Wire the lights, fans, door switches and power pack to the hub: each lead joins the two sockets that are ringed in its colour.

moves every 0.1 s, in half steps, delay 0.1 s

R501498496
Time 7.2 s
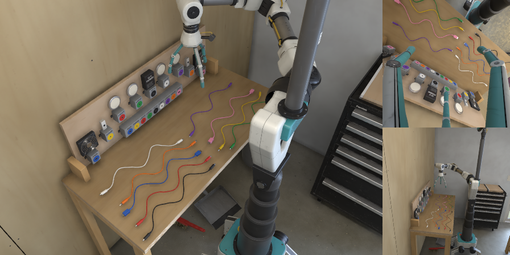C546 R494726546500600500442500419175t500404700i583548700m417548700e574667580

R501496496t500506500i495497500m505497500
R501492496t500512500i490494500m510494500
R501490498t500512500i490494500m510494500
Rt500511500i491495500m509495500
Rt500511500i490495500m510495500
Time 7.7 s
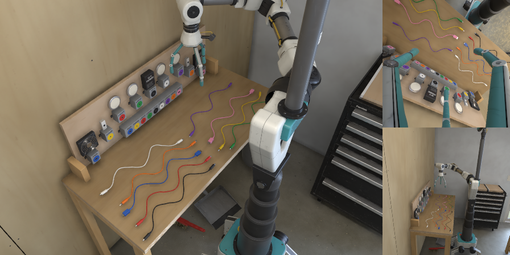C546 R494725546500600500442500419154t500417700i572542700m428542700e574667580

Rt500511500i491495500m509495500
Rt500511500i491495500m509495500
R499498496t500511500i491494500m509494500
Rt500511500i491494500m509494500
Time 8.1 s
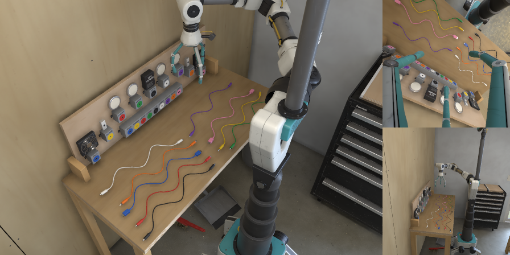C546 R494725546500600500442500419123t500433700i559534700m441534700e574667580

Rt500511500i490494500m510494500
Rt500511500i490495500m510495500 B500505500
Rt500511500i490495500m510495500 B502517500
Rt500512500i490494500m510494500 B503533500
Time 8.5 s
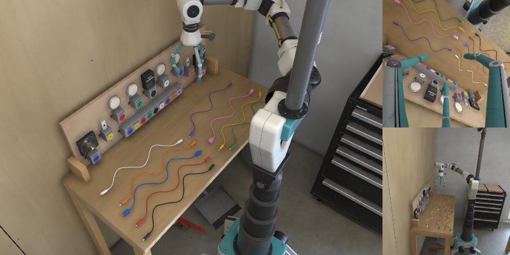C546 R493725546500600499442499419097t500446700i548528700m452528700e572667578

Rt500512500i490494500m510494500 B504546500
Rt500512500i490494500m510494500 B505552500
Rt500512500i490494500m510494500 B505549500
Rt500512500i489494500m511494500 B504538500
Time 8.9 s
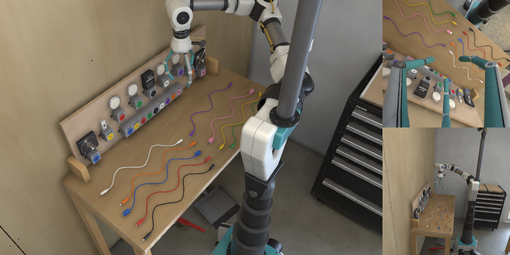C546 R477725526500600500442500418064t500464700i534520700m466520700e556666561

Rt500513500i489494500m511494500 B502521500
Rt500511500i489494500m511494500
Rt500506500i495497500m505497500
Rt500503500i495497500m505497500
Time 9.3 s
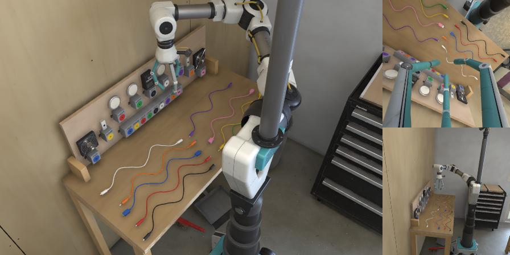C546 R474725523500600500442500419035t500478700i521513700m479513700e557668558

Rt500506498i493496498m507496498
Rt500501500i499499500m501499500
Rt500499500i499499500m501499500
hold
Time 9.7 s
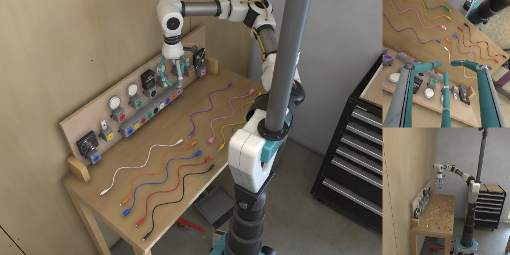C546 R476725526500600499442499419027t500481699i518510699m482510699e555667558

hold
hold
R504498501
hold
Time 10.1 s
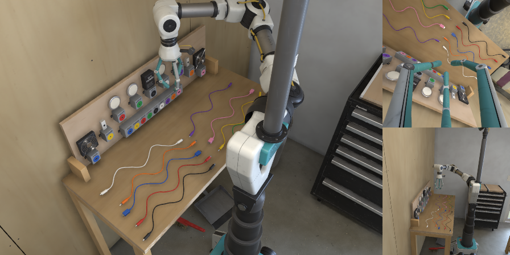C546 R474725524500600500442500419028t500479699i518510699m482510699e555667557

hold
hold
hold
R499490496e501506504
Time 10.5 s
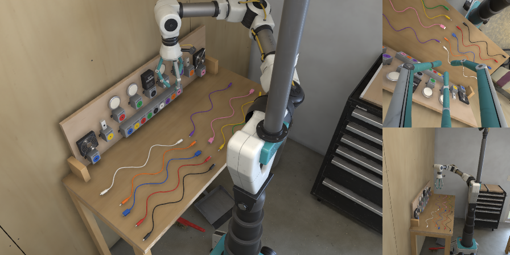C546 R475725524500600500442500419028t500479699i518510699m482510699e555667558

R501478496e500506506
R501460496e496498507
R501444496e494488508
R501430496e493478506
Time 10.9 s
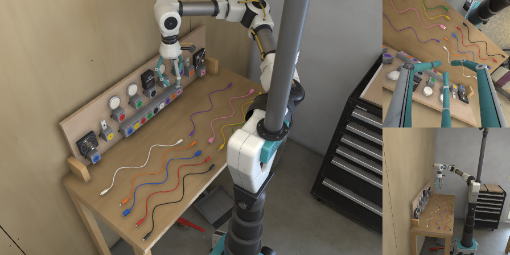C546 R475720524500600500442500419028t500479699i518510699m482510699e554666558

R499432496e495472505
R499436496e495468503
R501442496e497468505
R501442496e497468505
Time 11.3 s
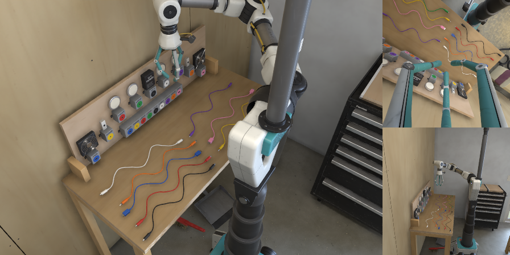C546 R474711524500600499442500419028t500479699i518510699m482510699e552661559

R501440496e497468505
R501440496e497468503
R501448496e497476503
R499464496e499486504
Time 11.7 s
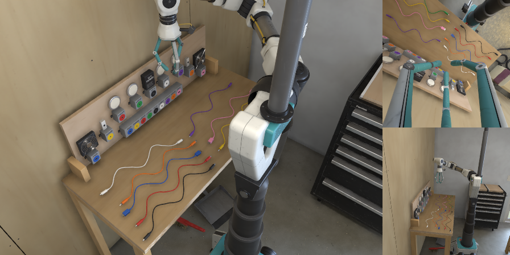C546 R475702524500600500442500419028t500479699i518510699m482510699e551656559

Re501496504
hold
hold
hold
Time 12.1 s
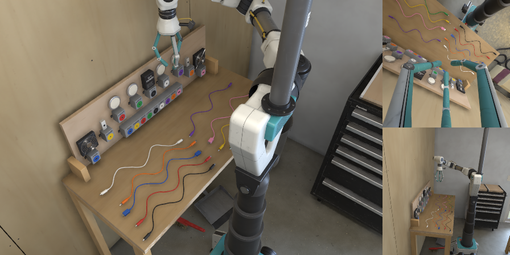C546 R474699524500600500442500419028t500479699i518510699m482510699e550655559

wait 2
R500500492498496500500
R499502488496492501500
R498506482492486502500
R497508478488482503500
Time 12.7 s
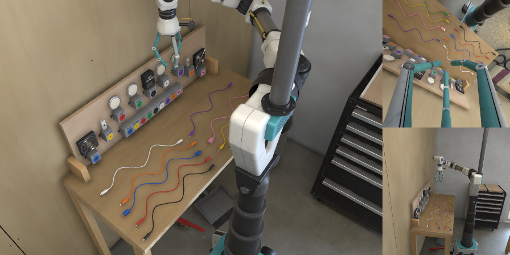C546 R474699523500600498444498417028t500479699i518510699m482510699e550656559

R497512470485476506500
R495514464483470506500e516520506
R494516458480466509500e518518506
R492516452476462510500e518520506
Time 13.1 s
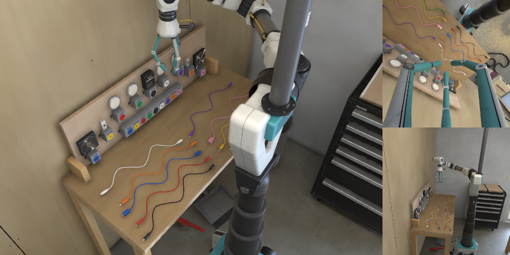C546 R473702518497599488458488410028t500479699i518510699m482510699e551658560

R493516448472458513500e520522505
R492516442471456518500e520528505
R491514438469452522500e524534506
R490510435465450525500e527536508
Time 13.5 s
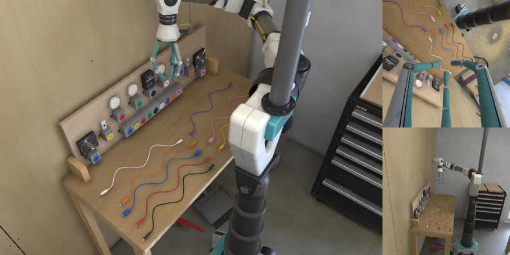C546 R472704510494597475479474406028t500479699i518510699m482510699e553662561

R487506433464450530500e526536506
R485502432463450534500e528534505
R484496430461452541500e530536505
R482492430460452547500e532538504
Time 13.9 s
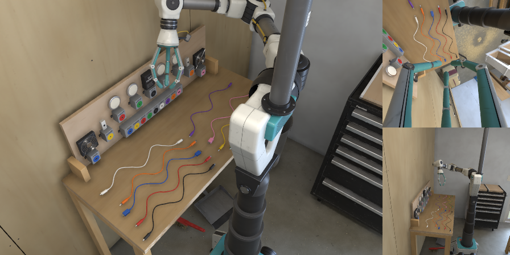C546 R469705496488586451516453413028t500479699i518510699m482510699e556667561

R480484435459456551500e540540504
R475480442461460557500e538540503
R472474447462466561500e542544502
R468470456465472567500e539540500
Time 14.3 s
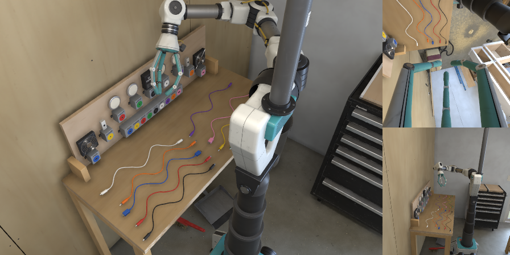C546 R465702486480571432546446430028t500479699i518510699m482510699e561673562

R465466466468480570500e543542499
R460466479471488571500e547542498
R455468493475496572500e545540497
R451472508481504573500e549538496
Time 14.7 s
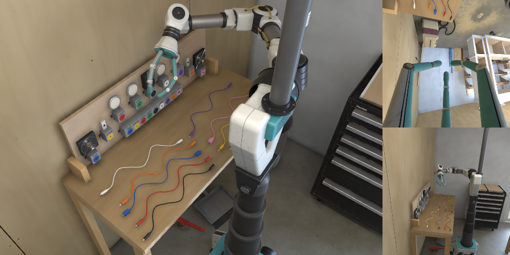C546 R458695481467547418572457446028t500479699i518510699m482510699e567679562

R446478524488512573500e546536495
R446486538493520570500e550536494
R445496551500526566500e552534493
R444508564507534562500e549532492
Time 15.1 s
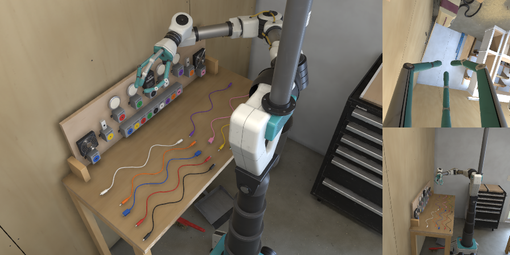C546 R447690486445522420580488442028t500479699i518510699m482510699e574685561

R444518574514538556500e549530492
R448532581523544550500e547528490
R452544586529546542500e543528489
R458554587537548534500e541524490
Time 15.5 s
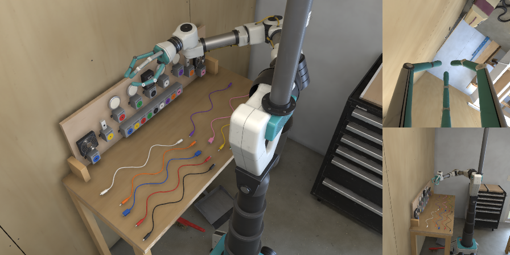C546 R437693500424510436565516426028t500479699i518510699m482510699e580689560

R464564585544546526500e539522490
R472574583550544518500e531520490
R479584580554542509500e529520491
R488592573558538500500
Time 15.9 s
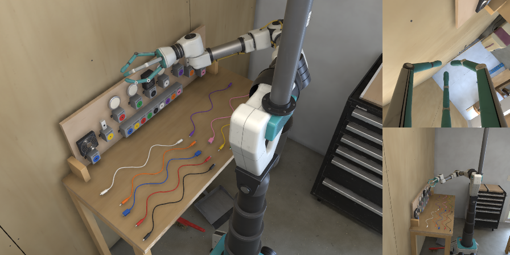C546 R431703515411512456545540420028t500479699i518510699m482510699e585692558

R497600569560534491500e520520491
R506606565559530481500e516518492
R518614562557524473500e515514492
R531624556555518464500e511510495
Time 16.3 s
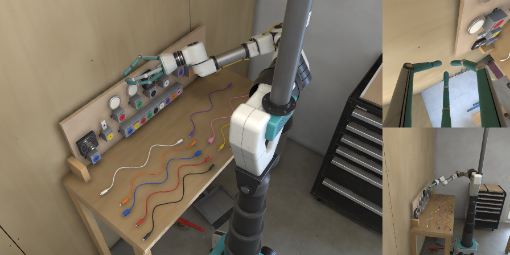C546 R430723530406529482533564431028t500479699i518510699m482510699e587695557

R544632553550514454500e510504498
R562640548546508445500e506500499
R579644544540502436500e504494501
R595642534532498430500e502494501
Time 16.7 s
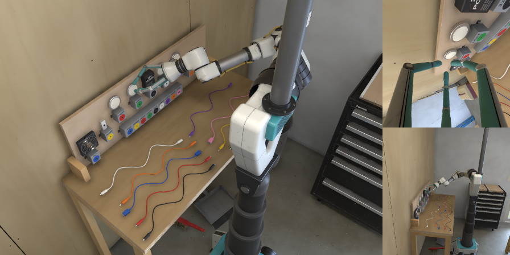C546 R439747540417556498548569446028t500479699i518510699m482510699e588696556

R607632523524492430500e501488504
R614616510515490430500e499486504
R616598502508486434500e499484504
R616582494503484437500
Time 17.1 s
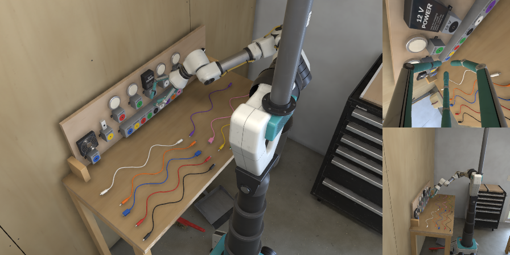C546 R456767543440580502571554455028t500479699i518510699m482510699e588695557

R612568486498484443500
R605554482497482449500
R598542479495482454500
R589532478494482458500
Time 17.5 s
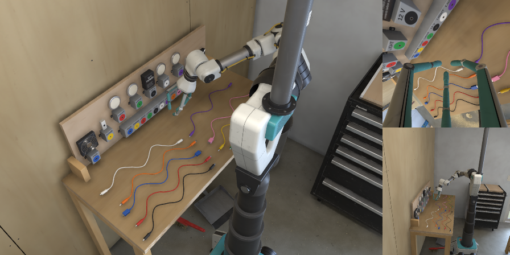C546 R476780541467594498588530462028t500479699i518510699m482510699e588693558

R579522478493484465500
R567516479495486470500
R557510481494488475500
R546506484495490481500
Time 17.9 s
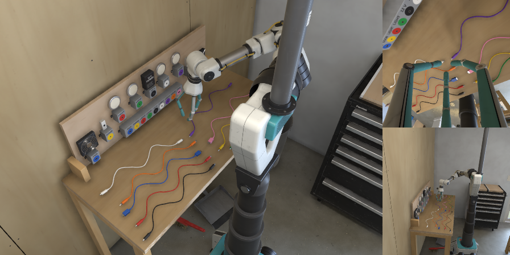C546 R489784538486599492595511469028t500479699i518510699m482510699e587691558

R532502488496492484500
R520500491
hold
hold
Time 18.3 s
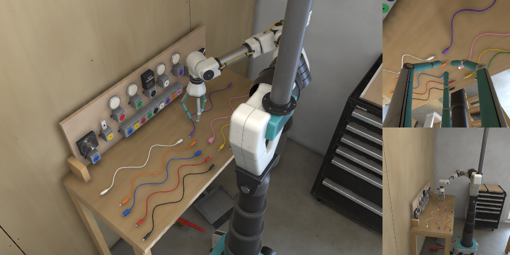C546 R495785536495599489596502473028t500479699i518510699m482510699e587691558

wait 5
R500496494
hold
hold
hold
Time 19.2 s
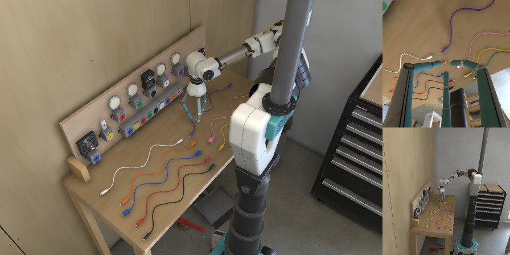C546 R495785536495599489596502473028t500479699i518510699m482510699e587691558

R494518501500496500500
R487542505500492500500
R478572512500490500500
R475588515500490500500
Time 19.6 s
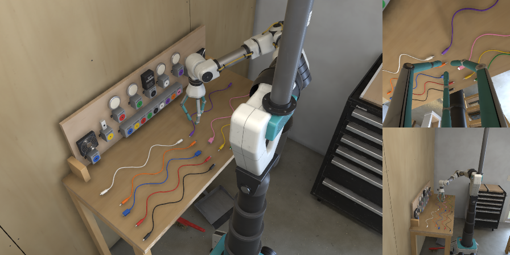C546 R493792537495599489597502477028t500479699i518510699m482510699e584694558

R476586512500492500500
R484572508500492500500
R490548502
R496528501
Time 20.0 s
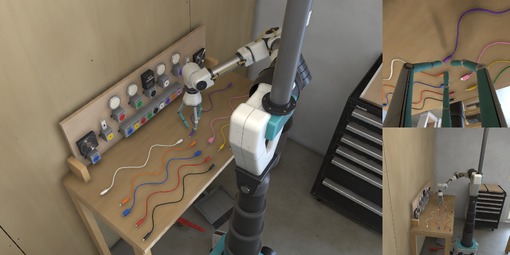C546 R491803539496599488598501481028t500479699i518510699m482510699e579700557

hold
hold
R500500498
hold
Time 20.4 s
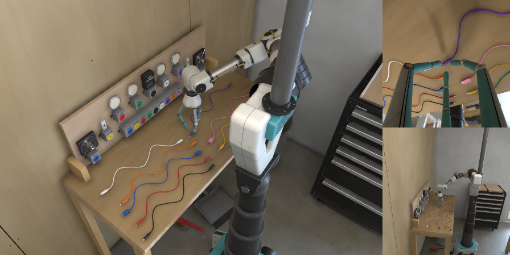C546 R490805539496599488598502481028t500479699i518510699m482510699e579700556

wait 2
R506504499502508500500
R510512498502518501500
R512522499502526501500
R512526497500528502500
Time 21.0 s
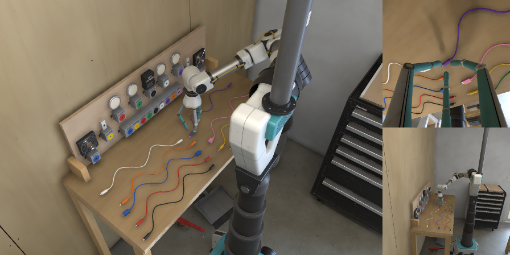C546 R491806539495599489597502476028t500479699i518510699m482510699e580701556

R508532498500522500500
R504534499
R501532498
R499526496t500503500i498499500m502499500
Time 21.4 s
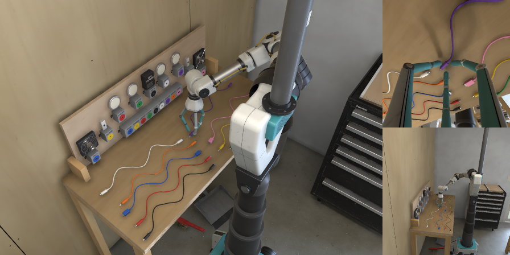C546 R492812539494599490594502465028t500479699i518510699m482510699e580704555

R500516498t500508500i496498500m504498500
R501512496t500505500i494496501m504498500
Rt500505500i494495501m504498500
Rt500504500i499498501m504498500
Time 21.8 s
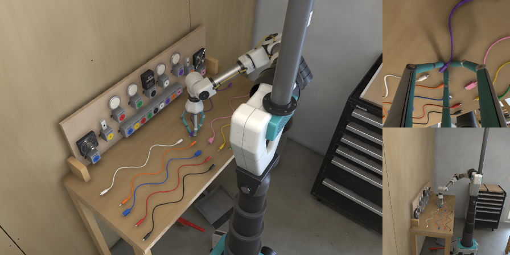C546 R492813540494599491594502465018t500486699i512508698m486508699e580704555

R500510494t500500501i499498502m504498500
Rt500501500i502499501m501499500
Rt500506498i494494499m508494497
Rt500512495i488491495m514491493
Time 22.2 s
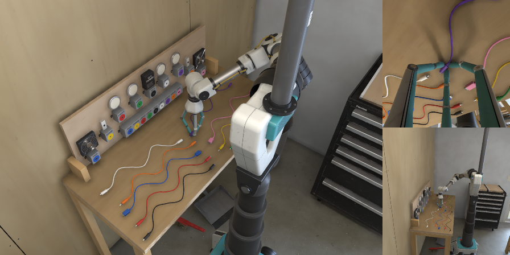C546 R492813540494599491594503465014t500487700i510508698m488508700e580704555

Rt500515494i484489493m518489491
R504506493i487490494m514489493
R504504493i488489495m510489496
R504500493m508488496
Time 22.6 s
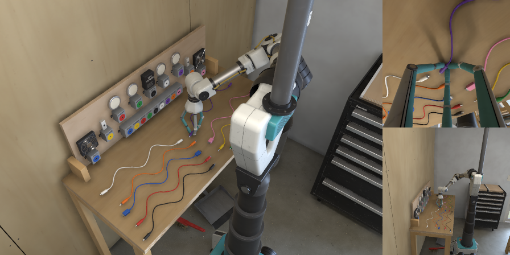C546 R492814540493599491594503465007t500488698i507507697m494507697e580704555

R504496493
R504488493
R503472495
R501458498t500510497i495492497m503491498
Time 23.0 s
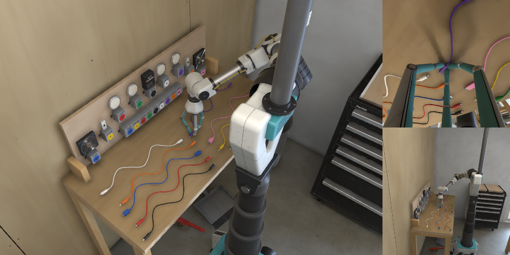C546 R492813539494599490594502465007t500488698i506506697m494506698e580704555

R501448498m502491498
R499448496t500512497
R499460496t500512496i496491497
R501474496
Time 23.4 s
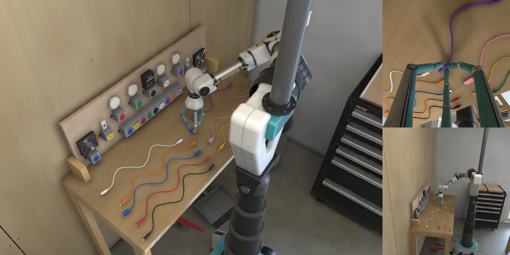C546 R492806539494599490594502465008t500487699i506506697m492505698e582701556

R501486498
hold
Rt500513495m502492498
hold
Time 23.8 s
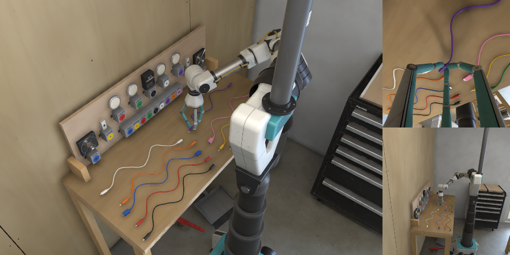C546 R492804539494599490594502465008t500487699i507506697m492505698e582700556

hold
R500492498500510500500
R498488500502520500500i497490498m501492499
R495484505504534499500
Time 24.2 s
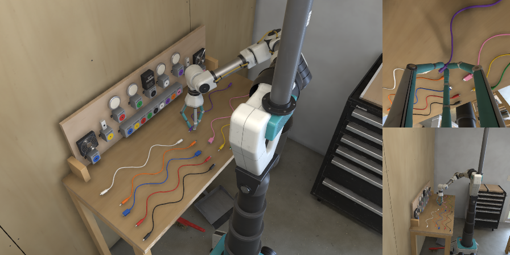C546 R492803540494599490593502463008t500487699i507506697m492505698e583700556

R493482512504546499500e505492503
R488480519504556501500
R486480526504562501500
R483480531505566503500
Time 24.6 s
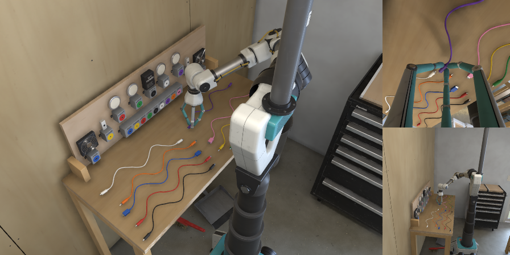C546 R491801542492599494580503440008t500487699i507505698m492505699e583699556

R480480536503568503500
R479480540503568503500
R476478545503568503500
R474478552503568505500
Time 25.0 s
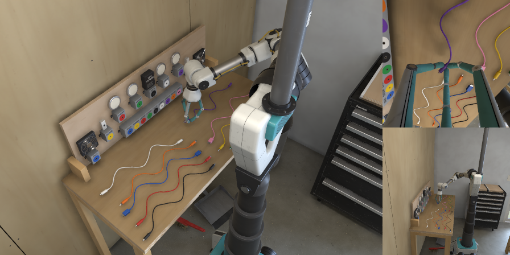C546 R487798549489599499553505415008t500487699i507505698m492505699e583700556

R470478555501566506500
R469480557502566508500
R469484555502566508500
R469490555502568510500
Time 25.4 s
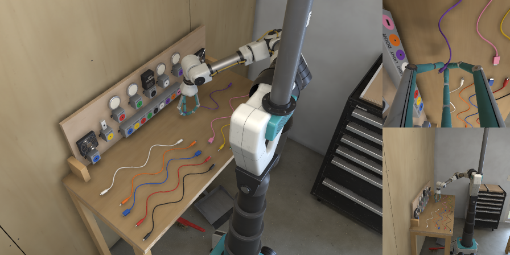C546 R482795559487599505518507402008t500487699i507505698m492505699e581701556

R468496553501568510500
R468502551501568512500
R469510549499566513500
R468516543499560513500
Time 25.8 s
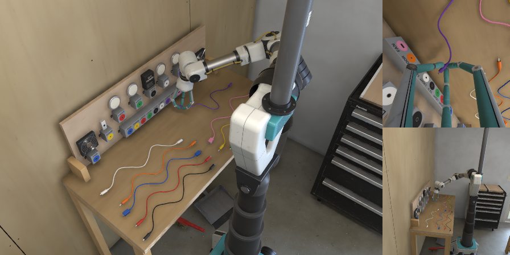C546 R476795569484598511475507403008t500487699i507505698m492505699e578704555

R470522536499552511500t501513496i496490497m500492498e476520494
R473526532500538508500
R475528525
R482524517501510504500
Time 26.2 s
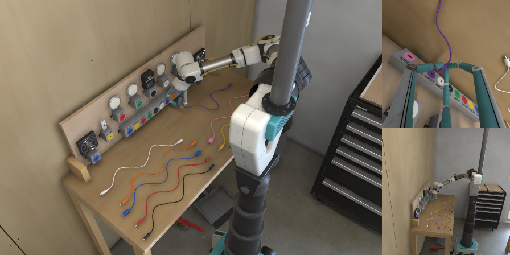C546 R472799575482597514454505412008t500487699i507505698m492505698e573707554

R488516509502504501500
hold
R500502498
hold
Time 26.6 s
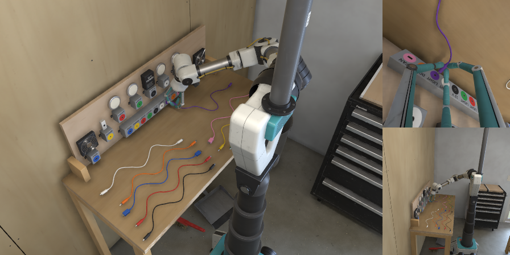C546 R470802577482597516451505413008t500487699i507505698m492505698e571708554

R501498496500500500500
hold
hold
R493500504498502500500
R486502512
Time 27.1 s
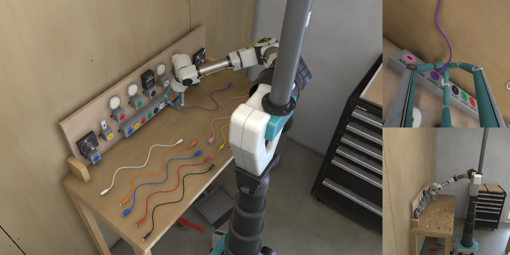C546 R470802577482597515451504413008t500487699i507505698m492505698e571709553

R483500515498502500500
R484500510
R487498507
R491500504
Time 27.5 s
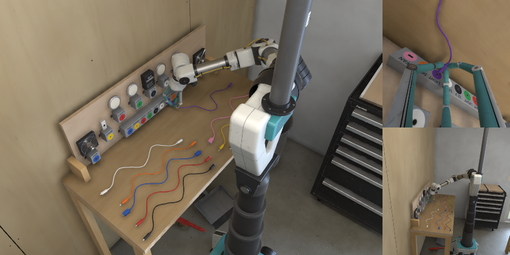C546 R467803579482597514450504413008t500487699i507505698m492505698e568709553

R492502502
R494502500
R494502500
hold
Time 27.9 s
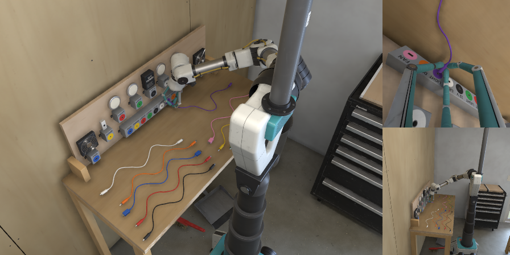C546 R466803580482597514450504413008t500487699i507505698m492505698e567710553

R494496500
R494492500
R494488501
R497488503
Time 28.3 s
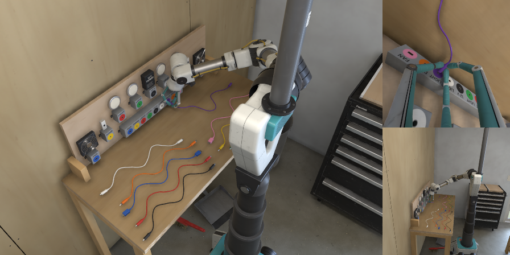C546 R465803580482597514450504413008t500487699i507505698m492505698e566710553

R496492501500500500500t501515495i494489495m502492498
R496496501t501517494i492487494m504491497
R494496500t501518494i490486494m506489497
R494494500t501516494i491486494m505489497
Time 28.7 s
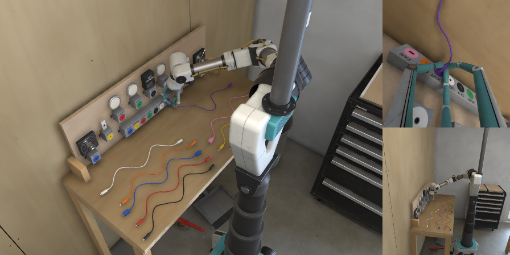C546 R465803581482597514450503413007t500487699i507505697m492504698e565710553

R494494500t501516494m504490497
Rt501517494
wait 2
R494494500t501525490i485482491m510486494
R492494502t501526489i484481490m511485493
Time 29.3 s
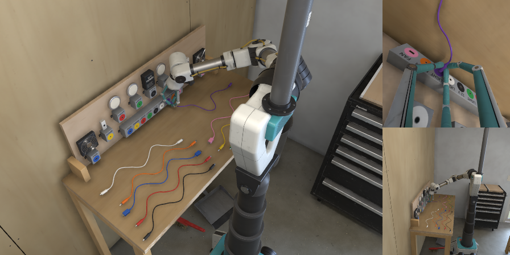C546 R465802581482597514450504414007t500487699i507505697m493504698e565710553

R490492502500498500500t501524490
R488492503500496500500t501523491i484480490
R486492503
R484492504502496501500t501523491i484480489m509485494
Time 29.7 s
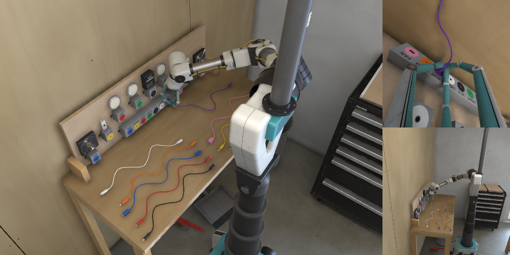C546 R464802581483598514451504413006t500487699i507505697m494504698e564709553

R483492504
R483492506t501523491m507485495
hold
Rt501524491i483480489m504485495
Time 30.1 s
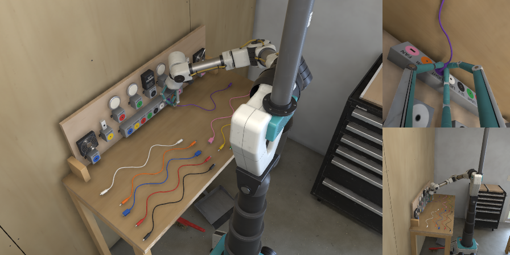C546 R464802581483597514452504412005t500487699i507504697m496504698e563709553

R484494504t501524491m503485495
Rt501524490
Rt500523492i479488490m519488489
hold
R490494502t500511496i489493495m509493495
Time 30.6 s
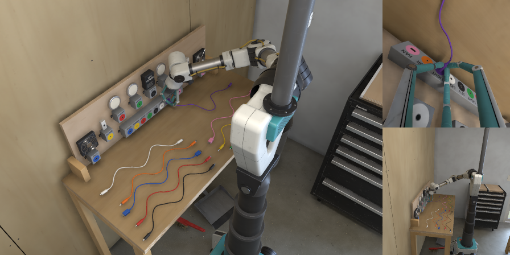C546 R464802582482597514452504412005t500487699i507505697m499505697e563710553

R497498497t500499500i500499500m497499501
R502498493t500498500i500499500m496499501
R504496493t500498500i501500500m495500501
R506488490t500499499i501500499m495501500
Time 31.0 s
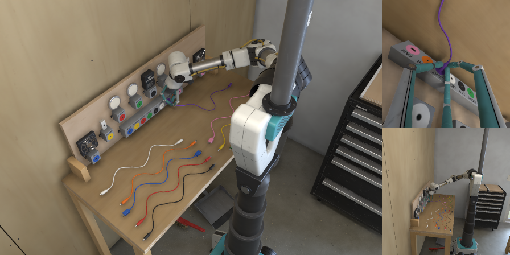C546 R464802582482597514452504412009t500484699i509505698m497505697e564709553

R512478489t500498499i502501499m495501500
R520464481500496500500t500496500i505503500m488505501
R532454471500490498500i506503502m490504502
R544452460499476496500t500495501i508504502m490505502
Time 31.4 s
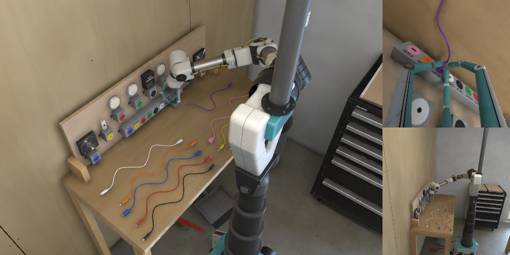C546 R467797579482597514455504411024t500480699i515508698m485509699e568707554

R553456449500458492500t500498501
R562468437499440488500i504502501
R570480427501428487500m498501500
R575490421499422488500
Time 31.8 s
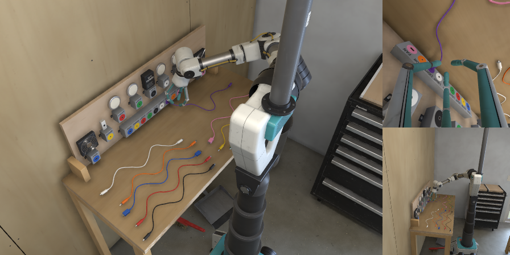C546 R477792569484598509486506401032t500478700i519511700m481511699e577702556

R580500416499420490500
R583510411498420490500
R586518406498420492500e560470499
R588524406496420493500
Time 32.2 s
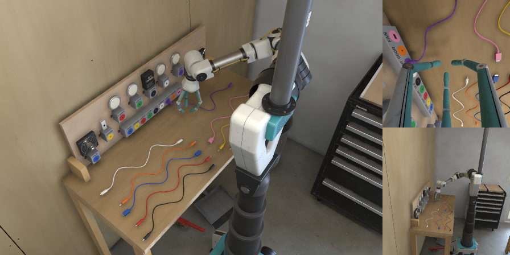C546 R489794556486599502525506403032t500478700i519511700m480512699e587698556

R584524407497420495500
R580526410495420495500
R574526417495420497500
R568526425494418500500
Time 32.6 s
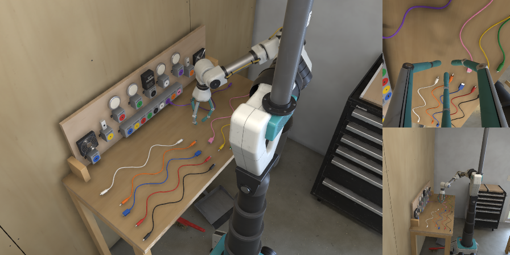C546 R503799540490599494569503428032t500478700i519511700m480512699e595695555

R561524433494418501500
R552524444495422503500
R540522455495430503500
R529518468495440503500
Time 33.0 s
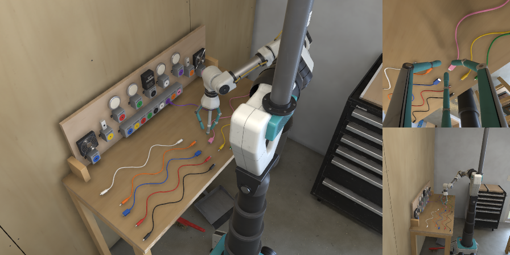C546 R511802532492599488591502458032t500478700i519511700m480512699e599694554

R517512479495452503500
R511508487497466503500
R506506490498480500500
R502504493498490500500
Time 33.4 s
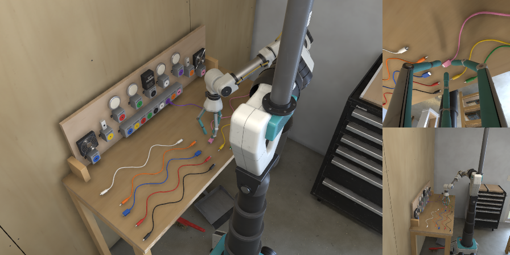C546 R513804529494598484598503479032t500478700i519511700m480512699e599694554

hold
hold
hold
hold
R505504497502512500500
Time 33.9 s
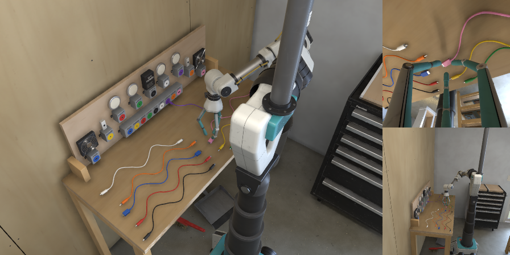C546 R513805529494598483598503481032t500478700i519511700m480512699e599694554

R511512493502524500500
R513522493502536500500
R513526493502538501500
R507530494502530501500
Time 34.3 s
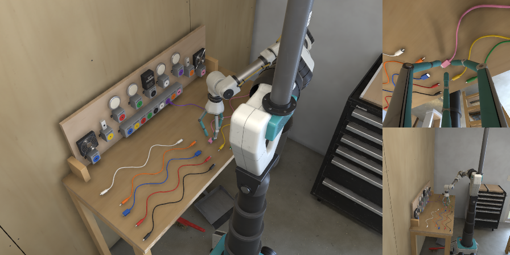C546 R515808528492599485594503466032t500478700i519511700m480512699e601695554

R503530497
R501526496
R500520498t500503500i497499500m502499500
R501512498t500505500i495498500m504497500
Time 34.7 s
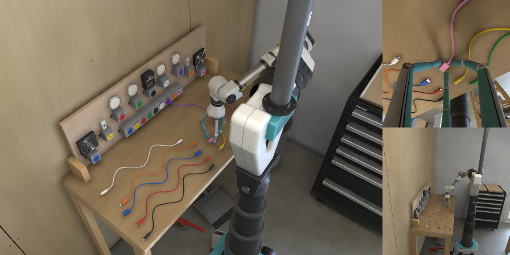C546 R515813528490599486591503459031t500479700i519511699m481512699e601697553

R501508498t500505500
Rt500504500i497498501m504497500
Rt500505498i496497499m505497498
Rt500514495i486491495m517490493
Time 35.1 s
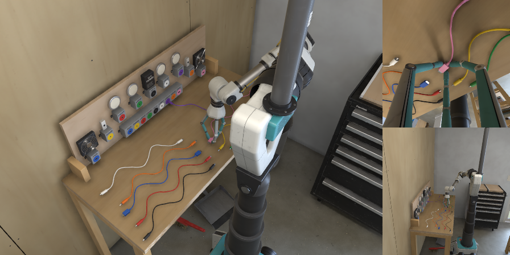C546 R515813529490599487591504459020t500483699i513508698m484509699e601697553

Rt500523491i475485489m528484487
R499502496t500525491i474484488m529482487
Rt500524491m524482488
R499492496t500523491i479485489
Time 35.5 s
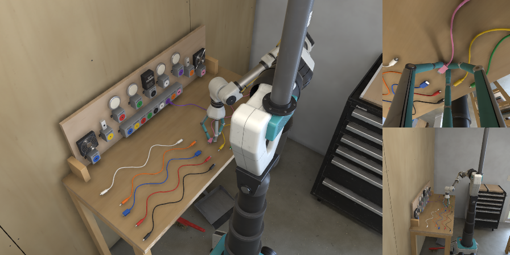C546 R515814529490599487591504459011t500485698i507507697m496510696e601697553

R501482496m518482490
R501466496m519482489
R499452496t500517495i487489494m510486494
R500446498i487490494
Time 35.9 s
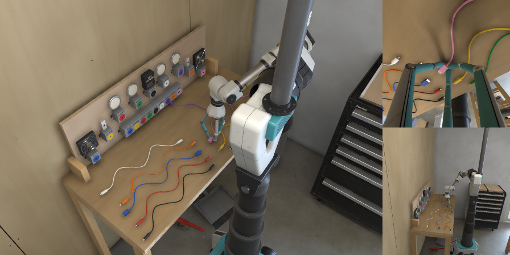C546 R515810528490599487591504459009t500485698i505506696m497510696e602695553

R501448496i490492495
R501460498t500517494
R501474498
hold
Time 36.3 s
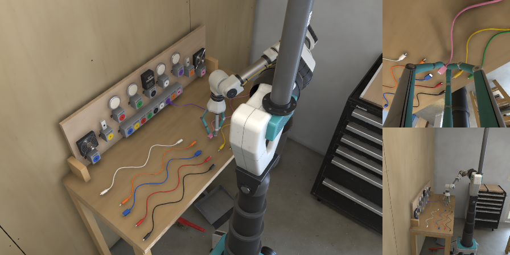C546 R515803528490599487591504459009t500485699i505506696m496510696e603692553

hold
R499496496
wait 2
R500486500500508498500i490492496m509485494
R499474504501518498500
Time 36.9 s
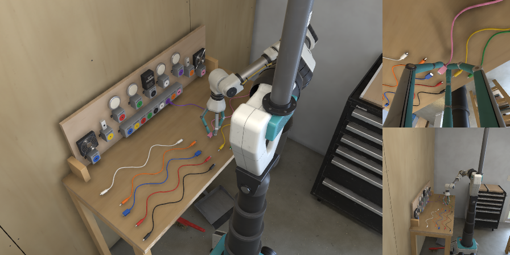C546 R515802528490599486591503458009t500485699i505506696m496510696e603692553

R493464514503534497500
R489462523503546497500
R483464539505556497500
R478466551506562499500m509484494
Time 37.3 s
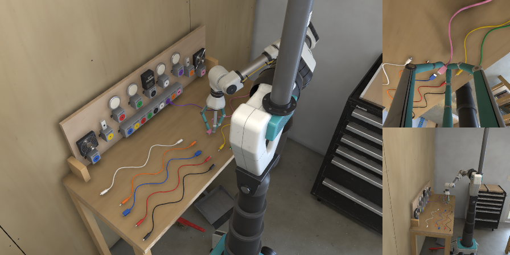C546 R513797532489599490579503439009t500485699i505506696m496510696e604690554

R473472565506566499500
R469474574506566500500
R465480583504566501500e487496505
R461484590505566503500e481498507
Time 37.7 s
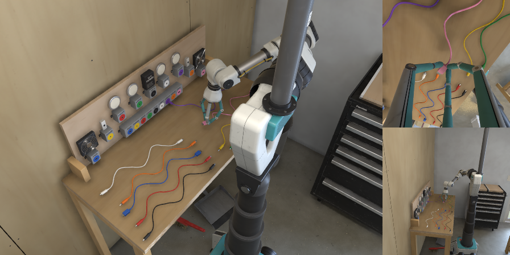C546 R509793545487599498552505415009t500485699i505506696m496510696e603690554

R457488600505566503500e477502508
R455490606505566505500t500518493m508483494
R455494606506566507500
R455498606504566507500
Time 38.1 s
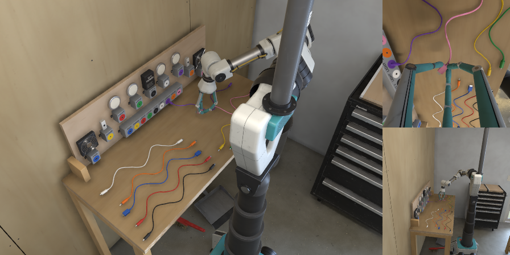C546 R502792560486599504523507403009t500485699i505506696m496510696e599691555

R456504602504566509500
R455508598504566509500
R455514592505564511500
R456520587503564512500
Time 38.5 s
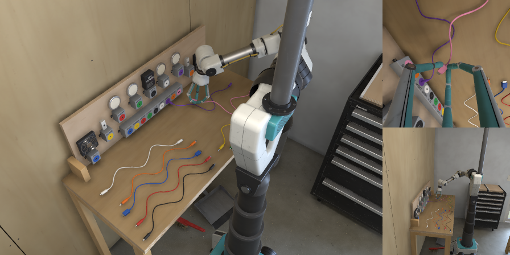C546 R495793577484598511485509401009t500485698i505506696m496509696e592695556

R459526574503560512500
R462530561503552512500
R469532547502536510500
R474532535503522505500
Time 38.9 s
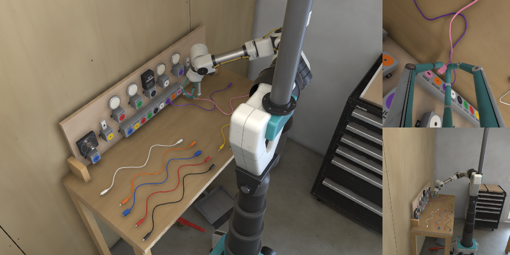C546 R488797590483597517455508411009t500485698i505506696m496509696e585701556

R481524521i491493496m508482494
R486516512
hold
hold
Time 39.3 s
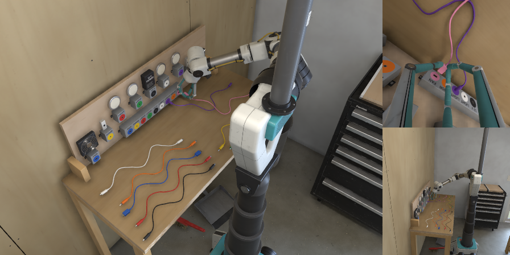C546 R485802594483597519449508415009t500485698i505506696m495509696e581703555

hold
hold
R490500502500498502500
R482502509
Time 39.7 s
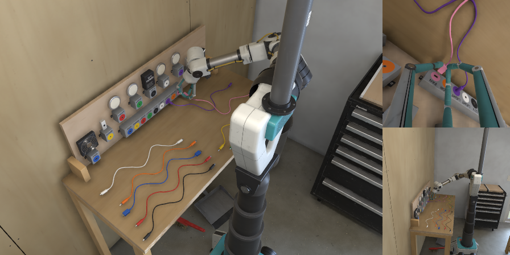C546 R485802595483597519449508415009t500485698i505506696m495509697e581704555

R481502513500498502500i492493496m509482493
R483500513500498502500
R487500507
R491500504
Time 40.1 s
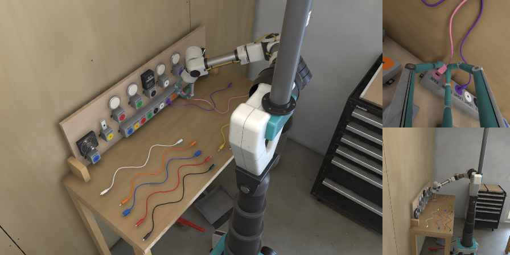C546 R481803597481596519450507414009t500485698i505506696m496509696e578705555

R492502500
R494502500t499519493i493493497
R496502501
R496500501
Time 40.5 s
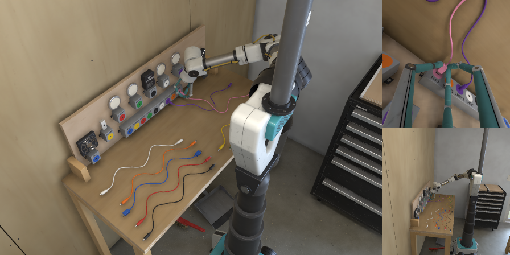C546 R480804598481596519450507414009t500485698i505506697m496509696e577705555

R497494503497500503500e495492503
R495490505492500508500t499521492i489491495m512480492
R495486505486500512500t499524491i486490493m514478490
R493486506485500514500t499526489i483488491m517476488
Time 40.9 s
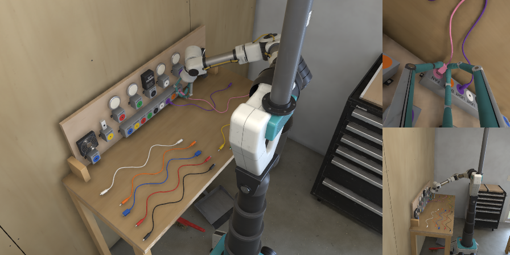C546 R480804598479596515450503414009t500485698i505505697m496509696e577704555

R493488504492500508500t499526490
R490490502502500500500t499525490i484488492
R487492497514500490500t499525490
R484492496523500484500
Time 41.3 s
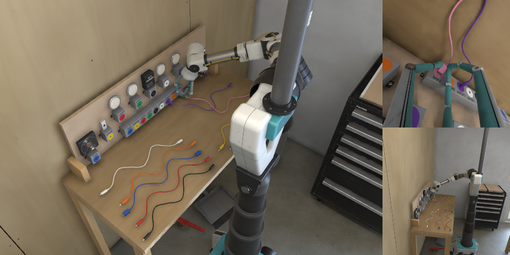C546 R480803598479597515449503414009t500485698i506505696m497509696e577704555

R484492494527500483500
R484492496525500483500
R485492498515498492500
R488492501504498501500
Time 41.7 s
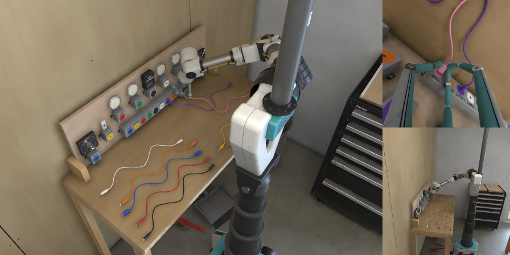C546 R480803598487596525450516415009t500485698i506505696m497509696e573705555

R491494504494498508500
R491494506489500513500t499526490i483490492m515476488
R491492506488500511500
hold
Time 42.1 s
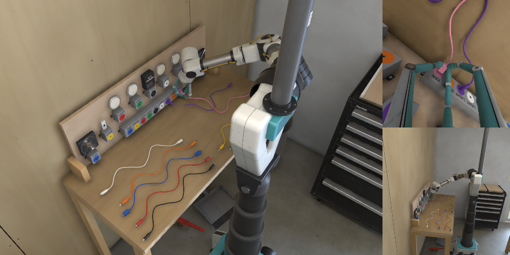C546 R480803598484597520449509414009t500485698i506505696m498509696e574705555

hold
hold
Rt499525490m514475488
hold
R488492503t499536483i472483485m525469480
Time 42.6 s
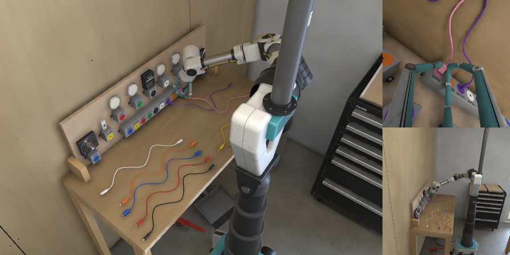C546 R480803598483597519449507414009t500485698i506505696m497509696e575705555

R487490505t499539482i469482483m528467478
R484488508t499539481i469481482m529466476
R482488509t499537483
R481488507
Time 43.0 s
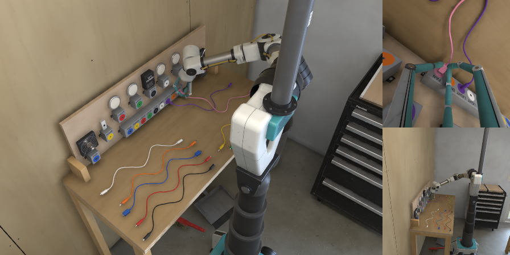C546 R479803599483597518449507414009t500485698i506505696m499510696e574705555

hold
Ri468482482m526465477
Rt500536484i464478478m530474479
hold
R483490504
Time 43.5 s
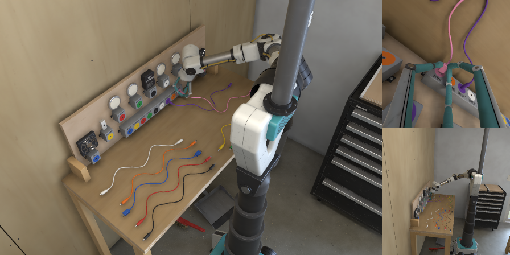C546 R479803599483597518449507414010t500486698i507505696m502510695e574705555

hold
R480490503
R478490503503500503500
R476488504503502503500
R476486504
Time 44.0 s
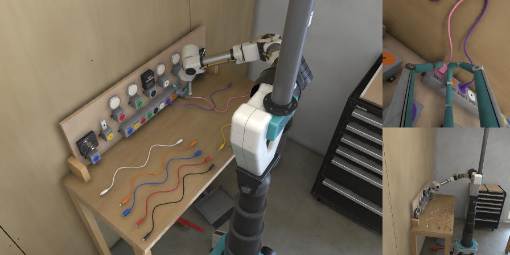C546 R479803599483597519449508415010t500485698i507505696m503510695e573705555

R475484506503502505500
R475486508503504505500t500538483i462478477m524473480
hold
R475488506503502505500
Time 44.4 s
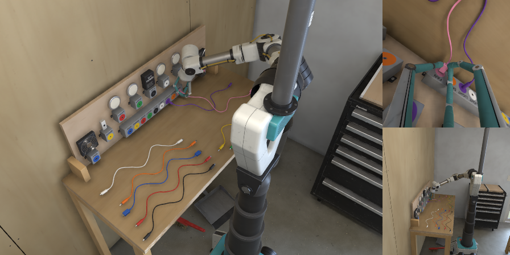C546 R479802599484597519446508416011t500485698i509504696m506510694e573705555

hold
hold
Rm523473481
hold
hold
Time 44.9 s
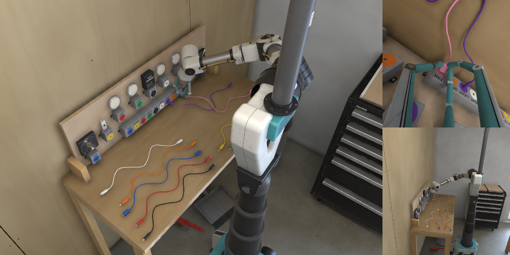C546 R479802599484597519445508417012t500485698i509503696m507510694e573705555

R474490504503500503500
R472492503503502503500
R472490503503504505500
R472486505
R473484507501502506500
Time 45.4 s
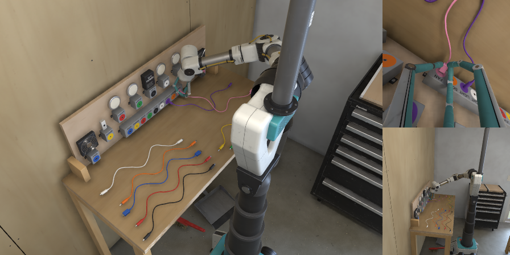C546 R479803599485597520443508418012t500485698i510503696m507510693e572705555

R473486509501502506500
R473488507503504505500
R472488505503504505500
hold
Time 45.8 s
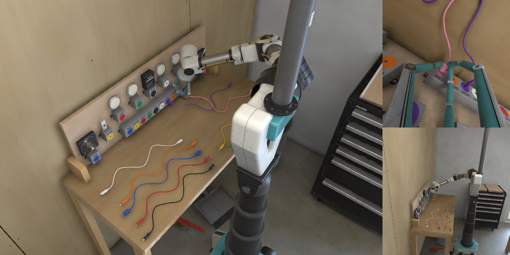C546 R479802599485597520440508420013t500485698i511502696m508509693e572706555

R472488505
hold
hold
R480492503t500536485i461482480m518476484
R485494500t500534486i464483482m516477486
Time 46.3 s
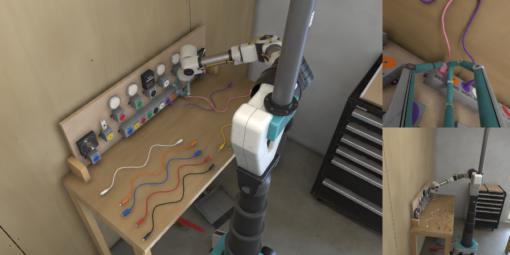C546 R479802599485597520440507421013t500485698i511502696m508509693e571706555

R491498498t500533487i465484483m515478487
R495500495t500532487i467485484m514479488
R495500495t500531488i468485485m513479489
R495498495t500530488i469486485m514481489
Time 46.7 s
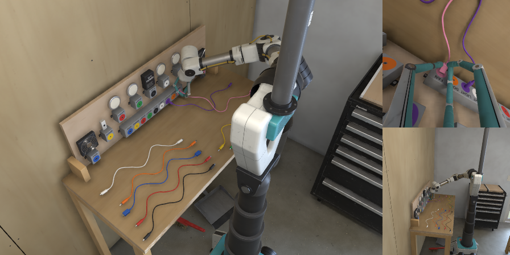C546 R479803599484597521440507420011t500485699i509503696m507509694e573706555

Rt500522492i479490491m506486494
Rt500505498i497501500m489496502
Rt500493501i510508503m476504505
Rt500491501i513509504m473505506
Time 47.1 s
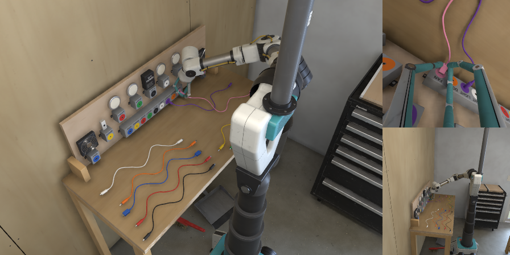C546 R479803599484596521440507420014t500483699i511505697m499510695e574706555

Rt500492501i513509503m474503505
Rt500497500i505503501m475505504
Rm474504504
Rt500501500i498499500m472504504
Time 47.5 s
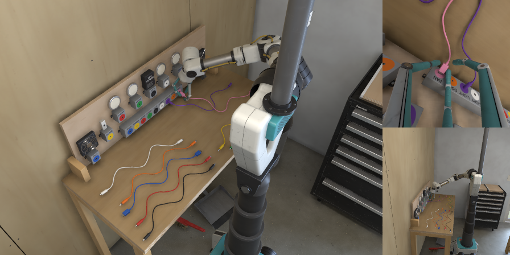C546 R480803599483596521441507420030t500476699i522513700m491512698e575706554

Rm471503503
Rm470503503
R490492502m469502503
R492490502500500498500m468502503
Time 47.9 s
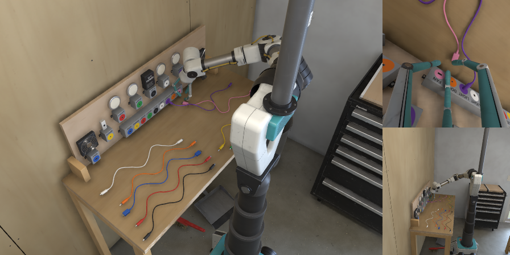C546 R480804598483596521441508419031t500476700i520512700m487512699e575706554

R496492499495494495500m467502503
R497492497489484490500i500499500m467502502
R502494493482474486500
R504494491479468483500t500503500i497498499m487501501
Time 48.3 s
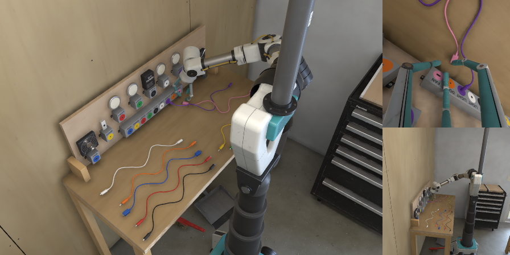C546 R482804597486598516448506415035t500476700i520511700m477509700e574705555

R501494489484470485500t500504499i494497498m505499499
R499496490491478490500t500511497i485492495m520494495
R502498491497484495500t500518494i477487491m531487490
R504498493t500518494i478487491m527487490
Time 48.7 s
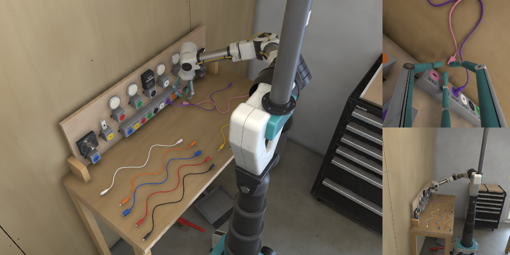C546 R482804596490599508461503408004t500489696i505503695m493503695e570704555

R503498497500494498500t500494503i508505505m493505504
R502498500t500495504i507505505m494505505
R500498500502494500500t500496504i506504505
R500496502502488500500t500502501i499499501m501500501
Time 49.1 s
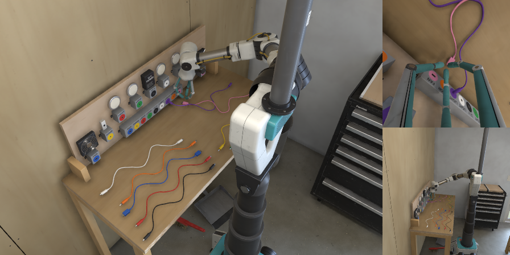C546 R482804596490599507465504406012t500487699i511506699m489506699e570704555

R502496501502488500500t500504500m503499500
R501496504502490500500t500506498i492496497m508496498
R499496502t500501500i499500500m501500500
R496494501t500505498i493496497m506496497
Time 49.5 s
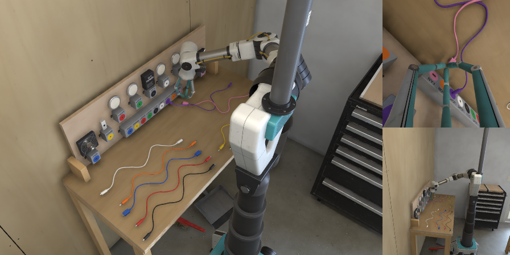C546 R482804597490599508470504405002t500492698i506503698m494504698e570704556

R496492499t500513495i483490493m516491493
R496490499t500501500i498499500m501499500
R492490500t500501500i498499500m502499500
R490492501t500497502i504502502m497502502
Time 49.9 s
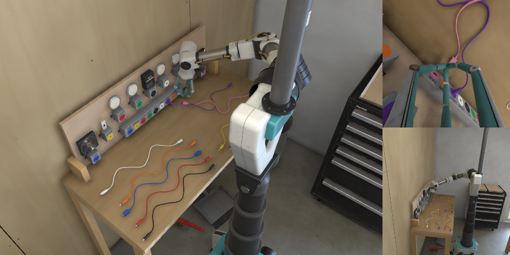C546 R481803597490599508470504405000t500493698i505503699m494503698e569703556

R488492503i503502501
R488494503
R488494503
R490496502
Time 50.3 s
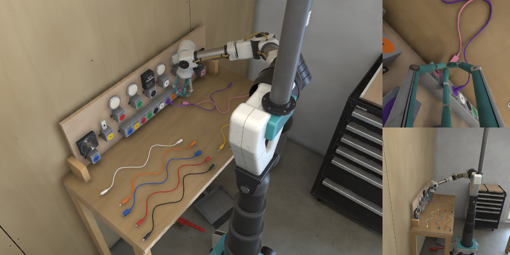C546 R479803598490599508470504405005t500491700i508504700m492504700e567704555

R492496502
hold
R500496498500500500500
hold
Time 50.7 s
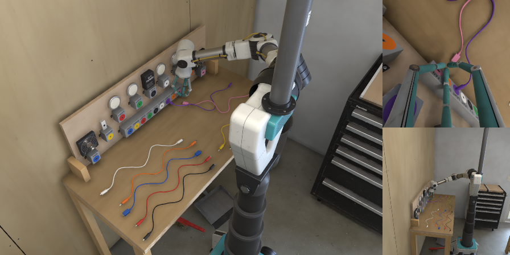C546 R478803599490599507470504405005t500491700i508504700m493505699e566704555

hold
R515492486500494502500t500498500i502502500m497501500
R528488472500486506500t500492500i507504500m491505500e549484508
R541498465500482508500t500487500i511507500m487507500
R540512463500482508500m491505500
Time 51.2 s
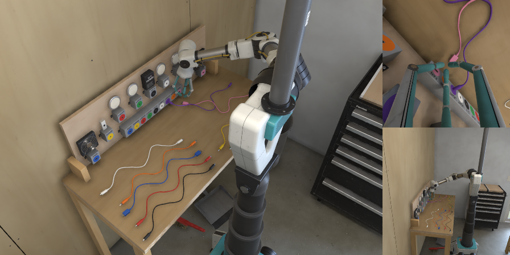C546 R481802596487599507475504403022t500483700i514508700m485509700e572702556

R528520472500486506500
R514518482
R506510490
hold
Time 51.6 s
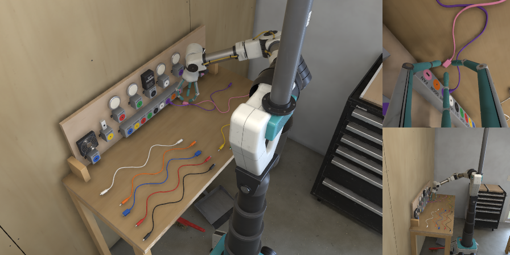C546 R485805593484599506481503402032t500477700i519512700m480511700e577702556

hold
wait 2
R499504494
R496512491
R495520489500500502500
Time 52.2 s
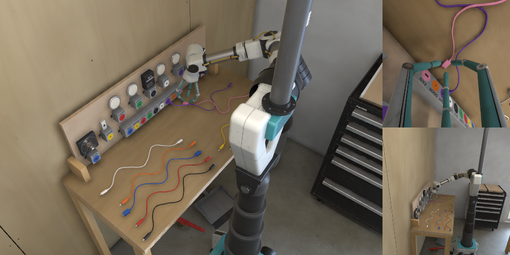C546 R485806592484599506481503402032t500477700i519512700m480511700e577703556

R496524491
R499528494
R501528496502498500500
R501526496
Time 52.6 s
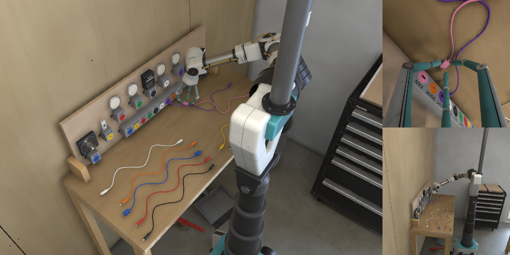C546 R484811592484598506481503402032t500477700i519512700m480511700e575705555

R499520496t500503500i498498500m503499500
Rt500505500i496497500m505498500
R501508498t500505500m504498500
Rt500504500i497498501m504498500
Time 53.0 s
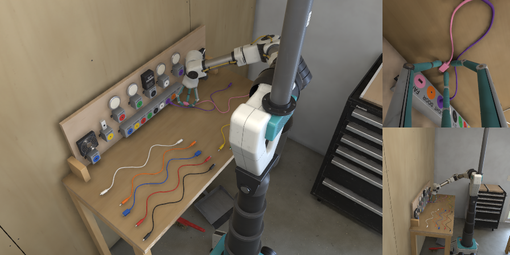C546 R484813591484599506482503402025t500481700i516510699m484510700e574706554

Rt500505498i497498499m505497498
Rt500514495i486491495m517490493
Rt500523491i475485489m528483487
Rt500524491i474484488m529481486
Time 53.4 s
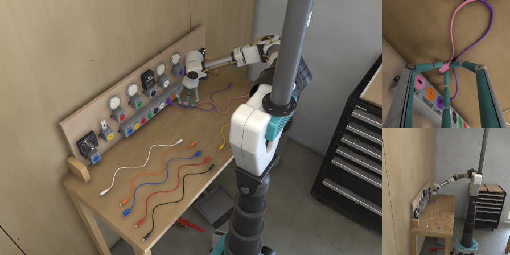C546 R484814592484599506482503402014t500485698i509508697m491509698e574706554

Rm525481487
R500492498
R500482498
R500466498
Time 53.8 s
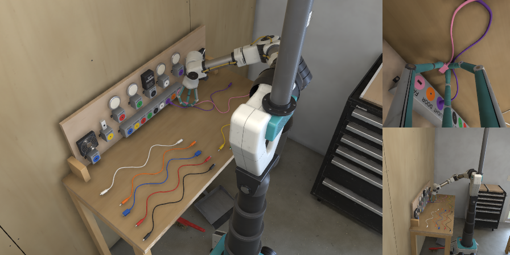C546 R484813591484599506482503402012t500485698i508507696m494509697e575706554

R501450498t500517495i486489494m514486493
R501444496
R501446496
R501460496
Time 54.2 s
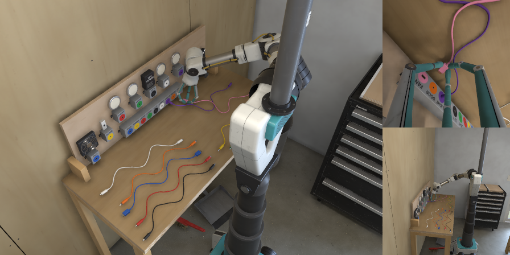C546 R484806592484598507482504402012t500485699i508507697m494509697e577703556

R500474498
hold
hold
R501494498
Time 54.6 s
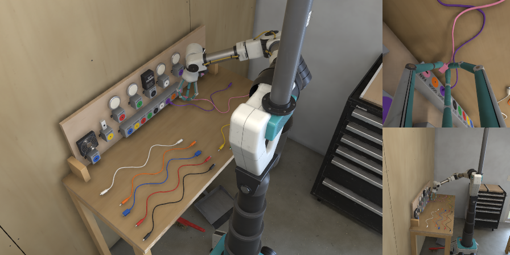C546 R484803592484598506482503402012t500485699i508507697m494509697e578702556

hold
hold
hold
R503488495502508501500
R506480492505516505500
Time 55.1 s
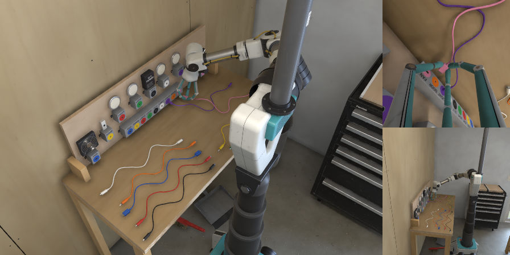C546 R484802592484598507480504402012t500485699i508507697m494509697e578701556

R516476490508528506500
R524478488509538510500
R521490493509540512500
R511500501509540512500
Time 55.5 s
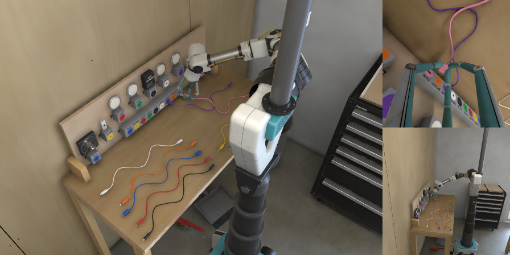C546 R487799591481597516461507408012t500485699i508507697m494509697e584700556

R494510510509530510500
R484514517506520507500
R481512515
R486506510
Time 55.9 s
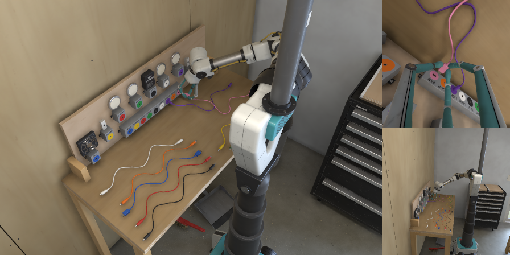C546 R485802594479596520451508413012t500485699i508507697m494509697e584703555

R491502504
R498498500502502500500
R500498498
hold
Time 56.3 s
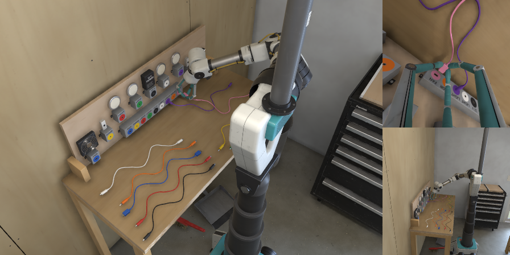C546 R484802595480596521450508414012t500485699i508507697m494509697e583704555

hold
hold
R493498504
R484500512e480498503
R481500515498500500500e476500502
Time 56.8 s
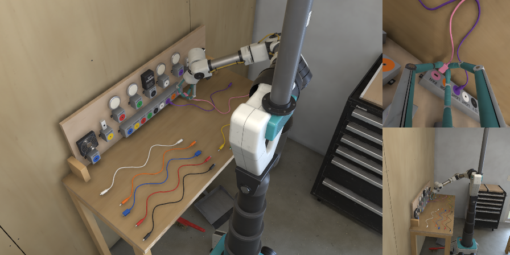C546 R484802595480596521450509414012t500485699i508507697m494509697e581704555

R484500510
R489498507
R493500504
R494502501
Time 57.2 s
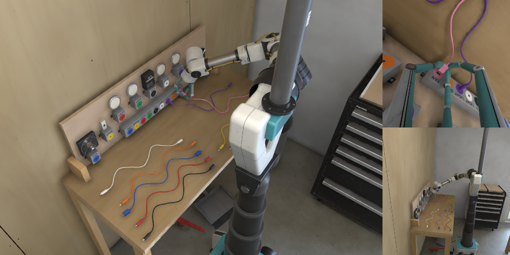C546 R481803598480596521450508414012t500485699i508507697m494509697e579704555

R494502500
R494502500
R496500501
R497494503497500505500
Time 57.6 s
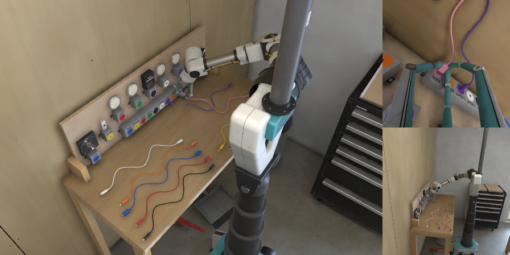C546 R480804598480596520450508414012t500485699i508507697m494509697e577705555

R497488505492500508500
R498484507486500512500t500518493i483488492m515485492
R496484507485500514500t500521492i480487490m518483490
R493486504494500508500t500523491i477486489m520482489
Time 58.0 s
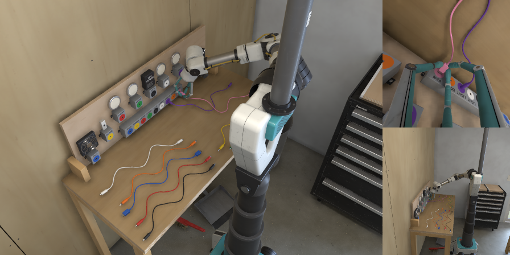C546 R480803599476596516449501414012t500485699i509507697m495510697e579704555

R490488501504500499500t500524491i475485488m521481488
R487490497514500490500
R484492496523500484500
R484492496527500483500
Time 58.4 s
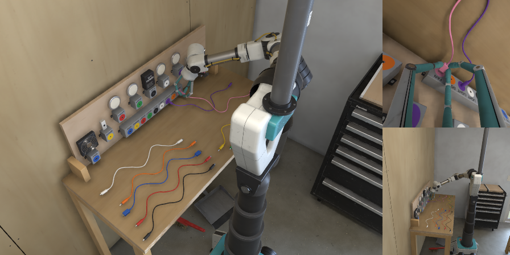C546 R479802599478596517449503414012t500485699i509507697m495510697e577704555

R484490496525500483500
R487490499515500492500
R490490502504500501500
R493492506494500510500m519480488
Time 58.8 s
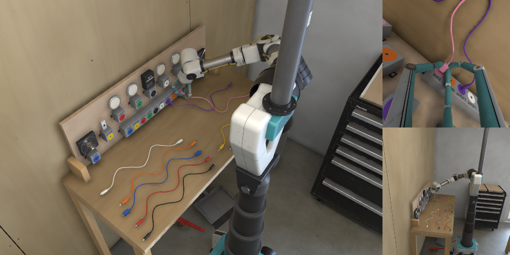C546 R479802599486595527450516415012t500485699i509507697m496510697e574706555

R493490506489498513500
R493490506489498513500
hold
hold
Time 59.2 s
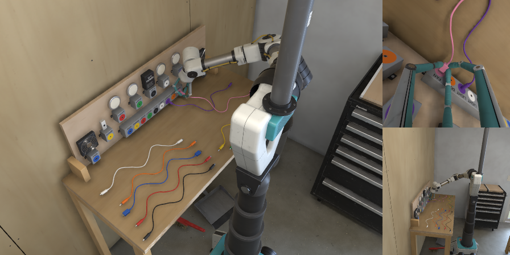C546 R479802599481596521450509414012t500485699i509507697m496509697e576705555

hold
hold
R488490503502500501500t500528488i469482484m523477485
R486490503t500535484i462478478m531472479
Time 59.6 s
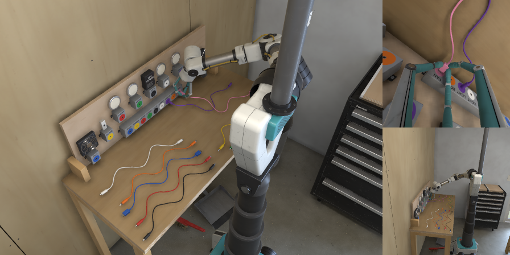C546 R479802599480596520449508414011t500485698i509507697m496510697e576705555

R484490504t500536483i460477476m532471477
R483488504
R483486506m532470477
hold
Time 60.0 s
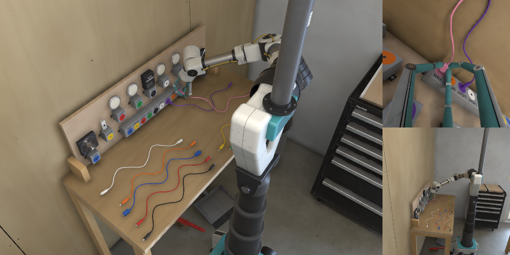C546 R479802599481596520449508414011t500486698i509507697m497510697e575705555

hold
R484488504t501536484m530469478
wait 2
R483490504506498500500
R482490502512498497500
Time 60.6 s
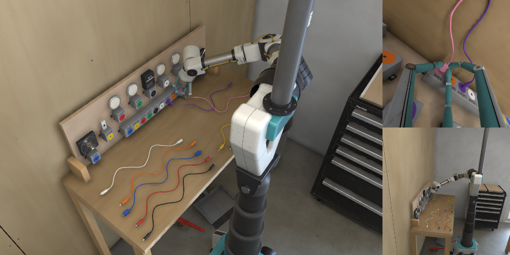C546 R479802599482596521449509414011t500486698i509507697m498510697e575705555

R480490503513498495500t501536484m529468478
R480488503514500497500
R483488504506500500500t500536483i461476477m533472476
R483488506500500506500
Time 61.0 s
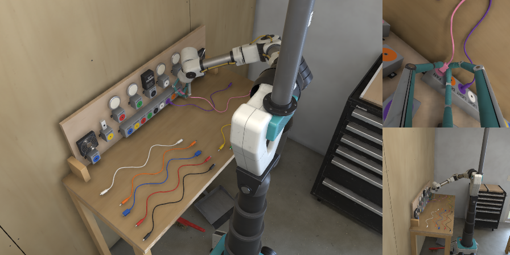C546 R479802599485596525450515415011t500485698i509507697m498510697e573706555

R485488508493498512500
R486488510489498515500m527472479
R486488510487498516500
R486488510489498515500
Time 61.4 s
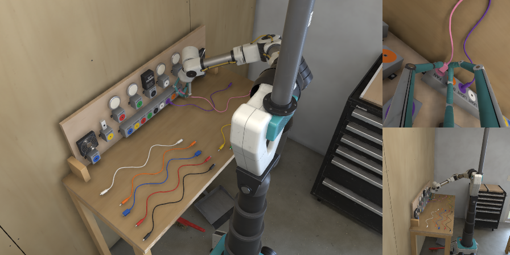C546 R479802599481596520449508414013t500485698i510506697m507511694e575705555

R483488506496498509500
R482488502503498503500
R479490499510498498500
R479490497511498495500
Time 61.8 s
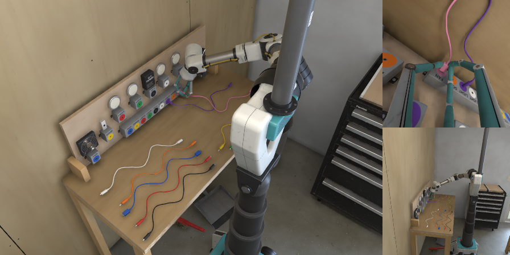C546 R479802600479596517449504414014t500485698i512504697m508510693e576705555

hold
R481488499505498503500
R482488501
hold
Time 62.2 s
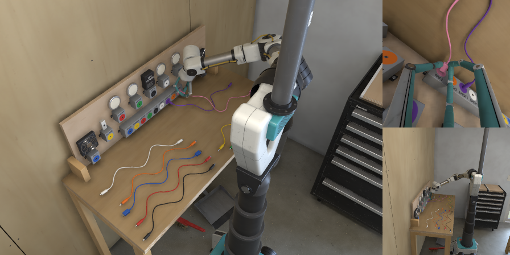C546 R479802600481596520449508414014t500485698i512504697m509509693e575705555

hold
R481488499
R481488497t500538483i457479476m521474482
R478488495
R478488493
R475490492
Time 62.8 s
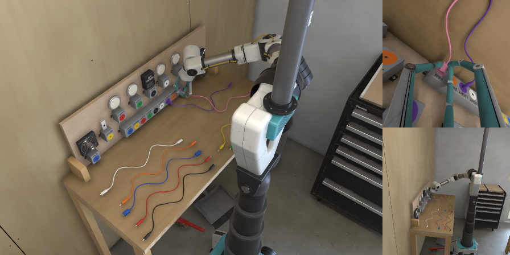C546 R479802600481596520449508415014t500484698i512503697m509509692e575705555

R473490492
hold
hold
R476490494501502504500
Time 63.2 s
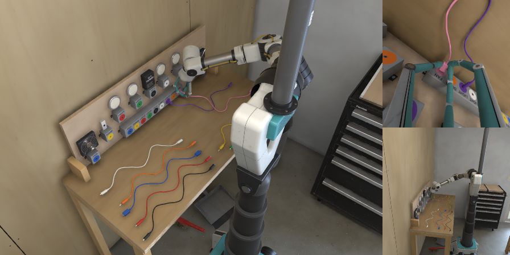C546 R479802599481596521448508415015t500484699i512503697m509508692e574705555

R476488494501508504500
R476488496501514504500
R476490496503516503500e487502499
R476490496503516503500e487500499
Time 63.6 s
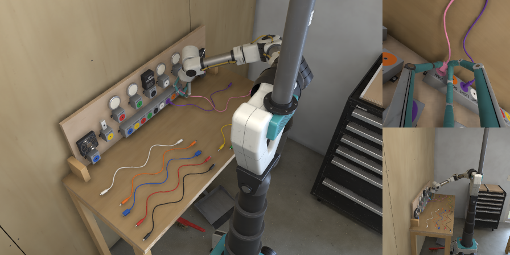C546 R479802599483596522442508419015t500484699i513502697m510508692e573706555

R477490498503516503500
R475488498
R475488498
R475488498
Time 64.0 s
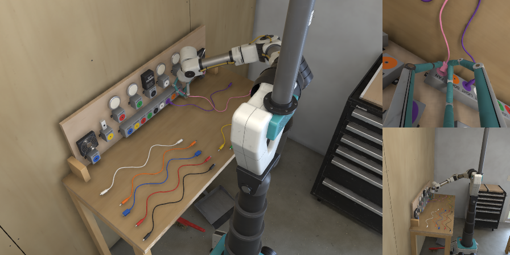C546 R478802600485596523436509423016t500483699i514501697m511507692e572706554

R475488500
R475488500
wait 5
R479490497
R483490496
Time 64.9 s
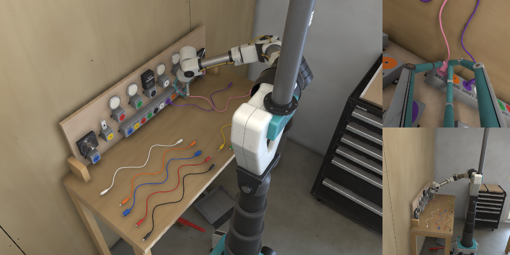C546 R478802600485596523436509424016t500483699i514501697m511507692e572706554

R486492495
R490494494
R492494494
R494496493501498504500
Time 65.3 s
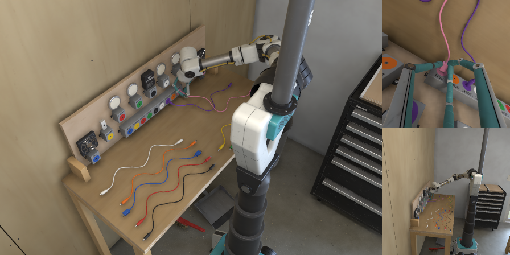C546 R478802599485596524436509424016t500484699i513501697m511507692e573706554

hold
hold
R492494494t500539482m520475483
hold
hold
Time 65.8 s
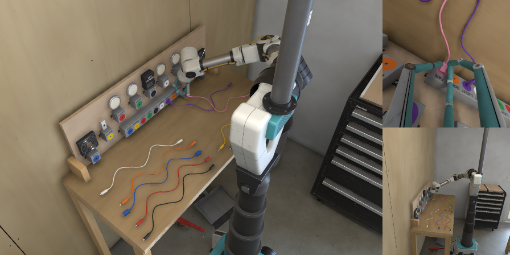C546 R478803599484596524436508424015t500484699i513501697m510507692e574706554

Rt500533487i464485483m512479489
Rt500525491i473491489m504485495
R494494493t500520494i479494493m498488499
Rt500517495i483496495m495490500
Rt500514496i487497496m493491501
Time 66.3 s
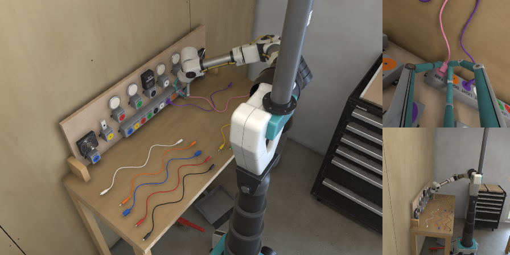C546 R478802599484596524436508423014t500483699i512503697m508509693e574706554

Rt500513496i490498497m491492502
Rt500511497i492498498m491492502
Rt500510498i493498499m490493503
Ri494498499
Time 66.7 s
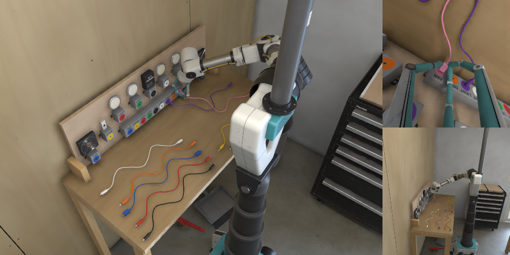C546 R478802598483596524436508423013t500483700i511505698m504509694e574706554

Rt500509498i495498499m492494502
Rt500507498i497499499m493495502
R498496499t500505498i498500499m492497502
Rt500504499i499500500m495498502
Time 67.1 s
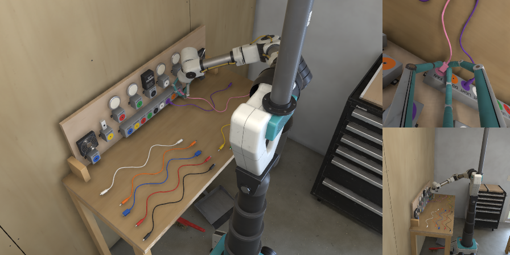C546 R478802599483596524436508423014t500483700i512506698m499510696e574706554

R500496498t500501500i499500500m500499500
Rt500499500i500500501m502500499
Rt500499500i501500500m500500499
Rt500498500i501501500m499500500
Rt500498500i502501500m497501500
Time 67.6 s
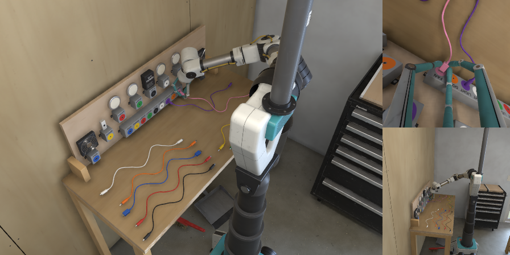C546 R478802599483596524437508423018t500480700i514506699m500511696e574706554

Rt500495500i505504500m491503501
Rt500496499i507506500m482504502
Ri505505500m477505504
Ri502502501m475505505
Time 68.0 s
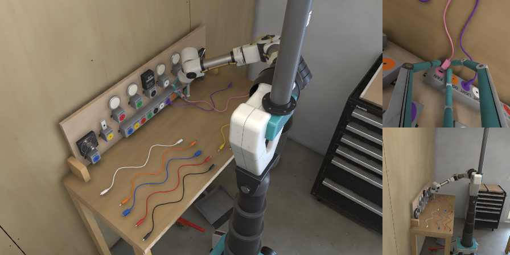C546 R479803598483596524437508423027t500476700i520512699m495512695e575706554

Rm473505505
Rm472504504
Rm471504504
R492492502500496500500m469504504
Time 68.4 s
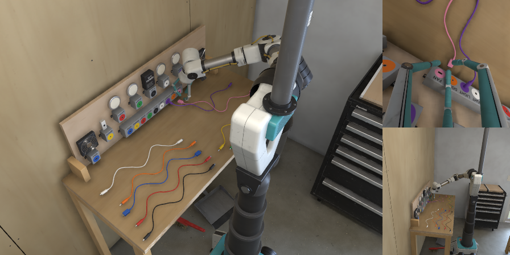C546 R480803598483596524437508423030t500476699i521512700m490513697e575706554

R492492502500490500500m468503504
R494492501500484500500m467503504
R494490501498480500500m467502503
R498492499493478496500m468503502
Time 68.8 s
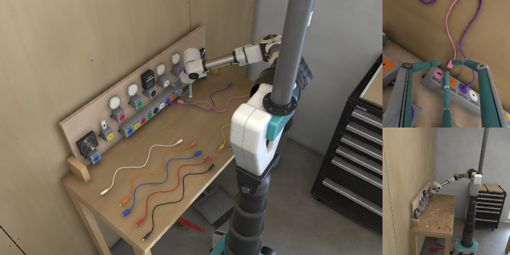C546 R480803598482596522444508418033t500476699i521512700m482511700e577705555

R501492498486478487500
R503494495481478482500
R502494491479480481500m477506501
R499496490484484485500m482506500
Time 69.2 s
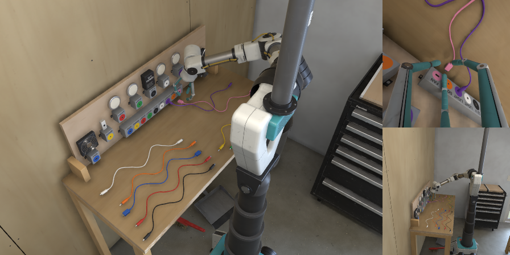C546 R483804597487598512455505411041t500476699i521512700m468511701e574703556

Rm487504500
Rm492502500
Rm496501500
Rm499500500
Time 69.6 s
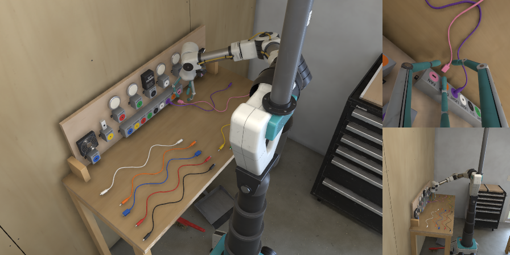C546 R483804596490599508459503409045t500476699i521512700m464513701e571703556

Rm503500500
Rm505500500
R497502495499494496500t500505500i495497500m507501499
R496512491496478493500t500510500m512498499
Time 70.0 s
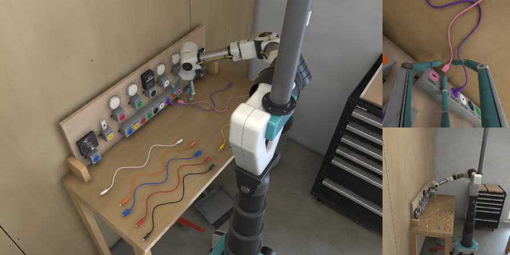C546 R482804596490599508460503409040t500477699i520511700m470514701e571703556

R493520487495464489500t500505500i495497500m514495499
R492524485495456487500t500505500i495497500m513494499
R492526485495458489500t500501500i498499499m502500499
R495526487496464491500t500508498i492495497m506497497
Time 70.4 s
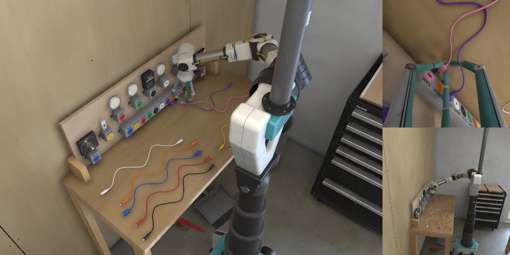C546 R481808594495600503480502402019t500485699i513508700m484509699e564705555

R498524490499476494500t500501500i499499500m502499500
R499522494499486496500i500500501
R501520496m501499501
R501518496t500503499i496498499m504498499
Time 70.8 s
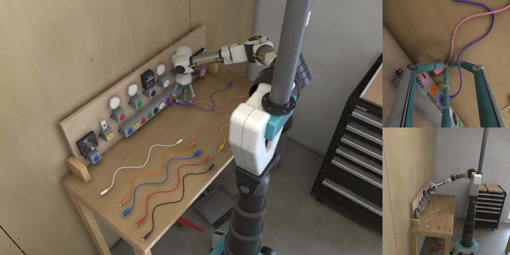C546 R481812593498600501491501400016t500487699i511506699m486508699e561707554

R501514498t500500501i500501500m502499500
R501508498t500499500i501501500
R500504498t500500501i501500501m502499501
Rt500506498i493495498m507496498
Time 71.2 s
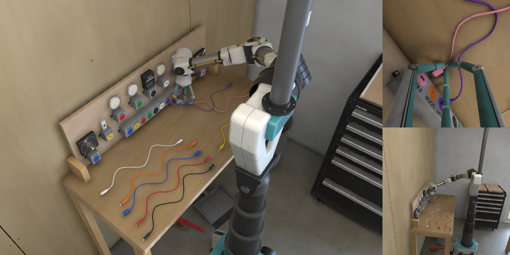C546 R481813593498600501491501400011t500488699i510506698m489507699e560707553

R498506499t500513495i484490493m516491493
R498506499t500519492i477486489m522487489
R497502497m518488491
R497502497i480489491
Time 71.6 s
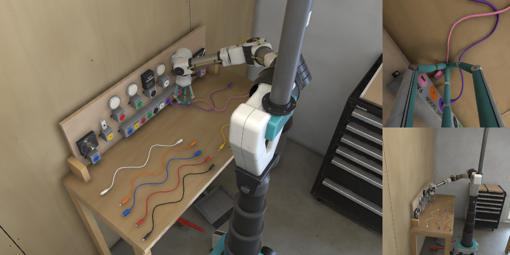C546 R481814593498600501491501400000t500493697i506502697m499504695e559708553

Rt500515494
R497500497
R499498496
R499496496
R501492496
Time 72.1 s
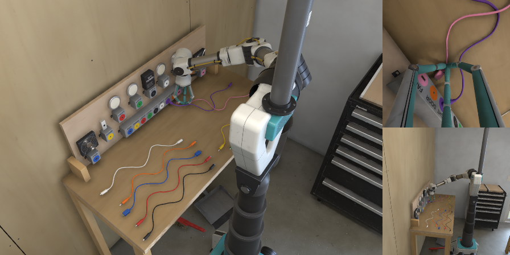C546 R481814593498600501491501400000t500493697i506502697m499504695e559708553

R504486493
R515476492500504500500t500510497i487494495m507493497
R523468494502512501500t500505499i493497498m501497500
R530458497503520503500
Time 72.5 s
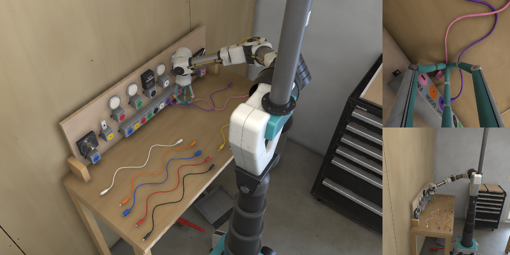C546 R481812593498600501490501401000t500493698i506502697m499504696e562706554

R531450498503526503500m502496499e551472514
R526446498501528504500t500506498i492496497m503496499
R518452498501526504500
R509464496500520502500
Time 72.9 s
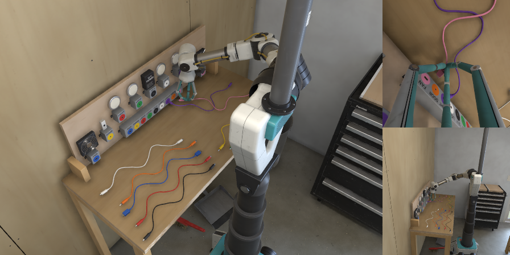C546 R486805593496600503476502403000t500492698i506502698m497504696e570702556

R505476497
hold
hold
hold
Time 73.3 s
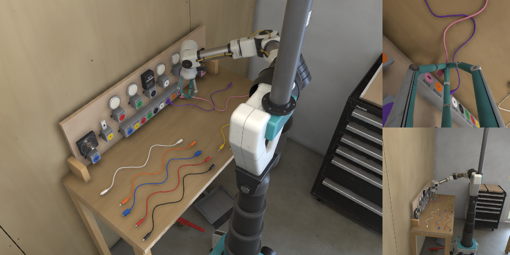C546 R487801593496600504470502405000t500493698i506502698m497504697e571701557

hold
R509510502
R518522508
R523536511
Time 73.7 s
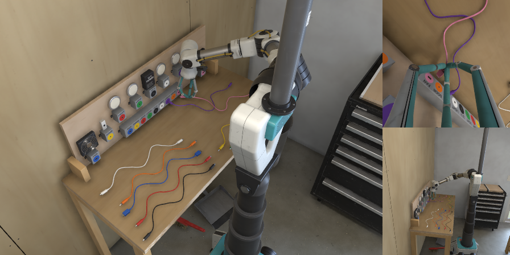C546 R488803594496600504470502405000t500493698i506502698m497504697e572701556

R524542513
R518544508
R514540505
R506530500502500501500
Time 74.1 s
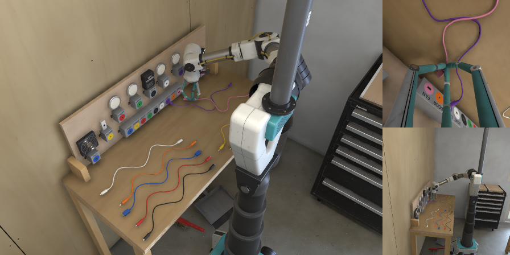C546 R491811596496600504470502405000t500493698i506502698m497504697e572704555

R504522499
R501514498t500502499i496499498m499499500
Rt500494501i505504501m492503502
Rt500488502i511507502m487506503
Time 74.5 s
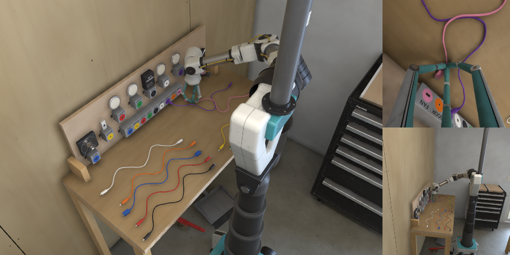C546 R491813596495600504470503405002t500492698i506503698m495505697e571705555

Rt500487502i511507502m486506503
R501496496t500493500i509505501m492504501
R501492496t500499500i506504501m498501500
R501480498501504504500t500498500i509505501m498501500
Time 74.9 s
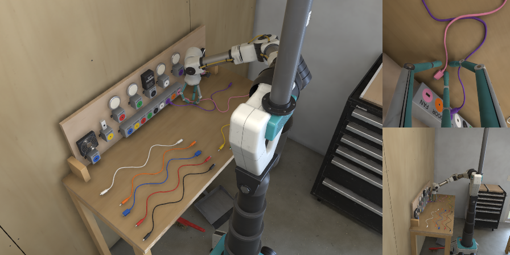C546 R491813596495600504470503405027t500480699i517510699m482510699e571705555

R499468502502508508500i508505501
R496460507502510510500i503502500
R493458512502510510500t500499500i499499500
R490464511502508508500i497498500
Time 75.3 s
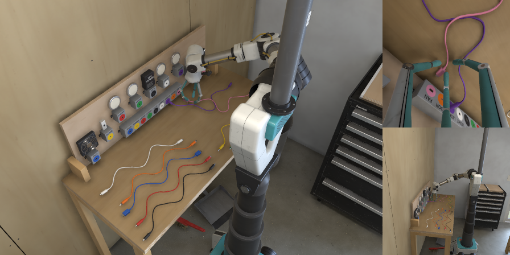C546 R490807598491599506465502406033t500478700i521512699m481511700e575703556

R490474509i498499500
R493484504
hold
hold
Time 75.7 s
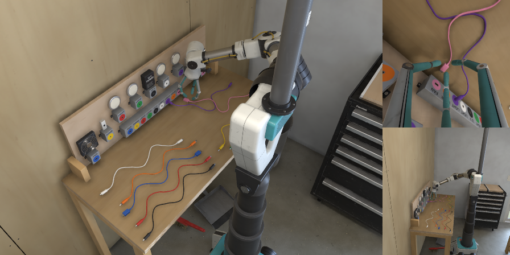C546 R489805599489599506463502407032t500477700i520511699m481511700e575702556

hold
R491504496503496503500
R480514495506492507500
R476524494506490507500
R478528495
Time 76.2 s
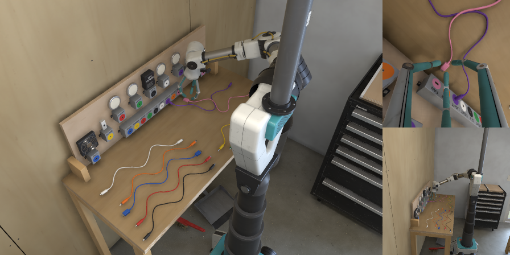C546 R486807599487599508466503406032t500477700i520511699m481511700e574704555

R486528495503496503500
R495526495
R499522496
R501516498t500503500i498499500m503498500
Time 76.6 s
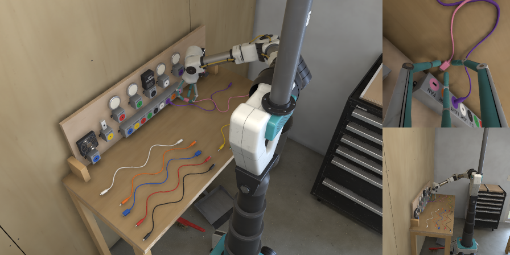C546 R484812599485599509468503405032t500477700i520511699m481511700e573706554

R500510498t500505500i496498500m505497500
R500508498t500505500
Rt500504500i497498501m503498500
R500506498t500501500i498498501
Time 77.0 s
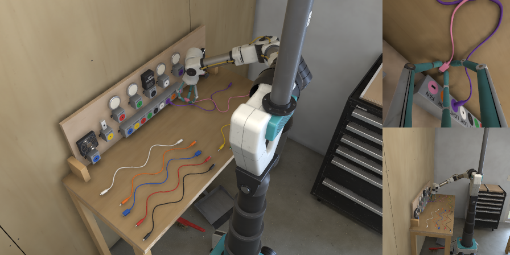C546 R485813599485599509468504405023t500482700i516509698m485509700e572707554

Rt500505498i498499500m505497498
Rt500514495i488493496m517490493
Rt500523491i478487490m527484487
Rt500525490i476485489m528481486
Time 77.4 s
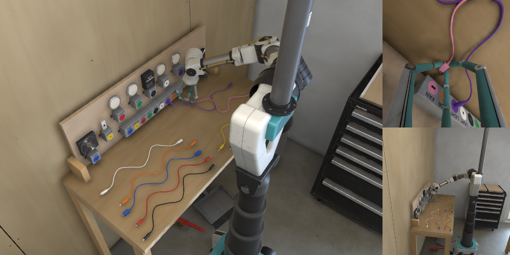C546 R485813599485599509468504405014t500485698i511507697m491509698e572707554

R499492496i477485490m523480488
R500482494i478484490m520479488
R499466488502508500500m520478488e512482507
R499450480504518499500t500516494i487489494m511482493
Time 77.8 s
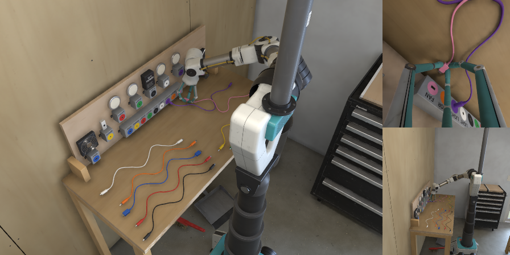C546 R484813599485599509468504405013t500485698i509507697m493509698e573706554

R498442474506526499500t500516495i488489495
R500444475506528499500t500518495
R499454480504522499500t500519494i489489495m512483493
R499466488502516500500
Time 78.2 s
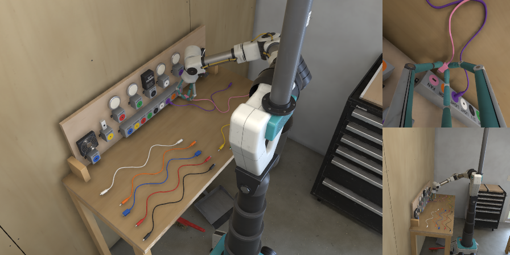C546 R484804596487598514456507411013t500483699i509506697m491507698e576703556

R500480492
Ri490489495m511483493
hold
hold
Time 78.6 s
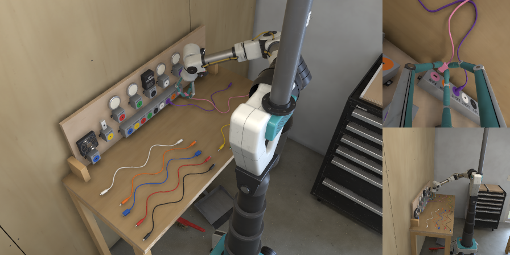C546 R484801595488598515451507413013t500483699i509506697m491506698e576702556

hold
R493496504498494500500t500521492i491489495m510483493
R486496510498488499500
R480498511
R482500509i492489496m510482494
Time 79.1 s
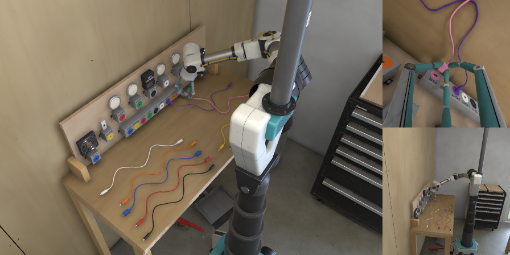C546 R483801596488598513454506411013t500483699i509506697m490507698e574703556

R484500508
R487498507
R491498506
R492498502
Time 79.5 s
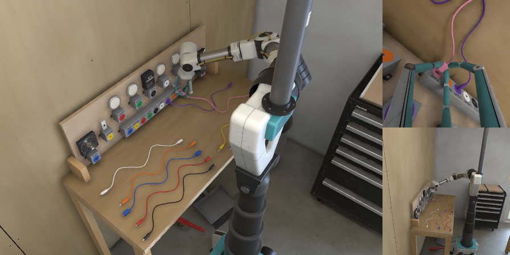C546 R480802598488598513455506411014t500483699i509506697m490507698e571703556

R494498501
R496496501
R496496501i493488496m509482494
R494494501t500523492i491487495m511481493
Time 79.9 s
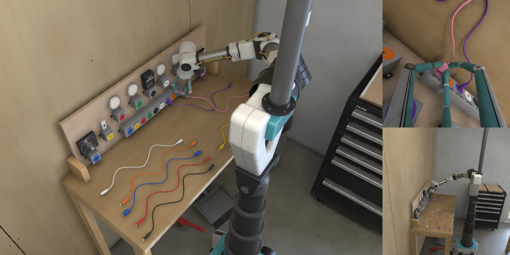C546 R479802598488599513456506411014t500483699i510506697m491507698e570704556

R493494504497500505500t500525491i488485493m513478491
R493494504494500508500i485483491m515477489
R493494504497500505500t500526490i484483491m516476489
R490494502504500499500m515476489
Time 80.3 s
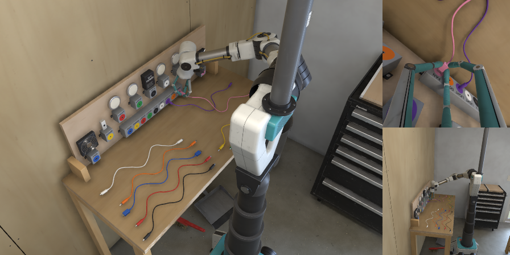C546 R479802598487599510456503410013t500483699i510505697m492506698e570703556

R487494499511500493500m514475489
R487494499512500491500
R488494501507500494500
R488494503500500502500i484485492m512475490
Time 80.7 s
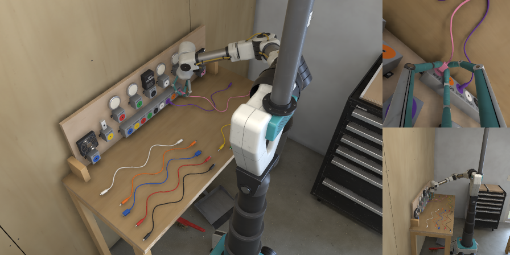C546 R479802599490598515456509411013t500482699i511504697m493506698e568704555

R491494504495500505500
R491494504494500508500
hold
R490492502500502502500
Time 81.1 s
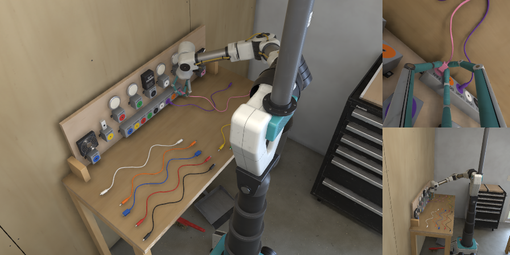C546 R479802599488599512456506410013t500482699i511504697m493506698e569704555

R490492502
hold
hold
Ri483485491m510475490
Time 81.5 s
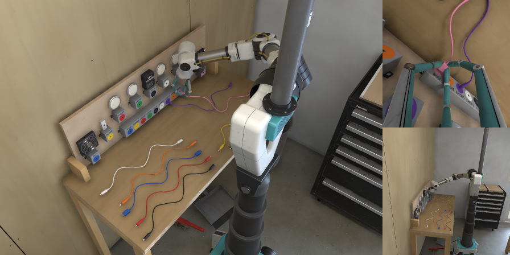C546 R479802599488599513456506410013t500482699i511504697m493506698e569704555

R490494502500500502500
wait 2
R486492503t500534486i476481487m517471486
R484492504t501536485i475480486m518470485
R483492504t501535485i474480485m518469484
R481492505t501535485
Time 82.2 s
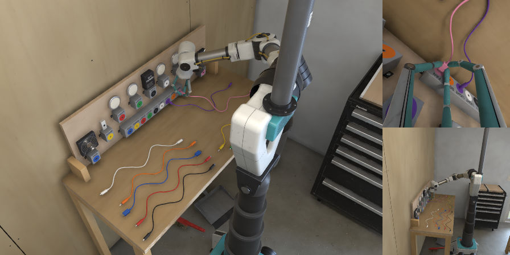C546 R479802599489599512456506410012t500482699i511504697m494506698e568704555

R479490507
R477490508t500534486i466483482m532479480
hold
hold
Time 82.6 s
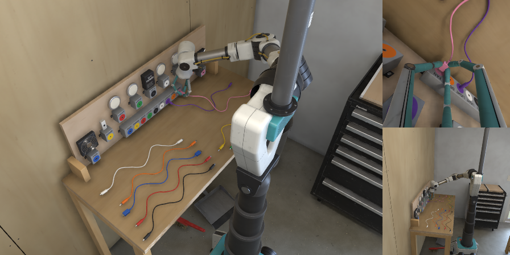C546 R478802599489599512455506411012t500483698i512504697m501508696e567704555

hold
Rm524477483
hold
hold
R481492499504498509500
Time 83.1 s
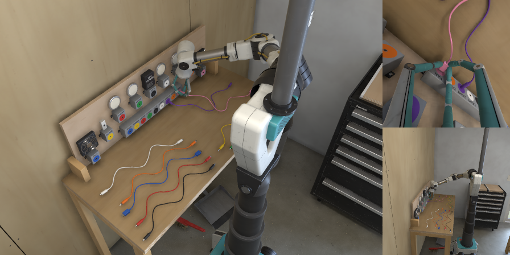C546 R478802600490599512455506411013t500483698i512504697m503508695e567704555

R484492494508498515500
R484494494511498520500
R483494490512498522500
R483494490510498522500
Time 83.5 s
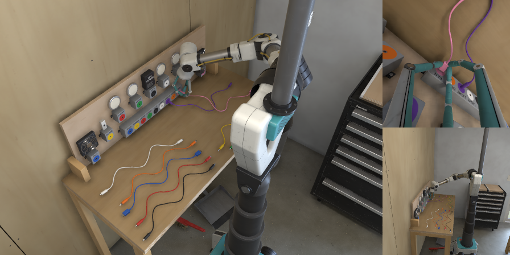C546 R478802599483597517454507411013t500483699i512504697m503508695e572704555

R481492488509498520500
R477492489
R473490490
R473490490
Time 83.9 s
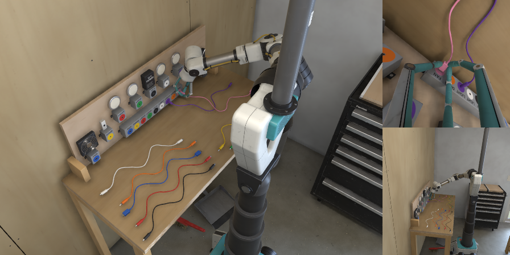C546 R478803599477595520453507412013t500482699i512504697m503508695e577705555

hold
hold
hold
R474486494t500540482i460479477m528474478
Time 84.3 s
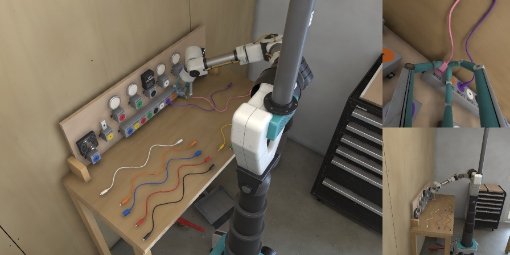C546 R478803599477595520453507412013t500482699i511504697m503508695e577705555

R472484495t500541481i458478475m530474476
R470482495m530473476
R466482496
R464482497
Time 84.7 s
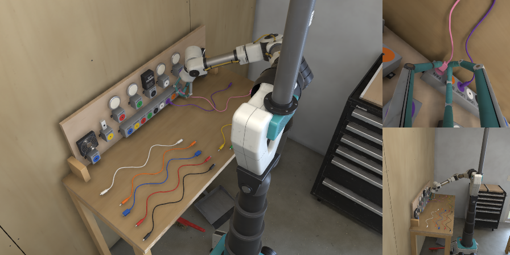C546 R478802599477595520453507412014t500482699i512504696m506508694e576705555

R462482497
R462482497
R462482497
hold
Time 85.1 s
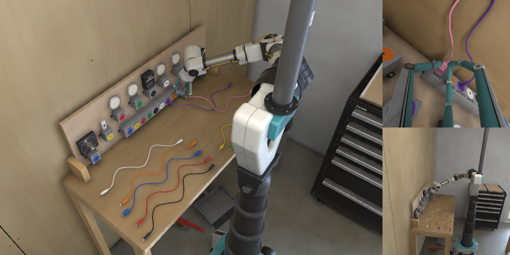C546 R478802599478596520452507412014t500482699i512503696m506507694e576705555

hold
R464484495
R463486493502498508500
R463488491499500511500
R463488491495500514500
R460488487499500511500
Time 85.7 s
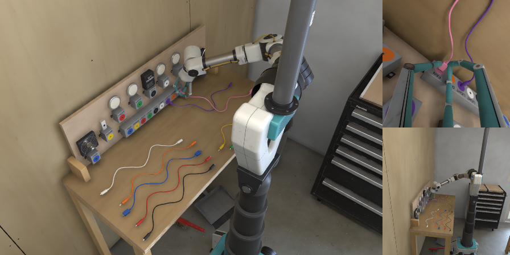C546 R478802599478595520451506413014t500481699i512503696m506507694e576705555

R459488486503500505500e486496501
R456488482510498499500e475502500
R454488483514496497500
R455486485508494500500t500544481m526475479
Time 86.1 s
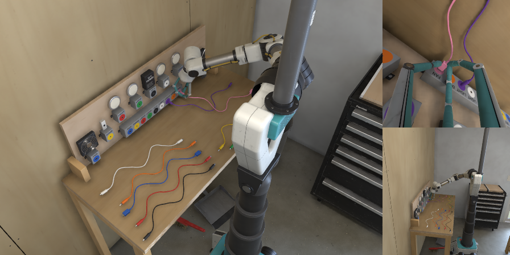C546 R477802598479595522448508415014t500480699i512502696m506506693e574705555

R458486488503494505500
R461486491500492508500
hold
R461486491500492508500
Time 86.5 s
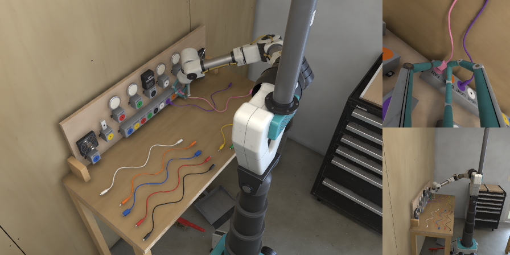C546 R477802598481595524448511415015t500479699i511501696m507506693e574705555

hold
hold
R463488493500490508500
R464488497500488506500
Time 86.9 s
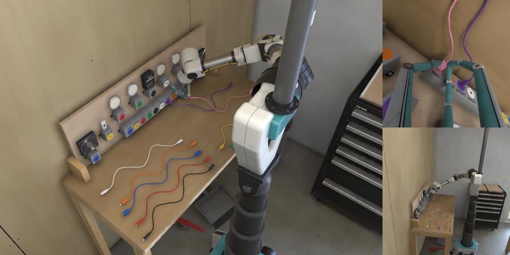C546 R477802598480595524448510415015t500479699i511501696m507506693e574705555

R467488498500486506500
R468488502501486506500
R470488503501486506500
R470488505501486506500
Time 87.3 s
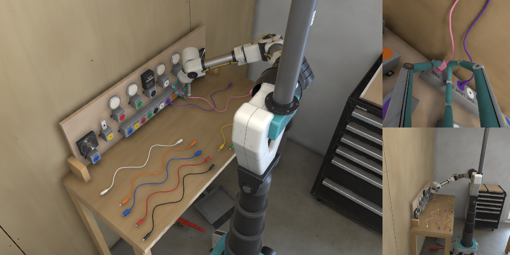C546 R477802598479595522451510413015t500480699i511502696m507507693e574705555

R470488505
R470488505502488508500
R472488505
R474488502
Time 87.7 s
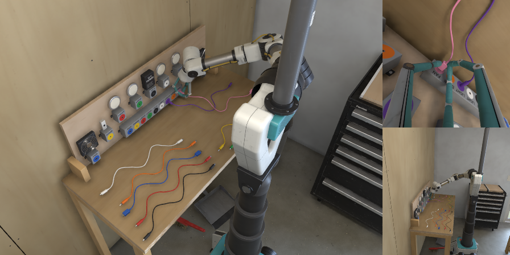C546 R477802599478595521453509412015t500480699i511502696m507507693e575704555

R473488501501492506500
R473488501
hold
hold
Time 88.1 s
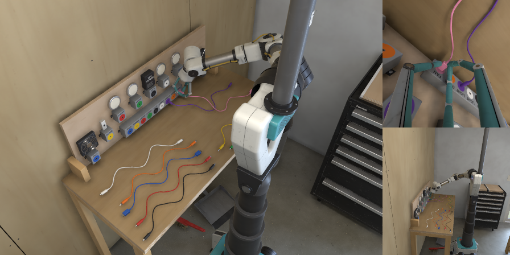C546 R477802599478595521455509411015t500481699i511502696m507507693e575704555

hold
R473488499503496505500
R470488497506496507500
R469488500506496509500
hold
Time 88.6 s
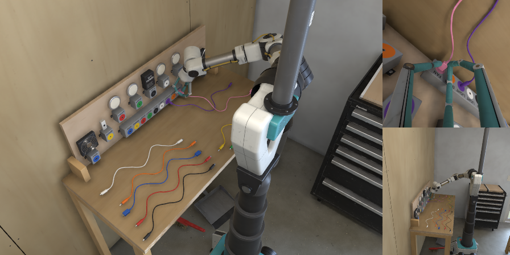C546 R477802599477595522454509412015t500481699i511502696m507507693e575704555

R470488503
R472488505
hold
hold
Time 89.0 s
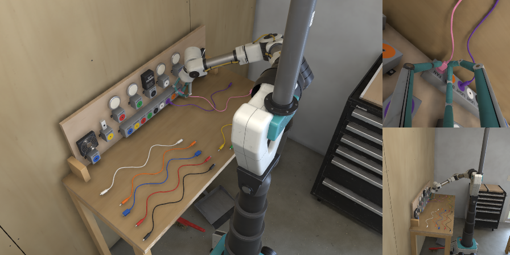C546 R477802599476595522454509412015t500481699i512503696m508508693e576704555

R486492501t500539483i461481479m523480483
R498494499t500524492i478491491m507490495
R501494498t500506499i498502501m486502504
R501492496t500498501i506506503m479506506
R504480491i508506503m481505506
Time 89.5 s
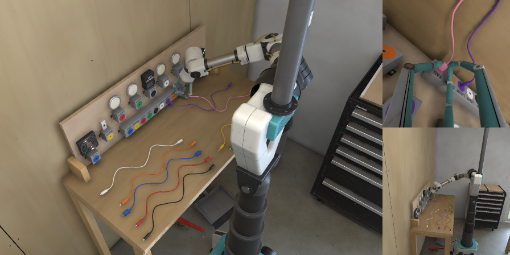C546 R477802599475594523455509411014t500481699i511506697m501510695e578704555

R511470485i507505503m485500504
R527456483499504502500i503502501m491498502
R546450484496512501500t500499500m495497500
R565454494490528501500t500499500m499499500
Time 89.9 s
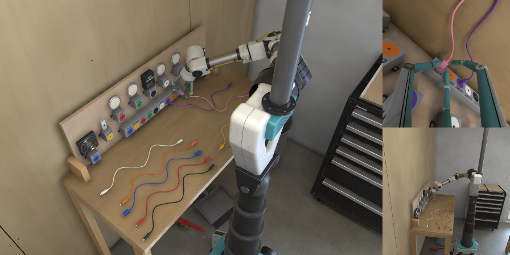C546 R479797598474594523455509411029t500479700i519511700m482511700e584701556

R582462508484546500500
R597476525481560499500t500501500m501500500
R609486539479566497500
R615500547481568497500
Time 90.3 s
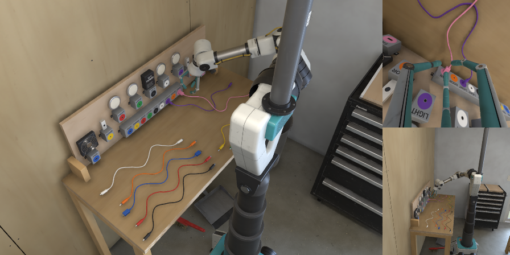C546 R493792600479596521434502425030t500479700i518511700m482510700e593695556

R621510556483568496500
R625520561484568496500
R626522567487568497500
R622526566489570497500
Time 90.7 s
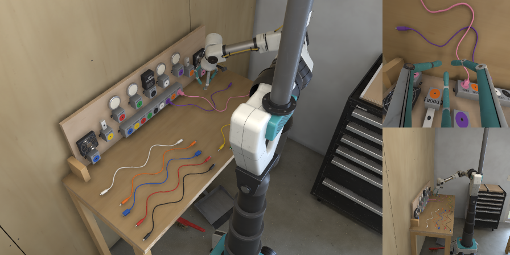C546 R513795609488598517411497455029t500480700i518511700m482510700e599692555

R617526563488570495500
R605528558490572494500e496502501
R596526552492574494500
R577524543494570493500
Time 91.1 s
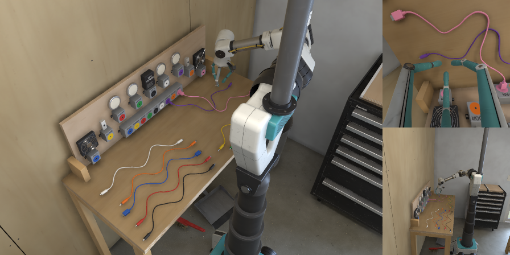C546 R532800619497599514400498493029t500480700i518511700m482510700e600692555

R560520532496562493500
R540516521499550494500
R524512513499538496500
R516508504499524496500
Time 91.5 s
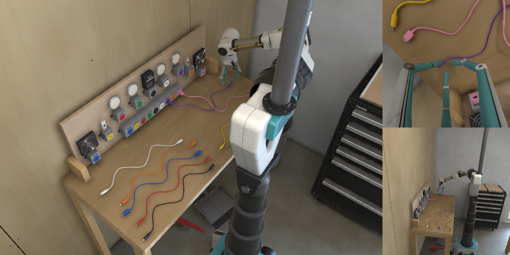C546 R542803625504599511404501527029t500480700i518511700m482510700e598694555

R508504500500514498500
hold
hold
hold
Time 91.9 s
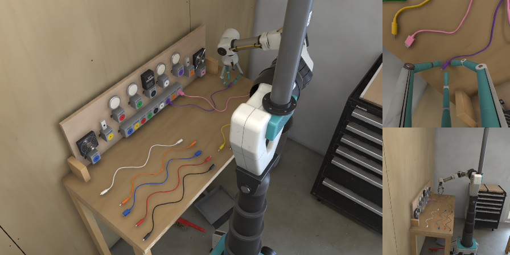C546 R543805625506599510406502535029t500480700i518511700m482510700e597695555

hold
R499504504
R499512511502496500500
R498522515502494500500
R499528513
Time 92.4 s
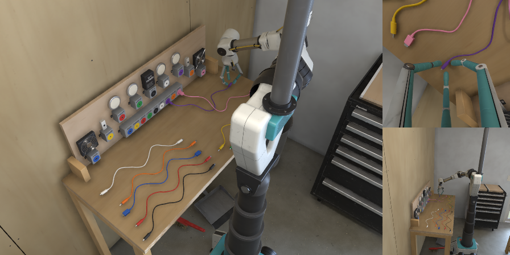C546 R543807627506599511406502533029t500480700i518511700m482510700e595696555

R500532506500496500500
R500534502
R500530498500498500500
R499526496t500503500i496498500m503498500
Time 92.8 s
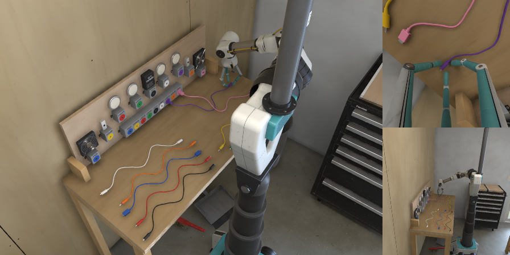C546 R543812628506599511405502532029t500480700i518511700m482510700e591700555

R501516496t500505500i495497500m505497500
Rt500505500m505497500
R506514499t500505500i497499501m505497500
Rt500505500i497499501m504498500
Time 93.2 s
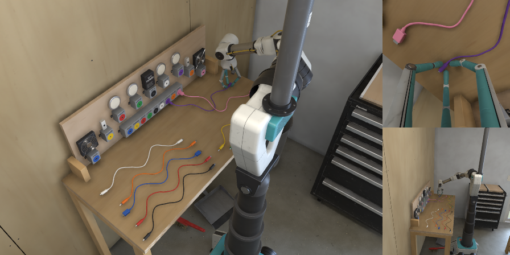C546 R542813628505599511405501531019t500485700i515508699m487507700e590701554

Rt500501500
Rm501499499
Ri498499501
hold
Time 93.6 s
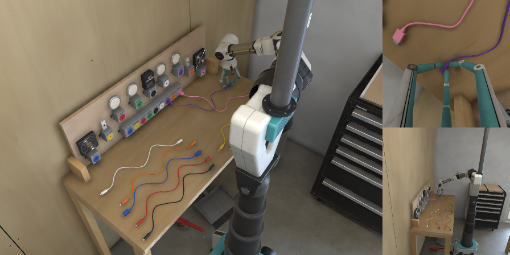C546 R542813628505599511405502531015t500486700i512507698m489507700e590701554

Rm500499500
R508510500
R508508500
R508506500
R508500500i502501501
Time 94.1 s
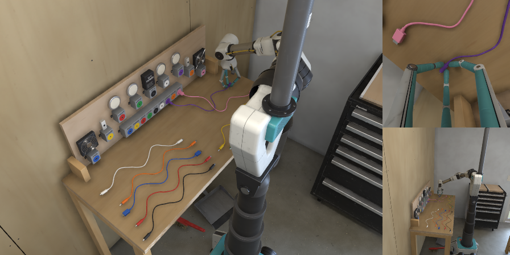C546 R542813628505599510405502531014t500486700i511507698m488507700e590701555

R506492499t500506498i496497499m508495497
R505476497t500512496i489493496m515491494
R503460495t500516494i483489493m518489492
R500446494i486490494m513489494
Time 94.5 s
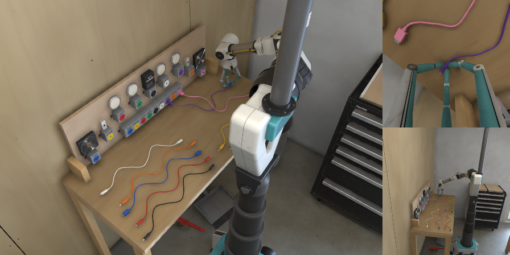C546 R543812629506599511405502532008t500488699i509506698m495506698e592700555

R500446494t500512496i493493497m503492498
R499456496i493492497
R499470496m502491498
Ri493491497
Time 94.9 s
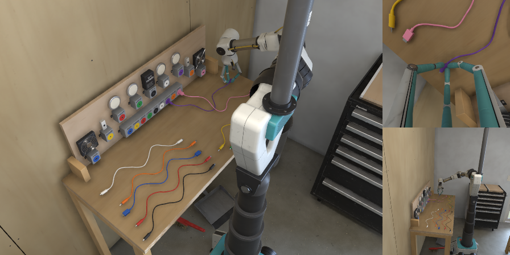C546 R543805628506599511405502531007t500488699i508506698m495506698e595696555

hold
hold
hold
R497488495500490500500t500513496i494491496m502491498
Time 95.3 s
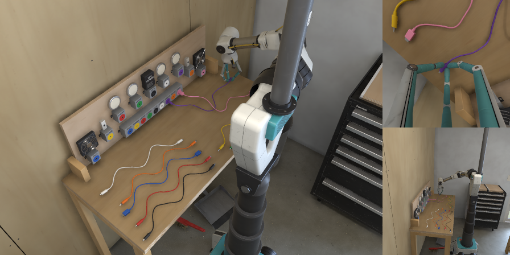C546 R543804628506599511405502531007t500488699i508506698m495506698e595696555

R491482490500480500500
R479470481502464500500i495491496m501491498
R466460469502452500500
R449450459502442500500
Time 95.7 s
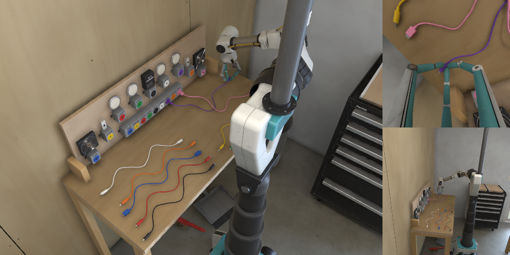C546 R540800626504599512401502516007t500487699i508505697m495505698e597694555

R433444449502436500500t500514495i496491497m500491499e507476504
R419438440502434500500
R411434432504436499500
R403430427503438497500
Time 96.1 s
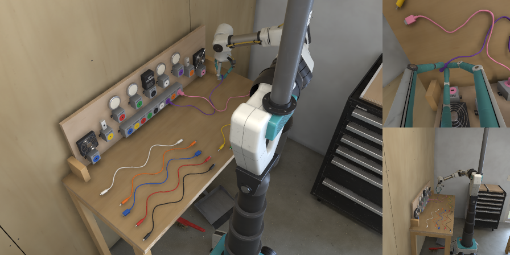C546 R526790617499599515403503476007t500487699i508505697m494505698e599690556

R399428424503440497500
R395430425503440497500
R393432428506438499500
R395438434506436499500
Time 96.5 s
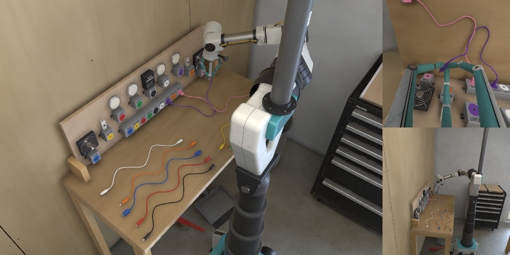C546 R511781607496599516414505449007t500487699i508505697m494505698e595689557

R399444441508436498500
R408456453507440496500
R421468466507446496500
R435482481505458497500
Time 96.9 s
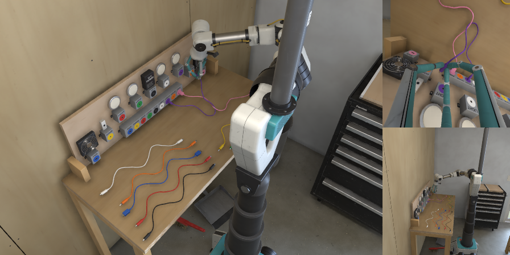C546 R493773599492598518439510421007t500487699i508505697m494505698e588691558

R451490492504472499500
R467498500502484500500
R478500503
Re488496503
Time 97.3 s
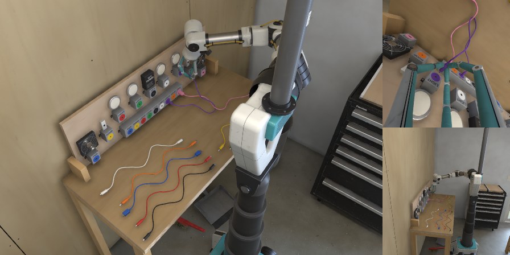C546 R488773599491598518447511416007t500487699i508505697m494505698e582692559

hold
hold
hold
hold
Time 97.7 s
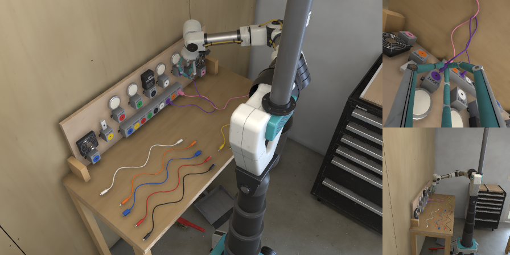C546 R487773600491598518447511416007t500487699i508505697m494505698e582692559

R493498504502500500500
R486498510502498500500
R482498511
R486498510
R489498507
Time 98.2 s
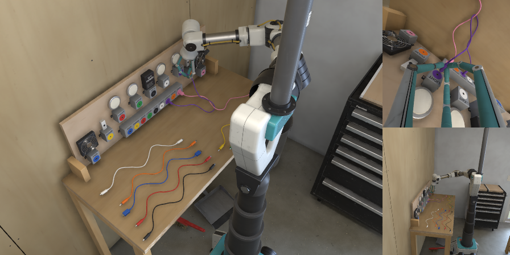C546 R485773602491598519448511415007t500487699i508505697m494505698e579692559

R493500504
R492502500
R494504500
R494502500
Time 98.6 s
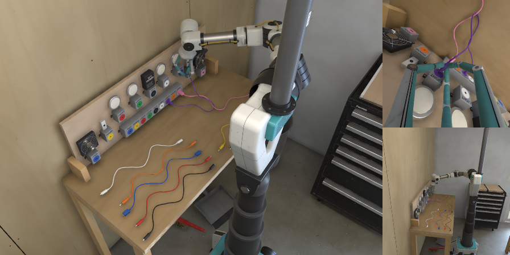C546 R484774603491598519448511415007t500487699i508505697m494505698e577693559

R496500501
R494498500t501514495i494490497
R492494500t501516494i492489495m502489497
R492494500t501517494i490487495m503488497
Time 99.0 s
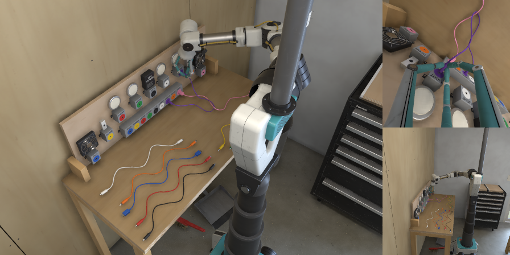C546 R483774603491598519448512415007t500487699i508505698m495505698e576693559

R492492502t501517494i490487494m503487497
R492494502t501517494
R490496502t501517494i490487494m502487497
R490496501
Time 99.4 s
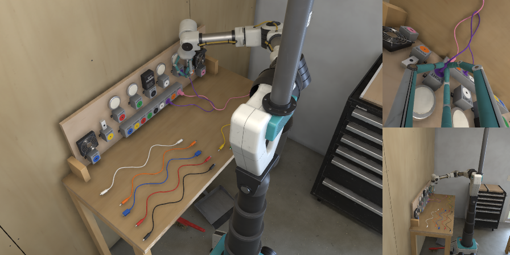C546 R483774603491598519448511415006t500487699i509504698m495505698e576693559

R488494501
hold
hold
hold
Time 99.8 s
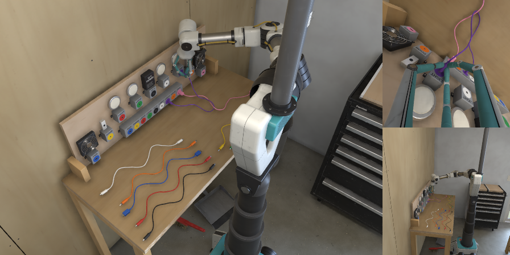C546 R483774603491598519448512416006t500487699i509504698m495504698e575693559

R490494502t501524490i484482490m507483494
R488492503502496501500t501525489i482481489m508482493
R484492504t501524490
R483492504t501523491
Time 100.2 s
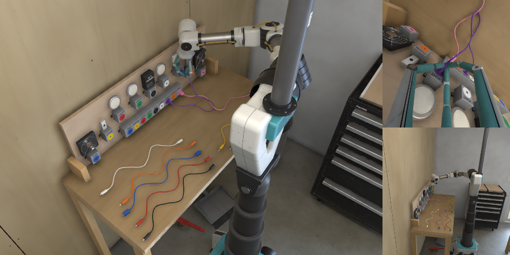C546 R483774603492598519448512415006t500488698i508504698m496504698e574694559

R481492507500496502500
R481492507
R481492507t501523491m506481494
Rt500522492i477488489m521486488
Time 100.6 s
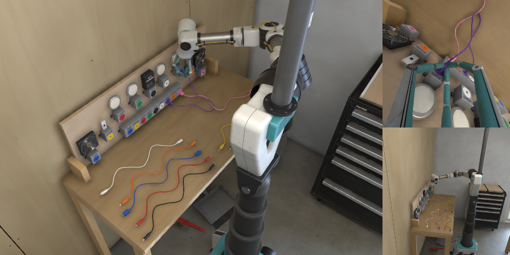C546 R482774604492598518449512415006t500488698i508504697m496504698e573694559

hold
hold
Ri477485489m517484490
hold
R489496499t500511496i488492495m508492495
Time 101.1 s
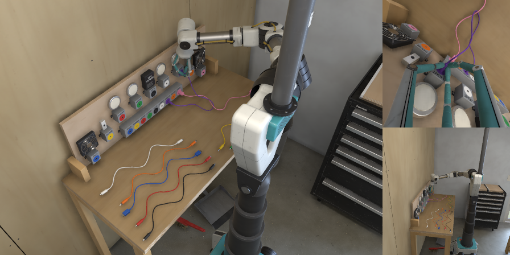C546 R481773604492598519449512415006t500488698i509505698m499505697e573694559

R496496499t500501500i499500500m500501500
R500496498t500499500i501501500m499501500
R503496495t500499500m498501500
R506490492t500498499i500500499m497501500
R511478487t500498499i501501499m497501500
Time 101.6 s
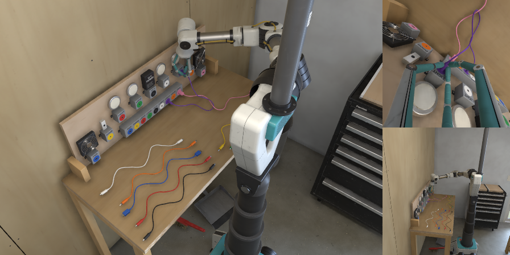C546 R481773604491598519450512414010t500486698i511507698m497507697e574693559

R525464483500502500500t500494500i505503500m489504501
R543454481500510500500t500495502i505503502m489503502
R569462487499524502500t500494502i506503502m488503502
R596482496495542503500t500497501i504502501m492502501
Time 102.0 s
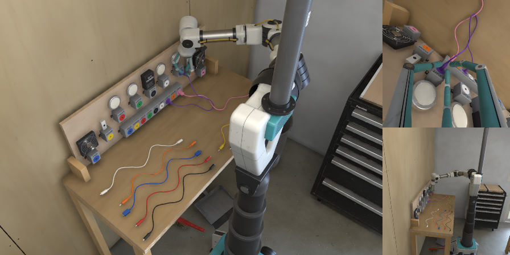C546 R487767602491598519446511417026t500479699i516510699m486510699e581690559

R620506511495556503500
R635532522493564504500
R642550532495564503500i501500500
R646564540495562503500
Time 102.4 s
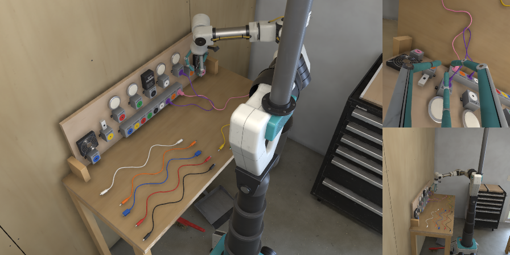C546 R505770605494598519424508435032t500478700i519511699m481512699e596687557

R647572541497558503500
R645576544499558502500
R646578540499558502500
R645578536499558502500
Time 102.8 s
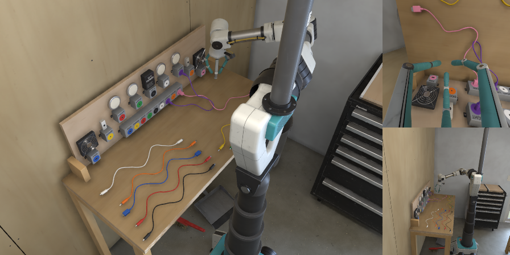C546 R528782612499598518407505463032t500478700i519511699m481512699e607684554

R647578527500560502500
R648578514500564502500
R640572500500564502500
R627560489502558501500
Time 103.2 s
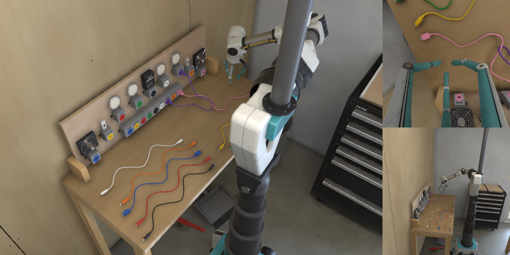C546 R555797616504599517400504501032t500478700i519511699m481512699e614680551

R604548478502548501500
R580534474502538500500
R557522473500526500500
R535512477500514500500
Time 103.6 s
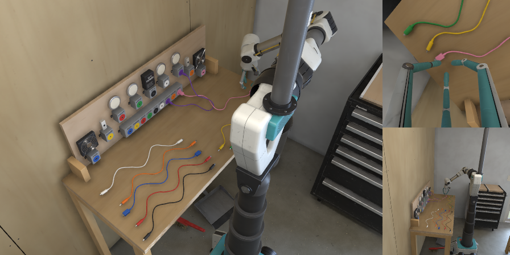C546 R569803613507598516403503523032t500478700i519511699m481512699e619677549

R521504484
hold
hold
hold
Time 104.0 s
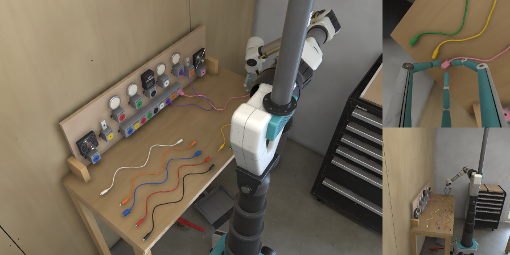C546 R573805611508598516404503527032t500478700i519511699m481512699e620676549

hold
R496504501500508500500
R496514507500516500500
R494522510500522500500
R496526509500524500500
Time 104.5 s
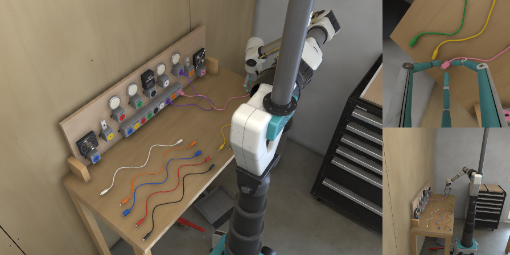C546 R572806612508598515405503532032t500478700i519511699m481512699e618679549

R497528503
R500528500500510500500
R500524498
R499520496t500503500i498499500m501499500
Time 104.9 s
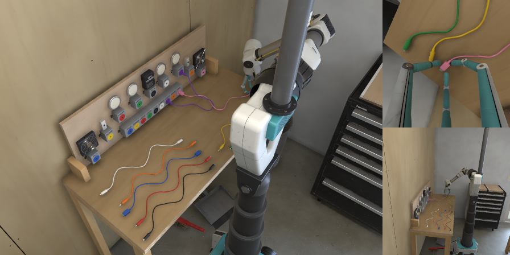C546 R572811613510599514408503540032t500478700i519511699m481512699e616683550

Rt500505500i496498500m503498500
R501508496t500505500
Rt500504500m503498500
Ri498499501m503498500
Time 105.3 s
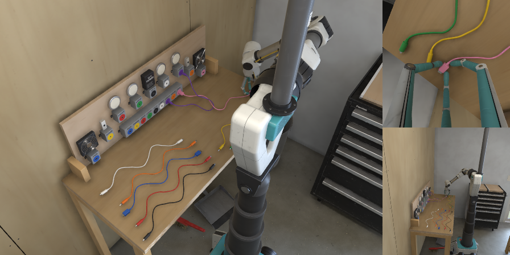C546 R571813613509599514409503541024t500483700i515509698m483510699e615684550

Rt500505498i496498499m506496498
Rt500515495i484491495m517490494
Rt500524491i474485489m528484488
Rt500525490i475484488m528482486
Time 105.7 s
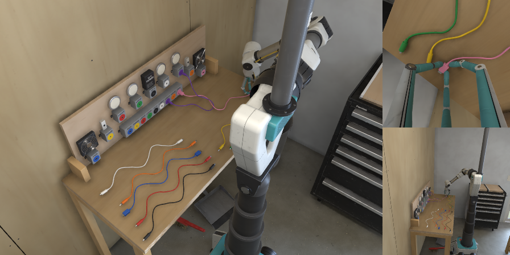C546 R572813613510599514409503541013t500486699i508507697m491510698e615684550

R501492498t500524491i478484489m524482488
R501482498m519482489
R501466498m519481489
R499452496t500517494i487489494m511486494
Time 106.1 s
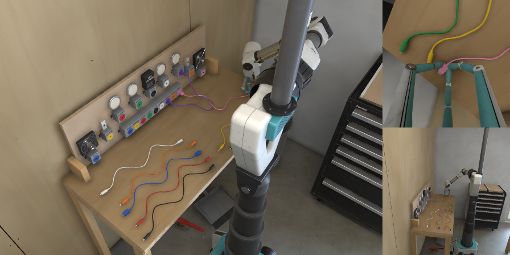C546 R572813613510599514409503541011t500486698i507507696m496510696e616683550

R499444496
R501446496
R501458496
R501474496
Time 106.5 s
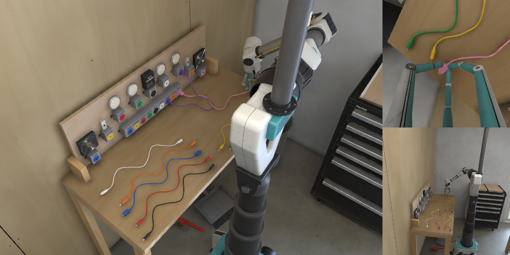C546 R572804613510598514409503541011t500486698i507507696m495510697e618678549

R501486496
hold
hold
hold
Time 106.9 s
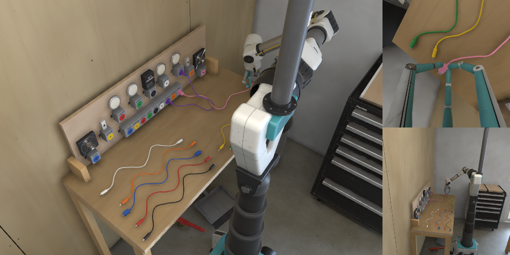C546 R572803613510599514409503541011t500486698i507507696m495510697e619677549

R498484499500492500500
R494472500500482500500
R484460502498468500500
R475458506498456500500
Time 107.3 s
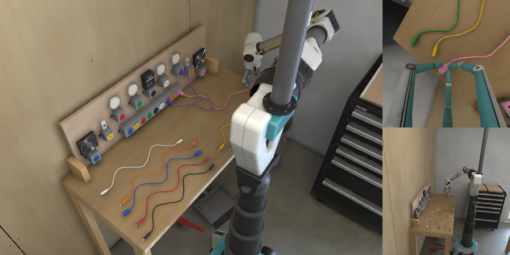C546 R571800613509599515406503533011t500486698i507507696m495510697e620675549

R462460512496446501500
R449464517498440500500
R437468520498436500500
R427472522500434502500
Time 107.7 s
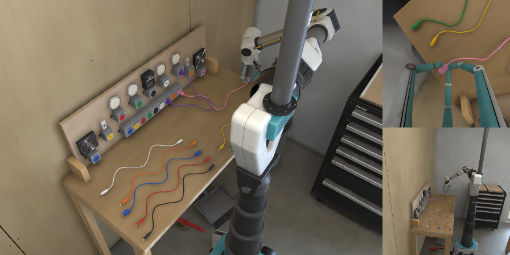C546 R562794617503599515400503497011t500486698i507507696m495510697e619676549

R418478527500434502500e459532518
R409482531502434501500e450536521
R403486533502436501500
R399492534504436501500
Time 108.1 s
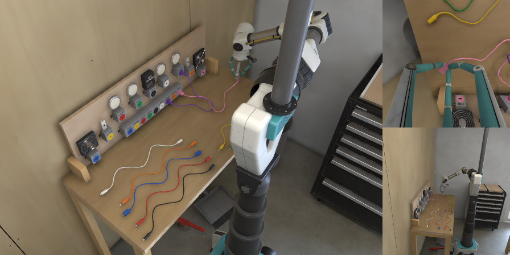C546 R549791622497599515406502466011t500486698i507507696m495510697e612681552

R401498533506436500500
R404502535506434500500
R408510536508434500500
R414516534508436500500
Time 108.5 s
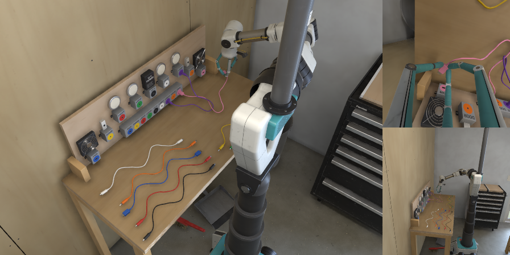C546 R531793629490598516427504431011t500486698i507507696m495510697e601688555

R423524532508442500500
R435528529508450500500
R448532523506464500500
R462532520504478501500
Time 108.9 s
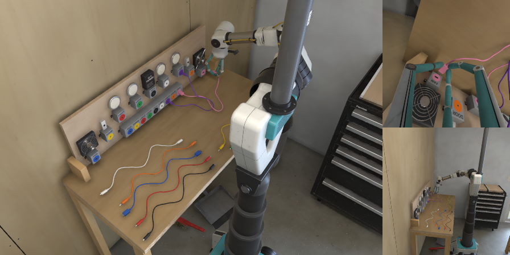C546 R521797634486598516446506416011t500486698i507507696m495510697e590695557

R474526513
R485516506502496500500
hold
hold
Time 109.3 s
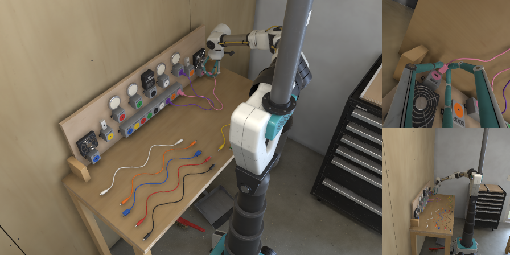C546 R517801636486598516450507414011t500486698i507507696m495510697e584698557

R501498498
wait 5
R503494495
hold
hold
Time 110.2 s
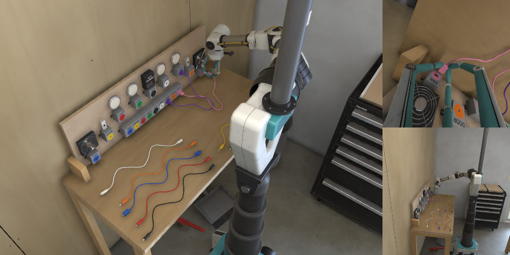C546 R518801636486598516450507414011t500486698i507507696m495510697e584698557

hold
hold
R492498502
R485500506
R482500509
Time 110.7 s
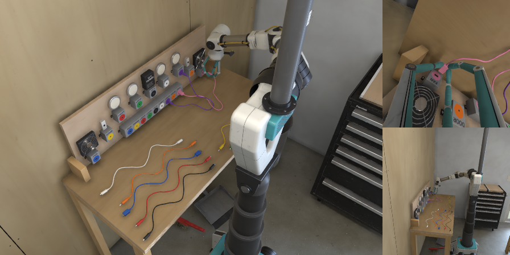C546 R517801636486598516450507414011t500486698i507507696m495510697e583698557

R483500506
R487500505
R492500502
R494500500
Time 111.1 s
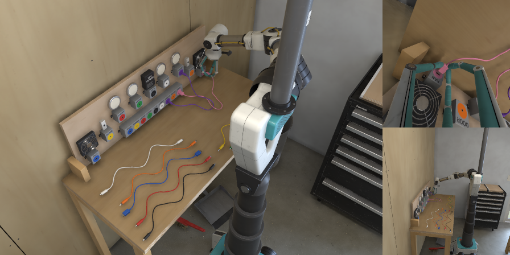C546 R514802638486598516450507414011t500486698i507507696m495510697e579700557

R493502498
R496500499
R496500499
R496496501497500503500
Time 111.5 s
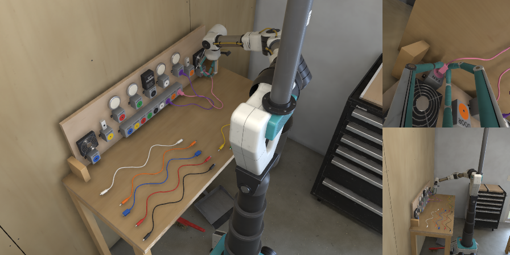C546 R513803639486598516450507414011t500486698i507507696m495510697e577700557

R497494503491500506500t500517495i486490494m512487494
R497490505486500510500
R495490503484500512500t500519494i483488492m515485492
R494490500492500508500t500522492i479486490m517483490
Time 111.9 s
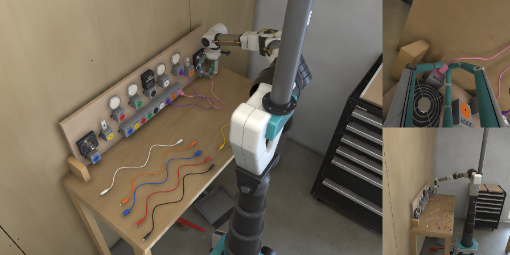C546 R513802639482598510450499413011t500486699i508507697m496511697e572701557

R490492494502500500500t500524491i476484488m519482489
R490492492514500490500
R487494491523500484500
R485494489526500481500e515496500
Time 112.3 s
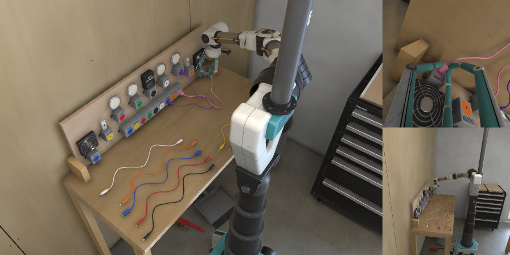C546 R513802639486598513450504414011t500486699i507507697m497511696e573701557

R485494489525500483500
R488494495515500492500
R491494498502500501500
R494494501492498508500
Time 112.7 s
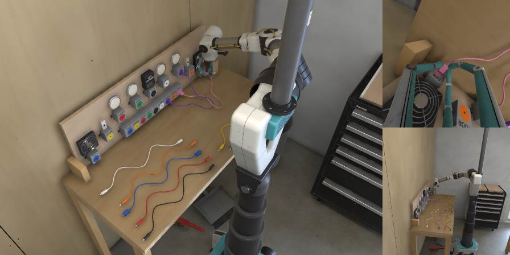C546 R513802639492597522450515415011t500486699i507507697m497511696e575700557

R494492501487498514500
hold
hold
R491494498
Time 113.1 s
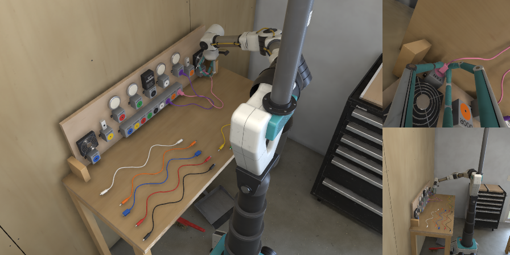C546 R513802639487598516450508414011t500486699i507507697m497510696e574700557

hold
hold
hold
R489492499t500534485i465478479m529475481
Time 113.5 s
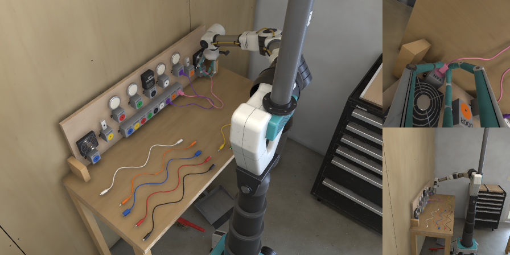C546 R513802639487598516450507414011t500486699i507507697m497510696e574700557

R488490501t500536483i463477477m532473479
R484490502i462476476m532473478
R482490502t500537483m529472479
R482490502
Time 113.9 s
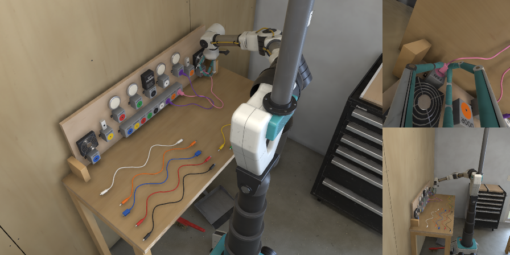C546 R512802640488598516450507414010t500486698i507507696m500511696e573700557

hold
hold
Ri462477477m527471480
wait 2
R479490499501500504500t501538482i460475474m529469478
R477490498501502504500t501538481i459475473m529468477
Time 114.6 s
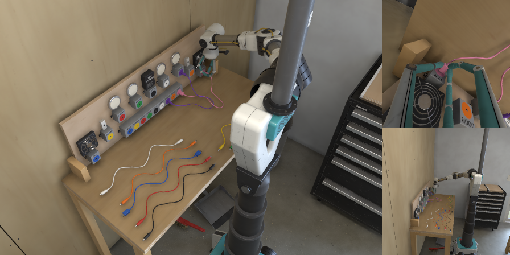C546 R512802640488598515450507414010t500486698i507507696m500511696e572700557

R472490497501504504500t501539481
R474490496t501539481i460475474
R473490492503504503500
R471490491
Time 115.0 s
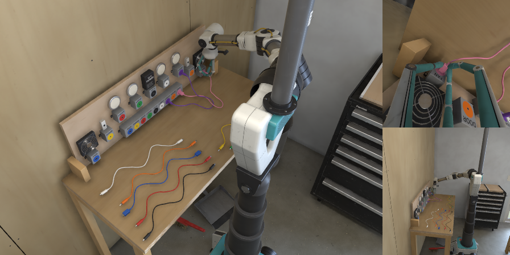C546 R511802640488598515448507415010t500486698i507506696m500510696e571700557

R469490491503504503500t501540481m527469478
R469488491
R469488491i461476475m531473476
hold
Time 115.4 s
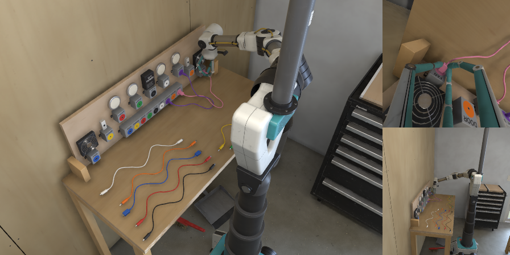C546 R511802640489598516445508417010t500484699i508504696m502509695e571700557

hold
hold
R470490495
hold
R471490499
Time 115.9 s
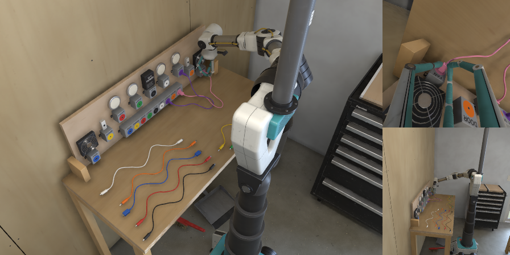C546 R511802639489598517445508417011t500483699i508503695m506509693e571700557

R472490503t500543480i459478476m526473479
R474492504
R474490504
Ri458478475
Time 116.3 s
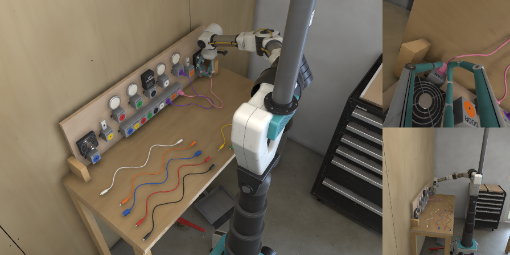C546 R511802640489598516445508417012t500484699i510503696m507509693e570701557

hold
hold
R487492499t500541481m525475480
R497494497t500531487i468484484m516480488
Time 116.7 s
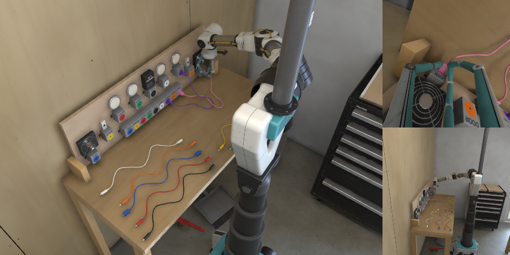C546 R511802640489598516445508417012t500484699i510503696m507509693e570701557

R501494496t500512496i490496497m496492500
R502490493501498504500t500497501i506505503m480501506
R506480490t500496501i509506503m478503506
R511470485t500496501i510506503m476502506
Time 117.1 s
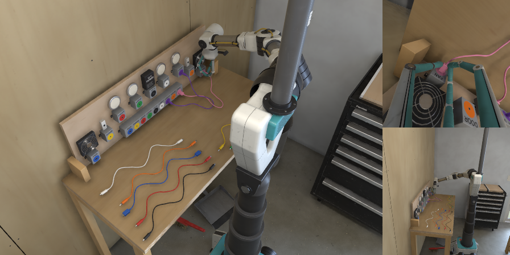C546 R511802640488598517445507417015t500482699i511506698m497510697e573700557

R529464468t500498500m485500502
R547462449500502500500i502501500m489499501
R558460417498512500500m497499500
R555458391494526501500i499499500m504500500
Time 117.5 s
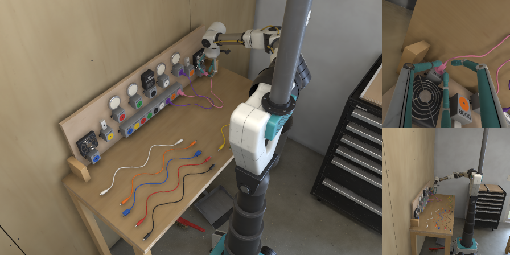C546 R517796633487598517444507418033t500479700i518511699m476511700e587695557

R540462364492540502500m506500499
R520466349490552502500
R495476340490558501500e551468491
R474482338490560501500
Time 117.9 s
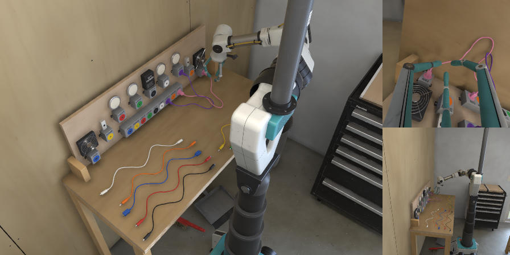C546 R522792615490598516428504431029t500479700i518510700m482511699e603688555

R454490340490560501500
R442496341492558500500
R430500346492556500500
R423502348494554501500
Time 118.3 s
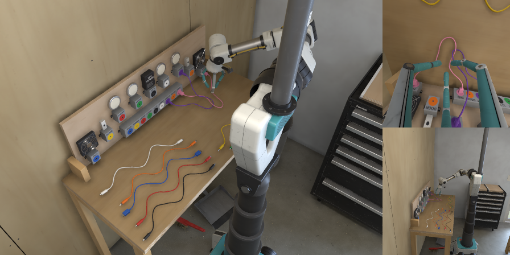C546 R515790589495599514409501458029t500479700i518510700m482511699e601690555

R417504352494552501500
R414508355496552501500e424560501
R412510357496554499500e413564497
R411512358496556499500
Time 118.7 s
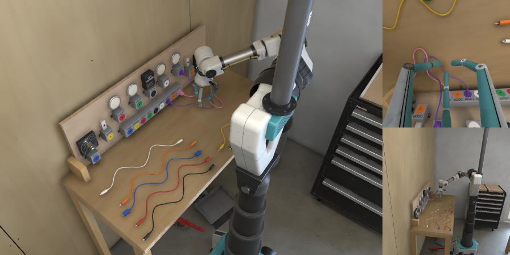C546 R502792566498599513401500486029t500479700i518510700m482511699e590700555

R413516359496560499500
R413520361498564499500
R417526366500568498500
R423530375500570498500
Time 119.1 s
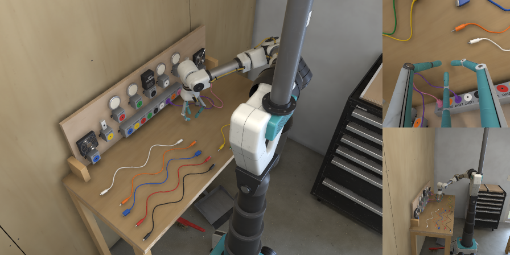C546 R486796541504599510403501524029t500479700i518510700m482511699e572713551

R434532395500568498500
R448534416500562498500e430554458
R464532441502552500500e450540467
R478530462502540500500
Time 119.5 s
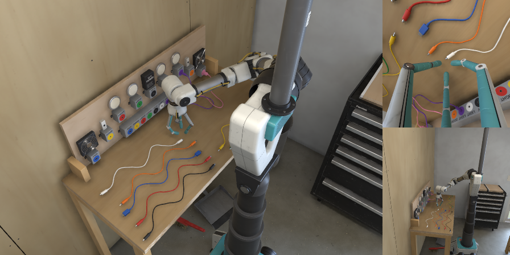C546 R477800527508599508415502553029t500479700i518510700m482511699e558723544

R488524478502524500500
R495516489500512500500
R499508494500506500500
hold
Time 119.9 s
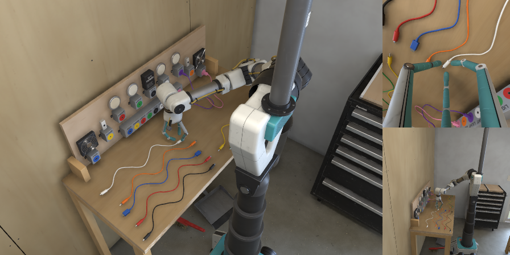C546 R475804524510599508424502564029t500479700i518510700m482511699e556726542

hold
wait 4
R500500498
hold
hold
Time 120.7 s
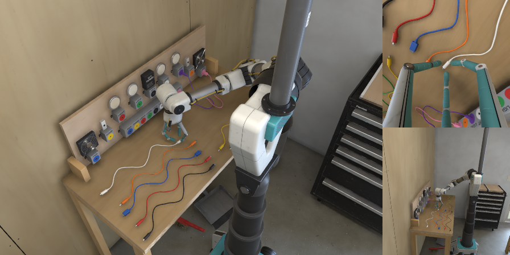C546 R475805524510599508424502565029t500479700i518510700m482511699e556726542

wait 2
R499504504500498500500
R496512509500496500500
R497520511500494502500
R498524509500494502500
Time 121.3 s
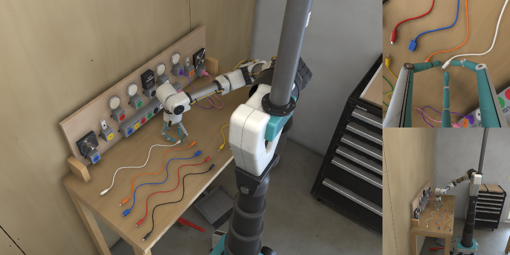C546 R474807525509599508423502564029t500479700i518510700m482511699e556726542

R499530504
R500534500
R500532498
R500526498t500503500i497498500m502498500
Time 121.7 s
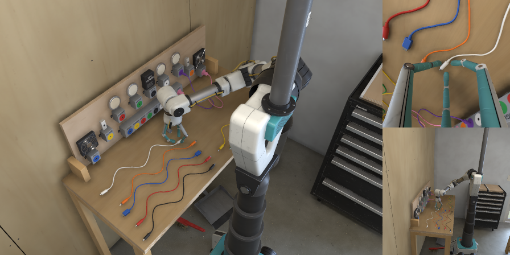C546 R474812526509599508422502563029t500479700i518510700m482511699e556727540

R500516498t500505500i495497500m507496500
Rt500505500m508495500
R506512500501500498500t500505500i497499501m504498500
Rt500505500m503498500
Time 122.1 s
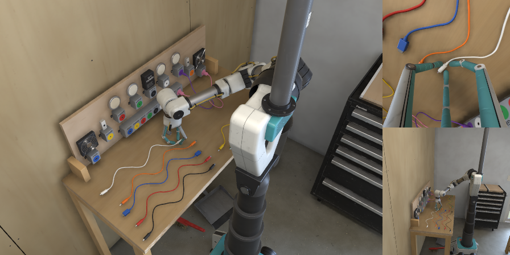C546 R473813526508599508422501562017t500484700i514508698m489507699e556728540

Ri498499501
Rt500500499
Rt500499500i498498501m499500500
hold
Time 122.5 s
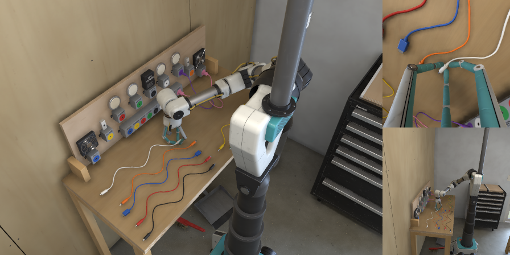C546 R473813526508599508422501562014t500485699i511507698m489507700e556728540

hold
R508508500
R508506500t500505498i496498499m507496497
R508504500t500510496i489494496m514492494
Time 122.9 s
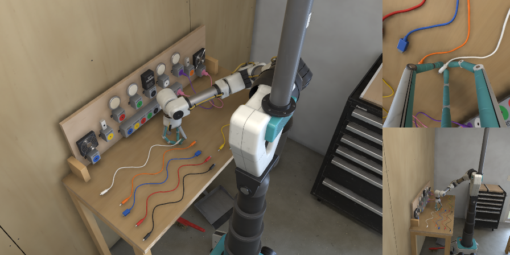C546 R473813526508599508422501562014t500485699i511506698m489507700e556728540

R507498502t500515495i484490494m519488492
R504488501m515488493
R502472500i488490495m511488495
R501458498t500512496i492492496m506490496
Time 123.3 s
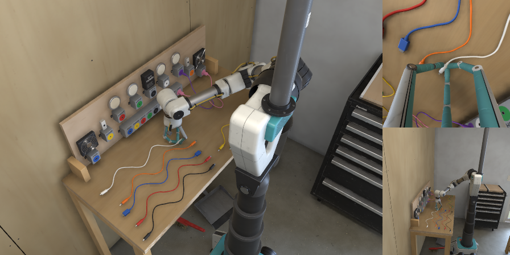C546 R474813526509599508422502562006t500487698i506505697m496506697e556728540

R499448496t500510497i495494498m504491498
R501450498i496494498
R501460496
R501474498i495493497m504490497
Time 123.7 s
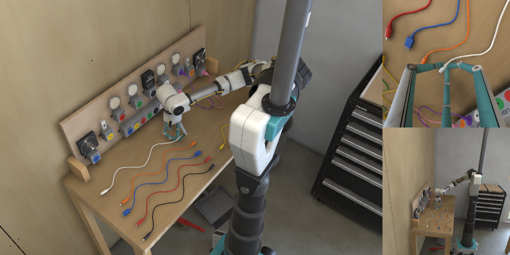C546 R474805526509599508422502562007t500487699i507505698m495506698e556726542

R500484498
hold
hold
Rt500511496i496493497m503490497
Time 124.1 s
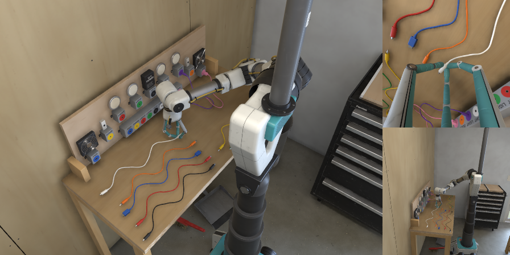C546 R474804526509599508422502562007t500486699i507505697m494505698e556725542

hold
hold
R501494498500492500500t500512496i497493498m502491498
R500490502500480502500
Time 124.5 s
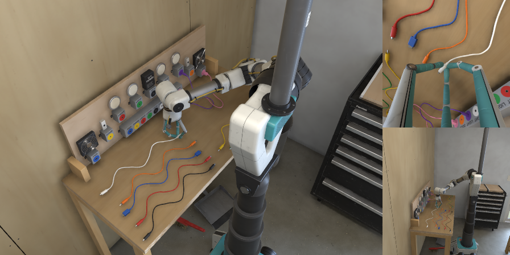C546 R474803526509599508422502562007t500486699i507504697m494505698e556725542

R500484508499466502500e513476519
R500482515499456504500e516470523
R500480523499446504500t500513496i498493498m501490498
R499480529499438504500
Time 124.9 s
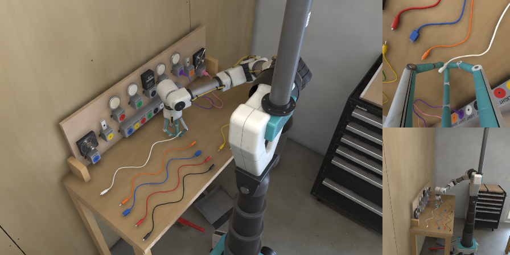C546 R474801528506599509412501547007t500486699i507504697m494505698e558721545

R498480540501436504500
R497480544501434504500
R494480551503434503500
R493478555505434503500
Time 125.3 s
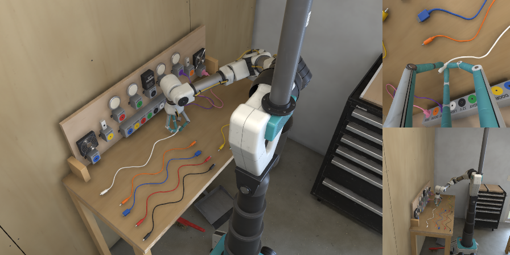C546 R473799535500599510401499513007t500486699i507504697m494505698e562716549

R492478560505434503500
R492478566507434504500
R490482568507434504500
R490484568509434504500
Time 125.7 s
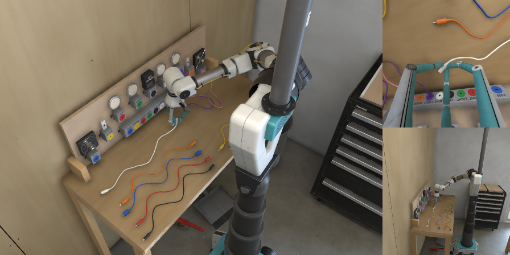C546 R471796545494599512403497476007t500486699i507504697m494505698e565710552

R487490565509434502500
R487494563511434501500
R484502560511434501500e507474513
R483508556513434503500
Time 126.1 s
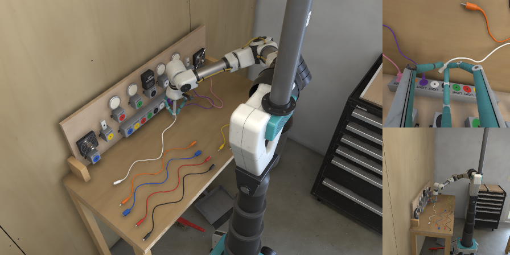C546 R469795556488598513418498443007t500486699i507504697m494505698e567706555

R480516552513440503500
R480522544511448501500
R478528534508464500500
R480528526506478500500
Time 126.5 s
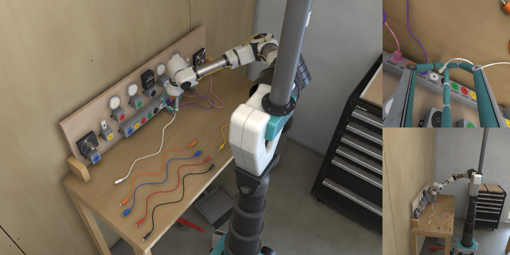C546 R465798565483597514441502419007t500486699i507504697m494505698e566704555

R484524517
R490516509
R494508501
hold
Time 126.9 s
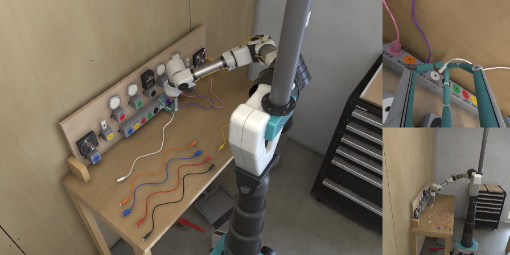C546 R463802568482597515446503416007t500486699i507504697m494505698e564706554

hold
hold
R495500505500496500500
R488500511500494498500
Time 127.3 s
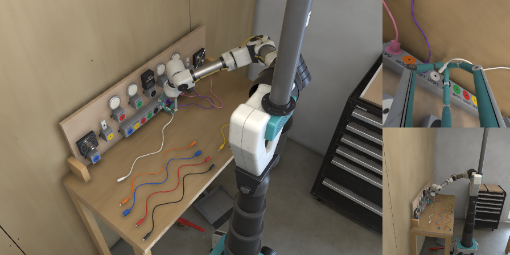C546 R462802569482597515447503415007t500486699i507504697m494505698e564706554

R485500514
R484500512
R487500507
R491502504
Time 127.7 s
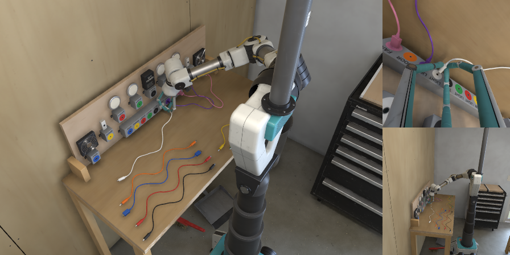C546 R460803571482597514449503414007t500486699i507504697m494505698e561706554

R492502502
R494502501
R496502501
R496500499
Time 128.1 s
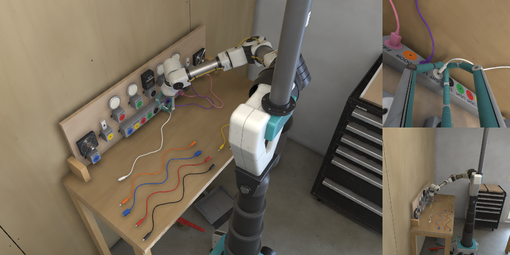C546 R459804572482597514449503414007t500486699i507504697m494505698e560707554

R496496499
R494492500
R494488501
R494488501t501514495i497492498
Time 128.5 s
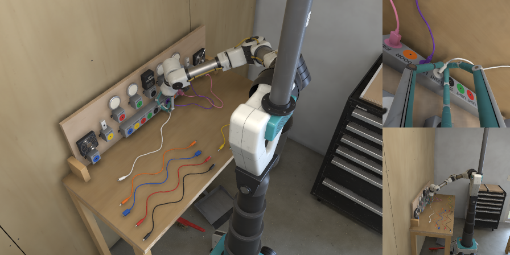C546 R458803572482597514449503414007t500486699i507504697m494505698e559707554

R494492501t501515495i495490497m503489497
R494494501t501517494i493489496m505488496
R492494502t501516494i492488495m505487495
Rt501516494
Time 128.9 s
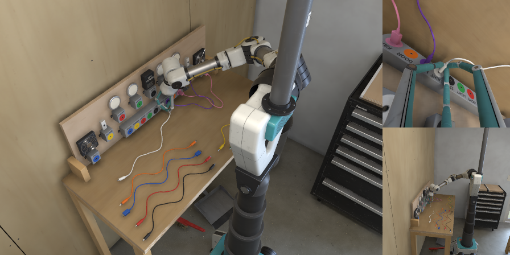C546 R458803572482597514448503414006t500486699i507504697m495504698e558706554

Rt501516494m504487496
hold
hold
R492492502500498502500t501525490i487485492m509483493
R490490502500496502500t501526489i485484491m511482492
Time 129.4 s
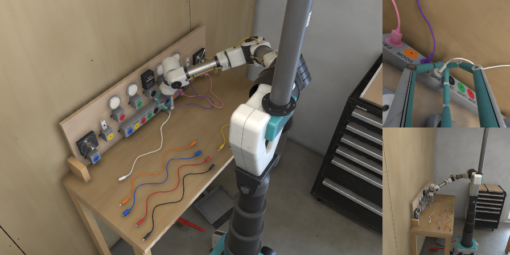C546 R458803572483597514448503414006t500486699i507503697m495504698e558706554

R486490503t501523491i485483491
R484490504502496501500t501522491
R483490506502496501500
R485492506t501523491m509482493
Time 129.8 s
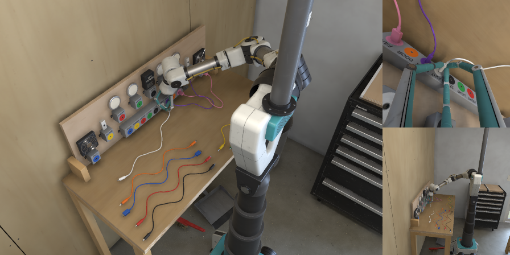C546 R457802573482597514450503413005t500486698i507503697m496503697e557706554

R485492506
Rt501523491m507482493
hold
Rt501523491i486483491m505482493
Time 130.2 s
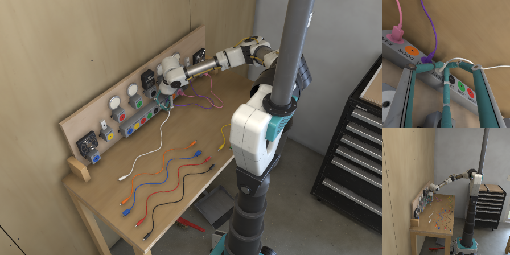C546 R457802573482597514451504413005t500486698i507503697m497503698e557706553

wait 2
R492494502t501512496i493492496m503492497
R500496500t500501500i499500500m500501500
R501496498t500499500i501500500m499501500
R503492495t500499500i501500500m498501500
R508482490t500498500i501500500m497500500
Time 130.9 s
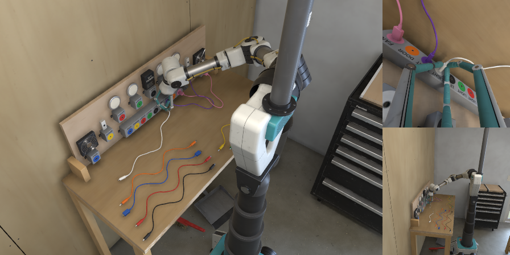C546 R457802573481597515451504413008t500483699i509504697m497504698e558706554

R513470484t500498500i502501500m496501500
R515456469500496498500t500497500i503502500m495502500
R514450451499488496500t500500499i502501499m496501500
R507450420500472494500t500499500i505503501m492504501e504476509
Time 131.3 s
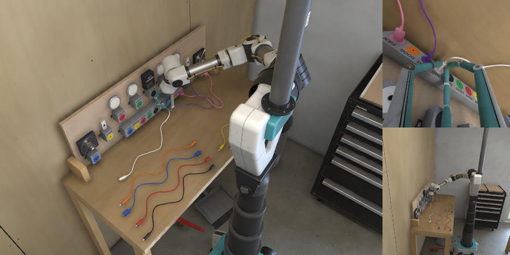C546 R458798570482597514452504412015t500481699i511505697m492506698e561704555

R494458392502456491500i505504502m491504502
R479466369501444489500i505504502
R469476353501440487500t500499501m496502501
R461484345499440488500
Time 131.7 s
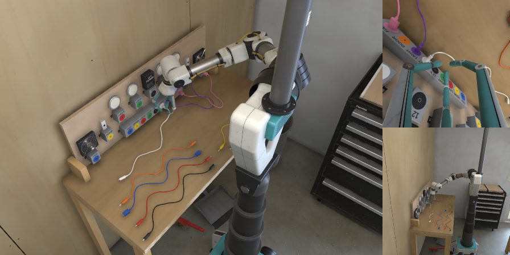C546 R457792553483598511474506404026t500480699i516509699m484510699e557702555

R458490340499442490500
R452494341500446492500i501501501
R451498339500448494500m499500500e412514469
R449502340500450494500e406514462
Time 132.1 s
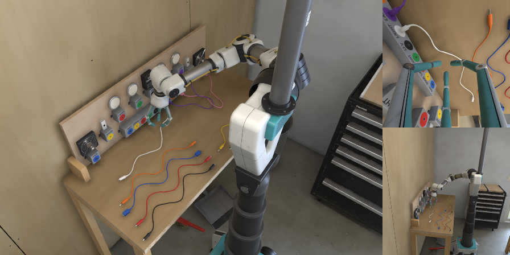C546 R450790528486599506506507400028t500479700i518510699m483510699e544705551

R447504338499452496500e402514455
R445506339499454496500
R445510340499452496500
R445510340499450496500
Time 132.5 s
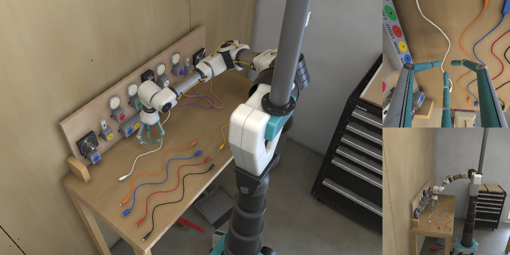C546 R441792502488599502533506406029t500479700i518510700m482510699e527707543

R445512340497448497500
R446514342497444497500
R447518346498442499500
R450524350498436499500
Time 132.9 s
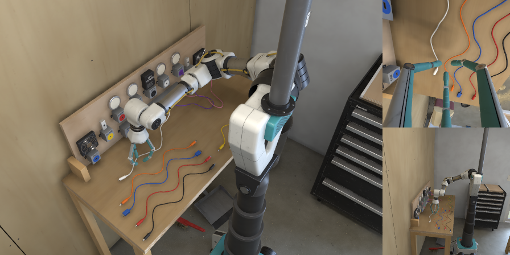C546 R432794477490599498559504419029t500479700i518510700m482510699e511709529

R452528359496434499500
R459532378496434501500
R467534403494440501500
R477532434496450501500
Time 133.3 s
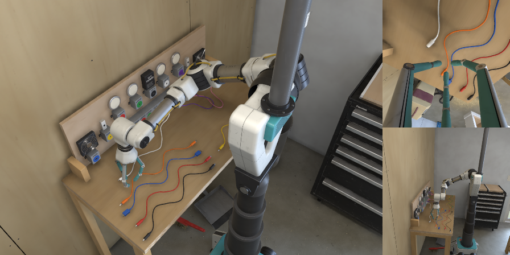C546 R424800453493599492586502449029t500479700i518510700m482510699e500710515

R485530458496462501500
R492522475499476502500
R497516486
R500508494
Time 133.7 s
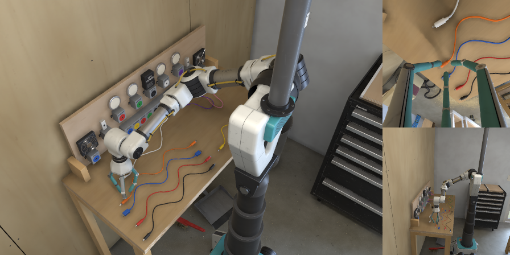C546 R422804448494599490593502464029t500479700i518510700m482510699e497711510

R501504498500498500500
hold
hold
hold
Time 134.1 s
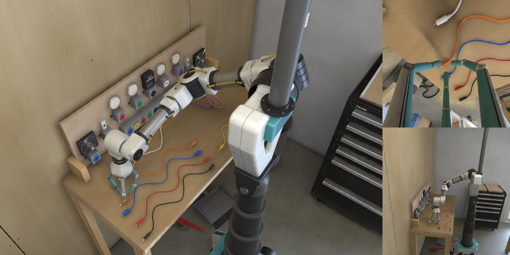C546 R422805448494599489594502465029t500479700i518510700m482510699e497712510

R502506491500512500500
R502514485500524500500
R502524483500534502500
R500528485500536502500
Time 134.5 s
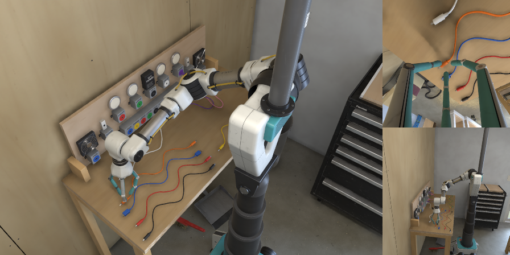C546 R422807446493599490590502456029t500479700i518510700m482510699e498714509

R501532489500526502500
R500534494
R501532498
R501526498t500503500i497498500m503499500
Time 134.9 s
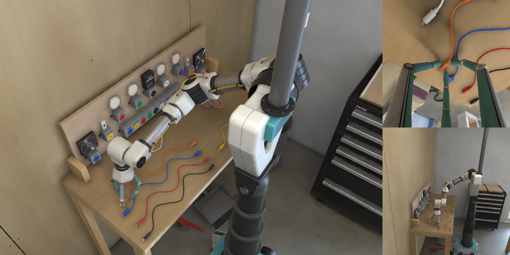C546 R422812446491599491584502446029t500479700i518510700m482510699e499718507

R501518498t500505500i495497500m504498500
Rt500505500i494497500m504498500
R499514496t500505500i497498501m504497500
Rt500505500i498499501m504498500
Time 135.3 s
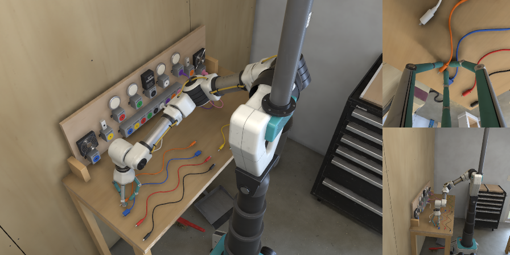C546 R422813446491599491584503446016t500486699i511507698m487507699e499718506

Ri499499502m504498500
Rt500499500m501500500
hold
Ri498498502m499500500
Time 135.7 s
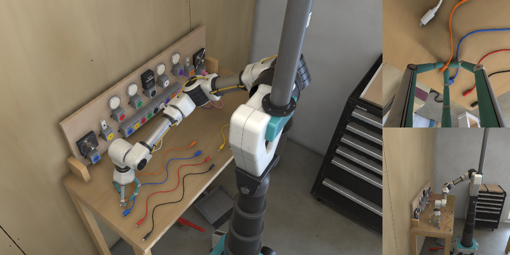C546 R422813446491599491584503446015t500485700i511507698m488507700e499718506

R499510496t500507498i496497499m507495497
Rt500513496i489494496m515491494
R499508496t500517494i485491493m519489491
R503504495i486490494m515489494
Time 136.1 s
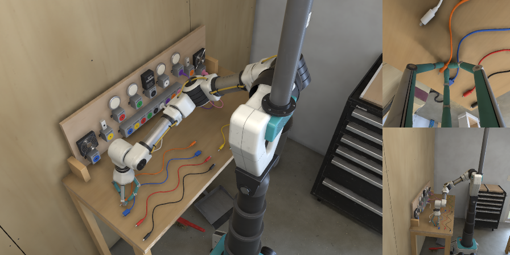C546 R422814446491599491584503446007t500488698i507506697m495506697e499718506

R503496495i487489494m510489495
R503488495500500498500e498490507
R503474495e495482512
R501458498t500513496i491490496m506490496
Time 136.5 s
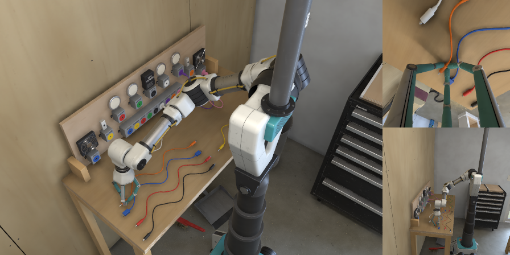C546 R422812446492599491584502446005t500489698i506505697m496506698e498717506

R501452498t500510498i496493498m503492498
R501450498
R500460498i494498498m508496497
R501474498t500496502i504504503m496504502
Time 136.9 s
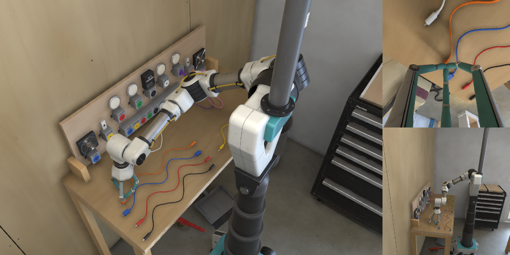C546 R422805446492599491584502446000t500493698i505502697m495502697e498714509

hold
hold
R501496498m498501501
hold
hold
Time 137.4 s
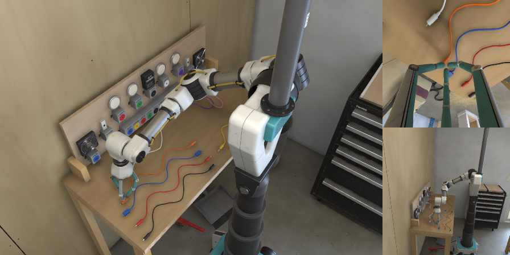C546 R422804446492599491584502446008t500490699i509505699m491506700e497713510

Rt500495500i505503500m496502500
Rt500490500i509505500m491505500
Rt500491500
R500500498
R497504503
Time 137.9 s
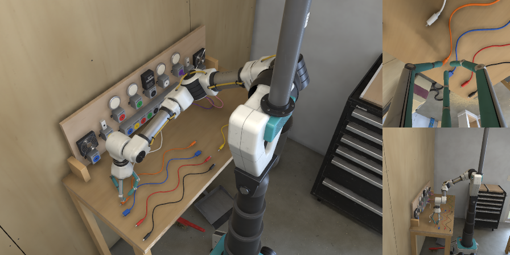C546 R422804446492599491584502446027t500480700i517510699m483510700e497713510

R496510507
R496508507
hold
hold
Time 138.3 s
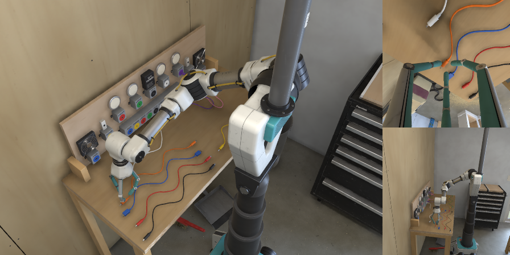C546 R422805447492599491584502446029t500479700i518510699m482511700e498713509

hold
hold
R500508494
R501516489
R503524487
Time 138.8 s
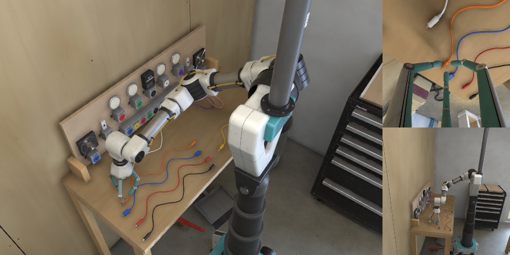C546 R421806447492599491584502446029t500479700i518510699m482511700e498714509

R501526489502498500500
R502532491
R501534496
R501532498
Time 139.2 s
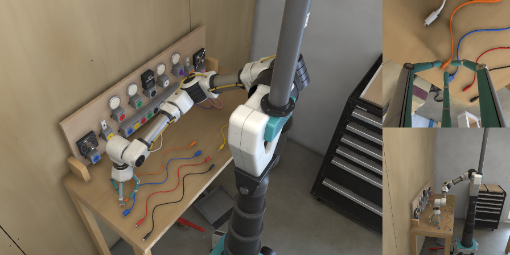C546 R422810446492599492584502447029t500479700i518510699m482511700e498716506

R500526500t500503500i498499500m502498500
R501518498t500505500i493496500m507496500
Rt500505500i492495501m504498500
R499514496t500505500m505498500
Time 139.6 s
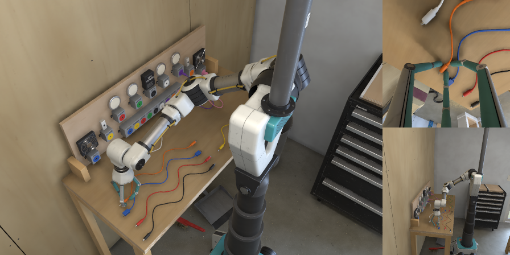C546 R422813446492599492585502447018t500484699i512508698m487508700e498717505

Rt500505500i499499502m504498500
Rt500501500i502500501m502499500
Rt500506498i496496499m508495497
Rt500511495i488491495m514491493
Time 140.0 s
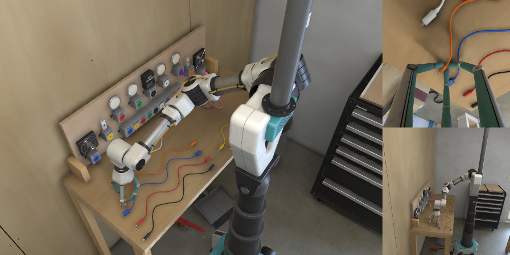C546 R421813446492599492584503447013t500486699i509507698m489507699e498717505

Rt500514495i484489494m517489492
Ri487490494m512490494
R504508493
R504506493m509490495
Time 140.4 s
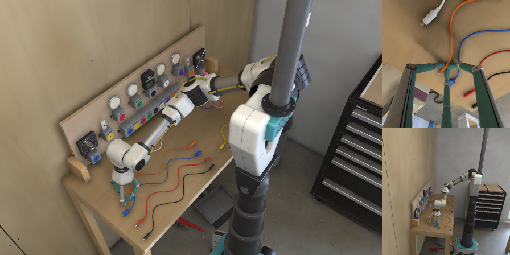C546 R421814446491599492584503447006t500487698i505505697m494506697e498717505

R504502493
R504498493
R505490495
R503474495t500514496i490490495
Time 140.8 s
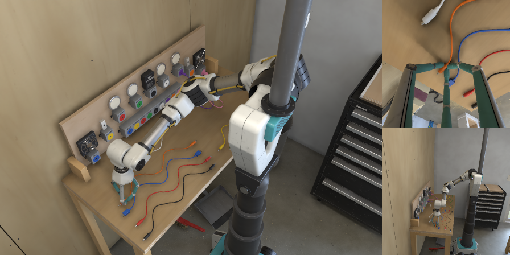C546 R422814446492599492585503447006t500487698i505505697m494505697e498717505

R501460498t500513496i493491497m506492497
R501450498t500510497i496492498m503493498
R500450500
R500460498m503492498
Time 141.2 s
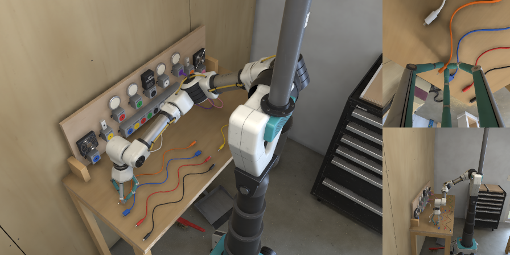C546 R422806446492599492584502447007t500486699i506505697m493505698e497715508

R501474498i495492497
R501486496
hold
hold
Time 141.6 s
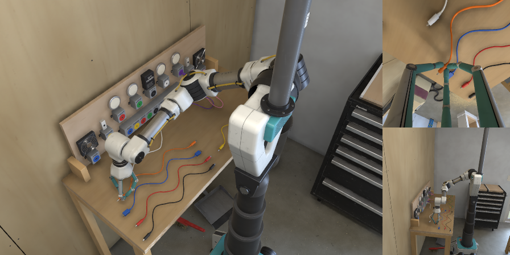C546 R422804446492599492585502447007t500486699i505505697m493505698e497713509

Rt500512496i496491497m503493498
hold
hold
R514488513
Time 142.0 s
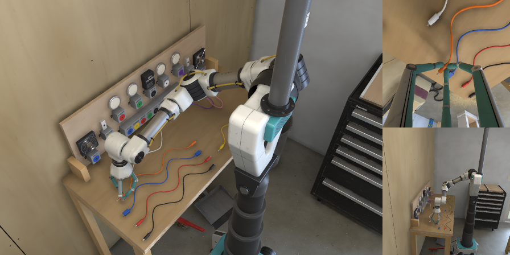C546 R422804446492599492585502447007t500486699i506505697m493505698e497713509

R528478530
R547466556m502492498
R565462577500502500500
R579458593500510500500
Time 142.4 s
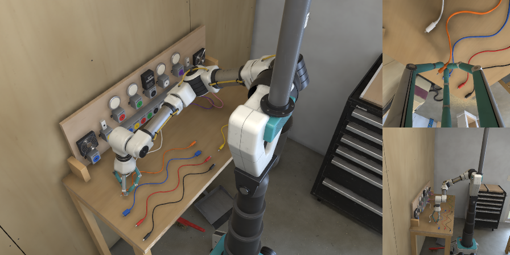C546 R428800453492599492584503446007t500486699i506505697m492505698e502712518

R590456603502520500500
R595456608502532500500t500513496m501493499e595476606
R596456610504538499500
R596458610502542500500t500514495i495489496m503491498
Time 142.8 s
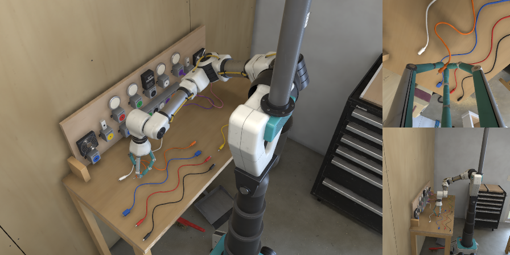C546 R444792473490599494574504433007t500486699i505505697m492505698e517708535

R596458610502542500500t500513496i496490497m502493498
R596460610502544500500t500512496
R596460610502542500500
R596460610502542500500
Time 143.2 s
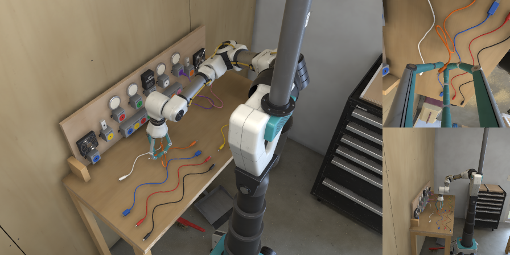C546 R458787489489599497558504419007t500486699i505505697m492505698e536705548

R596460612502542501500
R594462612502542501500
R593464615502542501500
R589468616502544501500
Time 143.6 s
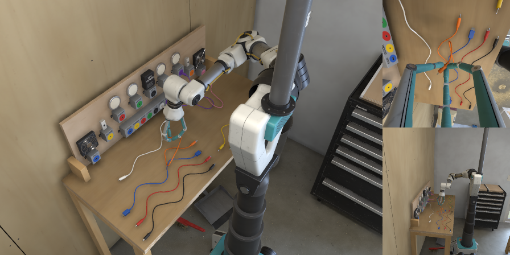C546 R473781508487599501537506407007t500486699i505505697m492505698e558699556

R586474619503548503500
R578480623503550503500
R571486626501552504500
R561492629501554506500e607452500
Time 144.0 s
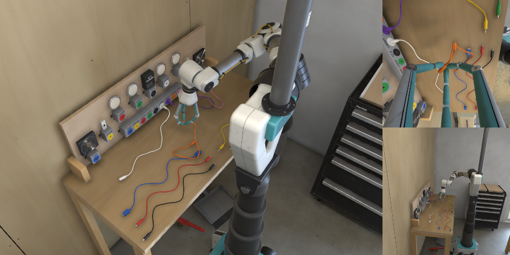C546 R486777528486599505511507401007t500486699i505505697m492505698e579693559

R552502631501556506500
R538514633502556508500
R523526634501556510500
R505540635501554510500
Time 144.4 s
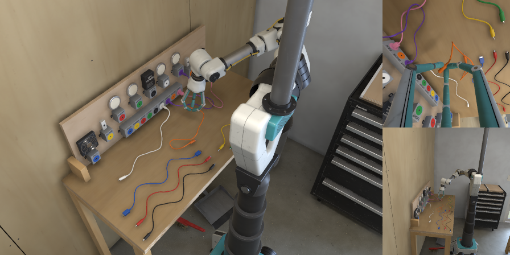C546 R493779550484598510479506402007t500486699i505505697m492505698e592687558

R488552631501552510500
R469566623500544508500
R454574613502536508500t500514495m502492498
R446574596501524506500t500516494i494489495m504491497
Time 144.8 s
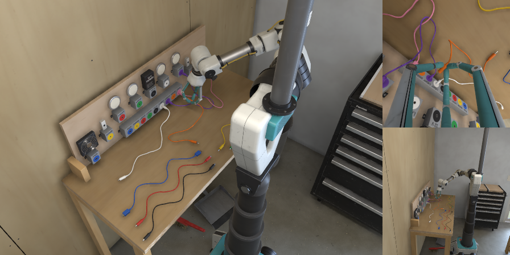C546 R489789571483598513455504411007t500486699i505505697m492505698e589691558

R445568578i492487495m506489497
R452556555i491487494m507489496
R460542539t500515495i492487495m506489496e448522499
R473528523t500513496i491493496m512493494
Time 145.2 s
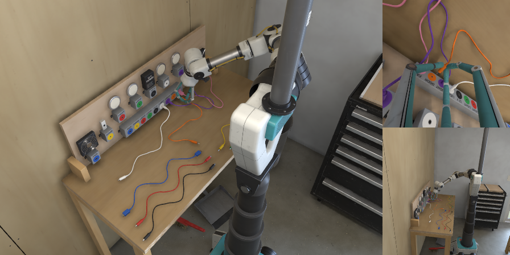C546 R481800583482597514450504414006t500486698i505504697m493504698e579697558

R483514515t500510497i493495497m509495496
R491506504
hold
hold
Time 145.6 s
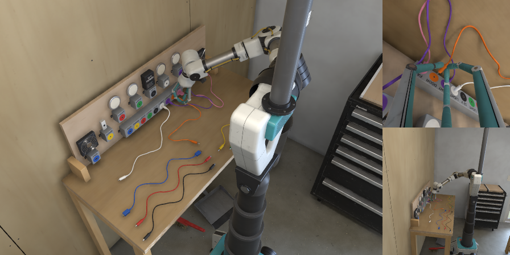C546 R478802585482597515450504414007t500486699i505505697m494505698e576698558

R501498498
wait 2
R493500504500498500500
R484502510
R481502513500496500500
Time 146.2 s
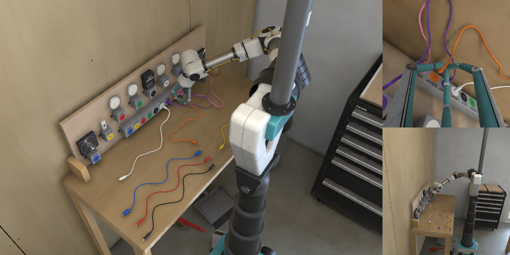C546 R478802586482597515450504413007t500486699i505505697m494505698e575698557

R482500511
R487500507
R491500504
R492502502
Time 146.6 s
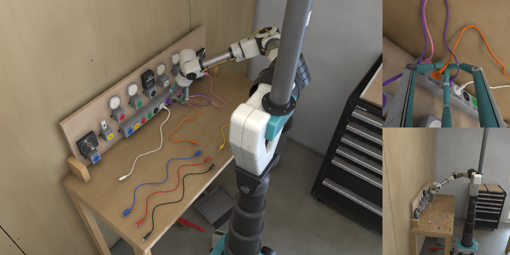C546 R475803588482597515451504413007t500486699i505505697m494505698e572699557

R492502500
R494502500
R494500500
R496496501
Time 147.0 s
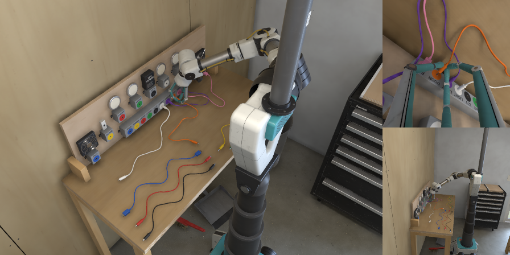C546 R474804588482597515451504413007t500486699i505505697m494505698e571699557

R496490501
R497488503
R495488503
R495492503
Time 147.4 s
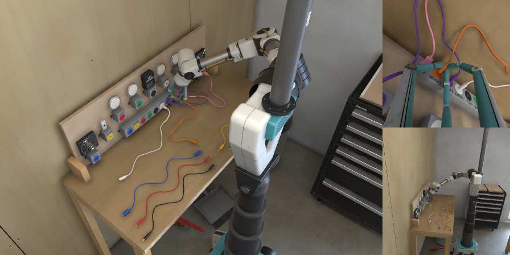C546 R473803589482597515451504413007t500487698i505506697m494506698e570699557

R492494502t500511497i492493497m509493496
R492496502t500512496i490492496m511492495
R490494502t500514496i488490495m513490494
Rt500515495i487490494
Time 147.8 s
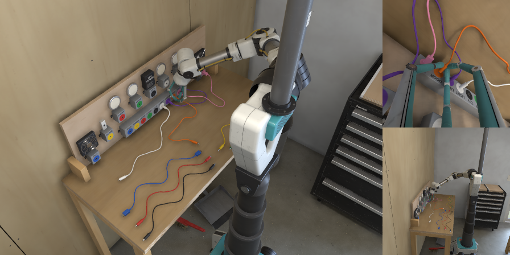C546 R473803590482597515451504413006t500487699i506506698m495506698e569699557

Rm513490494
Ri486489494
hold
hold
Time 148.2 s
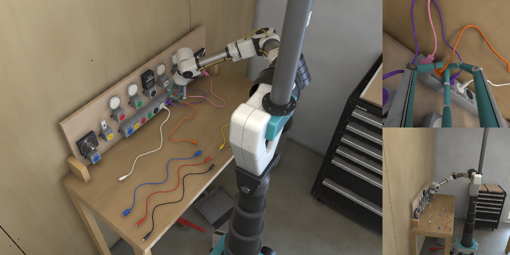C546 R472803590482597515451504413006t500487699i506506698m495506698e569699557

R494494500t500522492i478485489m521485489
R492494502500498500500t500524491i475483487m524483487
R490492502500496500500t500524490i475483486m524483486
R488492503t500524490
R486492503502494501500
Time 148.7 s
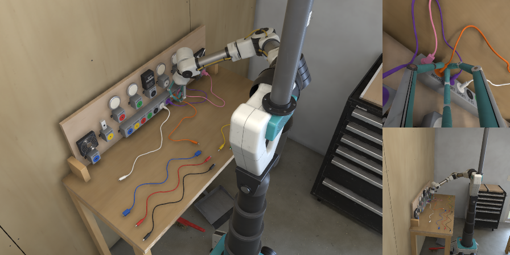C546 R472802590482597514452504412005t500488698i505506698m497506697e568699557

R484492504t500522492i476484488m521484488
R484494504t500517494i483487492m515488492
R484494504t500514496i486489494m512490494
hold
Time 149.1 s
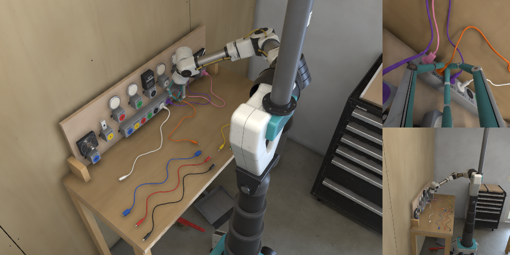C546 R471802591482597514454505411005t500488698i506506698m497506697e567699557

hold
hold
R494496501t500511496i488491494m507492496
R500498498t500504499i496497498m502497499
R501496498t500499500i500501500m499500500
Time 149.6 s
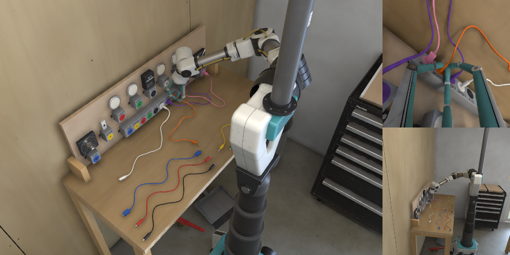C546 R471802591481597515454505411006t500487699i507507698m497506697e567699557

R503492495t500499500i501500500m499501500
R508484492t500498500i501500500m498501500
R513472486t500498500i502501500m497501500
R523468476496508499500t500494500i506503500m491503500
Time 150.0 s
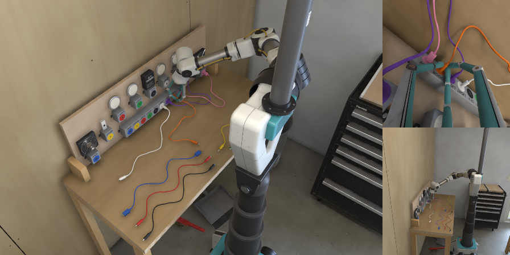C546 R472800590481597515454505411011t500485699i509508699m496507698e569698557

R529472466494518500500t500498500i504501500m491502501
R528478456490536501500t500496500i506502500m490503501
R527484450486552501500i505501500
R524486447484566502500i504501501m496501501
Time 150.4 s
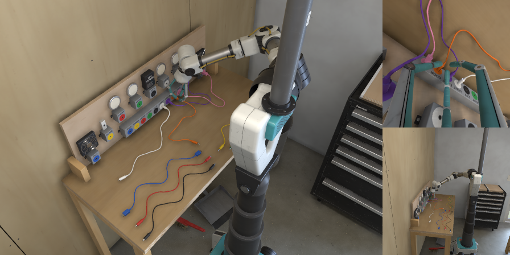C546 R476797585483598513444501417024t500481699i515510699m486510698e574697558

R523488443484574502500m498500501e515498500
R520490439484578500500e510502499
R519492437484580500500
R518494434484580500500
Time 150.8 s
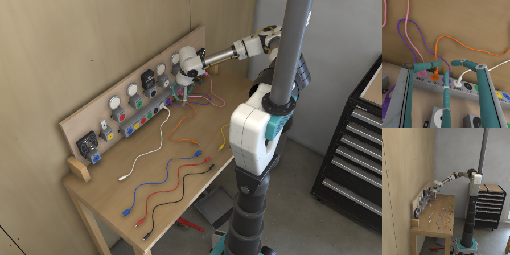C546 R479796576486598511416494447029t500479699i518510700m482511699e576697558

R520494431485580500500
R519494429485582500500
R518494425487582497500
R517496421487582497500
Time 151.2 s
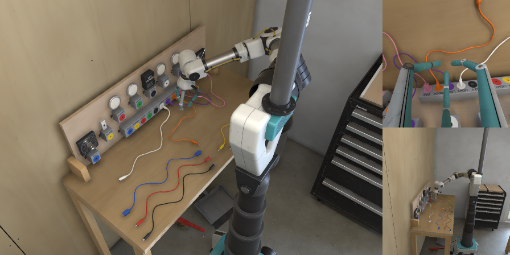C546 R483795565491599508401492489029t500479699i518510700m482511700e578700557

R515496420489580497500
R517498419491580496500e500514494
R517498421491582496500e499514494
R515500422491582496500
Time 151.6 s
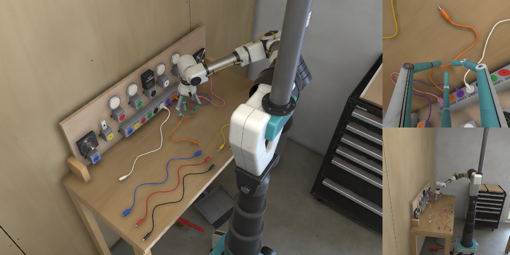C546 R486795551496600505408494539029t500479699i518510700m482511700e578702556

R514502426492582494500
R513504431492582494500
R513506435494582493500
R512508439494582493500
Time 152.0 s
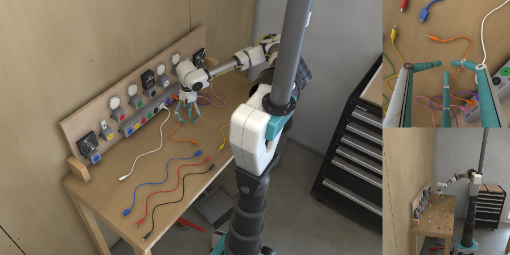C546 R488796540500600501435499576029t500479699i518510700m482511700e577707554

R512510441496582493500
R509512446498582490500
R510514450498582490500e491524488
R507516455499580490500e489524488
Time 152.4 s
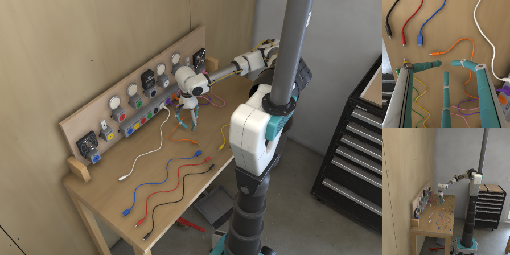C546 R490798532504600498470503595029t500479699i518510700m482511700e575712552

R507518461499580490500e491524488
R506522467501574489500
R506522474502566491500
R504520483502552493500
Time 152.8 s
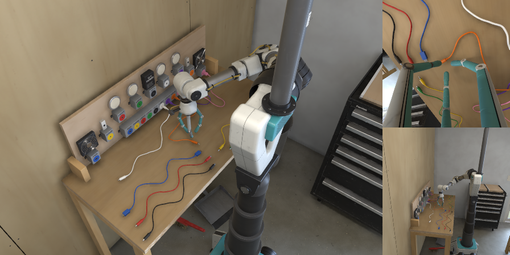C546 R491801526509600495512503599029t500479699i518510700m482511700e573716550

R501518487501540496500
R500514492501524496500
R501510496500514498500
R501506498
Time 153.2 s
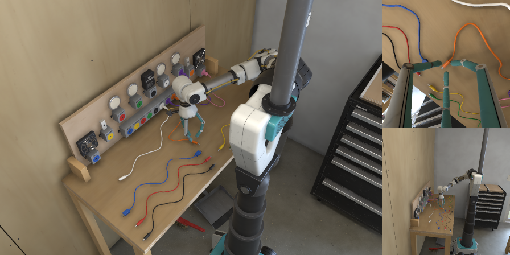C546 R491804525510599494533502594029t500479699i518510700m482511700e572719548

hold
hold
hold
R504506501502498500500
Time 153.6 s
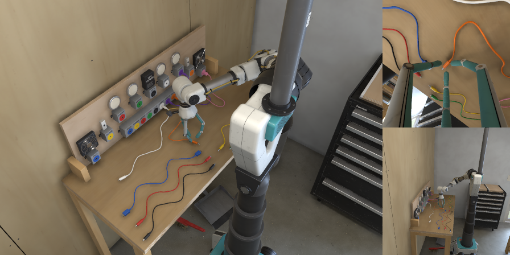C546 R492805525510599493535502594029t500479699i518510700m482511700e572719548

R508514506
R510522506502496500500
R508526506
R505530503
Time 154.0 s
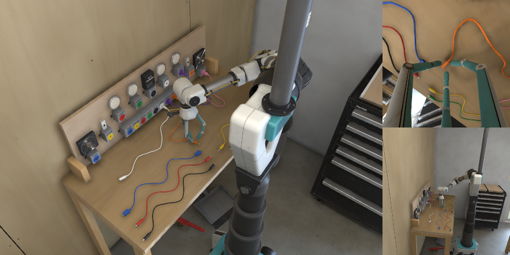C546 R493809526511599494533502594029t500479699i518510700m482511700e573719548

R502532500
R501530498
R500526498t500502500i497498500m502498500
R501518498t500507500i495497500m504497500
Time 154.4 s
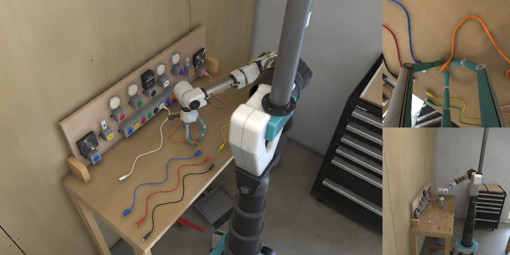C546 R492813527510599495533501594025t500480699i515509698m483510700e573721546

R503514495t500510500i497498501m504497500
Rt500504500i498498501m504497500
Rt500503500m504498500
Rt500503499i499498500m504498498
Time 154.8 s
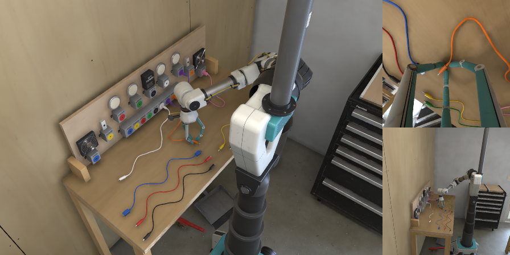C546 R492813527510599495533501594016t500487699i513509698m487507700e573721546

Rt500509497i492494498m510494496
Rt500514495i486490495m516490493
Rt500514495i485490495m517489493
hold
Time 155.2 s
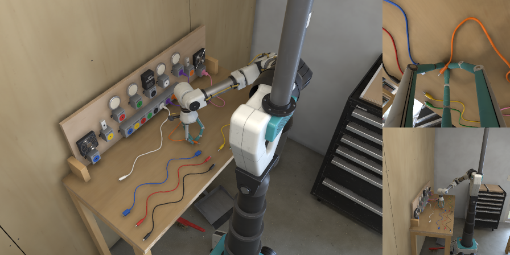C546 R492814526510599495533502594008t500489698i507507697m493508698e573721546

R507506496
hold
R507502496
R507496496
R507488496
R505474497
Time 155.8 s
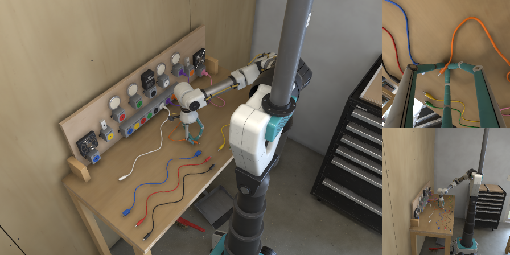C546 R493814526511599494533502594007t500489698i506507697m494508698e573721546

R501458496t500511497i493492497m508491496e505478513
R499450496t500509497i496494498m505492497
R499450496
R501460498
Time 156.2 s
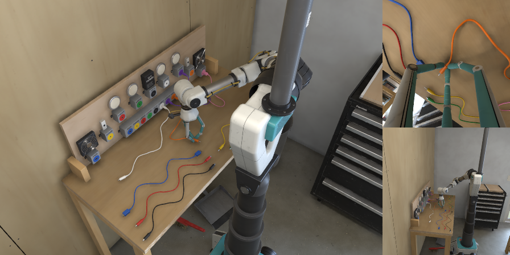C546 R493807526511599495533502594008t500488698i507507697m494508698e573718548

R501472498t500510497
hold
hold
hold
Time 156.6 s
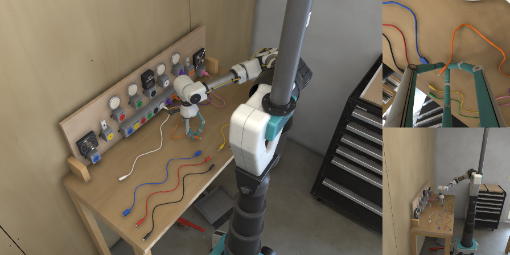C546 R493804526511599495533502594008t500488699i507507697m494507698e574717549

hold
R501488498500490502500
R502480501500480502500
R504470509499464504500
R506468517500450506500
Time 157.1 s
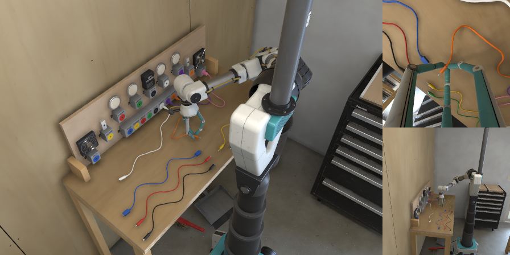C546 R493802527510599495524502597008t500488699i507507697m494507698e574716550

R509466527500438506500
R512468532500432506500
R514470540501428506500
R516472548501428506500
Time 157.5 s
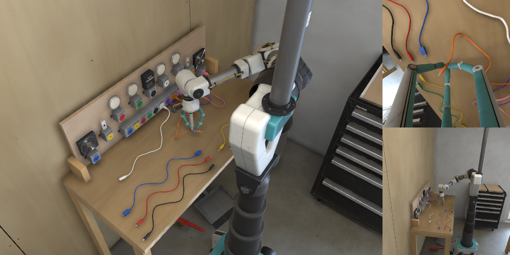C546 R495797532507600498489502599008t500488699i507507697m494507698e578711552

R519474553501426506500m504492497
R521474559501426504500
R522476563503426503500e539452515
R521478569505426503500e536452514
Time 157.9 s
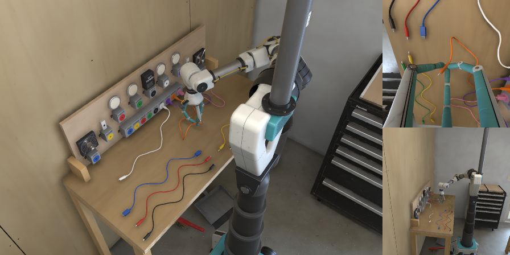C546 R497793541505600501454501589008t500488699i507507697m494507698e583704554

R522478573505426503500
R526480578505424503500
R527480582504426501500
R528480588506426500500
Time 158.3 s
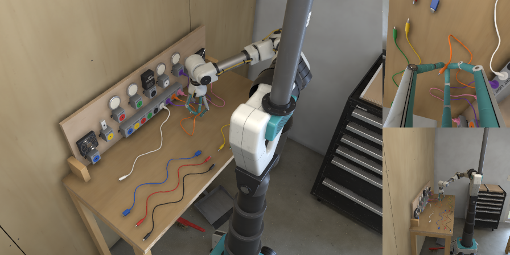C546 R501790555502600505419498559008t500488699i507507697m494507698e589697556

R529482592506426500500
R528482594508426500500
R528484594508426498500
R525484593508426498500
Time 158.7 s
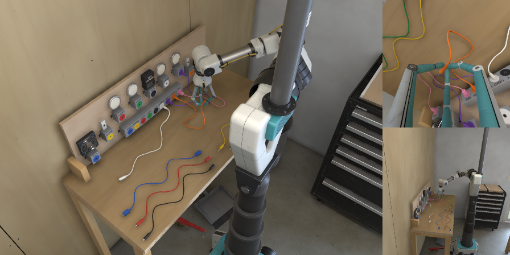C546 R505788568499600508404497527008t500488699i507507697m494507698e595692556

R523486591510426498500
R518486588510426498500
R514488587512426497500t500511496i496493498m504492498
R511488584511426495500
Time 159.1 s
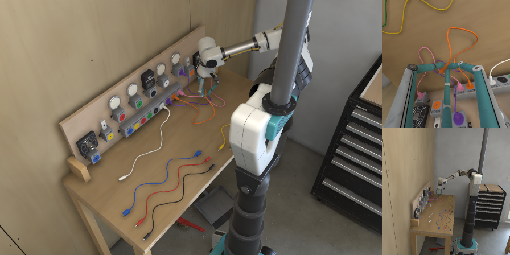C546 R509786584496599512401498486008t500488699i507507697m494507698e598688556

R506492583511426495500
R504492580513426493500
R497494579513426495500
R490496577513428493500e481498505
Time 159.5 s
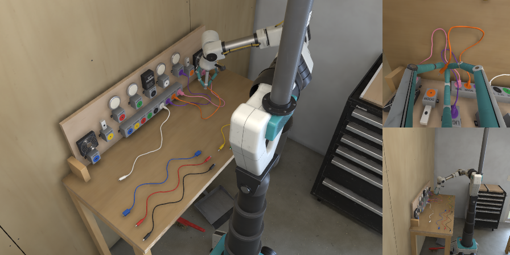C546 R509785598493599515415503447008t500488698i507507697m494507698e597688557

R484498568513434493500e473500507
R478500561511442493500
R472502552509460496500
R470504545
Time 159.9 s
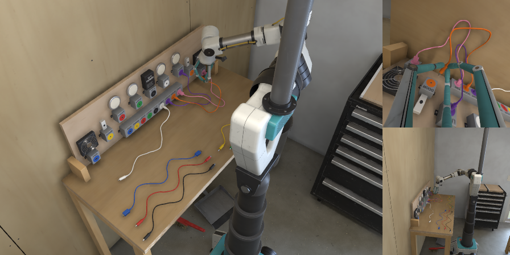C546 R506786611491598518441509420008t500488698i507507697m494507698e592688558

R473504532
R480502519
hold
hold
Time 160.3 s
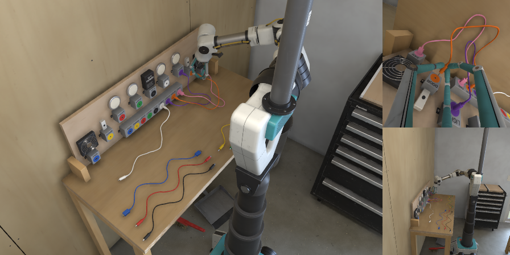C546 R503787615490598519444511418008t500488698i507507697m494507698e587690558

hold
hold
R492498502500498500500
R487498507498498499500
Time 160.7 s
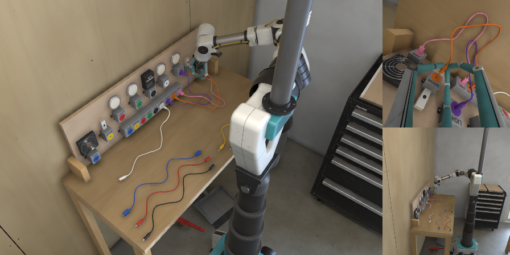C546 R502787616490598519444511418008t500488698i507507697m494507698e587690558

R484498510
R486498510
R489500507
R493500504
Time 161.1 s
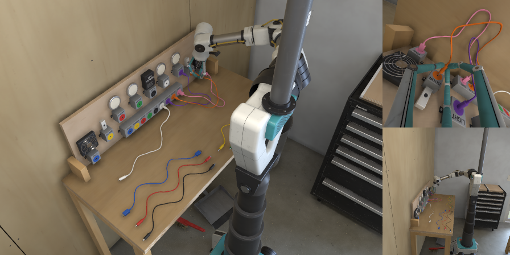C546 R499787618491598518445510417008t500488698i507507697m494507698e583691559

R494502501
R494502500
R496502499
R496500499
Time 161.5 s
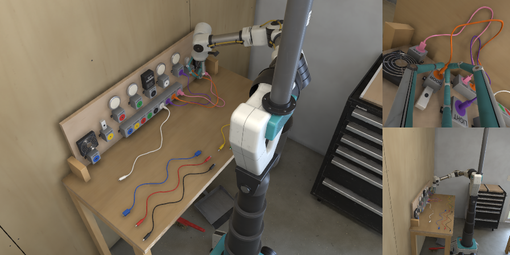C546 R499788618491598518445510417008t500488698i507507697m494507698e582692559

R494496500
R492492500m503492498
R492490502t500513495i493491496m504491497
R493490504t500515495i491490495m506490497
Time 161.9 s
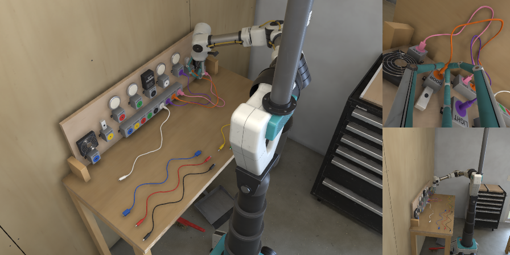C546 R498788619491598518445510417008t500489698i508507698m494507698e581692559

R491492506t500516494i489489494m507489496
R487494505
R484494504i488490494
R483492504m504488497
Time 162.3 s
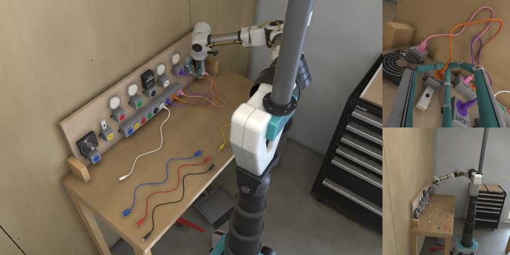C546 R498788619492598518445510417007t500489698i509506698m496507697e580692559

hold
hold
Ri485491493m502488497
hold
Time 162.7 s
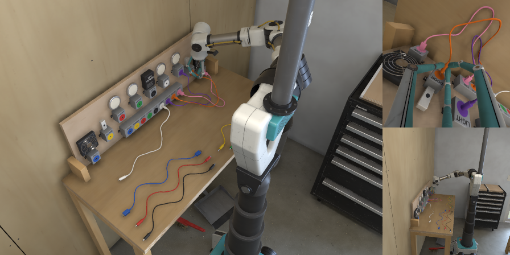C546 R498788619492598518445510417008t500489698i509506698m497507697e579692559

hold
R486492503503498503500
hold
R484494502
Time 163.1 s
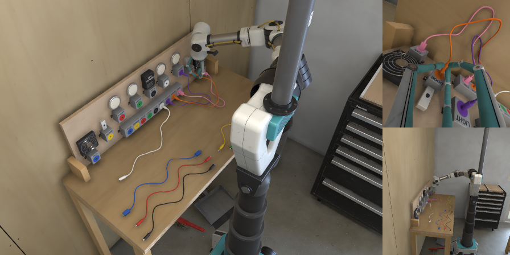C546 R498788620492598518445511417008t500489698i509506698m497507697e579692559

R484492500
R482490501
R484486500t501516494i484491493m501487497
R484486504
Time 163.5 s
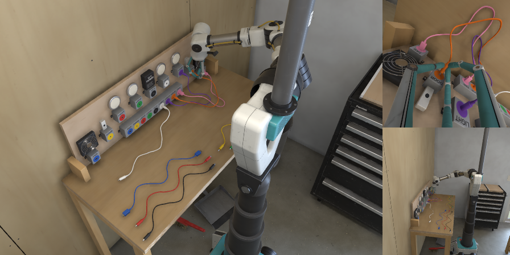C546 R498788619492598518445511417008t500489698i509506698m497507697e579693559

R487488505
hold
R484492504t501515494
Rt501515494
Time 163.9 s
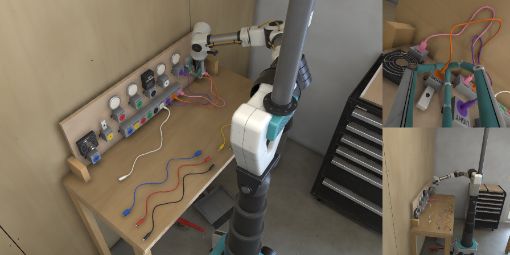C546 R498788619492598518445511417008t500489698i509506698m497507697e579692559

R484492502t501515494
Rt501515494
Rt501515495
Rt501515495
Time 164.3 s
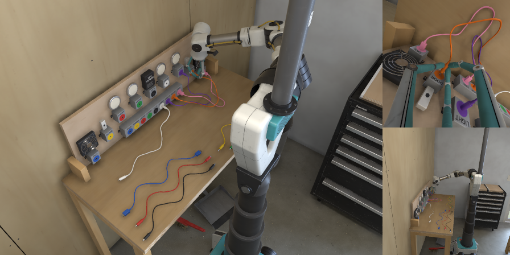C546 R498788619492598518445511417008t500489698i509506698m497507697e579692559

Rt501515495i483492493
Rt501515494
R486490501t501515494
R491490498t501515494
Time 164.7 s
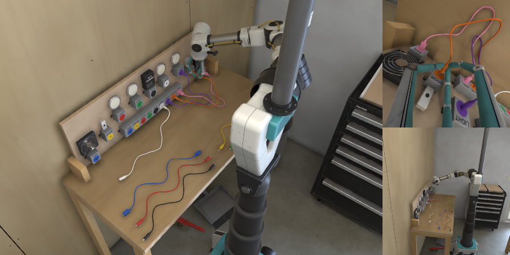C546 R498788619492598518445511417008t500489698i509507698m496507697e579692559

R498488492t501515495m501486497
R505486486t501514495
R511486485t501514495i486490493m503486497
R511488487t501515495
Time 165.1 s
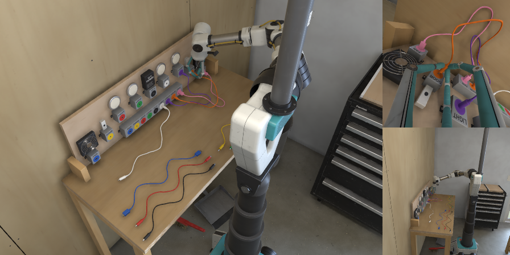C546 R498787618491598519445511417007t500489698i502508696m491506699e582692559

R512492489t501512496i496491497m507491497
R506492492t501510497i503494500m507495497
Ri505493501
Rt500511496m508495496
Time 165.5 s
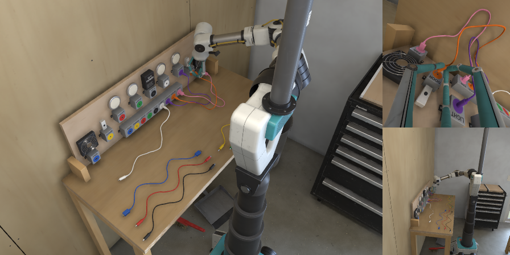C546 R500786617491598519445511417007t500489698i502507695m491506699e584691559

R501496496
R501496496
Ri500492499m505493497
hold
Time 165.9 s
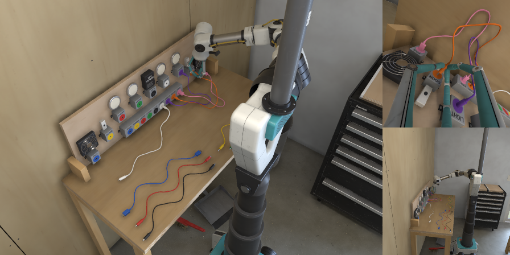C546 R500786617491598519445511417007t500489698i504507696m493507698e584691559

hold
R506500499501486496500
R510504499502472493500i501492499
R509504502503474495500
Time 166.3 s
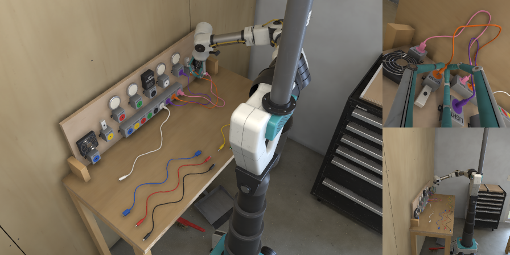C546 R500786617491598518450512414007t500489698i504507696m493507698e584691559

R501502504
R497502503
R492502502
R492502502
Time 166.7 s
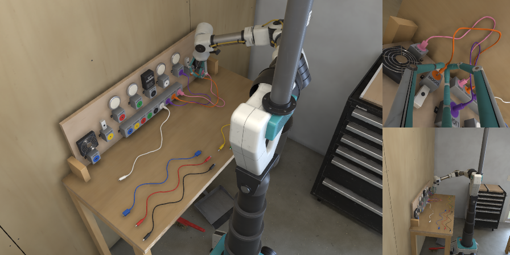C546 R500787618491598519457513411007t500489698i505506696m493507698e584691559

R494502501i501491499
R496502499
R496500499
R493498498
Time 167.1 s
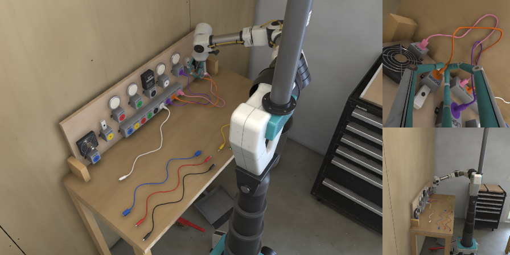C546 R499788619491598519457513411006t500489698i505506696m493507698e582692559

R493492498
R494490500
R494490501
R492494502500498500500t500513496i497490497m506493497
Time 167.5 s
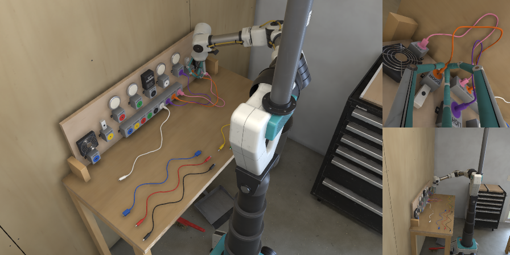C546 R499788619491598519457513411006t500489698i507506697m495506697e581692559

R490496502t500514495i494489496m507492497
R488496501t500516494i491488495m507491496
R486494501
Rt500508498i492498497m508493496
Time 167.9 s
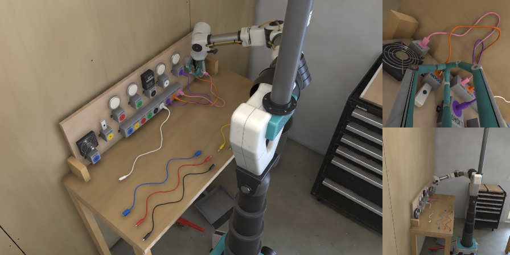C546 R497788620491598518457513410000t500495696i506500696m497504696e580692559

Rt500509498i489497497m510492496
Rt500494503i504505504m493502503
Rt500497502i501502502m498498501
Rt500495502i503503502m494501502
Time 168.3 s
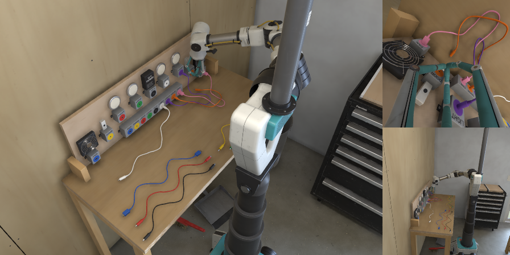C546 R497787620491598518457513410004t500492698i508504698m494504698e579692559

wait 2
Ri501501501
Rt500501500i499500500m501500500
R500494498t500505498i494497497m507496497
R498494499500498500500t500501500i499499500m501499500
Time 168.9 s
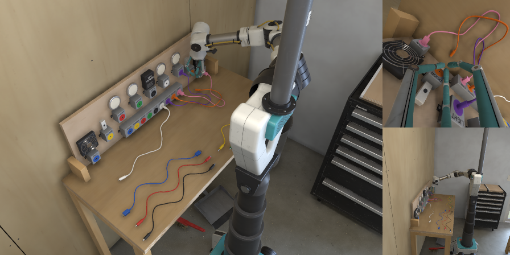C546 R497787620491598518457513410001t500492698i506504698m494503698e579692559

R496492499t500506498i492496497m508496497
R494494500500496500500t500512495i484491493m516491493
R492494500t500498501i502501501m498502501
R492494500500496500500
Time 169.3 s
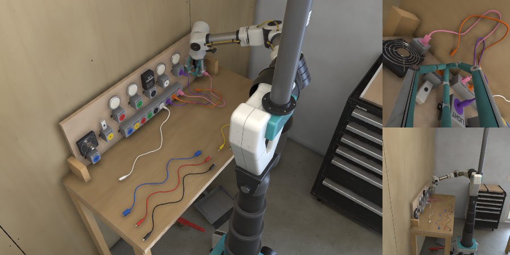C546 R495787621490598518459513410001t500493698i506503698m495503698e578692559

R492494500i503502502
R492494500m498501501
R492494502
R492496502
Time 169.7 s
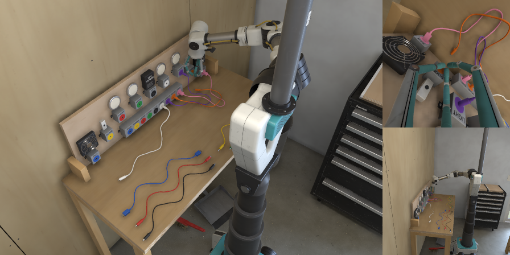C546 R494787621490598518460512409005t500491699i508505700m493505699e577693559

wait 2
Rm496498501
Rm495498501
Rm494498501
Rm494497501
R505500495t500494500i505503500m488500501
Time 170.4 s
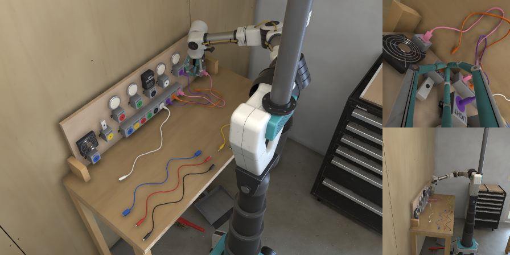C546 R494787621490598518460513409005t500491699i508505700m495506699e576693559

R515506486t500489500i509506500m481504501
R526518479500498500500t500490500i509505500m479505501
R536534472498498500500m483504500
R537552474493494498500i502501500m489503500
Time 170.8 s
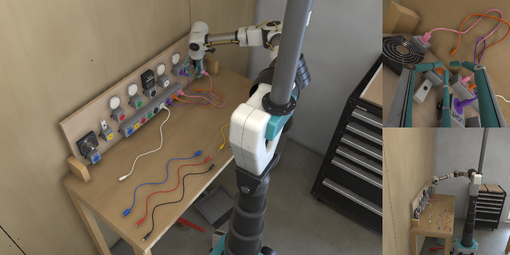C546 R496788620490598518460513409029t500480699i517510700m478509700e580693559

R528568481487488497500m497502500
R517570494483486496500m507500500
R506562499483488496500m510499500
R500544500489492499500
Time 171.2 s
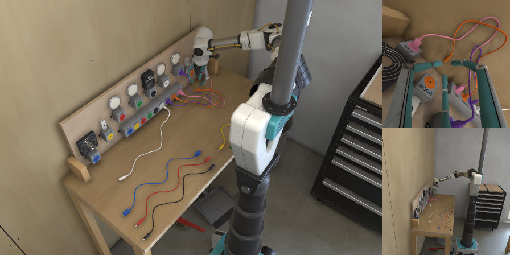C546 R500801617491599509467505406031t500479699i518510700m478511699e577697558

hold
R501508498498498500500
hold
hold
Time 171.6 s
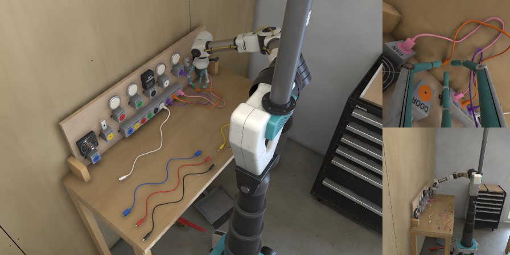C546 R500804617491599506468503405029t500479699i518510700m481510699e574699557

hold
hold
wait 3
R503494497
hold
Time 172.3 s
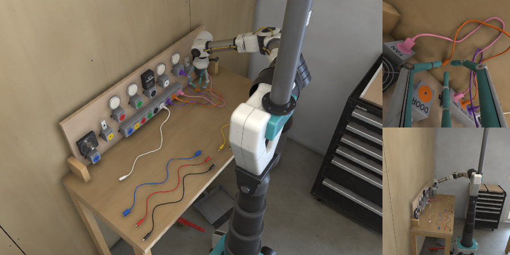C546 R500804617491599506469503405029t500479699i518510700m481510699e574699557

hold
R501496496
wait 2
R497514497500502498500
R495530497500504498500
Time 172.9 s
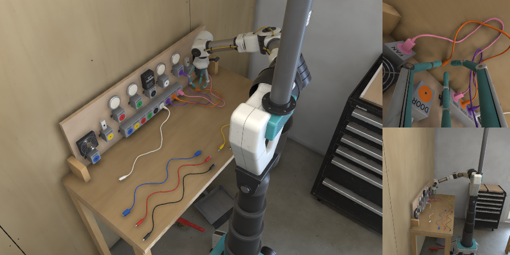C546 R500805617491599506468503405029t500479699i518510700m481510699e574699557

R495538495
R497536497
R501528496
R501520496t500503500i497498500m502499500
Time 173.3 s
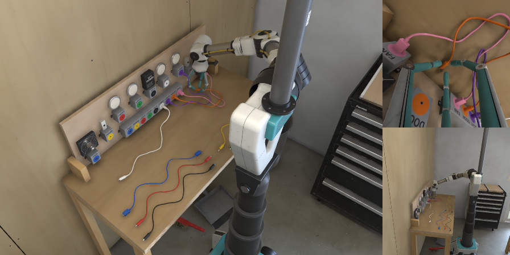C546 R500811617492600505467502406029t500479699i518510700m481510699e570702556

R501512496t500505500i495497500m507496500
Rt500505500m509495500
R501500498t500505500i495497500m504498500
Rt500505500i496498500m503498500
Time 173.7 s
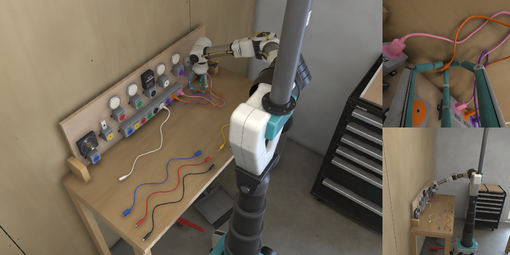C546 R500813617492600506467503406015t500486700i512507700m489506699e569703556

Rt500504499i495497498m505497498
Rt500509497i488493495m512493496
Rt500512496i485491494m515491494
hold
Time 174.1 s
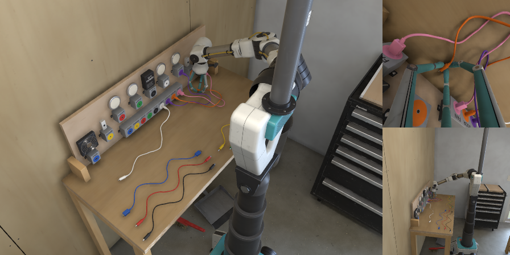C546 R500813617492600506467503406010t500487699i509506699m492506699e569703556

R501500496
R501502496m512492495
R501506496t500512496i487491495m512491495
R501506496m512491495
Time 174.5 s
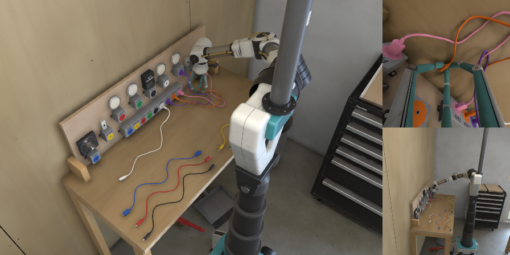C546 R500813617492599506467503406008t500487699i508506699m494506698e569704556

R501508496i486491494m512491494
R501510496t500514495i485490493m514490493
Rt500516494i483489492m515489492
hold
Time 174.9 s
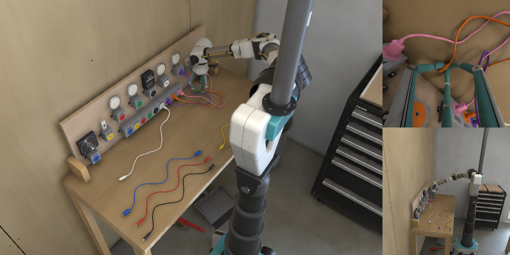C546 R500813617492599506467503406007t500488699i507506698m496506698e569704555

Rm514488493
Rt500513496i487491494
R499502494
R500498494t500509497
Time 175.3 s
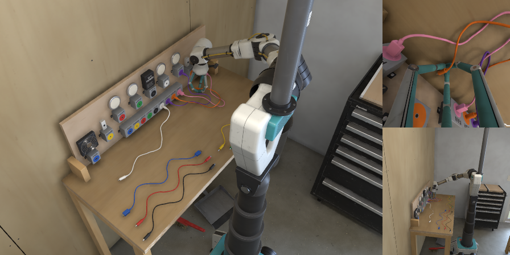C546 R500814617492599506467503406000t500493697i504500696m497503697e568704555

R500492494
R500484494
R504470493t500496503i505505503m494502503
R506456492t500497501i500502501m499499501e522476507
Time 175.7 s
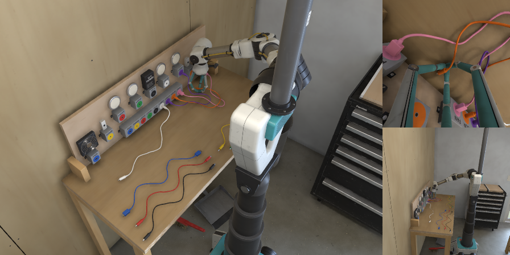C546 R500813617492600506467503406000t500492698i505501697m496503697e570703556

R512448489t500503499i494499499m504496498e528470512
R513448484t500502499i497499499m503498499
R511458487
R510472489i498500500
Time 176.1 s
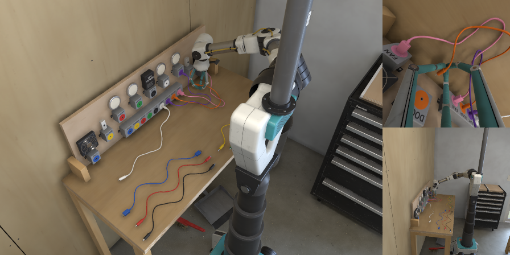C546 R502805616492599506467503406001t500492698i505502698m495503698e575698557

R504484493i499500500m501500499
hold
Rt500500501i500501500m500501500
Rt500499501m499501501
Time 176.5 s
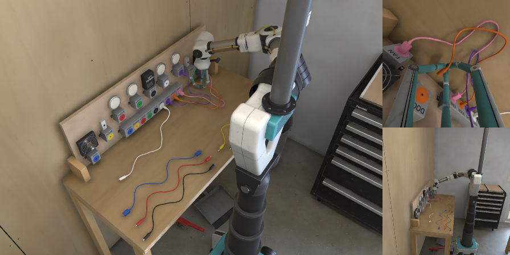C546 R502804615492600506467503406002t500492699i506503698m494503698e576698558

Rt500498501i501501501
Rt500499500
Ri502501500m499500500
Ri501501500m499501500
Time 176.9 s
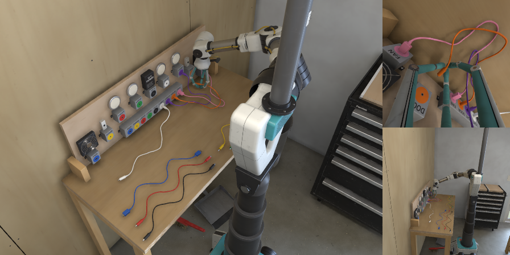C546 R502804615492600506467503406004t500490699i507504699m493504699e576697558

R504500493500500498500i501501500
R510504489t500499500
R515514484497500495500
R518520483497502495500
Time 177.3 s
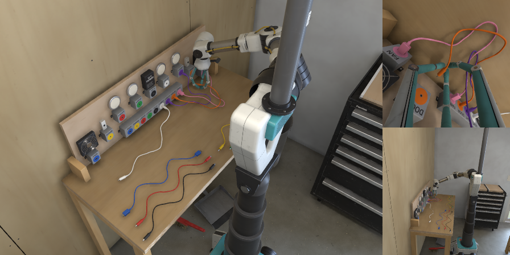C546 R503805614493600505467502406006t500489699i507505699m492505699e577698557

R518528481496500493500t500503499i497498499m503498499
R516532483497500495500m504497499
R513532486497500495500t500504499i495497498m506496498
R510528489t500502500m505497499
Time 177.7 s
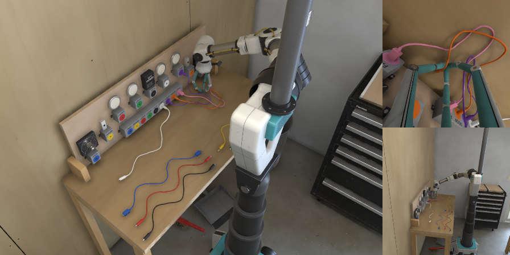C546 R506811612497600502467501406001t500491698i505503698m494504699e576700557

R504520493i497499500
R503512495i498499500m503498499
R501506496t500498500i502502500m499500499
Rt500491501i509506501m491504501
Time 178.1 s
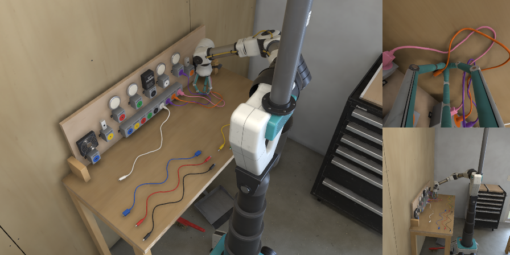C546 R507813611497600502467501406002t500491699i505503698m494504699e574701556

Rt500487501i514508501m487507501
Ri512507501m488507501
Rt500492500i509505501
Rt500497500i507504501
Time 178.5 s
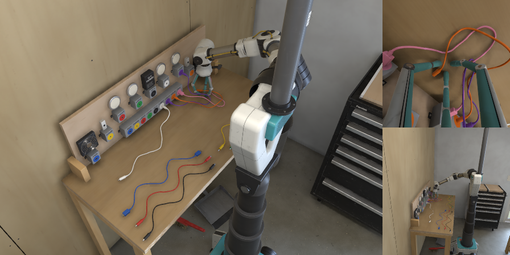C546 R507813611497600502467501406030t500478700i517510699m481511700e574702556

Rt500499500
Rt500501500i505503501
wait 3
Ri503502502
R501494496
R501488496
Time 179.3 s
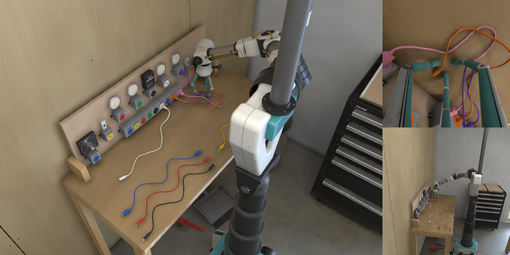C546 R507813611497600502467501406033t500477700i520512699m480511700e574701556

R501478496
R501466498
R501454498i498499499
R501452498i497498499
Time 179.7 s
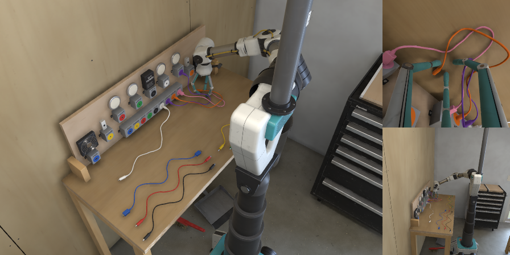C546 R507810611497600502467501406035t500477700i523513701m480511700e576700557

R499458496
R501470498
R501482496
hold
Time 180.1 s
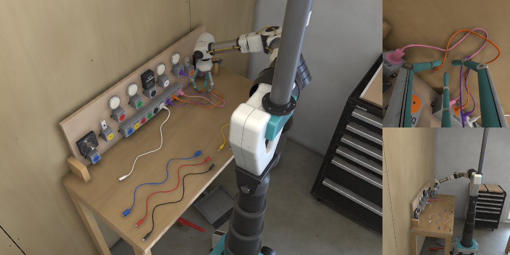C546 R507804611497600502467501406033t500477700i520512700m480511700e578697558

hold
hold
R489502507500504498500t500502500i498499500m502499500
R479508516499506496500t500504499i494496498m506497498
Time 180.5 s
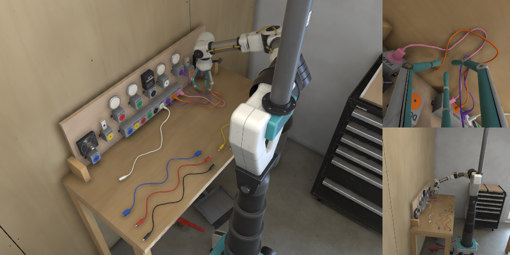C546 R507804612497600502466501406032t500478700i520511700m481511700e577697558

R470516522497506497500t500502500i498499500m501499500
R472524521
R481528515
R491528506
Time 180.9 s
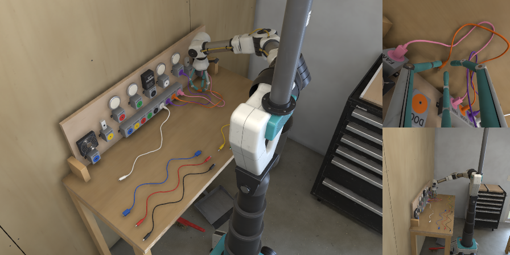C546 R502809616499600500464500407028t500480700i517510700m482510699e567701556

R498524500
R500518498
R501510498502500500500
hold
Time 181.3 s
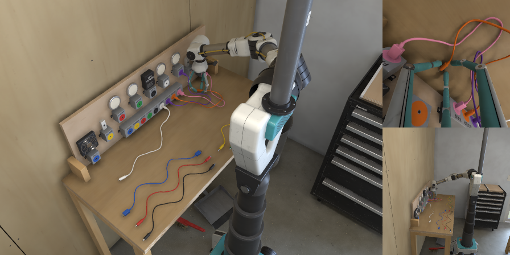C546 R502812616499600501464500407028t500480700i517510700m482510699e565703556

hold
hold
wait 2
R500496494t500505500i495497500m504498500
hold
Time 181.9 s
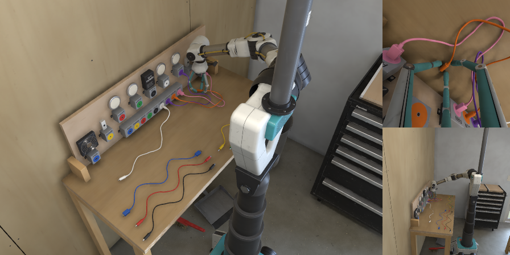C546 R502812616499600501464501407026t500481700i517510700m483510700e565703555

Rt500505500i495497500m505498500
Rt500505500i496498500m504498500
R501494496t500505500m504498500
R501492496t500503499i494497498m504497499
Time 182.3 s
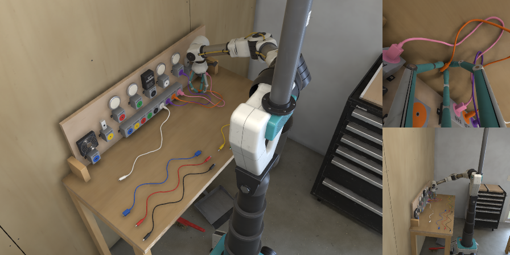C546 R502812616499600501464501407015t500487700i512508700m488507700e565703555

R501486496t500507497i488492495m510494496
R501480496t500512495i483489492m515491493
R501468496t500513495i486489493
R503458495t500514495i484489493m514491494e510478508
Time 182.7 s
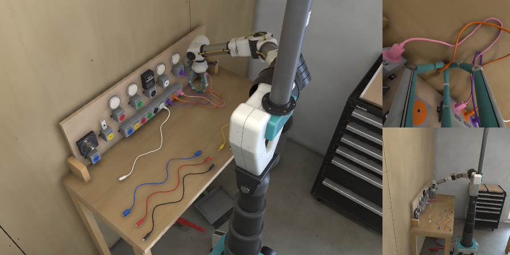C546 R502810616499600501464501407009t500487699i507506698m493505698e566702556

R505452495t500514495
R504454493
R504464493t500515495m514491494
R502476493i484488493
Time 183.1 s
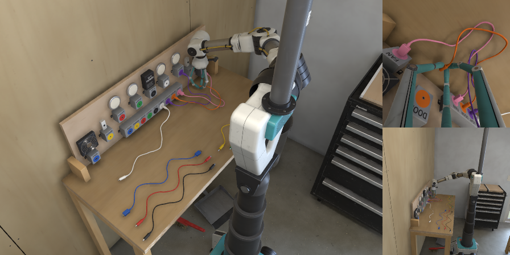C546 R502803615499600501464501407008t500487699i507507698m493505698e570698557

hold
hold
hold
hold
hold
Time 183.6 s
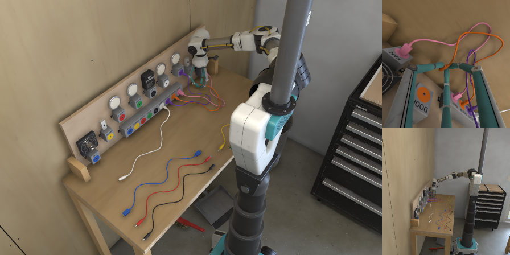C546 R502802615499600501464501407008t500487699i506507699m493505698e570698558

R516494488
R530492478500504500500
R550488469502516500500
R563488464506532499500
R570488466508546498500
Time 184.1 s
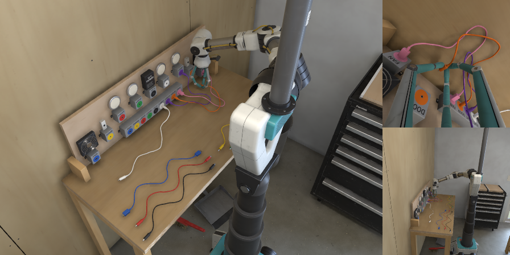C546 R507801612499600502459501409008t500487699i506507699m493505698e579696558

R571490472510556498500
R571492480510560498500
R569494487510562499500
R570496493510564499500
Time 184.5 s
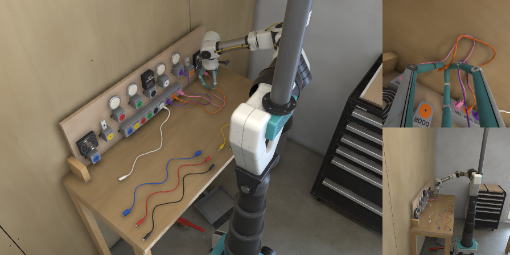C546 R520800609502600508431507428007t500487699i505507698m494506698e591693557

R569496497513564501500
R568500501513564501500
R567504504513562503500
R565508506513564503500
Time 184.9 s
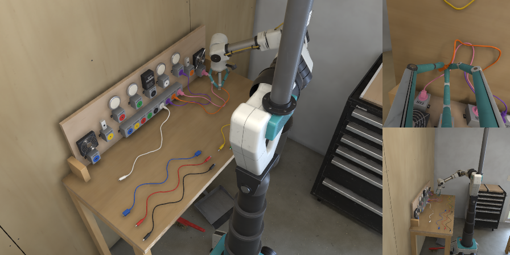C546 R532800610505599513410511457007t500487699i505507698m494506698e599690555

R564514507516564504500
R564520509516562504500
R562528509516560506500
R559534512514548505500
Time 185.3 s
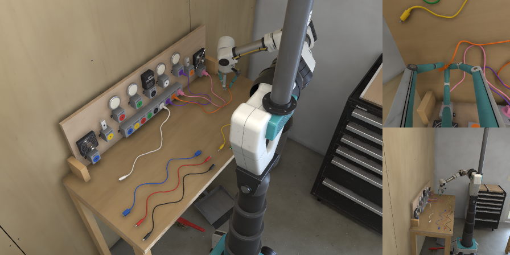C546 R542804612509598519401511492007t500487699i505507698m494506698e605689554

R549536513509534504500
R533534508e498506499
R517528504502510501500
R506520499
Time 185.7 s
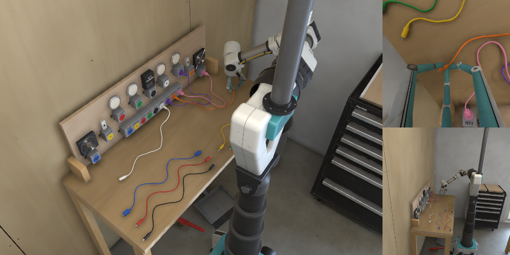C546 R548809614510597521401509506007t500487699i505507698m494506698e605690553

R501512496m513490494
R501506496t500509496i493492495m507493496
R501504498t500499499i505499499m496500500
Rt500491500i514504501m488505502
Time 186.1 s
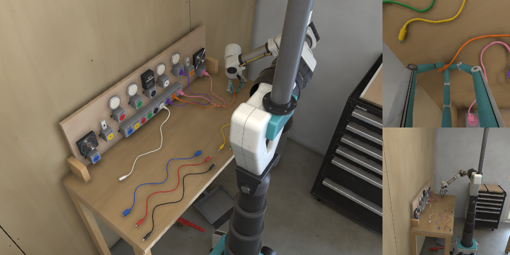C546 R549812614510597521401509508007t500487699i505506698m494506697e605690553

R500500498t500491501i515505502m486506502
Rt500492501i511505502m489505502
R499494496t500498501i504502501m496502501
R501484496i503502501
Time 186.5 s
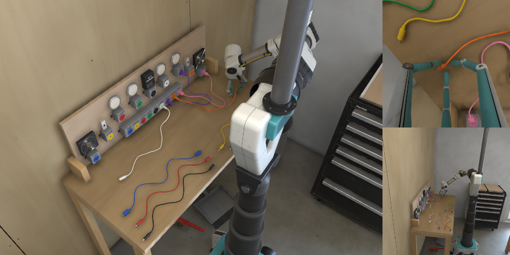C546 R549812614510597522401509508032t500477699i518510699m480511699e605691553

R501470496499504502500t500502500i500500501m502499500
R502460500490522509500t500505498i494497498m506497498
R502456501482540517500t500510497i487492496m513493496
R502464501484538517500t500500501i500501500m500500501
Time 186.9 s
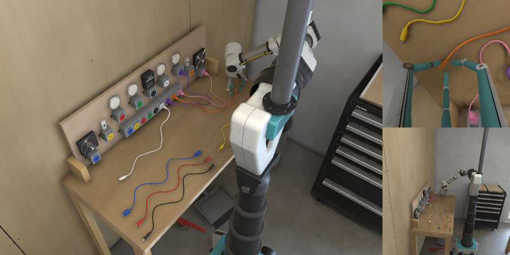C546 R549808614508598517402505517020t500483698i513508698m486508698e606688553

R502474501t500496502i505503502m496502502
R501484498495510503500i507504502
R499490496t500499500m498501500
hold
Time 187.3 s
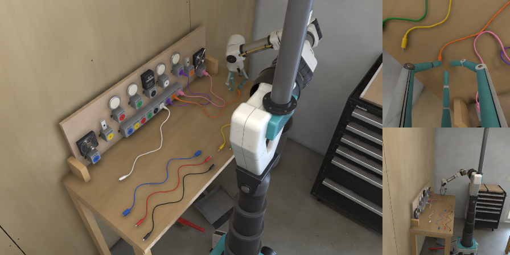C546 R549805614505599511404502527029t500479700i518510699m482510700e607686553

hold
hold
R509498496500482500500
R517498494500462500500
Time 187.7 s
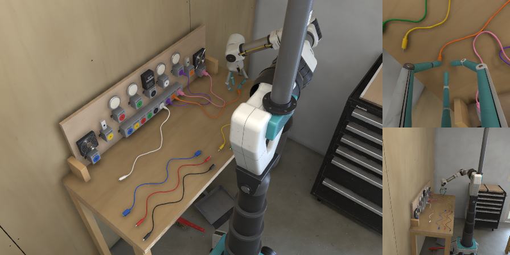C546 R549805614505599511404502527028t500479700i518510699m482510700e607686553

R529498491500442502500
R532498490500430502500
R532498490502430501500
R529498491502436500500
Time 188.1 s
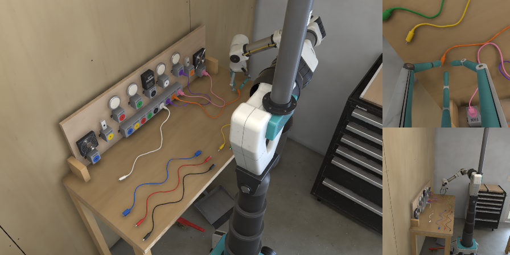C546 R552805613501599512400502496028t500479700i518510699m482510700e612683552

R519498493500456500500
R511498495500474500500
R505498497500490500500
hold
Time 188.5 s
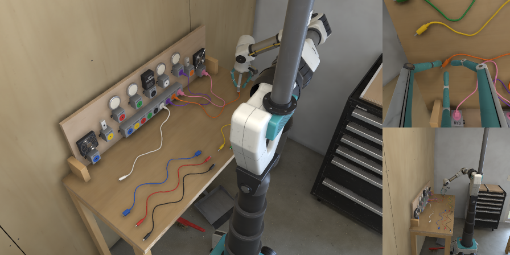C546 R555805612498599512404502471028t500479700i518510699m482510700e614681551

hold
R499496496
hold
R499496496
hold
hold
hold
R499498496
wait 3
R497504497
R493512498
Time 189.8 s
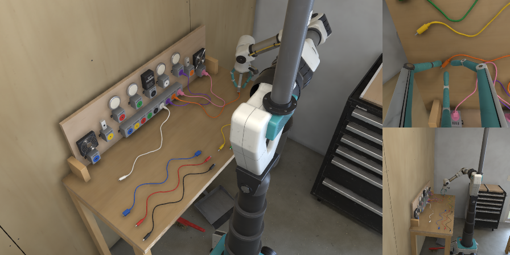C546 R555805612498599512404502471028t500479700i518510699m482510700e614681551

R491518498
R494524500
R498528499
R499532496
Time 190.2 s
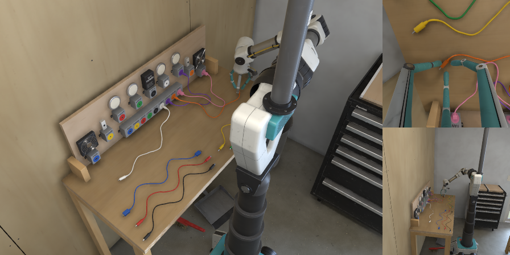C546 R554809613498599512404502471028t500479700i518510699m482510700e611684552

R501530496
R501524496t500503500i498499500m503498500
R501516496t500506500i493496500m504497500
R501512498i492496501m504497500
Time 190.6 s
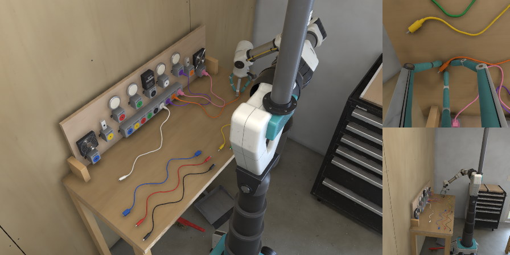C546 R554813612498599512404502471025t500481700i517509698m484509700e610686552

Rt500506500m505498500
Rt500505500i498499501m505498500
Rt500503499i500499500m503498499
R500510498500500500500t500508497i493495497m509494496
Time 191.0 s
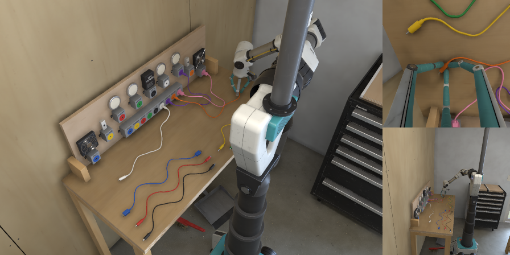C546 R554813612498599512404502472013t500486700i510507698m489507700e610687552

Rt500513495i486490494m515490493
Rt500514495i484489494m516490493
Rt500514495m513490494
R497506497m511490495
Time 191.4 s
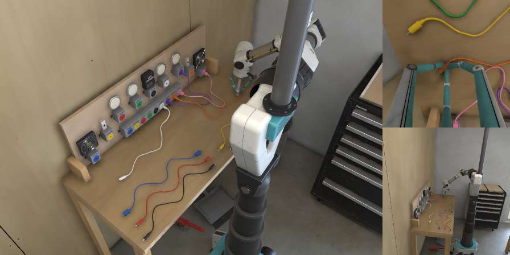C546 R554814613499599512404502472008t500488698i507506697m494506698e610687552

R497504497i488489495m509490495
R497500497
R497494497
R497488497i488488494m509489495
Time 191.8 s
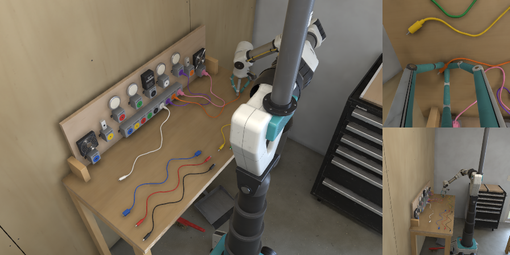C546 R554814613499599512404502472007t500487698i507506697m494506698e610687552

R497472497
R499456496t500512496i491489495m506491496
R501446496t500509497i494491497m503493498
R501448496t500510497
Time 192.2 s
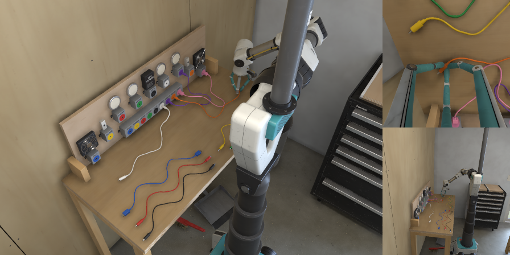C546 R554808613499599512404502472008t500487699i507506697m493505698e612684552

R500458498t500511497i494491497
R499472496m503493498
hold
hold
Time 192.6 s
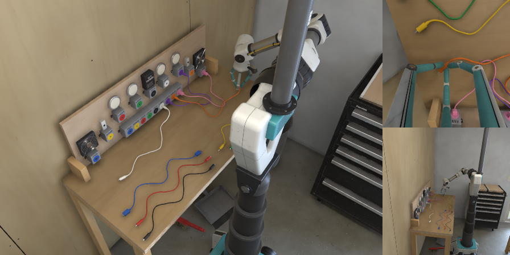C546 R554804613499599512404502472008t500486699i507505698m493505698e613681551

hold
hold
R493488496500492500500t500513496i495490497m502493499
R484478496502482500500
R462466495504470499500
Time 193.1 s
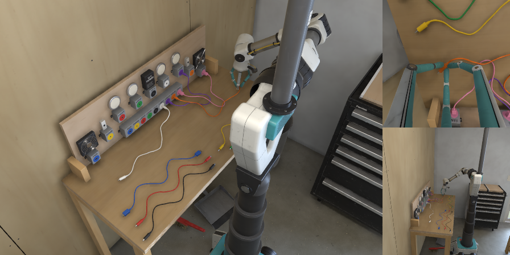C546 R553802612498599512405502468008t500487699i507505698m492505698e614681551

R438458493506460499500
R413452491506452499500
R392448490506450499500
R380446491505450497500e447520519
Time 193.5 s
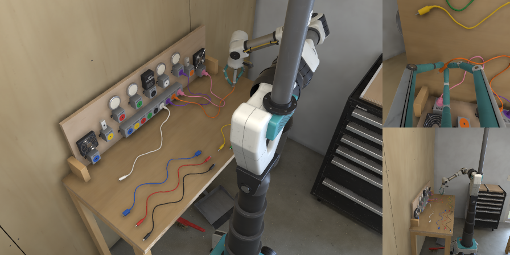C546 R541796612496599514416504446008t500486699i507505698m493505699e611682552

R374448490507452496500m501493498
R370450493508452498500
R371456497508452498500
R383466501508456498500
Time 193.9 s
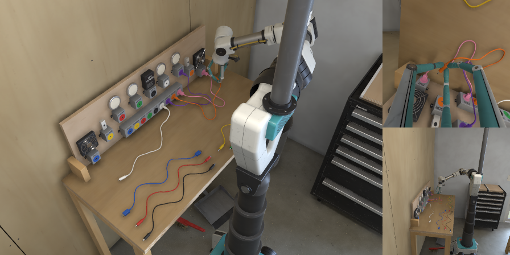C546 R520788612493598516433507426008t500486699i507505698m492505698e601686556

R397476507508460498500
R418488510508470498500
R439496513506478499500
R462500512
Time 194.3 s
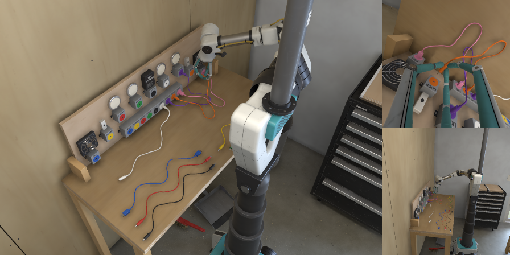C546 R504786614491598518449511414008t500486699i507505698m492505698e590690558

R477502508
hold
hold
Rt501514495i494490496m500492498
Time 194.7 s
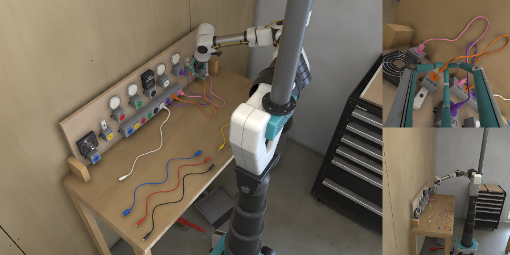C546 R502787615491598519451512414008t500486699i507505698m492505698e587691558

hold
hold
Rt501512496m501493499
hold
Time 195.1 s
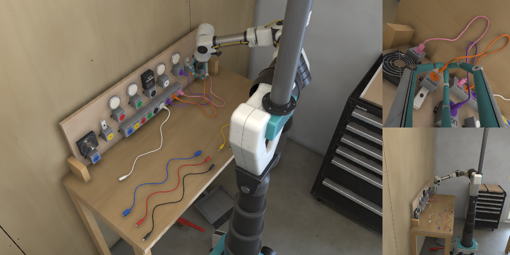C546 R502787615491598519451512414008t500486699i507505697m492505698e587691558

hold
Rt501513496
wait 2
R495498503500498498500
R488498509500496498500
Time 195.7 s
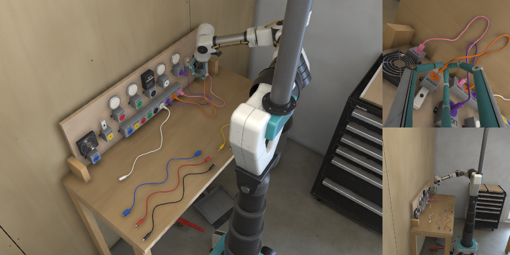C546 R502787615491598519451512414008t500486699i507505697m492505698e587691558

R484498510
R484498508
R487500505
R493502504
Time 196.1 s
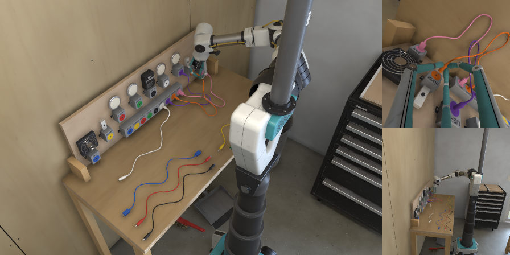C546 R500787617491598518452512413008t500486699i507505697m492505698e583693558

R494502501
R494502500
R494502500
hold
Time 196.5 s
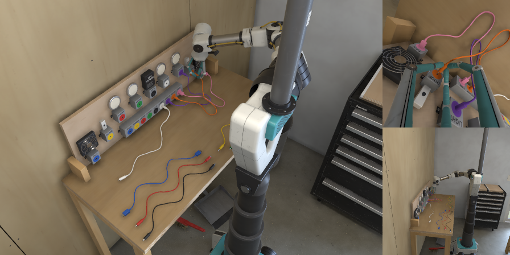C546 R499788618491598518452512413008t500486699i507505697m492505698e582693558

R496496499
R496492499
R494490501
R497492503
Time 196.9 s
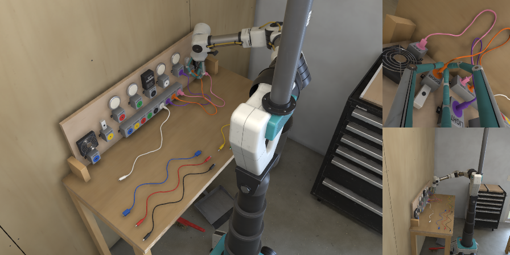C546 R498788619491598518452512413008t500486699i507505697m492505698e581693558

R495494503
R494496501t501514495
R492496502t501515495i493489496m502492498
R490496502t501517494i491487495m504490497
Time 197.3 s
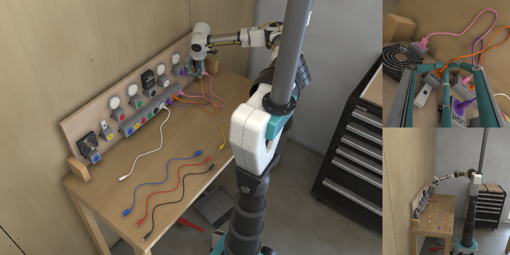C546 R497788619491598518452512413008t500487699i507505697m492505698e580694558

Rt501517494i489486494m506489496
Rt501516494m505489496
Rt501515495
Rt501516495m504490497
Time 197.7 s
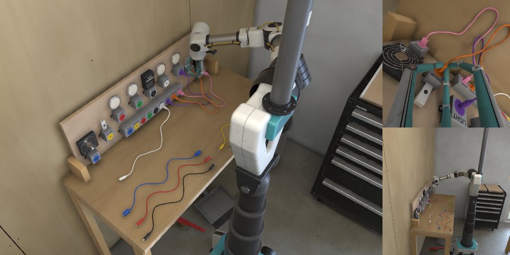C546 R497788620491598518452512413008t500486699i507505697m493504698e579694558

hold
hold
R495492497502498500500t501525489i481481489m512484492
R491492498502496500500t501528488i479479487m515483491
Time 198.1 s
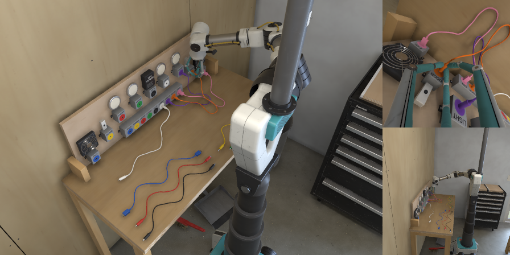C546 R497788620492598518452512413007t500487699i507505697m493504698e579694558

R489492499t501528488i479479487
R488492501500496502500t501524490
R486492501500496502500t501524490m513483491
R484492502500494502500t501524490m513483492
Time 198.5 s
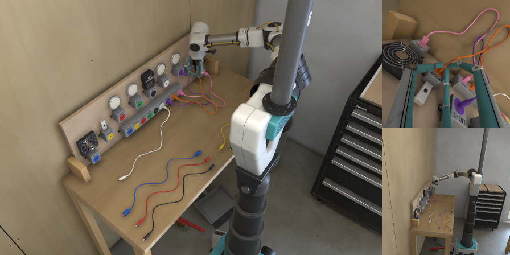C546 R496787620492598518454512412006t500487698i507505697m494504697e578694559

R484492504
R483494504
Rt501525490i479478486m512484492
hold
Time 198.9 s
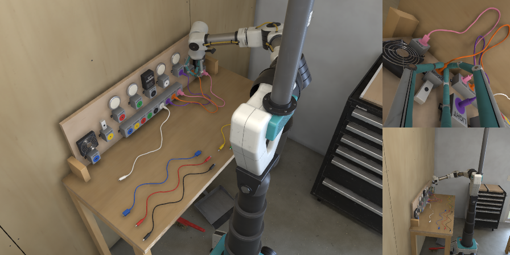C546 R495787620492598518455512411006t500487698i507505697m494503697e577694559

Rt501525490m511484493
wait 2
R494496500t501513496i489488494m505492497
R500496498t500501500i500500501m501500500
R503496497t500499500i501500500m499500500
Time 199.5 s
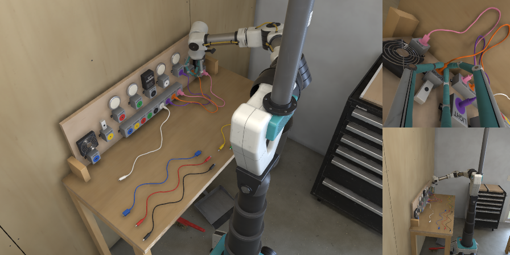C546 R495787620491598518455512411008t500486699i508505698m494504698e577694559

R505492495t500499500i501500500m498501500
R508482490t500499499i501500499
R515470484t500498499i502501499m497501500
R530458470t500497500i503502500m497501500
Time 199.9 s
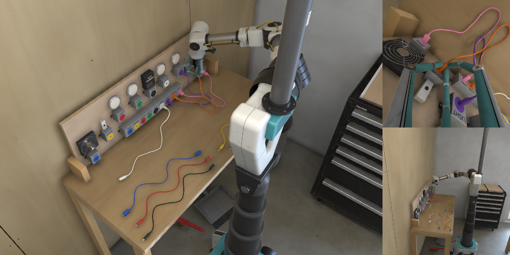C546 R496785620491598518456512411012t500484698i509506697m492505698e580693559

R539448451500498500500i505502501m493503501
R545440418500490498500t500498501i506503502m492504501
R540436389497478497500i506503501
R517444362494462493500t500498501i504502501m496503501
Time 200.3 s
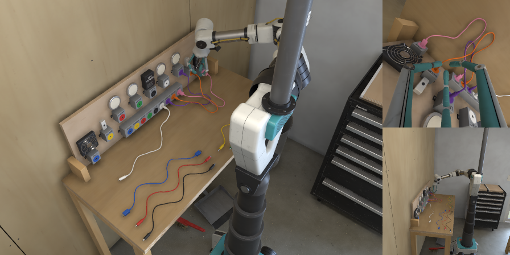C546 R502777609490598518460513409025t500481699i516509699m484509699e591688558

R492458343494452491500e532472498
R465478336492446492500t500499500e502490501
R444494337492446492500
R428506339492448494500
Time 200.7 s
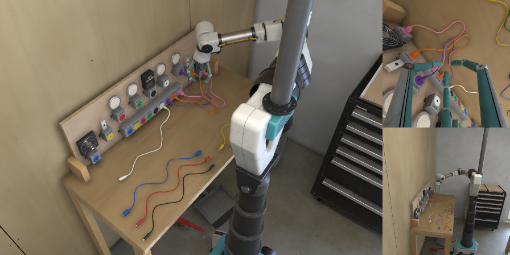C546 R498772584490599512487511401028t500479699i518510699m482510699e594685558

R419516343493450496500
R410522347495452495500
R405528351495456497500
R399532354495458497500
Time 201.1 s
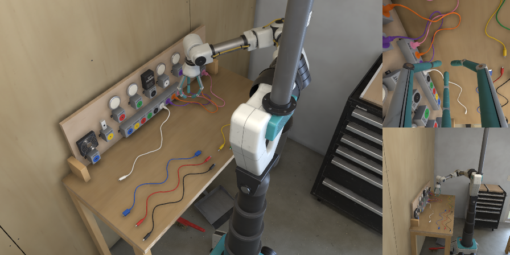C546 R484776559491599506514508401028t500479699i518510699m482510699e582692559

R396534357496462499500e390548490
R395538359496464499500e385546484
R391538362496464501500
R392540364496464501500
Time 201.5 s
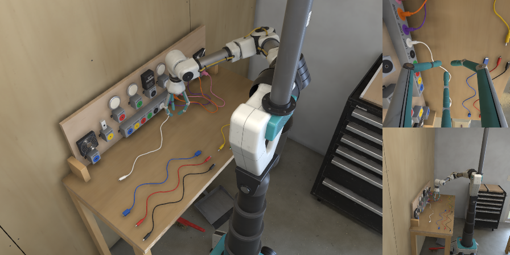C546 R465783534491600501537505407028t500479699i518510699m482510699e562700556

R390540365496464501500
R392542364496466501500
R390542365496464501500
R392544364497464503500
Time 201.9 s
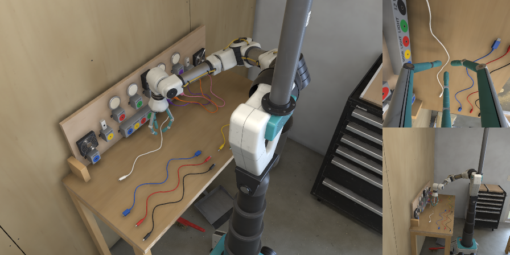C546 R447790513491600497555502416028t500479699i518510699m482510699e541708549

R392544364497464503500
R392544364497468503500
R395544368497474503500
R401542378
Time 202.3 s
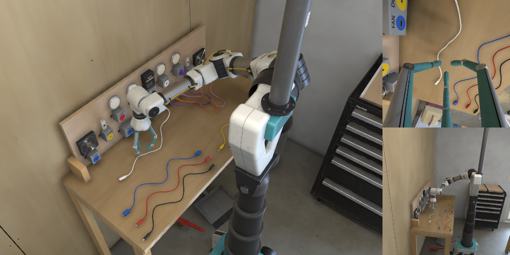C546 R431797494491599494567501426028t500479699i518510699m482510699e521713535

R415540391499492502500
R433534414
R450526434
R468520456
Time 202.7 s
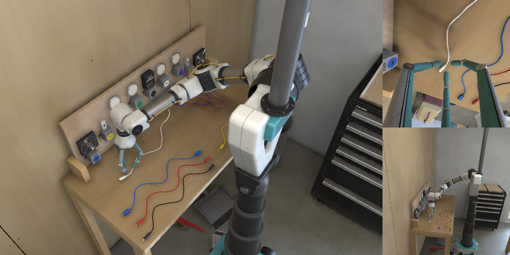C546 R419803479491599493570501428028t500479699i518510699m482510699e508716521

R483514473
hold
hold
hold
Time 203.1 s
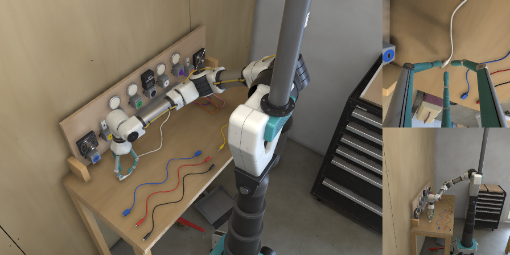C546 R416805476490599493570501428028t500479699i518510699m482510699e506717518

hold
R500498498
hold
R498506492
R497512488502502500500
R497522486502504501500
R498526490
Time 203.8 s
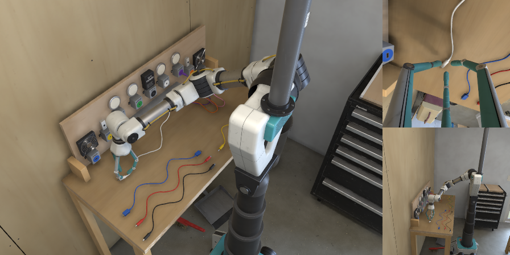C546 R416807475490599493569502428028t500479699i518510699m482510699e506718516

R499530494
R501534496e497508488
R501532496500502500500
R501526498t500503500i498499500m502499500
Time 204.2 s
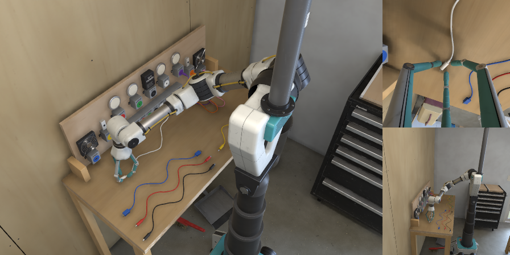C546 R416813475490599494568502427028t500479699i517510699m482510699e505720514

R501518498t500508500i493496500m504497500
Rt500505500i492495501
Rt500505500m504498500
Rt500501500i499499502m504498500
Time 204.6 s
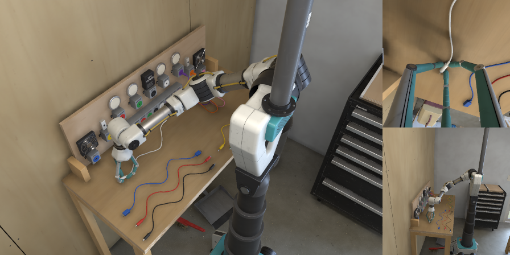C546 R416813475490599494568502427015t500486699i510506698m486508699e505720514

Ri503501501m501500500
Rt500505498i497497499m506496497
Rt500511496i489492496m513492494
Rt500515495i484489494m517489493
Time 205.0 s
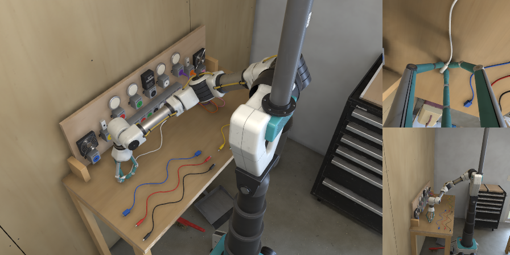C546 R416814475490599494568503427010t500487698i508506697m491506698e505720514

Rm512491495
R502506493i487489494m509491496
Ri488488494m508491496
R502502493
R502496493
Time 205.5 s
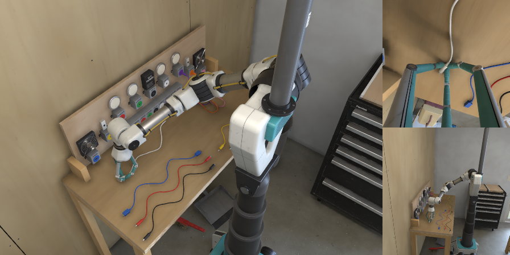C546 R416814475489599494568503427007t500487698i507506697m494506697e505720514

R502488493
R500474494i489487494m507491496
R500458498t500513496i492488496m504492498
R500450498t500511496i495490497m501495499
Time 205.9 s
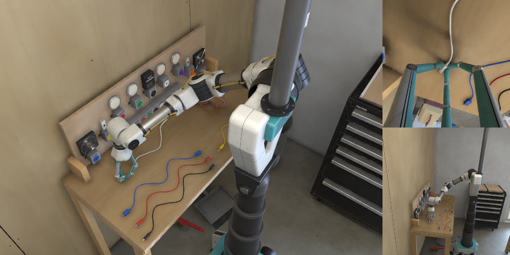C546 R415811474490599494568502427007t500487699i507505697m493505697e505719515

R501450498
R501460498
R501472498t500512496m501495499
hold
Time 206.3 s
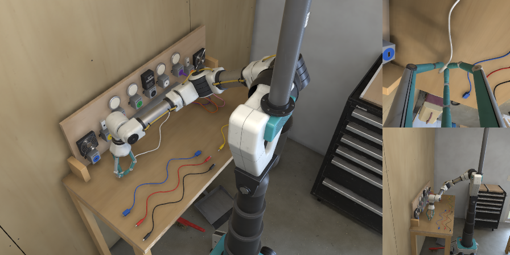C546 R416804475490599494568502427008t500487699i507505697m492505698e505717517

hold
Ri495489496m500495499
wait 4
R500500498t501513496m500494500
hold
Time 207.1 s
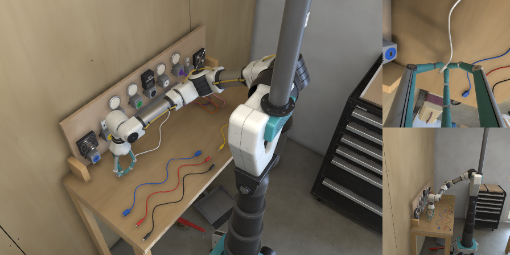C546 R416804475490599494568502427008t500487699i507505697m492505698e505716518

hold
hold
R511486512
R522476530
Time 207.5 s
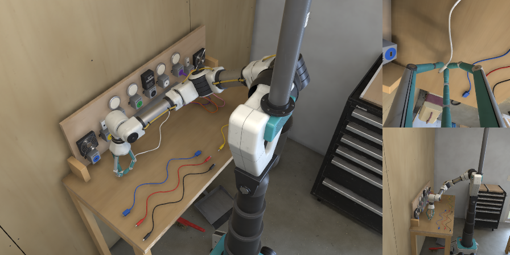C546 R416804475490599494568502427008t500487699i507505697m492505698e506716518

R537464559
R552460582500502500500
R562456600502516500500
R569454609503530497500
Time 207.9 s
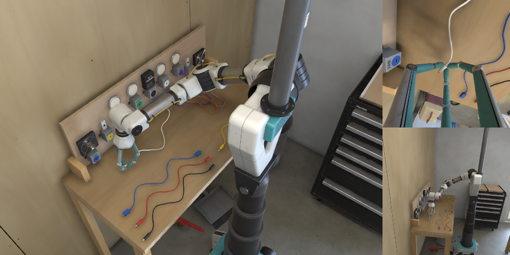C546 R422799484489599494567503426008t500487699i507505697m492505698e514714529

R572454614505542497500
R574456613505548497500
R574456615506550499500
R574456615506550499500e584474561
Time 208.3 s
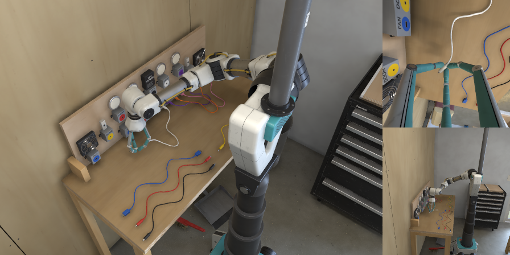C546 R433792503490599498549504413008t500487699i507505697m492505698e527711540

R574456615506550499500e584472557
R572458616506550500500e585470553
R572458616506550500500
R573458618507550502500
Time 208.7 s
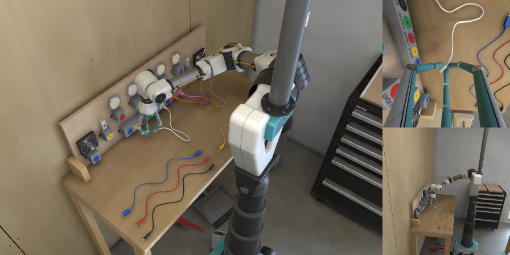C546 R445785523490599504523507403008t500487699i507505697m492505698e541707549

R572460616507550502500
R571462616507552502500
R570462614507554504500
R566464615508556506500
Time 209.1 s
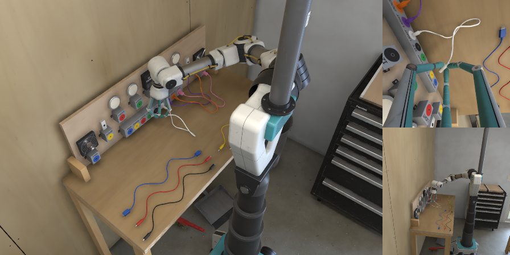C546 R457779542490599511495510401008t500487699i507505697m492505698e555703554

R564466616508556506500
R560466615506554507500
R551470611505542505500
R540476601505528505500
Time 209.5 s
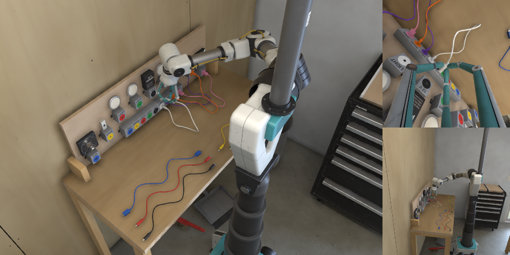C546 R468773564491598517462513408008t500487699i507505697m492505698e566699557

R525486584
R513494567502506501500
R502498543
R496500524
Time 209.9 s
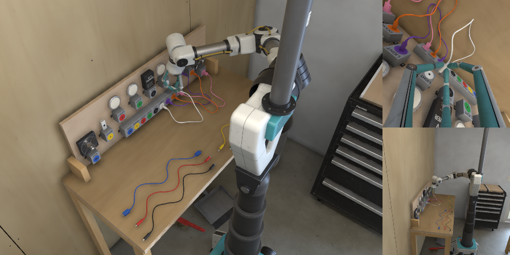C546 R471772576491598519456513411008t500487699i507505697m492505698e569697558

R496498509
hold
hold
hold
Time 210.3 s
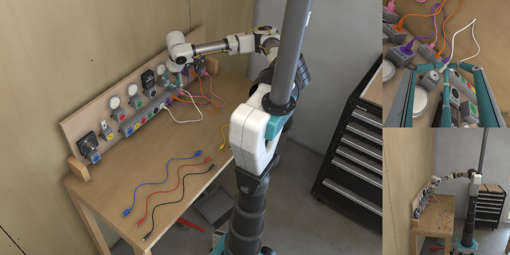C546 R471772578491598519456513411008t500487699i507505697m492505698e569697558

hold
hold
R492500502498506500500
R485502508497512503500
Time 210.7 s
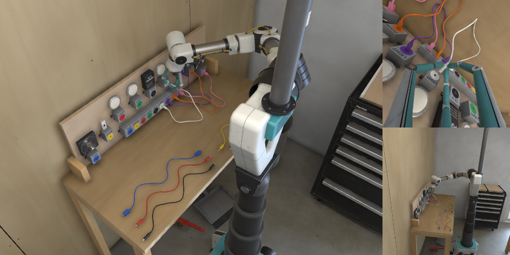C546 R470773578491598519456513411008t500487699i507505697m492505698e569697558

R482502511497512503500t501514495i495490497m499494499
R484500508
R487500507
R491502504
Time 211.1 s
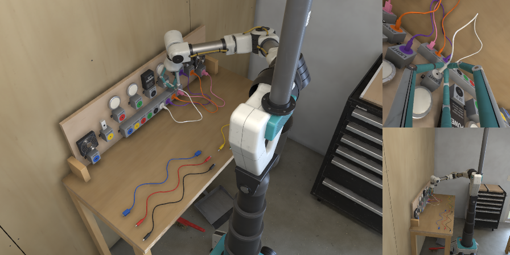C546 R468773580491598518451511414008t500487699i507505697m492505698e566698557

R492504502
R494504500
R496502499e494496501
R496500499
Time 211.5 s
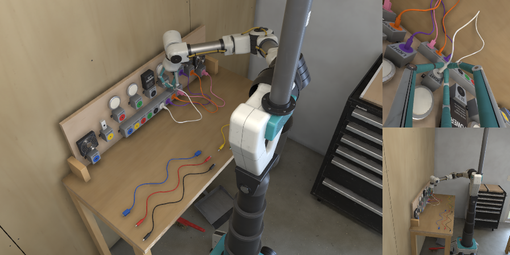C546 R466774581491598518451511414008t500487699i507505697m492505698e564699557

R496496499t501513496
R494494500
R494492501
R494492501t501514495i494489496m500494499
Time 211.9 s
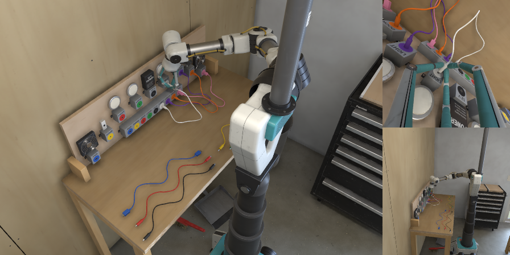C546 R466774581491598518451511414008t500487699i507505698m492505698e564698557

R495494503t501515494i492487495m502493498
R492496502t501516494i490486494m504491497
Rt501515494i490485493
R492494500t501515495
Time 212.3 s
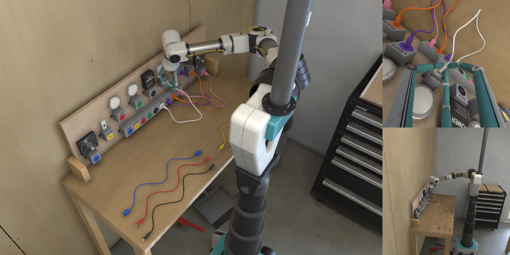C546 R465774582491598518451511414008t500486698i507505697m493504698e563698557

Rt501515495i490484493m503492498
R494494501
hold
Rt501516494m501492498
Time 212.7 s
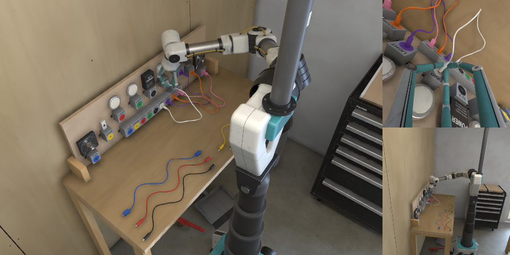C546 R465774582491598518451511414008t500486699i507505697m493504698e563698557

hold
hold
R494496500502500501500
Rt501524490i484481490m508488495
R492494502502498501500t501526490i482480489m509487495
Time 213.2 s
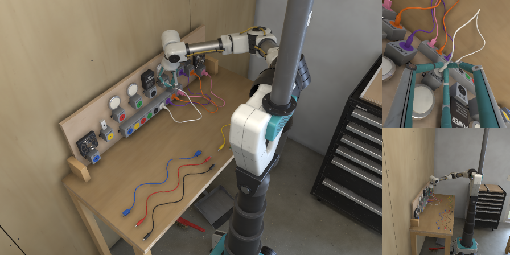C546 R465774582491598518451511414008t500486698i507505697m493504698e562698557

R489494505t501523491
R487494505500496502500t501522491i482479488m508487495
R485494506500496502500
R483494506t501522492m506488496
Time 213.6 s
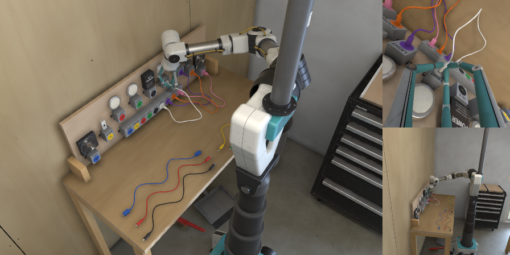C546 R465774582491598518451512413007t500486698i507505697m494504697e562698557

R483494506t501522492i482478488
R486496503t501522491
R488494503t501523491m505488496
R488494503t501523491
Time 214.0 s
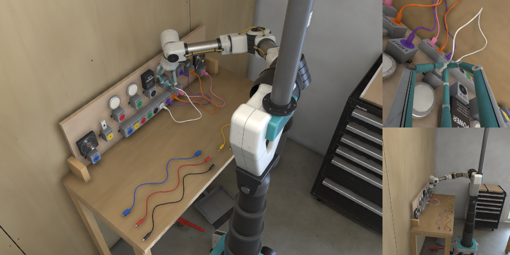C546 R464774583491598518452511413007t500486698i507504697m494503697e561698557

Rt501523491
Rt501523491m504489497
R490494502500498502500t501518494i485486492m503492498
R494496500t500506498i495494498m501497499
R498498499t500499500i501500500m499500500
R501496496t500499500i501500500m499500500
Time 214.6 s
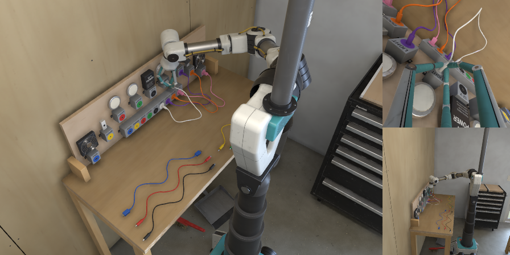C546 R464774583491598518453511413009t500484699i509505698m494504697e561698557

R502494493t500499500i501500500m498501500
R508484490t500499500i501500500m497501500
R515472484t500498500i502501500m496501500
R522460474500506500500t500498499
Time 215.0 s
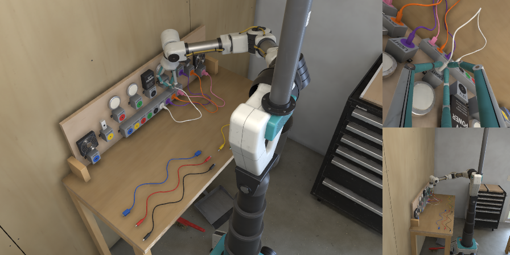C546 R465772582490598518453511413014t500482699i510505698m491505697e563697558

R530458462498514500500t500498500i504503501m494503501
R532466447496532501500t500496500i507504501m492505501
R531482434494550501500t500497501i507504501m492505501
R529500420492564502500i505503501m495503501
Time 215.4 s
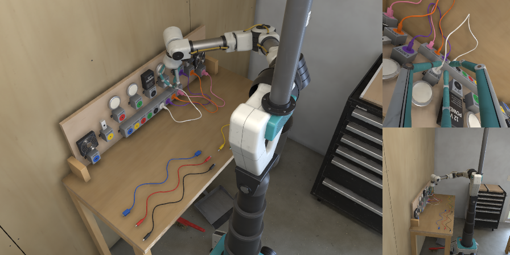C546 R469767575492598518441509420028t500478699i517509699m483510699e567696558

R527516411492572502500
R525530403492576502500m499501501
R524542399492578502500e497536486
R523554393494578501500
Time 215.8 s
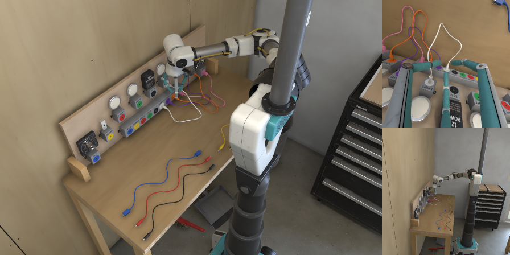C546 R474771560497599516414506450032t500478699i519511699m480511700e567701556

R521562387494576501500
R520566384496574501500
R523570385498574500500
R525570386498576500500
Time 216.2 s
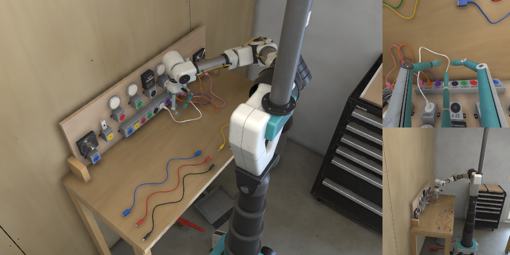C546 R477782542503599514401504489032t500478699i519511699m480511700e565710552

R527568388500576500500
R531564393500576500500
R534562397502576500500
R541558399502578500500
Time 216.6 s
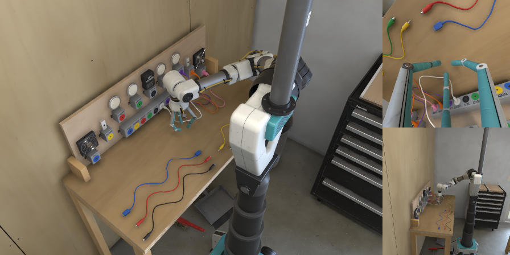C546 R483794523509599511407504536032t500478699i519511699m480511700e563722545

R545556402504576499500e512558456
R548548412506570499500
R546540422505562497500
R545530439503550497500
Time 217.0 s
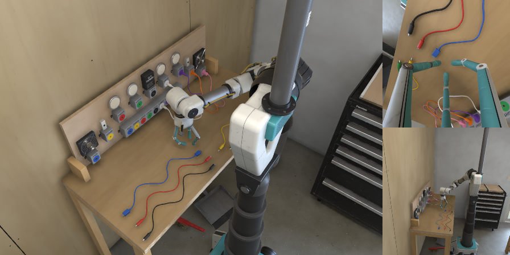C546 R490802511513599510425504566032t500478699i519511699m480511700e565731538

R538522453502536500500
R529514468502522500500
R520506481
R512502489
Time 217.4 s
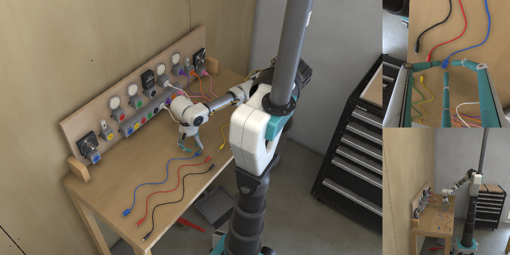C546 R495805505515599508436503577032t500478699i519511699m480511700e568735535

hold
hold
hold
R500504502500490500500
R501508506500480500500
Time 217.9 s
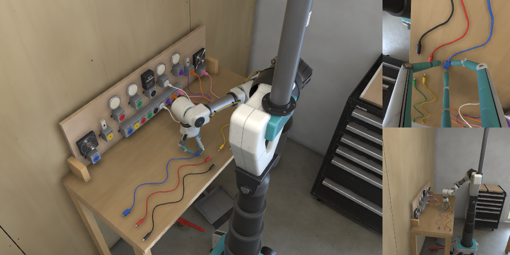C546 R496805505515598509435503576032t500478699i519511699m480511700e568735535

R502512508500472502500
R501514506500468502500
R503518503500468502500
R502520501500468500500
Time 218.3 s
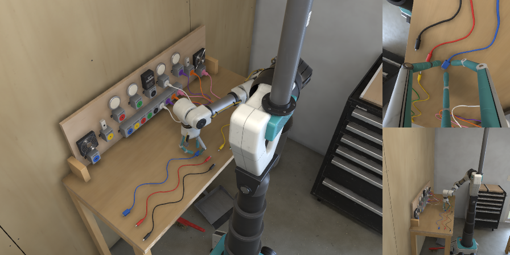C546 R496808506513599511424503565032t500478699i519511699m480511700e569734536

R502524500
R501526498500486500500
R501526498
R501520498t500502500i498499500m503498500
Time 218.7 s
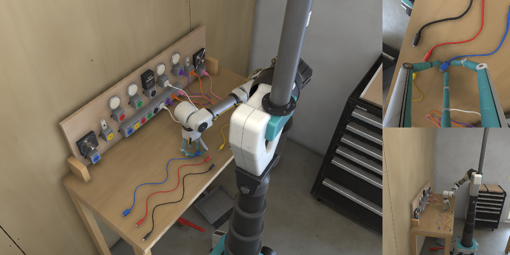C546 R496812506512599512418503557032t500478699i519511699m480511700e570734536

R500512498t500504500i496498500m505497500
R501508498t500504501
Rt500504500i497499501m504498500
R504506499t500501500i500500501
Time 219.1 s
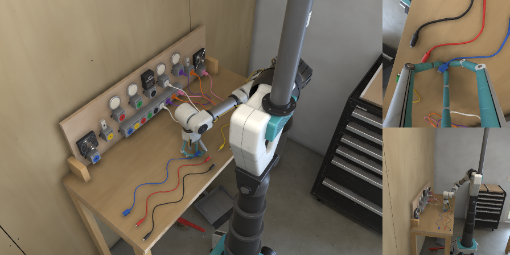C546 R496813506511599512418502557022t500482700i514508698m485509700e570734536

Rt500510496i490494497m513492495
Rt500519493i480488492m524486489
Rt500525490i473484487m529482485
Ri478485489m524481487
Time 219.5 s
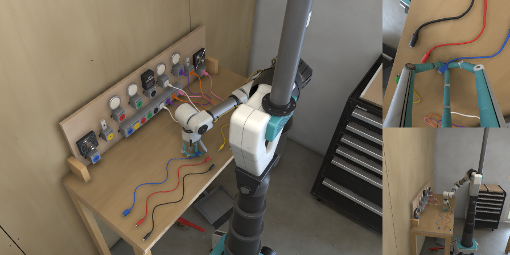C546 R496814506512599512418503557011t500485698i507506696m496509697e570734536

R501492498i479484489m518480489
R501482498i480484490m515478491
R501466498t500520493i484486492m511480493e499486513
R501452498t500516495i489489495m506482495e498484517
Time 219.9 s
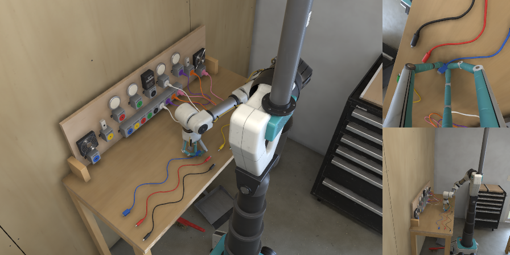C546 R496812506512599512418503557010t500484698i507506696m495509697e570734536

R500446498i490489495m506482495e496482517
R500448498t500519494m507482495
R500460498t500520493i491489495
R501474496
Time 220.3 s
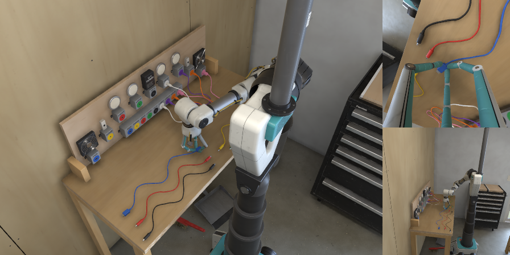C546 R496803507512599512418503557011t500483699i506505696m493507698e569731538

Rt500521493i492489496m507482494
hold
hold
Rt500519494i487491494m516488492
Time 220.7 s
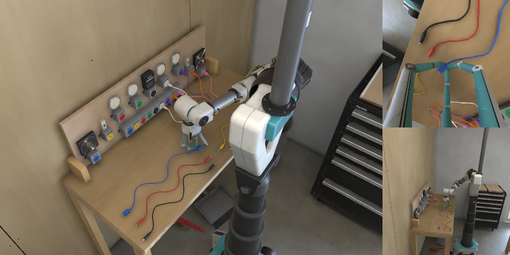C546 R496803506512599512418503557011t500483699i506505697m493507698e569731539

R500498498
hold
R500492498500496500500
R498480499500488500500
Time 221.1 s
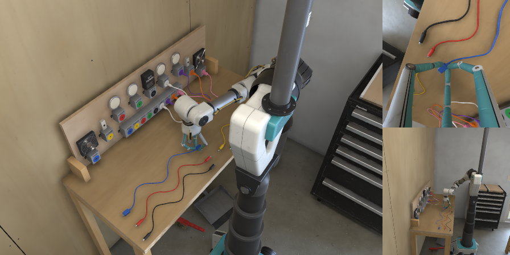C546 R496802506512599512417503556011t500484699i506506697m495509697e569731539

R490470501500476500500
R478464501499460502500
R464462505499448502500
R451464508499438502500
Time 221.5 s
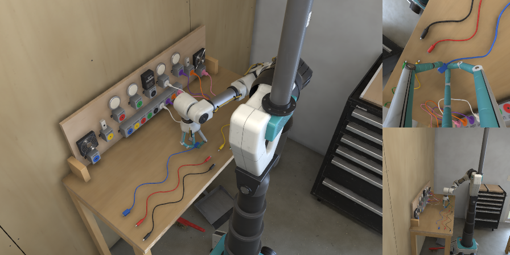C546 R492797507508599514407502536011t500484699i506506697m495509697e566728541

R437468512498434500500
R425472513498432500500
R415478513500430502500
R407482517500430502500
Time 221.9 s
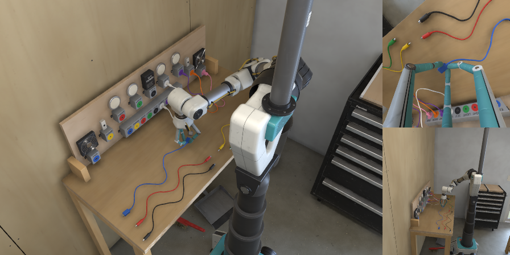C546 R481793510503599514400502504011t500484699i506506697m495509697e559724543

R398486520502430501500
R390488522504432501500
R386492522505432503500e428466502
R384494523507432502500e428464500
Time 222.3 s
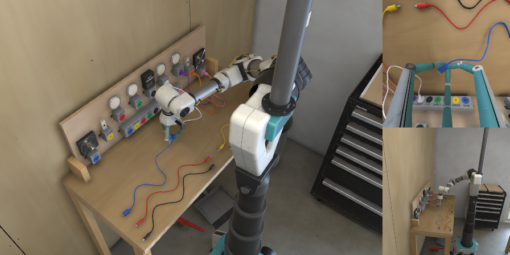C546 R464792513497599516406502466011t500484699i506506697m495509697e547720544

R388500524507432502500
R393504525509432502500
R397510526511432501500
R401516525511432501500t500519494i485489493m516485492
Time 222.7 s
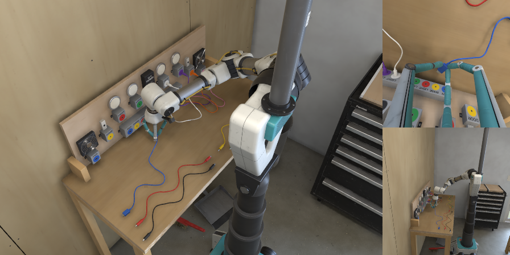C546 R443793519489598517428504430011t500484699i506506697m495509697e536715543

R410522527513434501500
R424526525512440499500t500522492i482487491m519484490
R437530522510454499500t500520493i485489492m516485491
R452532520506470500500t500518494i487490494m514486493
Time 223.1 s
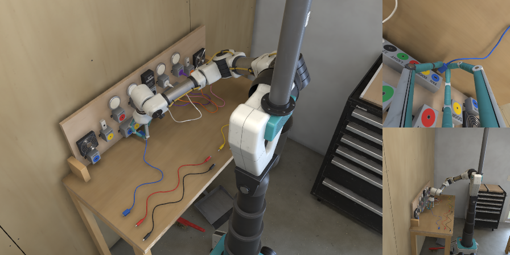C546 R432797523485597519451509413010t500484699i506506697m495509697e528712540

R467530515
R480522509502492501500
R488512503
hold
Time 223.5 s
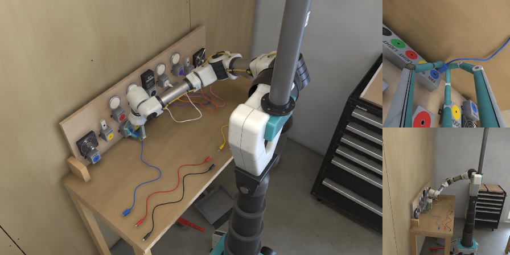C546 R427801525483597519458510410011t500484699i506506697m495509697e525713538

hold
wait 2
R495502505499504504500
R490504511500508506500
R487504514
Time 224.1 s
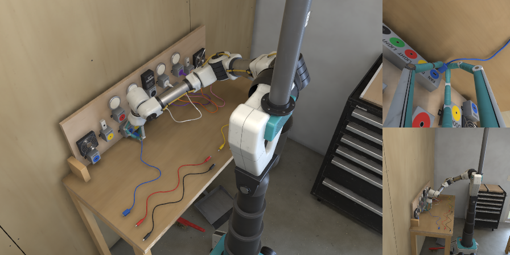C546 R426802526482597519457510410011t500484699i506506697m495509697e525714538

R486500512501506504500
R489500507
R491502504
R492502502
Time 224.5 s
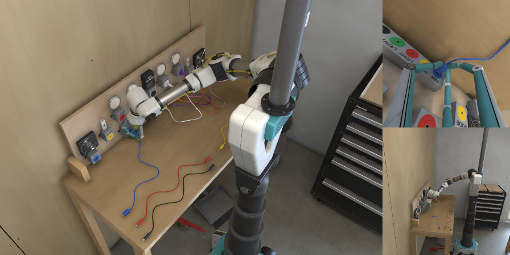C546 R424803528481596520454509412011t500484699i506506697m495509697e525714537

R494502500
R494502500
hold
R496496501497500503500
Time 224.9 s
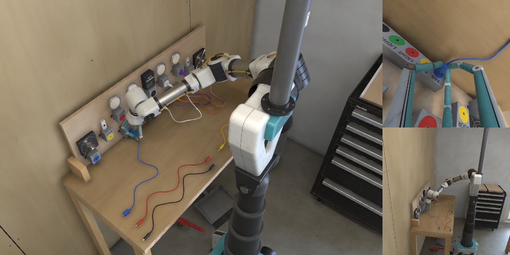C546 R423804528481596520454509412011t500484699i507506697m495509697e524714536

R497490505491500506500
R498488507486500512500
R498488509485500514500t500520493i482488491m516484491
R496492507492500508500t500523491i479486489m519482489
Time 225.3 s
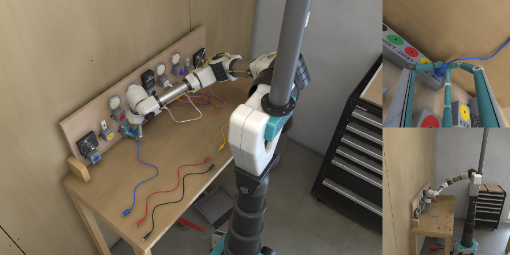C546 R423803529476596514453501412011t500484699i507506697m496509697e527714538

R493492504502500500500t500525490i476484487m521480487
R490494501514500490500
R489494497523500484500
R487494497526500481500t500524491i477485488e436484467
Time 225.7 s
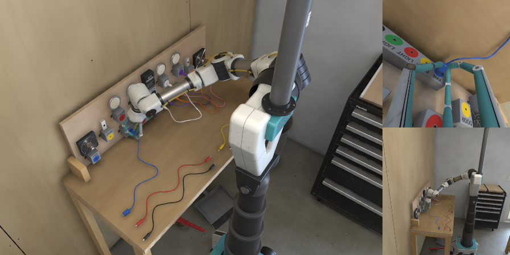C546 R422803529478596516454504412010t500484698i507506697m496509697e524714537

R489494497524500482500
R492494500514500490500
R493492504504500499500
R496494507494500508500
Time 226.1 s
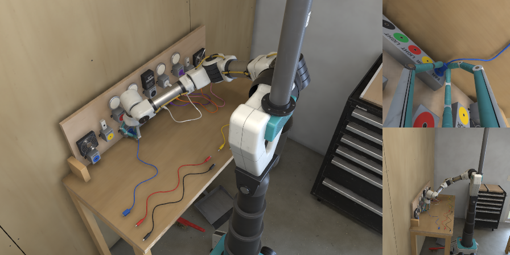C546 R422803529487596525454517413010t500484699i507506697m496509697e518712533

R498494509489500513500
R498494507490500511500
R496494507494500508500
Ri476486488m519479488
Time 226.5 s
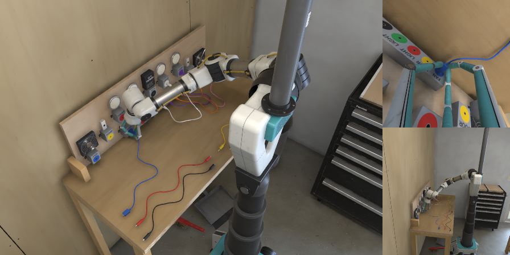C546 R422803529482596520454510412011t500484698i508506697m497509697e522713536

hold
hold
R491492504t501529489i470482484m524476485
R489490507t501536484i462478477m532471478
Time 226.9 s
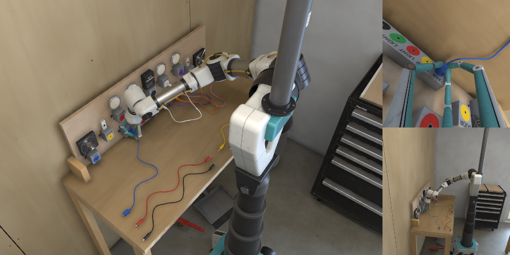C546 R422803529482596519454509412010t500484698i507506697m497509697e522713536

R487490507t501537483i461477476m533471476
R486490510m533470476
R486490510
hold
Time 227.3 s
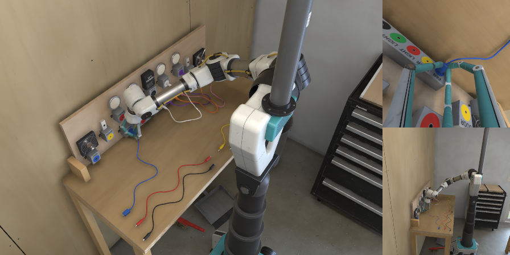C546 R422803529482597519454509412010t500485698i508506697m498509697e522713536

hold
hold
Rt501536484m531469477
hold
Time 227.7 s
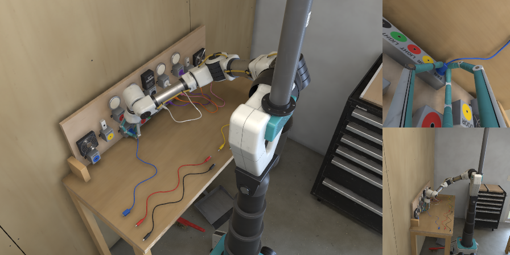C546 R421802530482596519454509412010t500485698i507506696m498509697e522713536

R491492504
R489492507
R489490507
R486490510
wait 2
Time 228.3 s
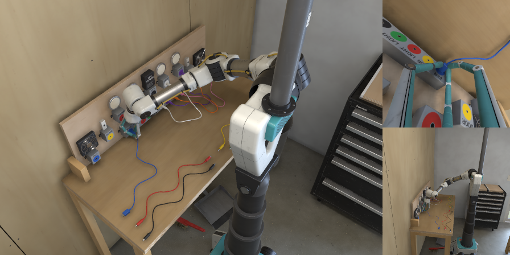C546 R421802530482597519454509412010t500485698i508506697m498509697e521713535

Rt501537483i460478476m530468477
Ri462476477m534472476
hold
hold
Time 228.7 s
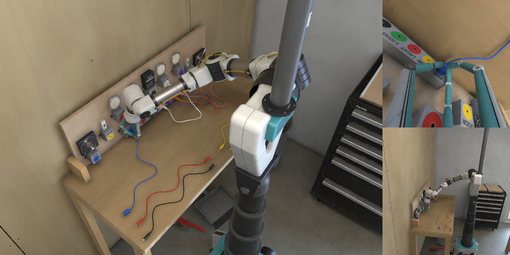C546 R421802530482597519454509412011t500485698i508506697m501510696e521713535

R493494504t500519493i480487490m516485490
R500498500t500499500i499500500m497499501
R501498498i501500500m497500501
R505494495t500499500i501500500m496500500
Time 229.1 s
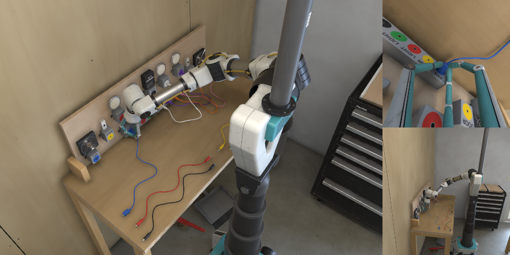C546 R421802530481596519453509412014t500483699i510507697m499511697e522713536

R508484492t500499500i501501500m497500500
R515474486502498500500t500499500m497500500
R521468470501492498500m498500500
R526470448501482496500t500497500i504501501m493501501
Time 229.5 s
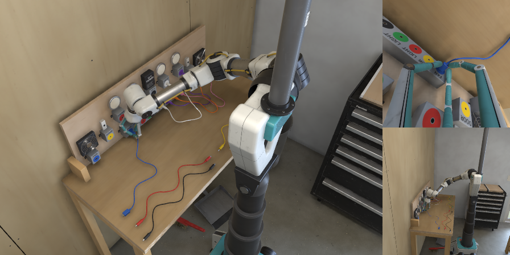C546 R423799528481596520456509411017t500481699i511508697m495511697e523712537

R526476421500464492500t500496501i507503502m488502502
R520480398499448488500t500498501i507503502m488501502
R515484379498434484500t500499500i505502501m492500501
R509486362498428484500
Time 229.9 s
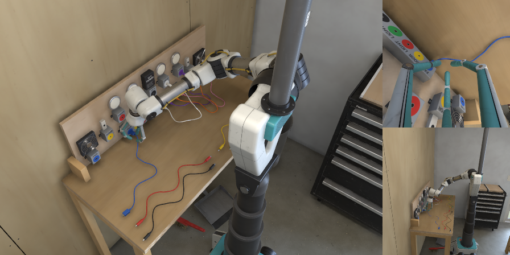C546 R426796514482597515478511403030t500478699i518511699m483512699e522711538

R504490351497426486500t500499500m498499500e450484473
R500492343497428488500i501500500
R498494338495430489500
R496496336496432491500
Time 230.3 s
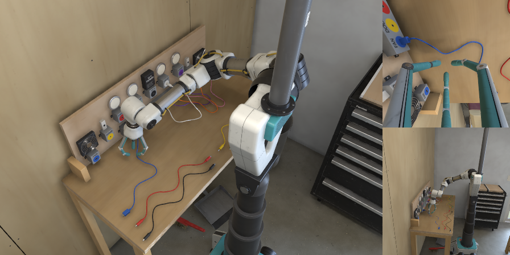C546 R426795486485599505524509403032t500477699i519511699m481511699e514709532

R493498335496432493500
R494502337495430495500
R493504343495428495500
R493508351493426498500
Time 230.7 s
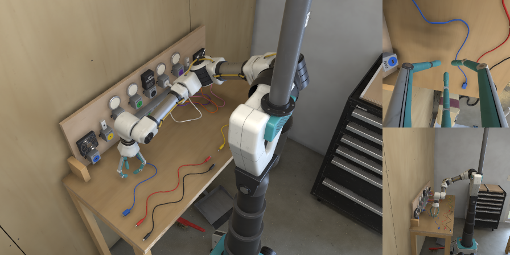C546 R425796460488599498559505420032t500477699i519511699m481511699e503709522

R494516361493422498500
R495522373492422500500
R494526396492426502500
R496528420493434504500
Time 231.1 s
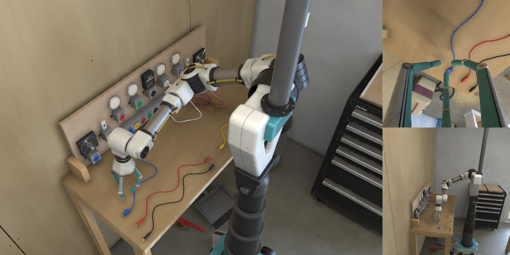C546 R424799442491599490585503447032t500477699i519511699m481511699e496709511

R497528447493446504500
R500528467495460503500
R499522482497474503500
R501516489
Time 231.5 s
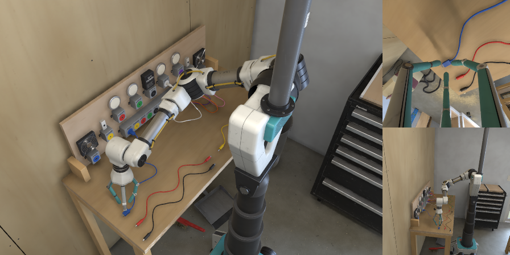C546 R424804434492599485596503471032t500477699i519511699m481511699e494710507

hold
hold
hold
hold
R503506495500510500500
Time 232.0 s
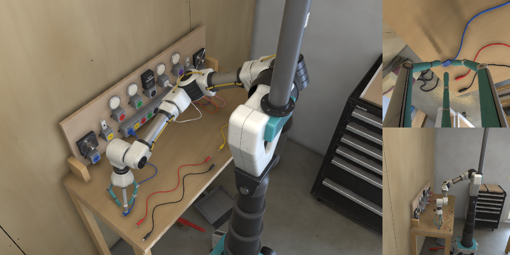C546 R424805434492598484596503473032t500477699i519511699m481511699e494711506

R506510492500522500500
R510514491500532498500
R510516491500536500500
R509518494500538500500
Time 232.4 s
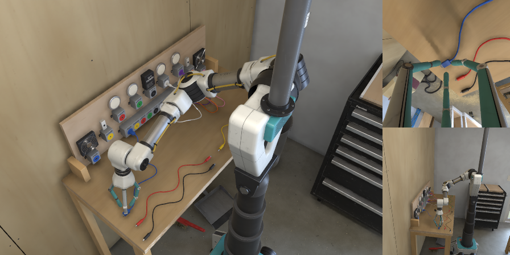C546 R425807433490598486590503457032t500477699i519511699m481511699e496714506

R505520495502538500500
R503526495502528500500
R501528496e503512489
R501526498
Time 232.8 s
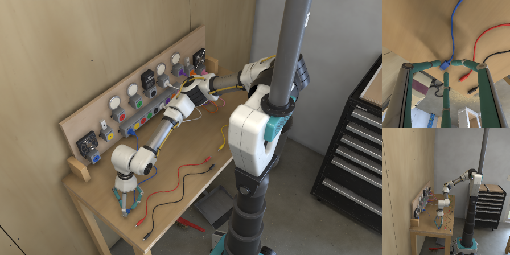C546 R425811433489599488583503445032t500477699i519511699m481511699e497717504

R501520498t500502500i498499500m502499500
R501514498t500505500i496498500m503498500
Ri497498501m503498500
Rt500505500i498499501m503498500
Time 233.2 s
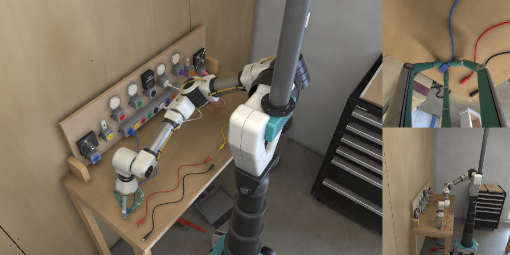C546 R425813433488599488583503444023t500482699i515509698m484509699e497718503

R500508498i498499501m503498500
Rt500505499i497498500m505497499
Rt500513495i487491495m517490493
Rt500522491i477485490m527484488
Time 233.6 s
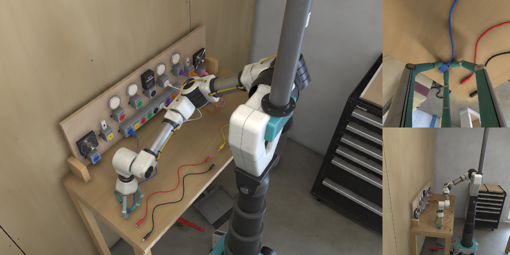C546 R425813433488599488583503444017t500484699i511507697m487509699e497718503

Rt500523490i477485489m526482487
R501494498t500524491i478484490m522481489
R501484496m519480489
R501466496i480484490
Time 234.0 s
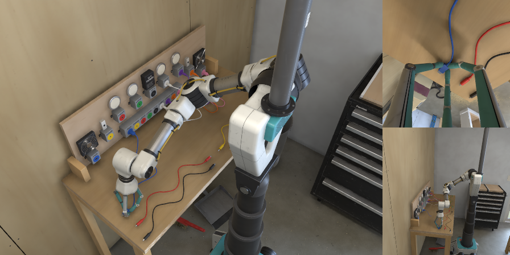C546 R425813433488599488583503444012t500485698i508507697m492509697e497718503

R500452498t500516495i488488495m510484494
R500446500i489488495m510484494
R500448498t500517494m510484494
R501462498t500518494
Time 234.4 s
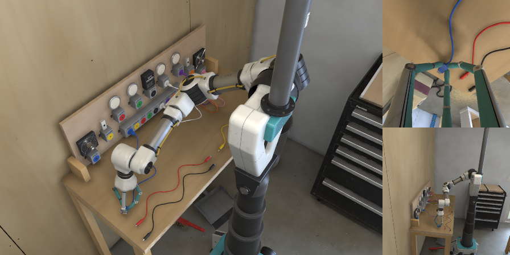C546 R425806433488599488583503444013t500484699i508506697m491508698e496714506

R501476498
Ri490488495m510484494
hold
Rt500519493i491487495
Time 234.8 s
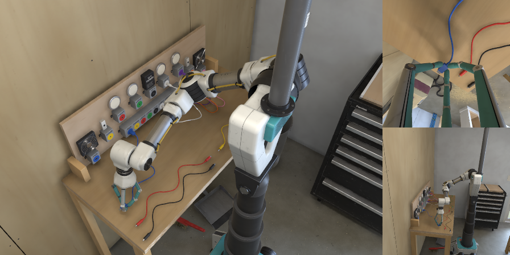C546 R425803433488599488583503444013t500484699i508506697m490507698e496713507

hold
Rt500518494i486490493m517489492
hold
R500492498500504500500
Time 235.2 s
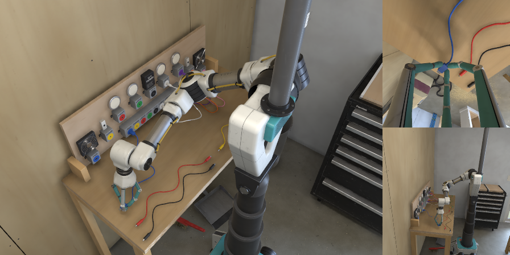C546 R425803433488599488583503444013t500484699i508506697m491508697e496713507

R498480500500512500500
R496468507501524498500
R490462517503536497500
R482460527505548495500
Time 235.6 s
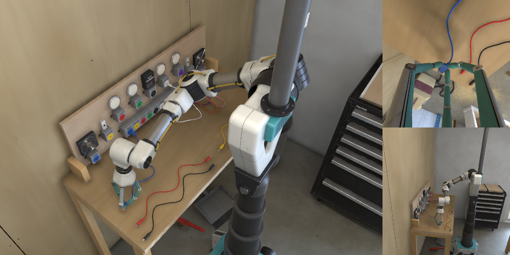C546 R424799435488599490576503436012t500484699i508506697m492508697e496712507

R475462539505558497500
R468468551505562497500
R462472563506564499500
R459478574504564499500
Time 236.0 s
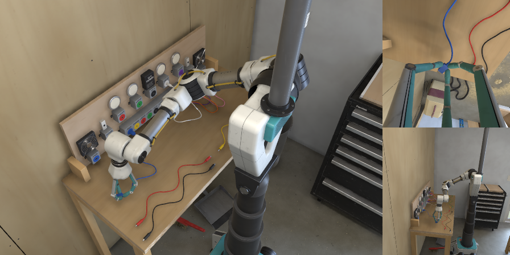C546 R419793445487599497548503412012t500484699i508506697m492508697e495711508

R455482582504564501500
R450488587504564501500
R446492590505564503500
R446496590505564503500e493490496
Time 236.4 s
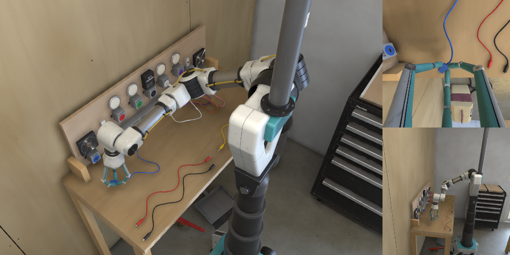C546 R412792457487599503518505402012t500484699i508506697m492508697e495711508

R446502590505564505500
R447508585506564507500
R446516582506564509500
R450522572504560509500
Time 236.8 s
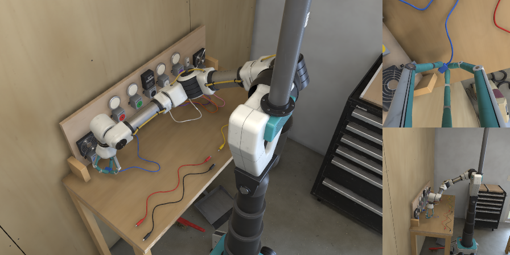C546 R403793473487599510482508402012t500484699i508506697m492508697e494710506

R454530563504554509500
R461534551504542507500
R468534537503528505500
R475530525
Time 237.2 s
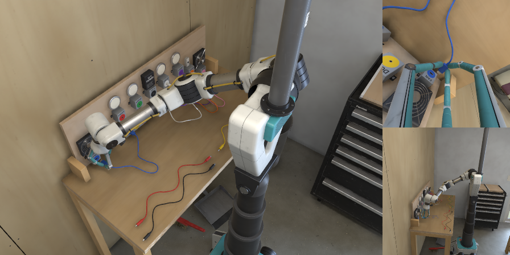C546 R395799483486598515456508410012t500484699i508506697m492508697e492711500

R483522515
R492512508
hold
hold
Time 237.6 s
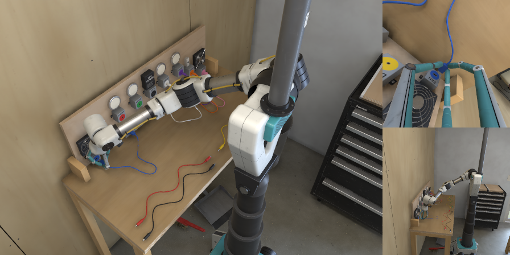C546 R394801485486598516455508411012t500484699i508506697m492508697e491712497

hold
R493500504500504500500
R486502512498508500500
R483500513
R484500512
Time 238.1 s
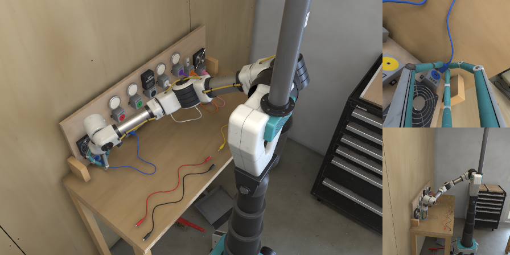C546 R392802486486598516453508412012t500484699i508506697m492508697e490711495

R489500507
R493502504
R494502501
R494504501
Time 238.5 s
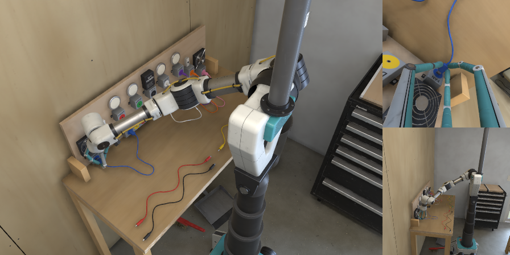C546 R390802488486598516452507413012t500484699i508506697m492508697e489710493

R494502501
R496502501
R499498502497500503500
R499494504492500508500t500518494m514487493
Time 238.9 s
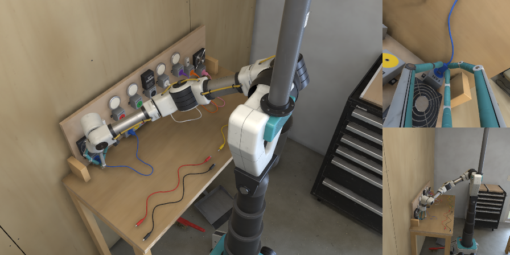C546 R389803488486598515452507413012t500484699i508507697m492508697e488710492

R498494509486500512500t500519494i484488493m515486493
R499492511485500514500t500522492i481486491m518484491
R498494509492500508500t500524491i478485489m521483489
R495494505502500500500t500525490i476484487m522482488
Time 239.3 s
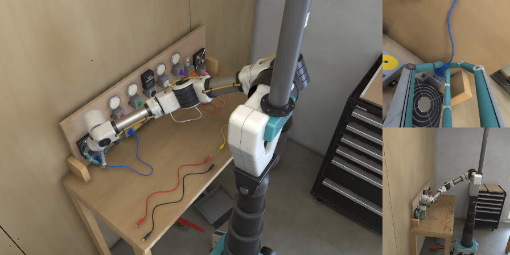C546 R389803488481598509452499412012t500485699i508507697m494509697e492712499

R492496500514500490500m520481488
R489498497523500484500t500524491
R489496497524500482500
R494498493521498484500e450458376
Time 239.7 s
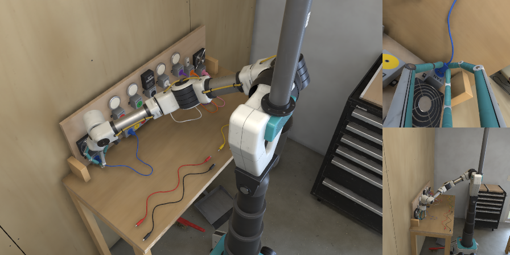C546 R389803489486598515452506413012t500485698i508507697m494509697e486709487

R497496497514498490500e463456408
R502498500505500497500e485480473
R500492506497500505500e505510530
R499492511490502511500i478484489m518480490
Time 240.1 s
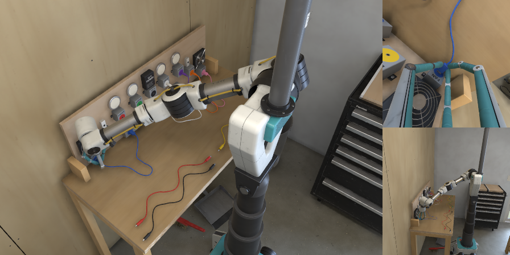C546 R389803488492597521453515413011t500484699i507507696m495509697e483705480

R499490513487500514500
R499490511491500513500
R498490509
hold
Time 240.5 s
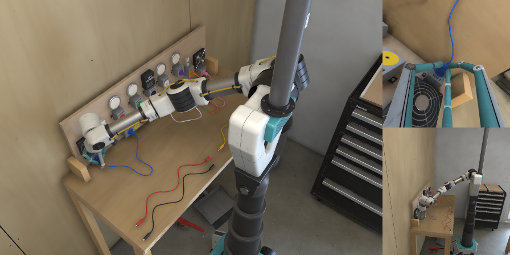C546 R389803489486598515452506413011t500485698i508506697m495509697e487709491

hold
Ri476484488m517479489
hold
R496496507t501535484i465477479m528472480
R494494510t501537483i463476477m531471478
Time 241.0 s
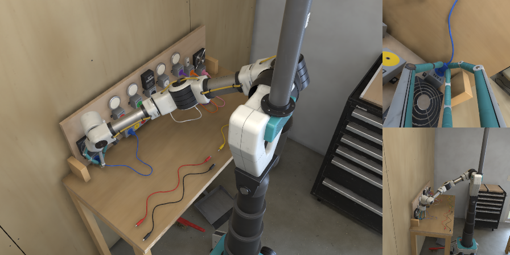C546 R389802489486598514452506412011t500485698i508506697m495509697e487709492

R493494512t501537483i462476477m531470478
R491494515t501537483
R489494515
Rt501537483i462476477m529468478
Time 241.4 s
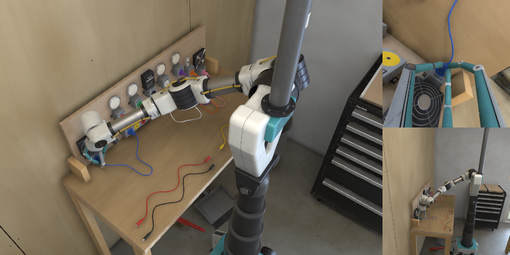C546 R388802489486598514452506412010t500485698i508506696m496509697e487708491

hold
hold
hold
hold
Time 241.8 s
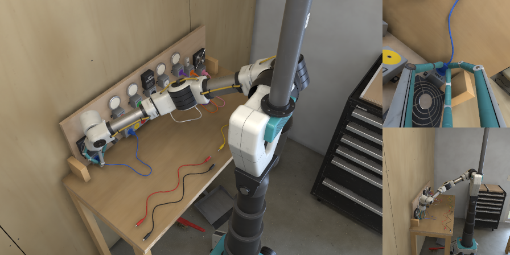C546 R388802490486598514452506412010t500485698i508506696m496509697e487708491

R492494510t501537483m528467478
R490492511
R491490513
R490488517
R490488519t501537483i462477477m527466478
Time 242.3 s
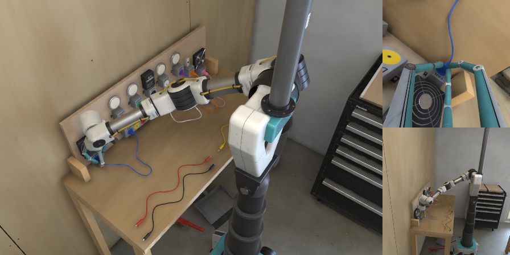C546 R388802490486598514452506412010t500485698i508506696m497509697e486708490

R490490517m533473477
hold
hold
hold
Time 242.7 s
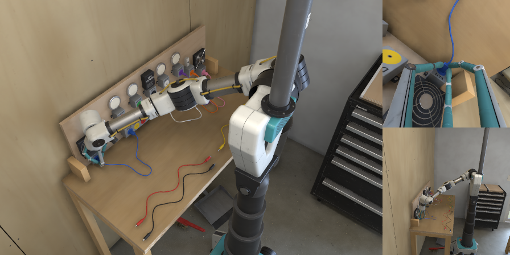C546 R388802490486598514452505413011t500486698i509507697m499510696e486708490

R495494505t500527489i470481484m525479484
R500498500t500510497i489493496m508492496
R503498497t500499500i500500501m499500500
R503494497t500499500i501501500m498500500
R509484494t500499500i501501500m498501500
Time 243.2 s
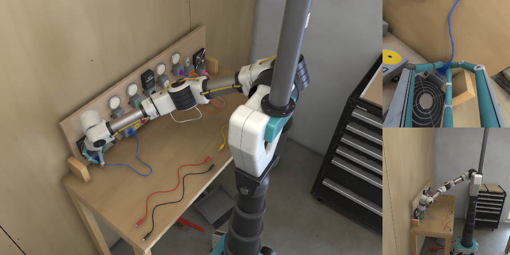C546 R388802490485598514452506413015t500484698i510508697m497512697e487708492

R516472490500500500500t500499500i501501500
R533458483500504500500i501500500
R555450480498512500500t500498500i502500500m496500500
R585452485496528499500i504501501m490500501
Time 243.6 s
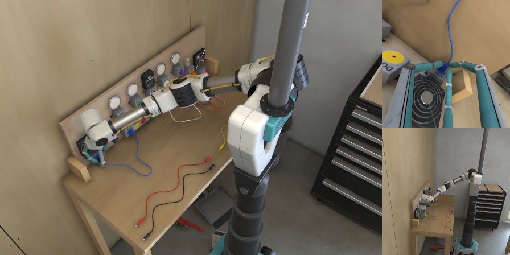C546 R392797488485598515450506414018t500482698i512509697m495512697e490709500

R613458490492544500500t500498501i505501502m489499502
R637468496489554499500t500498501m492499502e581536601
R655476500489560499500i503501501m495499502e595542598
R662484505491560498500
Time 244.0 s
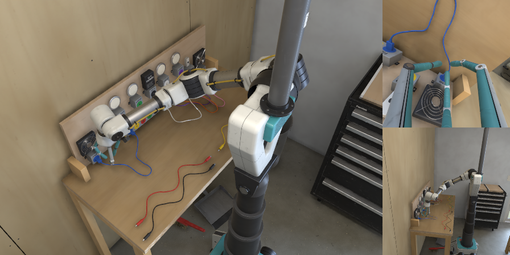C546 R408792487488598514432502427026t500480699i516510699m484511699e503714516

R667492507491558498500
R670500511493556498500
R670504513493554498500
R670508513495552497500
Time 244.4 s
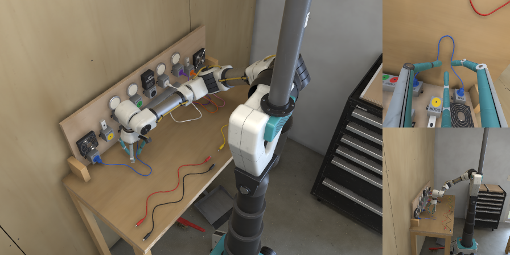C546 R435791488492599512412499452028t500480699i518511699m482511700e522723528

R668510513495550497500
R668512513497550497500e631530543
R667514516497552497500
R665516516497556497500
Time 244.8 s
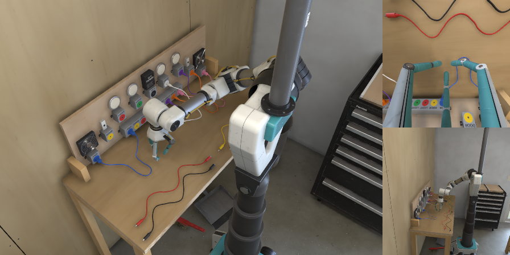C546 R463793491496599511402498478028t500480699i518511699m482511700e543729535

R663520515497560497500
R658526514497564495500
R649532512499568494500
R627536511499566496500
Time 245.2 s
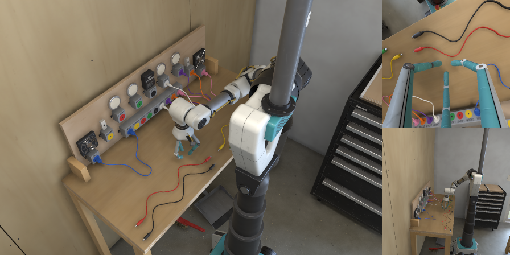C546 R489797494501600509401500512028t500480699i518511699m482511700e566732538

R601538508501560496500
R569534505501550496500
R544532501501540498500
R525524500501526498500
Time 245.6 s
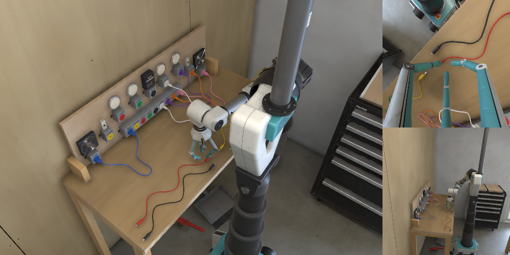C546 R506804495506599508411502546028t500480699i518511699m482511700e579733537

R510518498
R503510497
hold
hold
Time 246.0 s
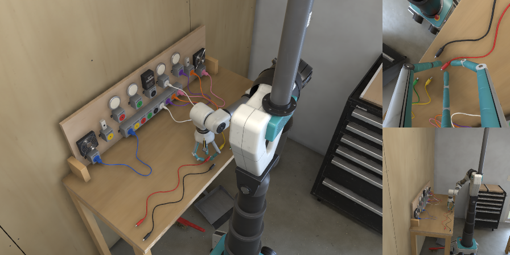C546 R508806495507599508414502551028t500480699i518511699m482511700e580734536

hold
R499502504500502500500e504488509
R499506513
R498514515502504500500
R499520513502506500500
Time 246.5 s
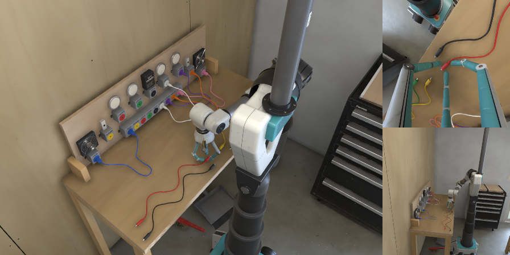C546 R508807497507599508414502551028t500480699i518511699m482511700e580733536

R500528506
R500532500
R500530498
R500526498t500502500i498499500m503498500
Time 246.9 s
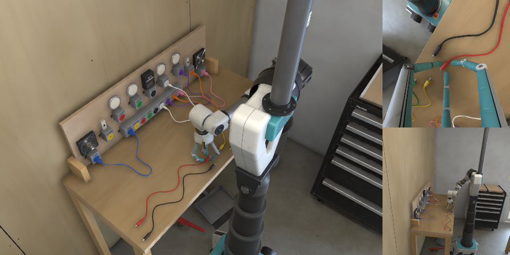C546 R507812498508599508416502554028t500480699i518511699m482511700e581734535

R500518498t500505500i493496500m505497500
Ri493496501m505497500
Rt500505500i498499501m505497499
Rt500504501i499499502m504497500
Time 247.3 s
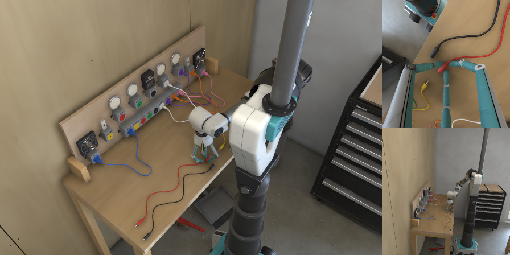C546 R507813498507599508416502554016t500484699i510507698m488507700e581734535

Rt500504500i499499501
Rt500502499i500499500m502498499
R504512501t500507497i493495497m509494496
Rt500513495i487491495m516491493
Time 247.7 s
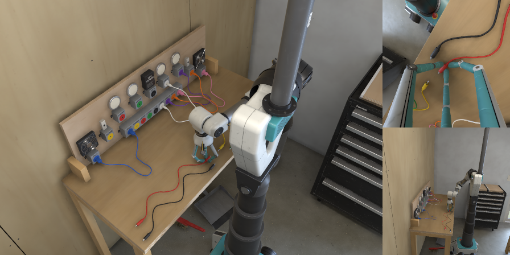C546 R507814498508599508416502554011t500486699i509506697m491506699e581734535

Rt500514495i486491494m517490492
R502506501i489491495m513489493
R502504501m510489494
R502500501m509488495
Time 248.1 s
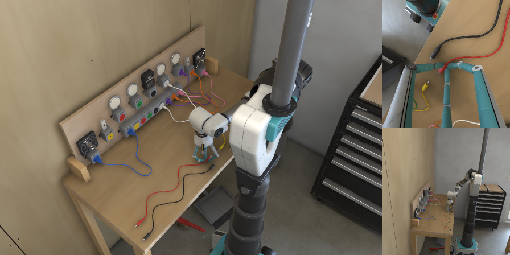C546 R507814498508599508416502554006t500487698i506505697m495506697e581734535

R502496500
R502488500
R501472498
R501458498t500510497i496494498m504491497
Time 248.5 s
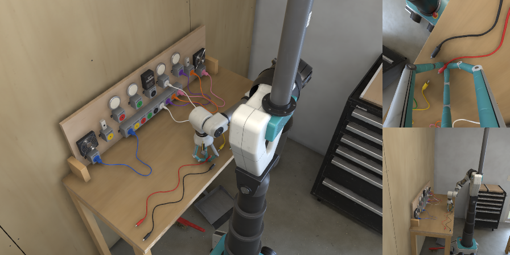C546 R507812498508599508416502554006t500487698i506505697m495505698e581734535

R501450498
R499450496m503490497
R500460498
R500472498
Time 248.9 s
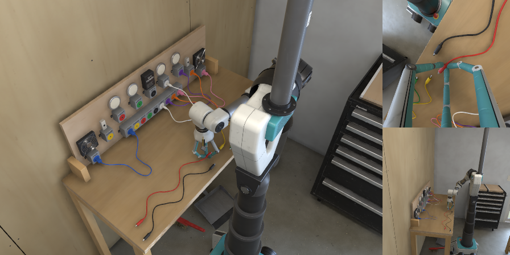C546 R507805498508599508416502554007t500486698i506505697m494505698e581732537

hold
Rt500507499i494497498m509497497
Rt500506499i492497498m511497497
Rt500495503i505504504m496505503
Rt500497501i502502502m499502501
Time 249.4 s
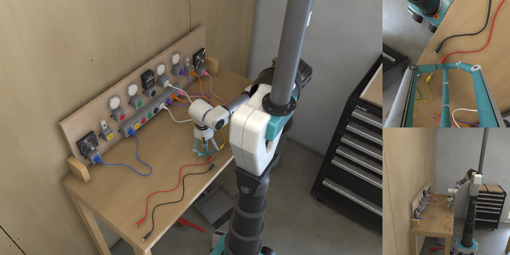C546 R507803498508599509416502554000t500493697i505502697m495501697e580732537

Rt500497502i504503502m496504502
hold
hold
Rt500497500i504502500m496502500
Rt500492500i508504500m492505500
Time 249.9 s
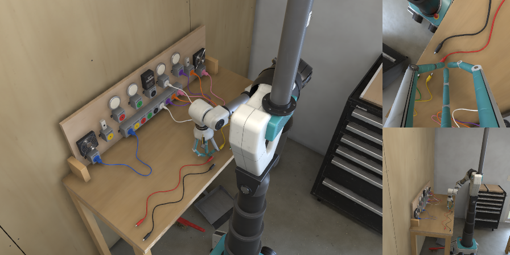C546 R507803498508599509416502554010t500488700i510506699m490506700e580732537

R501498498502500500500t500491500i508505500m492505500
R501498496
R502504491
R505510486
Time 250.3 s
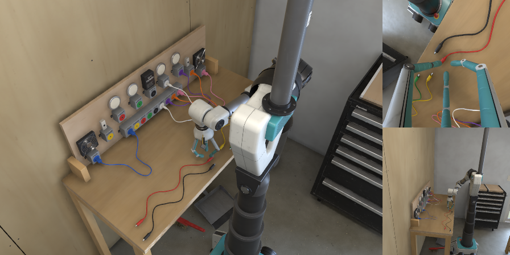C546 R507804498508599509416502554028t500479700i517511699m482510700e580732537

hold
hold
hold
hold
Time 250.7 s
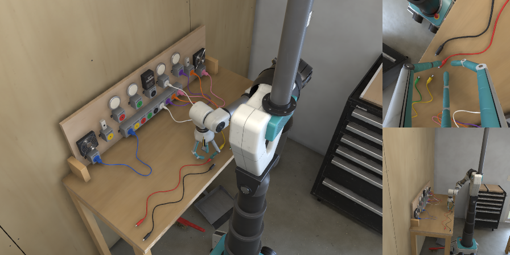C546 R508805497508599509416502554028t500479700i518511699m482510700e580733536

hold
R506506499500498500500
R511514503
R514522505
R511526503500498500500
R509532502
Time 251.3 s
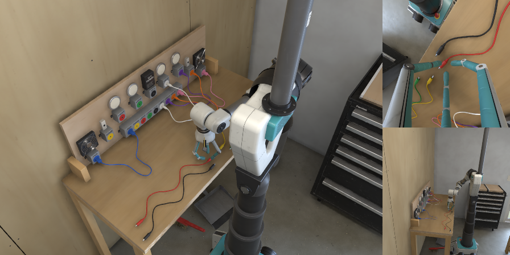C546 R509807498508599509415502553028t500479700i518511699m482510700e582733536

R504534499
R501532498
R499526496t500503500i498499500m503498500
R500518498t500505500i493496500m505497500
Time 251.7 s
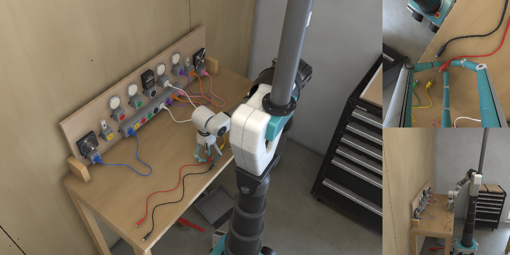C546 R510813498508599509415502552026t500480700i516510698m483510700e583734535

Rt500505500i493496501
R506512500t500505500i499499502m505497500
Rt500505500i499499502
Rt500505500i499499502m503498500
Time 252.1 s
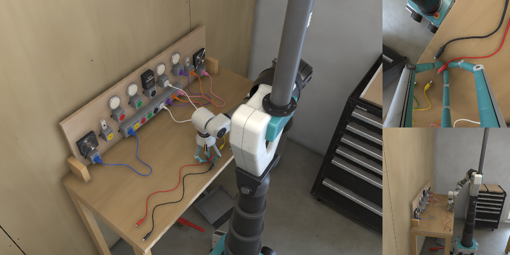C546 R510813497508599509415502552015t500484699i510507698m488507700e583734535

Rt500502500i500498501m503498499
Rt500508497i493494498m510494496
Rt500514495i487491494m517490492
R502510501t500515494i485490493m517489492
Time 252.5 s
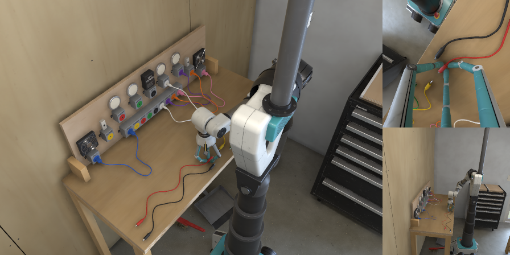C546 R510814497508599508415502552007t500486698i507505697m494506698e583734535

Ri487491495m513489494
R500504502t500514496i488491495m511489495
R500502502
R500496502
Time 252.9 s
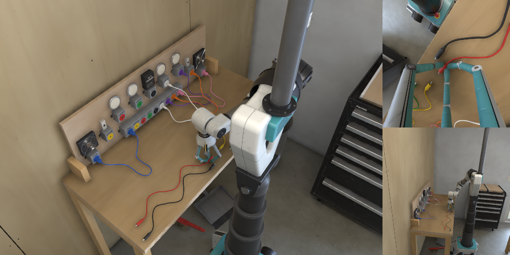C546 R510814497508599509415502552006t500486698i506505697m495505698e583734535

R502488501m511488494
R502474501
R502458500t500512496i492492496m508489495
R500450498t500510497i495493498m505491497
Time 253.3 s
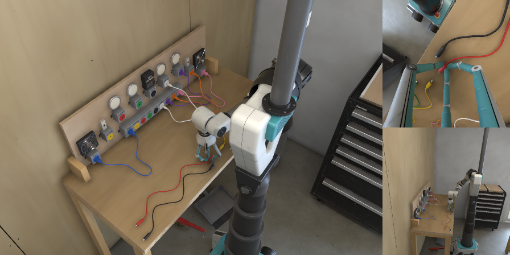C546 R510811498508599509415502552006t500486699i506505697m494505698e583733536

R499450496
R499460496i495493497m505490497
R501474496
R501486498
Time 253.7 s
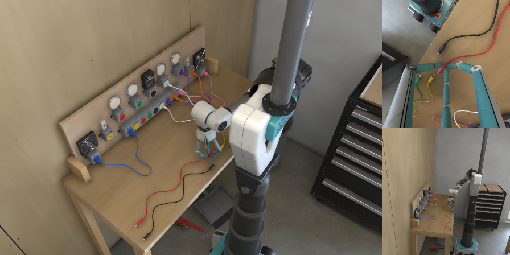C546 R510804498508599509415502552007t500486699i506505697m494504698e583732537

hold
hold
hold
R498486499500492500500
R492474502499482502500
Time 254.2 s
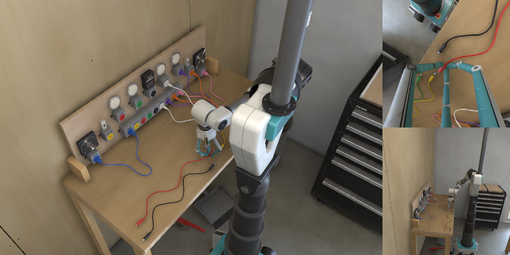C546 R510804498508599509415502552007t500486699i506505697m494504698e583732537

R482464509499468502500t500512496i496493497m504490497
R469462516499456504500e485466531
R455462526501446504500
R441464536501438504500
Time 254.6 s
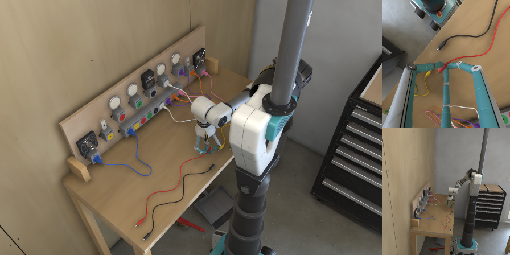C546 R505798501504599510405501532007t500486699i506505697m493504698e580728541

R428470543501436504500
R418474550501436504500
R408480554503436503500
R402482560505436503500
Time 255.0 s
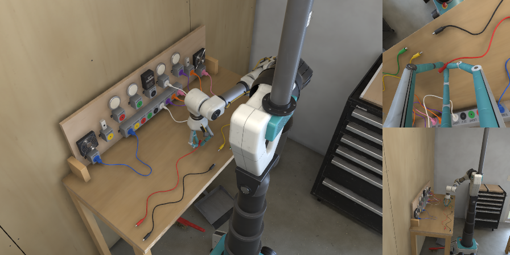C546 R495794508499599511400499501007t500486699i506505697m493504698e573723545

R394486562505438505500
R390488565505440505500
R389492567507440504500
R389496567507440504500e441468513
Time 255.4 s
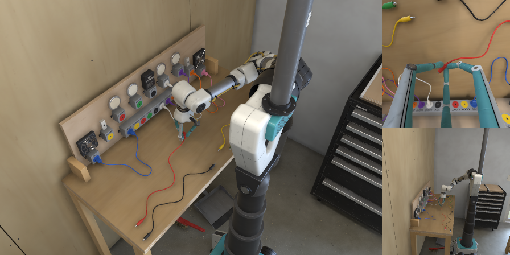C546 R477792518493599512405498468007t500486699i506505697m493504698e563719548

R392500564509440504500
R395504566509438504500t500513496i497492498m503490497
R400512562511438503500t500515495i495491497m505489496
R406518561511438503500t500513496i497492498m503490497
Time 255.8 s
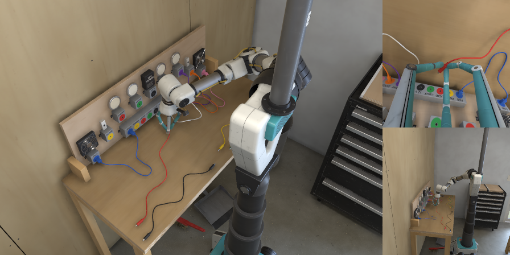C546 R459793529488598513422498438007t500486699i506505697m493504698e553714549

R416524552511442503500i495491496m505489496
R429530547511450501500t500515495i493490496m507488496
R445530536509466502500t500517494i491488495m509486494
R459532527507480502500t500513495i495491497m506488496
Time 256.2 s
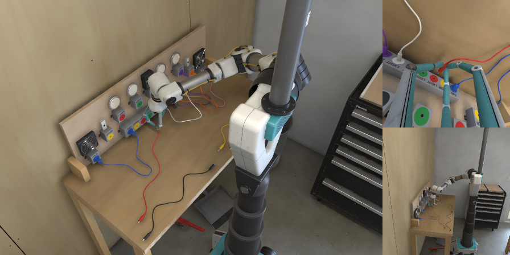C546 R445798539483598514446502416006t500486699i505504697m493504698e546713547

R473524517t500511496i498492498m503491497
R484516510502496501500
Rt500513496
Rt500514496m503492498
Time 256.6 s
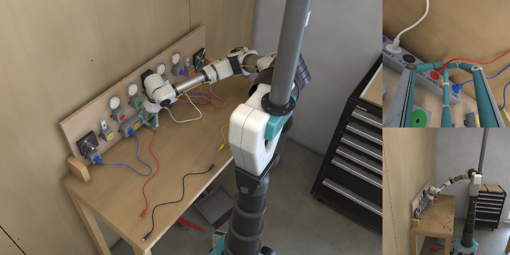C546 R441802542482597515449503414007t500485699i506504697m493503698e543714546

hold
hold
R493500504
R488502509502498500500
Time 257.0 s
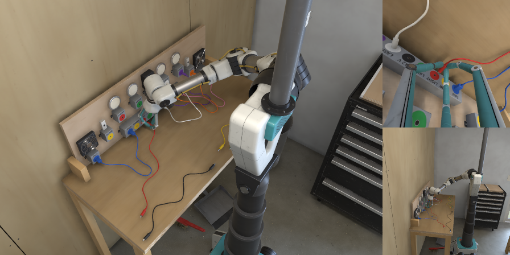C546 R441802542481597515450503414007t500485699i506504697m493504698e543714546

R484502512
R486502510
R487502507
R490502502500500500500
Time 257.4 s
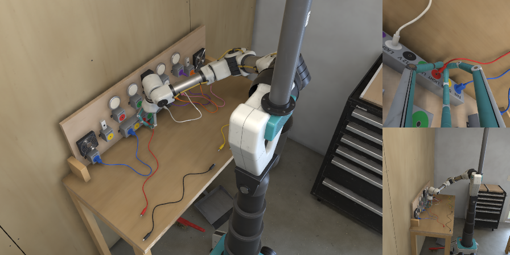C546 R438803544482597515450504413007t500485699i506504697m493504698e541714545

R492502502
R494502501
R494502501
R496500499
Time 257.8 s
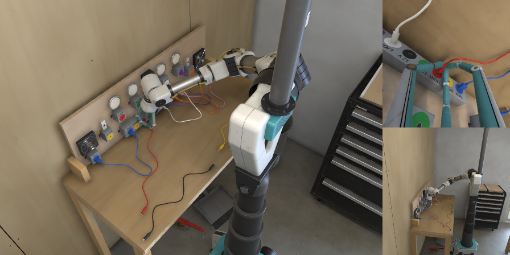C546 R437804545482597515450504413007t500485699i506504697m493504698e540714544

R494496500
R492492500
R492490502i496490497m505490497
R495490503t500515495i494489496m507489496
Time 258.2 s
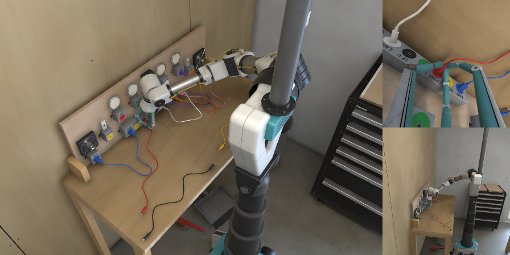C546 R437803545482597515450504413007t500485699i506504697m493504698e539714544

R495492503t500516494i492488495m508488495
R493494504
R490494502m507488495
hold
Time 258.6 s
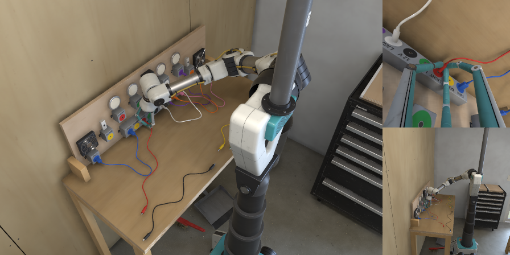C546 R436803546482597515450504413006t500485699i507504697m494503698e538714544

hold
Rm506488496
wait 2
R490492502t500525490i486484491m512483492
R489490505500496500500t500526489i484483490m513483491
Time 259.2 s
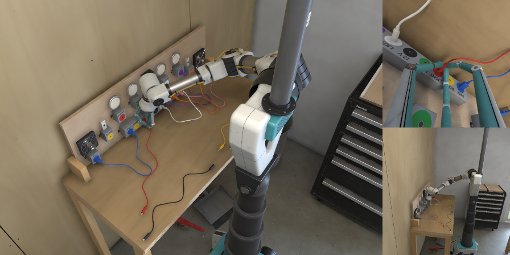C546 R436803546482597515450504413006t500485699i506504697m494503698e538714544

R487488505t500523491m513482491
R485488506502496501500
R484488508
R482490511
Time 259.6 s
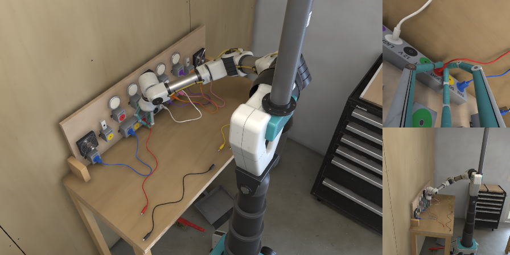C546 R436803546483598514451504413006t500485698i506504697m495503698e537714544

R482490511500498502500
Rm511482492
Rt500522492i479488490m521487488
hold
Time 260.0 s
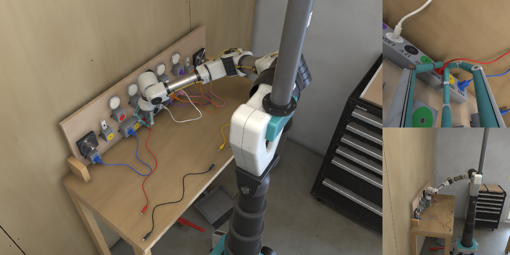C546 R435802546483598514452504412005t500485698i506504697m497503698e537713544

R487492505
hold
Ri478486488m517485489
R490494502t500511497i489493495m509492495
R496496499t500499500i500500501m501500500
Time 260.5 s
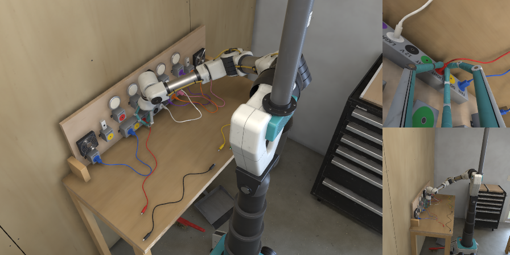C546 R435802547483598514452504412005t500486698i506504697m498504697e537713544

R500498498i501500500m499501500
R503496495t500499500i501501500m498501500
R506490492t500499500i500501499m496501500
R512478489t500498499i501501499m496501500
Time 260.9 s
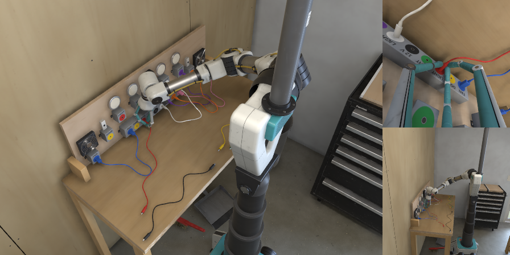C546 R435802547482597514452504412010t500483699i509506698m498505697e538713544

R516470475502496500500t500496499i502501499m495502500
R525468459501488498500t500497500i505503501m492503501e518484516
R527474435502474493500t500497501i506503502m489504502
R525478411502456491500t500500501i506503502m491503502
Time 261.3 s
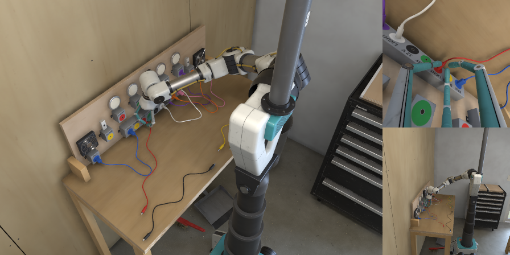C546 R438798541482597514457505410022t500479699i514509698m488508698e540712546

R521484385501440487500m494502501
R518486368501430487500
R513490354501426487500
R508490345501426487500i501500500
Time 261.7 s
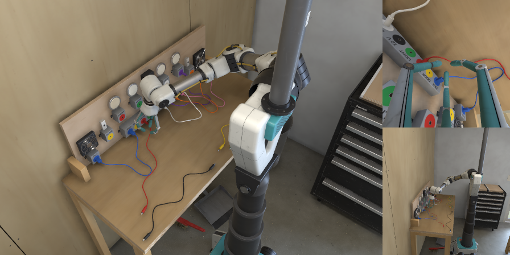C546 R441796525484598510486507401028t500480699i517510699m483510699e538711546

R507494339501428487500
R504494334501430489500
R503496332500432492500
R501498331498434492500
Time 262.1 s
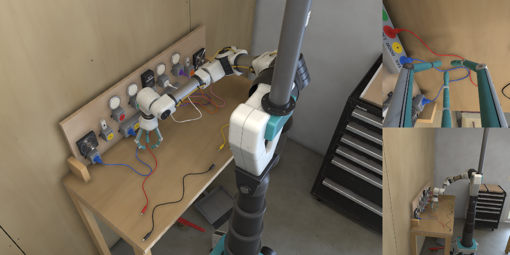C546 R442795499487599505527508404028t500480699i518510699m483510699e528712540

R501500333499434494500e425502449
R500502335499432494500
R501506339497430495500
R500508345497426495500
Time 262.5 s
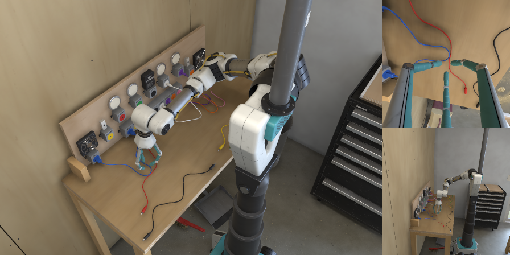C546 R442796472490600500561506421028t500480699i518510699m483510699e515712531

R499514356495422497500
R499518366495420497500
R500524385494422500500
R499528407494430500500
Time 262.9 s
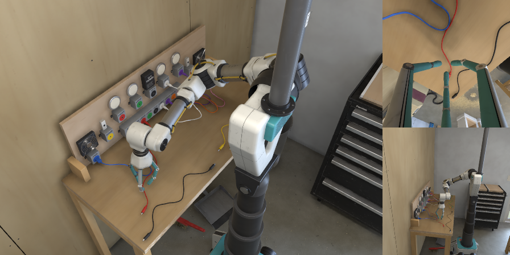C546 R442798449494600494588502453028t500480699i518510699m483510699e504712520

R500528434494440501500
R501526456494452501500
R500524475496466501500
R502518485
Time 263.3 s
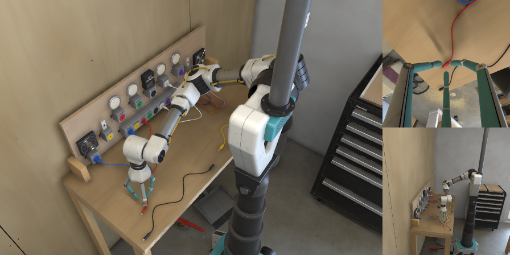C546 R441803438497599489599502484028t500480699i518510699m483510699e501713515

R500512492
R501506496
hold
hold
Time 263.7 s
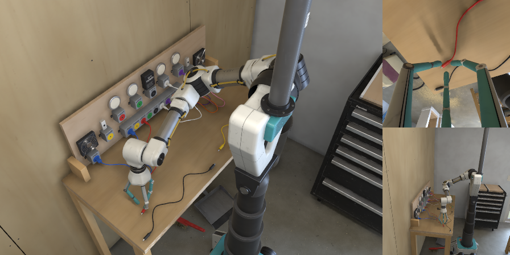C546 R442805437497599488599502490028t500480699i518510699m483510699e501713514

hold
R504506493500506500500
R508514490500514502500
R510522489500520502500
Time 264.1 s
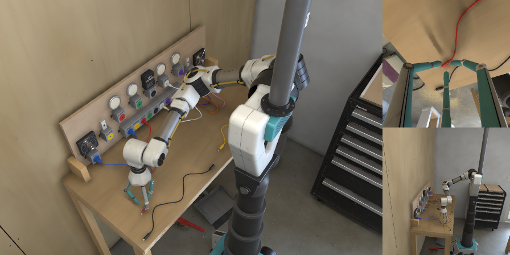C546 R442806437497599488599502487028t500480699i518510699m483510699e501714514

R508526492500522502500
R507532494500518500500
R503534495
R501532496
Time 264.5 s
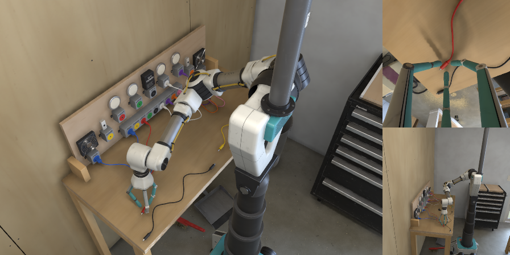C546 R443811436495599489597502477028t500480699i518510699m483510699e503718513

R501526498t500501500i498499500m502499500
R501518498t500507500i496498500m506496500
Rt500509500i493496501m503498500
R499512496t500504500i493496501m504498500
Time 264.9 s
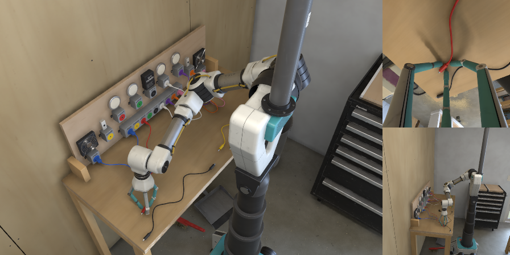C546 R443813436495599489597502476018t500486699i514509698m487508699e503719512

R499512494t500503501i499499502m504498501
Rt500498500i499499502m504498500
Ri500499502m499500500
Rt500498500
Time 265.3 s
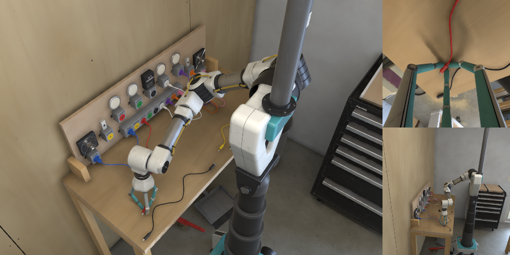C546 R443813436495599489597502476015t500485699i510507698m488508700e503719512

Rt500503500i500500501m504497499
R499510494t500509498i493496498m512492496
Rt500514495i486491495m519489492
R501506496t500515495i485489494m518488492
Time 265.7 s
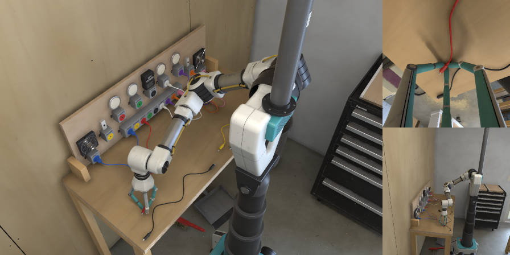C546 R443814436495599489597503476008t500488698i507506697m495507698e503719512

R503504495m514488493
R503496495m510488495
R503490495i488489495
R503474495
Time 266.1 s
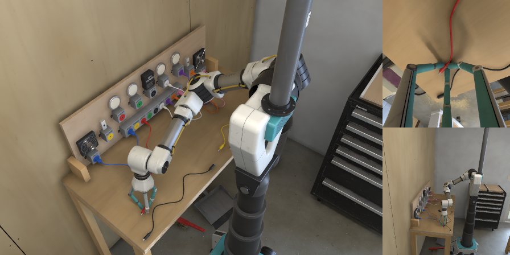C546 R443813436495599489597502476007t500487699i507506697m495506698e503719512

R501460498t500513496i492491496m507490496
R501450498t500510496i495492497m504491497
R501450498t500511496
R501460498
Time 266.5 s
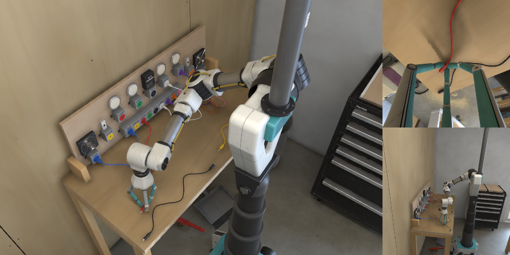C546 R443807436495599489597502477007t500486699i507505697m494505698e503716514

R500474498i495492497m504491497
R501486498
hold
Rt500513496m503491498
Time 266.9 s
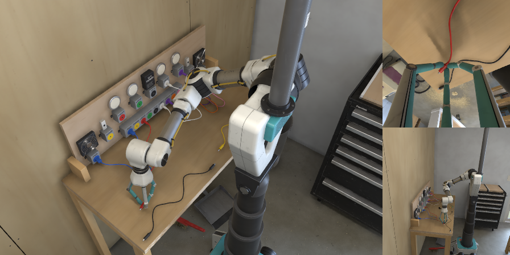C546 R443804436495599489597502477007t500486699i507505697m494505698e502715515

hold
hold
R488492509502506500500
R475486523502514500500
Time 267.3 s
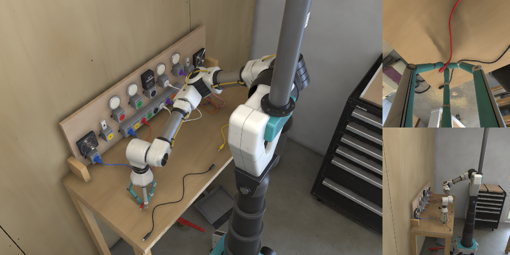C546 R442803437495599489597502475008t500486699i507505697m494505698e502715515

R461478543504530499500i496491497m502491498
R457472558505542497500
R456464571505554497500
R458460581506562499500
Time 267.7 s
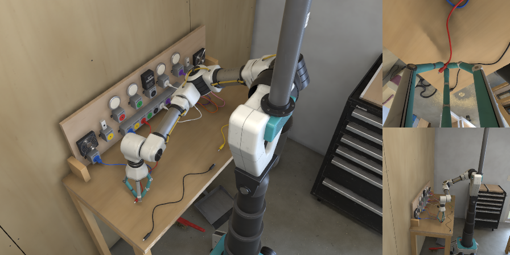C546 R436800445495600492590502457008t500486699i507505697m493505699e502713517

R464458585506566499500
R472456592508566500500
R478454594508566500500
R481452598508566500500
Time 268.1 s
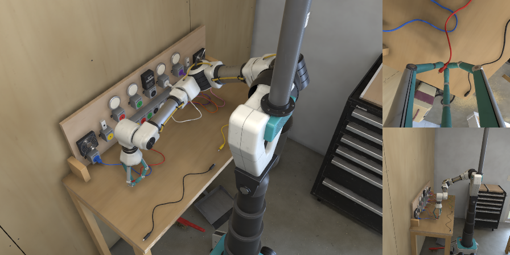C546 R431793460493600498569503428008t500486699i507505697m493505699e504710522

R487452602507566502500
R489450606507566502500
R494450609507564504500
R495448611507564504500
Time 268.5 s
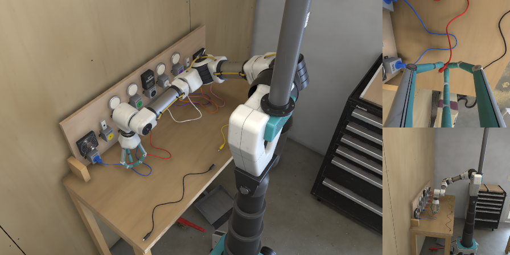C546 R429785478492600504538507408008t500486699i507505697m493505699e509708528

R497450610505564505500
R496452606506566507500e528478538
R495456602506566507500t501513496m501491498
R492460599506566509500
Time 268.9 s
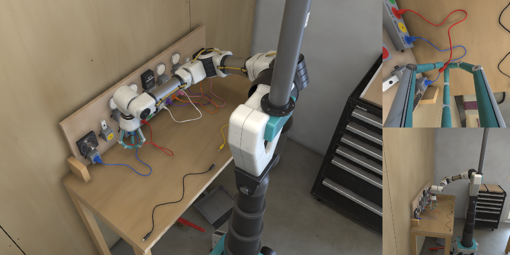C546 R428778496492599510502510401008t500486699i507505697m493505699e514705535

R489466594506566509500
R487470588507566511500
R486478576505560511500
R485484564505552511500
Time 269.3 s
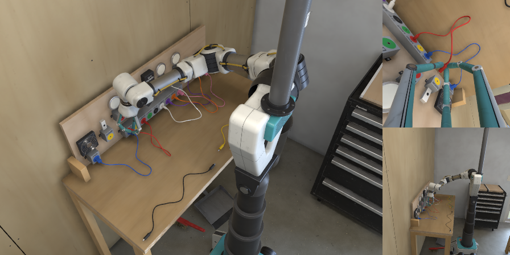C546 R426773511491598516466512407008t500486699i507505697m493504699e516703537

R484492550504540507500
R481496538503526505500
R484500525503514503500
R487502516t501515495
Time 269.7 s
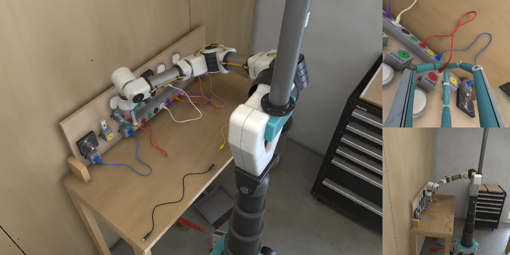C546 R423772519491598519449512415007t500486699i506504697m492504699e516703537

hold
hold
R500498498500500500500
hold
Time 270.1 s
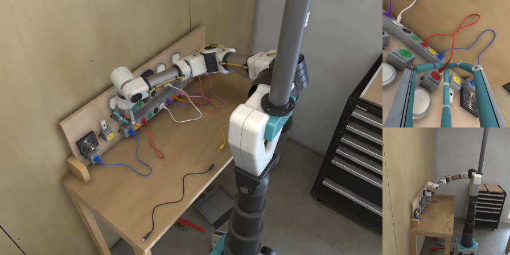C546 R423773520490598520449512415007t500487699i506504697m492504699e516703537

hold
hold
hold
hold
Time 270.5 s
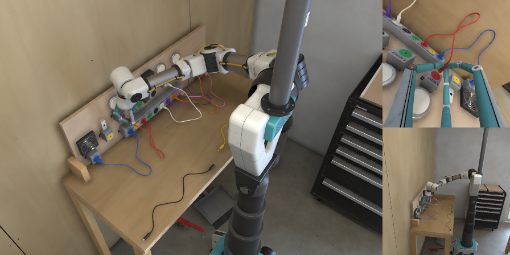C546 R422773520490598519449512415007t500487699i506504697m492504699e516703537

hold
R495500503500498500500
R489500507500494498500
R486500510
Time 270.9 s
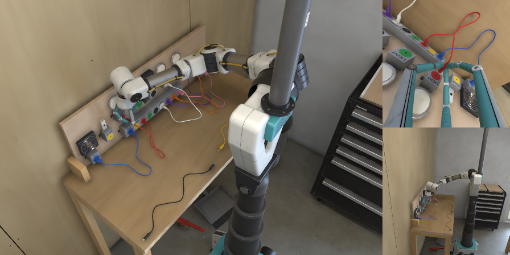C546 R422773521491598519450512414007t500487699i506504697m492504699e515703537

R487500507
R489502505
R492502502
R492502502
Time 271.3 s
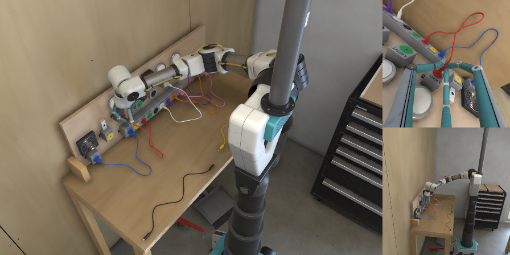C546 R420774522491598519451512414007t500487699i506504697m492504699e514703536

R494502501
R494502501
R496502501
R496498501
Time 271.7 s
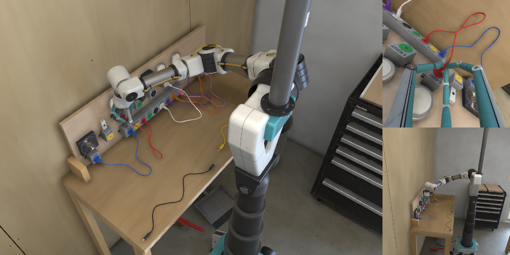C546 R419774523491598519451512414007t500487699i506504697m492504699e514703535

R494496501
R494494501
R495492503t501515495i496491497m504491497
R495494503t501516494i494489496m506489496
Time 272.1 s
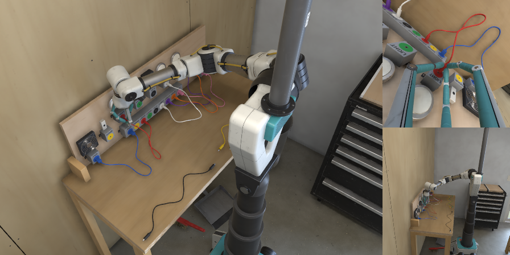C546 R418774523491598519451512414007t500487699i507504697m493504699e513703535

R495496503t501517493i492488495m508488495
R492496502t501516494
Rt501515495
Rt501515495m506488496
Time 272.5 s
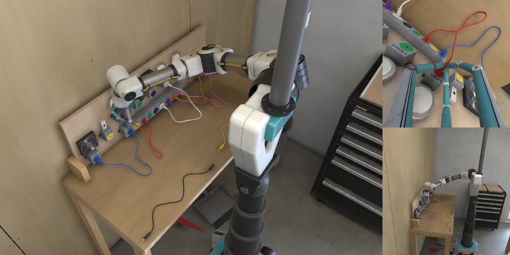C546 R418774524491598519451512414006t500488698i507504697m494504698e513702535

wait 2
R494496501
R494494501t501523490i486483491m512484492
R492494502500498502500t501525490i485482491m514484492
R491494504t501523491i484482490
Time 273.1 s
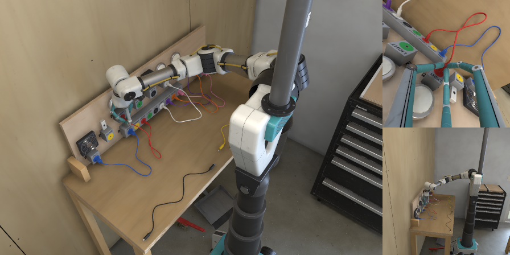C546 R418774524491598519451512414005t500488698i506504697m494504698e513702535

R489494507500496502500t501521492
R489494507
R487494507500496502500
R485494508t501521492i484481490m512483492
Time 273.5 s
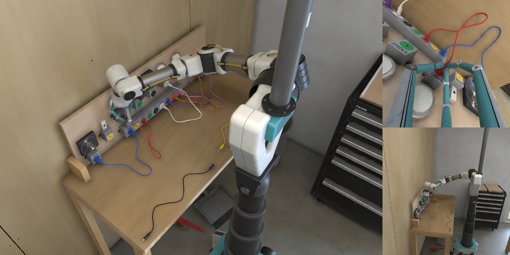C546 R418774524491598518452512413005t500488698i507504697m495504698e512702535

R484494508
R484494510
hold
R489496505t501522492m510483493
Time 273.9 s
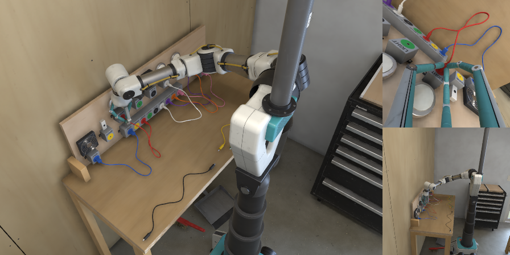C546 R417773525491598518453511412005t500488698i507504697m495504698e512702534

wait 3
R489496507
R487496507t501522491i484481490m509483493
hold
hold
Rt500521492i479489490m522487488
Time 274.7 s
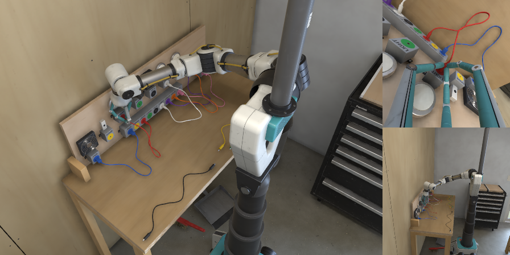C546 R417773525491598518453511412005t500487698i507503697m495503698e512702534

R488496509
hold
Rt500519493i478486489m518485489
Rt500516495i478487490m514484490
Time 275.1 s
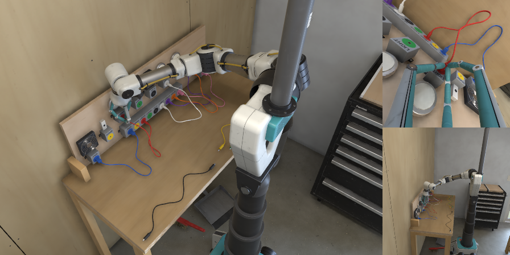C546 R416773525491598518453511412005t500489697i509505697m500505697e512702534

R492500502t500508498i488493496m507492496
R498498500t500501500i499500500m500501500
R501498498t500499500i500501500m499501500
R503498497i500501499m498501500
R506490492t500498499i500500499m497501500
R511478487t500497500i501501500m497501500
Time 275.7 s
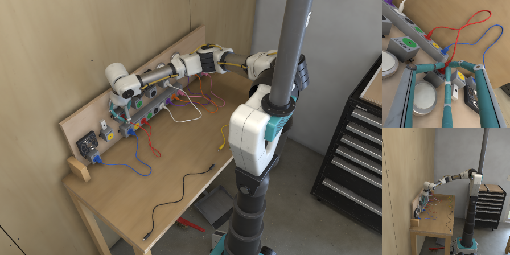C546 R416773525490598518453511412009t500488697i511507698m498507697e513702535

R526466487t500496500i503501500m497502500
R548458492t500496501i504502501m491503501e533484533
R578462507t500495502i505502501m488503502
R609474524500502498500m489502502
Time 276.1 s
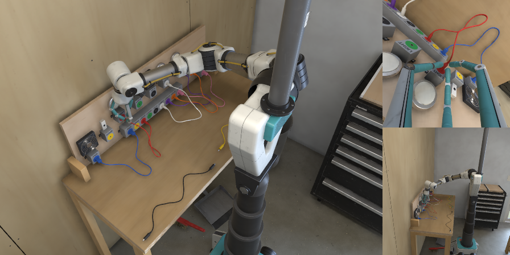C546 R421768524490598518453511412018t500483697i514509698m491509698e517700540

R634490542498512499500t500497501i503501501
R649504557496524501500
R652512565494536501500m499500500
R654520571494542501500m499500500
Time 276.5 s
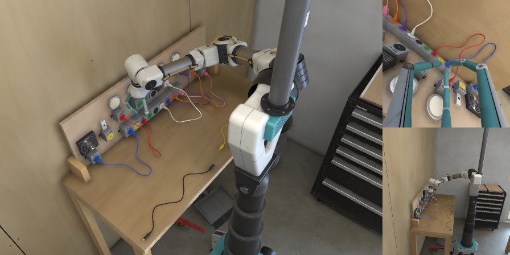C546 R445767533491598518444510418028t500480699i517510699m483510699e538701550

R652524571494544501500
R652528573494544501500e657490535
R652530573494542501500e655480527
R651532575494542501500e655470519
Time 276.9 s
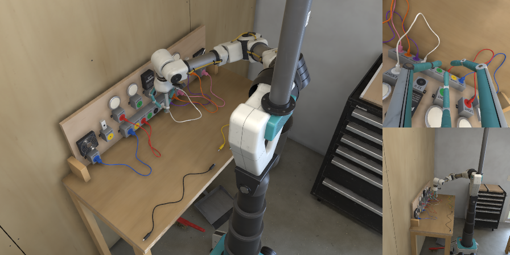C546 R470772545493598516426506433028t500480699i517510699m482510699e563701556

R649532576496540499500
R650534578496540499500
R650536578496538499500
R650536578498536500500
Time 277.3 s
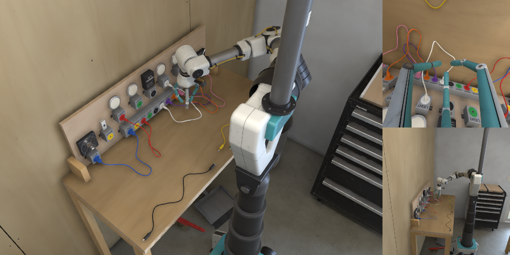C546 R491777556496599515414504449028t500480699i517510699m482510699e587695557

R650536580498536500500
R648538580498536500500
R648538580498536500500
R648538578498538500500
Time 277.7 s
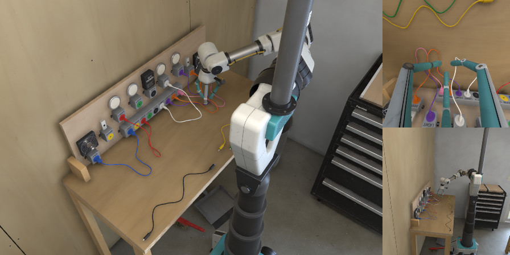C546 R515784569499599514405503467028t500480699i517510699m482510699e606686554

R648538578498538500500
R648538578498538500500
R648538580500538500500
R648540580500540500500
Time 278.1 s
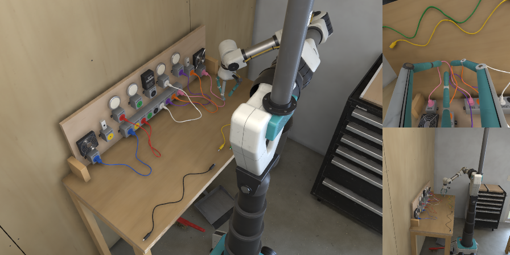C546 R539791582501599512401502488028t500480699i517510699m482510699e618675550

R648540580500536500500
R650542578500528500500
R640540574500518500500
R628536567
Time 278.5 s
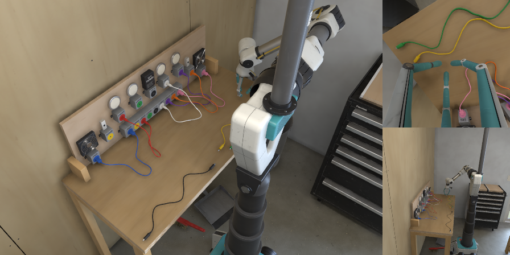C546 R563798595503599511400502507028t500480699i517510699m482510699e624669547

R607532556
R583526543502502500500
R559520529
R535514516
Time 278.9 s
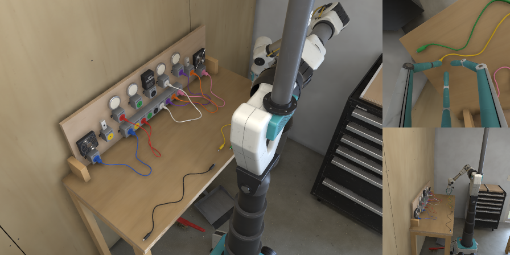C546 R580803604503599511400502510028t500480699i517510699m482510699e625668546

R518508506
R508504500
hold
hold
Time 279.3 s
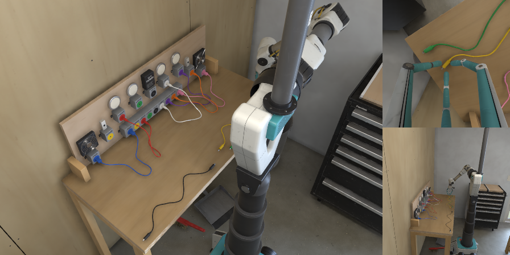C546 R584805606503599511401502510028t500480699i517510699m482510699e624669546

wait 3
R499496496
hold
hold
R493502498500498500500
R490510501500496500500
R488518501500494500500
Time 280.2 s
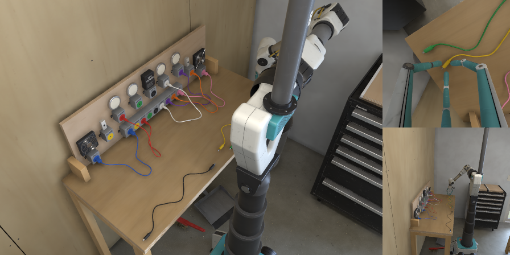C546 R582806606503599511400502509028t500480699i517510699m482510699e624670546

R492522500502492501500
R495528497
R497532497
R500530498
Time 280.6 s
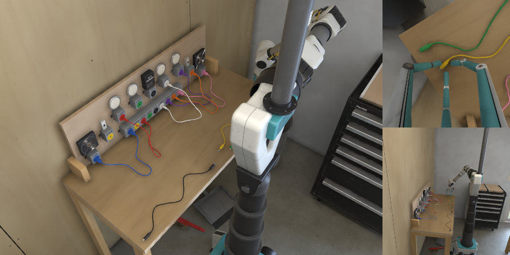C546 R582811607502599512400502506028t500480699i517510699m482510699e622673547

R500524498500500500500t500501500i498499500m502498500
R499516496t500507500i496498500m504497500
R501510496t500509500i494498501
Rt500504500i498500501m504498500
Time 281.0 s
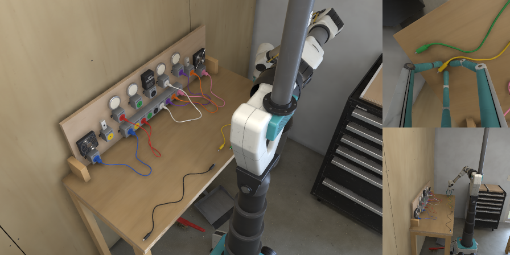C546 R581813606502599512400501506019t500485699i514508698m486508699e621675548

Rt500499500i498500501m504498500
Ri499499502m504498500
Rm501500500
hold
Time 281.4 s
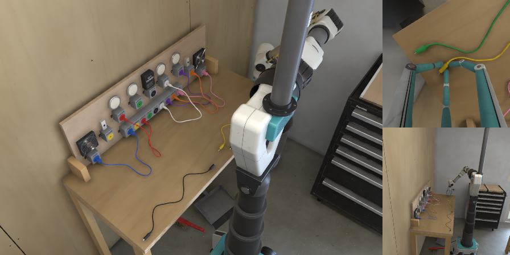C546 R581813606502599512400501506016t500484699i513507698m489507700e621675548

Ri498500502m499500500
hold
Ri498499502
R504504499t500502499i500499500m504497498
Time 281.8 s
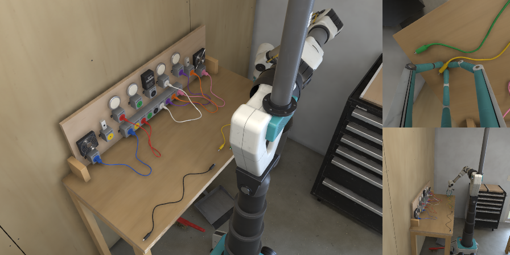C546 R581813607502599512400501506013t500485699i509506698m488507700e621675548

R501502498t500508498i494496498m512493496
R501496498t500513496i487492495m518490493
R501486498t500514495i485490494m516490493
R500472498t500515495m511490494
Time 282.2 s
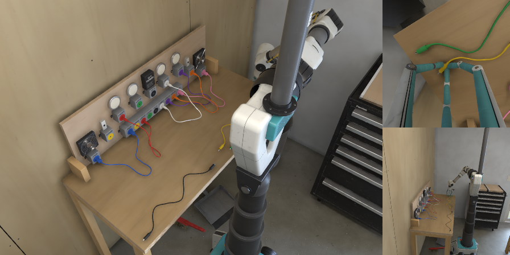C546 R582813607502599512400502506006t500486698i506505697m495505698e621675548

R500456498t500513496i490491495m507491496
R499446496t500510497i493493497m504493498
R500448494i493492497m504492498
R501458496
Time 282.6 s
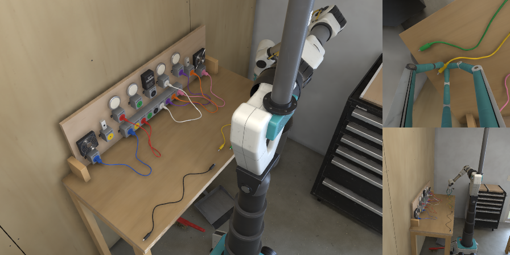C546 R582806607502599512400502506007t500486698i506505697m494505698e624670547

R499472494
hold
Ri494491496m505492497
R501496496
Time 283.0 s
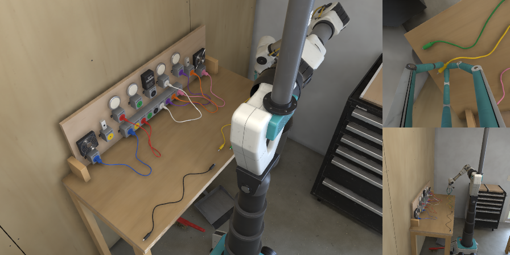C546 R581803607502599512400502506007t500486698i506505698m494505698e624668546

hold
Rt500511496m504492497
hold
hold
R494476493500496500500t501512496m503492498
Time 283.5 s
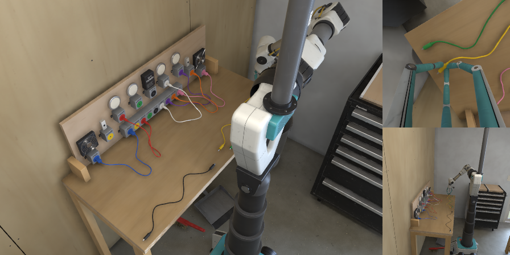C546 R582803607502599512400502506007t500486698i506504697m494504698e625668546

R484454487500488500500
R461434475500478502500
R434428459500470502500e516480490
R405436441500464502500t501513496i495491497m502492498
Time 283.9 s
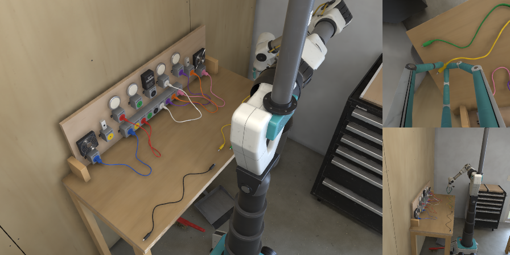C546 R576795604501599512400501496007t500486698i506504697m494504698e627664545

R383446430500462502500
R371460423502464501500
R364470419502466501500
R362478417503468503500
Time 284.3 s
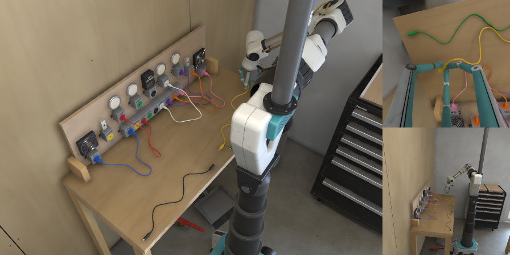C546 R557788593498599513403501476007t500486698i506504697m494504698e626666545

R362484417501470504500t501513496i495490497m501492499
R362490417501472504500
R362494417502472501500
R362496417502474501500
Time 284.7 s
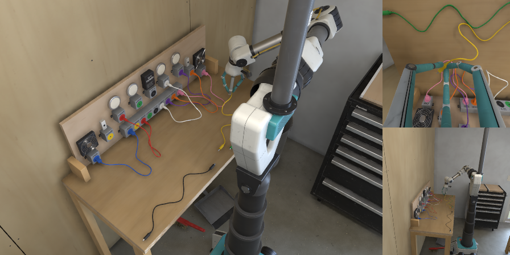C546 R534787580494599513408500460007t500486699i506504698m493504699e618675550

R362500417502476501500
R362502417502478501500e413580524
R362504417502478501500e404576522
R360504418503478503500
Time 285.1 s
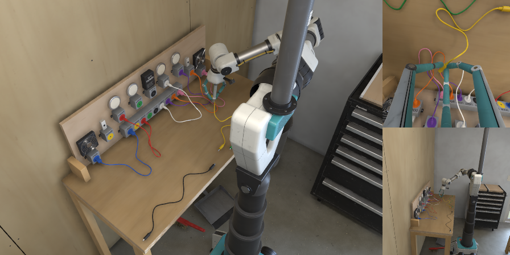C546 R511787568492599513414500449007t500486699i506504698m493504699e604689554

R360506418503478503500
R360506418505476503500
R360508420504476501500
R360510420504474501500
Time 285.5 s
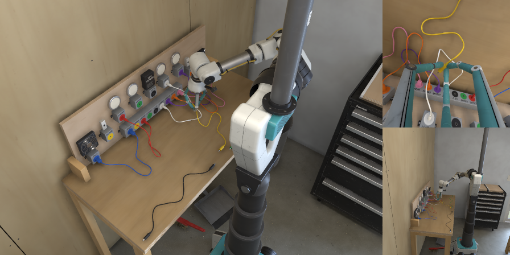C546 R485789554489598514423500437007t500486699i506504698m493504699e585701555

R361512422504474501500
R359514422505472503500
R359518424505472503500
R358522426505470503500e370534467
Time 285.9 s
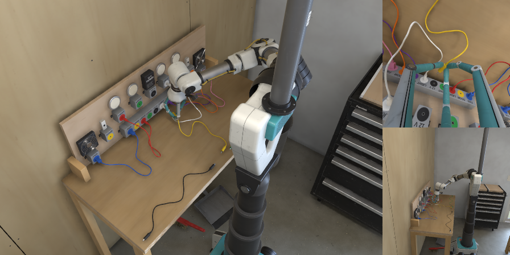C546 R462792542486598514433501425007t500486699i506504698m493504699e564711552

R361526432507468502500
R372530443507468502500
R390534456507472502500
R415534472505480503500
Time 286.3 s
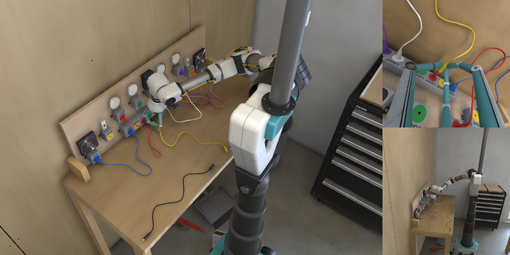C546 R444797534484598514445503416007t500486699i506504698m493504699e544715545

R438532483503488503500t501515495i494489495m503491497
R461526493t501513496i495491496m501492498
R479518497t501512496
Rt501512496i496491497
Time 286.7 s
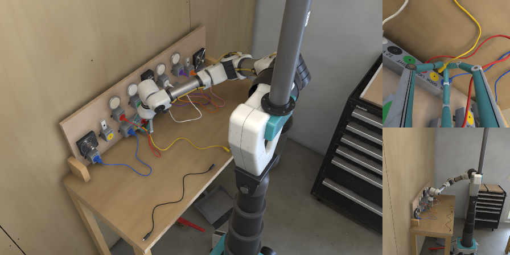C546 R435802533482597515450504414007t500486699i505504697m493504699e537717541

Rt501513496
hold
R500498498
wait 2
R495498503501496498500
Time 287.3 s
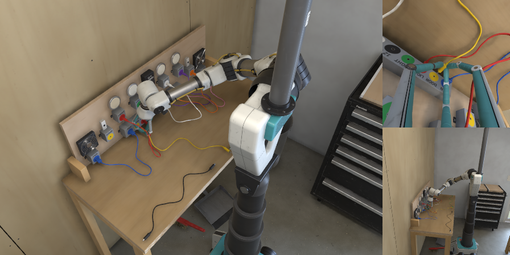C546 R435802533482597515450504414007t500486699i506504697m493504699e536717541

R488498509501494498500
R484498512501494498500
R486498510
R489500507
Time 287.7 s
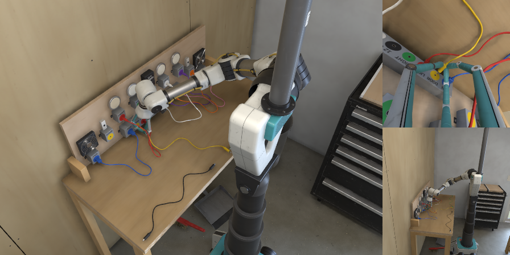C546 R432803535483597515452505412007t500486699i506504697m493504699e534717541

R491500504
R492502502
R494502501
R494502500
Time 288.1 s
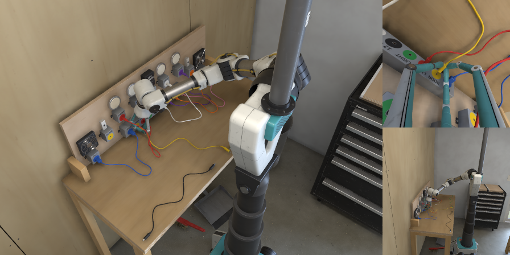C546 R431803536482597515453505412007t500486699i506504697m493504699e533717540

R496500499
R494496501
R494492501
R495490503
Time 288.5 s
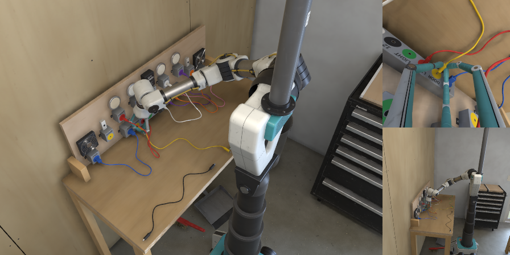C546 R430803536483597515453505412007t500486699i506504697m493504699e532716540

R495490505
R495492505t501514495i494489496m503491497
R493496504t501516495i492488495m505490497
R491496504t501517494i490487494m506489496
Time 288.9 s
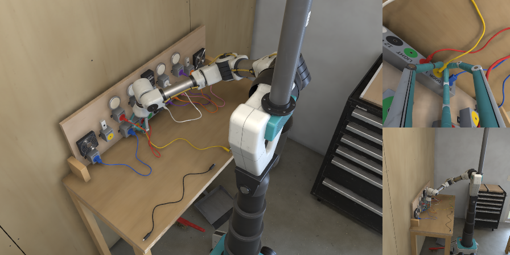C546 R430803537483597514453505412007t500486699i506504697m494504698e532716540

R489494505t501516495
Rt501516495i490487494
Rt501516495m504489497
hold
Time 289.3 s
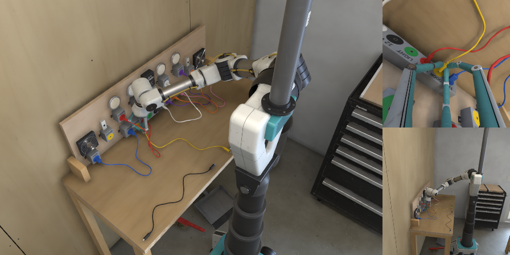C546 R429802537483597514452505412006t500485699i506504697m494503698e531716539

hold
R494496501502498500500t501523491i487484492m507487495
R492494502502496501500t501528488i481480488m514483491
R490492502t501529488i480479487
R489492505500496502500t501525490i479479487m514482491
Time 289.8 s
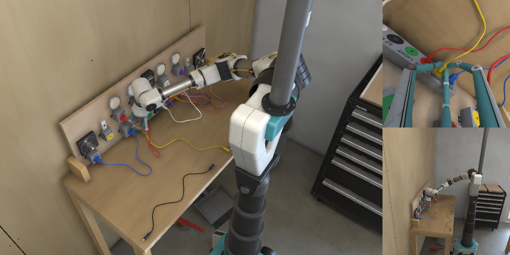C546 R429802537483597515453505412005t500487698i506504697m495503698e531716539

R487492505500494502500t501524491
R485494506t501524490
R484494508t501525490m512483491
R482494509t501525490i479478486m512483492
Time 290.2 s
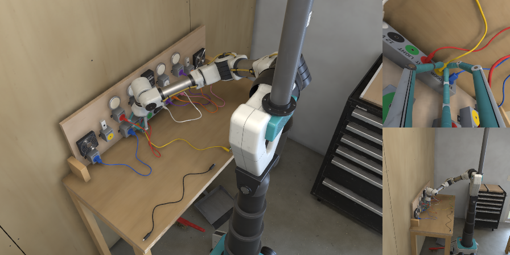C546 R429802537483598514455505411005t500486698i506504697m496503698e530715539

Rt501525490
Rt500524491i475486487m524485486
R487494505
hold
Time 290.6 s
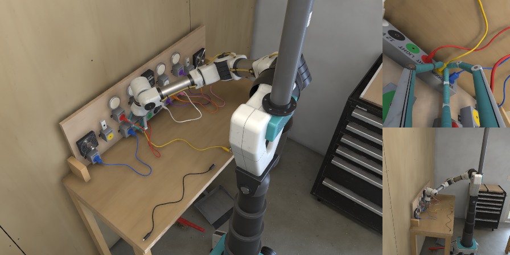C546 R428802538483597514456505411004t500486698i506504697m497503697e530715539

hold
Rt500518494i481488491m516488491
Rt500506498i493496497m505496497
R486494503t500499500i501500500m499500500
Rt500499500m498500500
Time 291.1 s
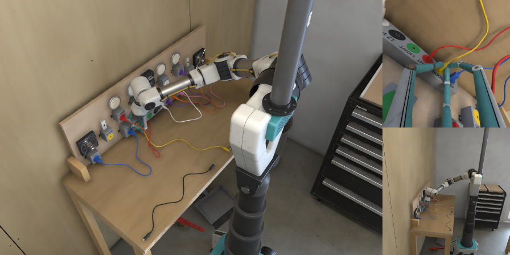C546 R428802539482597514456505410007t500486698i510506698m500505697e530715539

Rt500498500i499500500m496501501
Rt500498500i498501499m493501501
R494496500500500500500t500497500i500501499m490503502
Rt500497500i499501499m487503502
Rm485504503
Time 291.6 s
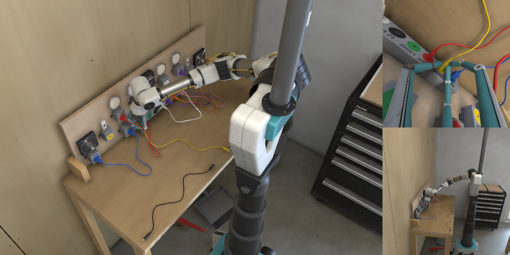C546 R427802539482597514456505410014t500481698i513508698m502505695e530715539

Rt500501499m483504503
Rt500503500m482504504
R494492500t500503500m480504504
R495490497t500502500m479505505
R500480494m478505505
R505466488m477504505
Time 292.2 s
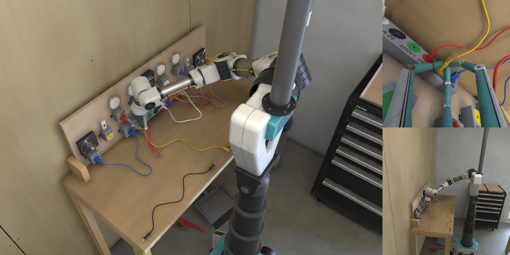C546 R428802539482597514456505410012t500484698i511508698m497507696e530715540

R518452483500496498500m479503504
R534440479501486498500t500499500i502501500m482505502
R562440476502468491500t500497501i504502501m482510502
R588450480503450487500t500497501i505502501m492507500e565458552
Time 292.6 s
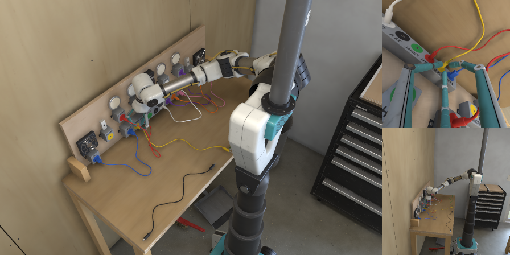C546 R432794536482597513462506408029t500483698i513509698m473511700e535712544

R609462489502434485500t500497501i504501501m506501499
R625470495500426485500t500498501i503501501m512497499
R636478499501424487500
R643486501499424488500
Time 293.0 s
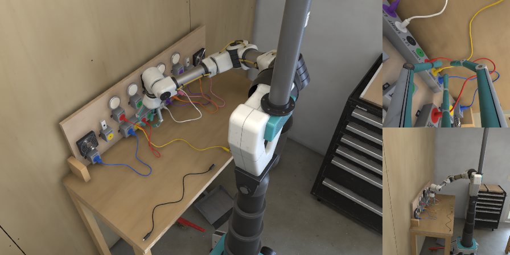C546 R451789535485598508500509400029t500479699i517510699m480511700e550705553

R647492504499426488500
R652498507499426490500m501500500
R654502507498426490500
R655506502498426492500
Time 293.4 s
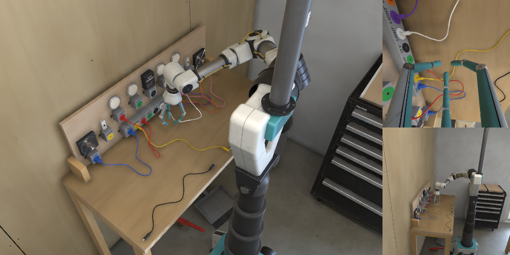C546 R472788536487599503536508407029t500479700i518510700m482510700e571698558

R654512496498426492500
R652516489497426495500
R649524479497426495500
R647530471495428497500
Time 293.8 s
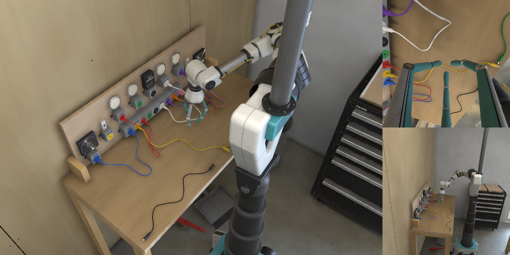C546 R497791535491600498570505429029t500479700i518510700m482511700e591691557

R647536461496428499500
R643542452496432499500
R629544447496440499500
R610544444496450499500
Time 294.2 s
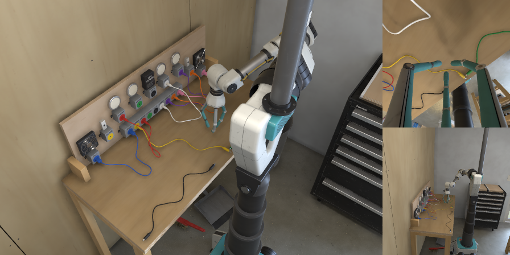C546 R524798528494599492594503465029t500479700i518510700m482511700e607686553

R584538450496464501500
R563532457498476500500
R542520469
R526512479
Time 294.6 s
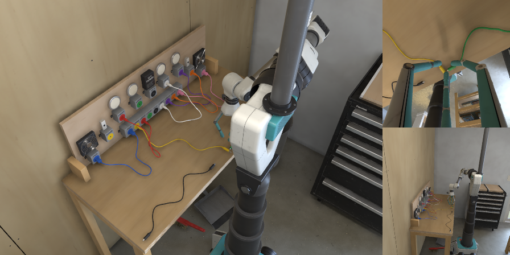C546 R535804521495599489598503481029t500479700i518510700m482511700e613684551

hold
hold
hold
hold
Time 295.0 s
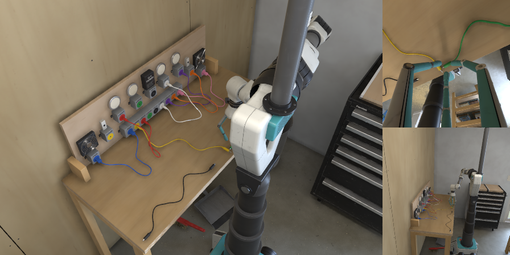C546 R537805520495599489598502482029t500479700i518510700m482511700e614684551

hold
hold
hold
R500500498
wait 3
R511504493500512500500
R518512489500526500500
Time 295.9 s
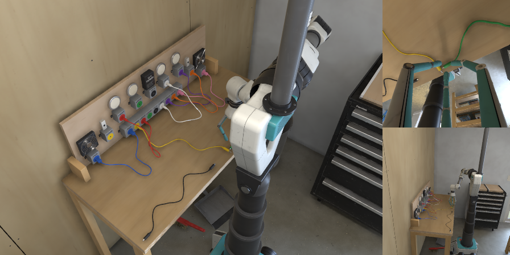C546 R537805520495599489598502481029t500479700i518510700m482511700e614684551

R521520486500538500500
R517526487500542500500
R510532491500532500500
R505534495
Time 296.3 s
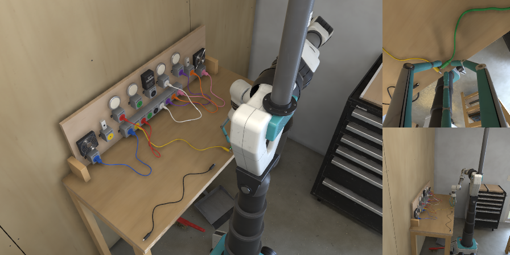C546 R540809518493599490592502461029t500479700i518510700m482511700e615685550

R501532498
R501526498t500503500i498498500m502498500
R501518496t500505500i496497500m504497500e491500504
Rt500505500i495496501m504497500e493498504
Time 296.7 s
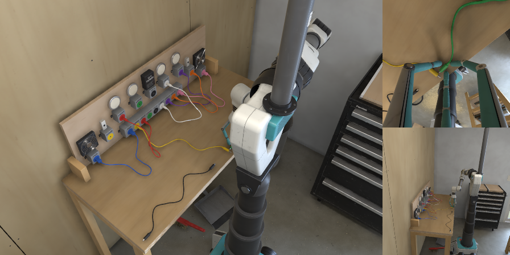C546 R541813519493599491591502458022t500483700i515509698m485508700e614687550

R497512495498500500500t500505500i494496502m504498500
Rt500505500i499500502m505498500
Ri499499502m504498500
Rt500502500i501499501m503498499
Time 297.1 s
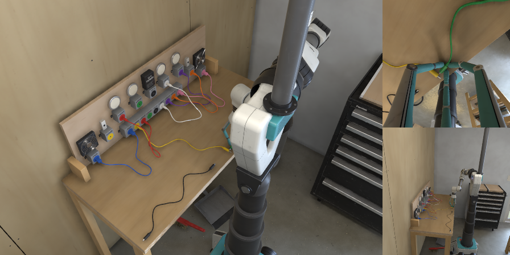C546 R540813519493599491591503458014t500487699i510507698m488508700e613686551

Rt500507497i494495498m509494496
Rt500512495i487491495m516490493
Rt500515494i485490494m517489492
R502506493t500514496m513489494
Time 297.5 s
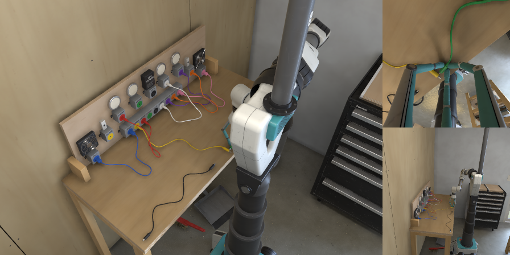C546 R540814519493599491591503458007t500488698i507506697m494506698e613687551

R504504493t500513496i489490495m509489495
R504502493
R502496493
R503488495
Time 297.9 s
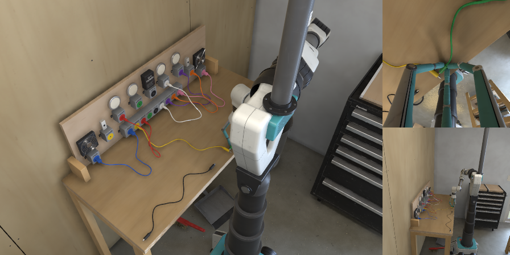C546 R540814519493599490591503458007t500487698i506506697m494506698e613686551

R498474500
R495458505t500513496i493491497m506490497
R492450510t500510497i496493498m502491498
R491450513
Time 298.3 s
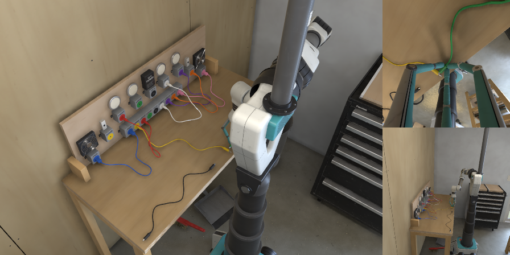C546 R539809519493599490591502458008t500487698i506505697m493505698e615684550

R491460513t500511497i496492498
R491472506
hold
hold
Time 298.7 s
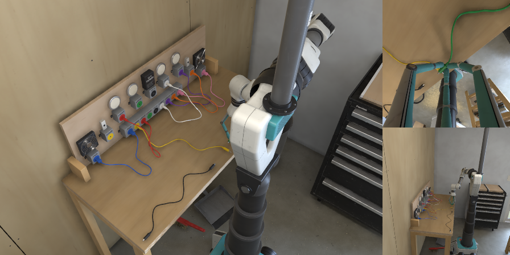C546 R538804521493599490591502458008t500486699i506505697m493505698e616681550

hold
hold
R484488510500504500500t500513496i497492498m502492498
R465476523502508500500
R437464543502520500500
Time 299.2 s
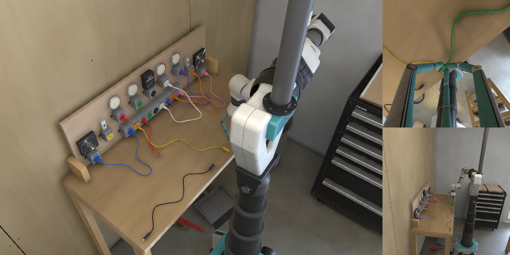C546 R537803522493599490590502457008t500486699i507505697m493505698e615681551

R416456552504532499500
R395450559504544499500
R385450558504554499500
R377456554504560501500t500513495i497491497m501492498
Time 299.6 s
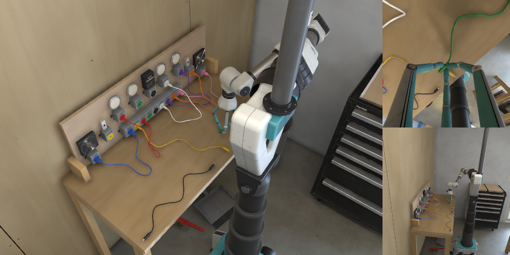C546 R523796531492599493581502442008t500486699i507505698m492505698e608684554

R375462546504566501500
R373470536505568503500
R373478530503568505500e409534517
R373484522503570505500
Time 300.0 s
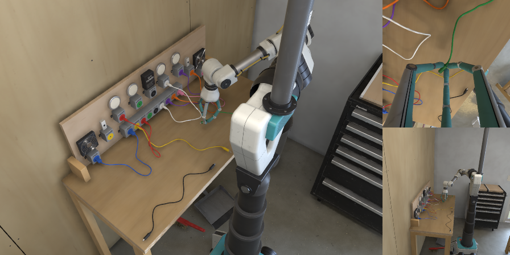C546 R503791540490599498555504417008t500487699i507505697m492505698e593690557

R372490518504570507500
R373496513504570507500
R377504510502570508500
R380508507501570510500
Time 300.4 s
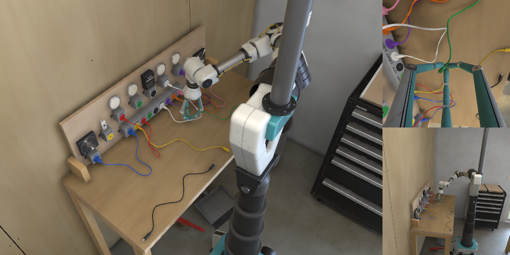C546 R482790544487599504519507402008t500487698i507505697m492505698e577697558

R387514508501570512500
R393520510501572512500
R400526513501570512500
R411532514501564512500
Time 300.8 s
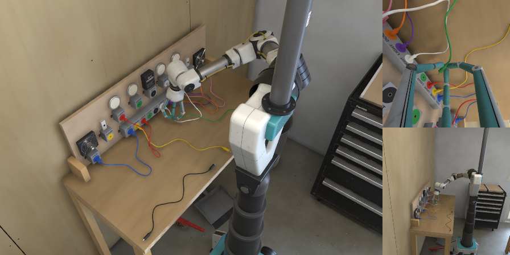C546 R464793546485598510480507402008t500487698i507505697m492505698e562705555

R423534515501556512500
R442536515501540510500e453528477
R456536513500524508500
R472528511501512504500
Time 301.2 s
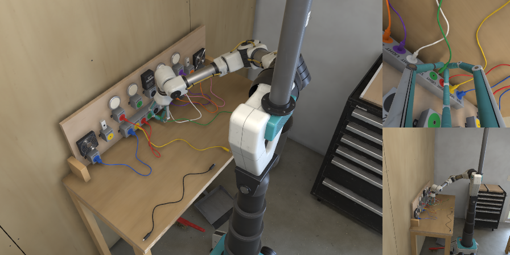C546 R451799550482597515451504413008t500487698i507505697m492505698e553710551

R484518508
R492508502
hold
hold
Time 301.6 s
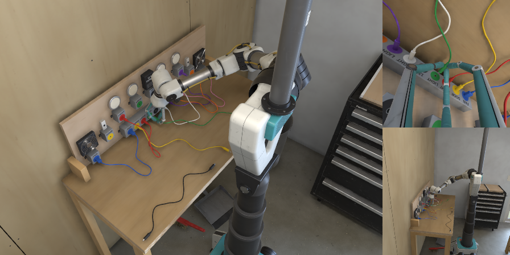C546 R449802551482597516449504414008t500487698i507505697m492505698e550711549

hold
R493500504498502500500
R488500509
R484500512
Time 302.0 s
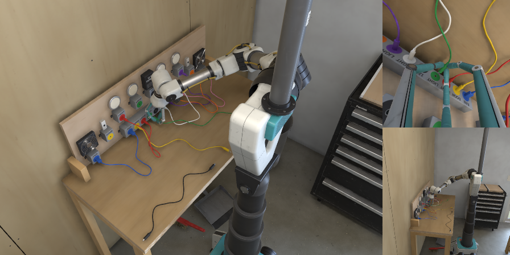C546 R448802552482597515448504414008t500487698i507505697m492505698e550712549

R484498510
R487500507
R490500502
R492502502
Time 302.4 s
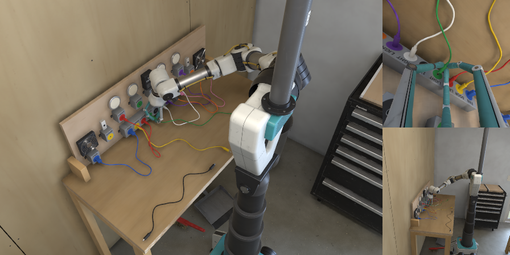C546 R446803554482597515448503415008t500487698i507505697m492505698e548712549

R494502501
R494502501
hold
R494496500
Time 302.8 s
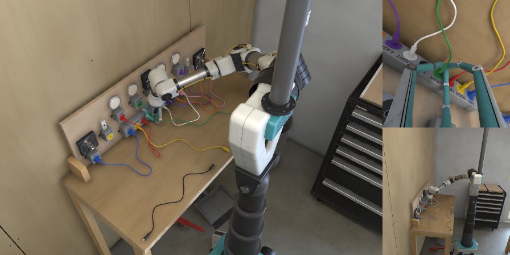C546 R445804554482597515448503414008t500487698i507505697m492505698e547712548

R494492500t500514496i496490497m502491498
R494490501t500513496i497491498m501492499
R497490503i496490497m502491498
R495492503500502502500t500515495i494489496m504490497
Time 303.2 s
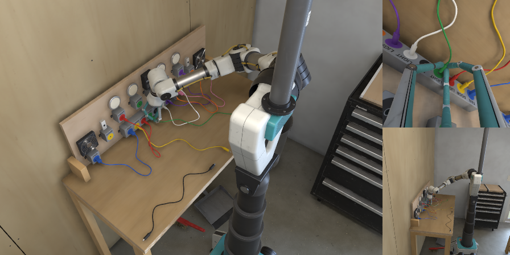C546 R444803555482597515448503415008t500486699i507505697m493505698e546712548

R494494501t500516494i492488495m505489496
R492494502i491487494m505488496
R492494500
hold
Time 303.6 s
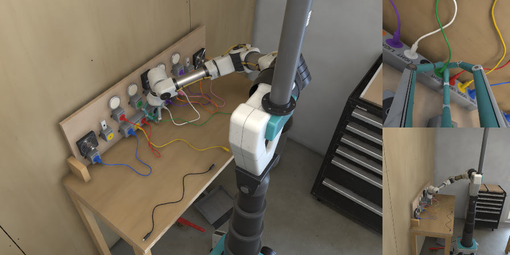C546 R444803555482597515447503415007t500486699i507504697m494504698e546712548

hold
R490492502500498502500t500524490i485484491m509484493
R488490503500496502500t500525489i483483490m511483492
R486488503t500523491
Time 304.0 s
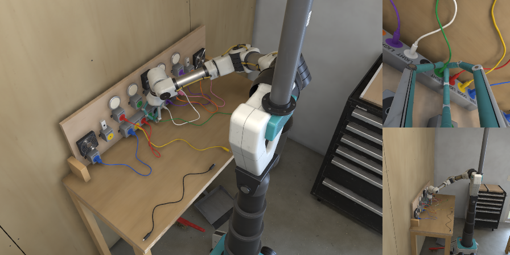C546 R443803555482597514448503415006t500486698i507504697m494504698e546711548

R486488503500496502500m510483493
R485488506500496502500
R484490508
hold
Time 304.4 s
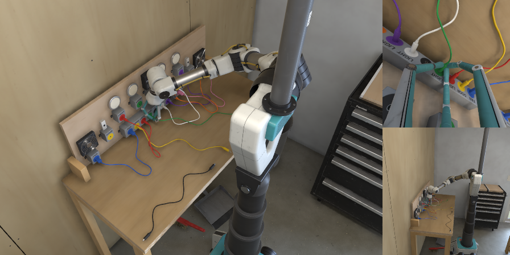C546 R443802555482597514449503414006t500486698i507504697m495504697e545711548

Ri484482490m508483493
hold
Rt500522492i479488490m520488489
hold
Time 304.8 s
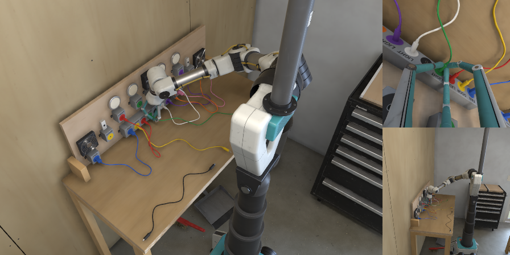C546 R443802555482597514450503414005t500487698i507505697m497504697e545711548

R485492506
R486494503t500525490i474484486m521484487
R492498502t500526490i473483486m523483486
R496500501
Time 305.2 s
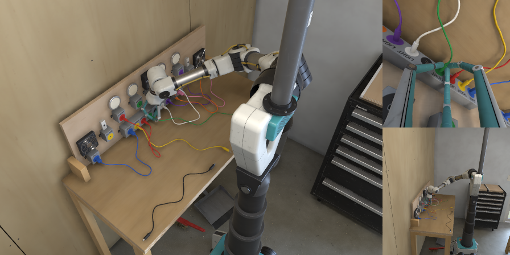C546 R443802555482597514450503414005t500487698i507505697m498505696e545711548

R498502499i473483486
R500502498
hold
Rt500513496i486491494m512491494
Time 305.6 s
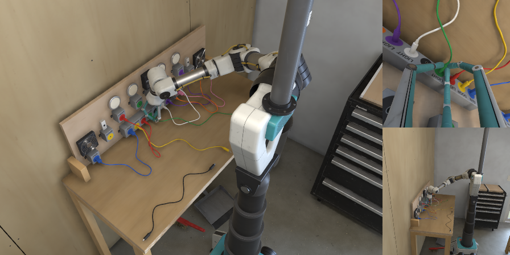C546 R443803555482597514450503414005t500487698i507505697m498505696e546712548

R497498497t500499500i500500501m501500500
Ri501501500m499500500
R497498497t500499500i501501500m499501500
R500500494500498498500t500499500i501501499m498501500
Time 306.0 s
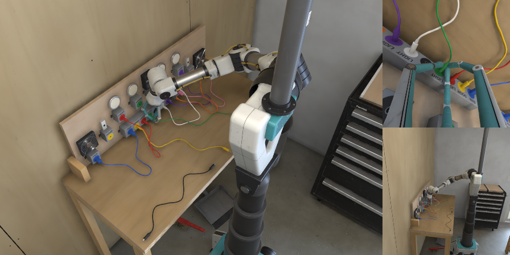C546 R443803555481597514450503414009t500485699i509507698m497506697e546712548

R508500490498494492500t500498500i502501500m497501500
R515502484495490487500t500500499i501500500m498500500
R518504483492486484500
R519502485492484484500t500498501i504501502m494500502
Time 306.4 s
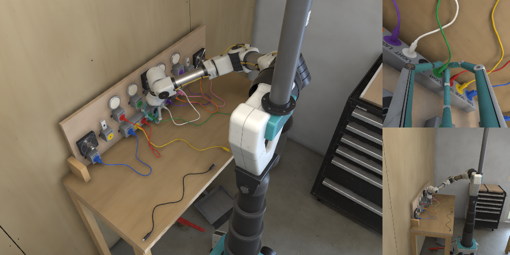C546 R445804553486598511454503411012t500483698i510507697m494506697e544711548

R514502490495480489500t500505499i494496499m504495499
R509500496498478492500t500516495i481488492m517488492
R508500498501480496500t500526490i469482484m530482484
R504498501501482498500t500494502i504502503m493503503
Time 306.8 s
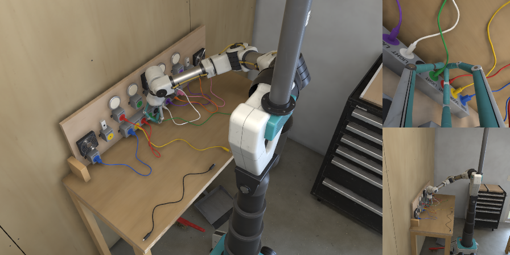C546 R447804553491599507465504406000t500489697i504501696m497502696e543710548

R502498501502486500500t500499501i499501501m501499501
R500496502t500510497i487493495m514492494
R499494502t500523491i474485486m528484485
R495490503t500524490i472484484m529483484
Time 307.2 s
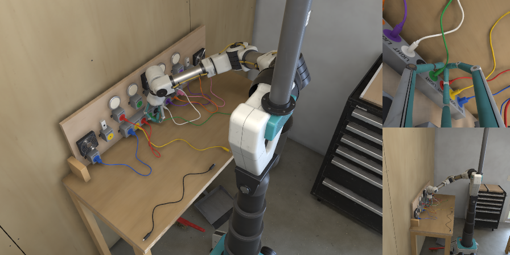C546 R447804553490599507470504405000t500489697i504501697m497502697e543709548

R492488502i472485485
R488486503
R483486506
R479488507
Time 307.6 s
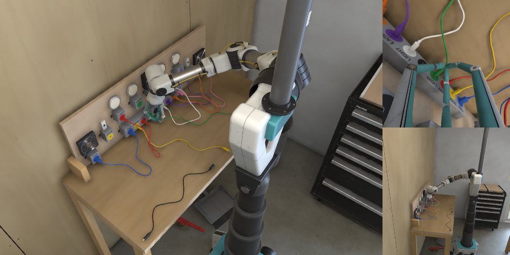C546 R447804554491599507470504405000t500490697i504502696m497503697e542709548

R478488510
R476490510
R474490513
R478492512
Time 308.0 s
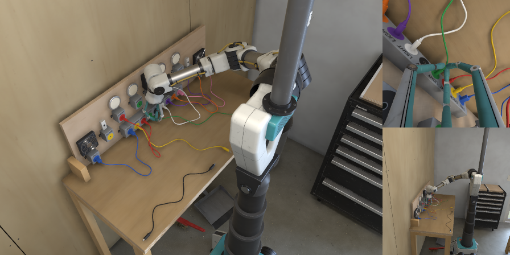C546 R445804554491599507470504405000t500491697i504502697m497503697e540709548

hold
hold
Rm528482484
hold
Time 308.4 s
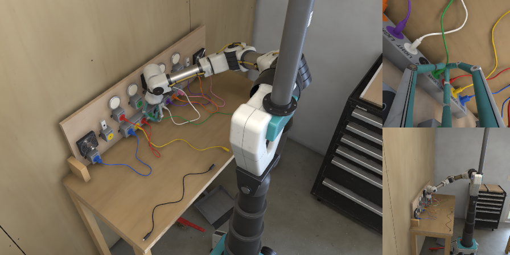C546 R445804554492599507470504405000t500491697i504503697m498504697e540709547

hold
Rt500518493i475485487m524483486
R480486511t500507497i489494495m509492494
Rt500494502i506503502m492502501
Rt500489502i511506502m485505502
Rt500488503i511506502m482505503
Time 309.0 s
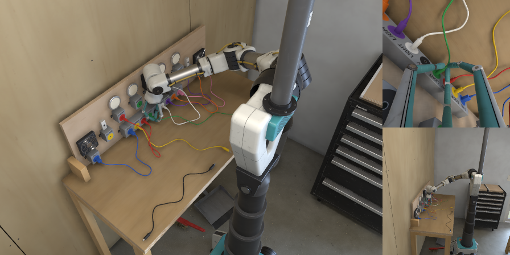C546 R444803555491599507470504405012t500486698i510508698m493507698e539709547

Rt500490502i510504501m485504502
Rt500498501i506502501
Rt500501500i501499500m487501501
R494492500i498499500m486500502
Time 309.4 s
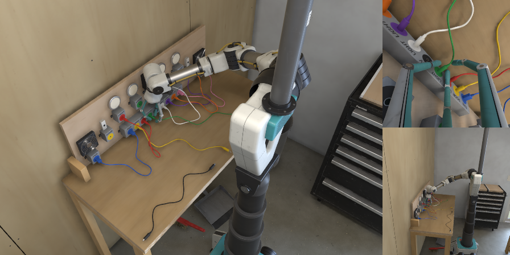C546 R444803556490599508471504404027t500479700i519511700m488511699e540709548

R495490497m485500502
R499484494t500501500i497499500m484500502
R504472491500502498500m484500502
R516460488500504498500m484499502
R533448485498510499500e535476524
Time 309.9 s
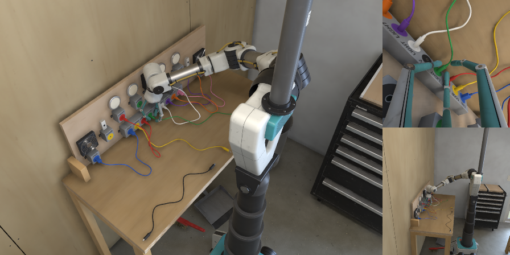C546 R445800554490599508470505405031t500480700i517510700m477511701e541708548

R557444490498524499500t500499500i501500500m491499500e557474529
R587450495496544499500m497500499e578478532
R612460503496558499500m508500499
R631470512494568500500m511500499
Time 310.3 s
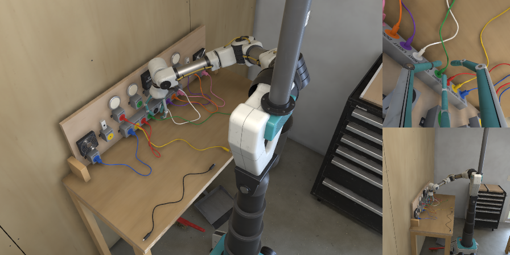C546 R459792554492599508449503414033t500479700i518510700m475511700e553704553

R641480520496572499500
R649488526495572497500
R654494531495570497500m502500500
R657498535498566499500
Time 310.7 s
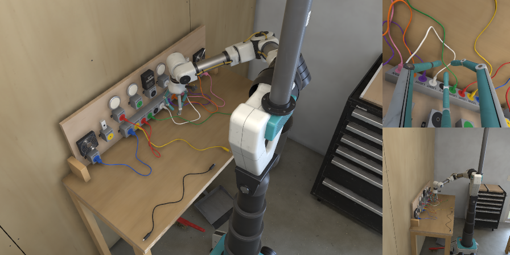C546 R480791558495600508422502437029t500479700i518510700m481510700e573701556

R660502536498564499500
R660504538500562498500
R658508539500564498500
R656512539500566500500
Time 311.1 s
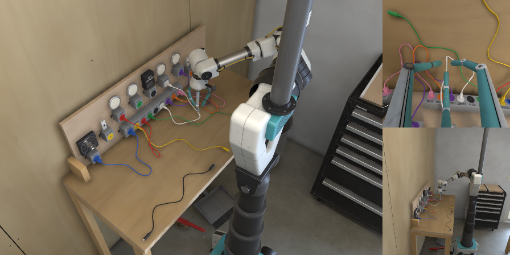C546 R506792565499600509405502468029t500479700i518510700m482511700e595694556

R652514538502568500500
R648516537502570500500
R641522535502574500500
R630526533502576500500
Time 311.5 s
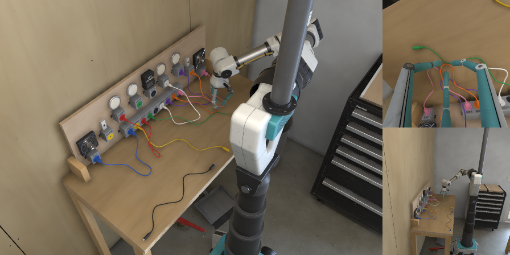C546 R533796572503600509401501512029t500479700i518510700m482511700e611684552

R612530527504576499500
R590532523504570499500
R566532516504560499500
R542530510504546499500
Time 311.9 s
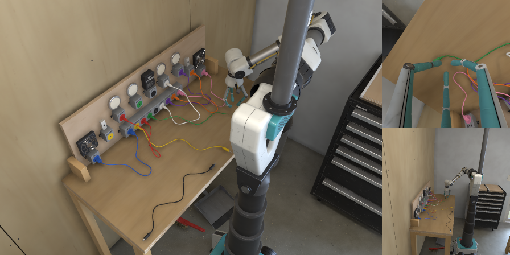C546 R546801575506599509411501545029t500479700i518510700m482511700e617679550

R524524504504532499500
R513518501502518500500
R505512497
R501506498500504500500
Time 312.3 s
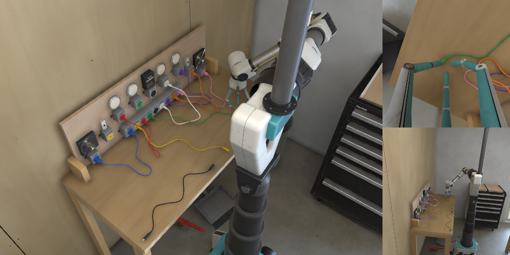C546 R550804576508599509418501557029t500479700i518510700m482511700e617680550

hold
hold
hold
R506504499500506500500
R508512500500514500500
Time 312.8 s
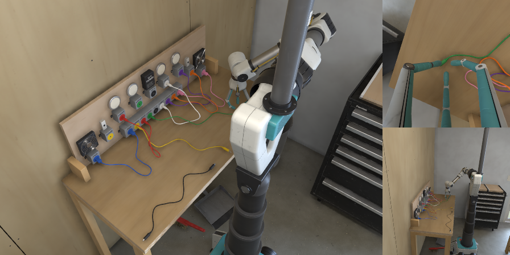C546 R550805577508599509419501558029t500479700i518510700m482511700e617680550

R510522499500520500500
R508528498500522500500
R505532497500516500500
R503534497
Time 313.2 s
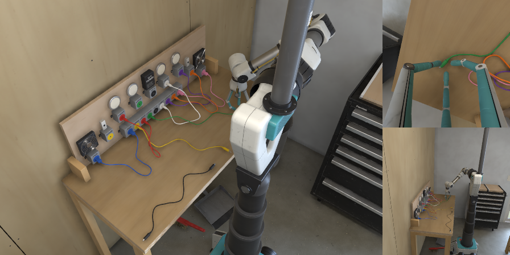C546 R551809577509599508425501566029t500479700i518510700m482511700e616682550

R501530498500504500500
R500524498t500503500i497498500m503498500
R500516498t500506500i495497500m505497500
Ri497499501
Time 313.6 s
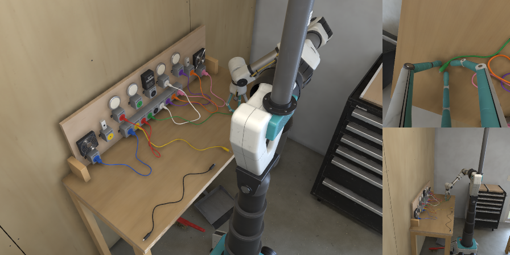C546 R551813577509599508427501568025t500481700i516508698m484510700e614685550

R506512499t500506500i497500501m505497500
Rt500505500i497499501m504497500
hold
Rt500501500m501500500
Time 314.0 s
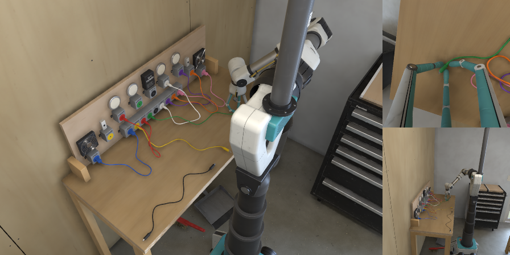C546 R551813576508599507427501568015t500486700i512508698m489507700e614685550

Ri498498501
Rt500503499i500499500m504497498
Rt500509497i493496498m511493496
R506508500t500515495i486491495m517489493
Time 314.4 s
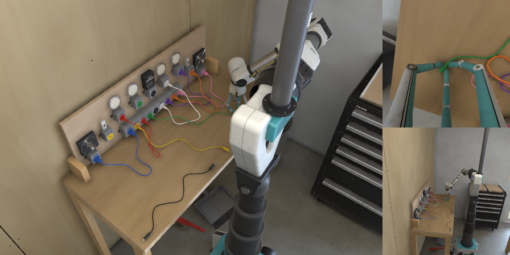C546 R551813576509599507427501568013t500486699i511507698m490507699e614685550

R504506501t500516495i483490494m518488492
R504502501i486490494m515488492
R502496501i488490494m511487493
R502488501m510487494
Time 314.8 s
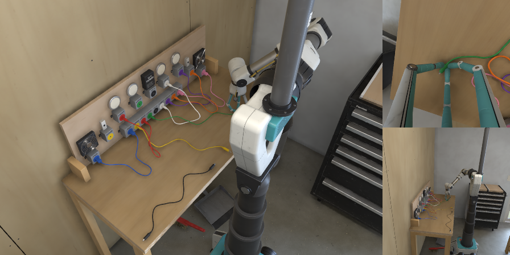C546 R551813577509599507427502568007t500488699i507506697m496507698e614685550

R502474500
R501458498t500513496i491491496m507489496
R501448496t500511496i495492497m504490497
R500448494
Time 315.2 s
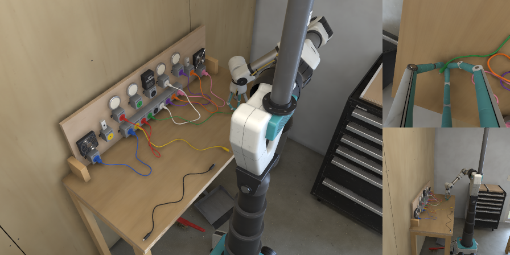C546 R551810577509599508427501568007t500487699i507505697m495506698e616682550

R499458494t500512496m504490497
R499472496t500513496
R499484496
hold
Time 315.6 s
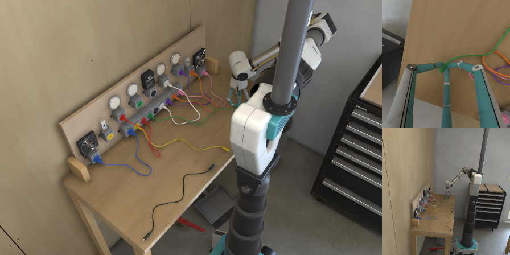C546 R551804577509599508427501568007t500487699i508505697m495506698e617679550

Rt500514495m503490497
hold
hold
R483492506500494500500t500513496i496492498
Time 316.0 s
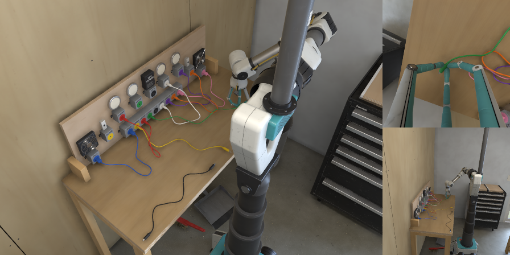C546 R551803577509599508427501568008t500487699i508505697m494506698e617679550

R465484515500484500500
R436474518500470500500m502489498e468518514
R415468513500456500500e461524516
R394460498500444500500
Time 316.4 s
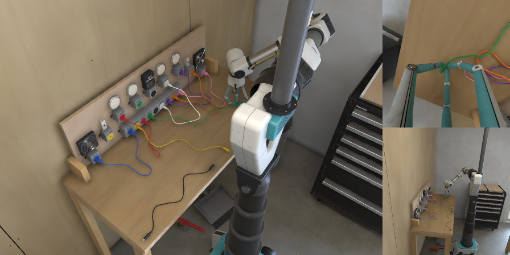C546 R543801580508599509418501558008t500487699i508505698m494505699e614682551

R383456484500438500500
R375454470502436500500
R368452459502436501500
R365454447502438501500
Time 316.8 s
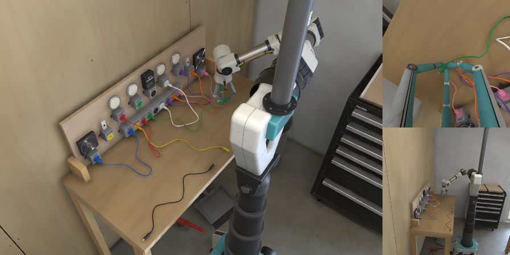C546 R526795578505599511405502530008t500487699i508505698m494505699e604688554

R366454441502440500500t500514495i497491497m502490497
R366452435504442499500
R365452429504444499500
R366454425504446499500
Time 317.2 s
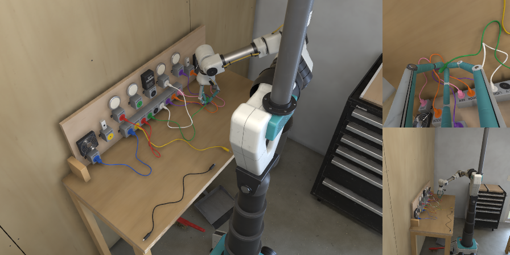C546 R504788569501599513400502497008t500487699i508505697m494505698e590695556

R365454423504448499500e390528505
R367454422504448499500e385520502
R367456424506446499500e380514497
R368458426506444499500e381510493
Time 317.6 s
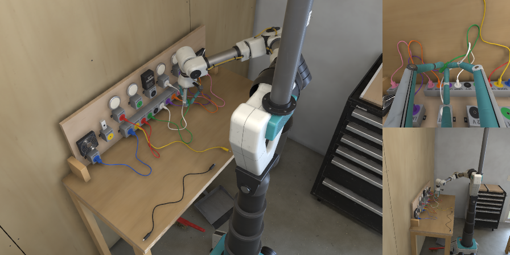C546 R482781557498599514405503468008t500487699i508505697m494505698e571699557

R368460428508440498500
R370464434507438496500
R375468439507438496500
R388474450507440496500
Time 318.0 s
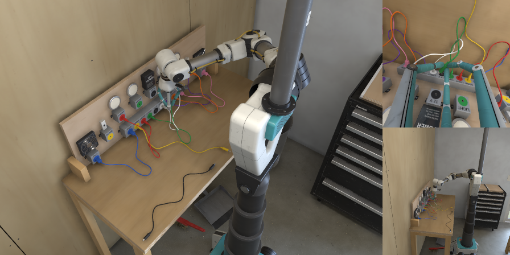C546 R460775547495598517421506439008t500487699i508505697m494505698e550700554

R404480462508446498500
R424488478506460499500
R441494488504472501500
R460500498
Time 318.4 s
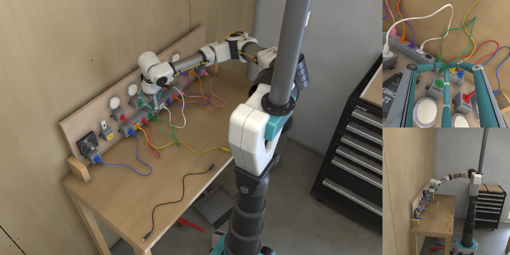C546 R443773541491598518443510419008t500487699i508505697m494505698e538699551

R476502502
hold
hold
R499498496502500500500
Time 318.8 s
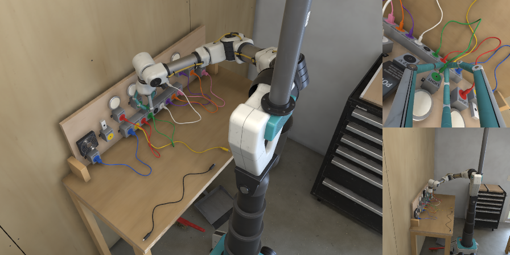C546 R440773542490598518445510417008t500487699i508505697m494505698e536699550

hold
hold
hold
hold
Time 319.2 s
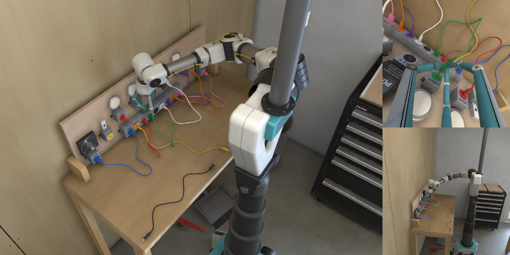C546 R440773542491598519445511417008t500487699i508505697m494505698e536699550

hold
hold
hold
hold
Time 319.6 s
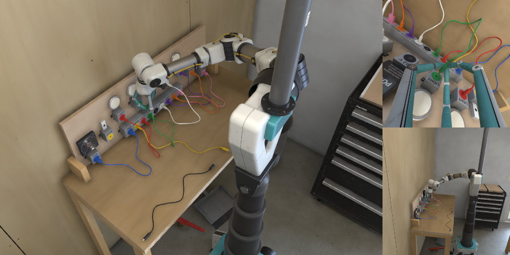C546 R440773542491598519445511417008t500487699i508505697m494505698e536699550

hold
hold
R496496501
R489498507500498498500
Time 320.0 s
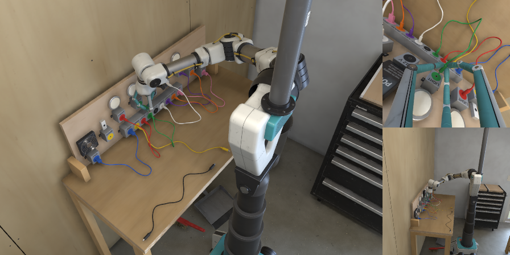C546 R440773542491598519445511417008t500487699i508505697m494505698e536699550

R486498510
R485498508
R487498505
R490500502
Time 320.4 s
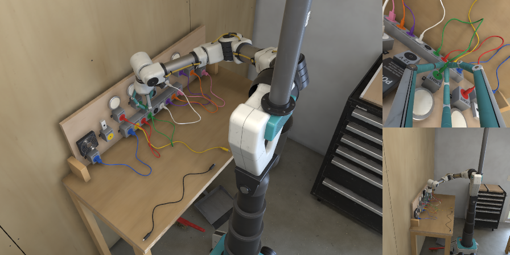C546 R438773543491598519446511417008t500487699i508505697m494505698e534699549

R492502502
R494504501
R496504501
R496502501
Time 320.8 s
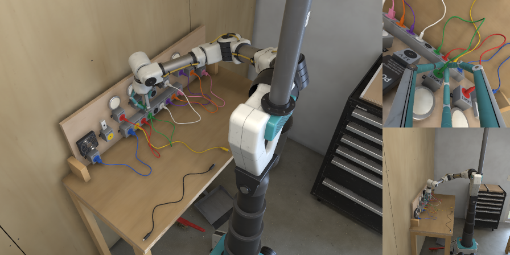C546 R436774544491598519446511417008t500487699i508505697m494505698e533699549

R496498499
R494494500
R494492501t501513495i496492497m501491498
R495492503
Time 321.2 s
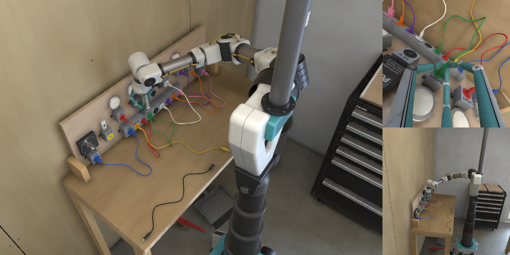C546 R436774545491598519446511417008t500487699i508505697m494505698e532699549

Rt501515495i494490497m503490498
R494496501t501517494i492489496m504488497
R492496500t501518494i490487495m506486496
R492494500500500502500t501518494m505486496
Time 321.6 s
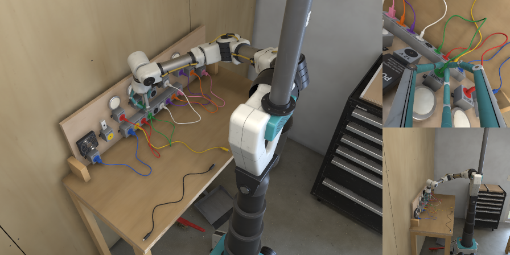C546 R436774545492598518446511417007t500487699i508505697m495505698e532699548

R492494500t501518494m504487496
Rt501518493
hold
Rt501518493m503487496
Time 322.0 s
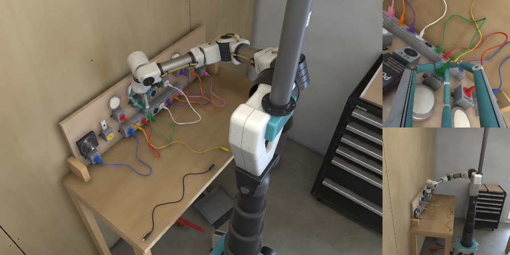C546 R435774545491598518446511417007t500486699i508504697m495505698e531699548

hold
hold
R493494504t501525490i484483491m509483493
R491492504500498502500t501526489i483482490m510482492
R489492507500496502500t501525490m510481492
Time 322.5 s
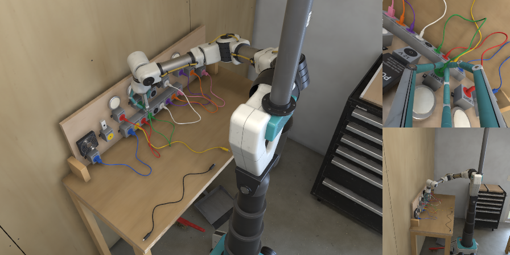C546 R435774545491598518446511417006t500487699i508504697m495504698e531699548

R487492507t501525491i483482490
R485492508500496502500t501525490m509481493
R484492508
Rt501525490m507482494
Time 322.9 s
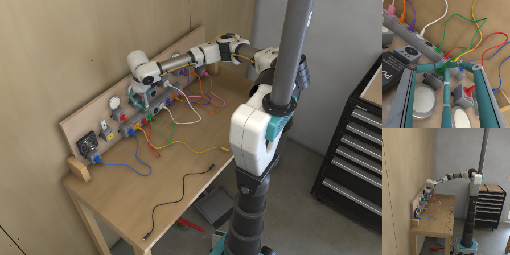C546 R435774546491598518447510416006t500486699i509504697m496504698e531699548

hold
Rt500523491i477488489m521486488
hold
hold
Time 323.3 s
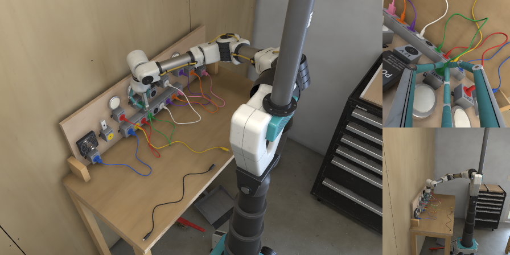C546 R435773546491598517447510416006t500487698i509505697m499505697e531699548

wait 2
R490498502t500526490i472484486m522482486
R496500501t500527490i470483485m523481486
R498502499m523481485
R500502498
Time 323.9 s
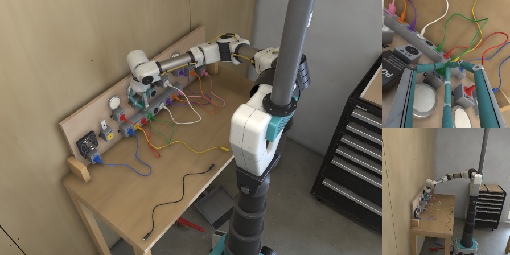C546 R435773546491598518447510416006t500488698i509506698m500506697e531699548

hold
R499500496t500520492i478486489m518485489
Rt500507498i492495497m506495497
Rt500499500i501500500m499500500
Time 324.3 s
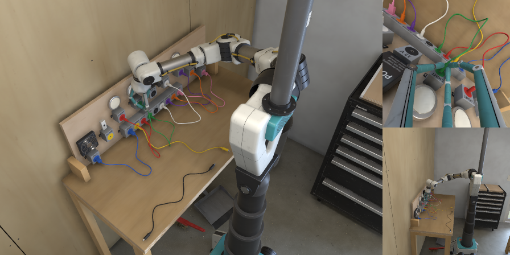C546 R435774546490598518447510416006t500488698i509506698m500506697e532699548

R497498497t500499500i501501500m499501500
R497498497t500499500i501501500m499501500
Rt500499500i502501500m498501500
Rt500497500i503502500m496502500
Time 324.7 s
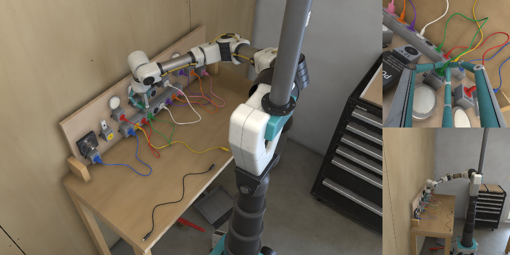C546 R435774546490598518448510416011t500485699i511507698m498507697e532699548

Rt500497499
Ri501500500m498501500
Rt500499500i501500500m494501501
Rt500500501i502500501m491501502
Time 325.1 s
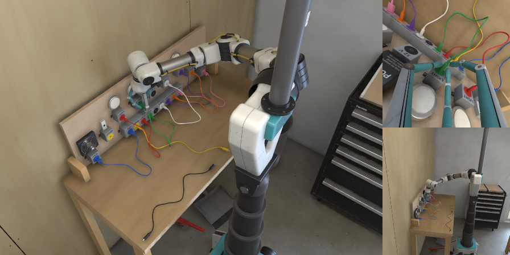C546 R434774546490598518448510415017t500482698i514509698m494509697e532699548

Rt500499501i502501501m491501502
Rt500499501i502501501m494501501
R508498492498496499500m496500501
R516500488491490498500t500501501m497499501e515490511
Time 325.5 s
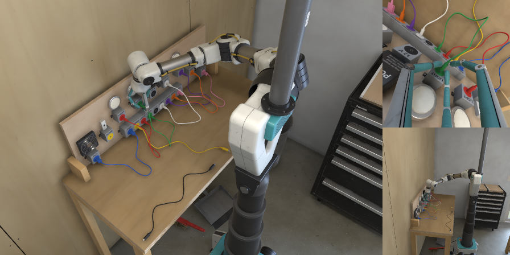C546 R434774546490598518448510415024t500481699i516509699m486510699e532699549

R523502484487484497500t500504499i494497499m505496499e522492513
R525504483483480496500t500511496i486492495m515491495
R521502486487478497500t500502500i500499500m501499500
R514502490493476498500t500502500i499498500m501499500
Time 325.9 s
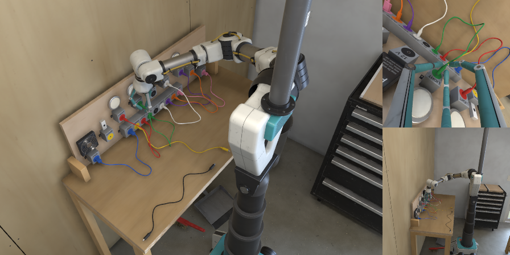C546 R438775543491599510455505411008t500487697i508505697m493504697e536698551

R509500496500478498500t500511497i489493496m510494496
R506500499501480498500t500515495i483490493m517490493
R502498501501484498500t500521492i476485488m523487489
R500496502t500521492i478485489m522487489
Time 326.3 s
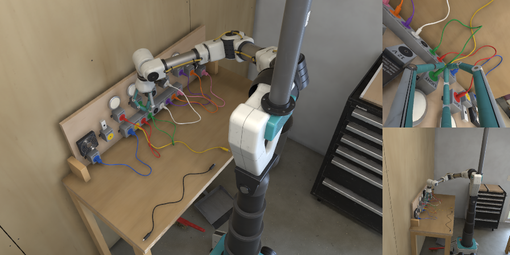C546 R439775543491599508467504406002t500489698i504504696m496503696e537698551

R499494502500494500500t500512496i488491495m512492495
R496492501t500509498i492494497m508495497
R492490502t500512496i489492495m512492495
R489488505t500515495i485489493m516490493
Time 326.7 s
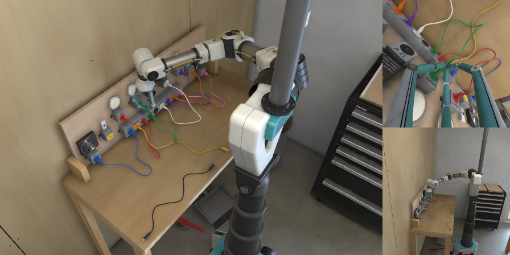C546 R439775543491599507470504405002t500490698i504504697m495504697e536697551

R485488506t500518493i481487490m520488490
R484488508t500520492i478485489m522486489
R480490509t500522490i475483486m525483486
R478492512t500523490i473482485m527482485
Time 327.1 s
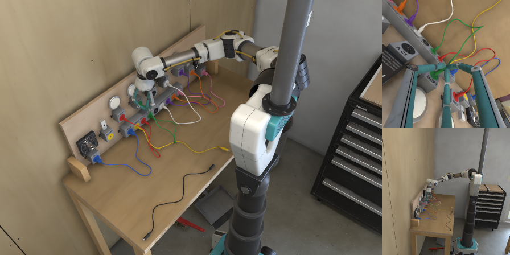C546 R439774544491599507470504405001t500492697i504505697m496505697e535697551

R477494514
R477494516
R477494516
R481494513
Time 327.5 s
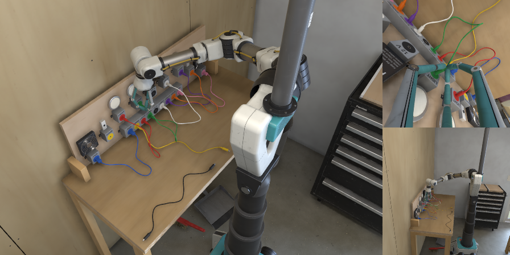C546 R437774544492599506470504405001t500493697i504505697m497506697e534697550

hold
hold
hold
R490494502t500519492i476483487m523482487
R500496498t500506497i490492495m509491495
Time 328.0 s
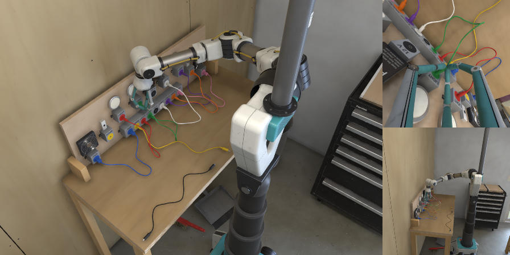C546 R437775545492599506470504405001t500493697i504505697m497506697e534697550

R501496496t500492501i507501501m492500501
R503492495t500488502i513505502m486504502
R508482492t500488503i514506503m486505503
R517472485t500491502i513505502m492504502
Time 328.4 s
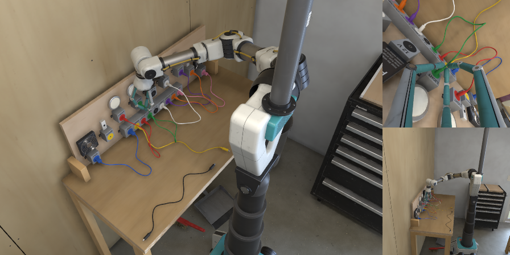C546 R437774544491599507470504405018t500483699i512508698m487507698e535697551

R530462480500506500500t500498500i506502501
R541460473498516500500i501500500
R550468471496536499500i498499500
R558478469494556500500
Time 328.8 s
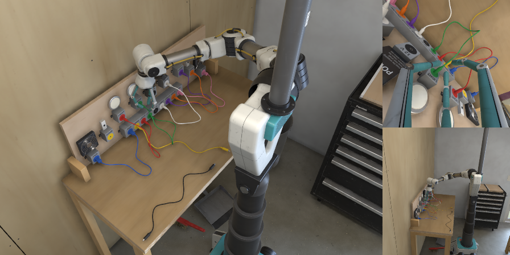C546 R442769542491599507465504406030t500479699i520511700m482510700e540695553

R566492469491572498500e547506513
R572502467491580498500i499500500
R579510468491584498500
R584518466491586498500
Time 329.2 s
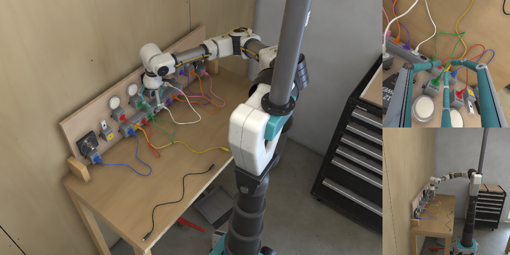C546 R453768537494600506432500426029t500479699i518510700m482510700e547697555

R589524467491586498500
R591528467491586498500
R595534466493586498500
R598538465493586498500
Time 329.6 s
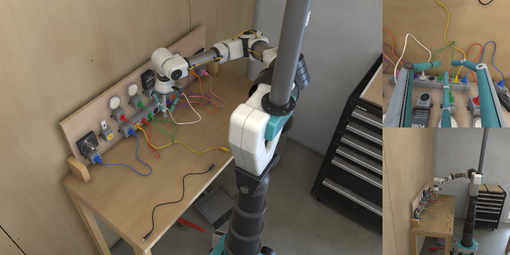C546 R469773531497600503404498471029t500479699i518510700m482510700e559702555

R602544464495586495500
R604548463495586495500
R606550463497584495500
R606552463497584495500e589508494
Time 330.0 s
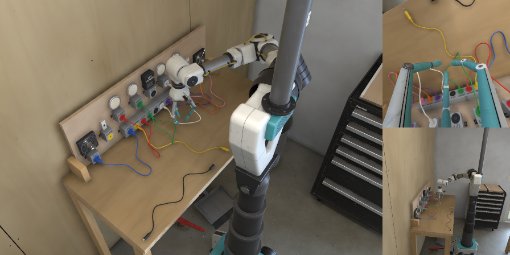C546 R486781525500600501402500519029t500479699i518510700m482510700e572706555

R603550466497586495500
R599548467497586495500
R593546468499586494500
R587544470500586494500
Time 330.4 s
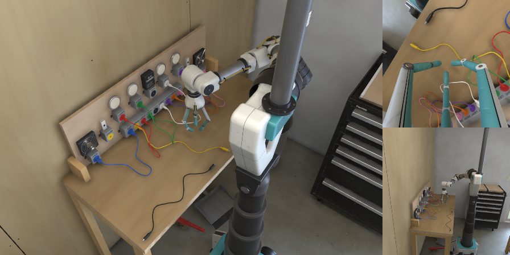C546 R500788521502600499418502557029t500479699i518510700m482510700e585707553

R581542471500586492500
R578542474500586492500
R572540476500586492500
R566538477502586491500
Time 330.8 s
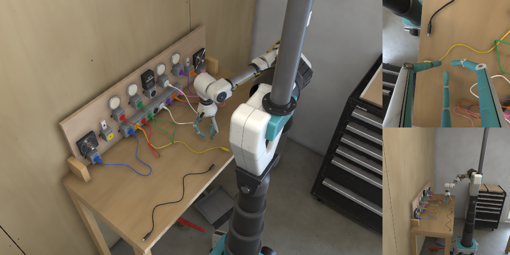C546 R514795517506600497453505588029t500479699i518510700m482510700e594708550

R559534479502588491500e543494489
R553530481504586491500e537494491
R541526483504578491500
R534522487504568493500
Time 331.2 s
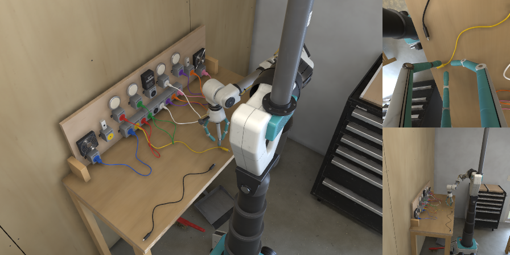C546 R524802513509599495505505600029t500479699i518510700m482510700e600708548

R523516492504556493500
R513512495503542495500
R507508494501528498500
R503504495501516498500
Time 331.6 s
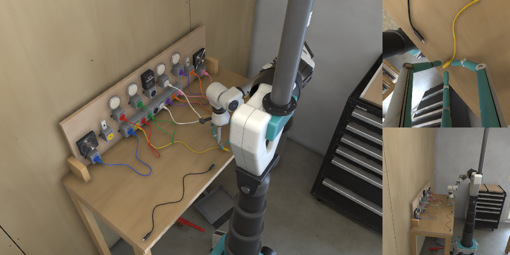C546 R527804512511599494530503595029t500479699i518510700m482510700e602709547

hold
R501500498
R501500498500502500500
hold
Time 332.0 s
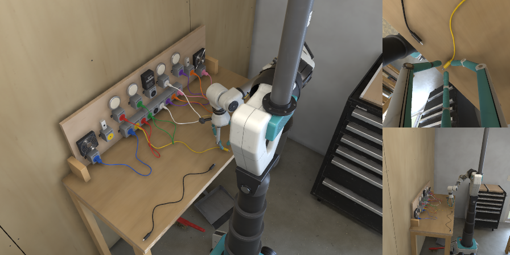C546 R527805512511599494535502594029t500479699i518510700m482510700e602709547

hold
hold
R505504503
R510512508
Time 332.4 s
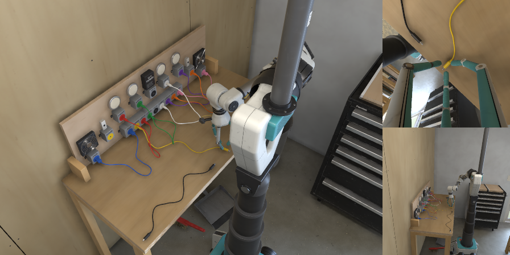C546 R527805512511599493535502594029t500479699i518510700m482510700e602709547

R513522509502498501500
R510530508
R507534504
R502536501
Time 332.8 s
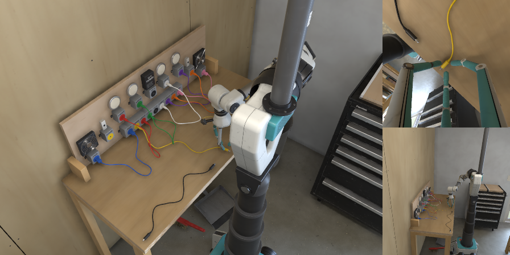C546 R529809514510599494534502594029t500479699i518510700m482510700e603710546

R502532500
R500526498t500502500i497498500m503499500
R500516498t500508500i495497500m505497500
R501512496t500510500
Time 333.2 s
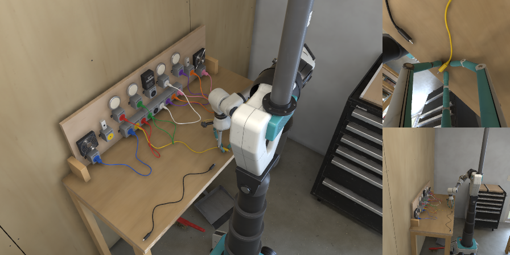C546 R528813515510599495534501594020t500484699i514509698m486508700e603711546

R504512493t500504501m505497500
Ri499498502m504498500
Rt500499500m500500499
Ri499498501m500500499
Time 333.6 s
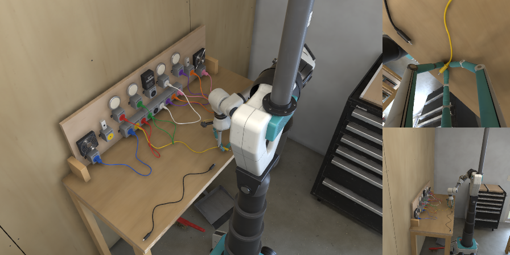C546 R528813515509599495534501594016t500487699i513509698m488508700e603711546

hold
hold
R506510492m500499500
R506508492i500498502
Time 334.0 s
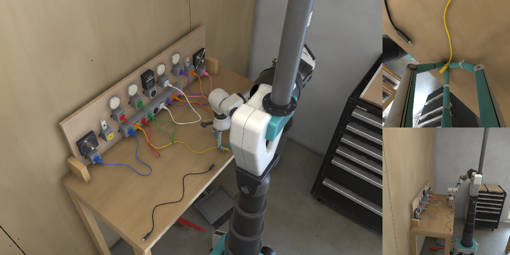C546 R528813515509599495534501594015t500487699i511508698m487508699e603711546

R506506492
R506504492
R506498492i499498501
R506490492
R504476493t500501500i501500501m501499500
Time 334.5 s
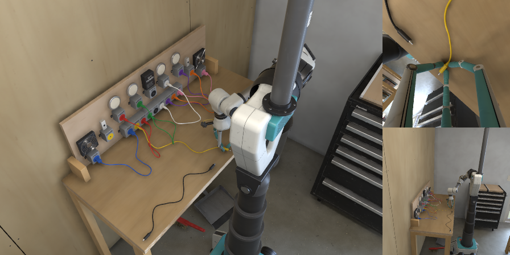C546 R529813515510599495534502594016t500485700i511507699m487507699e603711546

R501462496t500507498i494497498m508495497
R500450498t500512495i487493494m515491494
R500450498t500515494i483489492m518490492
R501460498i488490494m512490494
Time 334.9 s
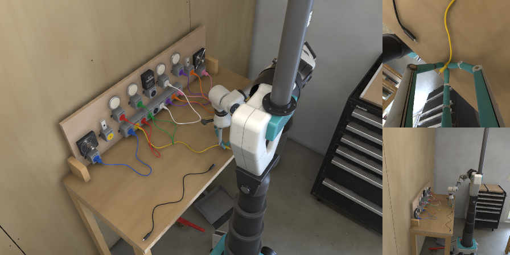C546 R529807515510599495534502594006t500488698i506506697m495506697e604708547

R501472496t500510497i495492498m504493498
Rm502492498
hold
Ri495491497
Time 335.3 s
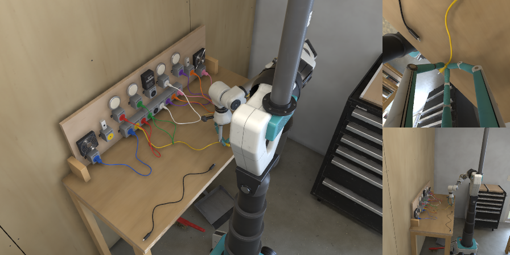C546 R529804514510599494534502594006t500488698i506506698m495506697e604707547

hold
hold
hold
R497494497500490500500t500512496i496491497m502492498
R493492496499478502500
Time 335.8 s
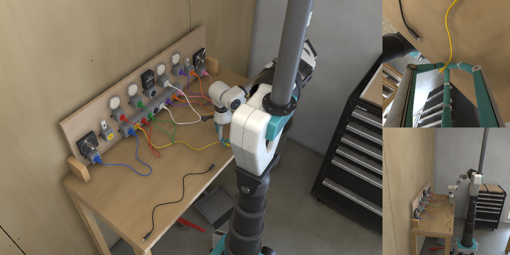C546 R529803515510599495533502594006t500488698i506506698m495505697e604707547

R483488492499464504500i497491497m501492499e491494506
R475484490500452506500e485496508
R464482486500440506500
R453480485500432506500
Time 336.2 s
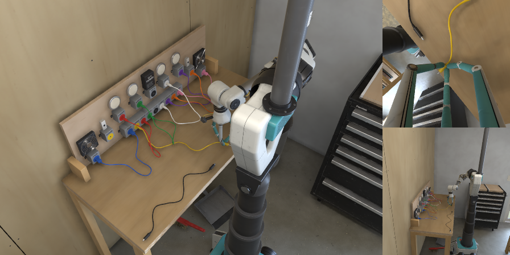C546 R526801514509600496510503599006t500488698i506505697m494505698e601707548

R444478483501428506500t500513496i498491498m501491498
R438476483501428506500
R429476481501428506500
R423476480501428506500
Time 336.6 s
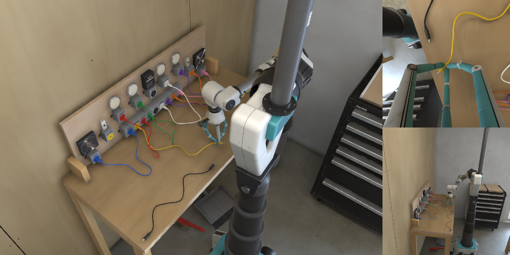C546 R517799512507600499475502597006t500488699i506505697m494505698e593712549

R418474477503428503500
R414472476503428503500e417516504
R407472474503428503500e408512505
R402472473505428503500
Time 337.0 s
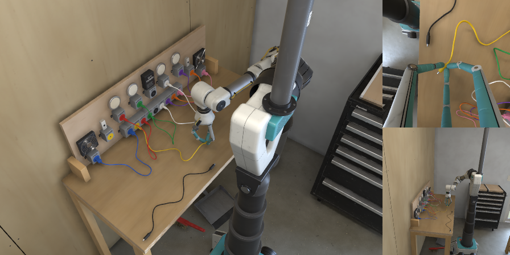C546 R504795509504600502439501579006t500488699i506505698m494505698e579716549

R396472473505428503500
R390470472505428503500
R385468471504430501500
R383468470506430500500
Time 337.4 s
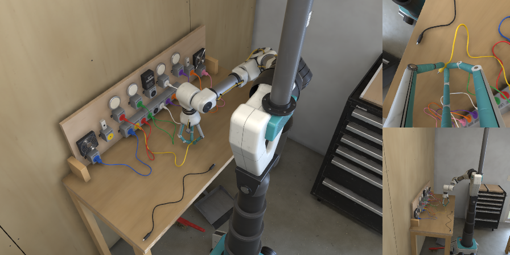C546 R486791506501600506413498549006t500488699i506505698m494505698e561717548

R379468471506430500500
R379470471508430500500
R382472472508430500500
R382474474508430498500
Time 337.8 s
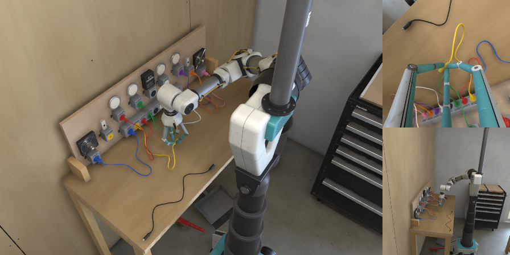C546 R464786501498600510400497507006t500488699i506505698m494505698e541715545

R387476477508430498500e399462474
R388480481508430498500e404458473
R391482484510430498500
R393486486510428498500
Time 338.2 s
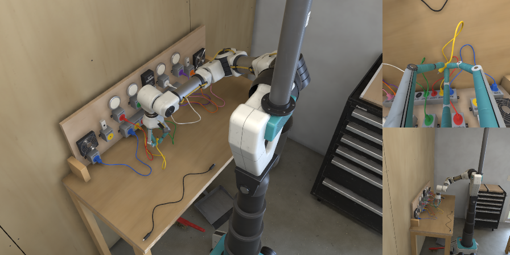C546 R448783499496599512404500473006t500488699i506505698m494505698e525709540

R397490491511428495500
R398494495511428495500
R401498498511428495500t500513495m500491498
R402504504511430495500
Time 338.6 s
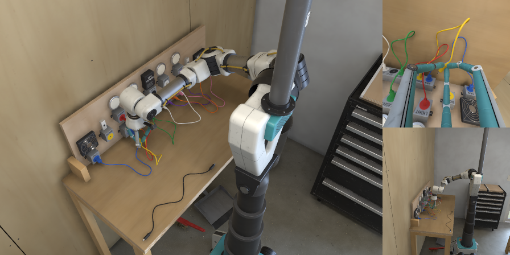C546 R431782498494599516422505438006t500488699i506505698m494505698e512704534

R411510508511438495500
R419514514509448496500
R435518519507464496500t500505499i491498497m511498496
R445518520t500494503i503505502m498505502
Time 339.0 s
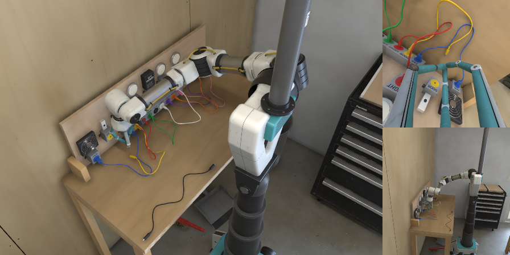C546 R416784500491598518447511416001t500494696i507501697m492500697e503700527

R463516518t500496502i499501501m502502501
R478512510t500503499i492496497m509496497
R491506504t500499501i503502501m498502501
Ri504503502
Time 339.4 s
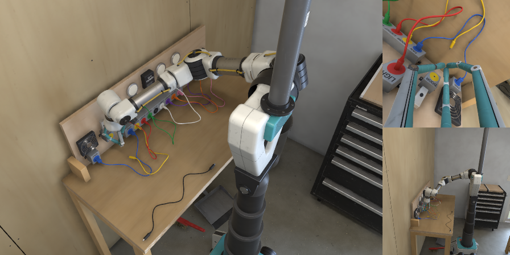C546 R410786503491598519452512413000t500492698i505502697m495502698e501701524

hold
hold
R510500489t500498500i502501500m498501500
R520504483t500492500i507504500m493504500
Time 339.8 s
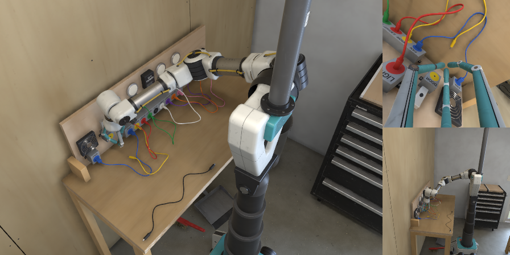C546 R410787503491598519452512413009t500489699i509505700m491505699e501701524

R533512477497498497500t500490500i509505500m491505500
R544520477494494491500
R546526484488490486500i503502500
R544532493483486482500
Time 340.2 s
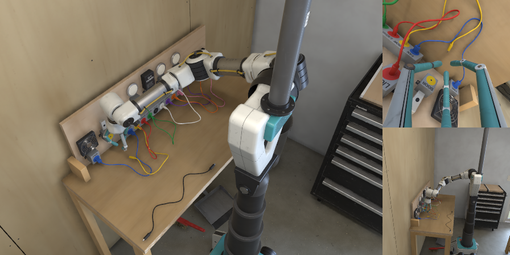C546 R415789500493598517454512412028t500480699i518510700m482510699e503703526

R536536503479484481500
R529538509476484479500
R523540511476484479500
R517540512476484479500
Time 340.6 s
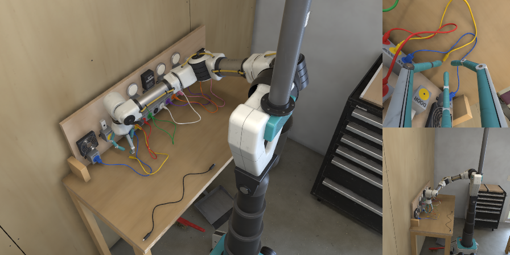C546 R422795500502600505463506407029t500479699i518511700m482510699e505705526

R512540507479486483500
R507534504484488487500
R504522501490492492500
R502510500
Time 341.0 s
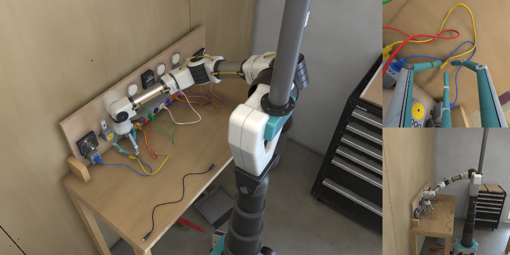C546 R424802501512599494470498405029t500479699i518511700m482510699e503707522

hold
hold
hold
R497510497502502500500
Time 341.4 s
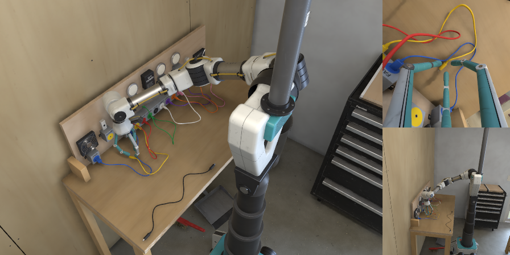C546 R424803501513599493471497404029t500479699i518511700m482510699e503707522

R495522495
R494536493502502500500
R494540493
R499536494
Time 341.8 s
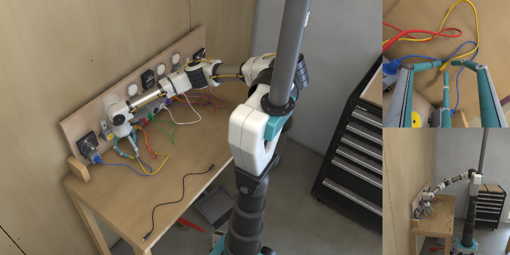C546 R423808501513599494470498405029t500479699i518511700m482510699e501709518

R500528498
R500516498
R501508498
hold
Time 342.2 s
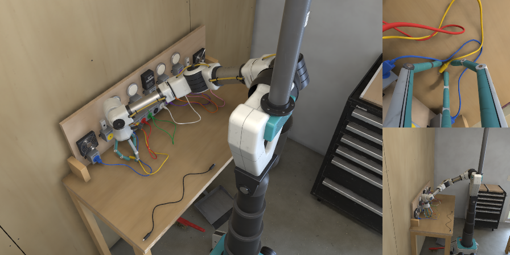C546 R423812501513599494470498405029t500479699i518511700m482510699e500711516

R501500498
hold
hold
hold
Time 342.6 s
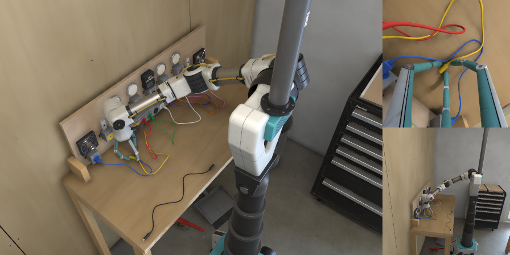C546 R423812501513599494470498405029t500479699i518511700m482510699e501711516

Rt500501500i498499500m501499500
R501496496500502500500t500505499i493496498m507496498
Rt500502500i498499500m501499500
Rt500504500i496498500m503498500
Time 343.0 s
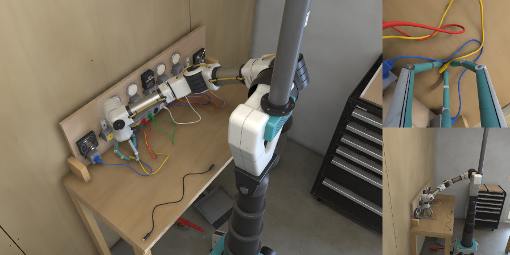C546 R423812501513599494469498405021t500482699i514508699m485508699e501711516

Rt500503501i498498501m502499501
Rt500504500i496498500
Rt500504500i497498500m503498500
Rt500503499i497498499m503499499
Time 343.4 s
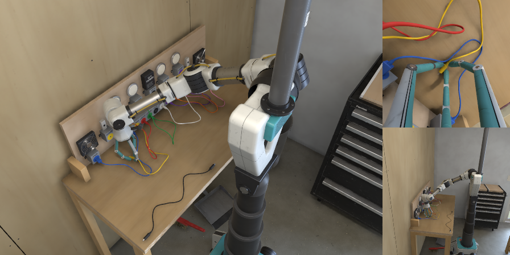C546 R423812501513599494469498405015t500486700i511507700m488507699e501711516

Rt500508497i490494496m509495496
Rt500513495i483490492m516491493
Rt500514494i484489492m515489493
R500498498t500515495i487489494m511490495
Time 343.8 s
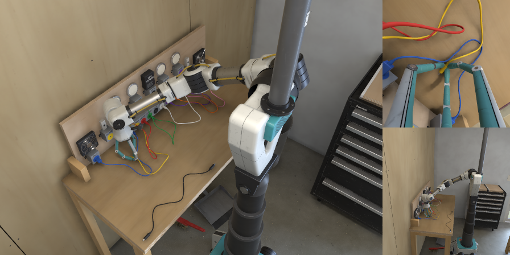C546 R423812501513599494469498405006t500488698i506506697m494506697e501711516

Rt500515495i489489495m509490496
Rm509489496
R501496498t500510497i495491498m503492499
R501494498i495491497
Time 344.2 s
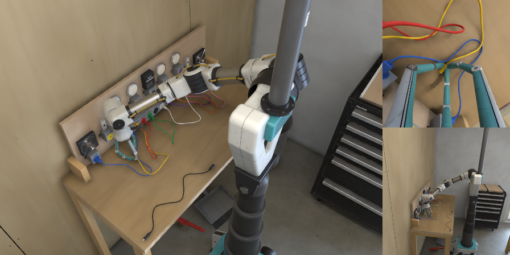C546 R423812501513599494469498405006t500488699i506505698m494506697e500711516

R501488498m503492498
R501482498t500512496
R501470498e501482514
R503460497
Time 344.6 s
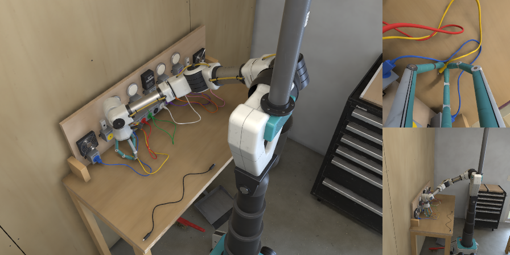C546 R423810501513599494469498405006t500487699i506505698m493505698e501710517

R503454497t500513495i495490496m503491497
R503454495t500514495
R503466495m503490497
R501476496m504490497
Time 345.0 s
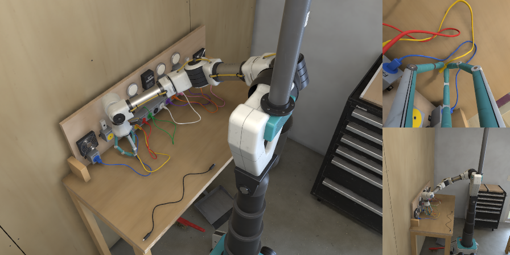C546 R423803500513599494469498405006t500487699i506505698m493505698e502706521

Ri495489496
hold
Rm504489497
Ri495488496
hold
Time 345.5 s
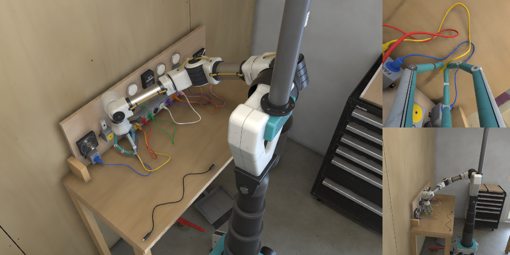C546 R423802500513599494469498405006t500487699i506504698m493504698e502706521

hold
R499482496t500515495i494488496m505488497
R494464493500500502500t500516494m505488496
R487444491508508508500i494487496
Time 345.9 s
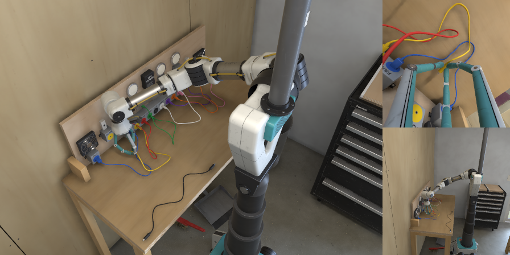C546 R423800500513599494469498405006t500487699i506504698m493504698e502705522

R484434485518516516500m504488496
R478432485526522522500
R474434486530526528500
R469450493530526528500e499480511
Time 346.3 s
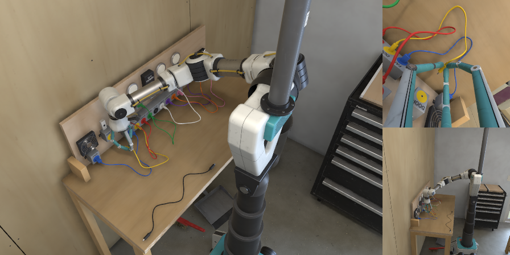C546 R419790499502600505460505409006t500486699i506503698m493503698e503702526

R467468500525524527500
R465484507519516520500
R468498510512510514500
R476502510
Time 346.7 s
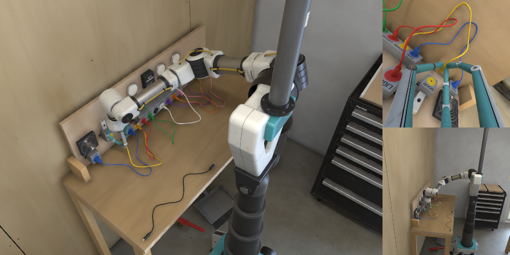C546 R413786501492598516450510414006t500486699i506503698m493503698e502700525

R485504508
hold
R498500500
hold
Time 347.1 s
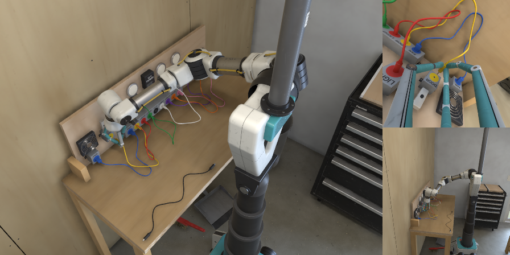C546 R410787503490598518448511415006t500486699i506503698m493503698e501700525

hold
R493498504502502500500
R486500510
R482500511
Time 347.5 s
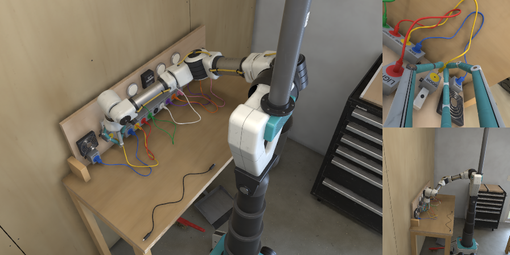C546 R410787504491598519448511416006t500486699i506503698m493503698e501700524

R484500510502500500500
R487500507
R491500504
R492502502
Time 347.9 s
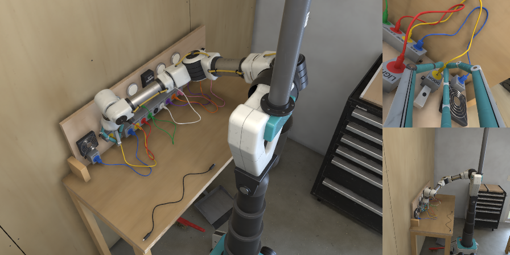C546 R407787506491598519448512416006t500486699i506503698m493503698e499700522

R494502501
R496504499
R496502501
R494498500
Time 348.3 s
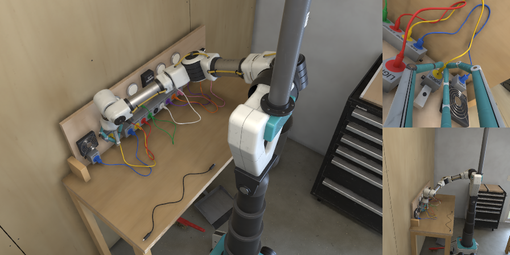C546 R406788506491598519448512416006t500486699i506503698m493503698e499700521

R494494500t500518494i495488496
R494492501
R495492505
R493496506
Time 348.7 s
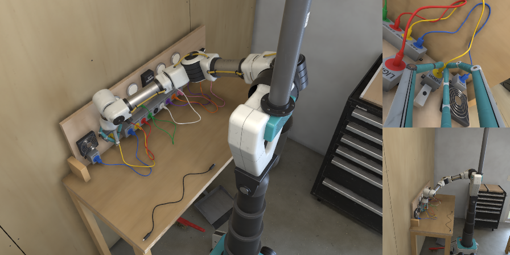C546 R406788506491598519448512416006t500486699i506503698m494503697e498700521

R491498506
R491498506
R491496504
R492496502
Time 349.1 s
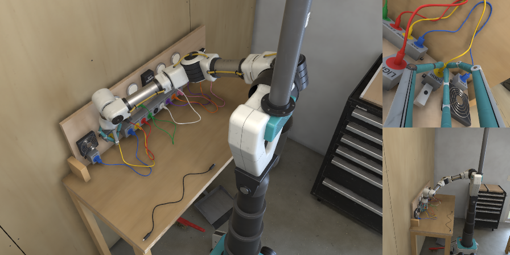C546 R405788507491598519448512416006t500486699i507504698m494503697e498700520

hold
Rt500518493m502489497
hold
hold
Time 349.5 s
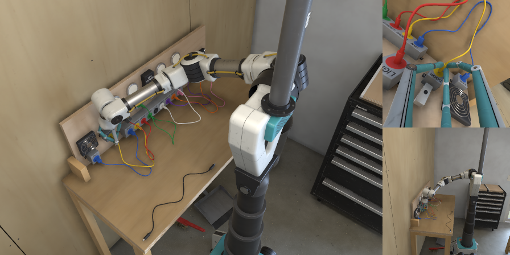C546 R405788507491598519448512416006t500486699i507504698m494503697e497700520

R495496503t500528488i485482491m511483493
R493496504500498502500t500531486i483480489m513482491
R491494504500496502500t500527489
R491492506i483479489m513481491
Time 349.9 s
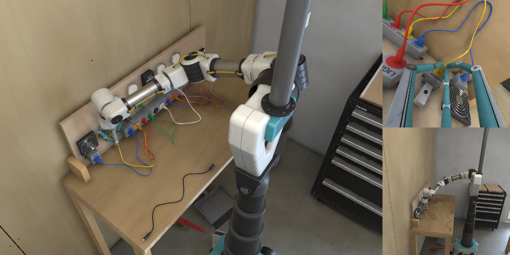C546 R404787507491598519448511415005t500488698i506504698m494504697e497700520

R490492509500496502500
R490492511502496501500m512481491
R489494513
R486496512502496501500
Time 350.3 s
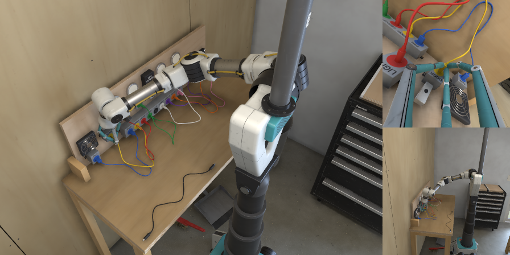C546 R404787507491598519450512414005t500488698i506504698m495504697e497700520

R484496512
R483496513i483478488m510480491
Rt500523491i474484486m523486487
hold
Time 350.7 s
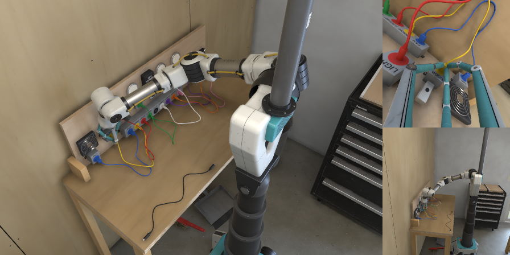C546 R403787508491598519451512414005t500487698i507504698m496504697e497700519

R489494507500500502500
Ri474483485m519484488
hold
hold
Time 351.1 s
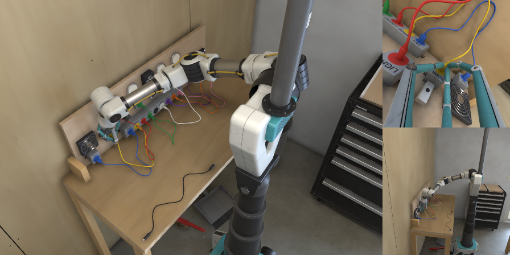C546 R403787508491598518451512414005t500488698i507505698m498505697e497699519

Rt500512496i486491494m510492495
R487494505t500501500i500500501m501500500
R489494505t500499500i501500500m499500500
R494492501t500498500i499500499m497501500
R503484495t500498499i498500498m496501500
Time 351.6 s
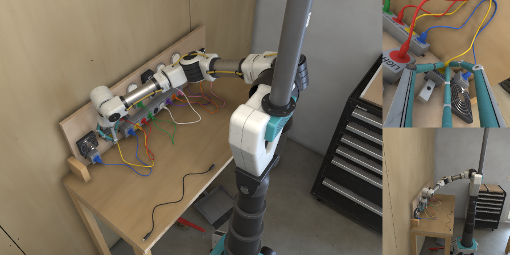C546 R402787509490598519451512414010t500485698i510508699m498506696e496699519

R514472490t500498500m495502501
R532460482500506500500t500495501i506503500m488504502
R553454474498514500500i507503501m488504503e529486542
R581462471496530501500t500496501i507503501m490503502e547496554
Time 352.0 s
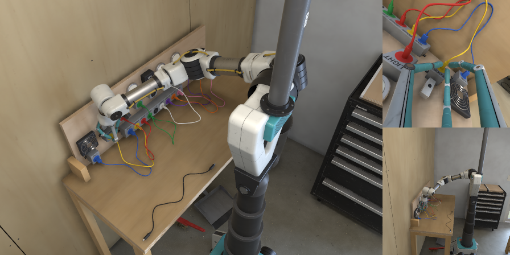C546 R406782507490598519448511415022t500481698i514509699m487510698e499698523

R608474471492548502500t500499501e561510561
R633494473492560502500m498500500e576528563
R648508475492566502500e588540562
R658522479492566502500t500499500e595546559
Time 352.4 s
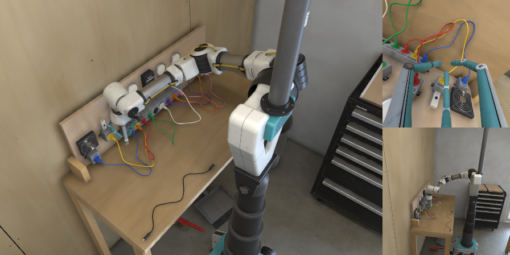C546 R425780503494598517426507433028t500480699i517510699m483511699e511701534

R660532480492564500500
R662542482494562500500
R662546482496558499500
R662550482496558499500
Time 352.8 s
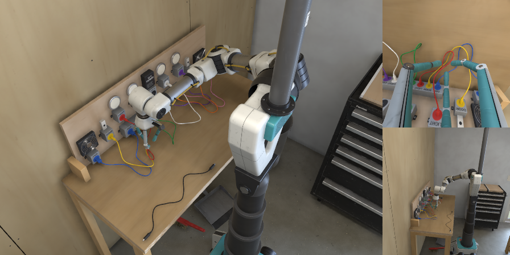C546 R455787500499599515406504466029t500479699i517511699m483511699e528709542

R662550480496558499500
R661550478498562499500
R658550473498564499500e614542512
R655550467500566498500
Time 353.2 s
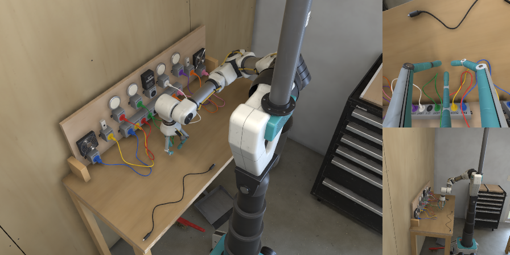C546 R481796496503599512400503499029t500479699i518510699m483511699e547718545

R649548462500566498500
R636544458500562498500
R617538456500554498500
R591530459500544498500
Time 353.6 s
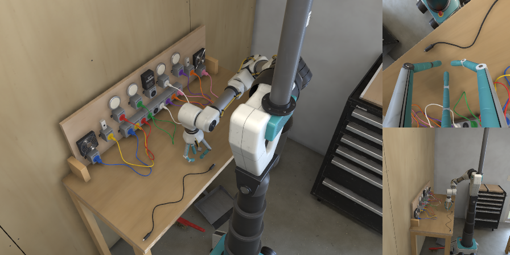C546 R501802491507599510404504529029t500479699i518510699m483511699e563724543

R567522463501532498500
R545514472501520498500
R526508481
R514504488
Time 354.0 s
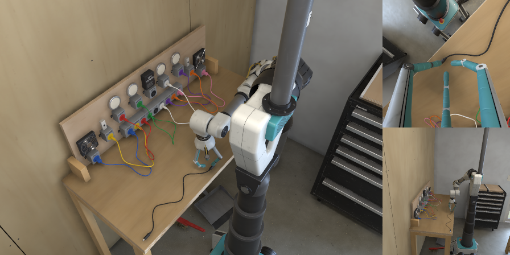C546 R510805486510599510410505542029t500479699i518510699m483511699e568728541

hold
hold
R501498496
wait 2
R504504501500504502500
R508510506501508504500
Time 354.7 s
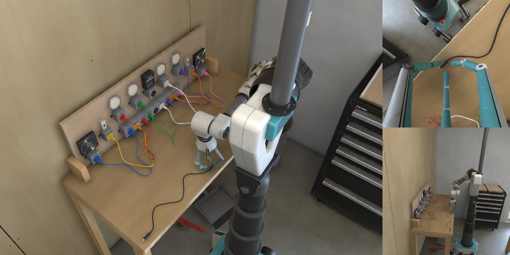C546 R510806485510599510410505543029t500479699i518510699m483511699e569728541

R510518508501510506500e529490507
R510524506501510506500
R505528503501508504500
R502532500
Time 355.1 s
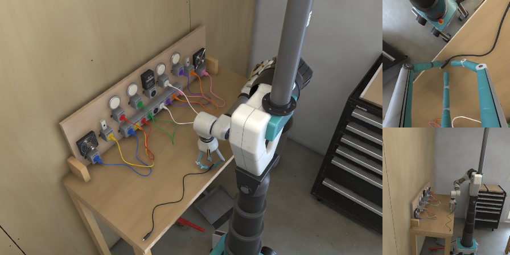C546 R512809487508599510412502547029t500479699i518510699m483511699e572728541

R500530498
R501526498t500502500i498499500m501499500
R501518498t500508500i494496500m506496500
Rt500502499i499499500m502499499
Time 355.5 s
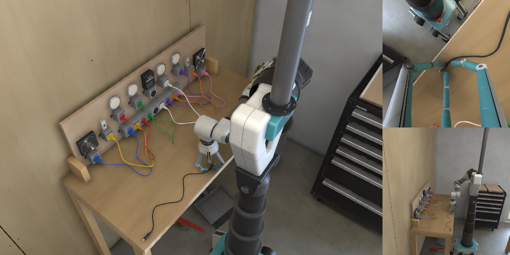C546 R511813486507599509413501549023t500482699i515509698m484509699e573729540

R504512499t500506498i493495499m508495498
Rt500511496i486491496m514492495
Rt500514496i483490495m518490493
Ri488492496
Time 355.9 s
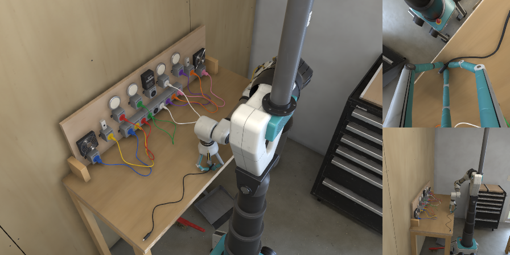C546 R512814486507599509413502549007t500487697i506505696m494506697e573729540

Rt500512497i490492496m509491496
Ri490491496m507491497
Rm507490497
R502504501
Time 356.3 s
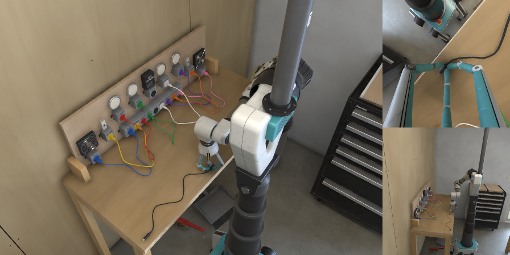C546 R511814486507599509413502549006t500486697i506505696m495505697e573729540

hold
R502500501
R502494501i491491496m507490496
R502488501
R500472500t500514496i492490496m506489496
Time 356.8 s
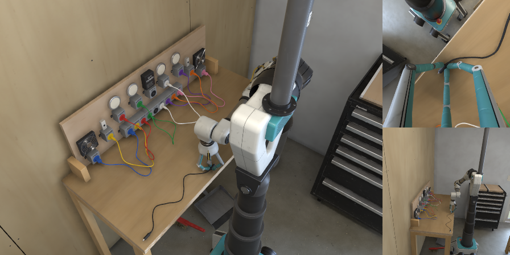C546 R512813487508599509413502549006t500486698i505505697m494505697e573729540

R498458499t500510497i498494498m501493498
R496450499
R494450500m501493499
R494462500i498493498
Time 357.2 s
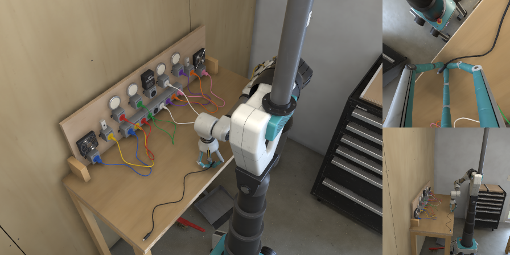C546 R511807487507599509413502549007t500486698i506505697m493505697e572728541

R496474499
hold
R500492498
Rt500511496m500492498
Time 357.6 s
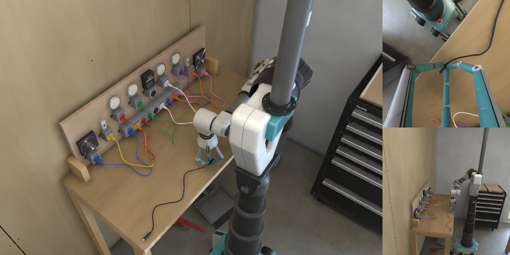C546 R511804487507599509413502549007t500486698i506504697m493504698e572727542

hold
hold
R486488510500498500500e495484514
R469478524500494500500
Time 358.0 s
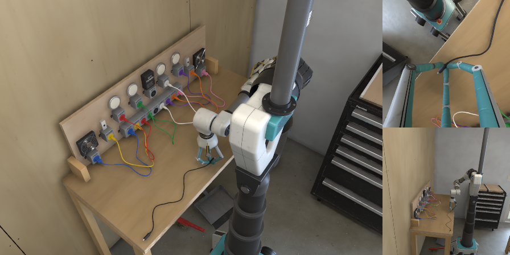C546 R511804487507599509413502549007t500486698i506505697m493504697e571727542

R445466545500484502500t500512496i499493498m500493499
R427456564499472502500
R417452579499460502500
R411450588499452504500
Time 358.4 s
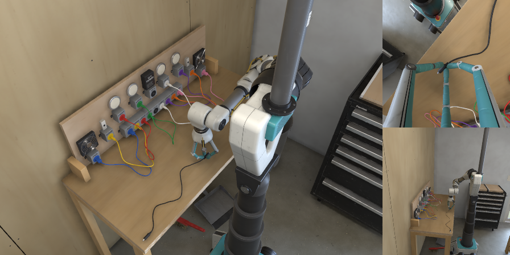C546 R500798497505599510407501537007t500486698i506505697m493504697e567720546

R412456594501444504500
R415462598501440504500e486436534
R422470598503438503500e489438532
R426476599503436505500
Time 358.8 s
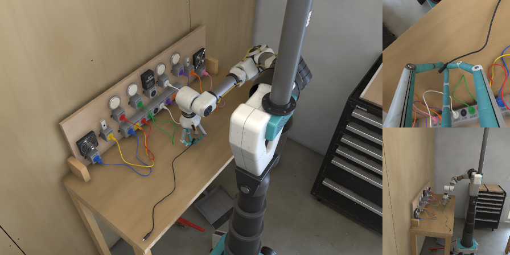C546 R486792513500599511400500506007t500486698i506505697m493504697e563711552

R432484600505434505500
R439490600505434505500
R441496601507434504500
R445502600509434504500
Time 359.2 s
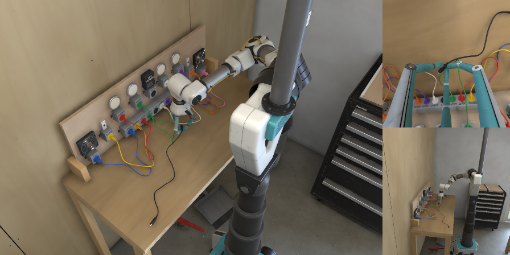C546 R476790527495599512403498474007t500486698i506505697m493504697e563704555

R446508598509434504500
R449512591511432503500
R448518587511432503500
R450526581513434503500
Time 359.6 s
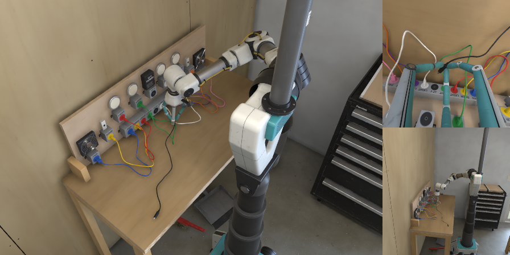C546 R467792544488598513419498441007t500486698i506505697m493504697e562701556

R454532571513438503500
R457534560513448501500e477496500
R464536546509462502500
R471534532506478500500i500492499
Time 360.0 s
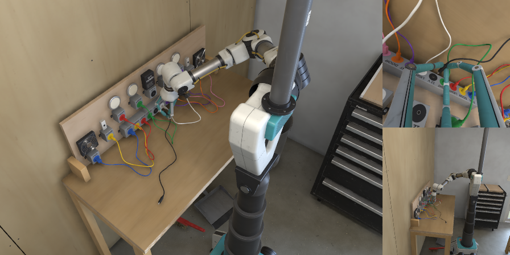C546 R459797555483598514443502418007t500486698i506505697m493504697e558700556

R480526519
R488518511502496501500
hold
hold
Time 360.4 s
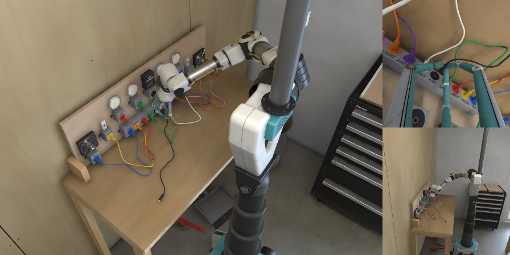C546 R456802559482597515449503414008t500486698i507504697m493504697e556702555

hold
hold
hold
R493498504500500498500
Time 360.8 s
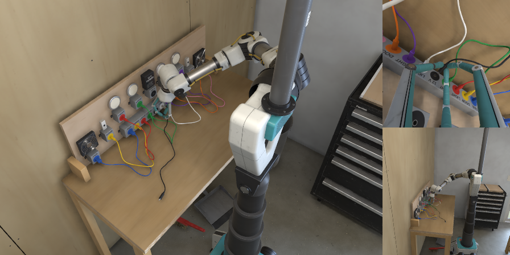C546 R455802560481597515449503414008t500486698i507504697m493504697e556702555

R488500509500498498500
R484498512
R486500510
R487500505
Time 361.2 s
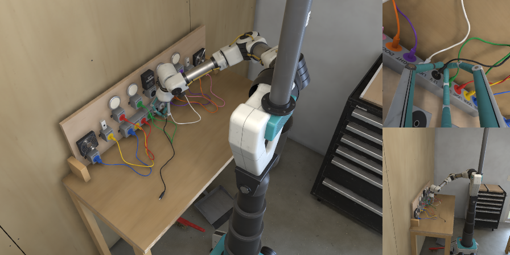C546 R454802562482597514449503414008t500486698i507504697m493504697e553702555

R490502502
R492502502
R494502501
R496502501
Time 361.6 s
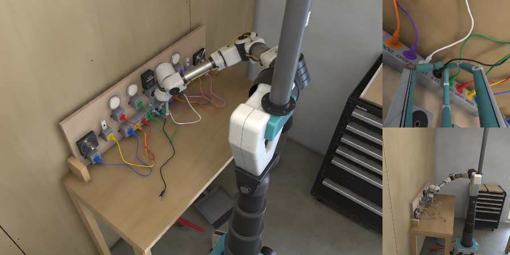C546 R452803562482597514450504414008t500486698i507504697m493504697e552702554

R496500501
R494496500
R494492500
R494488500
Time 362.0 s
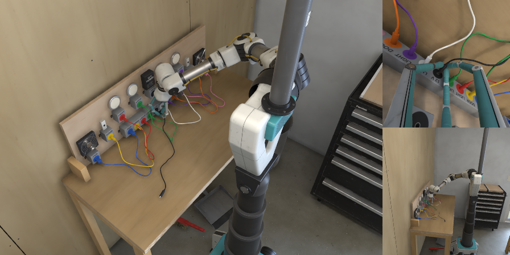C546 R451803563482597514449504414008t500486698i507504697m493504697e551702554

R494488501t500513496i497491498
R494492501t500514495i495490497m502492498
R494496501t500516494i493489495m504490497
R492496500i492488494m505490496
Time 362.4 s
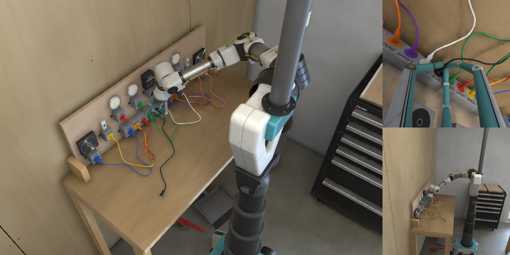C546 R451803563482597514449503414007t500486698i507504697m494504697e551702554

R492494500t500514496i492488495m504490497
hold
hold
hold
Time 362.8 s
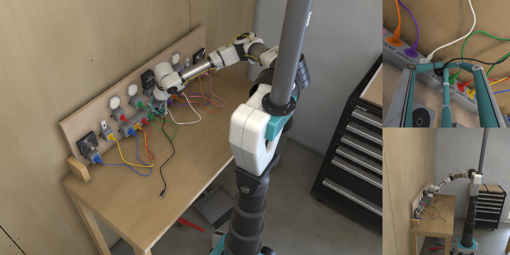C546 R451802563483597514449503414007t500485698i507504697m494503697e550702554

R492494502t500520492i489486493m506489496
R490492502502498500500t500523491i485483491m509486494
R487492505502496500500t500524490m510485493
R487492505500494502500t500521492
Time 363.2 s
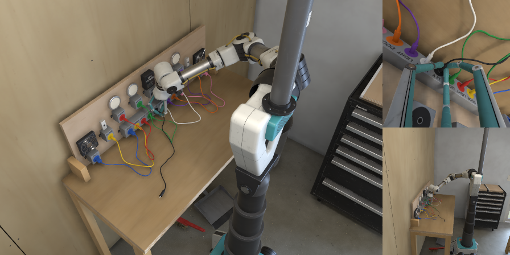C546 R450802563483598514450504413006t500486698i507504697m494503697e549702554

R485492508500496502500
R484492508
hold
Ri485482491m508485494
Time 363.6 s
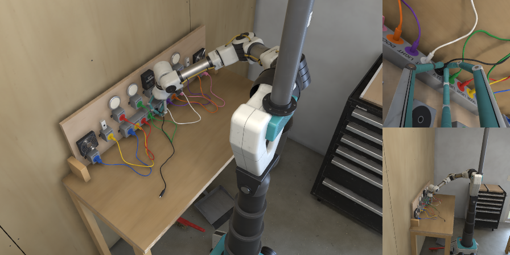C546 R450802564483598514451504413006t500486698i507504697m495503697e549702553

hold
Rt500520493i480489491m518489491
hold
hold
Ri480486490m516488491
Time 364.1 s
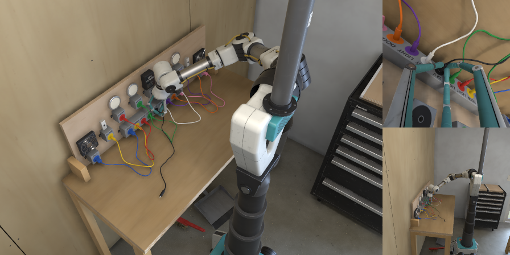C546 R450802564483598514451504413006t500487698i507505697m497504697e549702553

R488496503t500523491i475483486m520484487
R492498502i474482485m521484487
R496502499t500524491i474482485
R500504498m520483487
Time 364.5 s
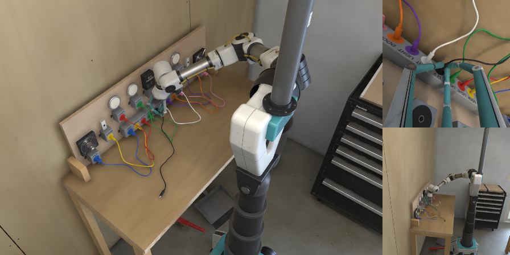C546 R450802564483597514451504413005t500487697i506505697m498505696e549702553

R501504498
hold
R499500496t500512496i487491494m511491494
Rt500501500i500500501m501500500
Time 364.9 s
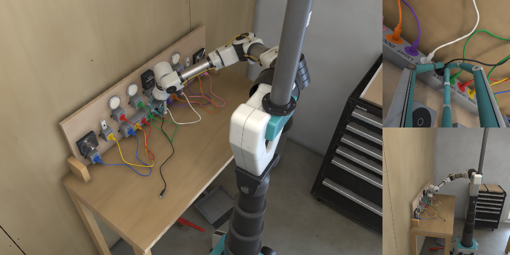C546 R450803564482597514451504413005t500487698i506505697m497504696e549702554

Rt500499500i501501500m499501500
Rt500499500i501501500m499501500
R502500493500496498500t500499499i502500499m498501500
R508500490496494493500t500499499i502500499m497501500
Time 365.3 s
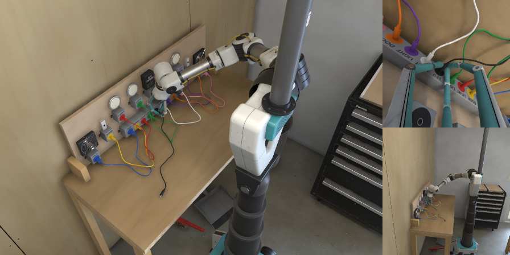C546 R450803564482597514451504413009t500484698i508507697m497505696e550702554

R515502484493492487500t500501499i500500499m498500500
R520502481490490484500t500501500
R520502483492488484500t500499501i501499501m498498501
R516502490495482489500t500509497i489492496m511491496
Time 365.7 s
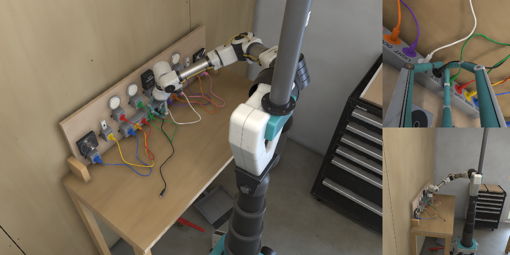C546 R452804561489599509456503410010t500484698i508506696m494505696e548701553

R509500496500480492500t500515495i483489493m518488492
R506500500501480496500t500495502i506502503m495503503
R504498501501482498500i504501504m495504504
R502498501502486500500
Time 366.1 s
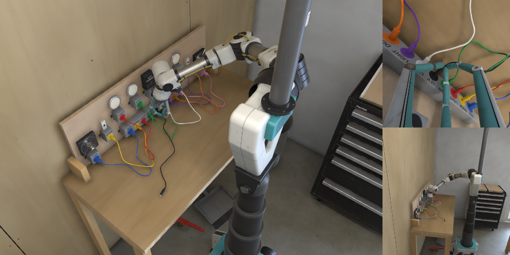C546 R454804561491599508465504406006t500485698i505505696m495502697e547701553

R500498502t500508498i495496498m509495497
R499494502t500520493i483488491m522487489
R497492503t500502501i503500502m498501501
R492488502t500501500i498497500m504499499
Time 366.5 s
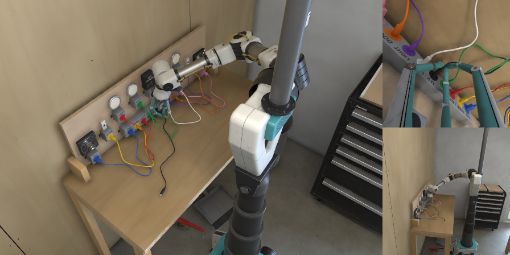C546 R454804562491599508470505405001t500488697i504504697m497501697e547701554

R488488503t500511496i485490493m516491492
R489490505t500523490i471481483m530483483
R485490506t500524490i470481483m530482483
R482490509m530483483
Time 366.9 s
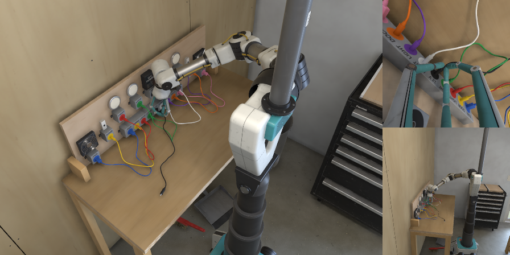C546 R453803562492599507470504405000t500488697i504503697m497502697e546700553

R480490509
R478490512
R478490512
Re487490499
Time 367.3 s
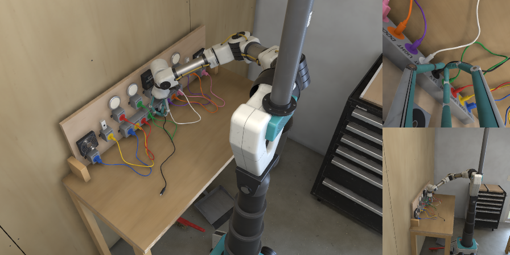C546 R452803563492599507470504405000t500489697i505504698m498503697e544700553

hold
hold
hold
hold
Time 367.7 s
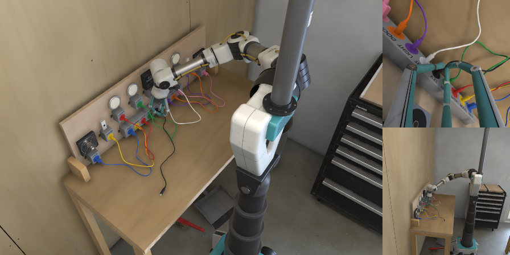C546 R452803563493599507469504405001t500490697i506504698m499503697e543699553

R490492502t500520492m528481484
R498496499t500514495i479487489m518487490
R500496498t500501500i497497497m499498498
R501492496t500492503i510505501m486506502
R504482493t500490502i513506501m484507502
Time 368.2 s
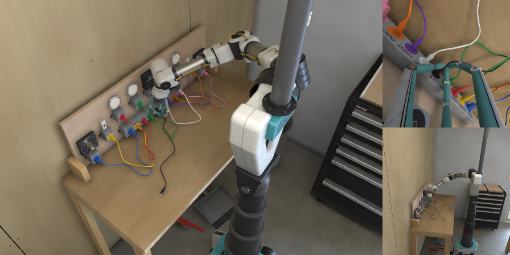C546 R452803563492599507470504405004t500488697i506505698m497504697e545700553

R513470486t500491502i514505502m485507502
R531458474i512504502m494503501
R545448458500498500500t500499500i509503501m499501500
R560438433500488498500i502501500
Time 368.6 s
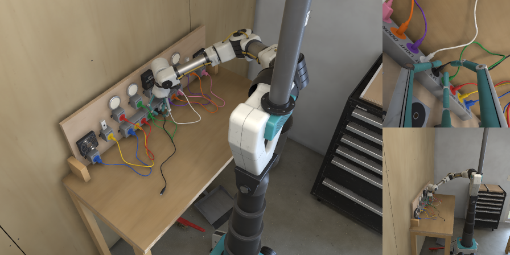C546 R455799561491599508470505405032t500478700i521511700m481511700e550697555

R566430409499476496500t500501500i497499500
R560432386499460496500
R549440368499446494500i497499500
R530460356497434495500e499484504
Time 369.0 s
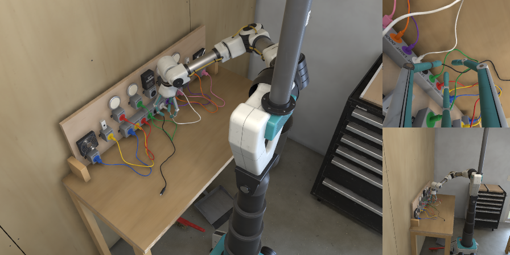C546 R465788544491599506488505401030t500479700i519511700m482511699e558693558

R512476351496428493500e470492497
R492496347496426493500e444504489
R476508349497426495500e425514480
R462522349497428497500
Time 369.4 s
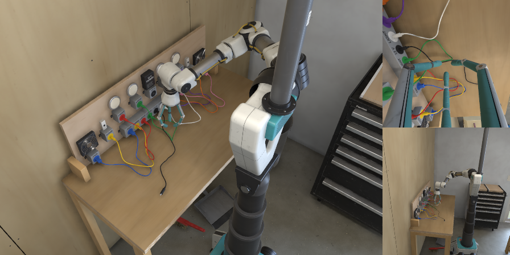C546 R466786523493600502523503403030t500479700i519511700m482511699e551693557

R454530351498430499500
R451538354496430499500
R451540356496428499500
R459542360496426501500
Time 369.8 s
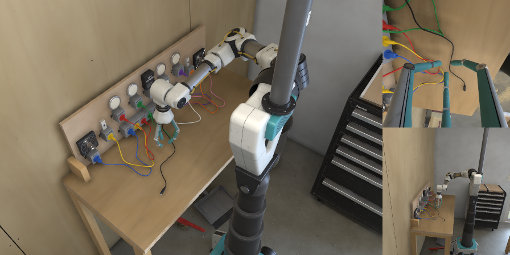C546 R459791499494600497559501419030t500479700i519511700m482511699e534698550

R467542362494424501500
R483542366495422503500
R494540371495422503500
R509538386495428505500
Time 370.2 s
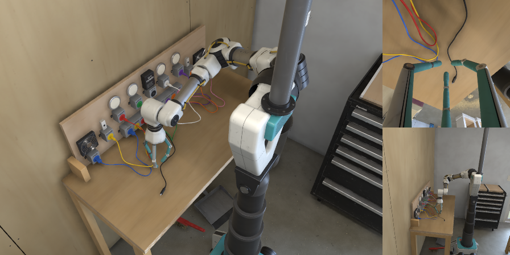C546 R453798477496600493587500451030t500479700i519511700m482511699e521703540

R519532402495438505500e463514466
R527526425495450505500
R531518443497462503500
R526512463
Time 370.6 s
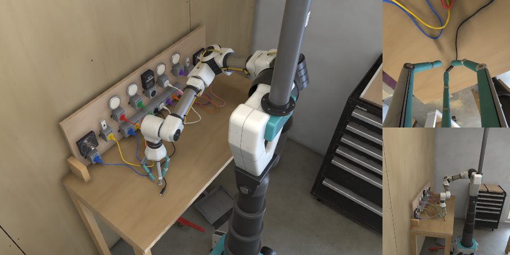C546 R457804461497599489599501486030t500479700i519511700m482511699e516705536

R519508477
R511502487
R506500492
hold
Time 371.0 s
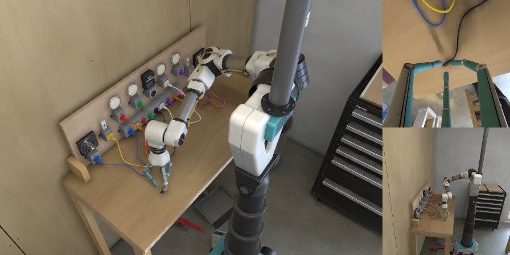C546 R459805458497599488600502490030t500479700i519511700m482511699e515706535

hold
hold
R507508496500508500500
R513516495500516500500
R515524494500522500500
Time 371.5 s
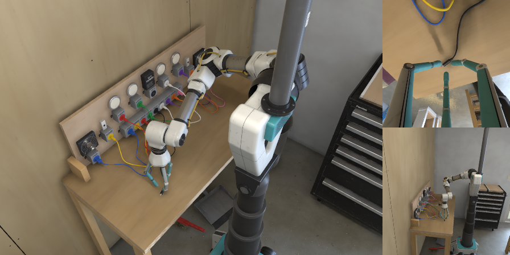C546 R460805458497599488599502488030t500479700i519511700m482511699e516707535

R511528495500524502500
R507534496500518502500
R503536497
R501532498
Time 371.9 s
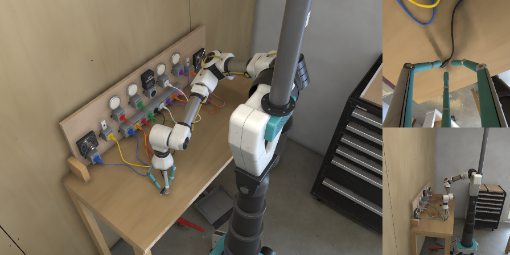C546 R461810458495599489597502477030t500479700i519511700m482511699e519712534

R501526498500502500500t500503500i497498500m502499500
R500518498t500506500i492495500m507496500
Ri492495501m509495500
R499514494500500500500t500506500m504498500
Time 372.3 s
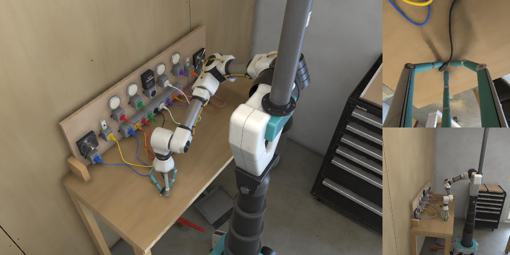C546 R462813458495599489597502475020t500484700i513509698m486508699e519713533

Rt500505500m503498500
Rt500503499i500498500m504497498
Rt500508497i493494497m511493496
Rt500513494i486490494m517490492
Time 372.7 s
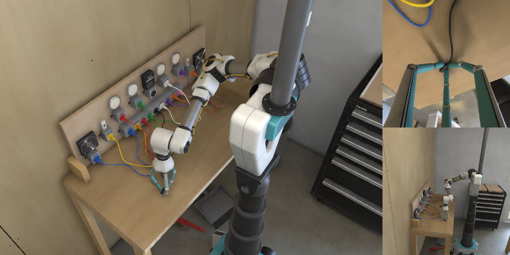C546 R461813458494599490597503475012t500486699i509507698m490506699e519713533

Rt500514495i485490494m516490493
R505508495m512490495
Ri487490495m510489495
R505506495i488490495m509489495
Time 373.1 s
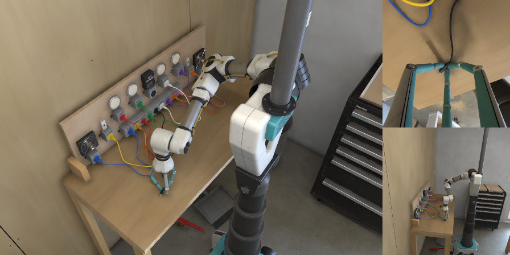C546 R461814458494599489597503475007t500487698i507506697m495506698e519713533

R505502495
R505496495
R505488495
R503474495
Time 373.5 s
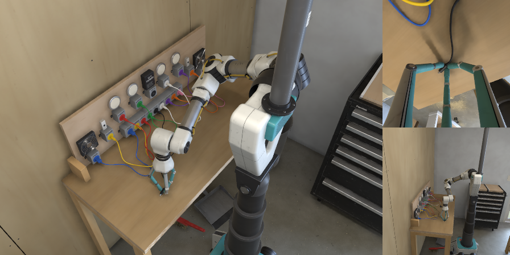C546 R461814458495599489597502475007t500487698i507506697m494505698e519713533

R500460498t500513496i492491496m506491496
R500450498t500511497i495492498m503492498
R500450498
R501460498
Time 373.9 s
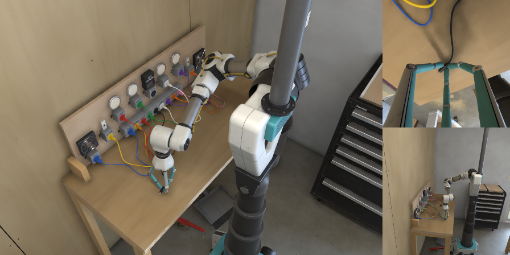C546 R461807457495599489597502475008t500486699i507506697m493505698e518710535

R501474498i495492497
R501486498
hold
hold
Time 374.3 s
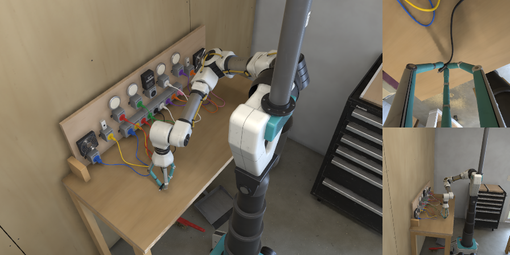C546 R461804458495599489597502475008t500486699i507506697m493504698e518708536

hold
R488492511502506500500t500512496m503492498
R475486525502516500500
R465476548503530497500
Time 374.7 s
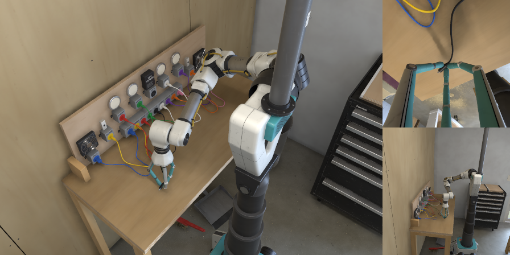C546 R460803459495599489596502473008t500486699i507506697m493504698e518708536

R463470565505544497500
R467462583507554496500t500513496i496491497m503492498
R478458594508562498500
R487456604508566498500
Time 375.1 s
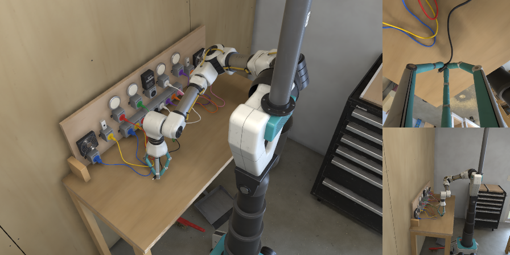C546 R454798472494600494585502448008t500486699i507505697m493504698e521705540

R499454610508566500500
R506452614508566500500
R513450618509564502500
R521450623507564502500m502492498
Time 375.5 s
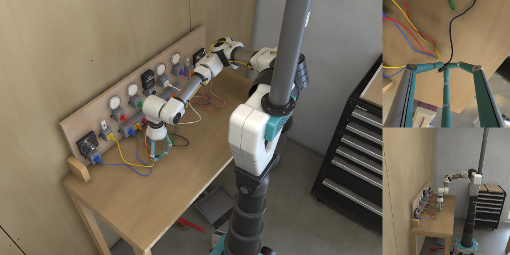C546 R455791491493600500561504421008t500486699i507505697m493504698e530701547

R525448626507562502500
R530448627507560502500
R530450627507560504500e578462540
R528452627507562504500
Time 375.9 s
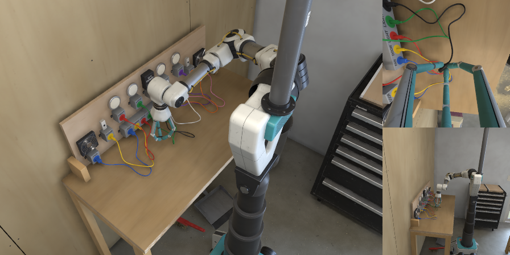C546 R459783512492600506530508405008t500486699i507505697m493504698e542696554

R523454626506562507500
R519456623506562507500
R512460623506564509500
R504464621506564509500
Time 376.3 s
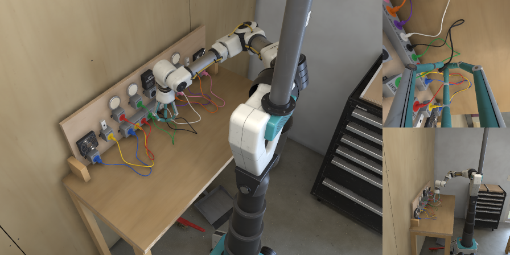C546 R463775536492599512491512401008t500486699i507505697m493504698e552691558

R492470617507564511500
R483478605507560511500
R473486591507552511500
R469494572504534507500
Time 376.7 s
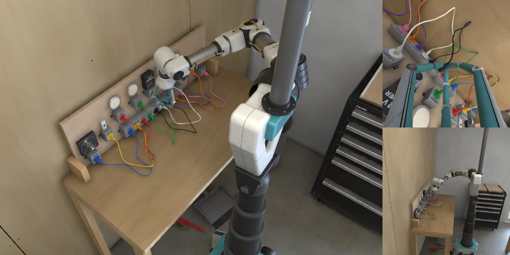C546 R460772553491598518459513410008t500486699i507505697m493504698e555690559

R466498554
R473502534
R482500519502502501500
hold
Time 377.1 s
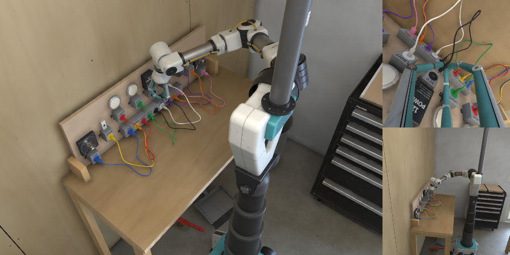C546 R456773559491598519455513412008t500486699i507505697m493504698e553690558

R496498501
hold
R500498498
hold
hold
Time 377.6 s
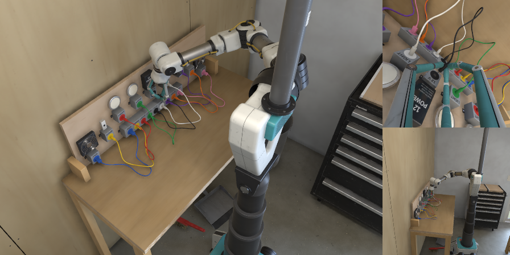C546 R455773560491598520455513412008t500486699i507505697m493504698e552690558

R495498503498498500500e494492501
R488500509498498499500
R484500512
R484500510
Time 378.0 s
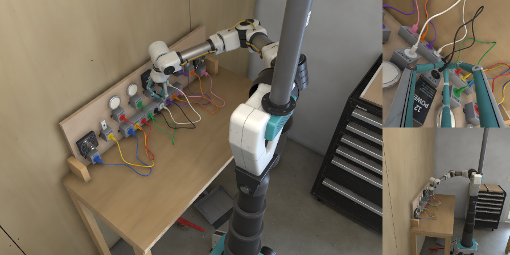C546 R454773561491598519455513411008t500486699i507505697m493504698e551689558

R487502505
R490502502
R494504501
R494504500
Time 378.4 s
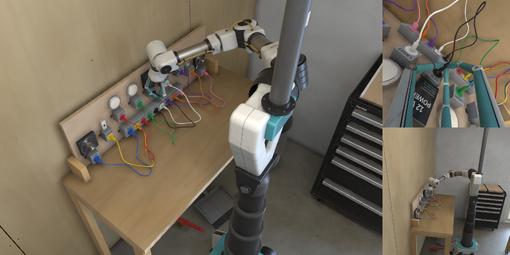C546 R452774563491598518455512411008t500486699i507505697m493504698e549690557

R496502501
R496500499t501514495m501492498
R496498499
R494494500
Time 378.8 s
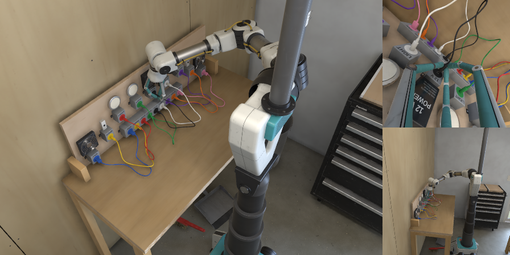C546 R451774563491598518455513411008t500486699i507506697m493504698e548690557

R494492501t501512496i496490497
R495492503t501513496i495490496m502492498
R495494503t501515495i493488495m504490497
R492496502t501516494i491487494m505489496
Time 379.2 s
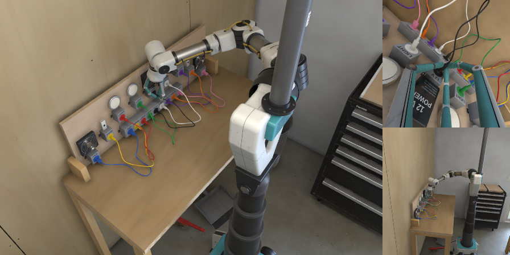C546 R451774563491598518455512411008t500486699i507505697m493504698e547690557

Rt501516494i490486494m506488496
R492494500t501515494
R492494502t501515495m505489497
hold
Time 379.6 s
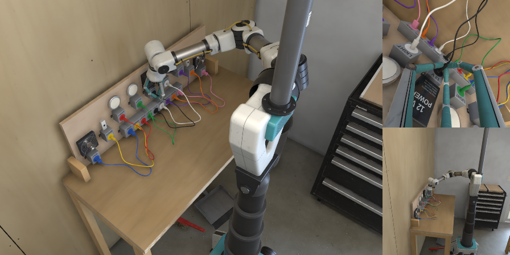C546 R450774563492598518455512411007t500485699i507505697m494503698e547690557

hold
Rt501516495m503489497
hold
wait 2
R492494500500498502500t501525490i484483491m509485493
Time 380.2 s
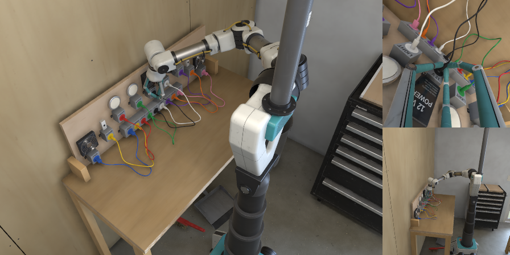C546 R450774564492598518455513411008t500485699i508505697m494503698e547690557

R490492501500496502500t501526490i483482490m511484493
R486492503t501524491i482482490
R484492504502494501500t501522492m510484493
R483492506t501523491
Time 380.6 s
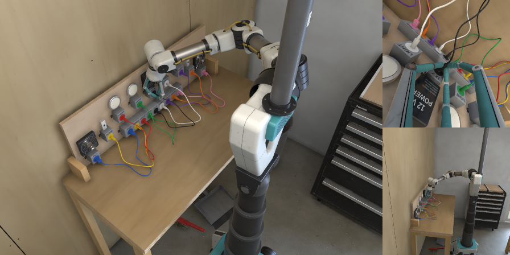C546 R450774564491598518457513411007t500486699i507505697m495503698e546690557

R481492507t501523491i482481489m509484493
Rt501523491
Rt501523492i483481490
Rt501523491m508485494
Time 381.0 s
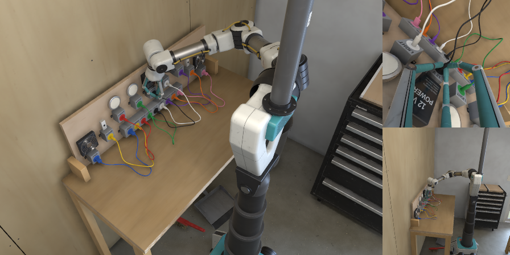C546 R449774564492598518458513410007t500485699i507504697m495502698e545690556

Rt501523491
Rt501523491
Rt501523491m507485494
R492494502t501512496i491490495m504492497
R496496499t500501500i500500501m501500500
R500496498t500499500i501500500m499500500
R501494496t500499500i501500500m498501500
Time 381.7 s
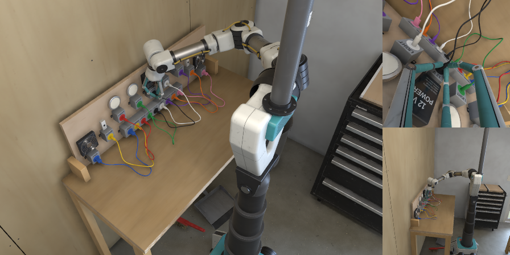C546 R449774564491598518458513410011t500483699i510506698m494504698e546690557

R506488492t500499499i501500499m497501500
R512478489t500498499i501501499m497501500
R518466483t500497500i503501500m497501500
R528456479t500498501i504503501m493504501
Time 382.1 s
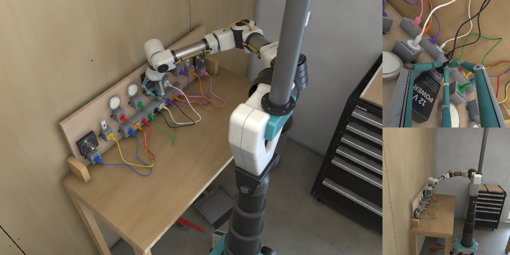C546 R450771563490598519458513410015t500481698i511506697m491505698e548689557

R538448470t500495501i508505502m490506501
R549438459t500490500i512507501m486509501
R561432448t500487500i514508501m486509501
R571426439t500492500
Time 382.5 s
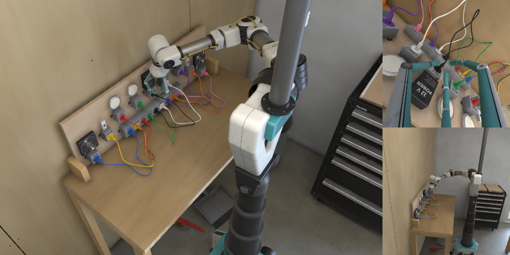C546 R457762558490598519458513410043t500470699i523514699m476514699e554686559

R578426433m495503500e561468513
R582428432i502501500e561466512
R583430430e560468510
R585432429e560470508
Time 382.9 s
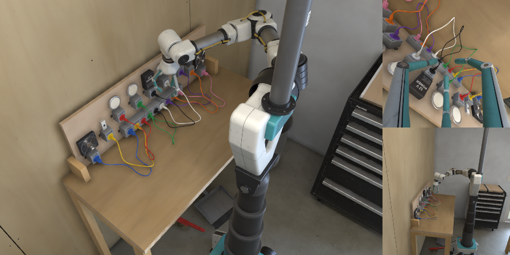C546 R471750546490598519458513410053t500467699i528517699m472517699e564681561

R577440435e553474505
R563452447
R542468463
hold
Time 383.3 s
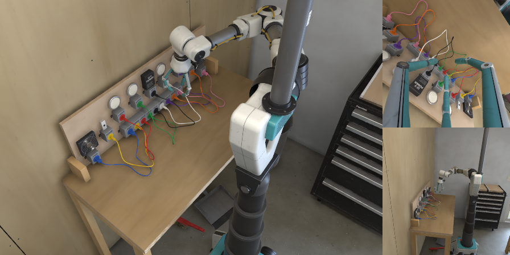C546 R480743539490598519458513410053t500467699i528517699m471517699e571677562

hold
hold
hold
hold
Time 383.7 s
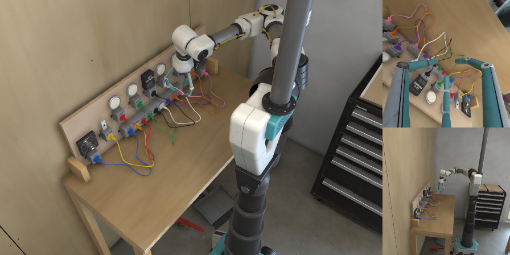C546 R481742538490598519458513410053t500467699i528517699m471517699e571677562

hold
hold
hold
hold
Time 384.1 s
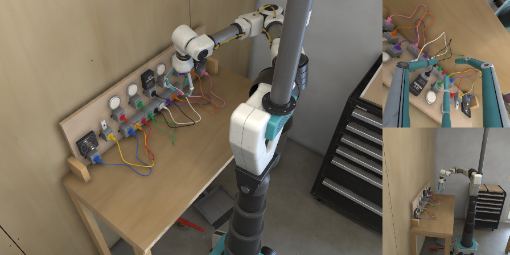C546 R481742538490598518458513410053t500467699i528517699m471517699e571677562

hold
hold
hold
hold
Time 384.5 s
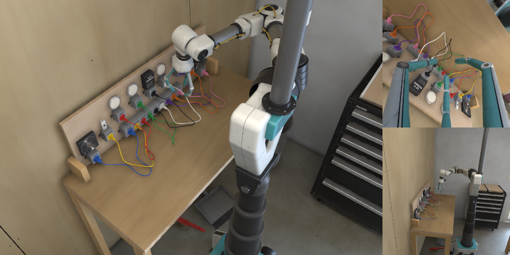C546 R481742538490598518458513410053t500467699i528517699m471517699e571677562

done
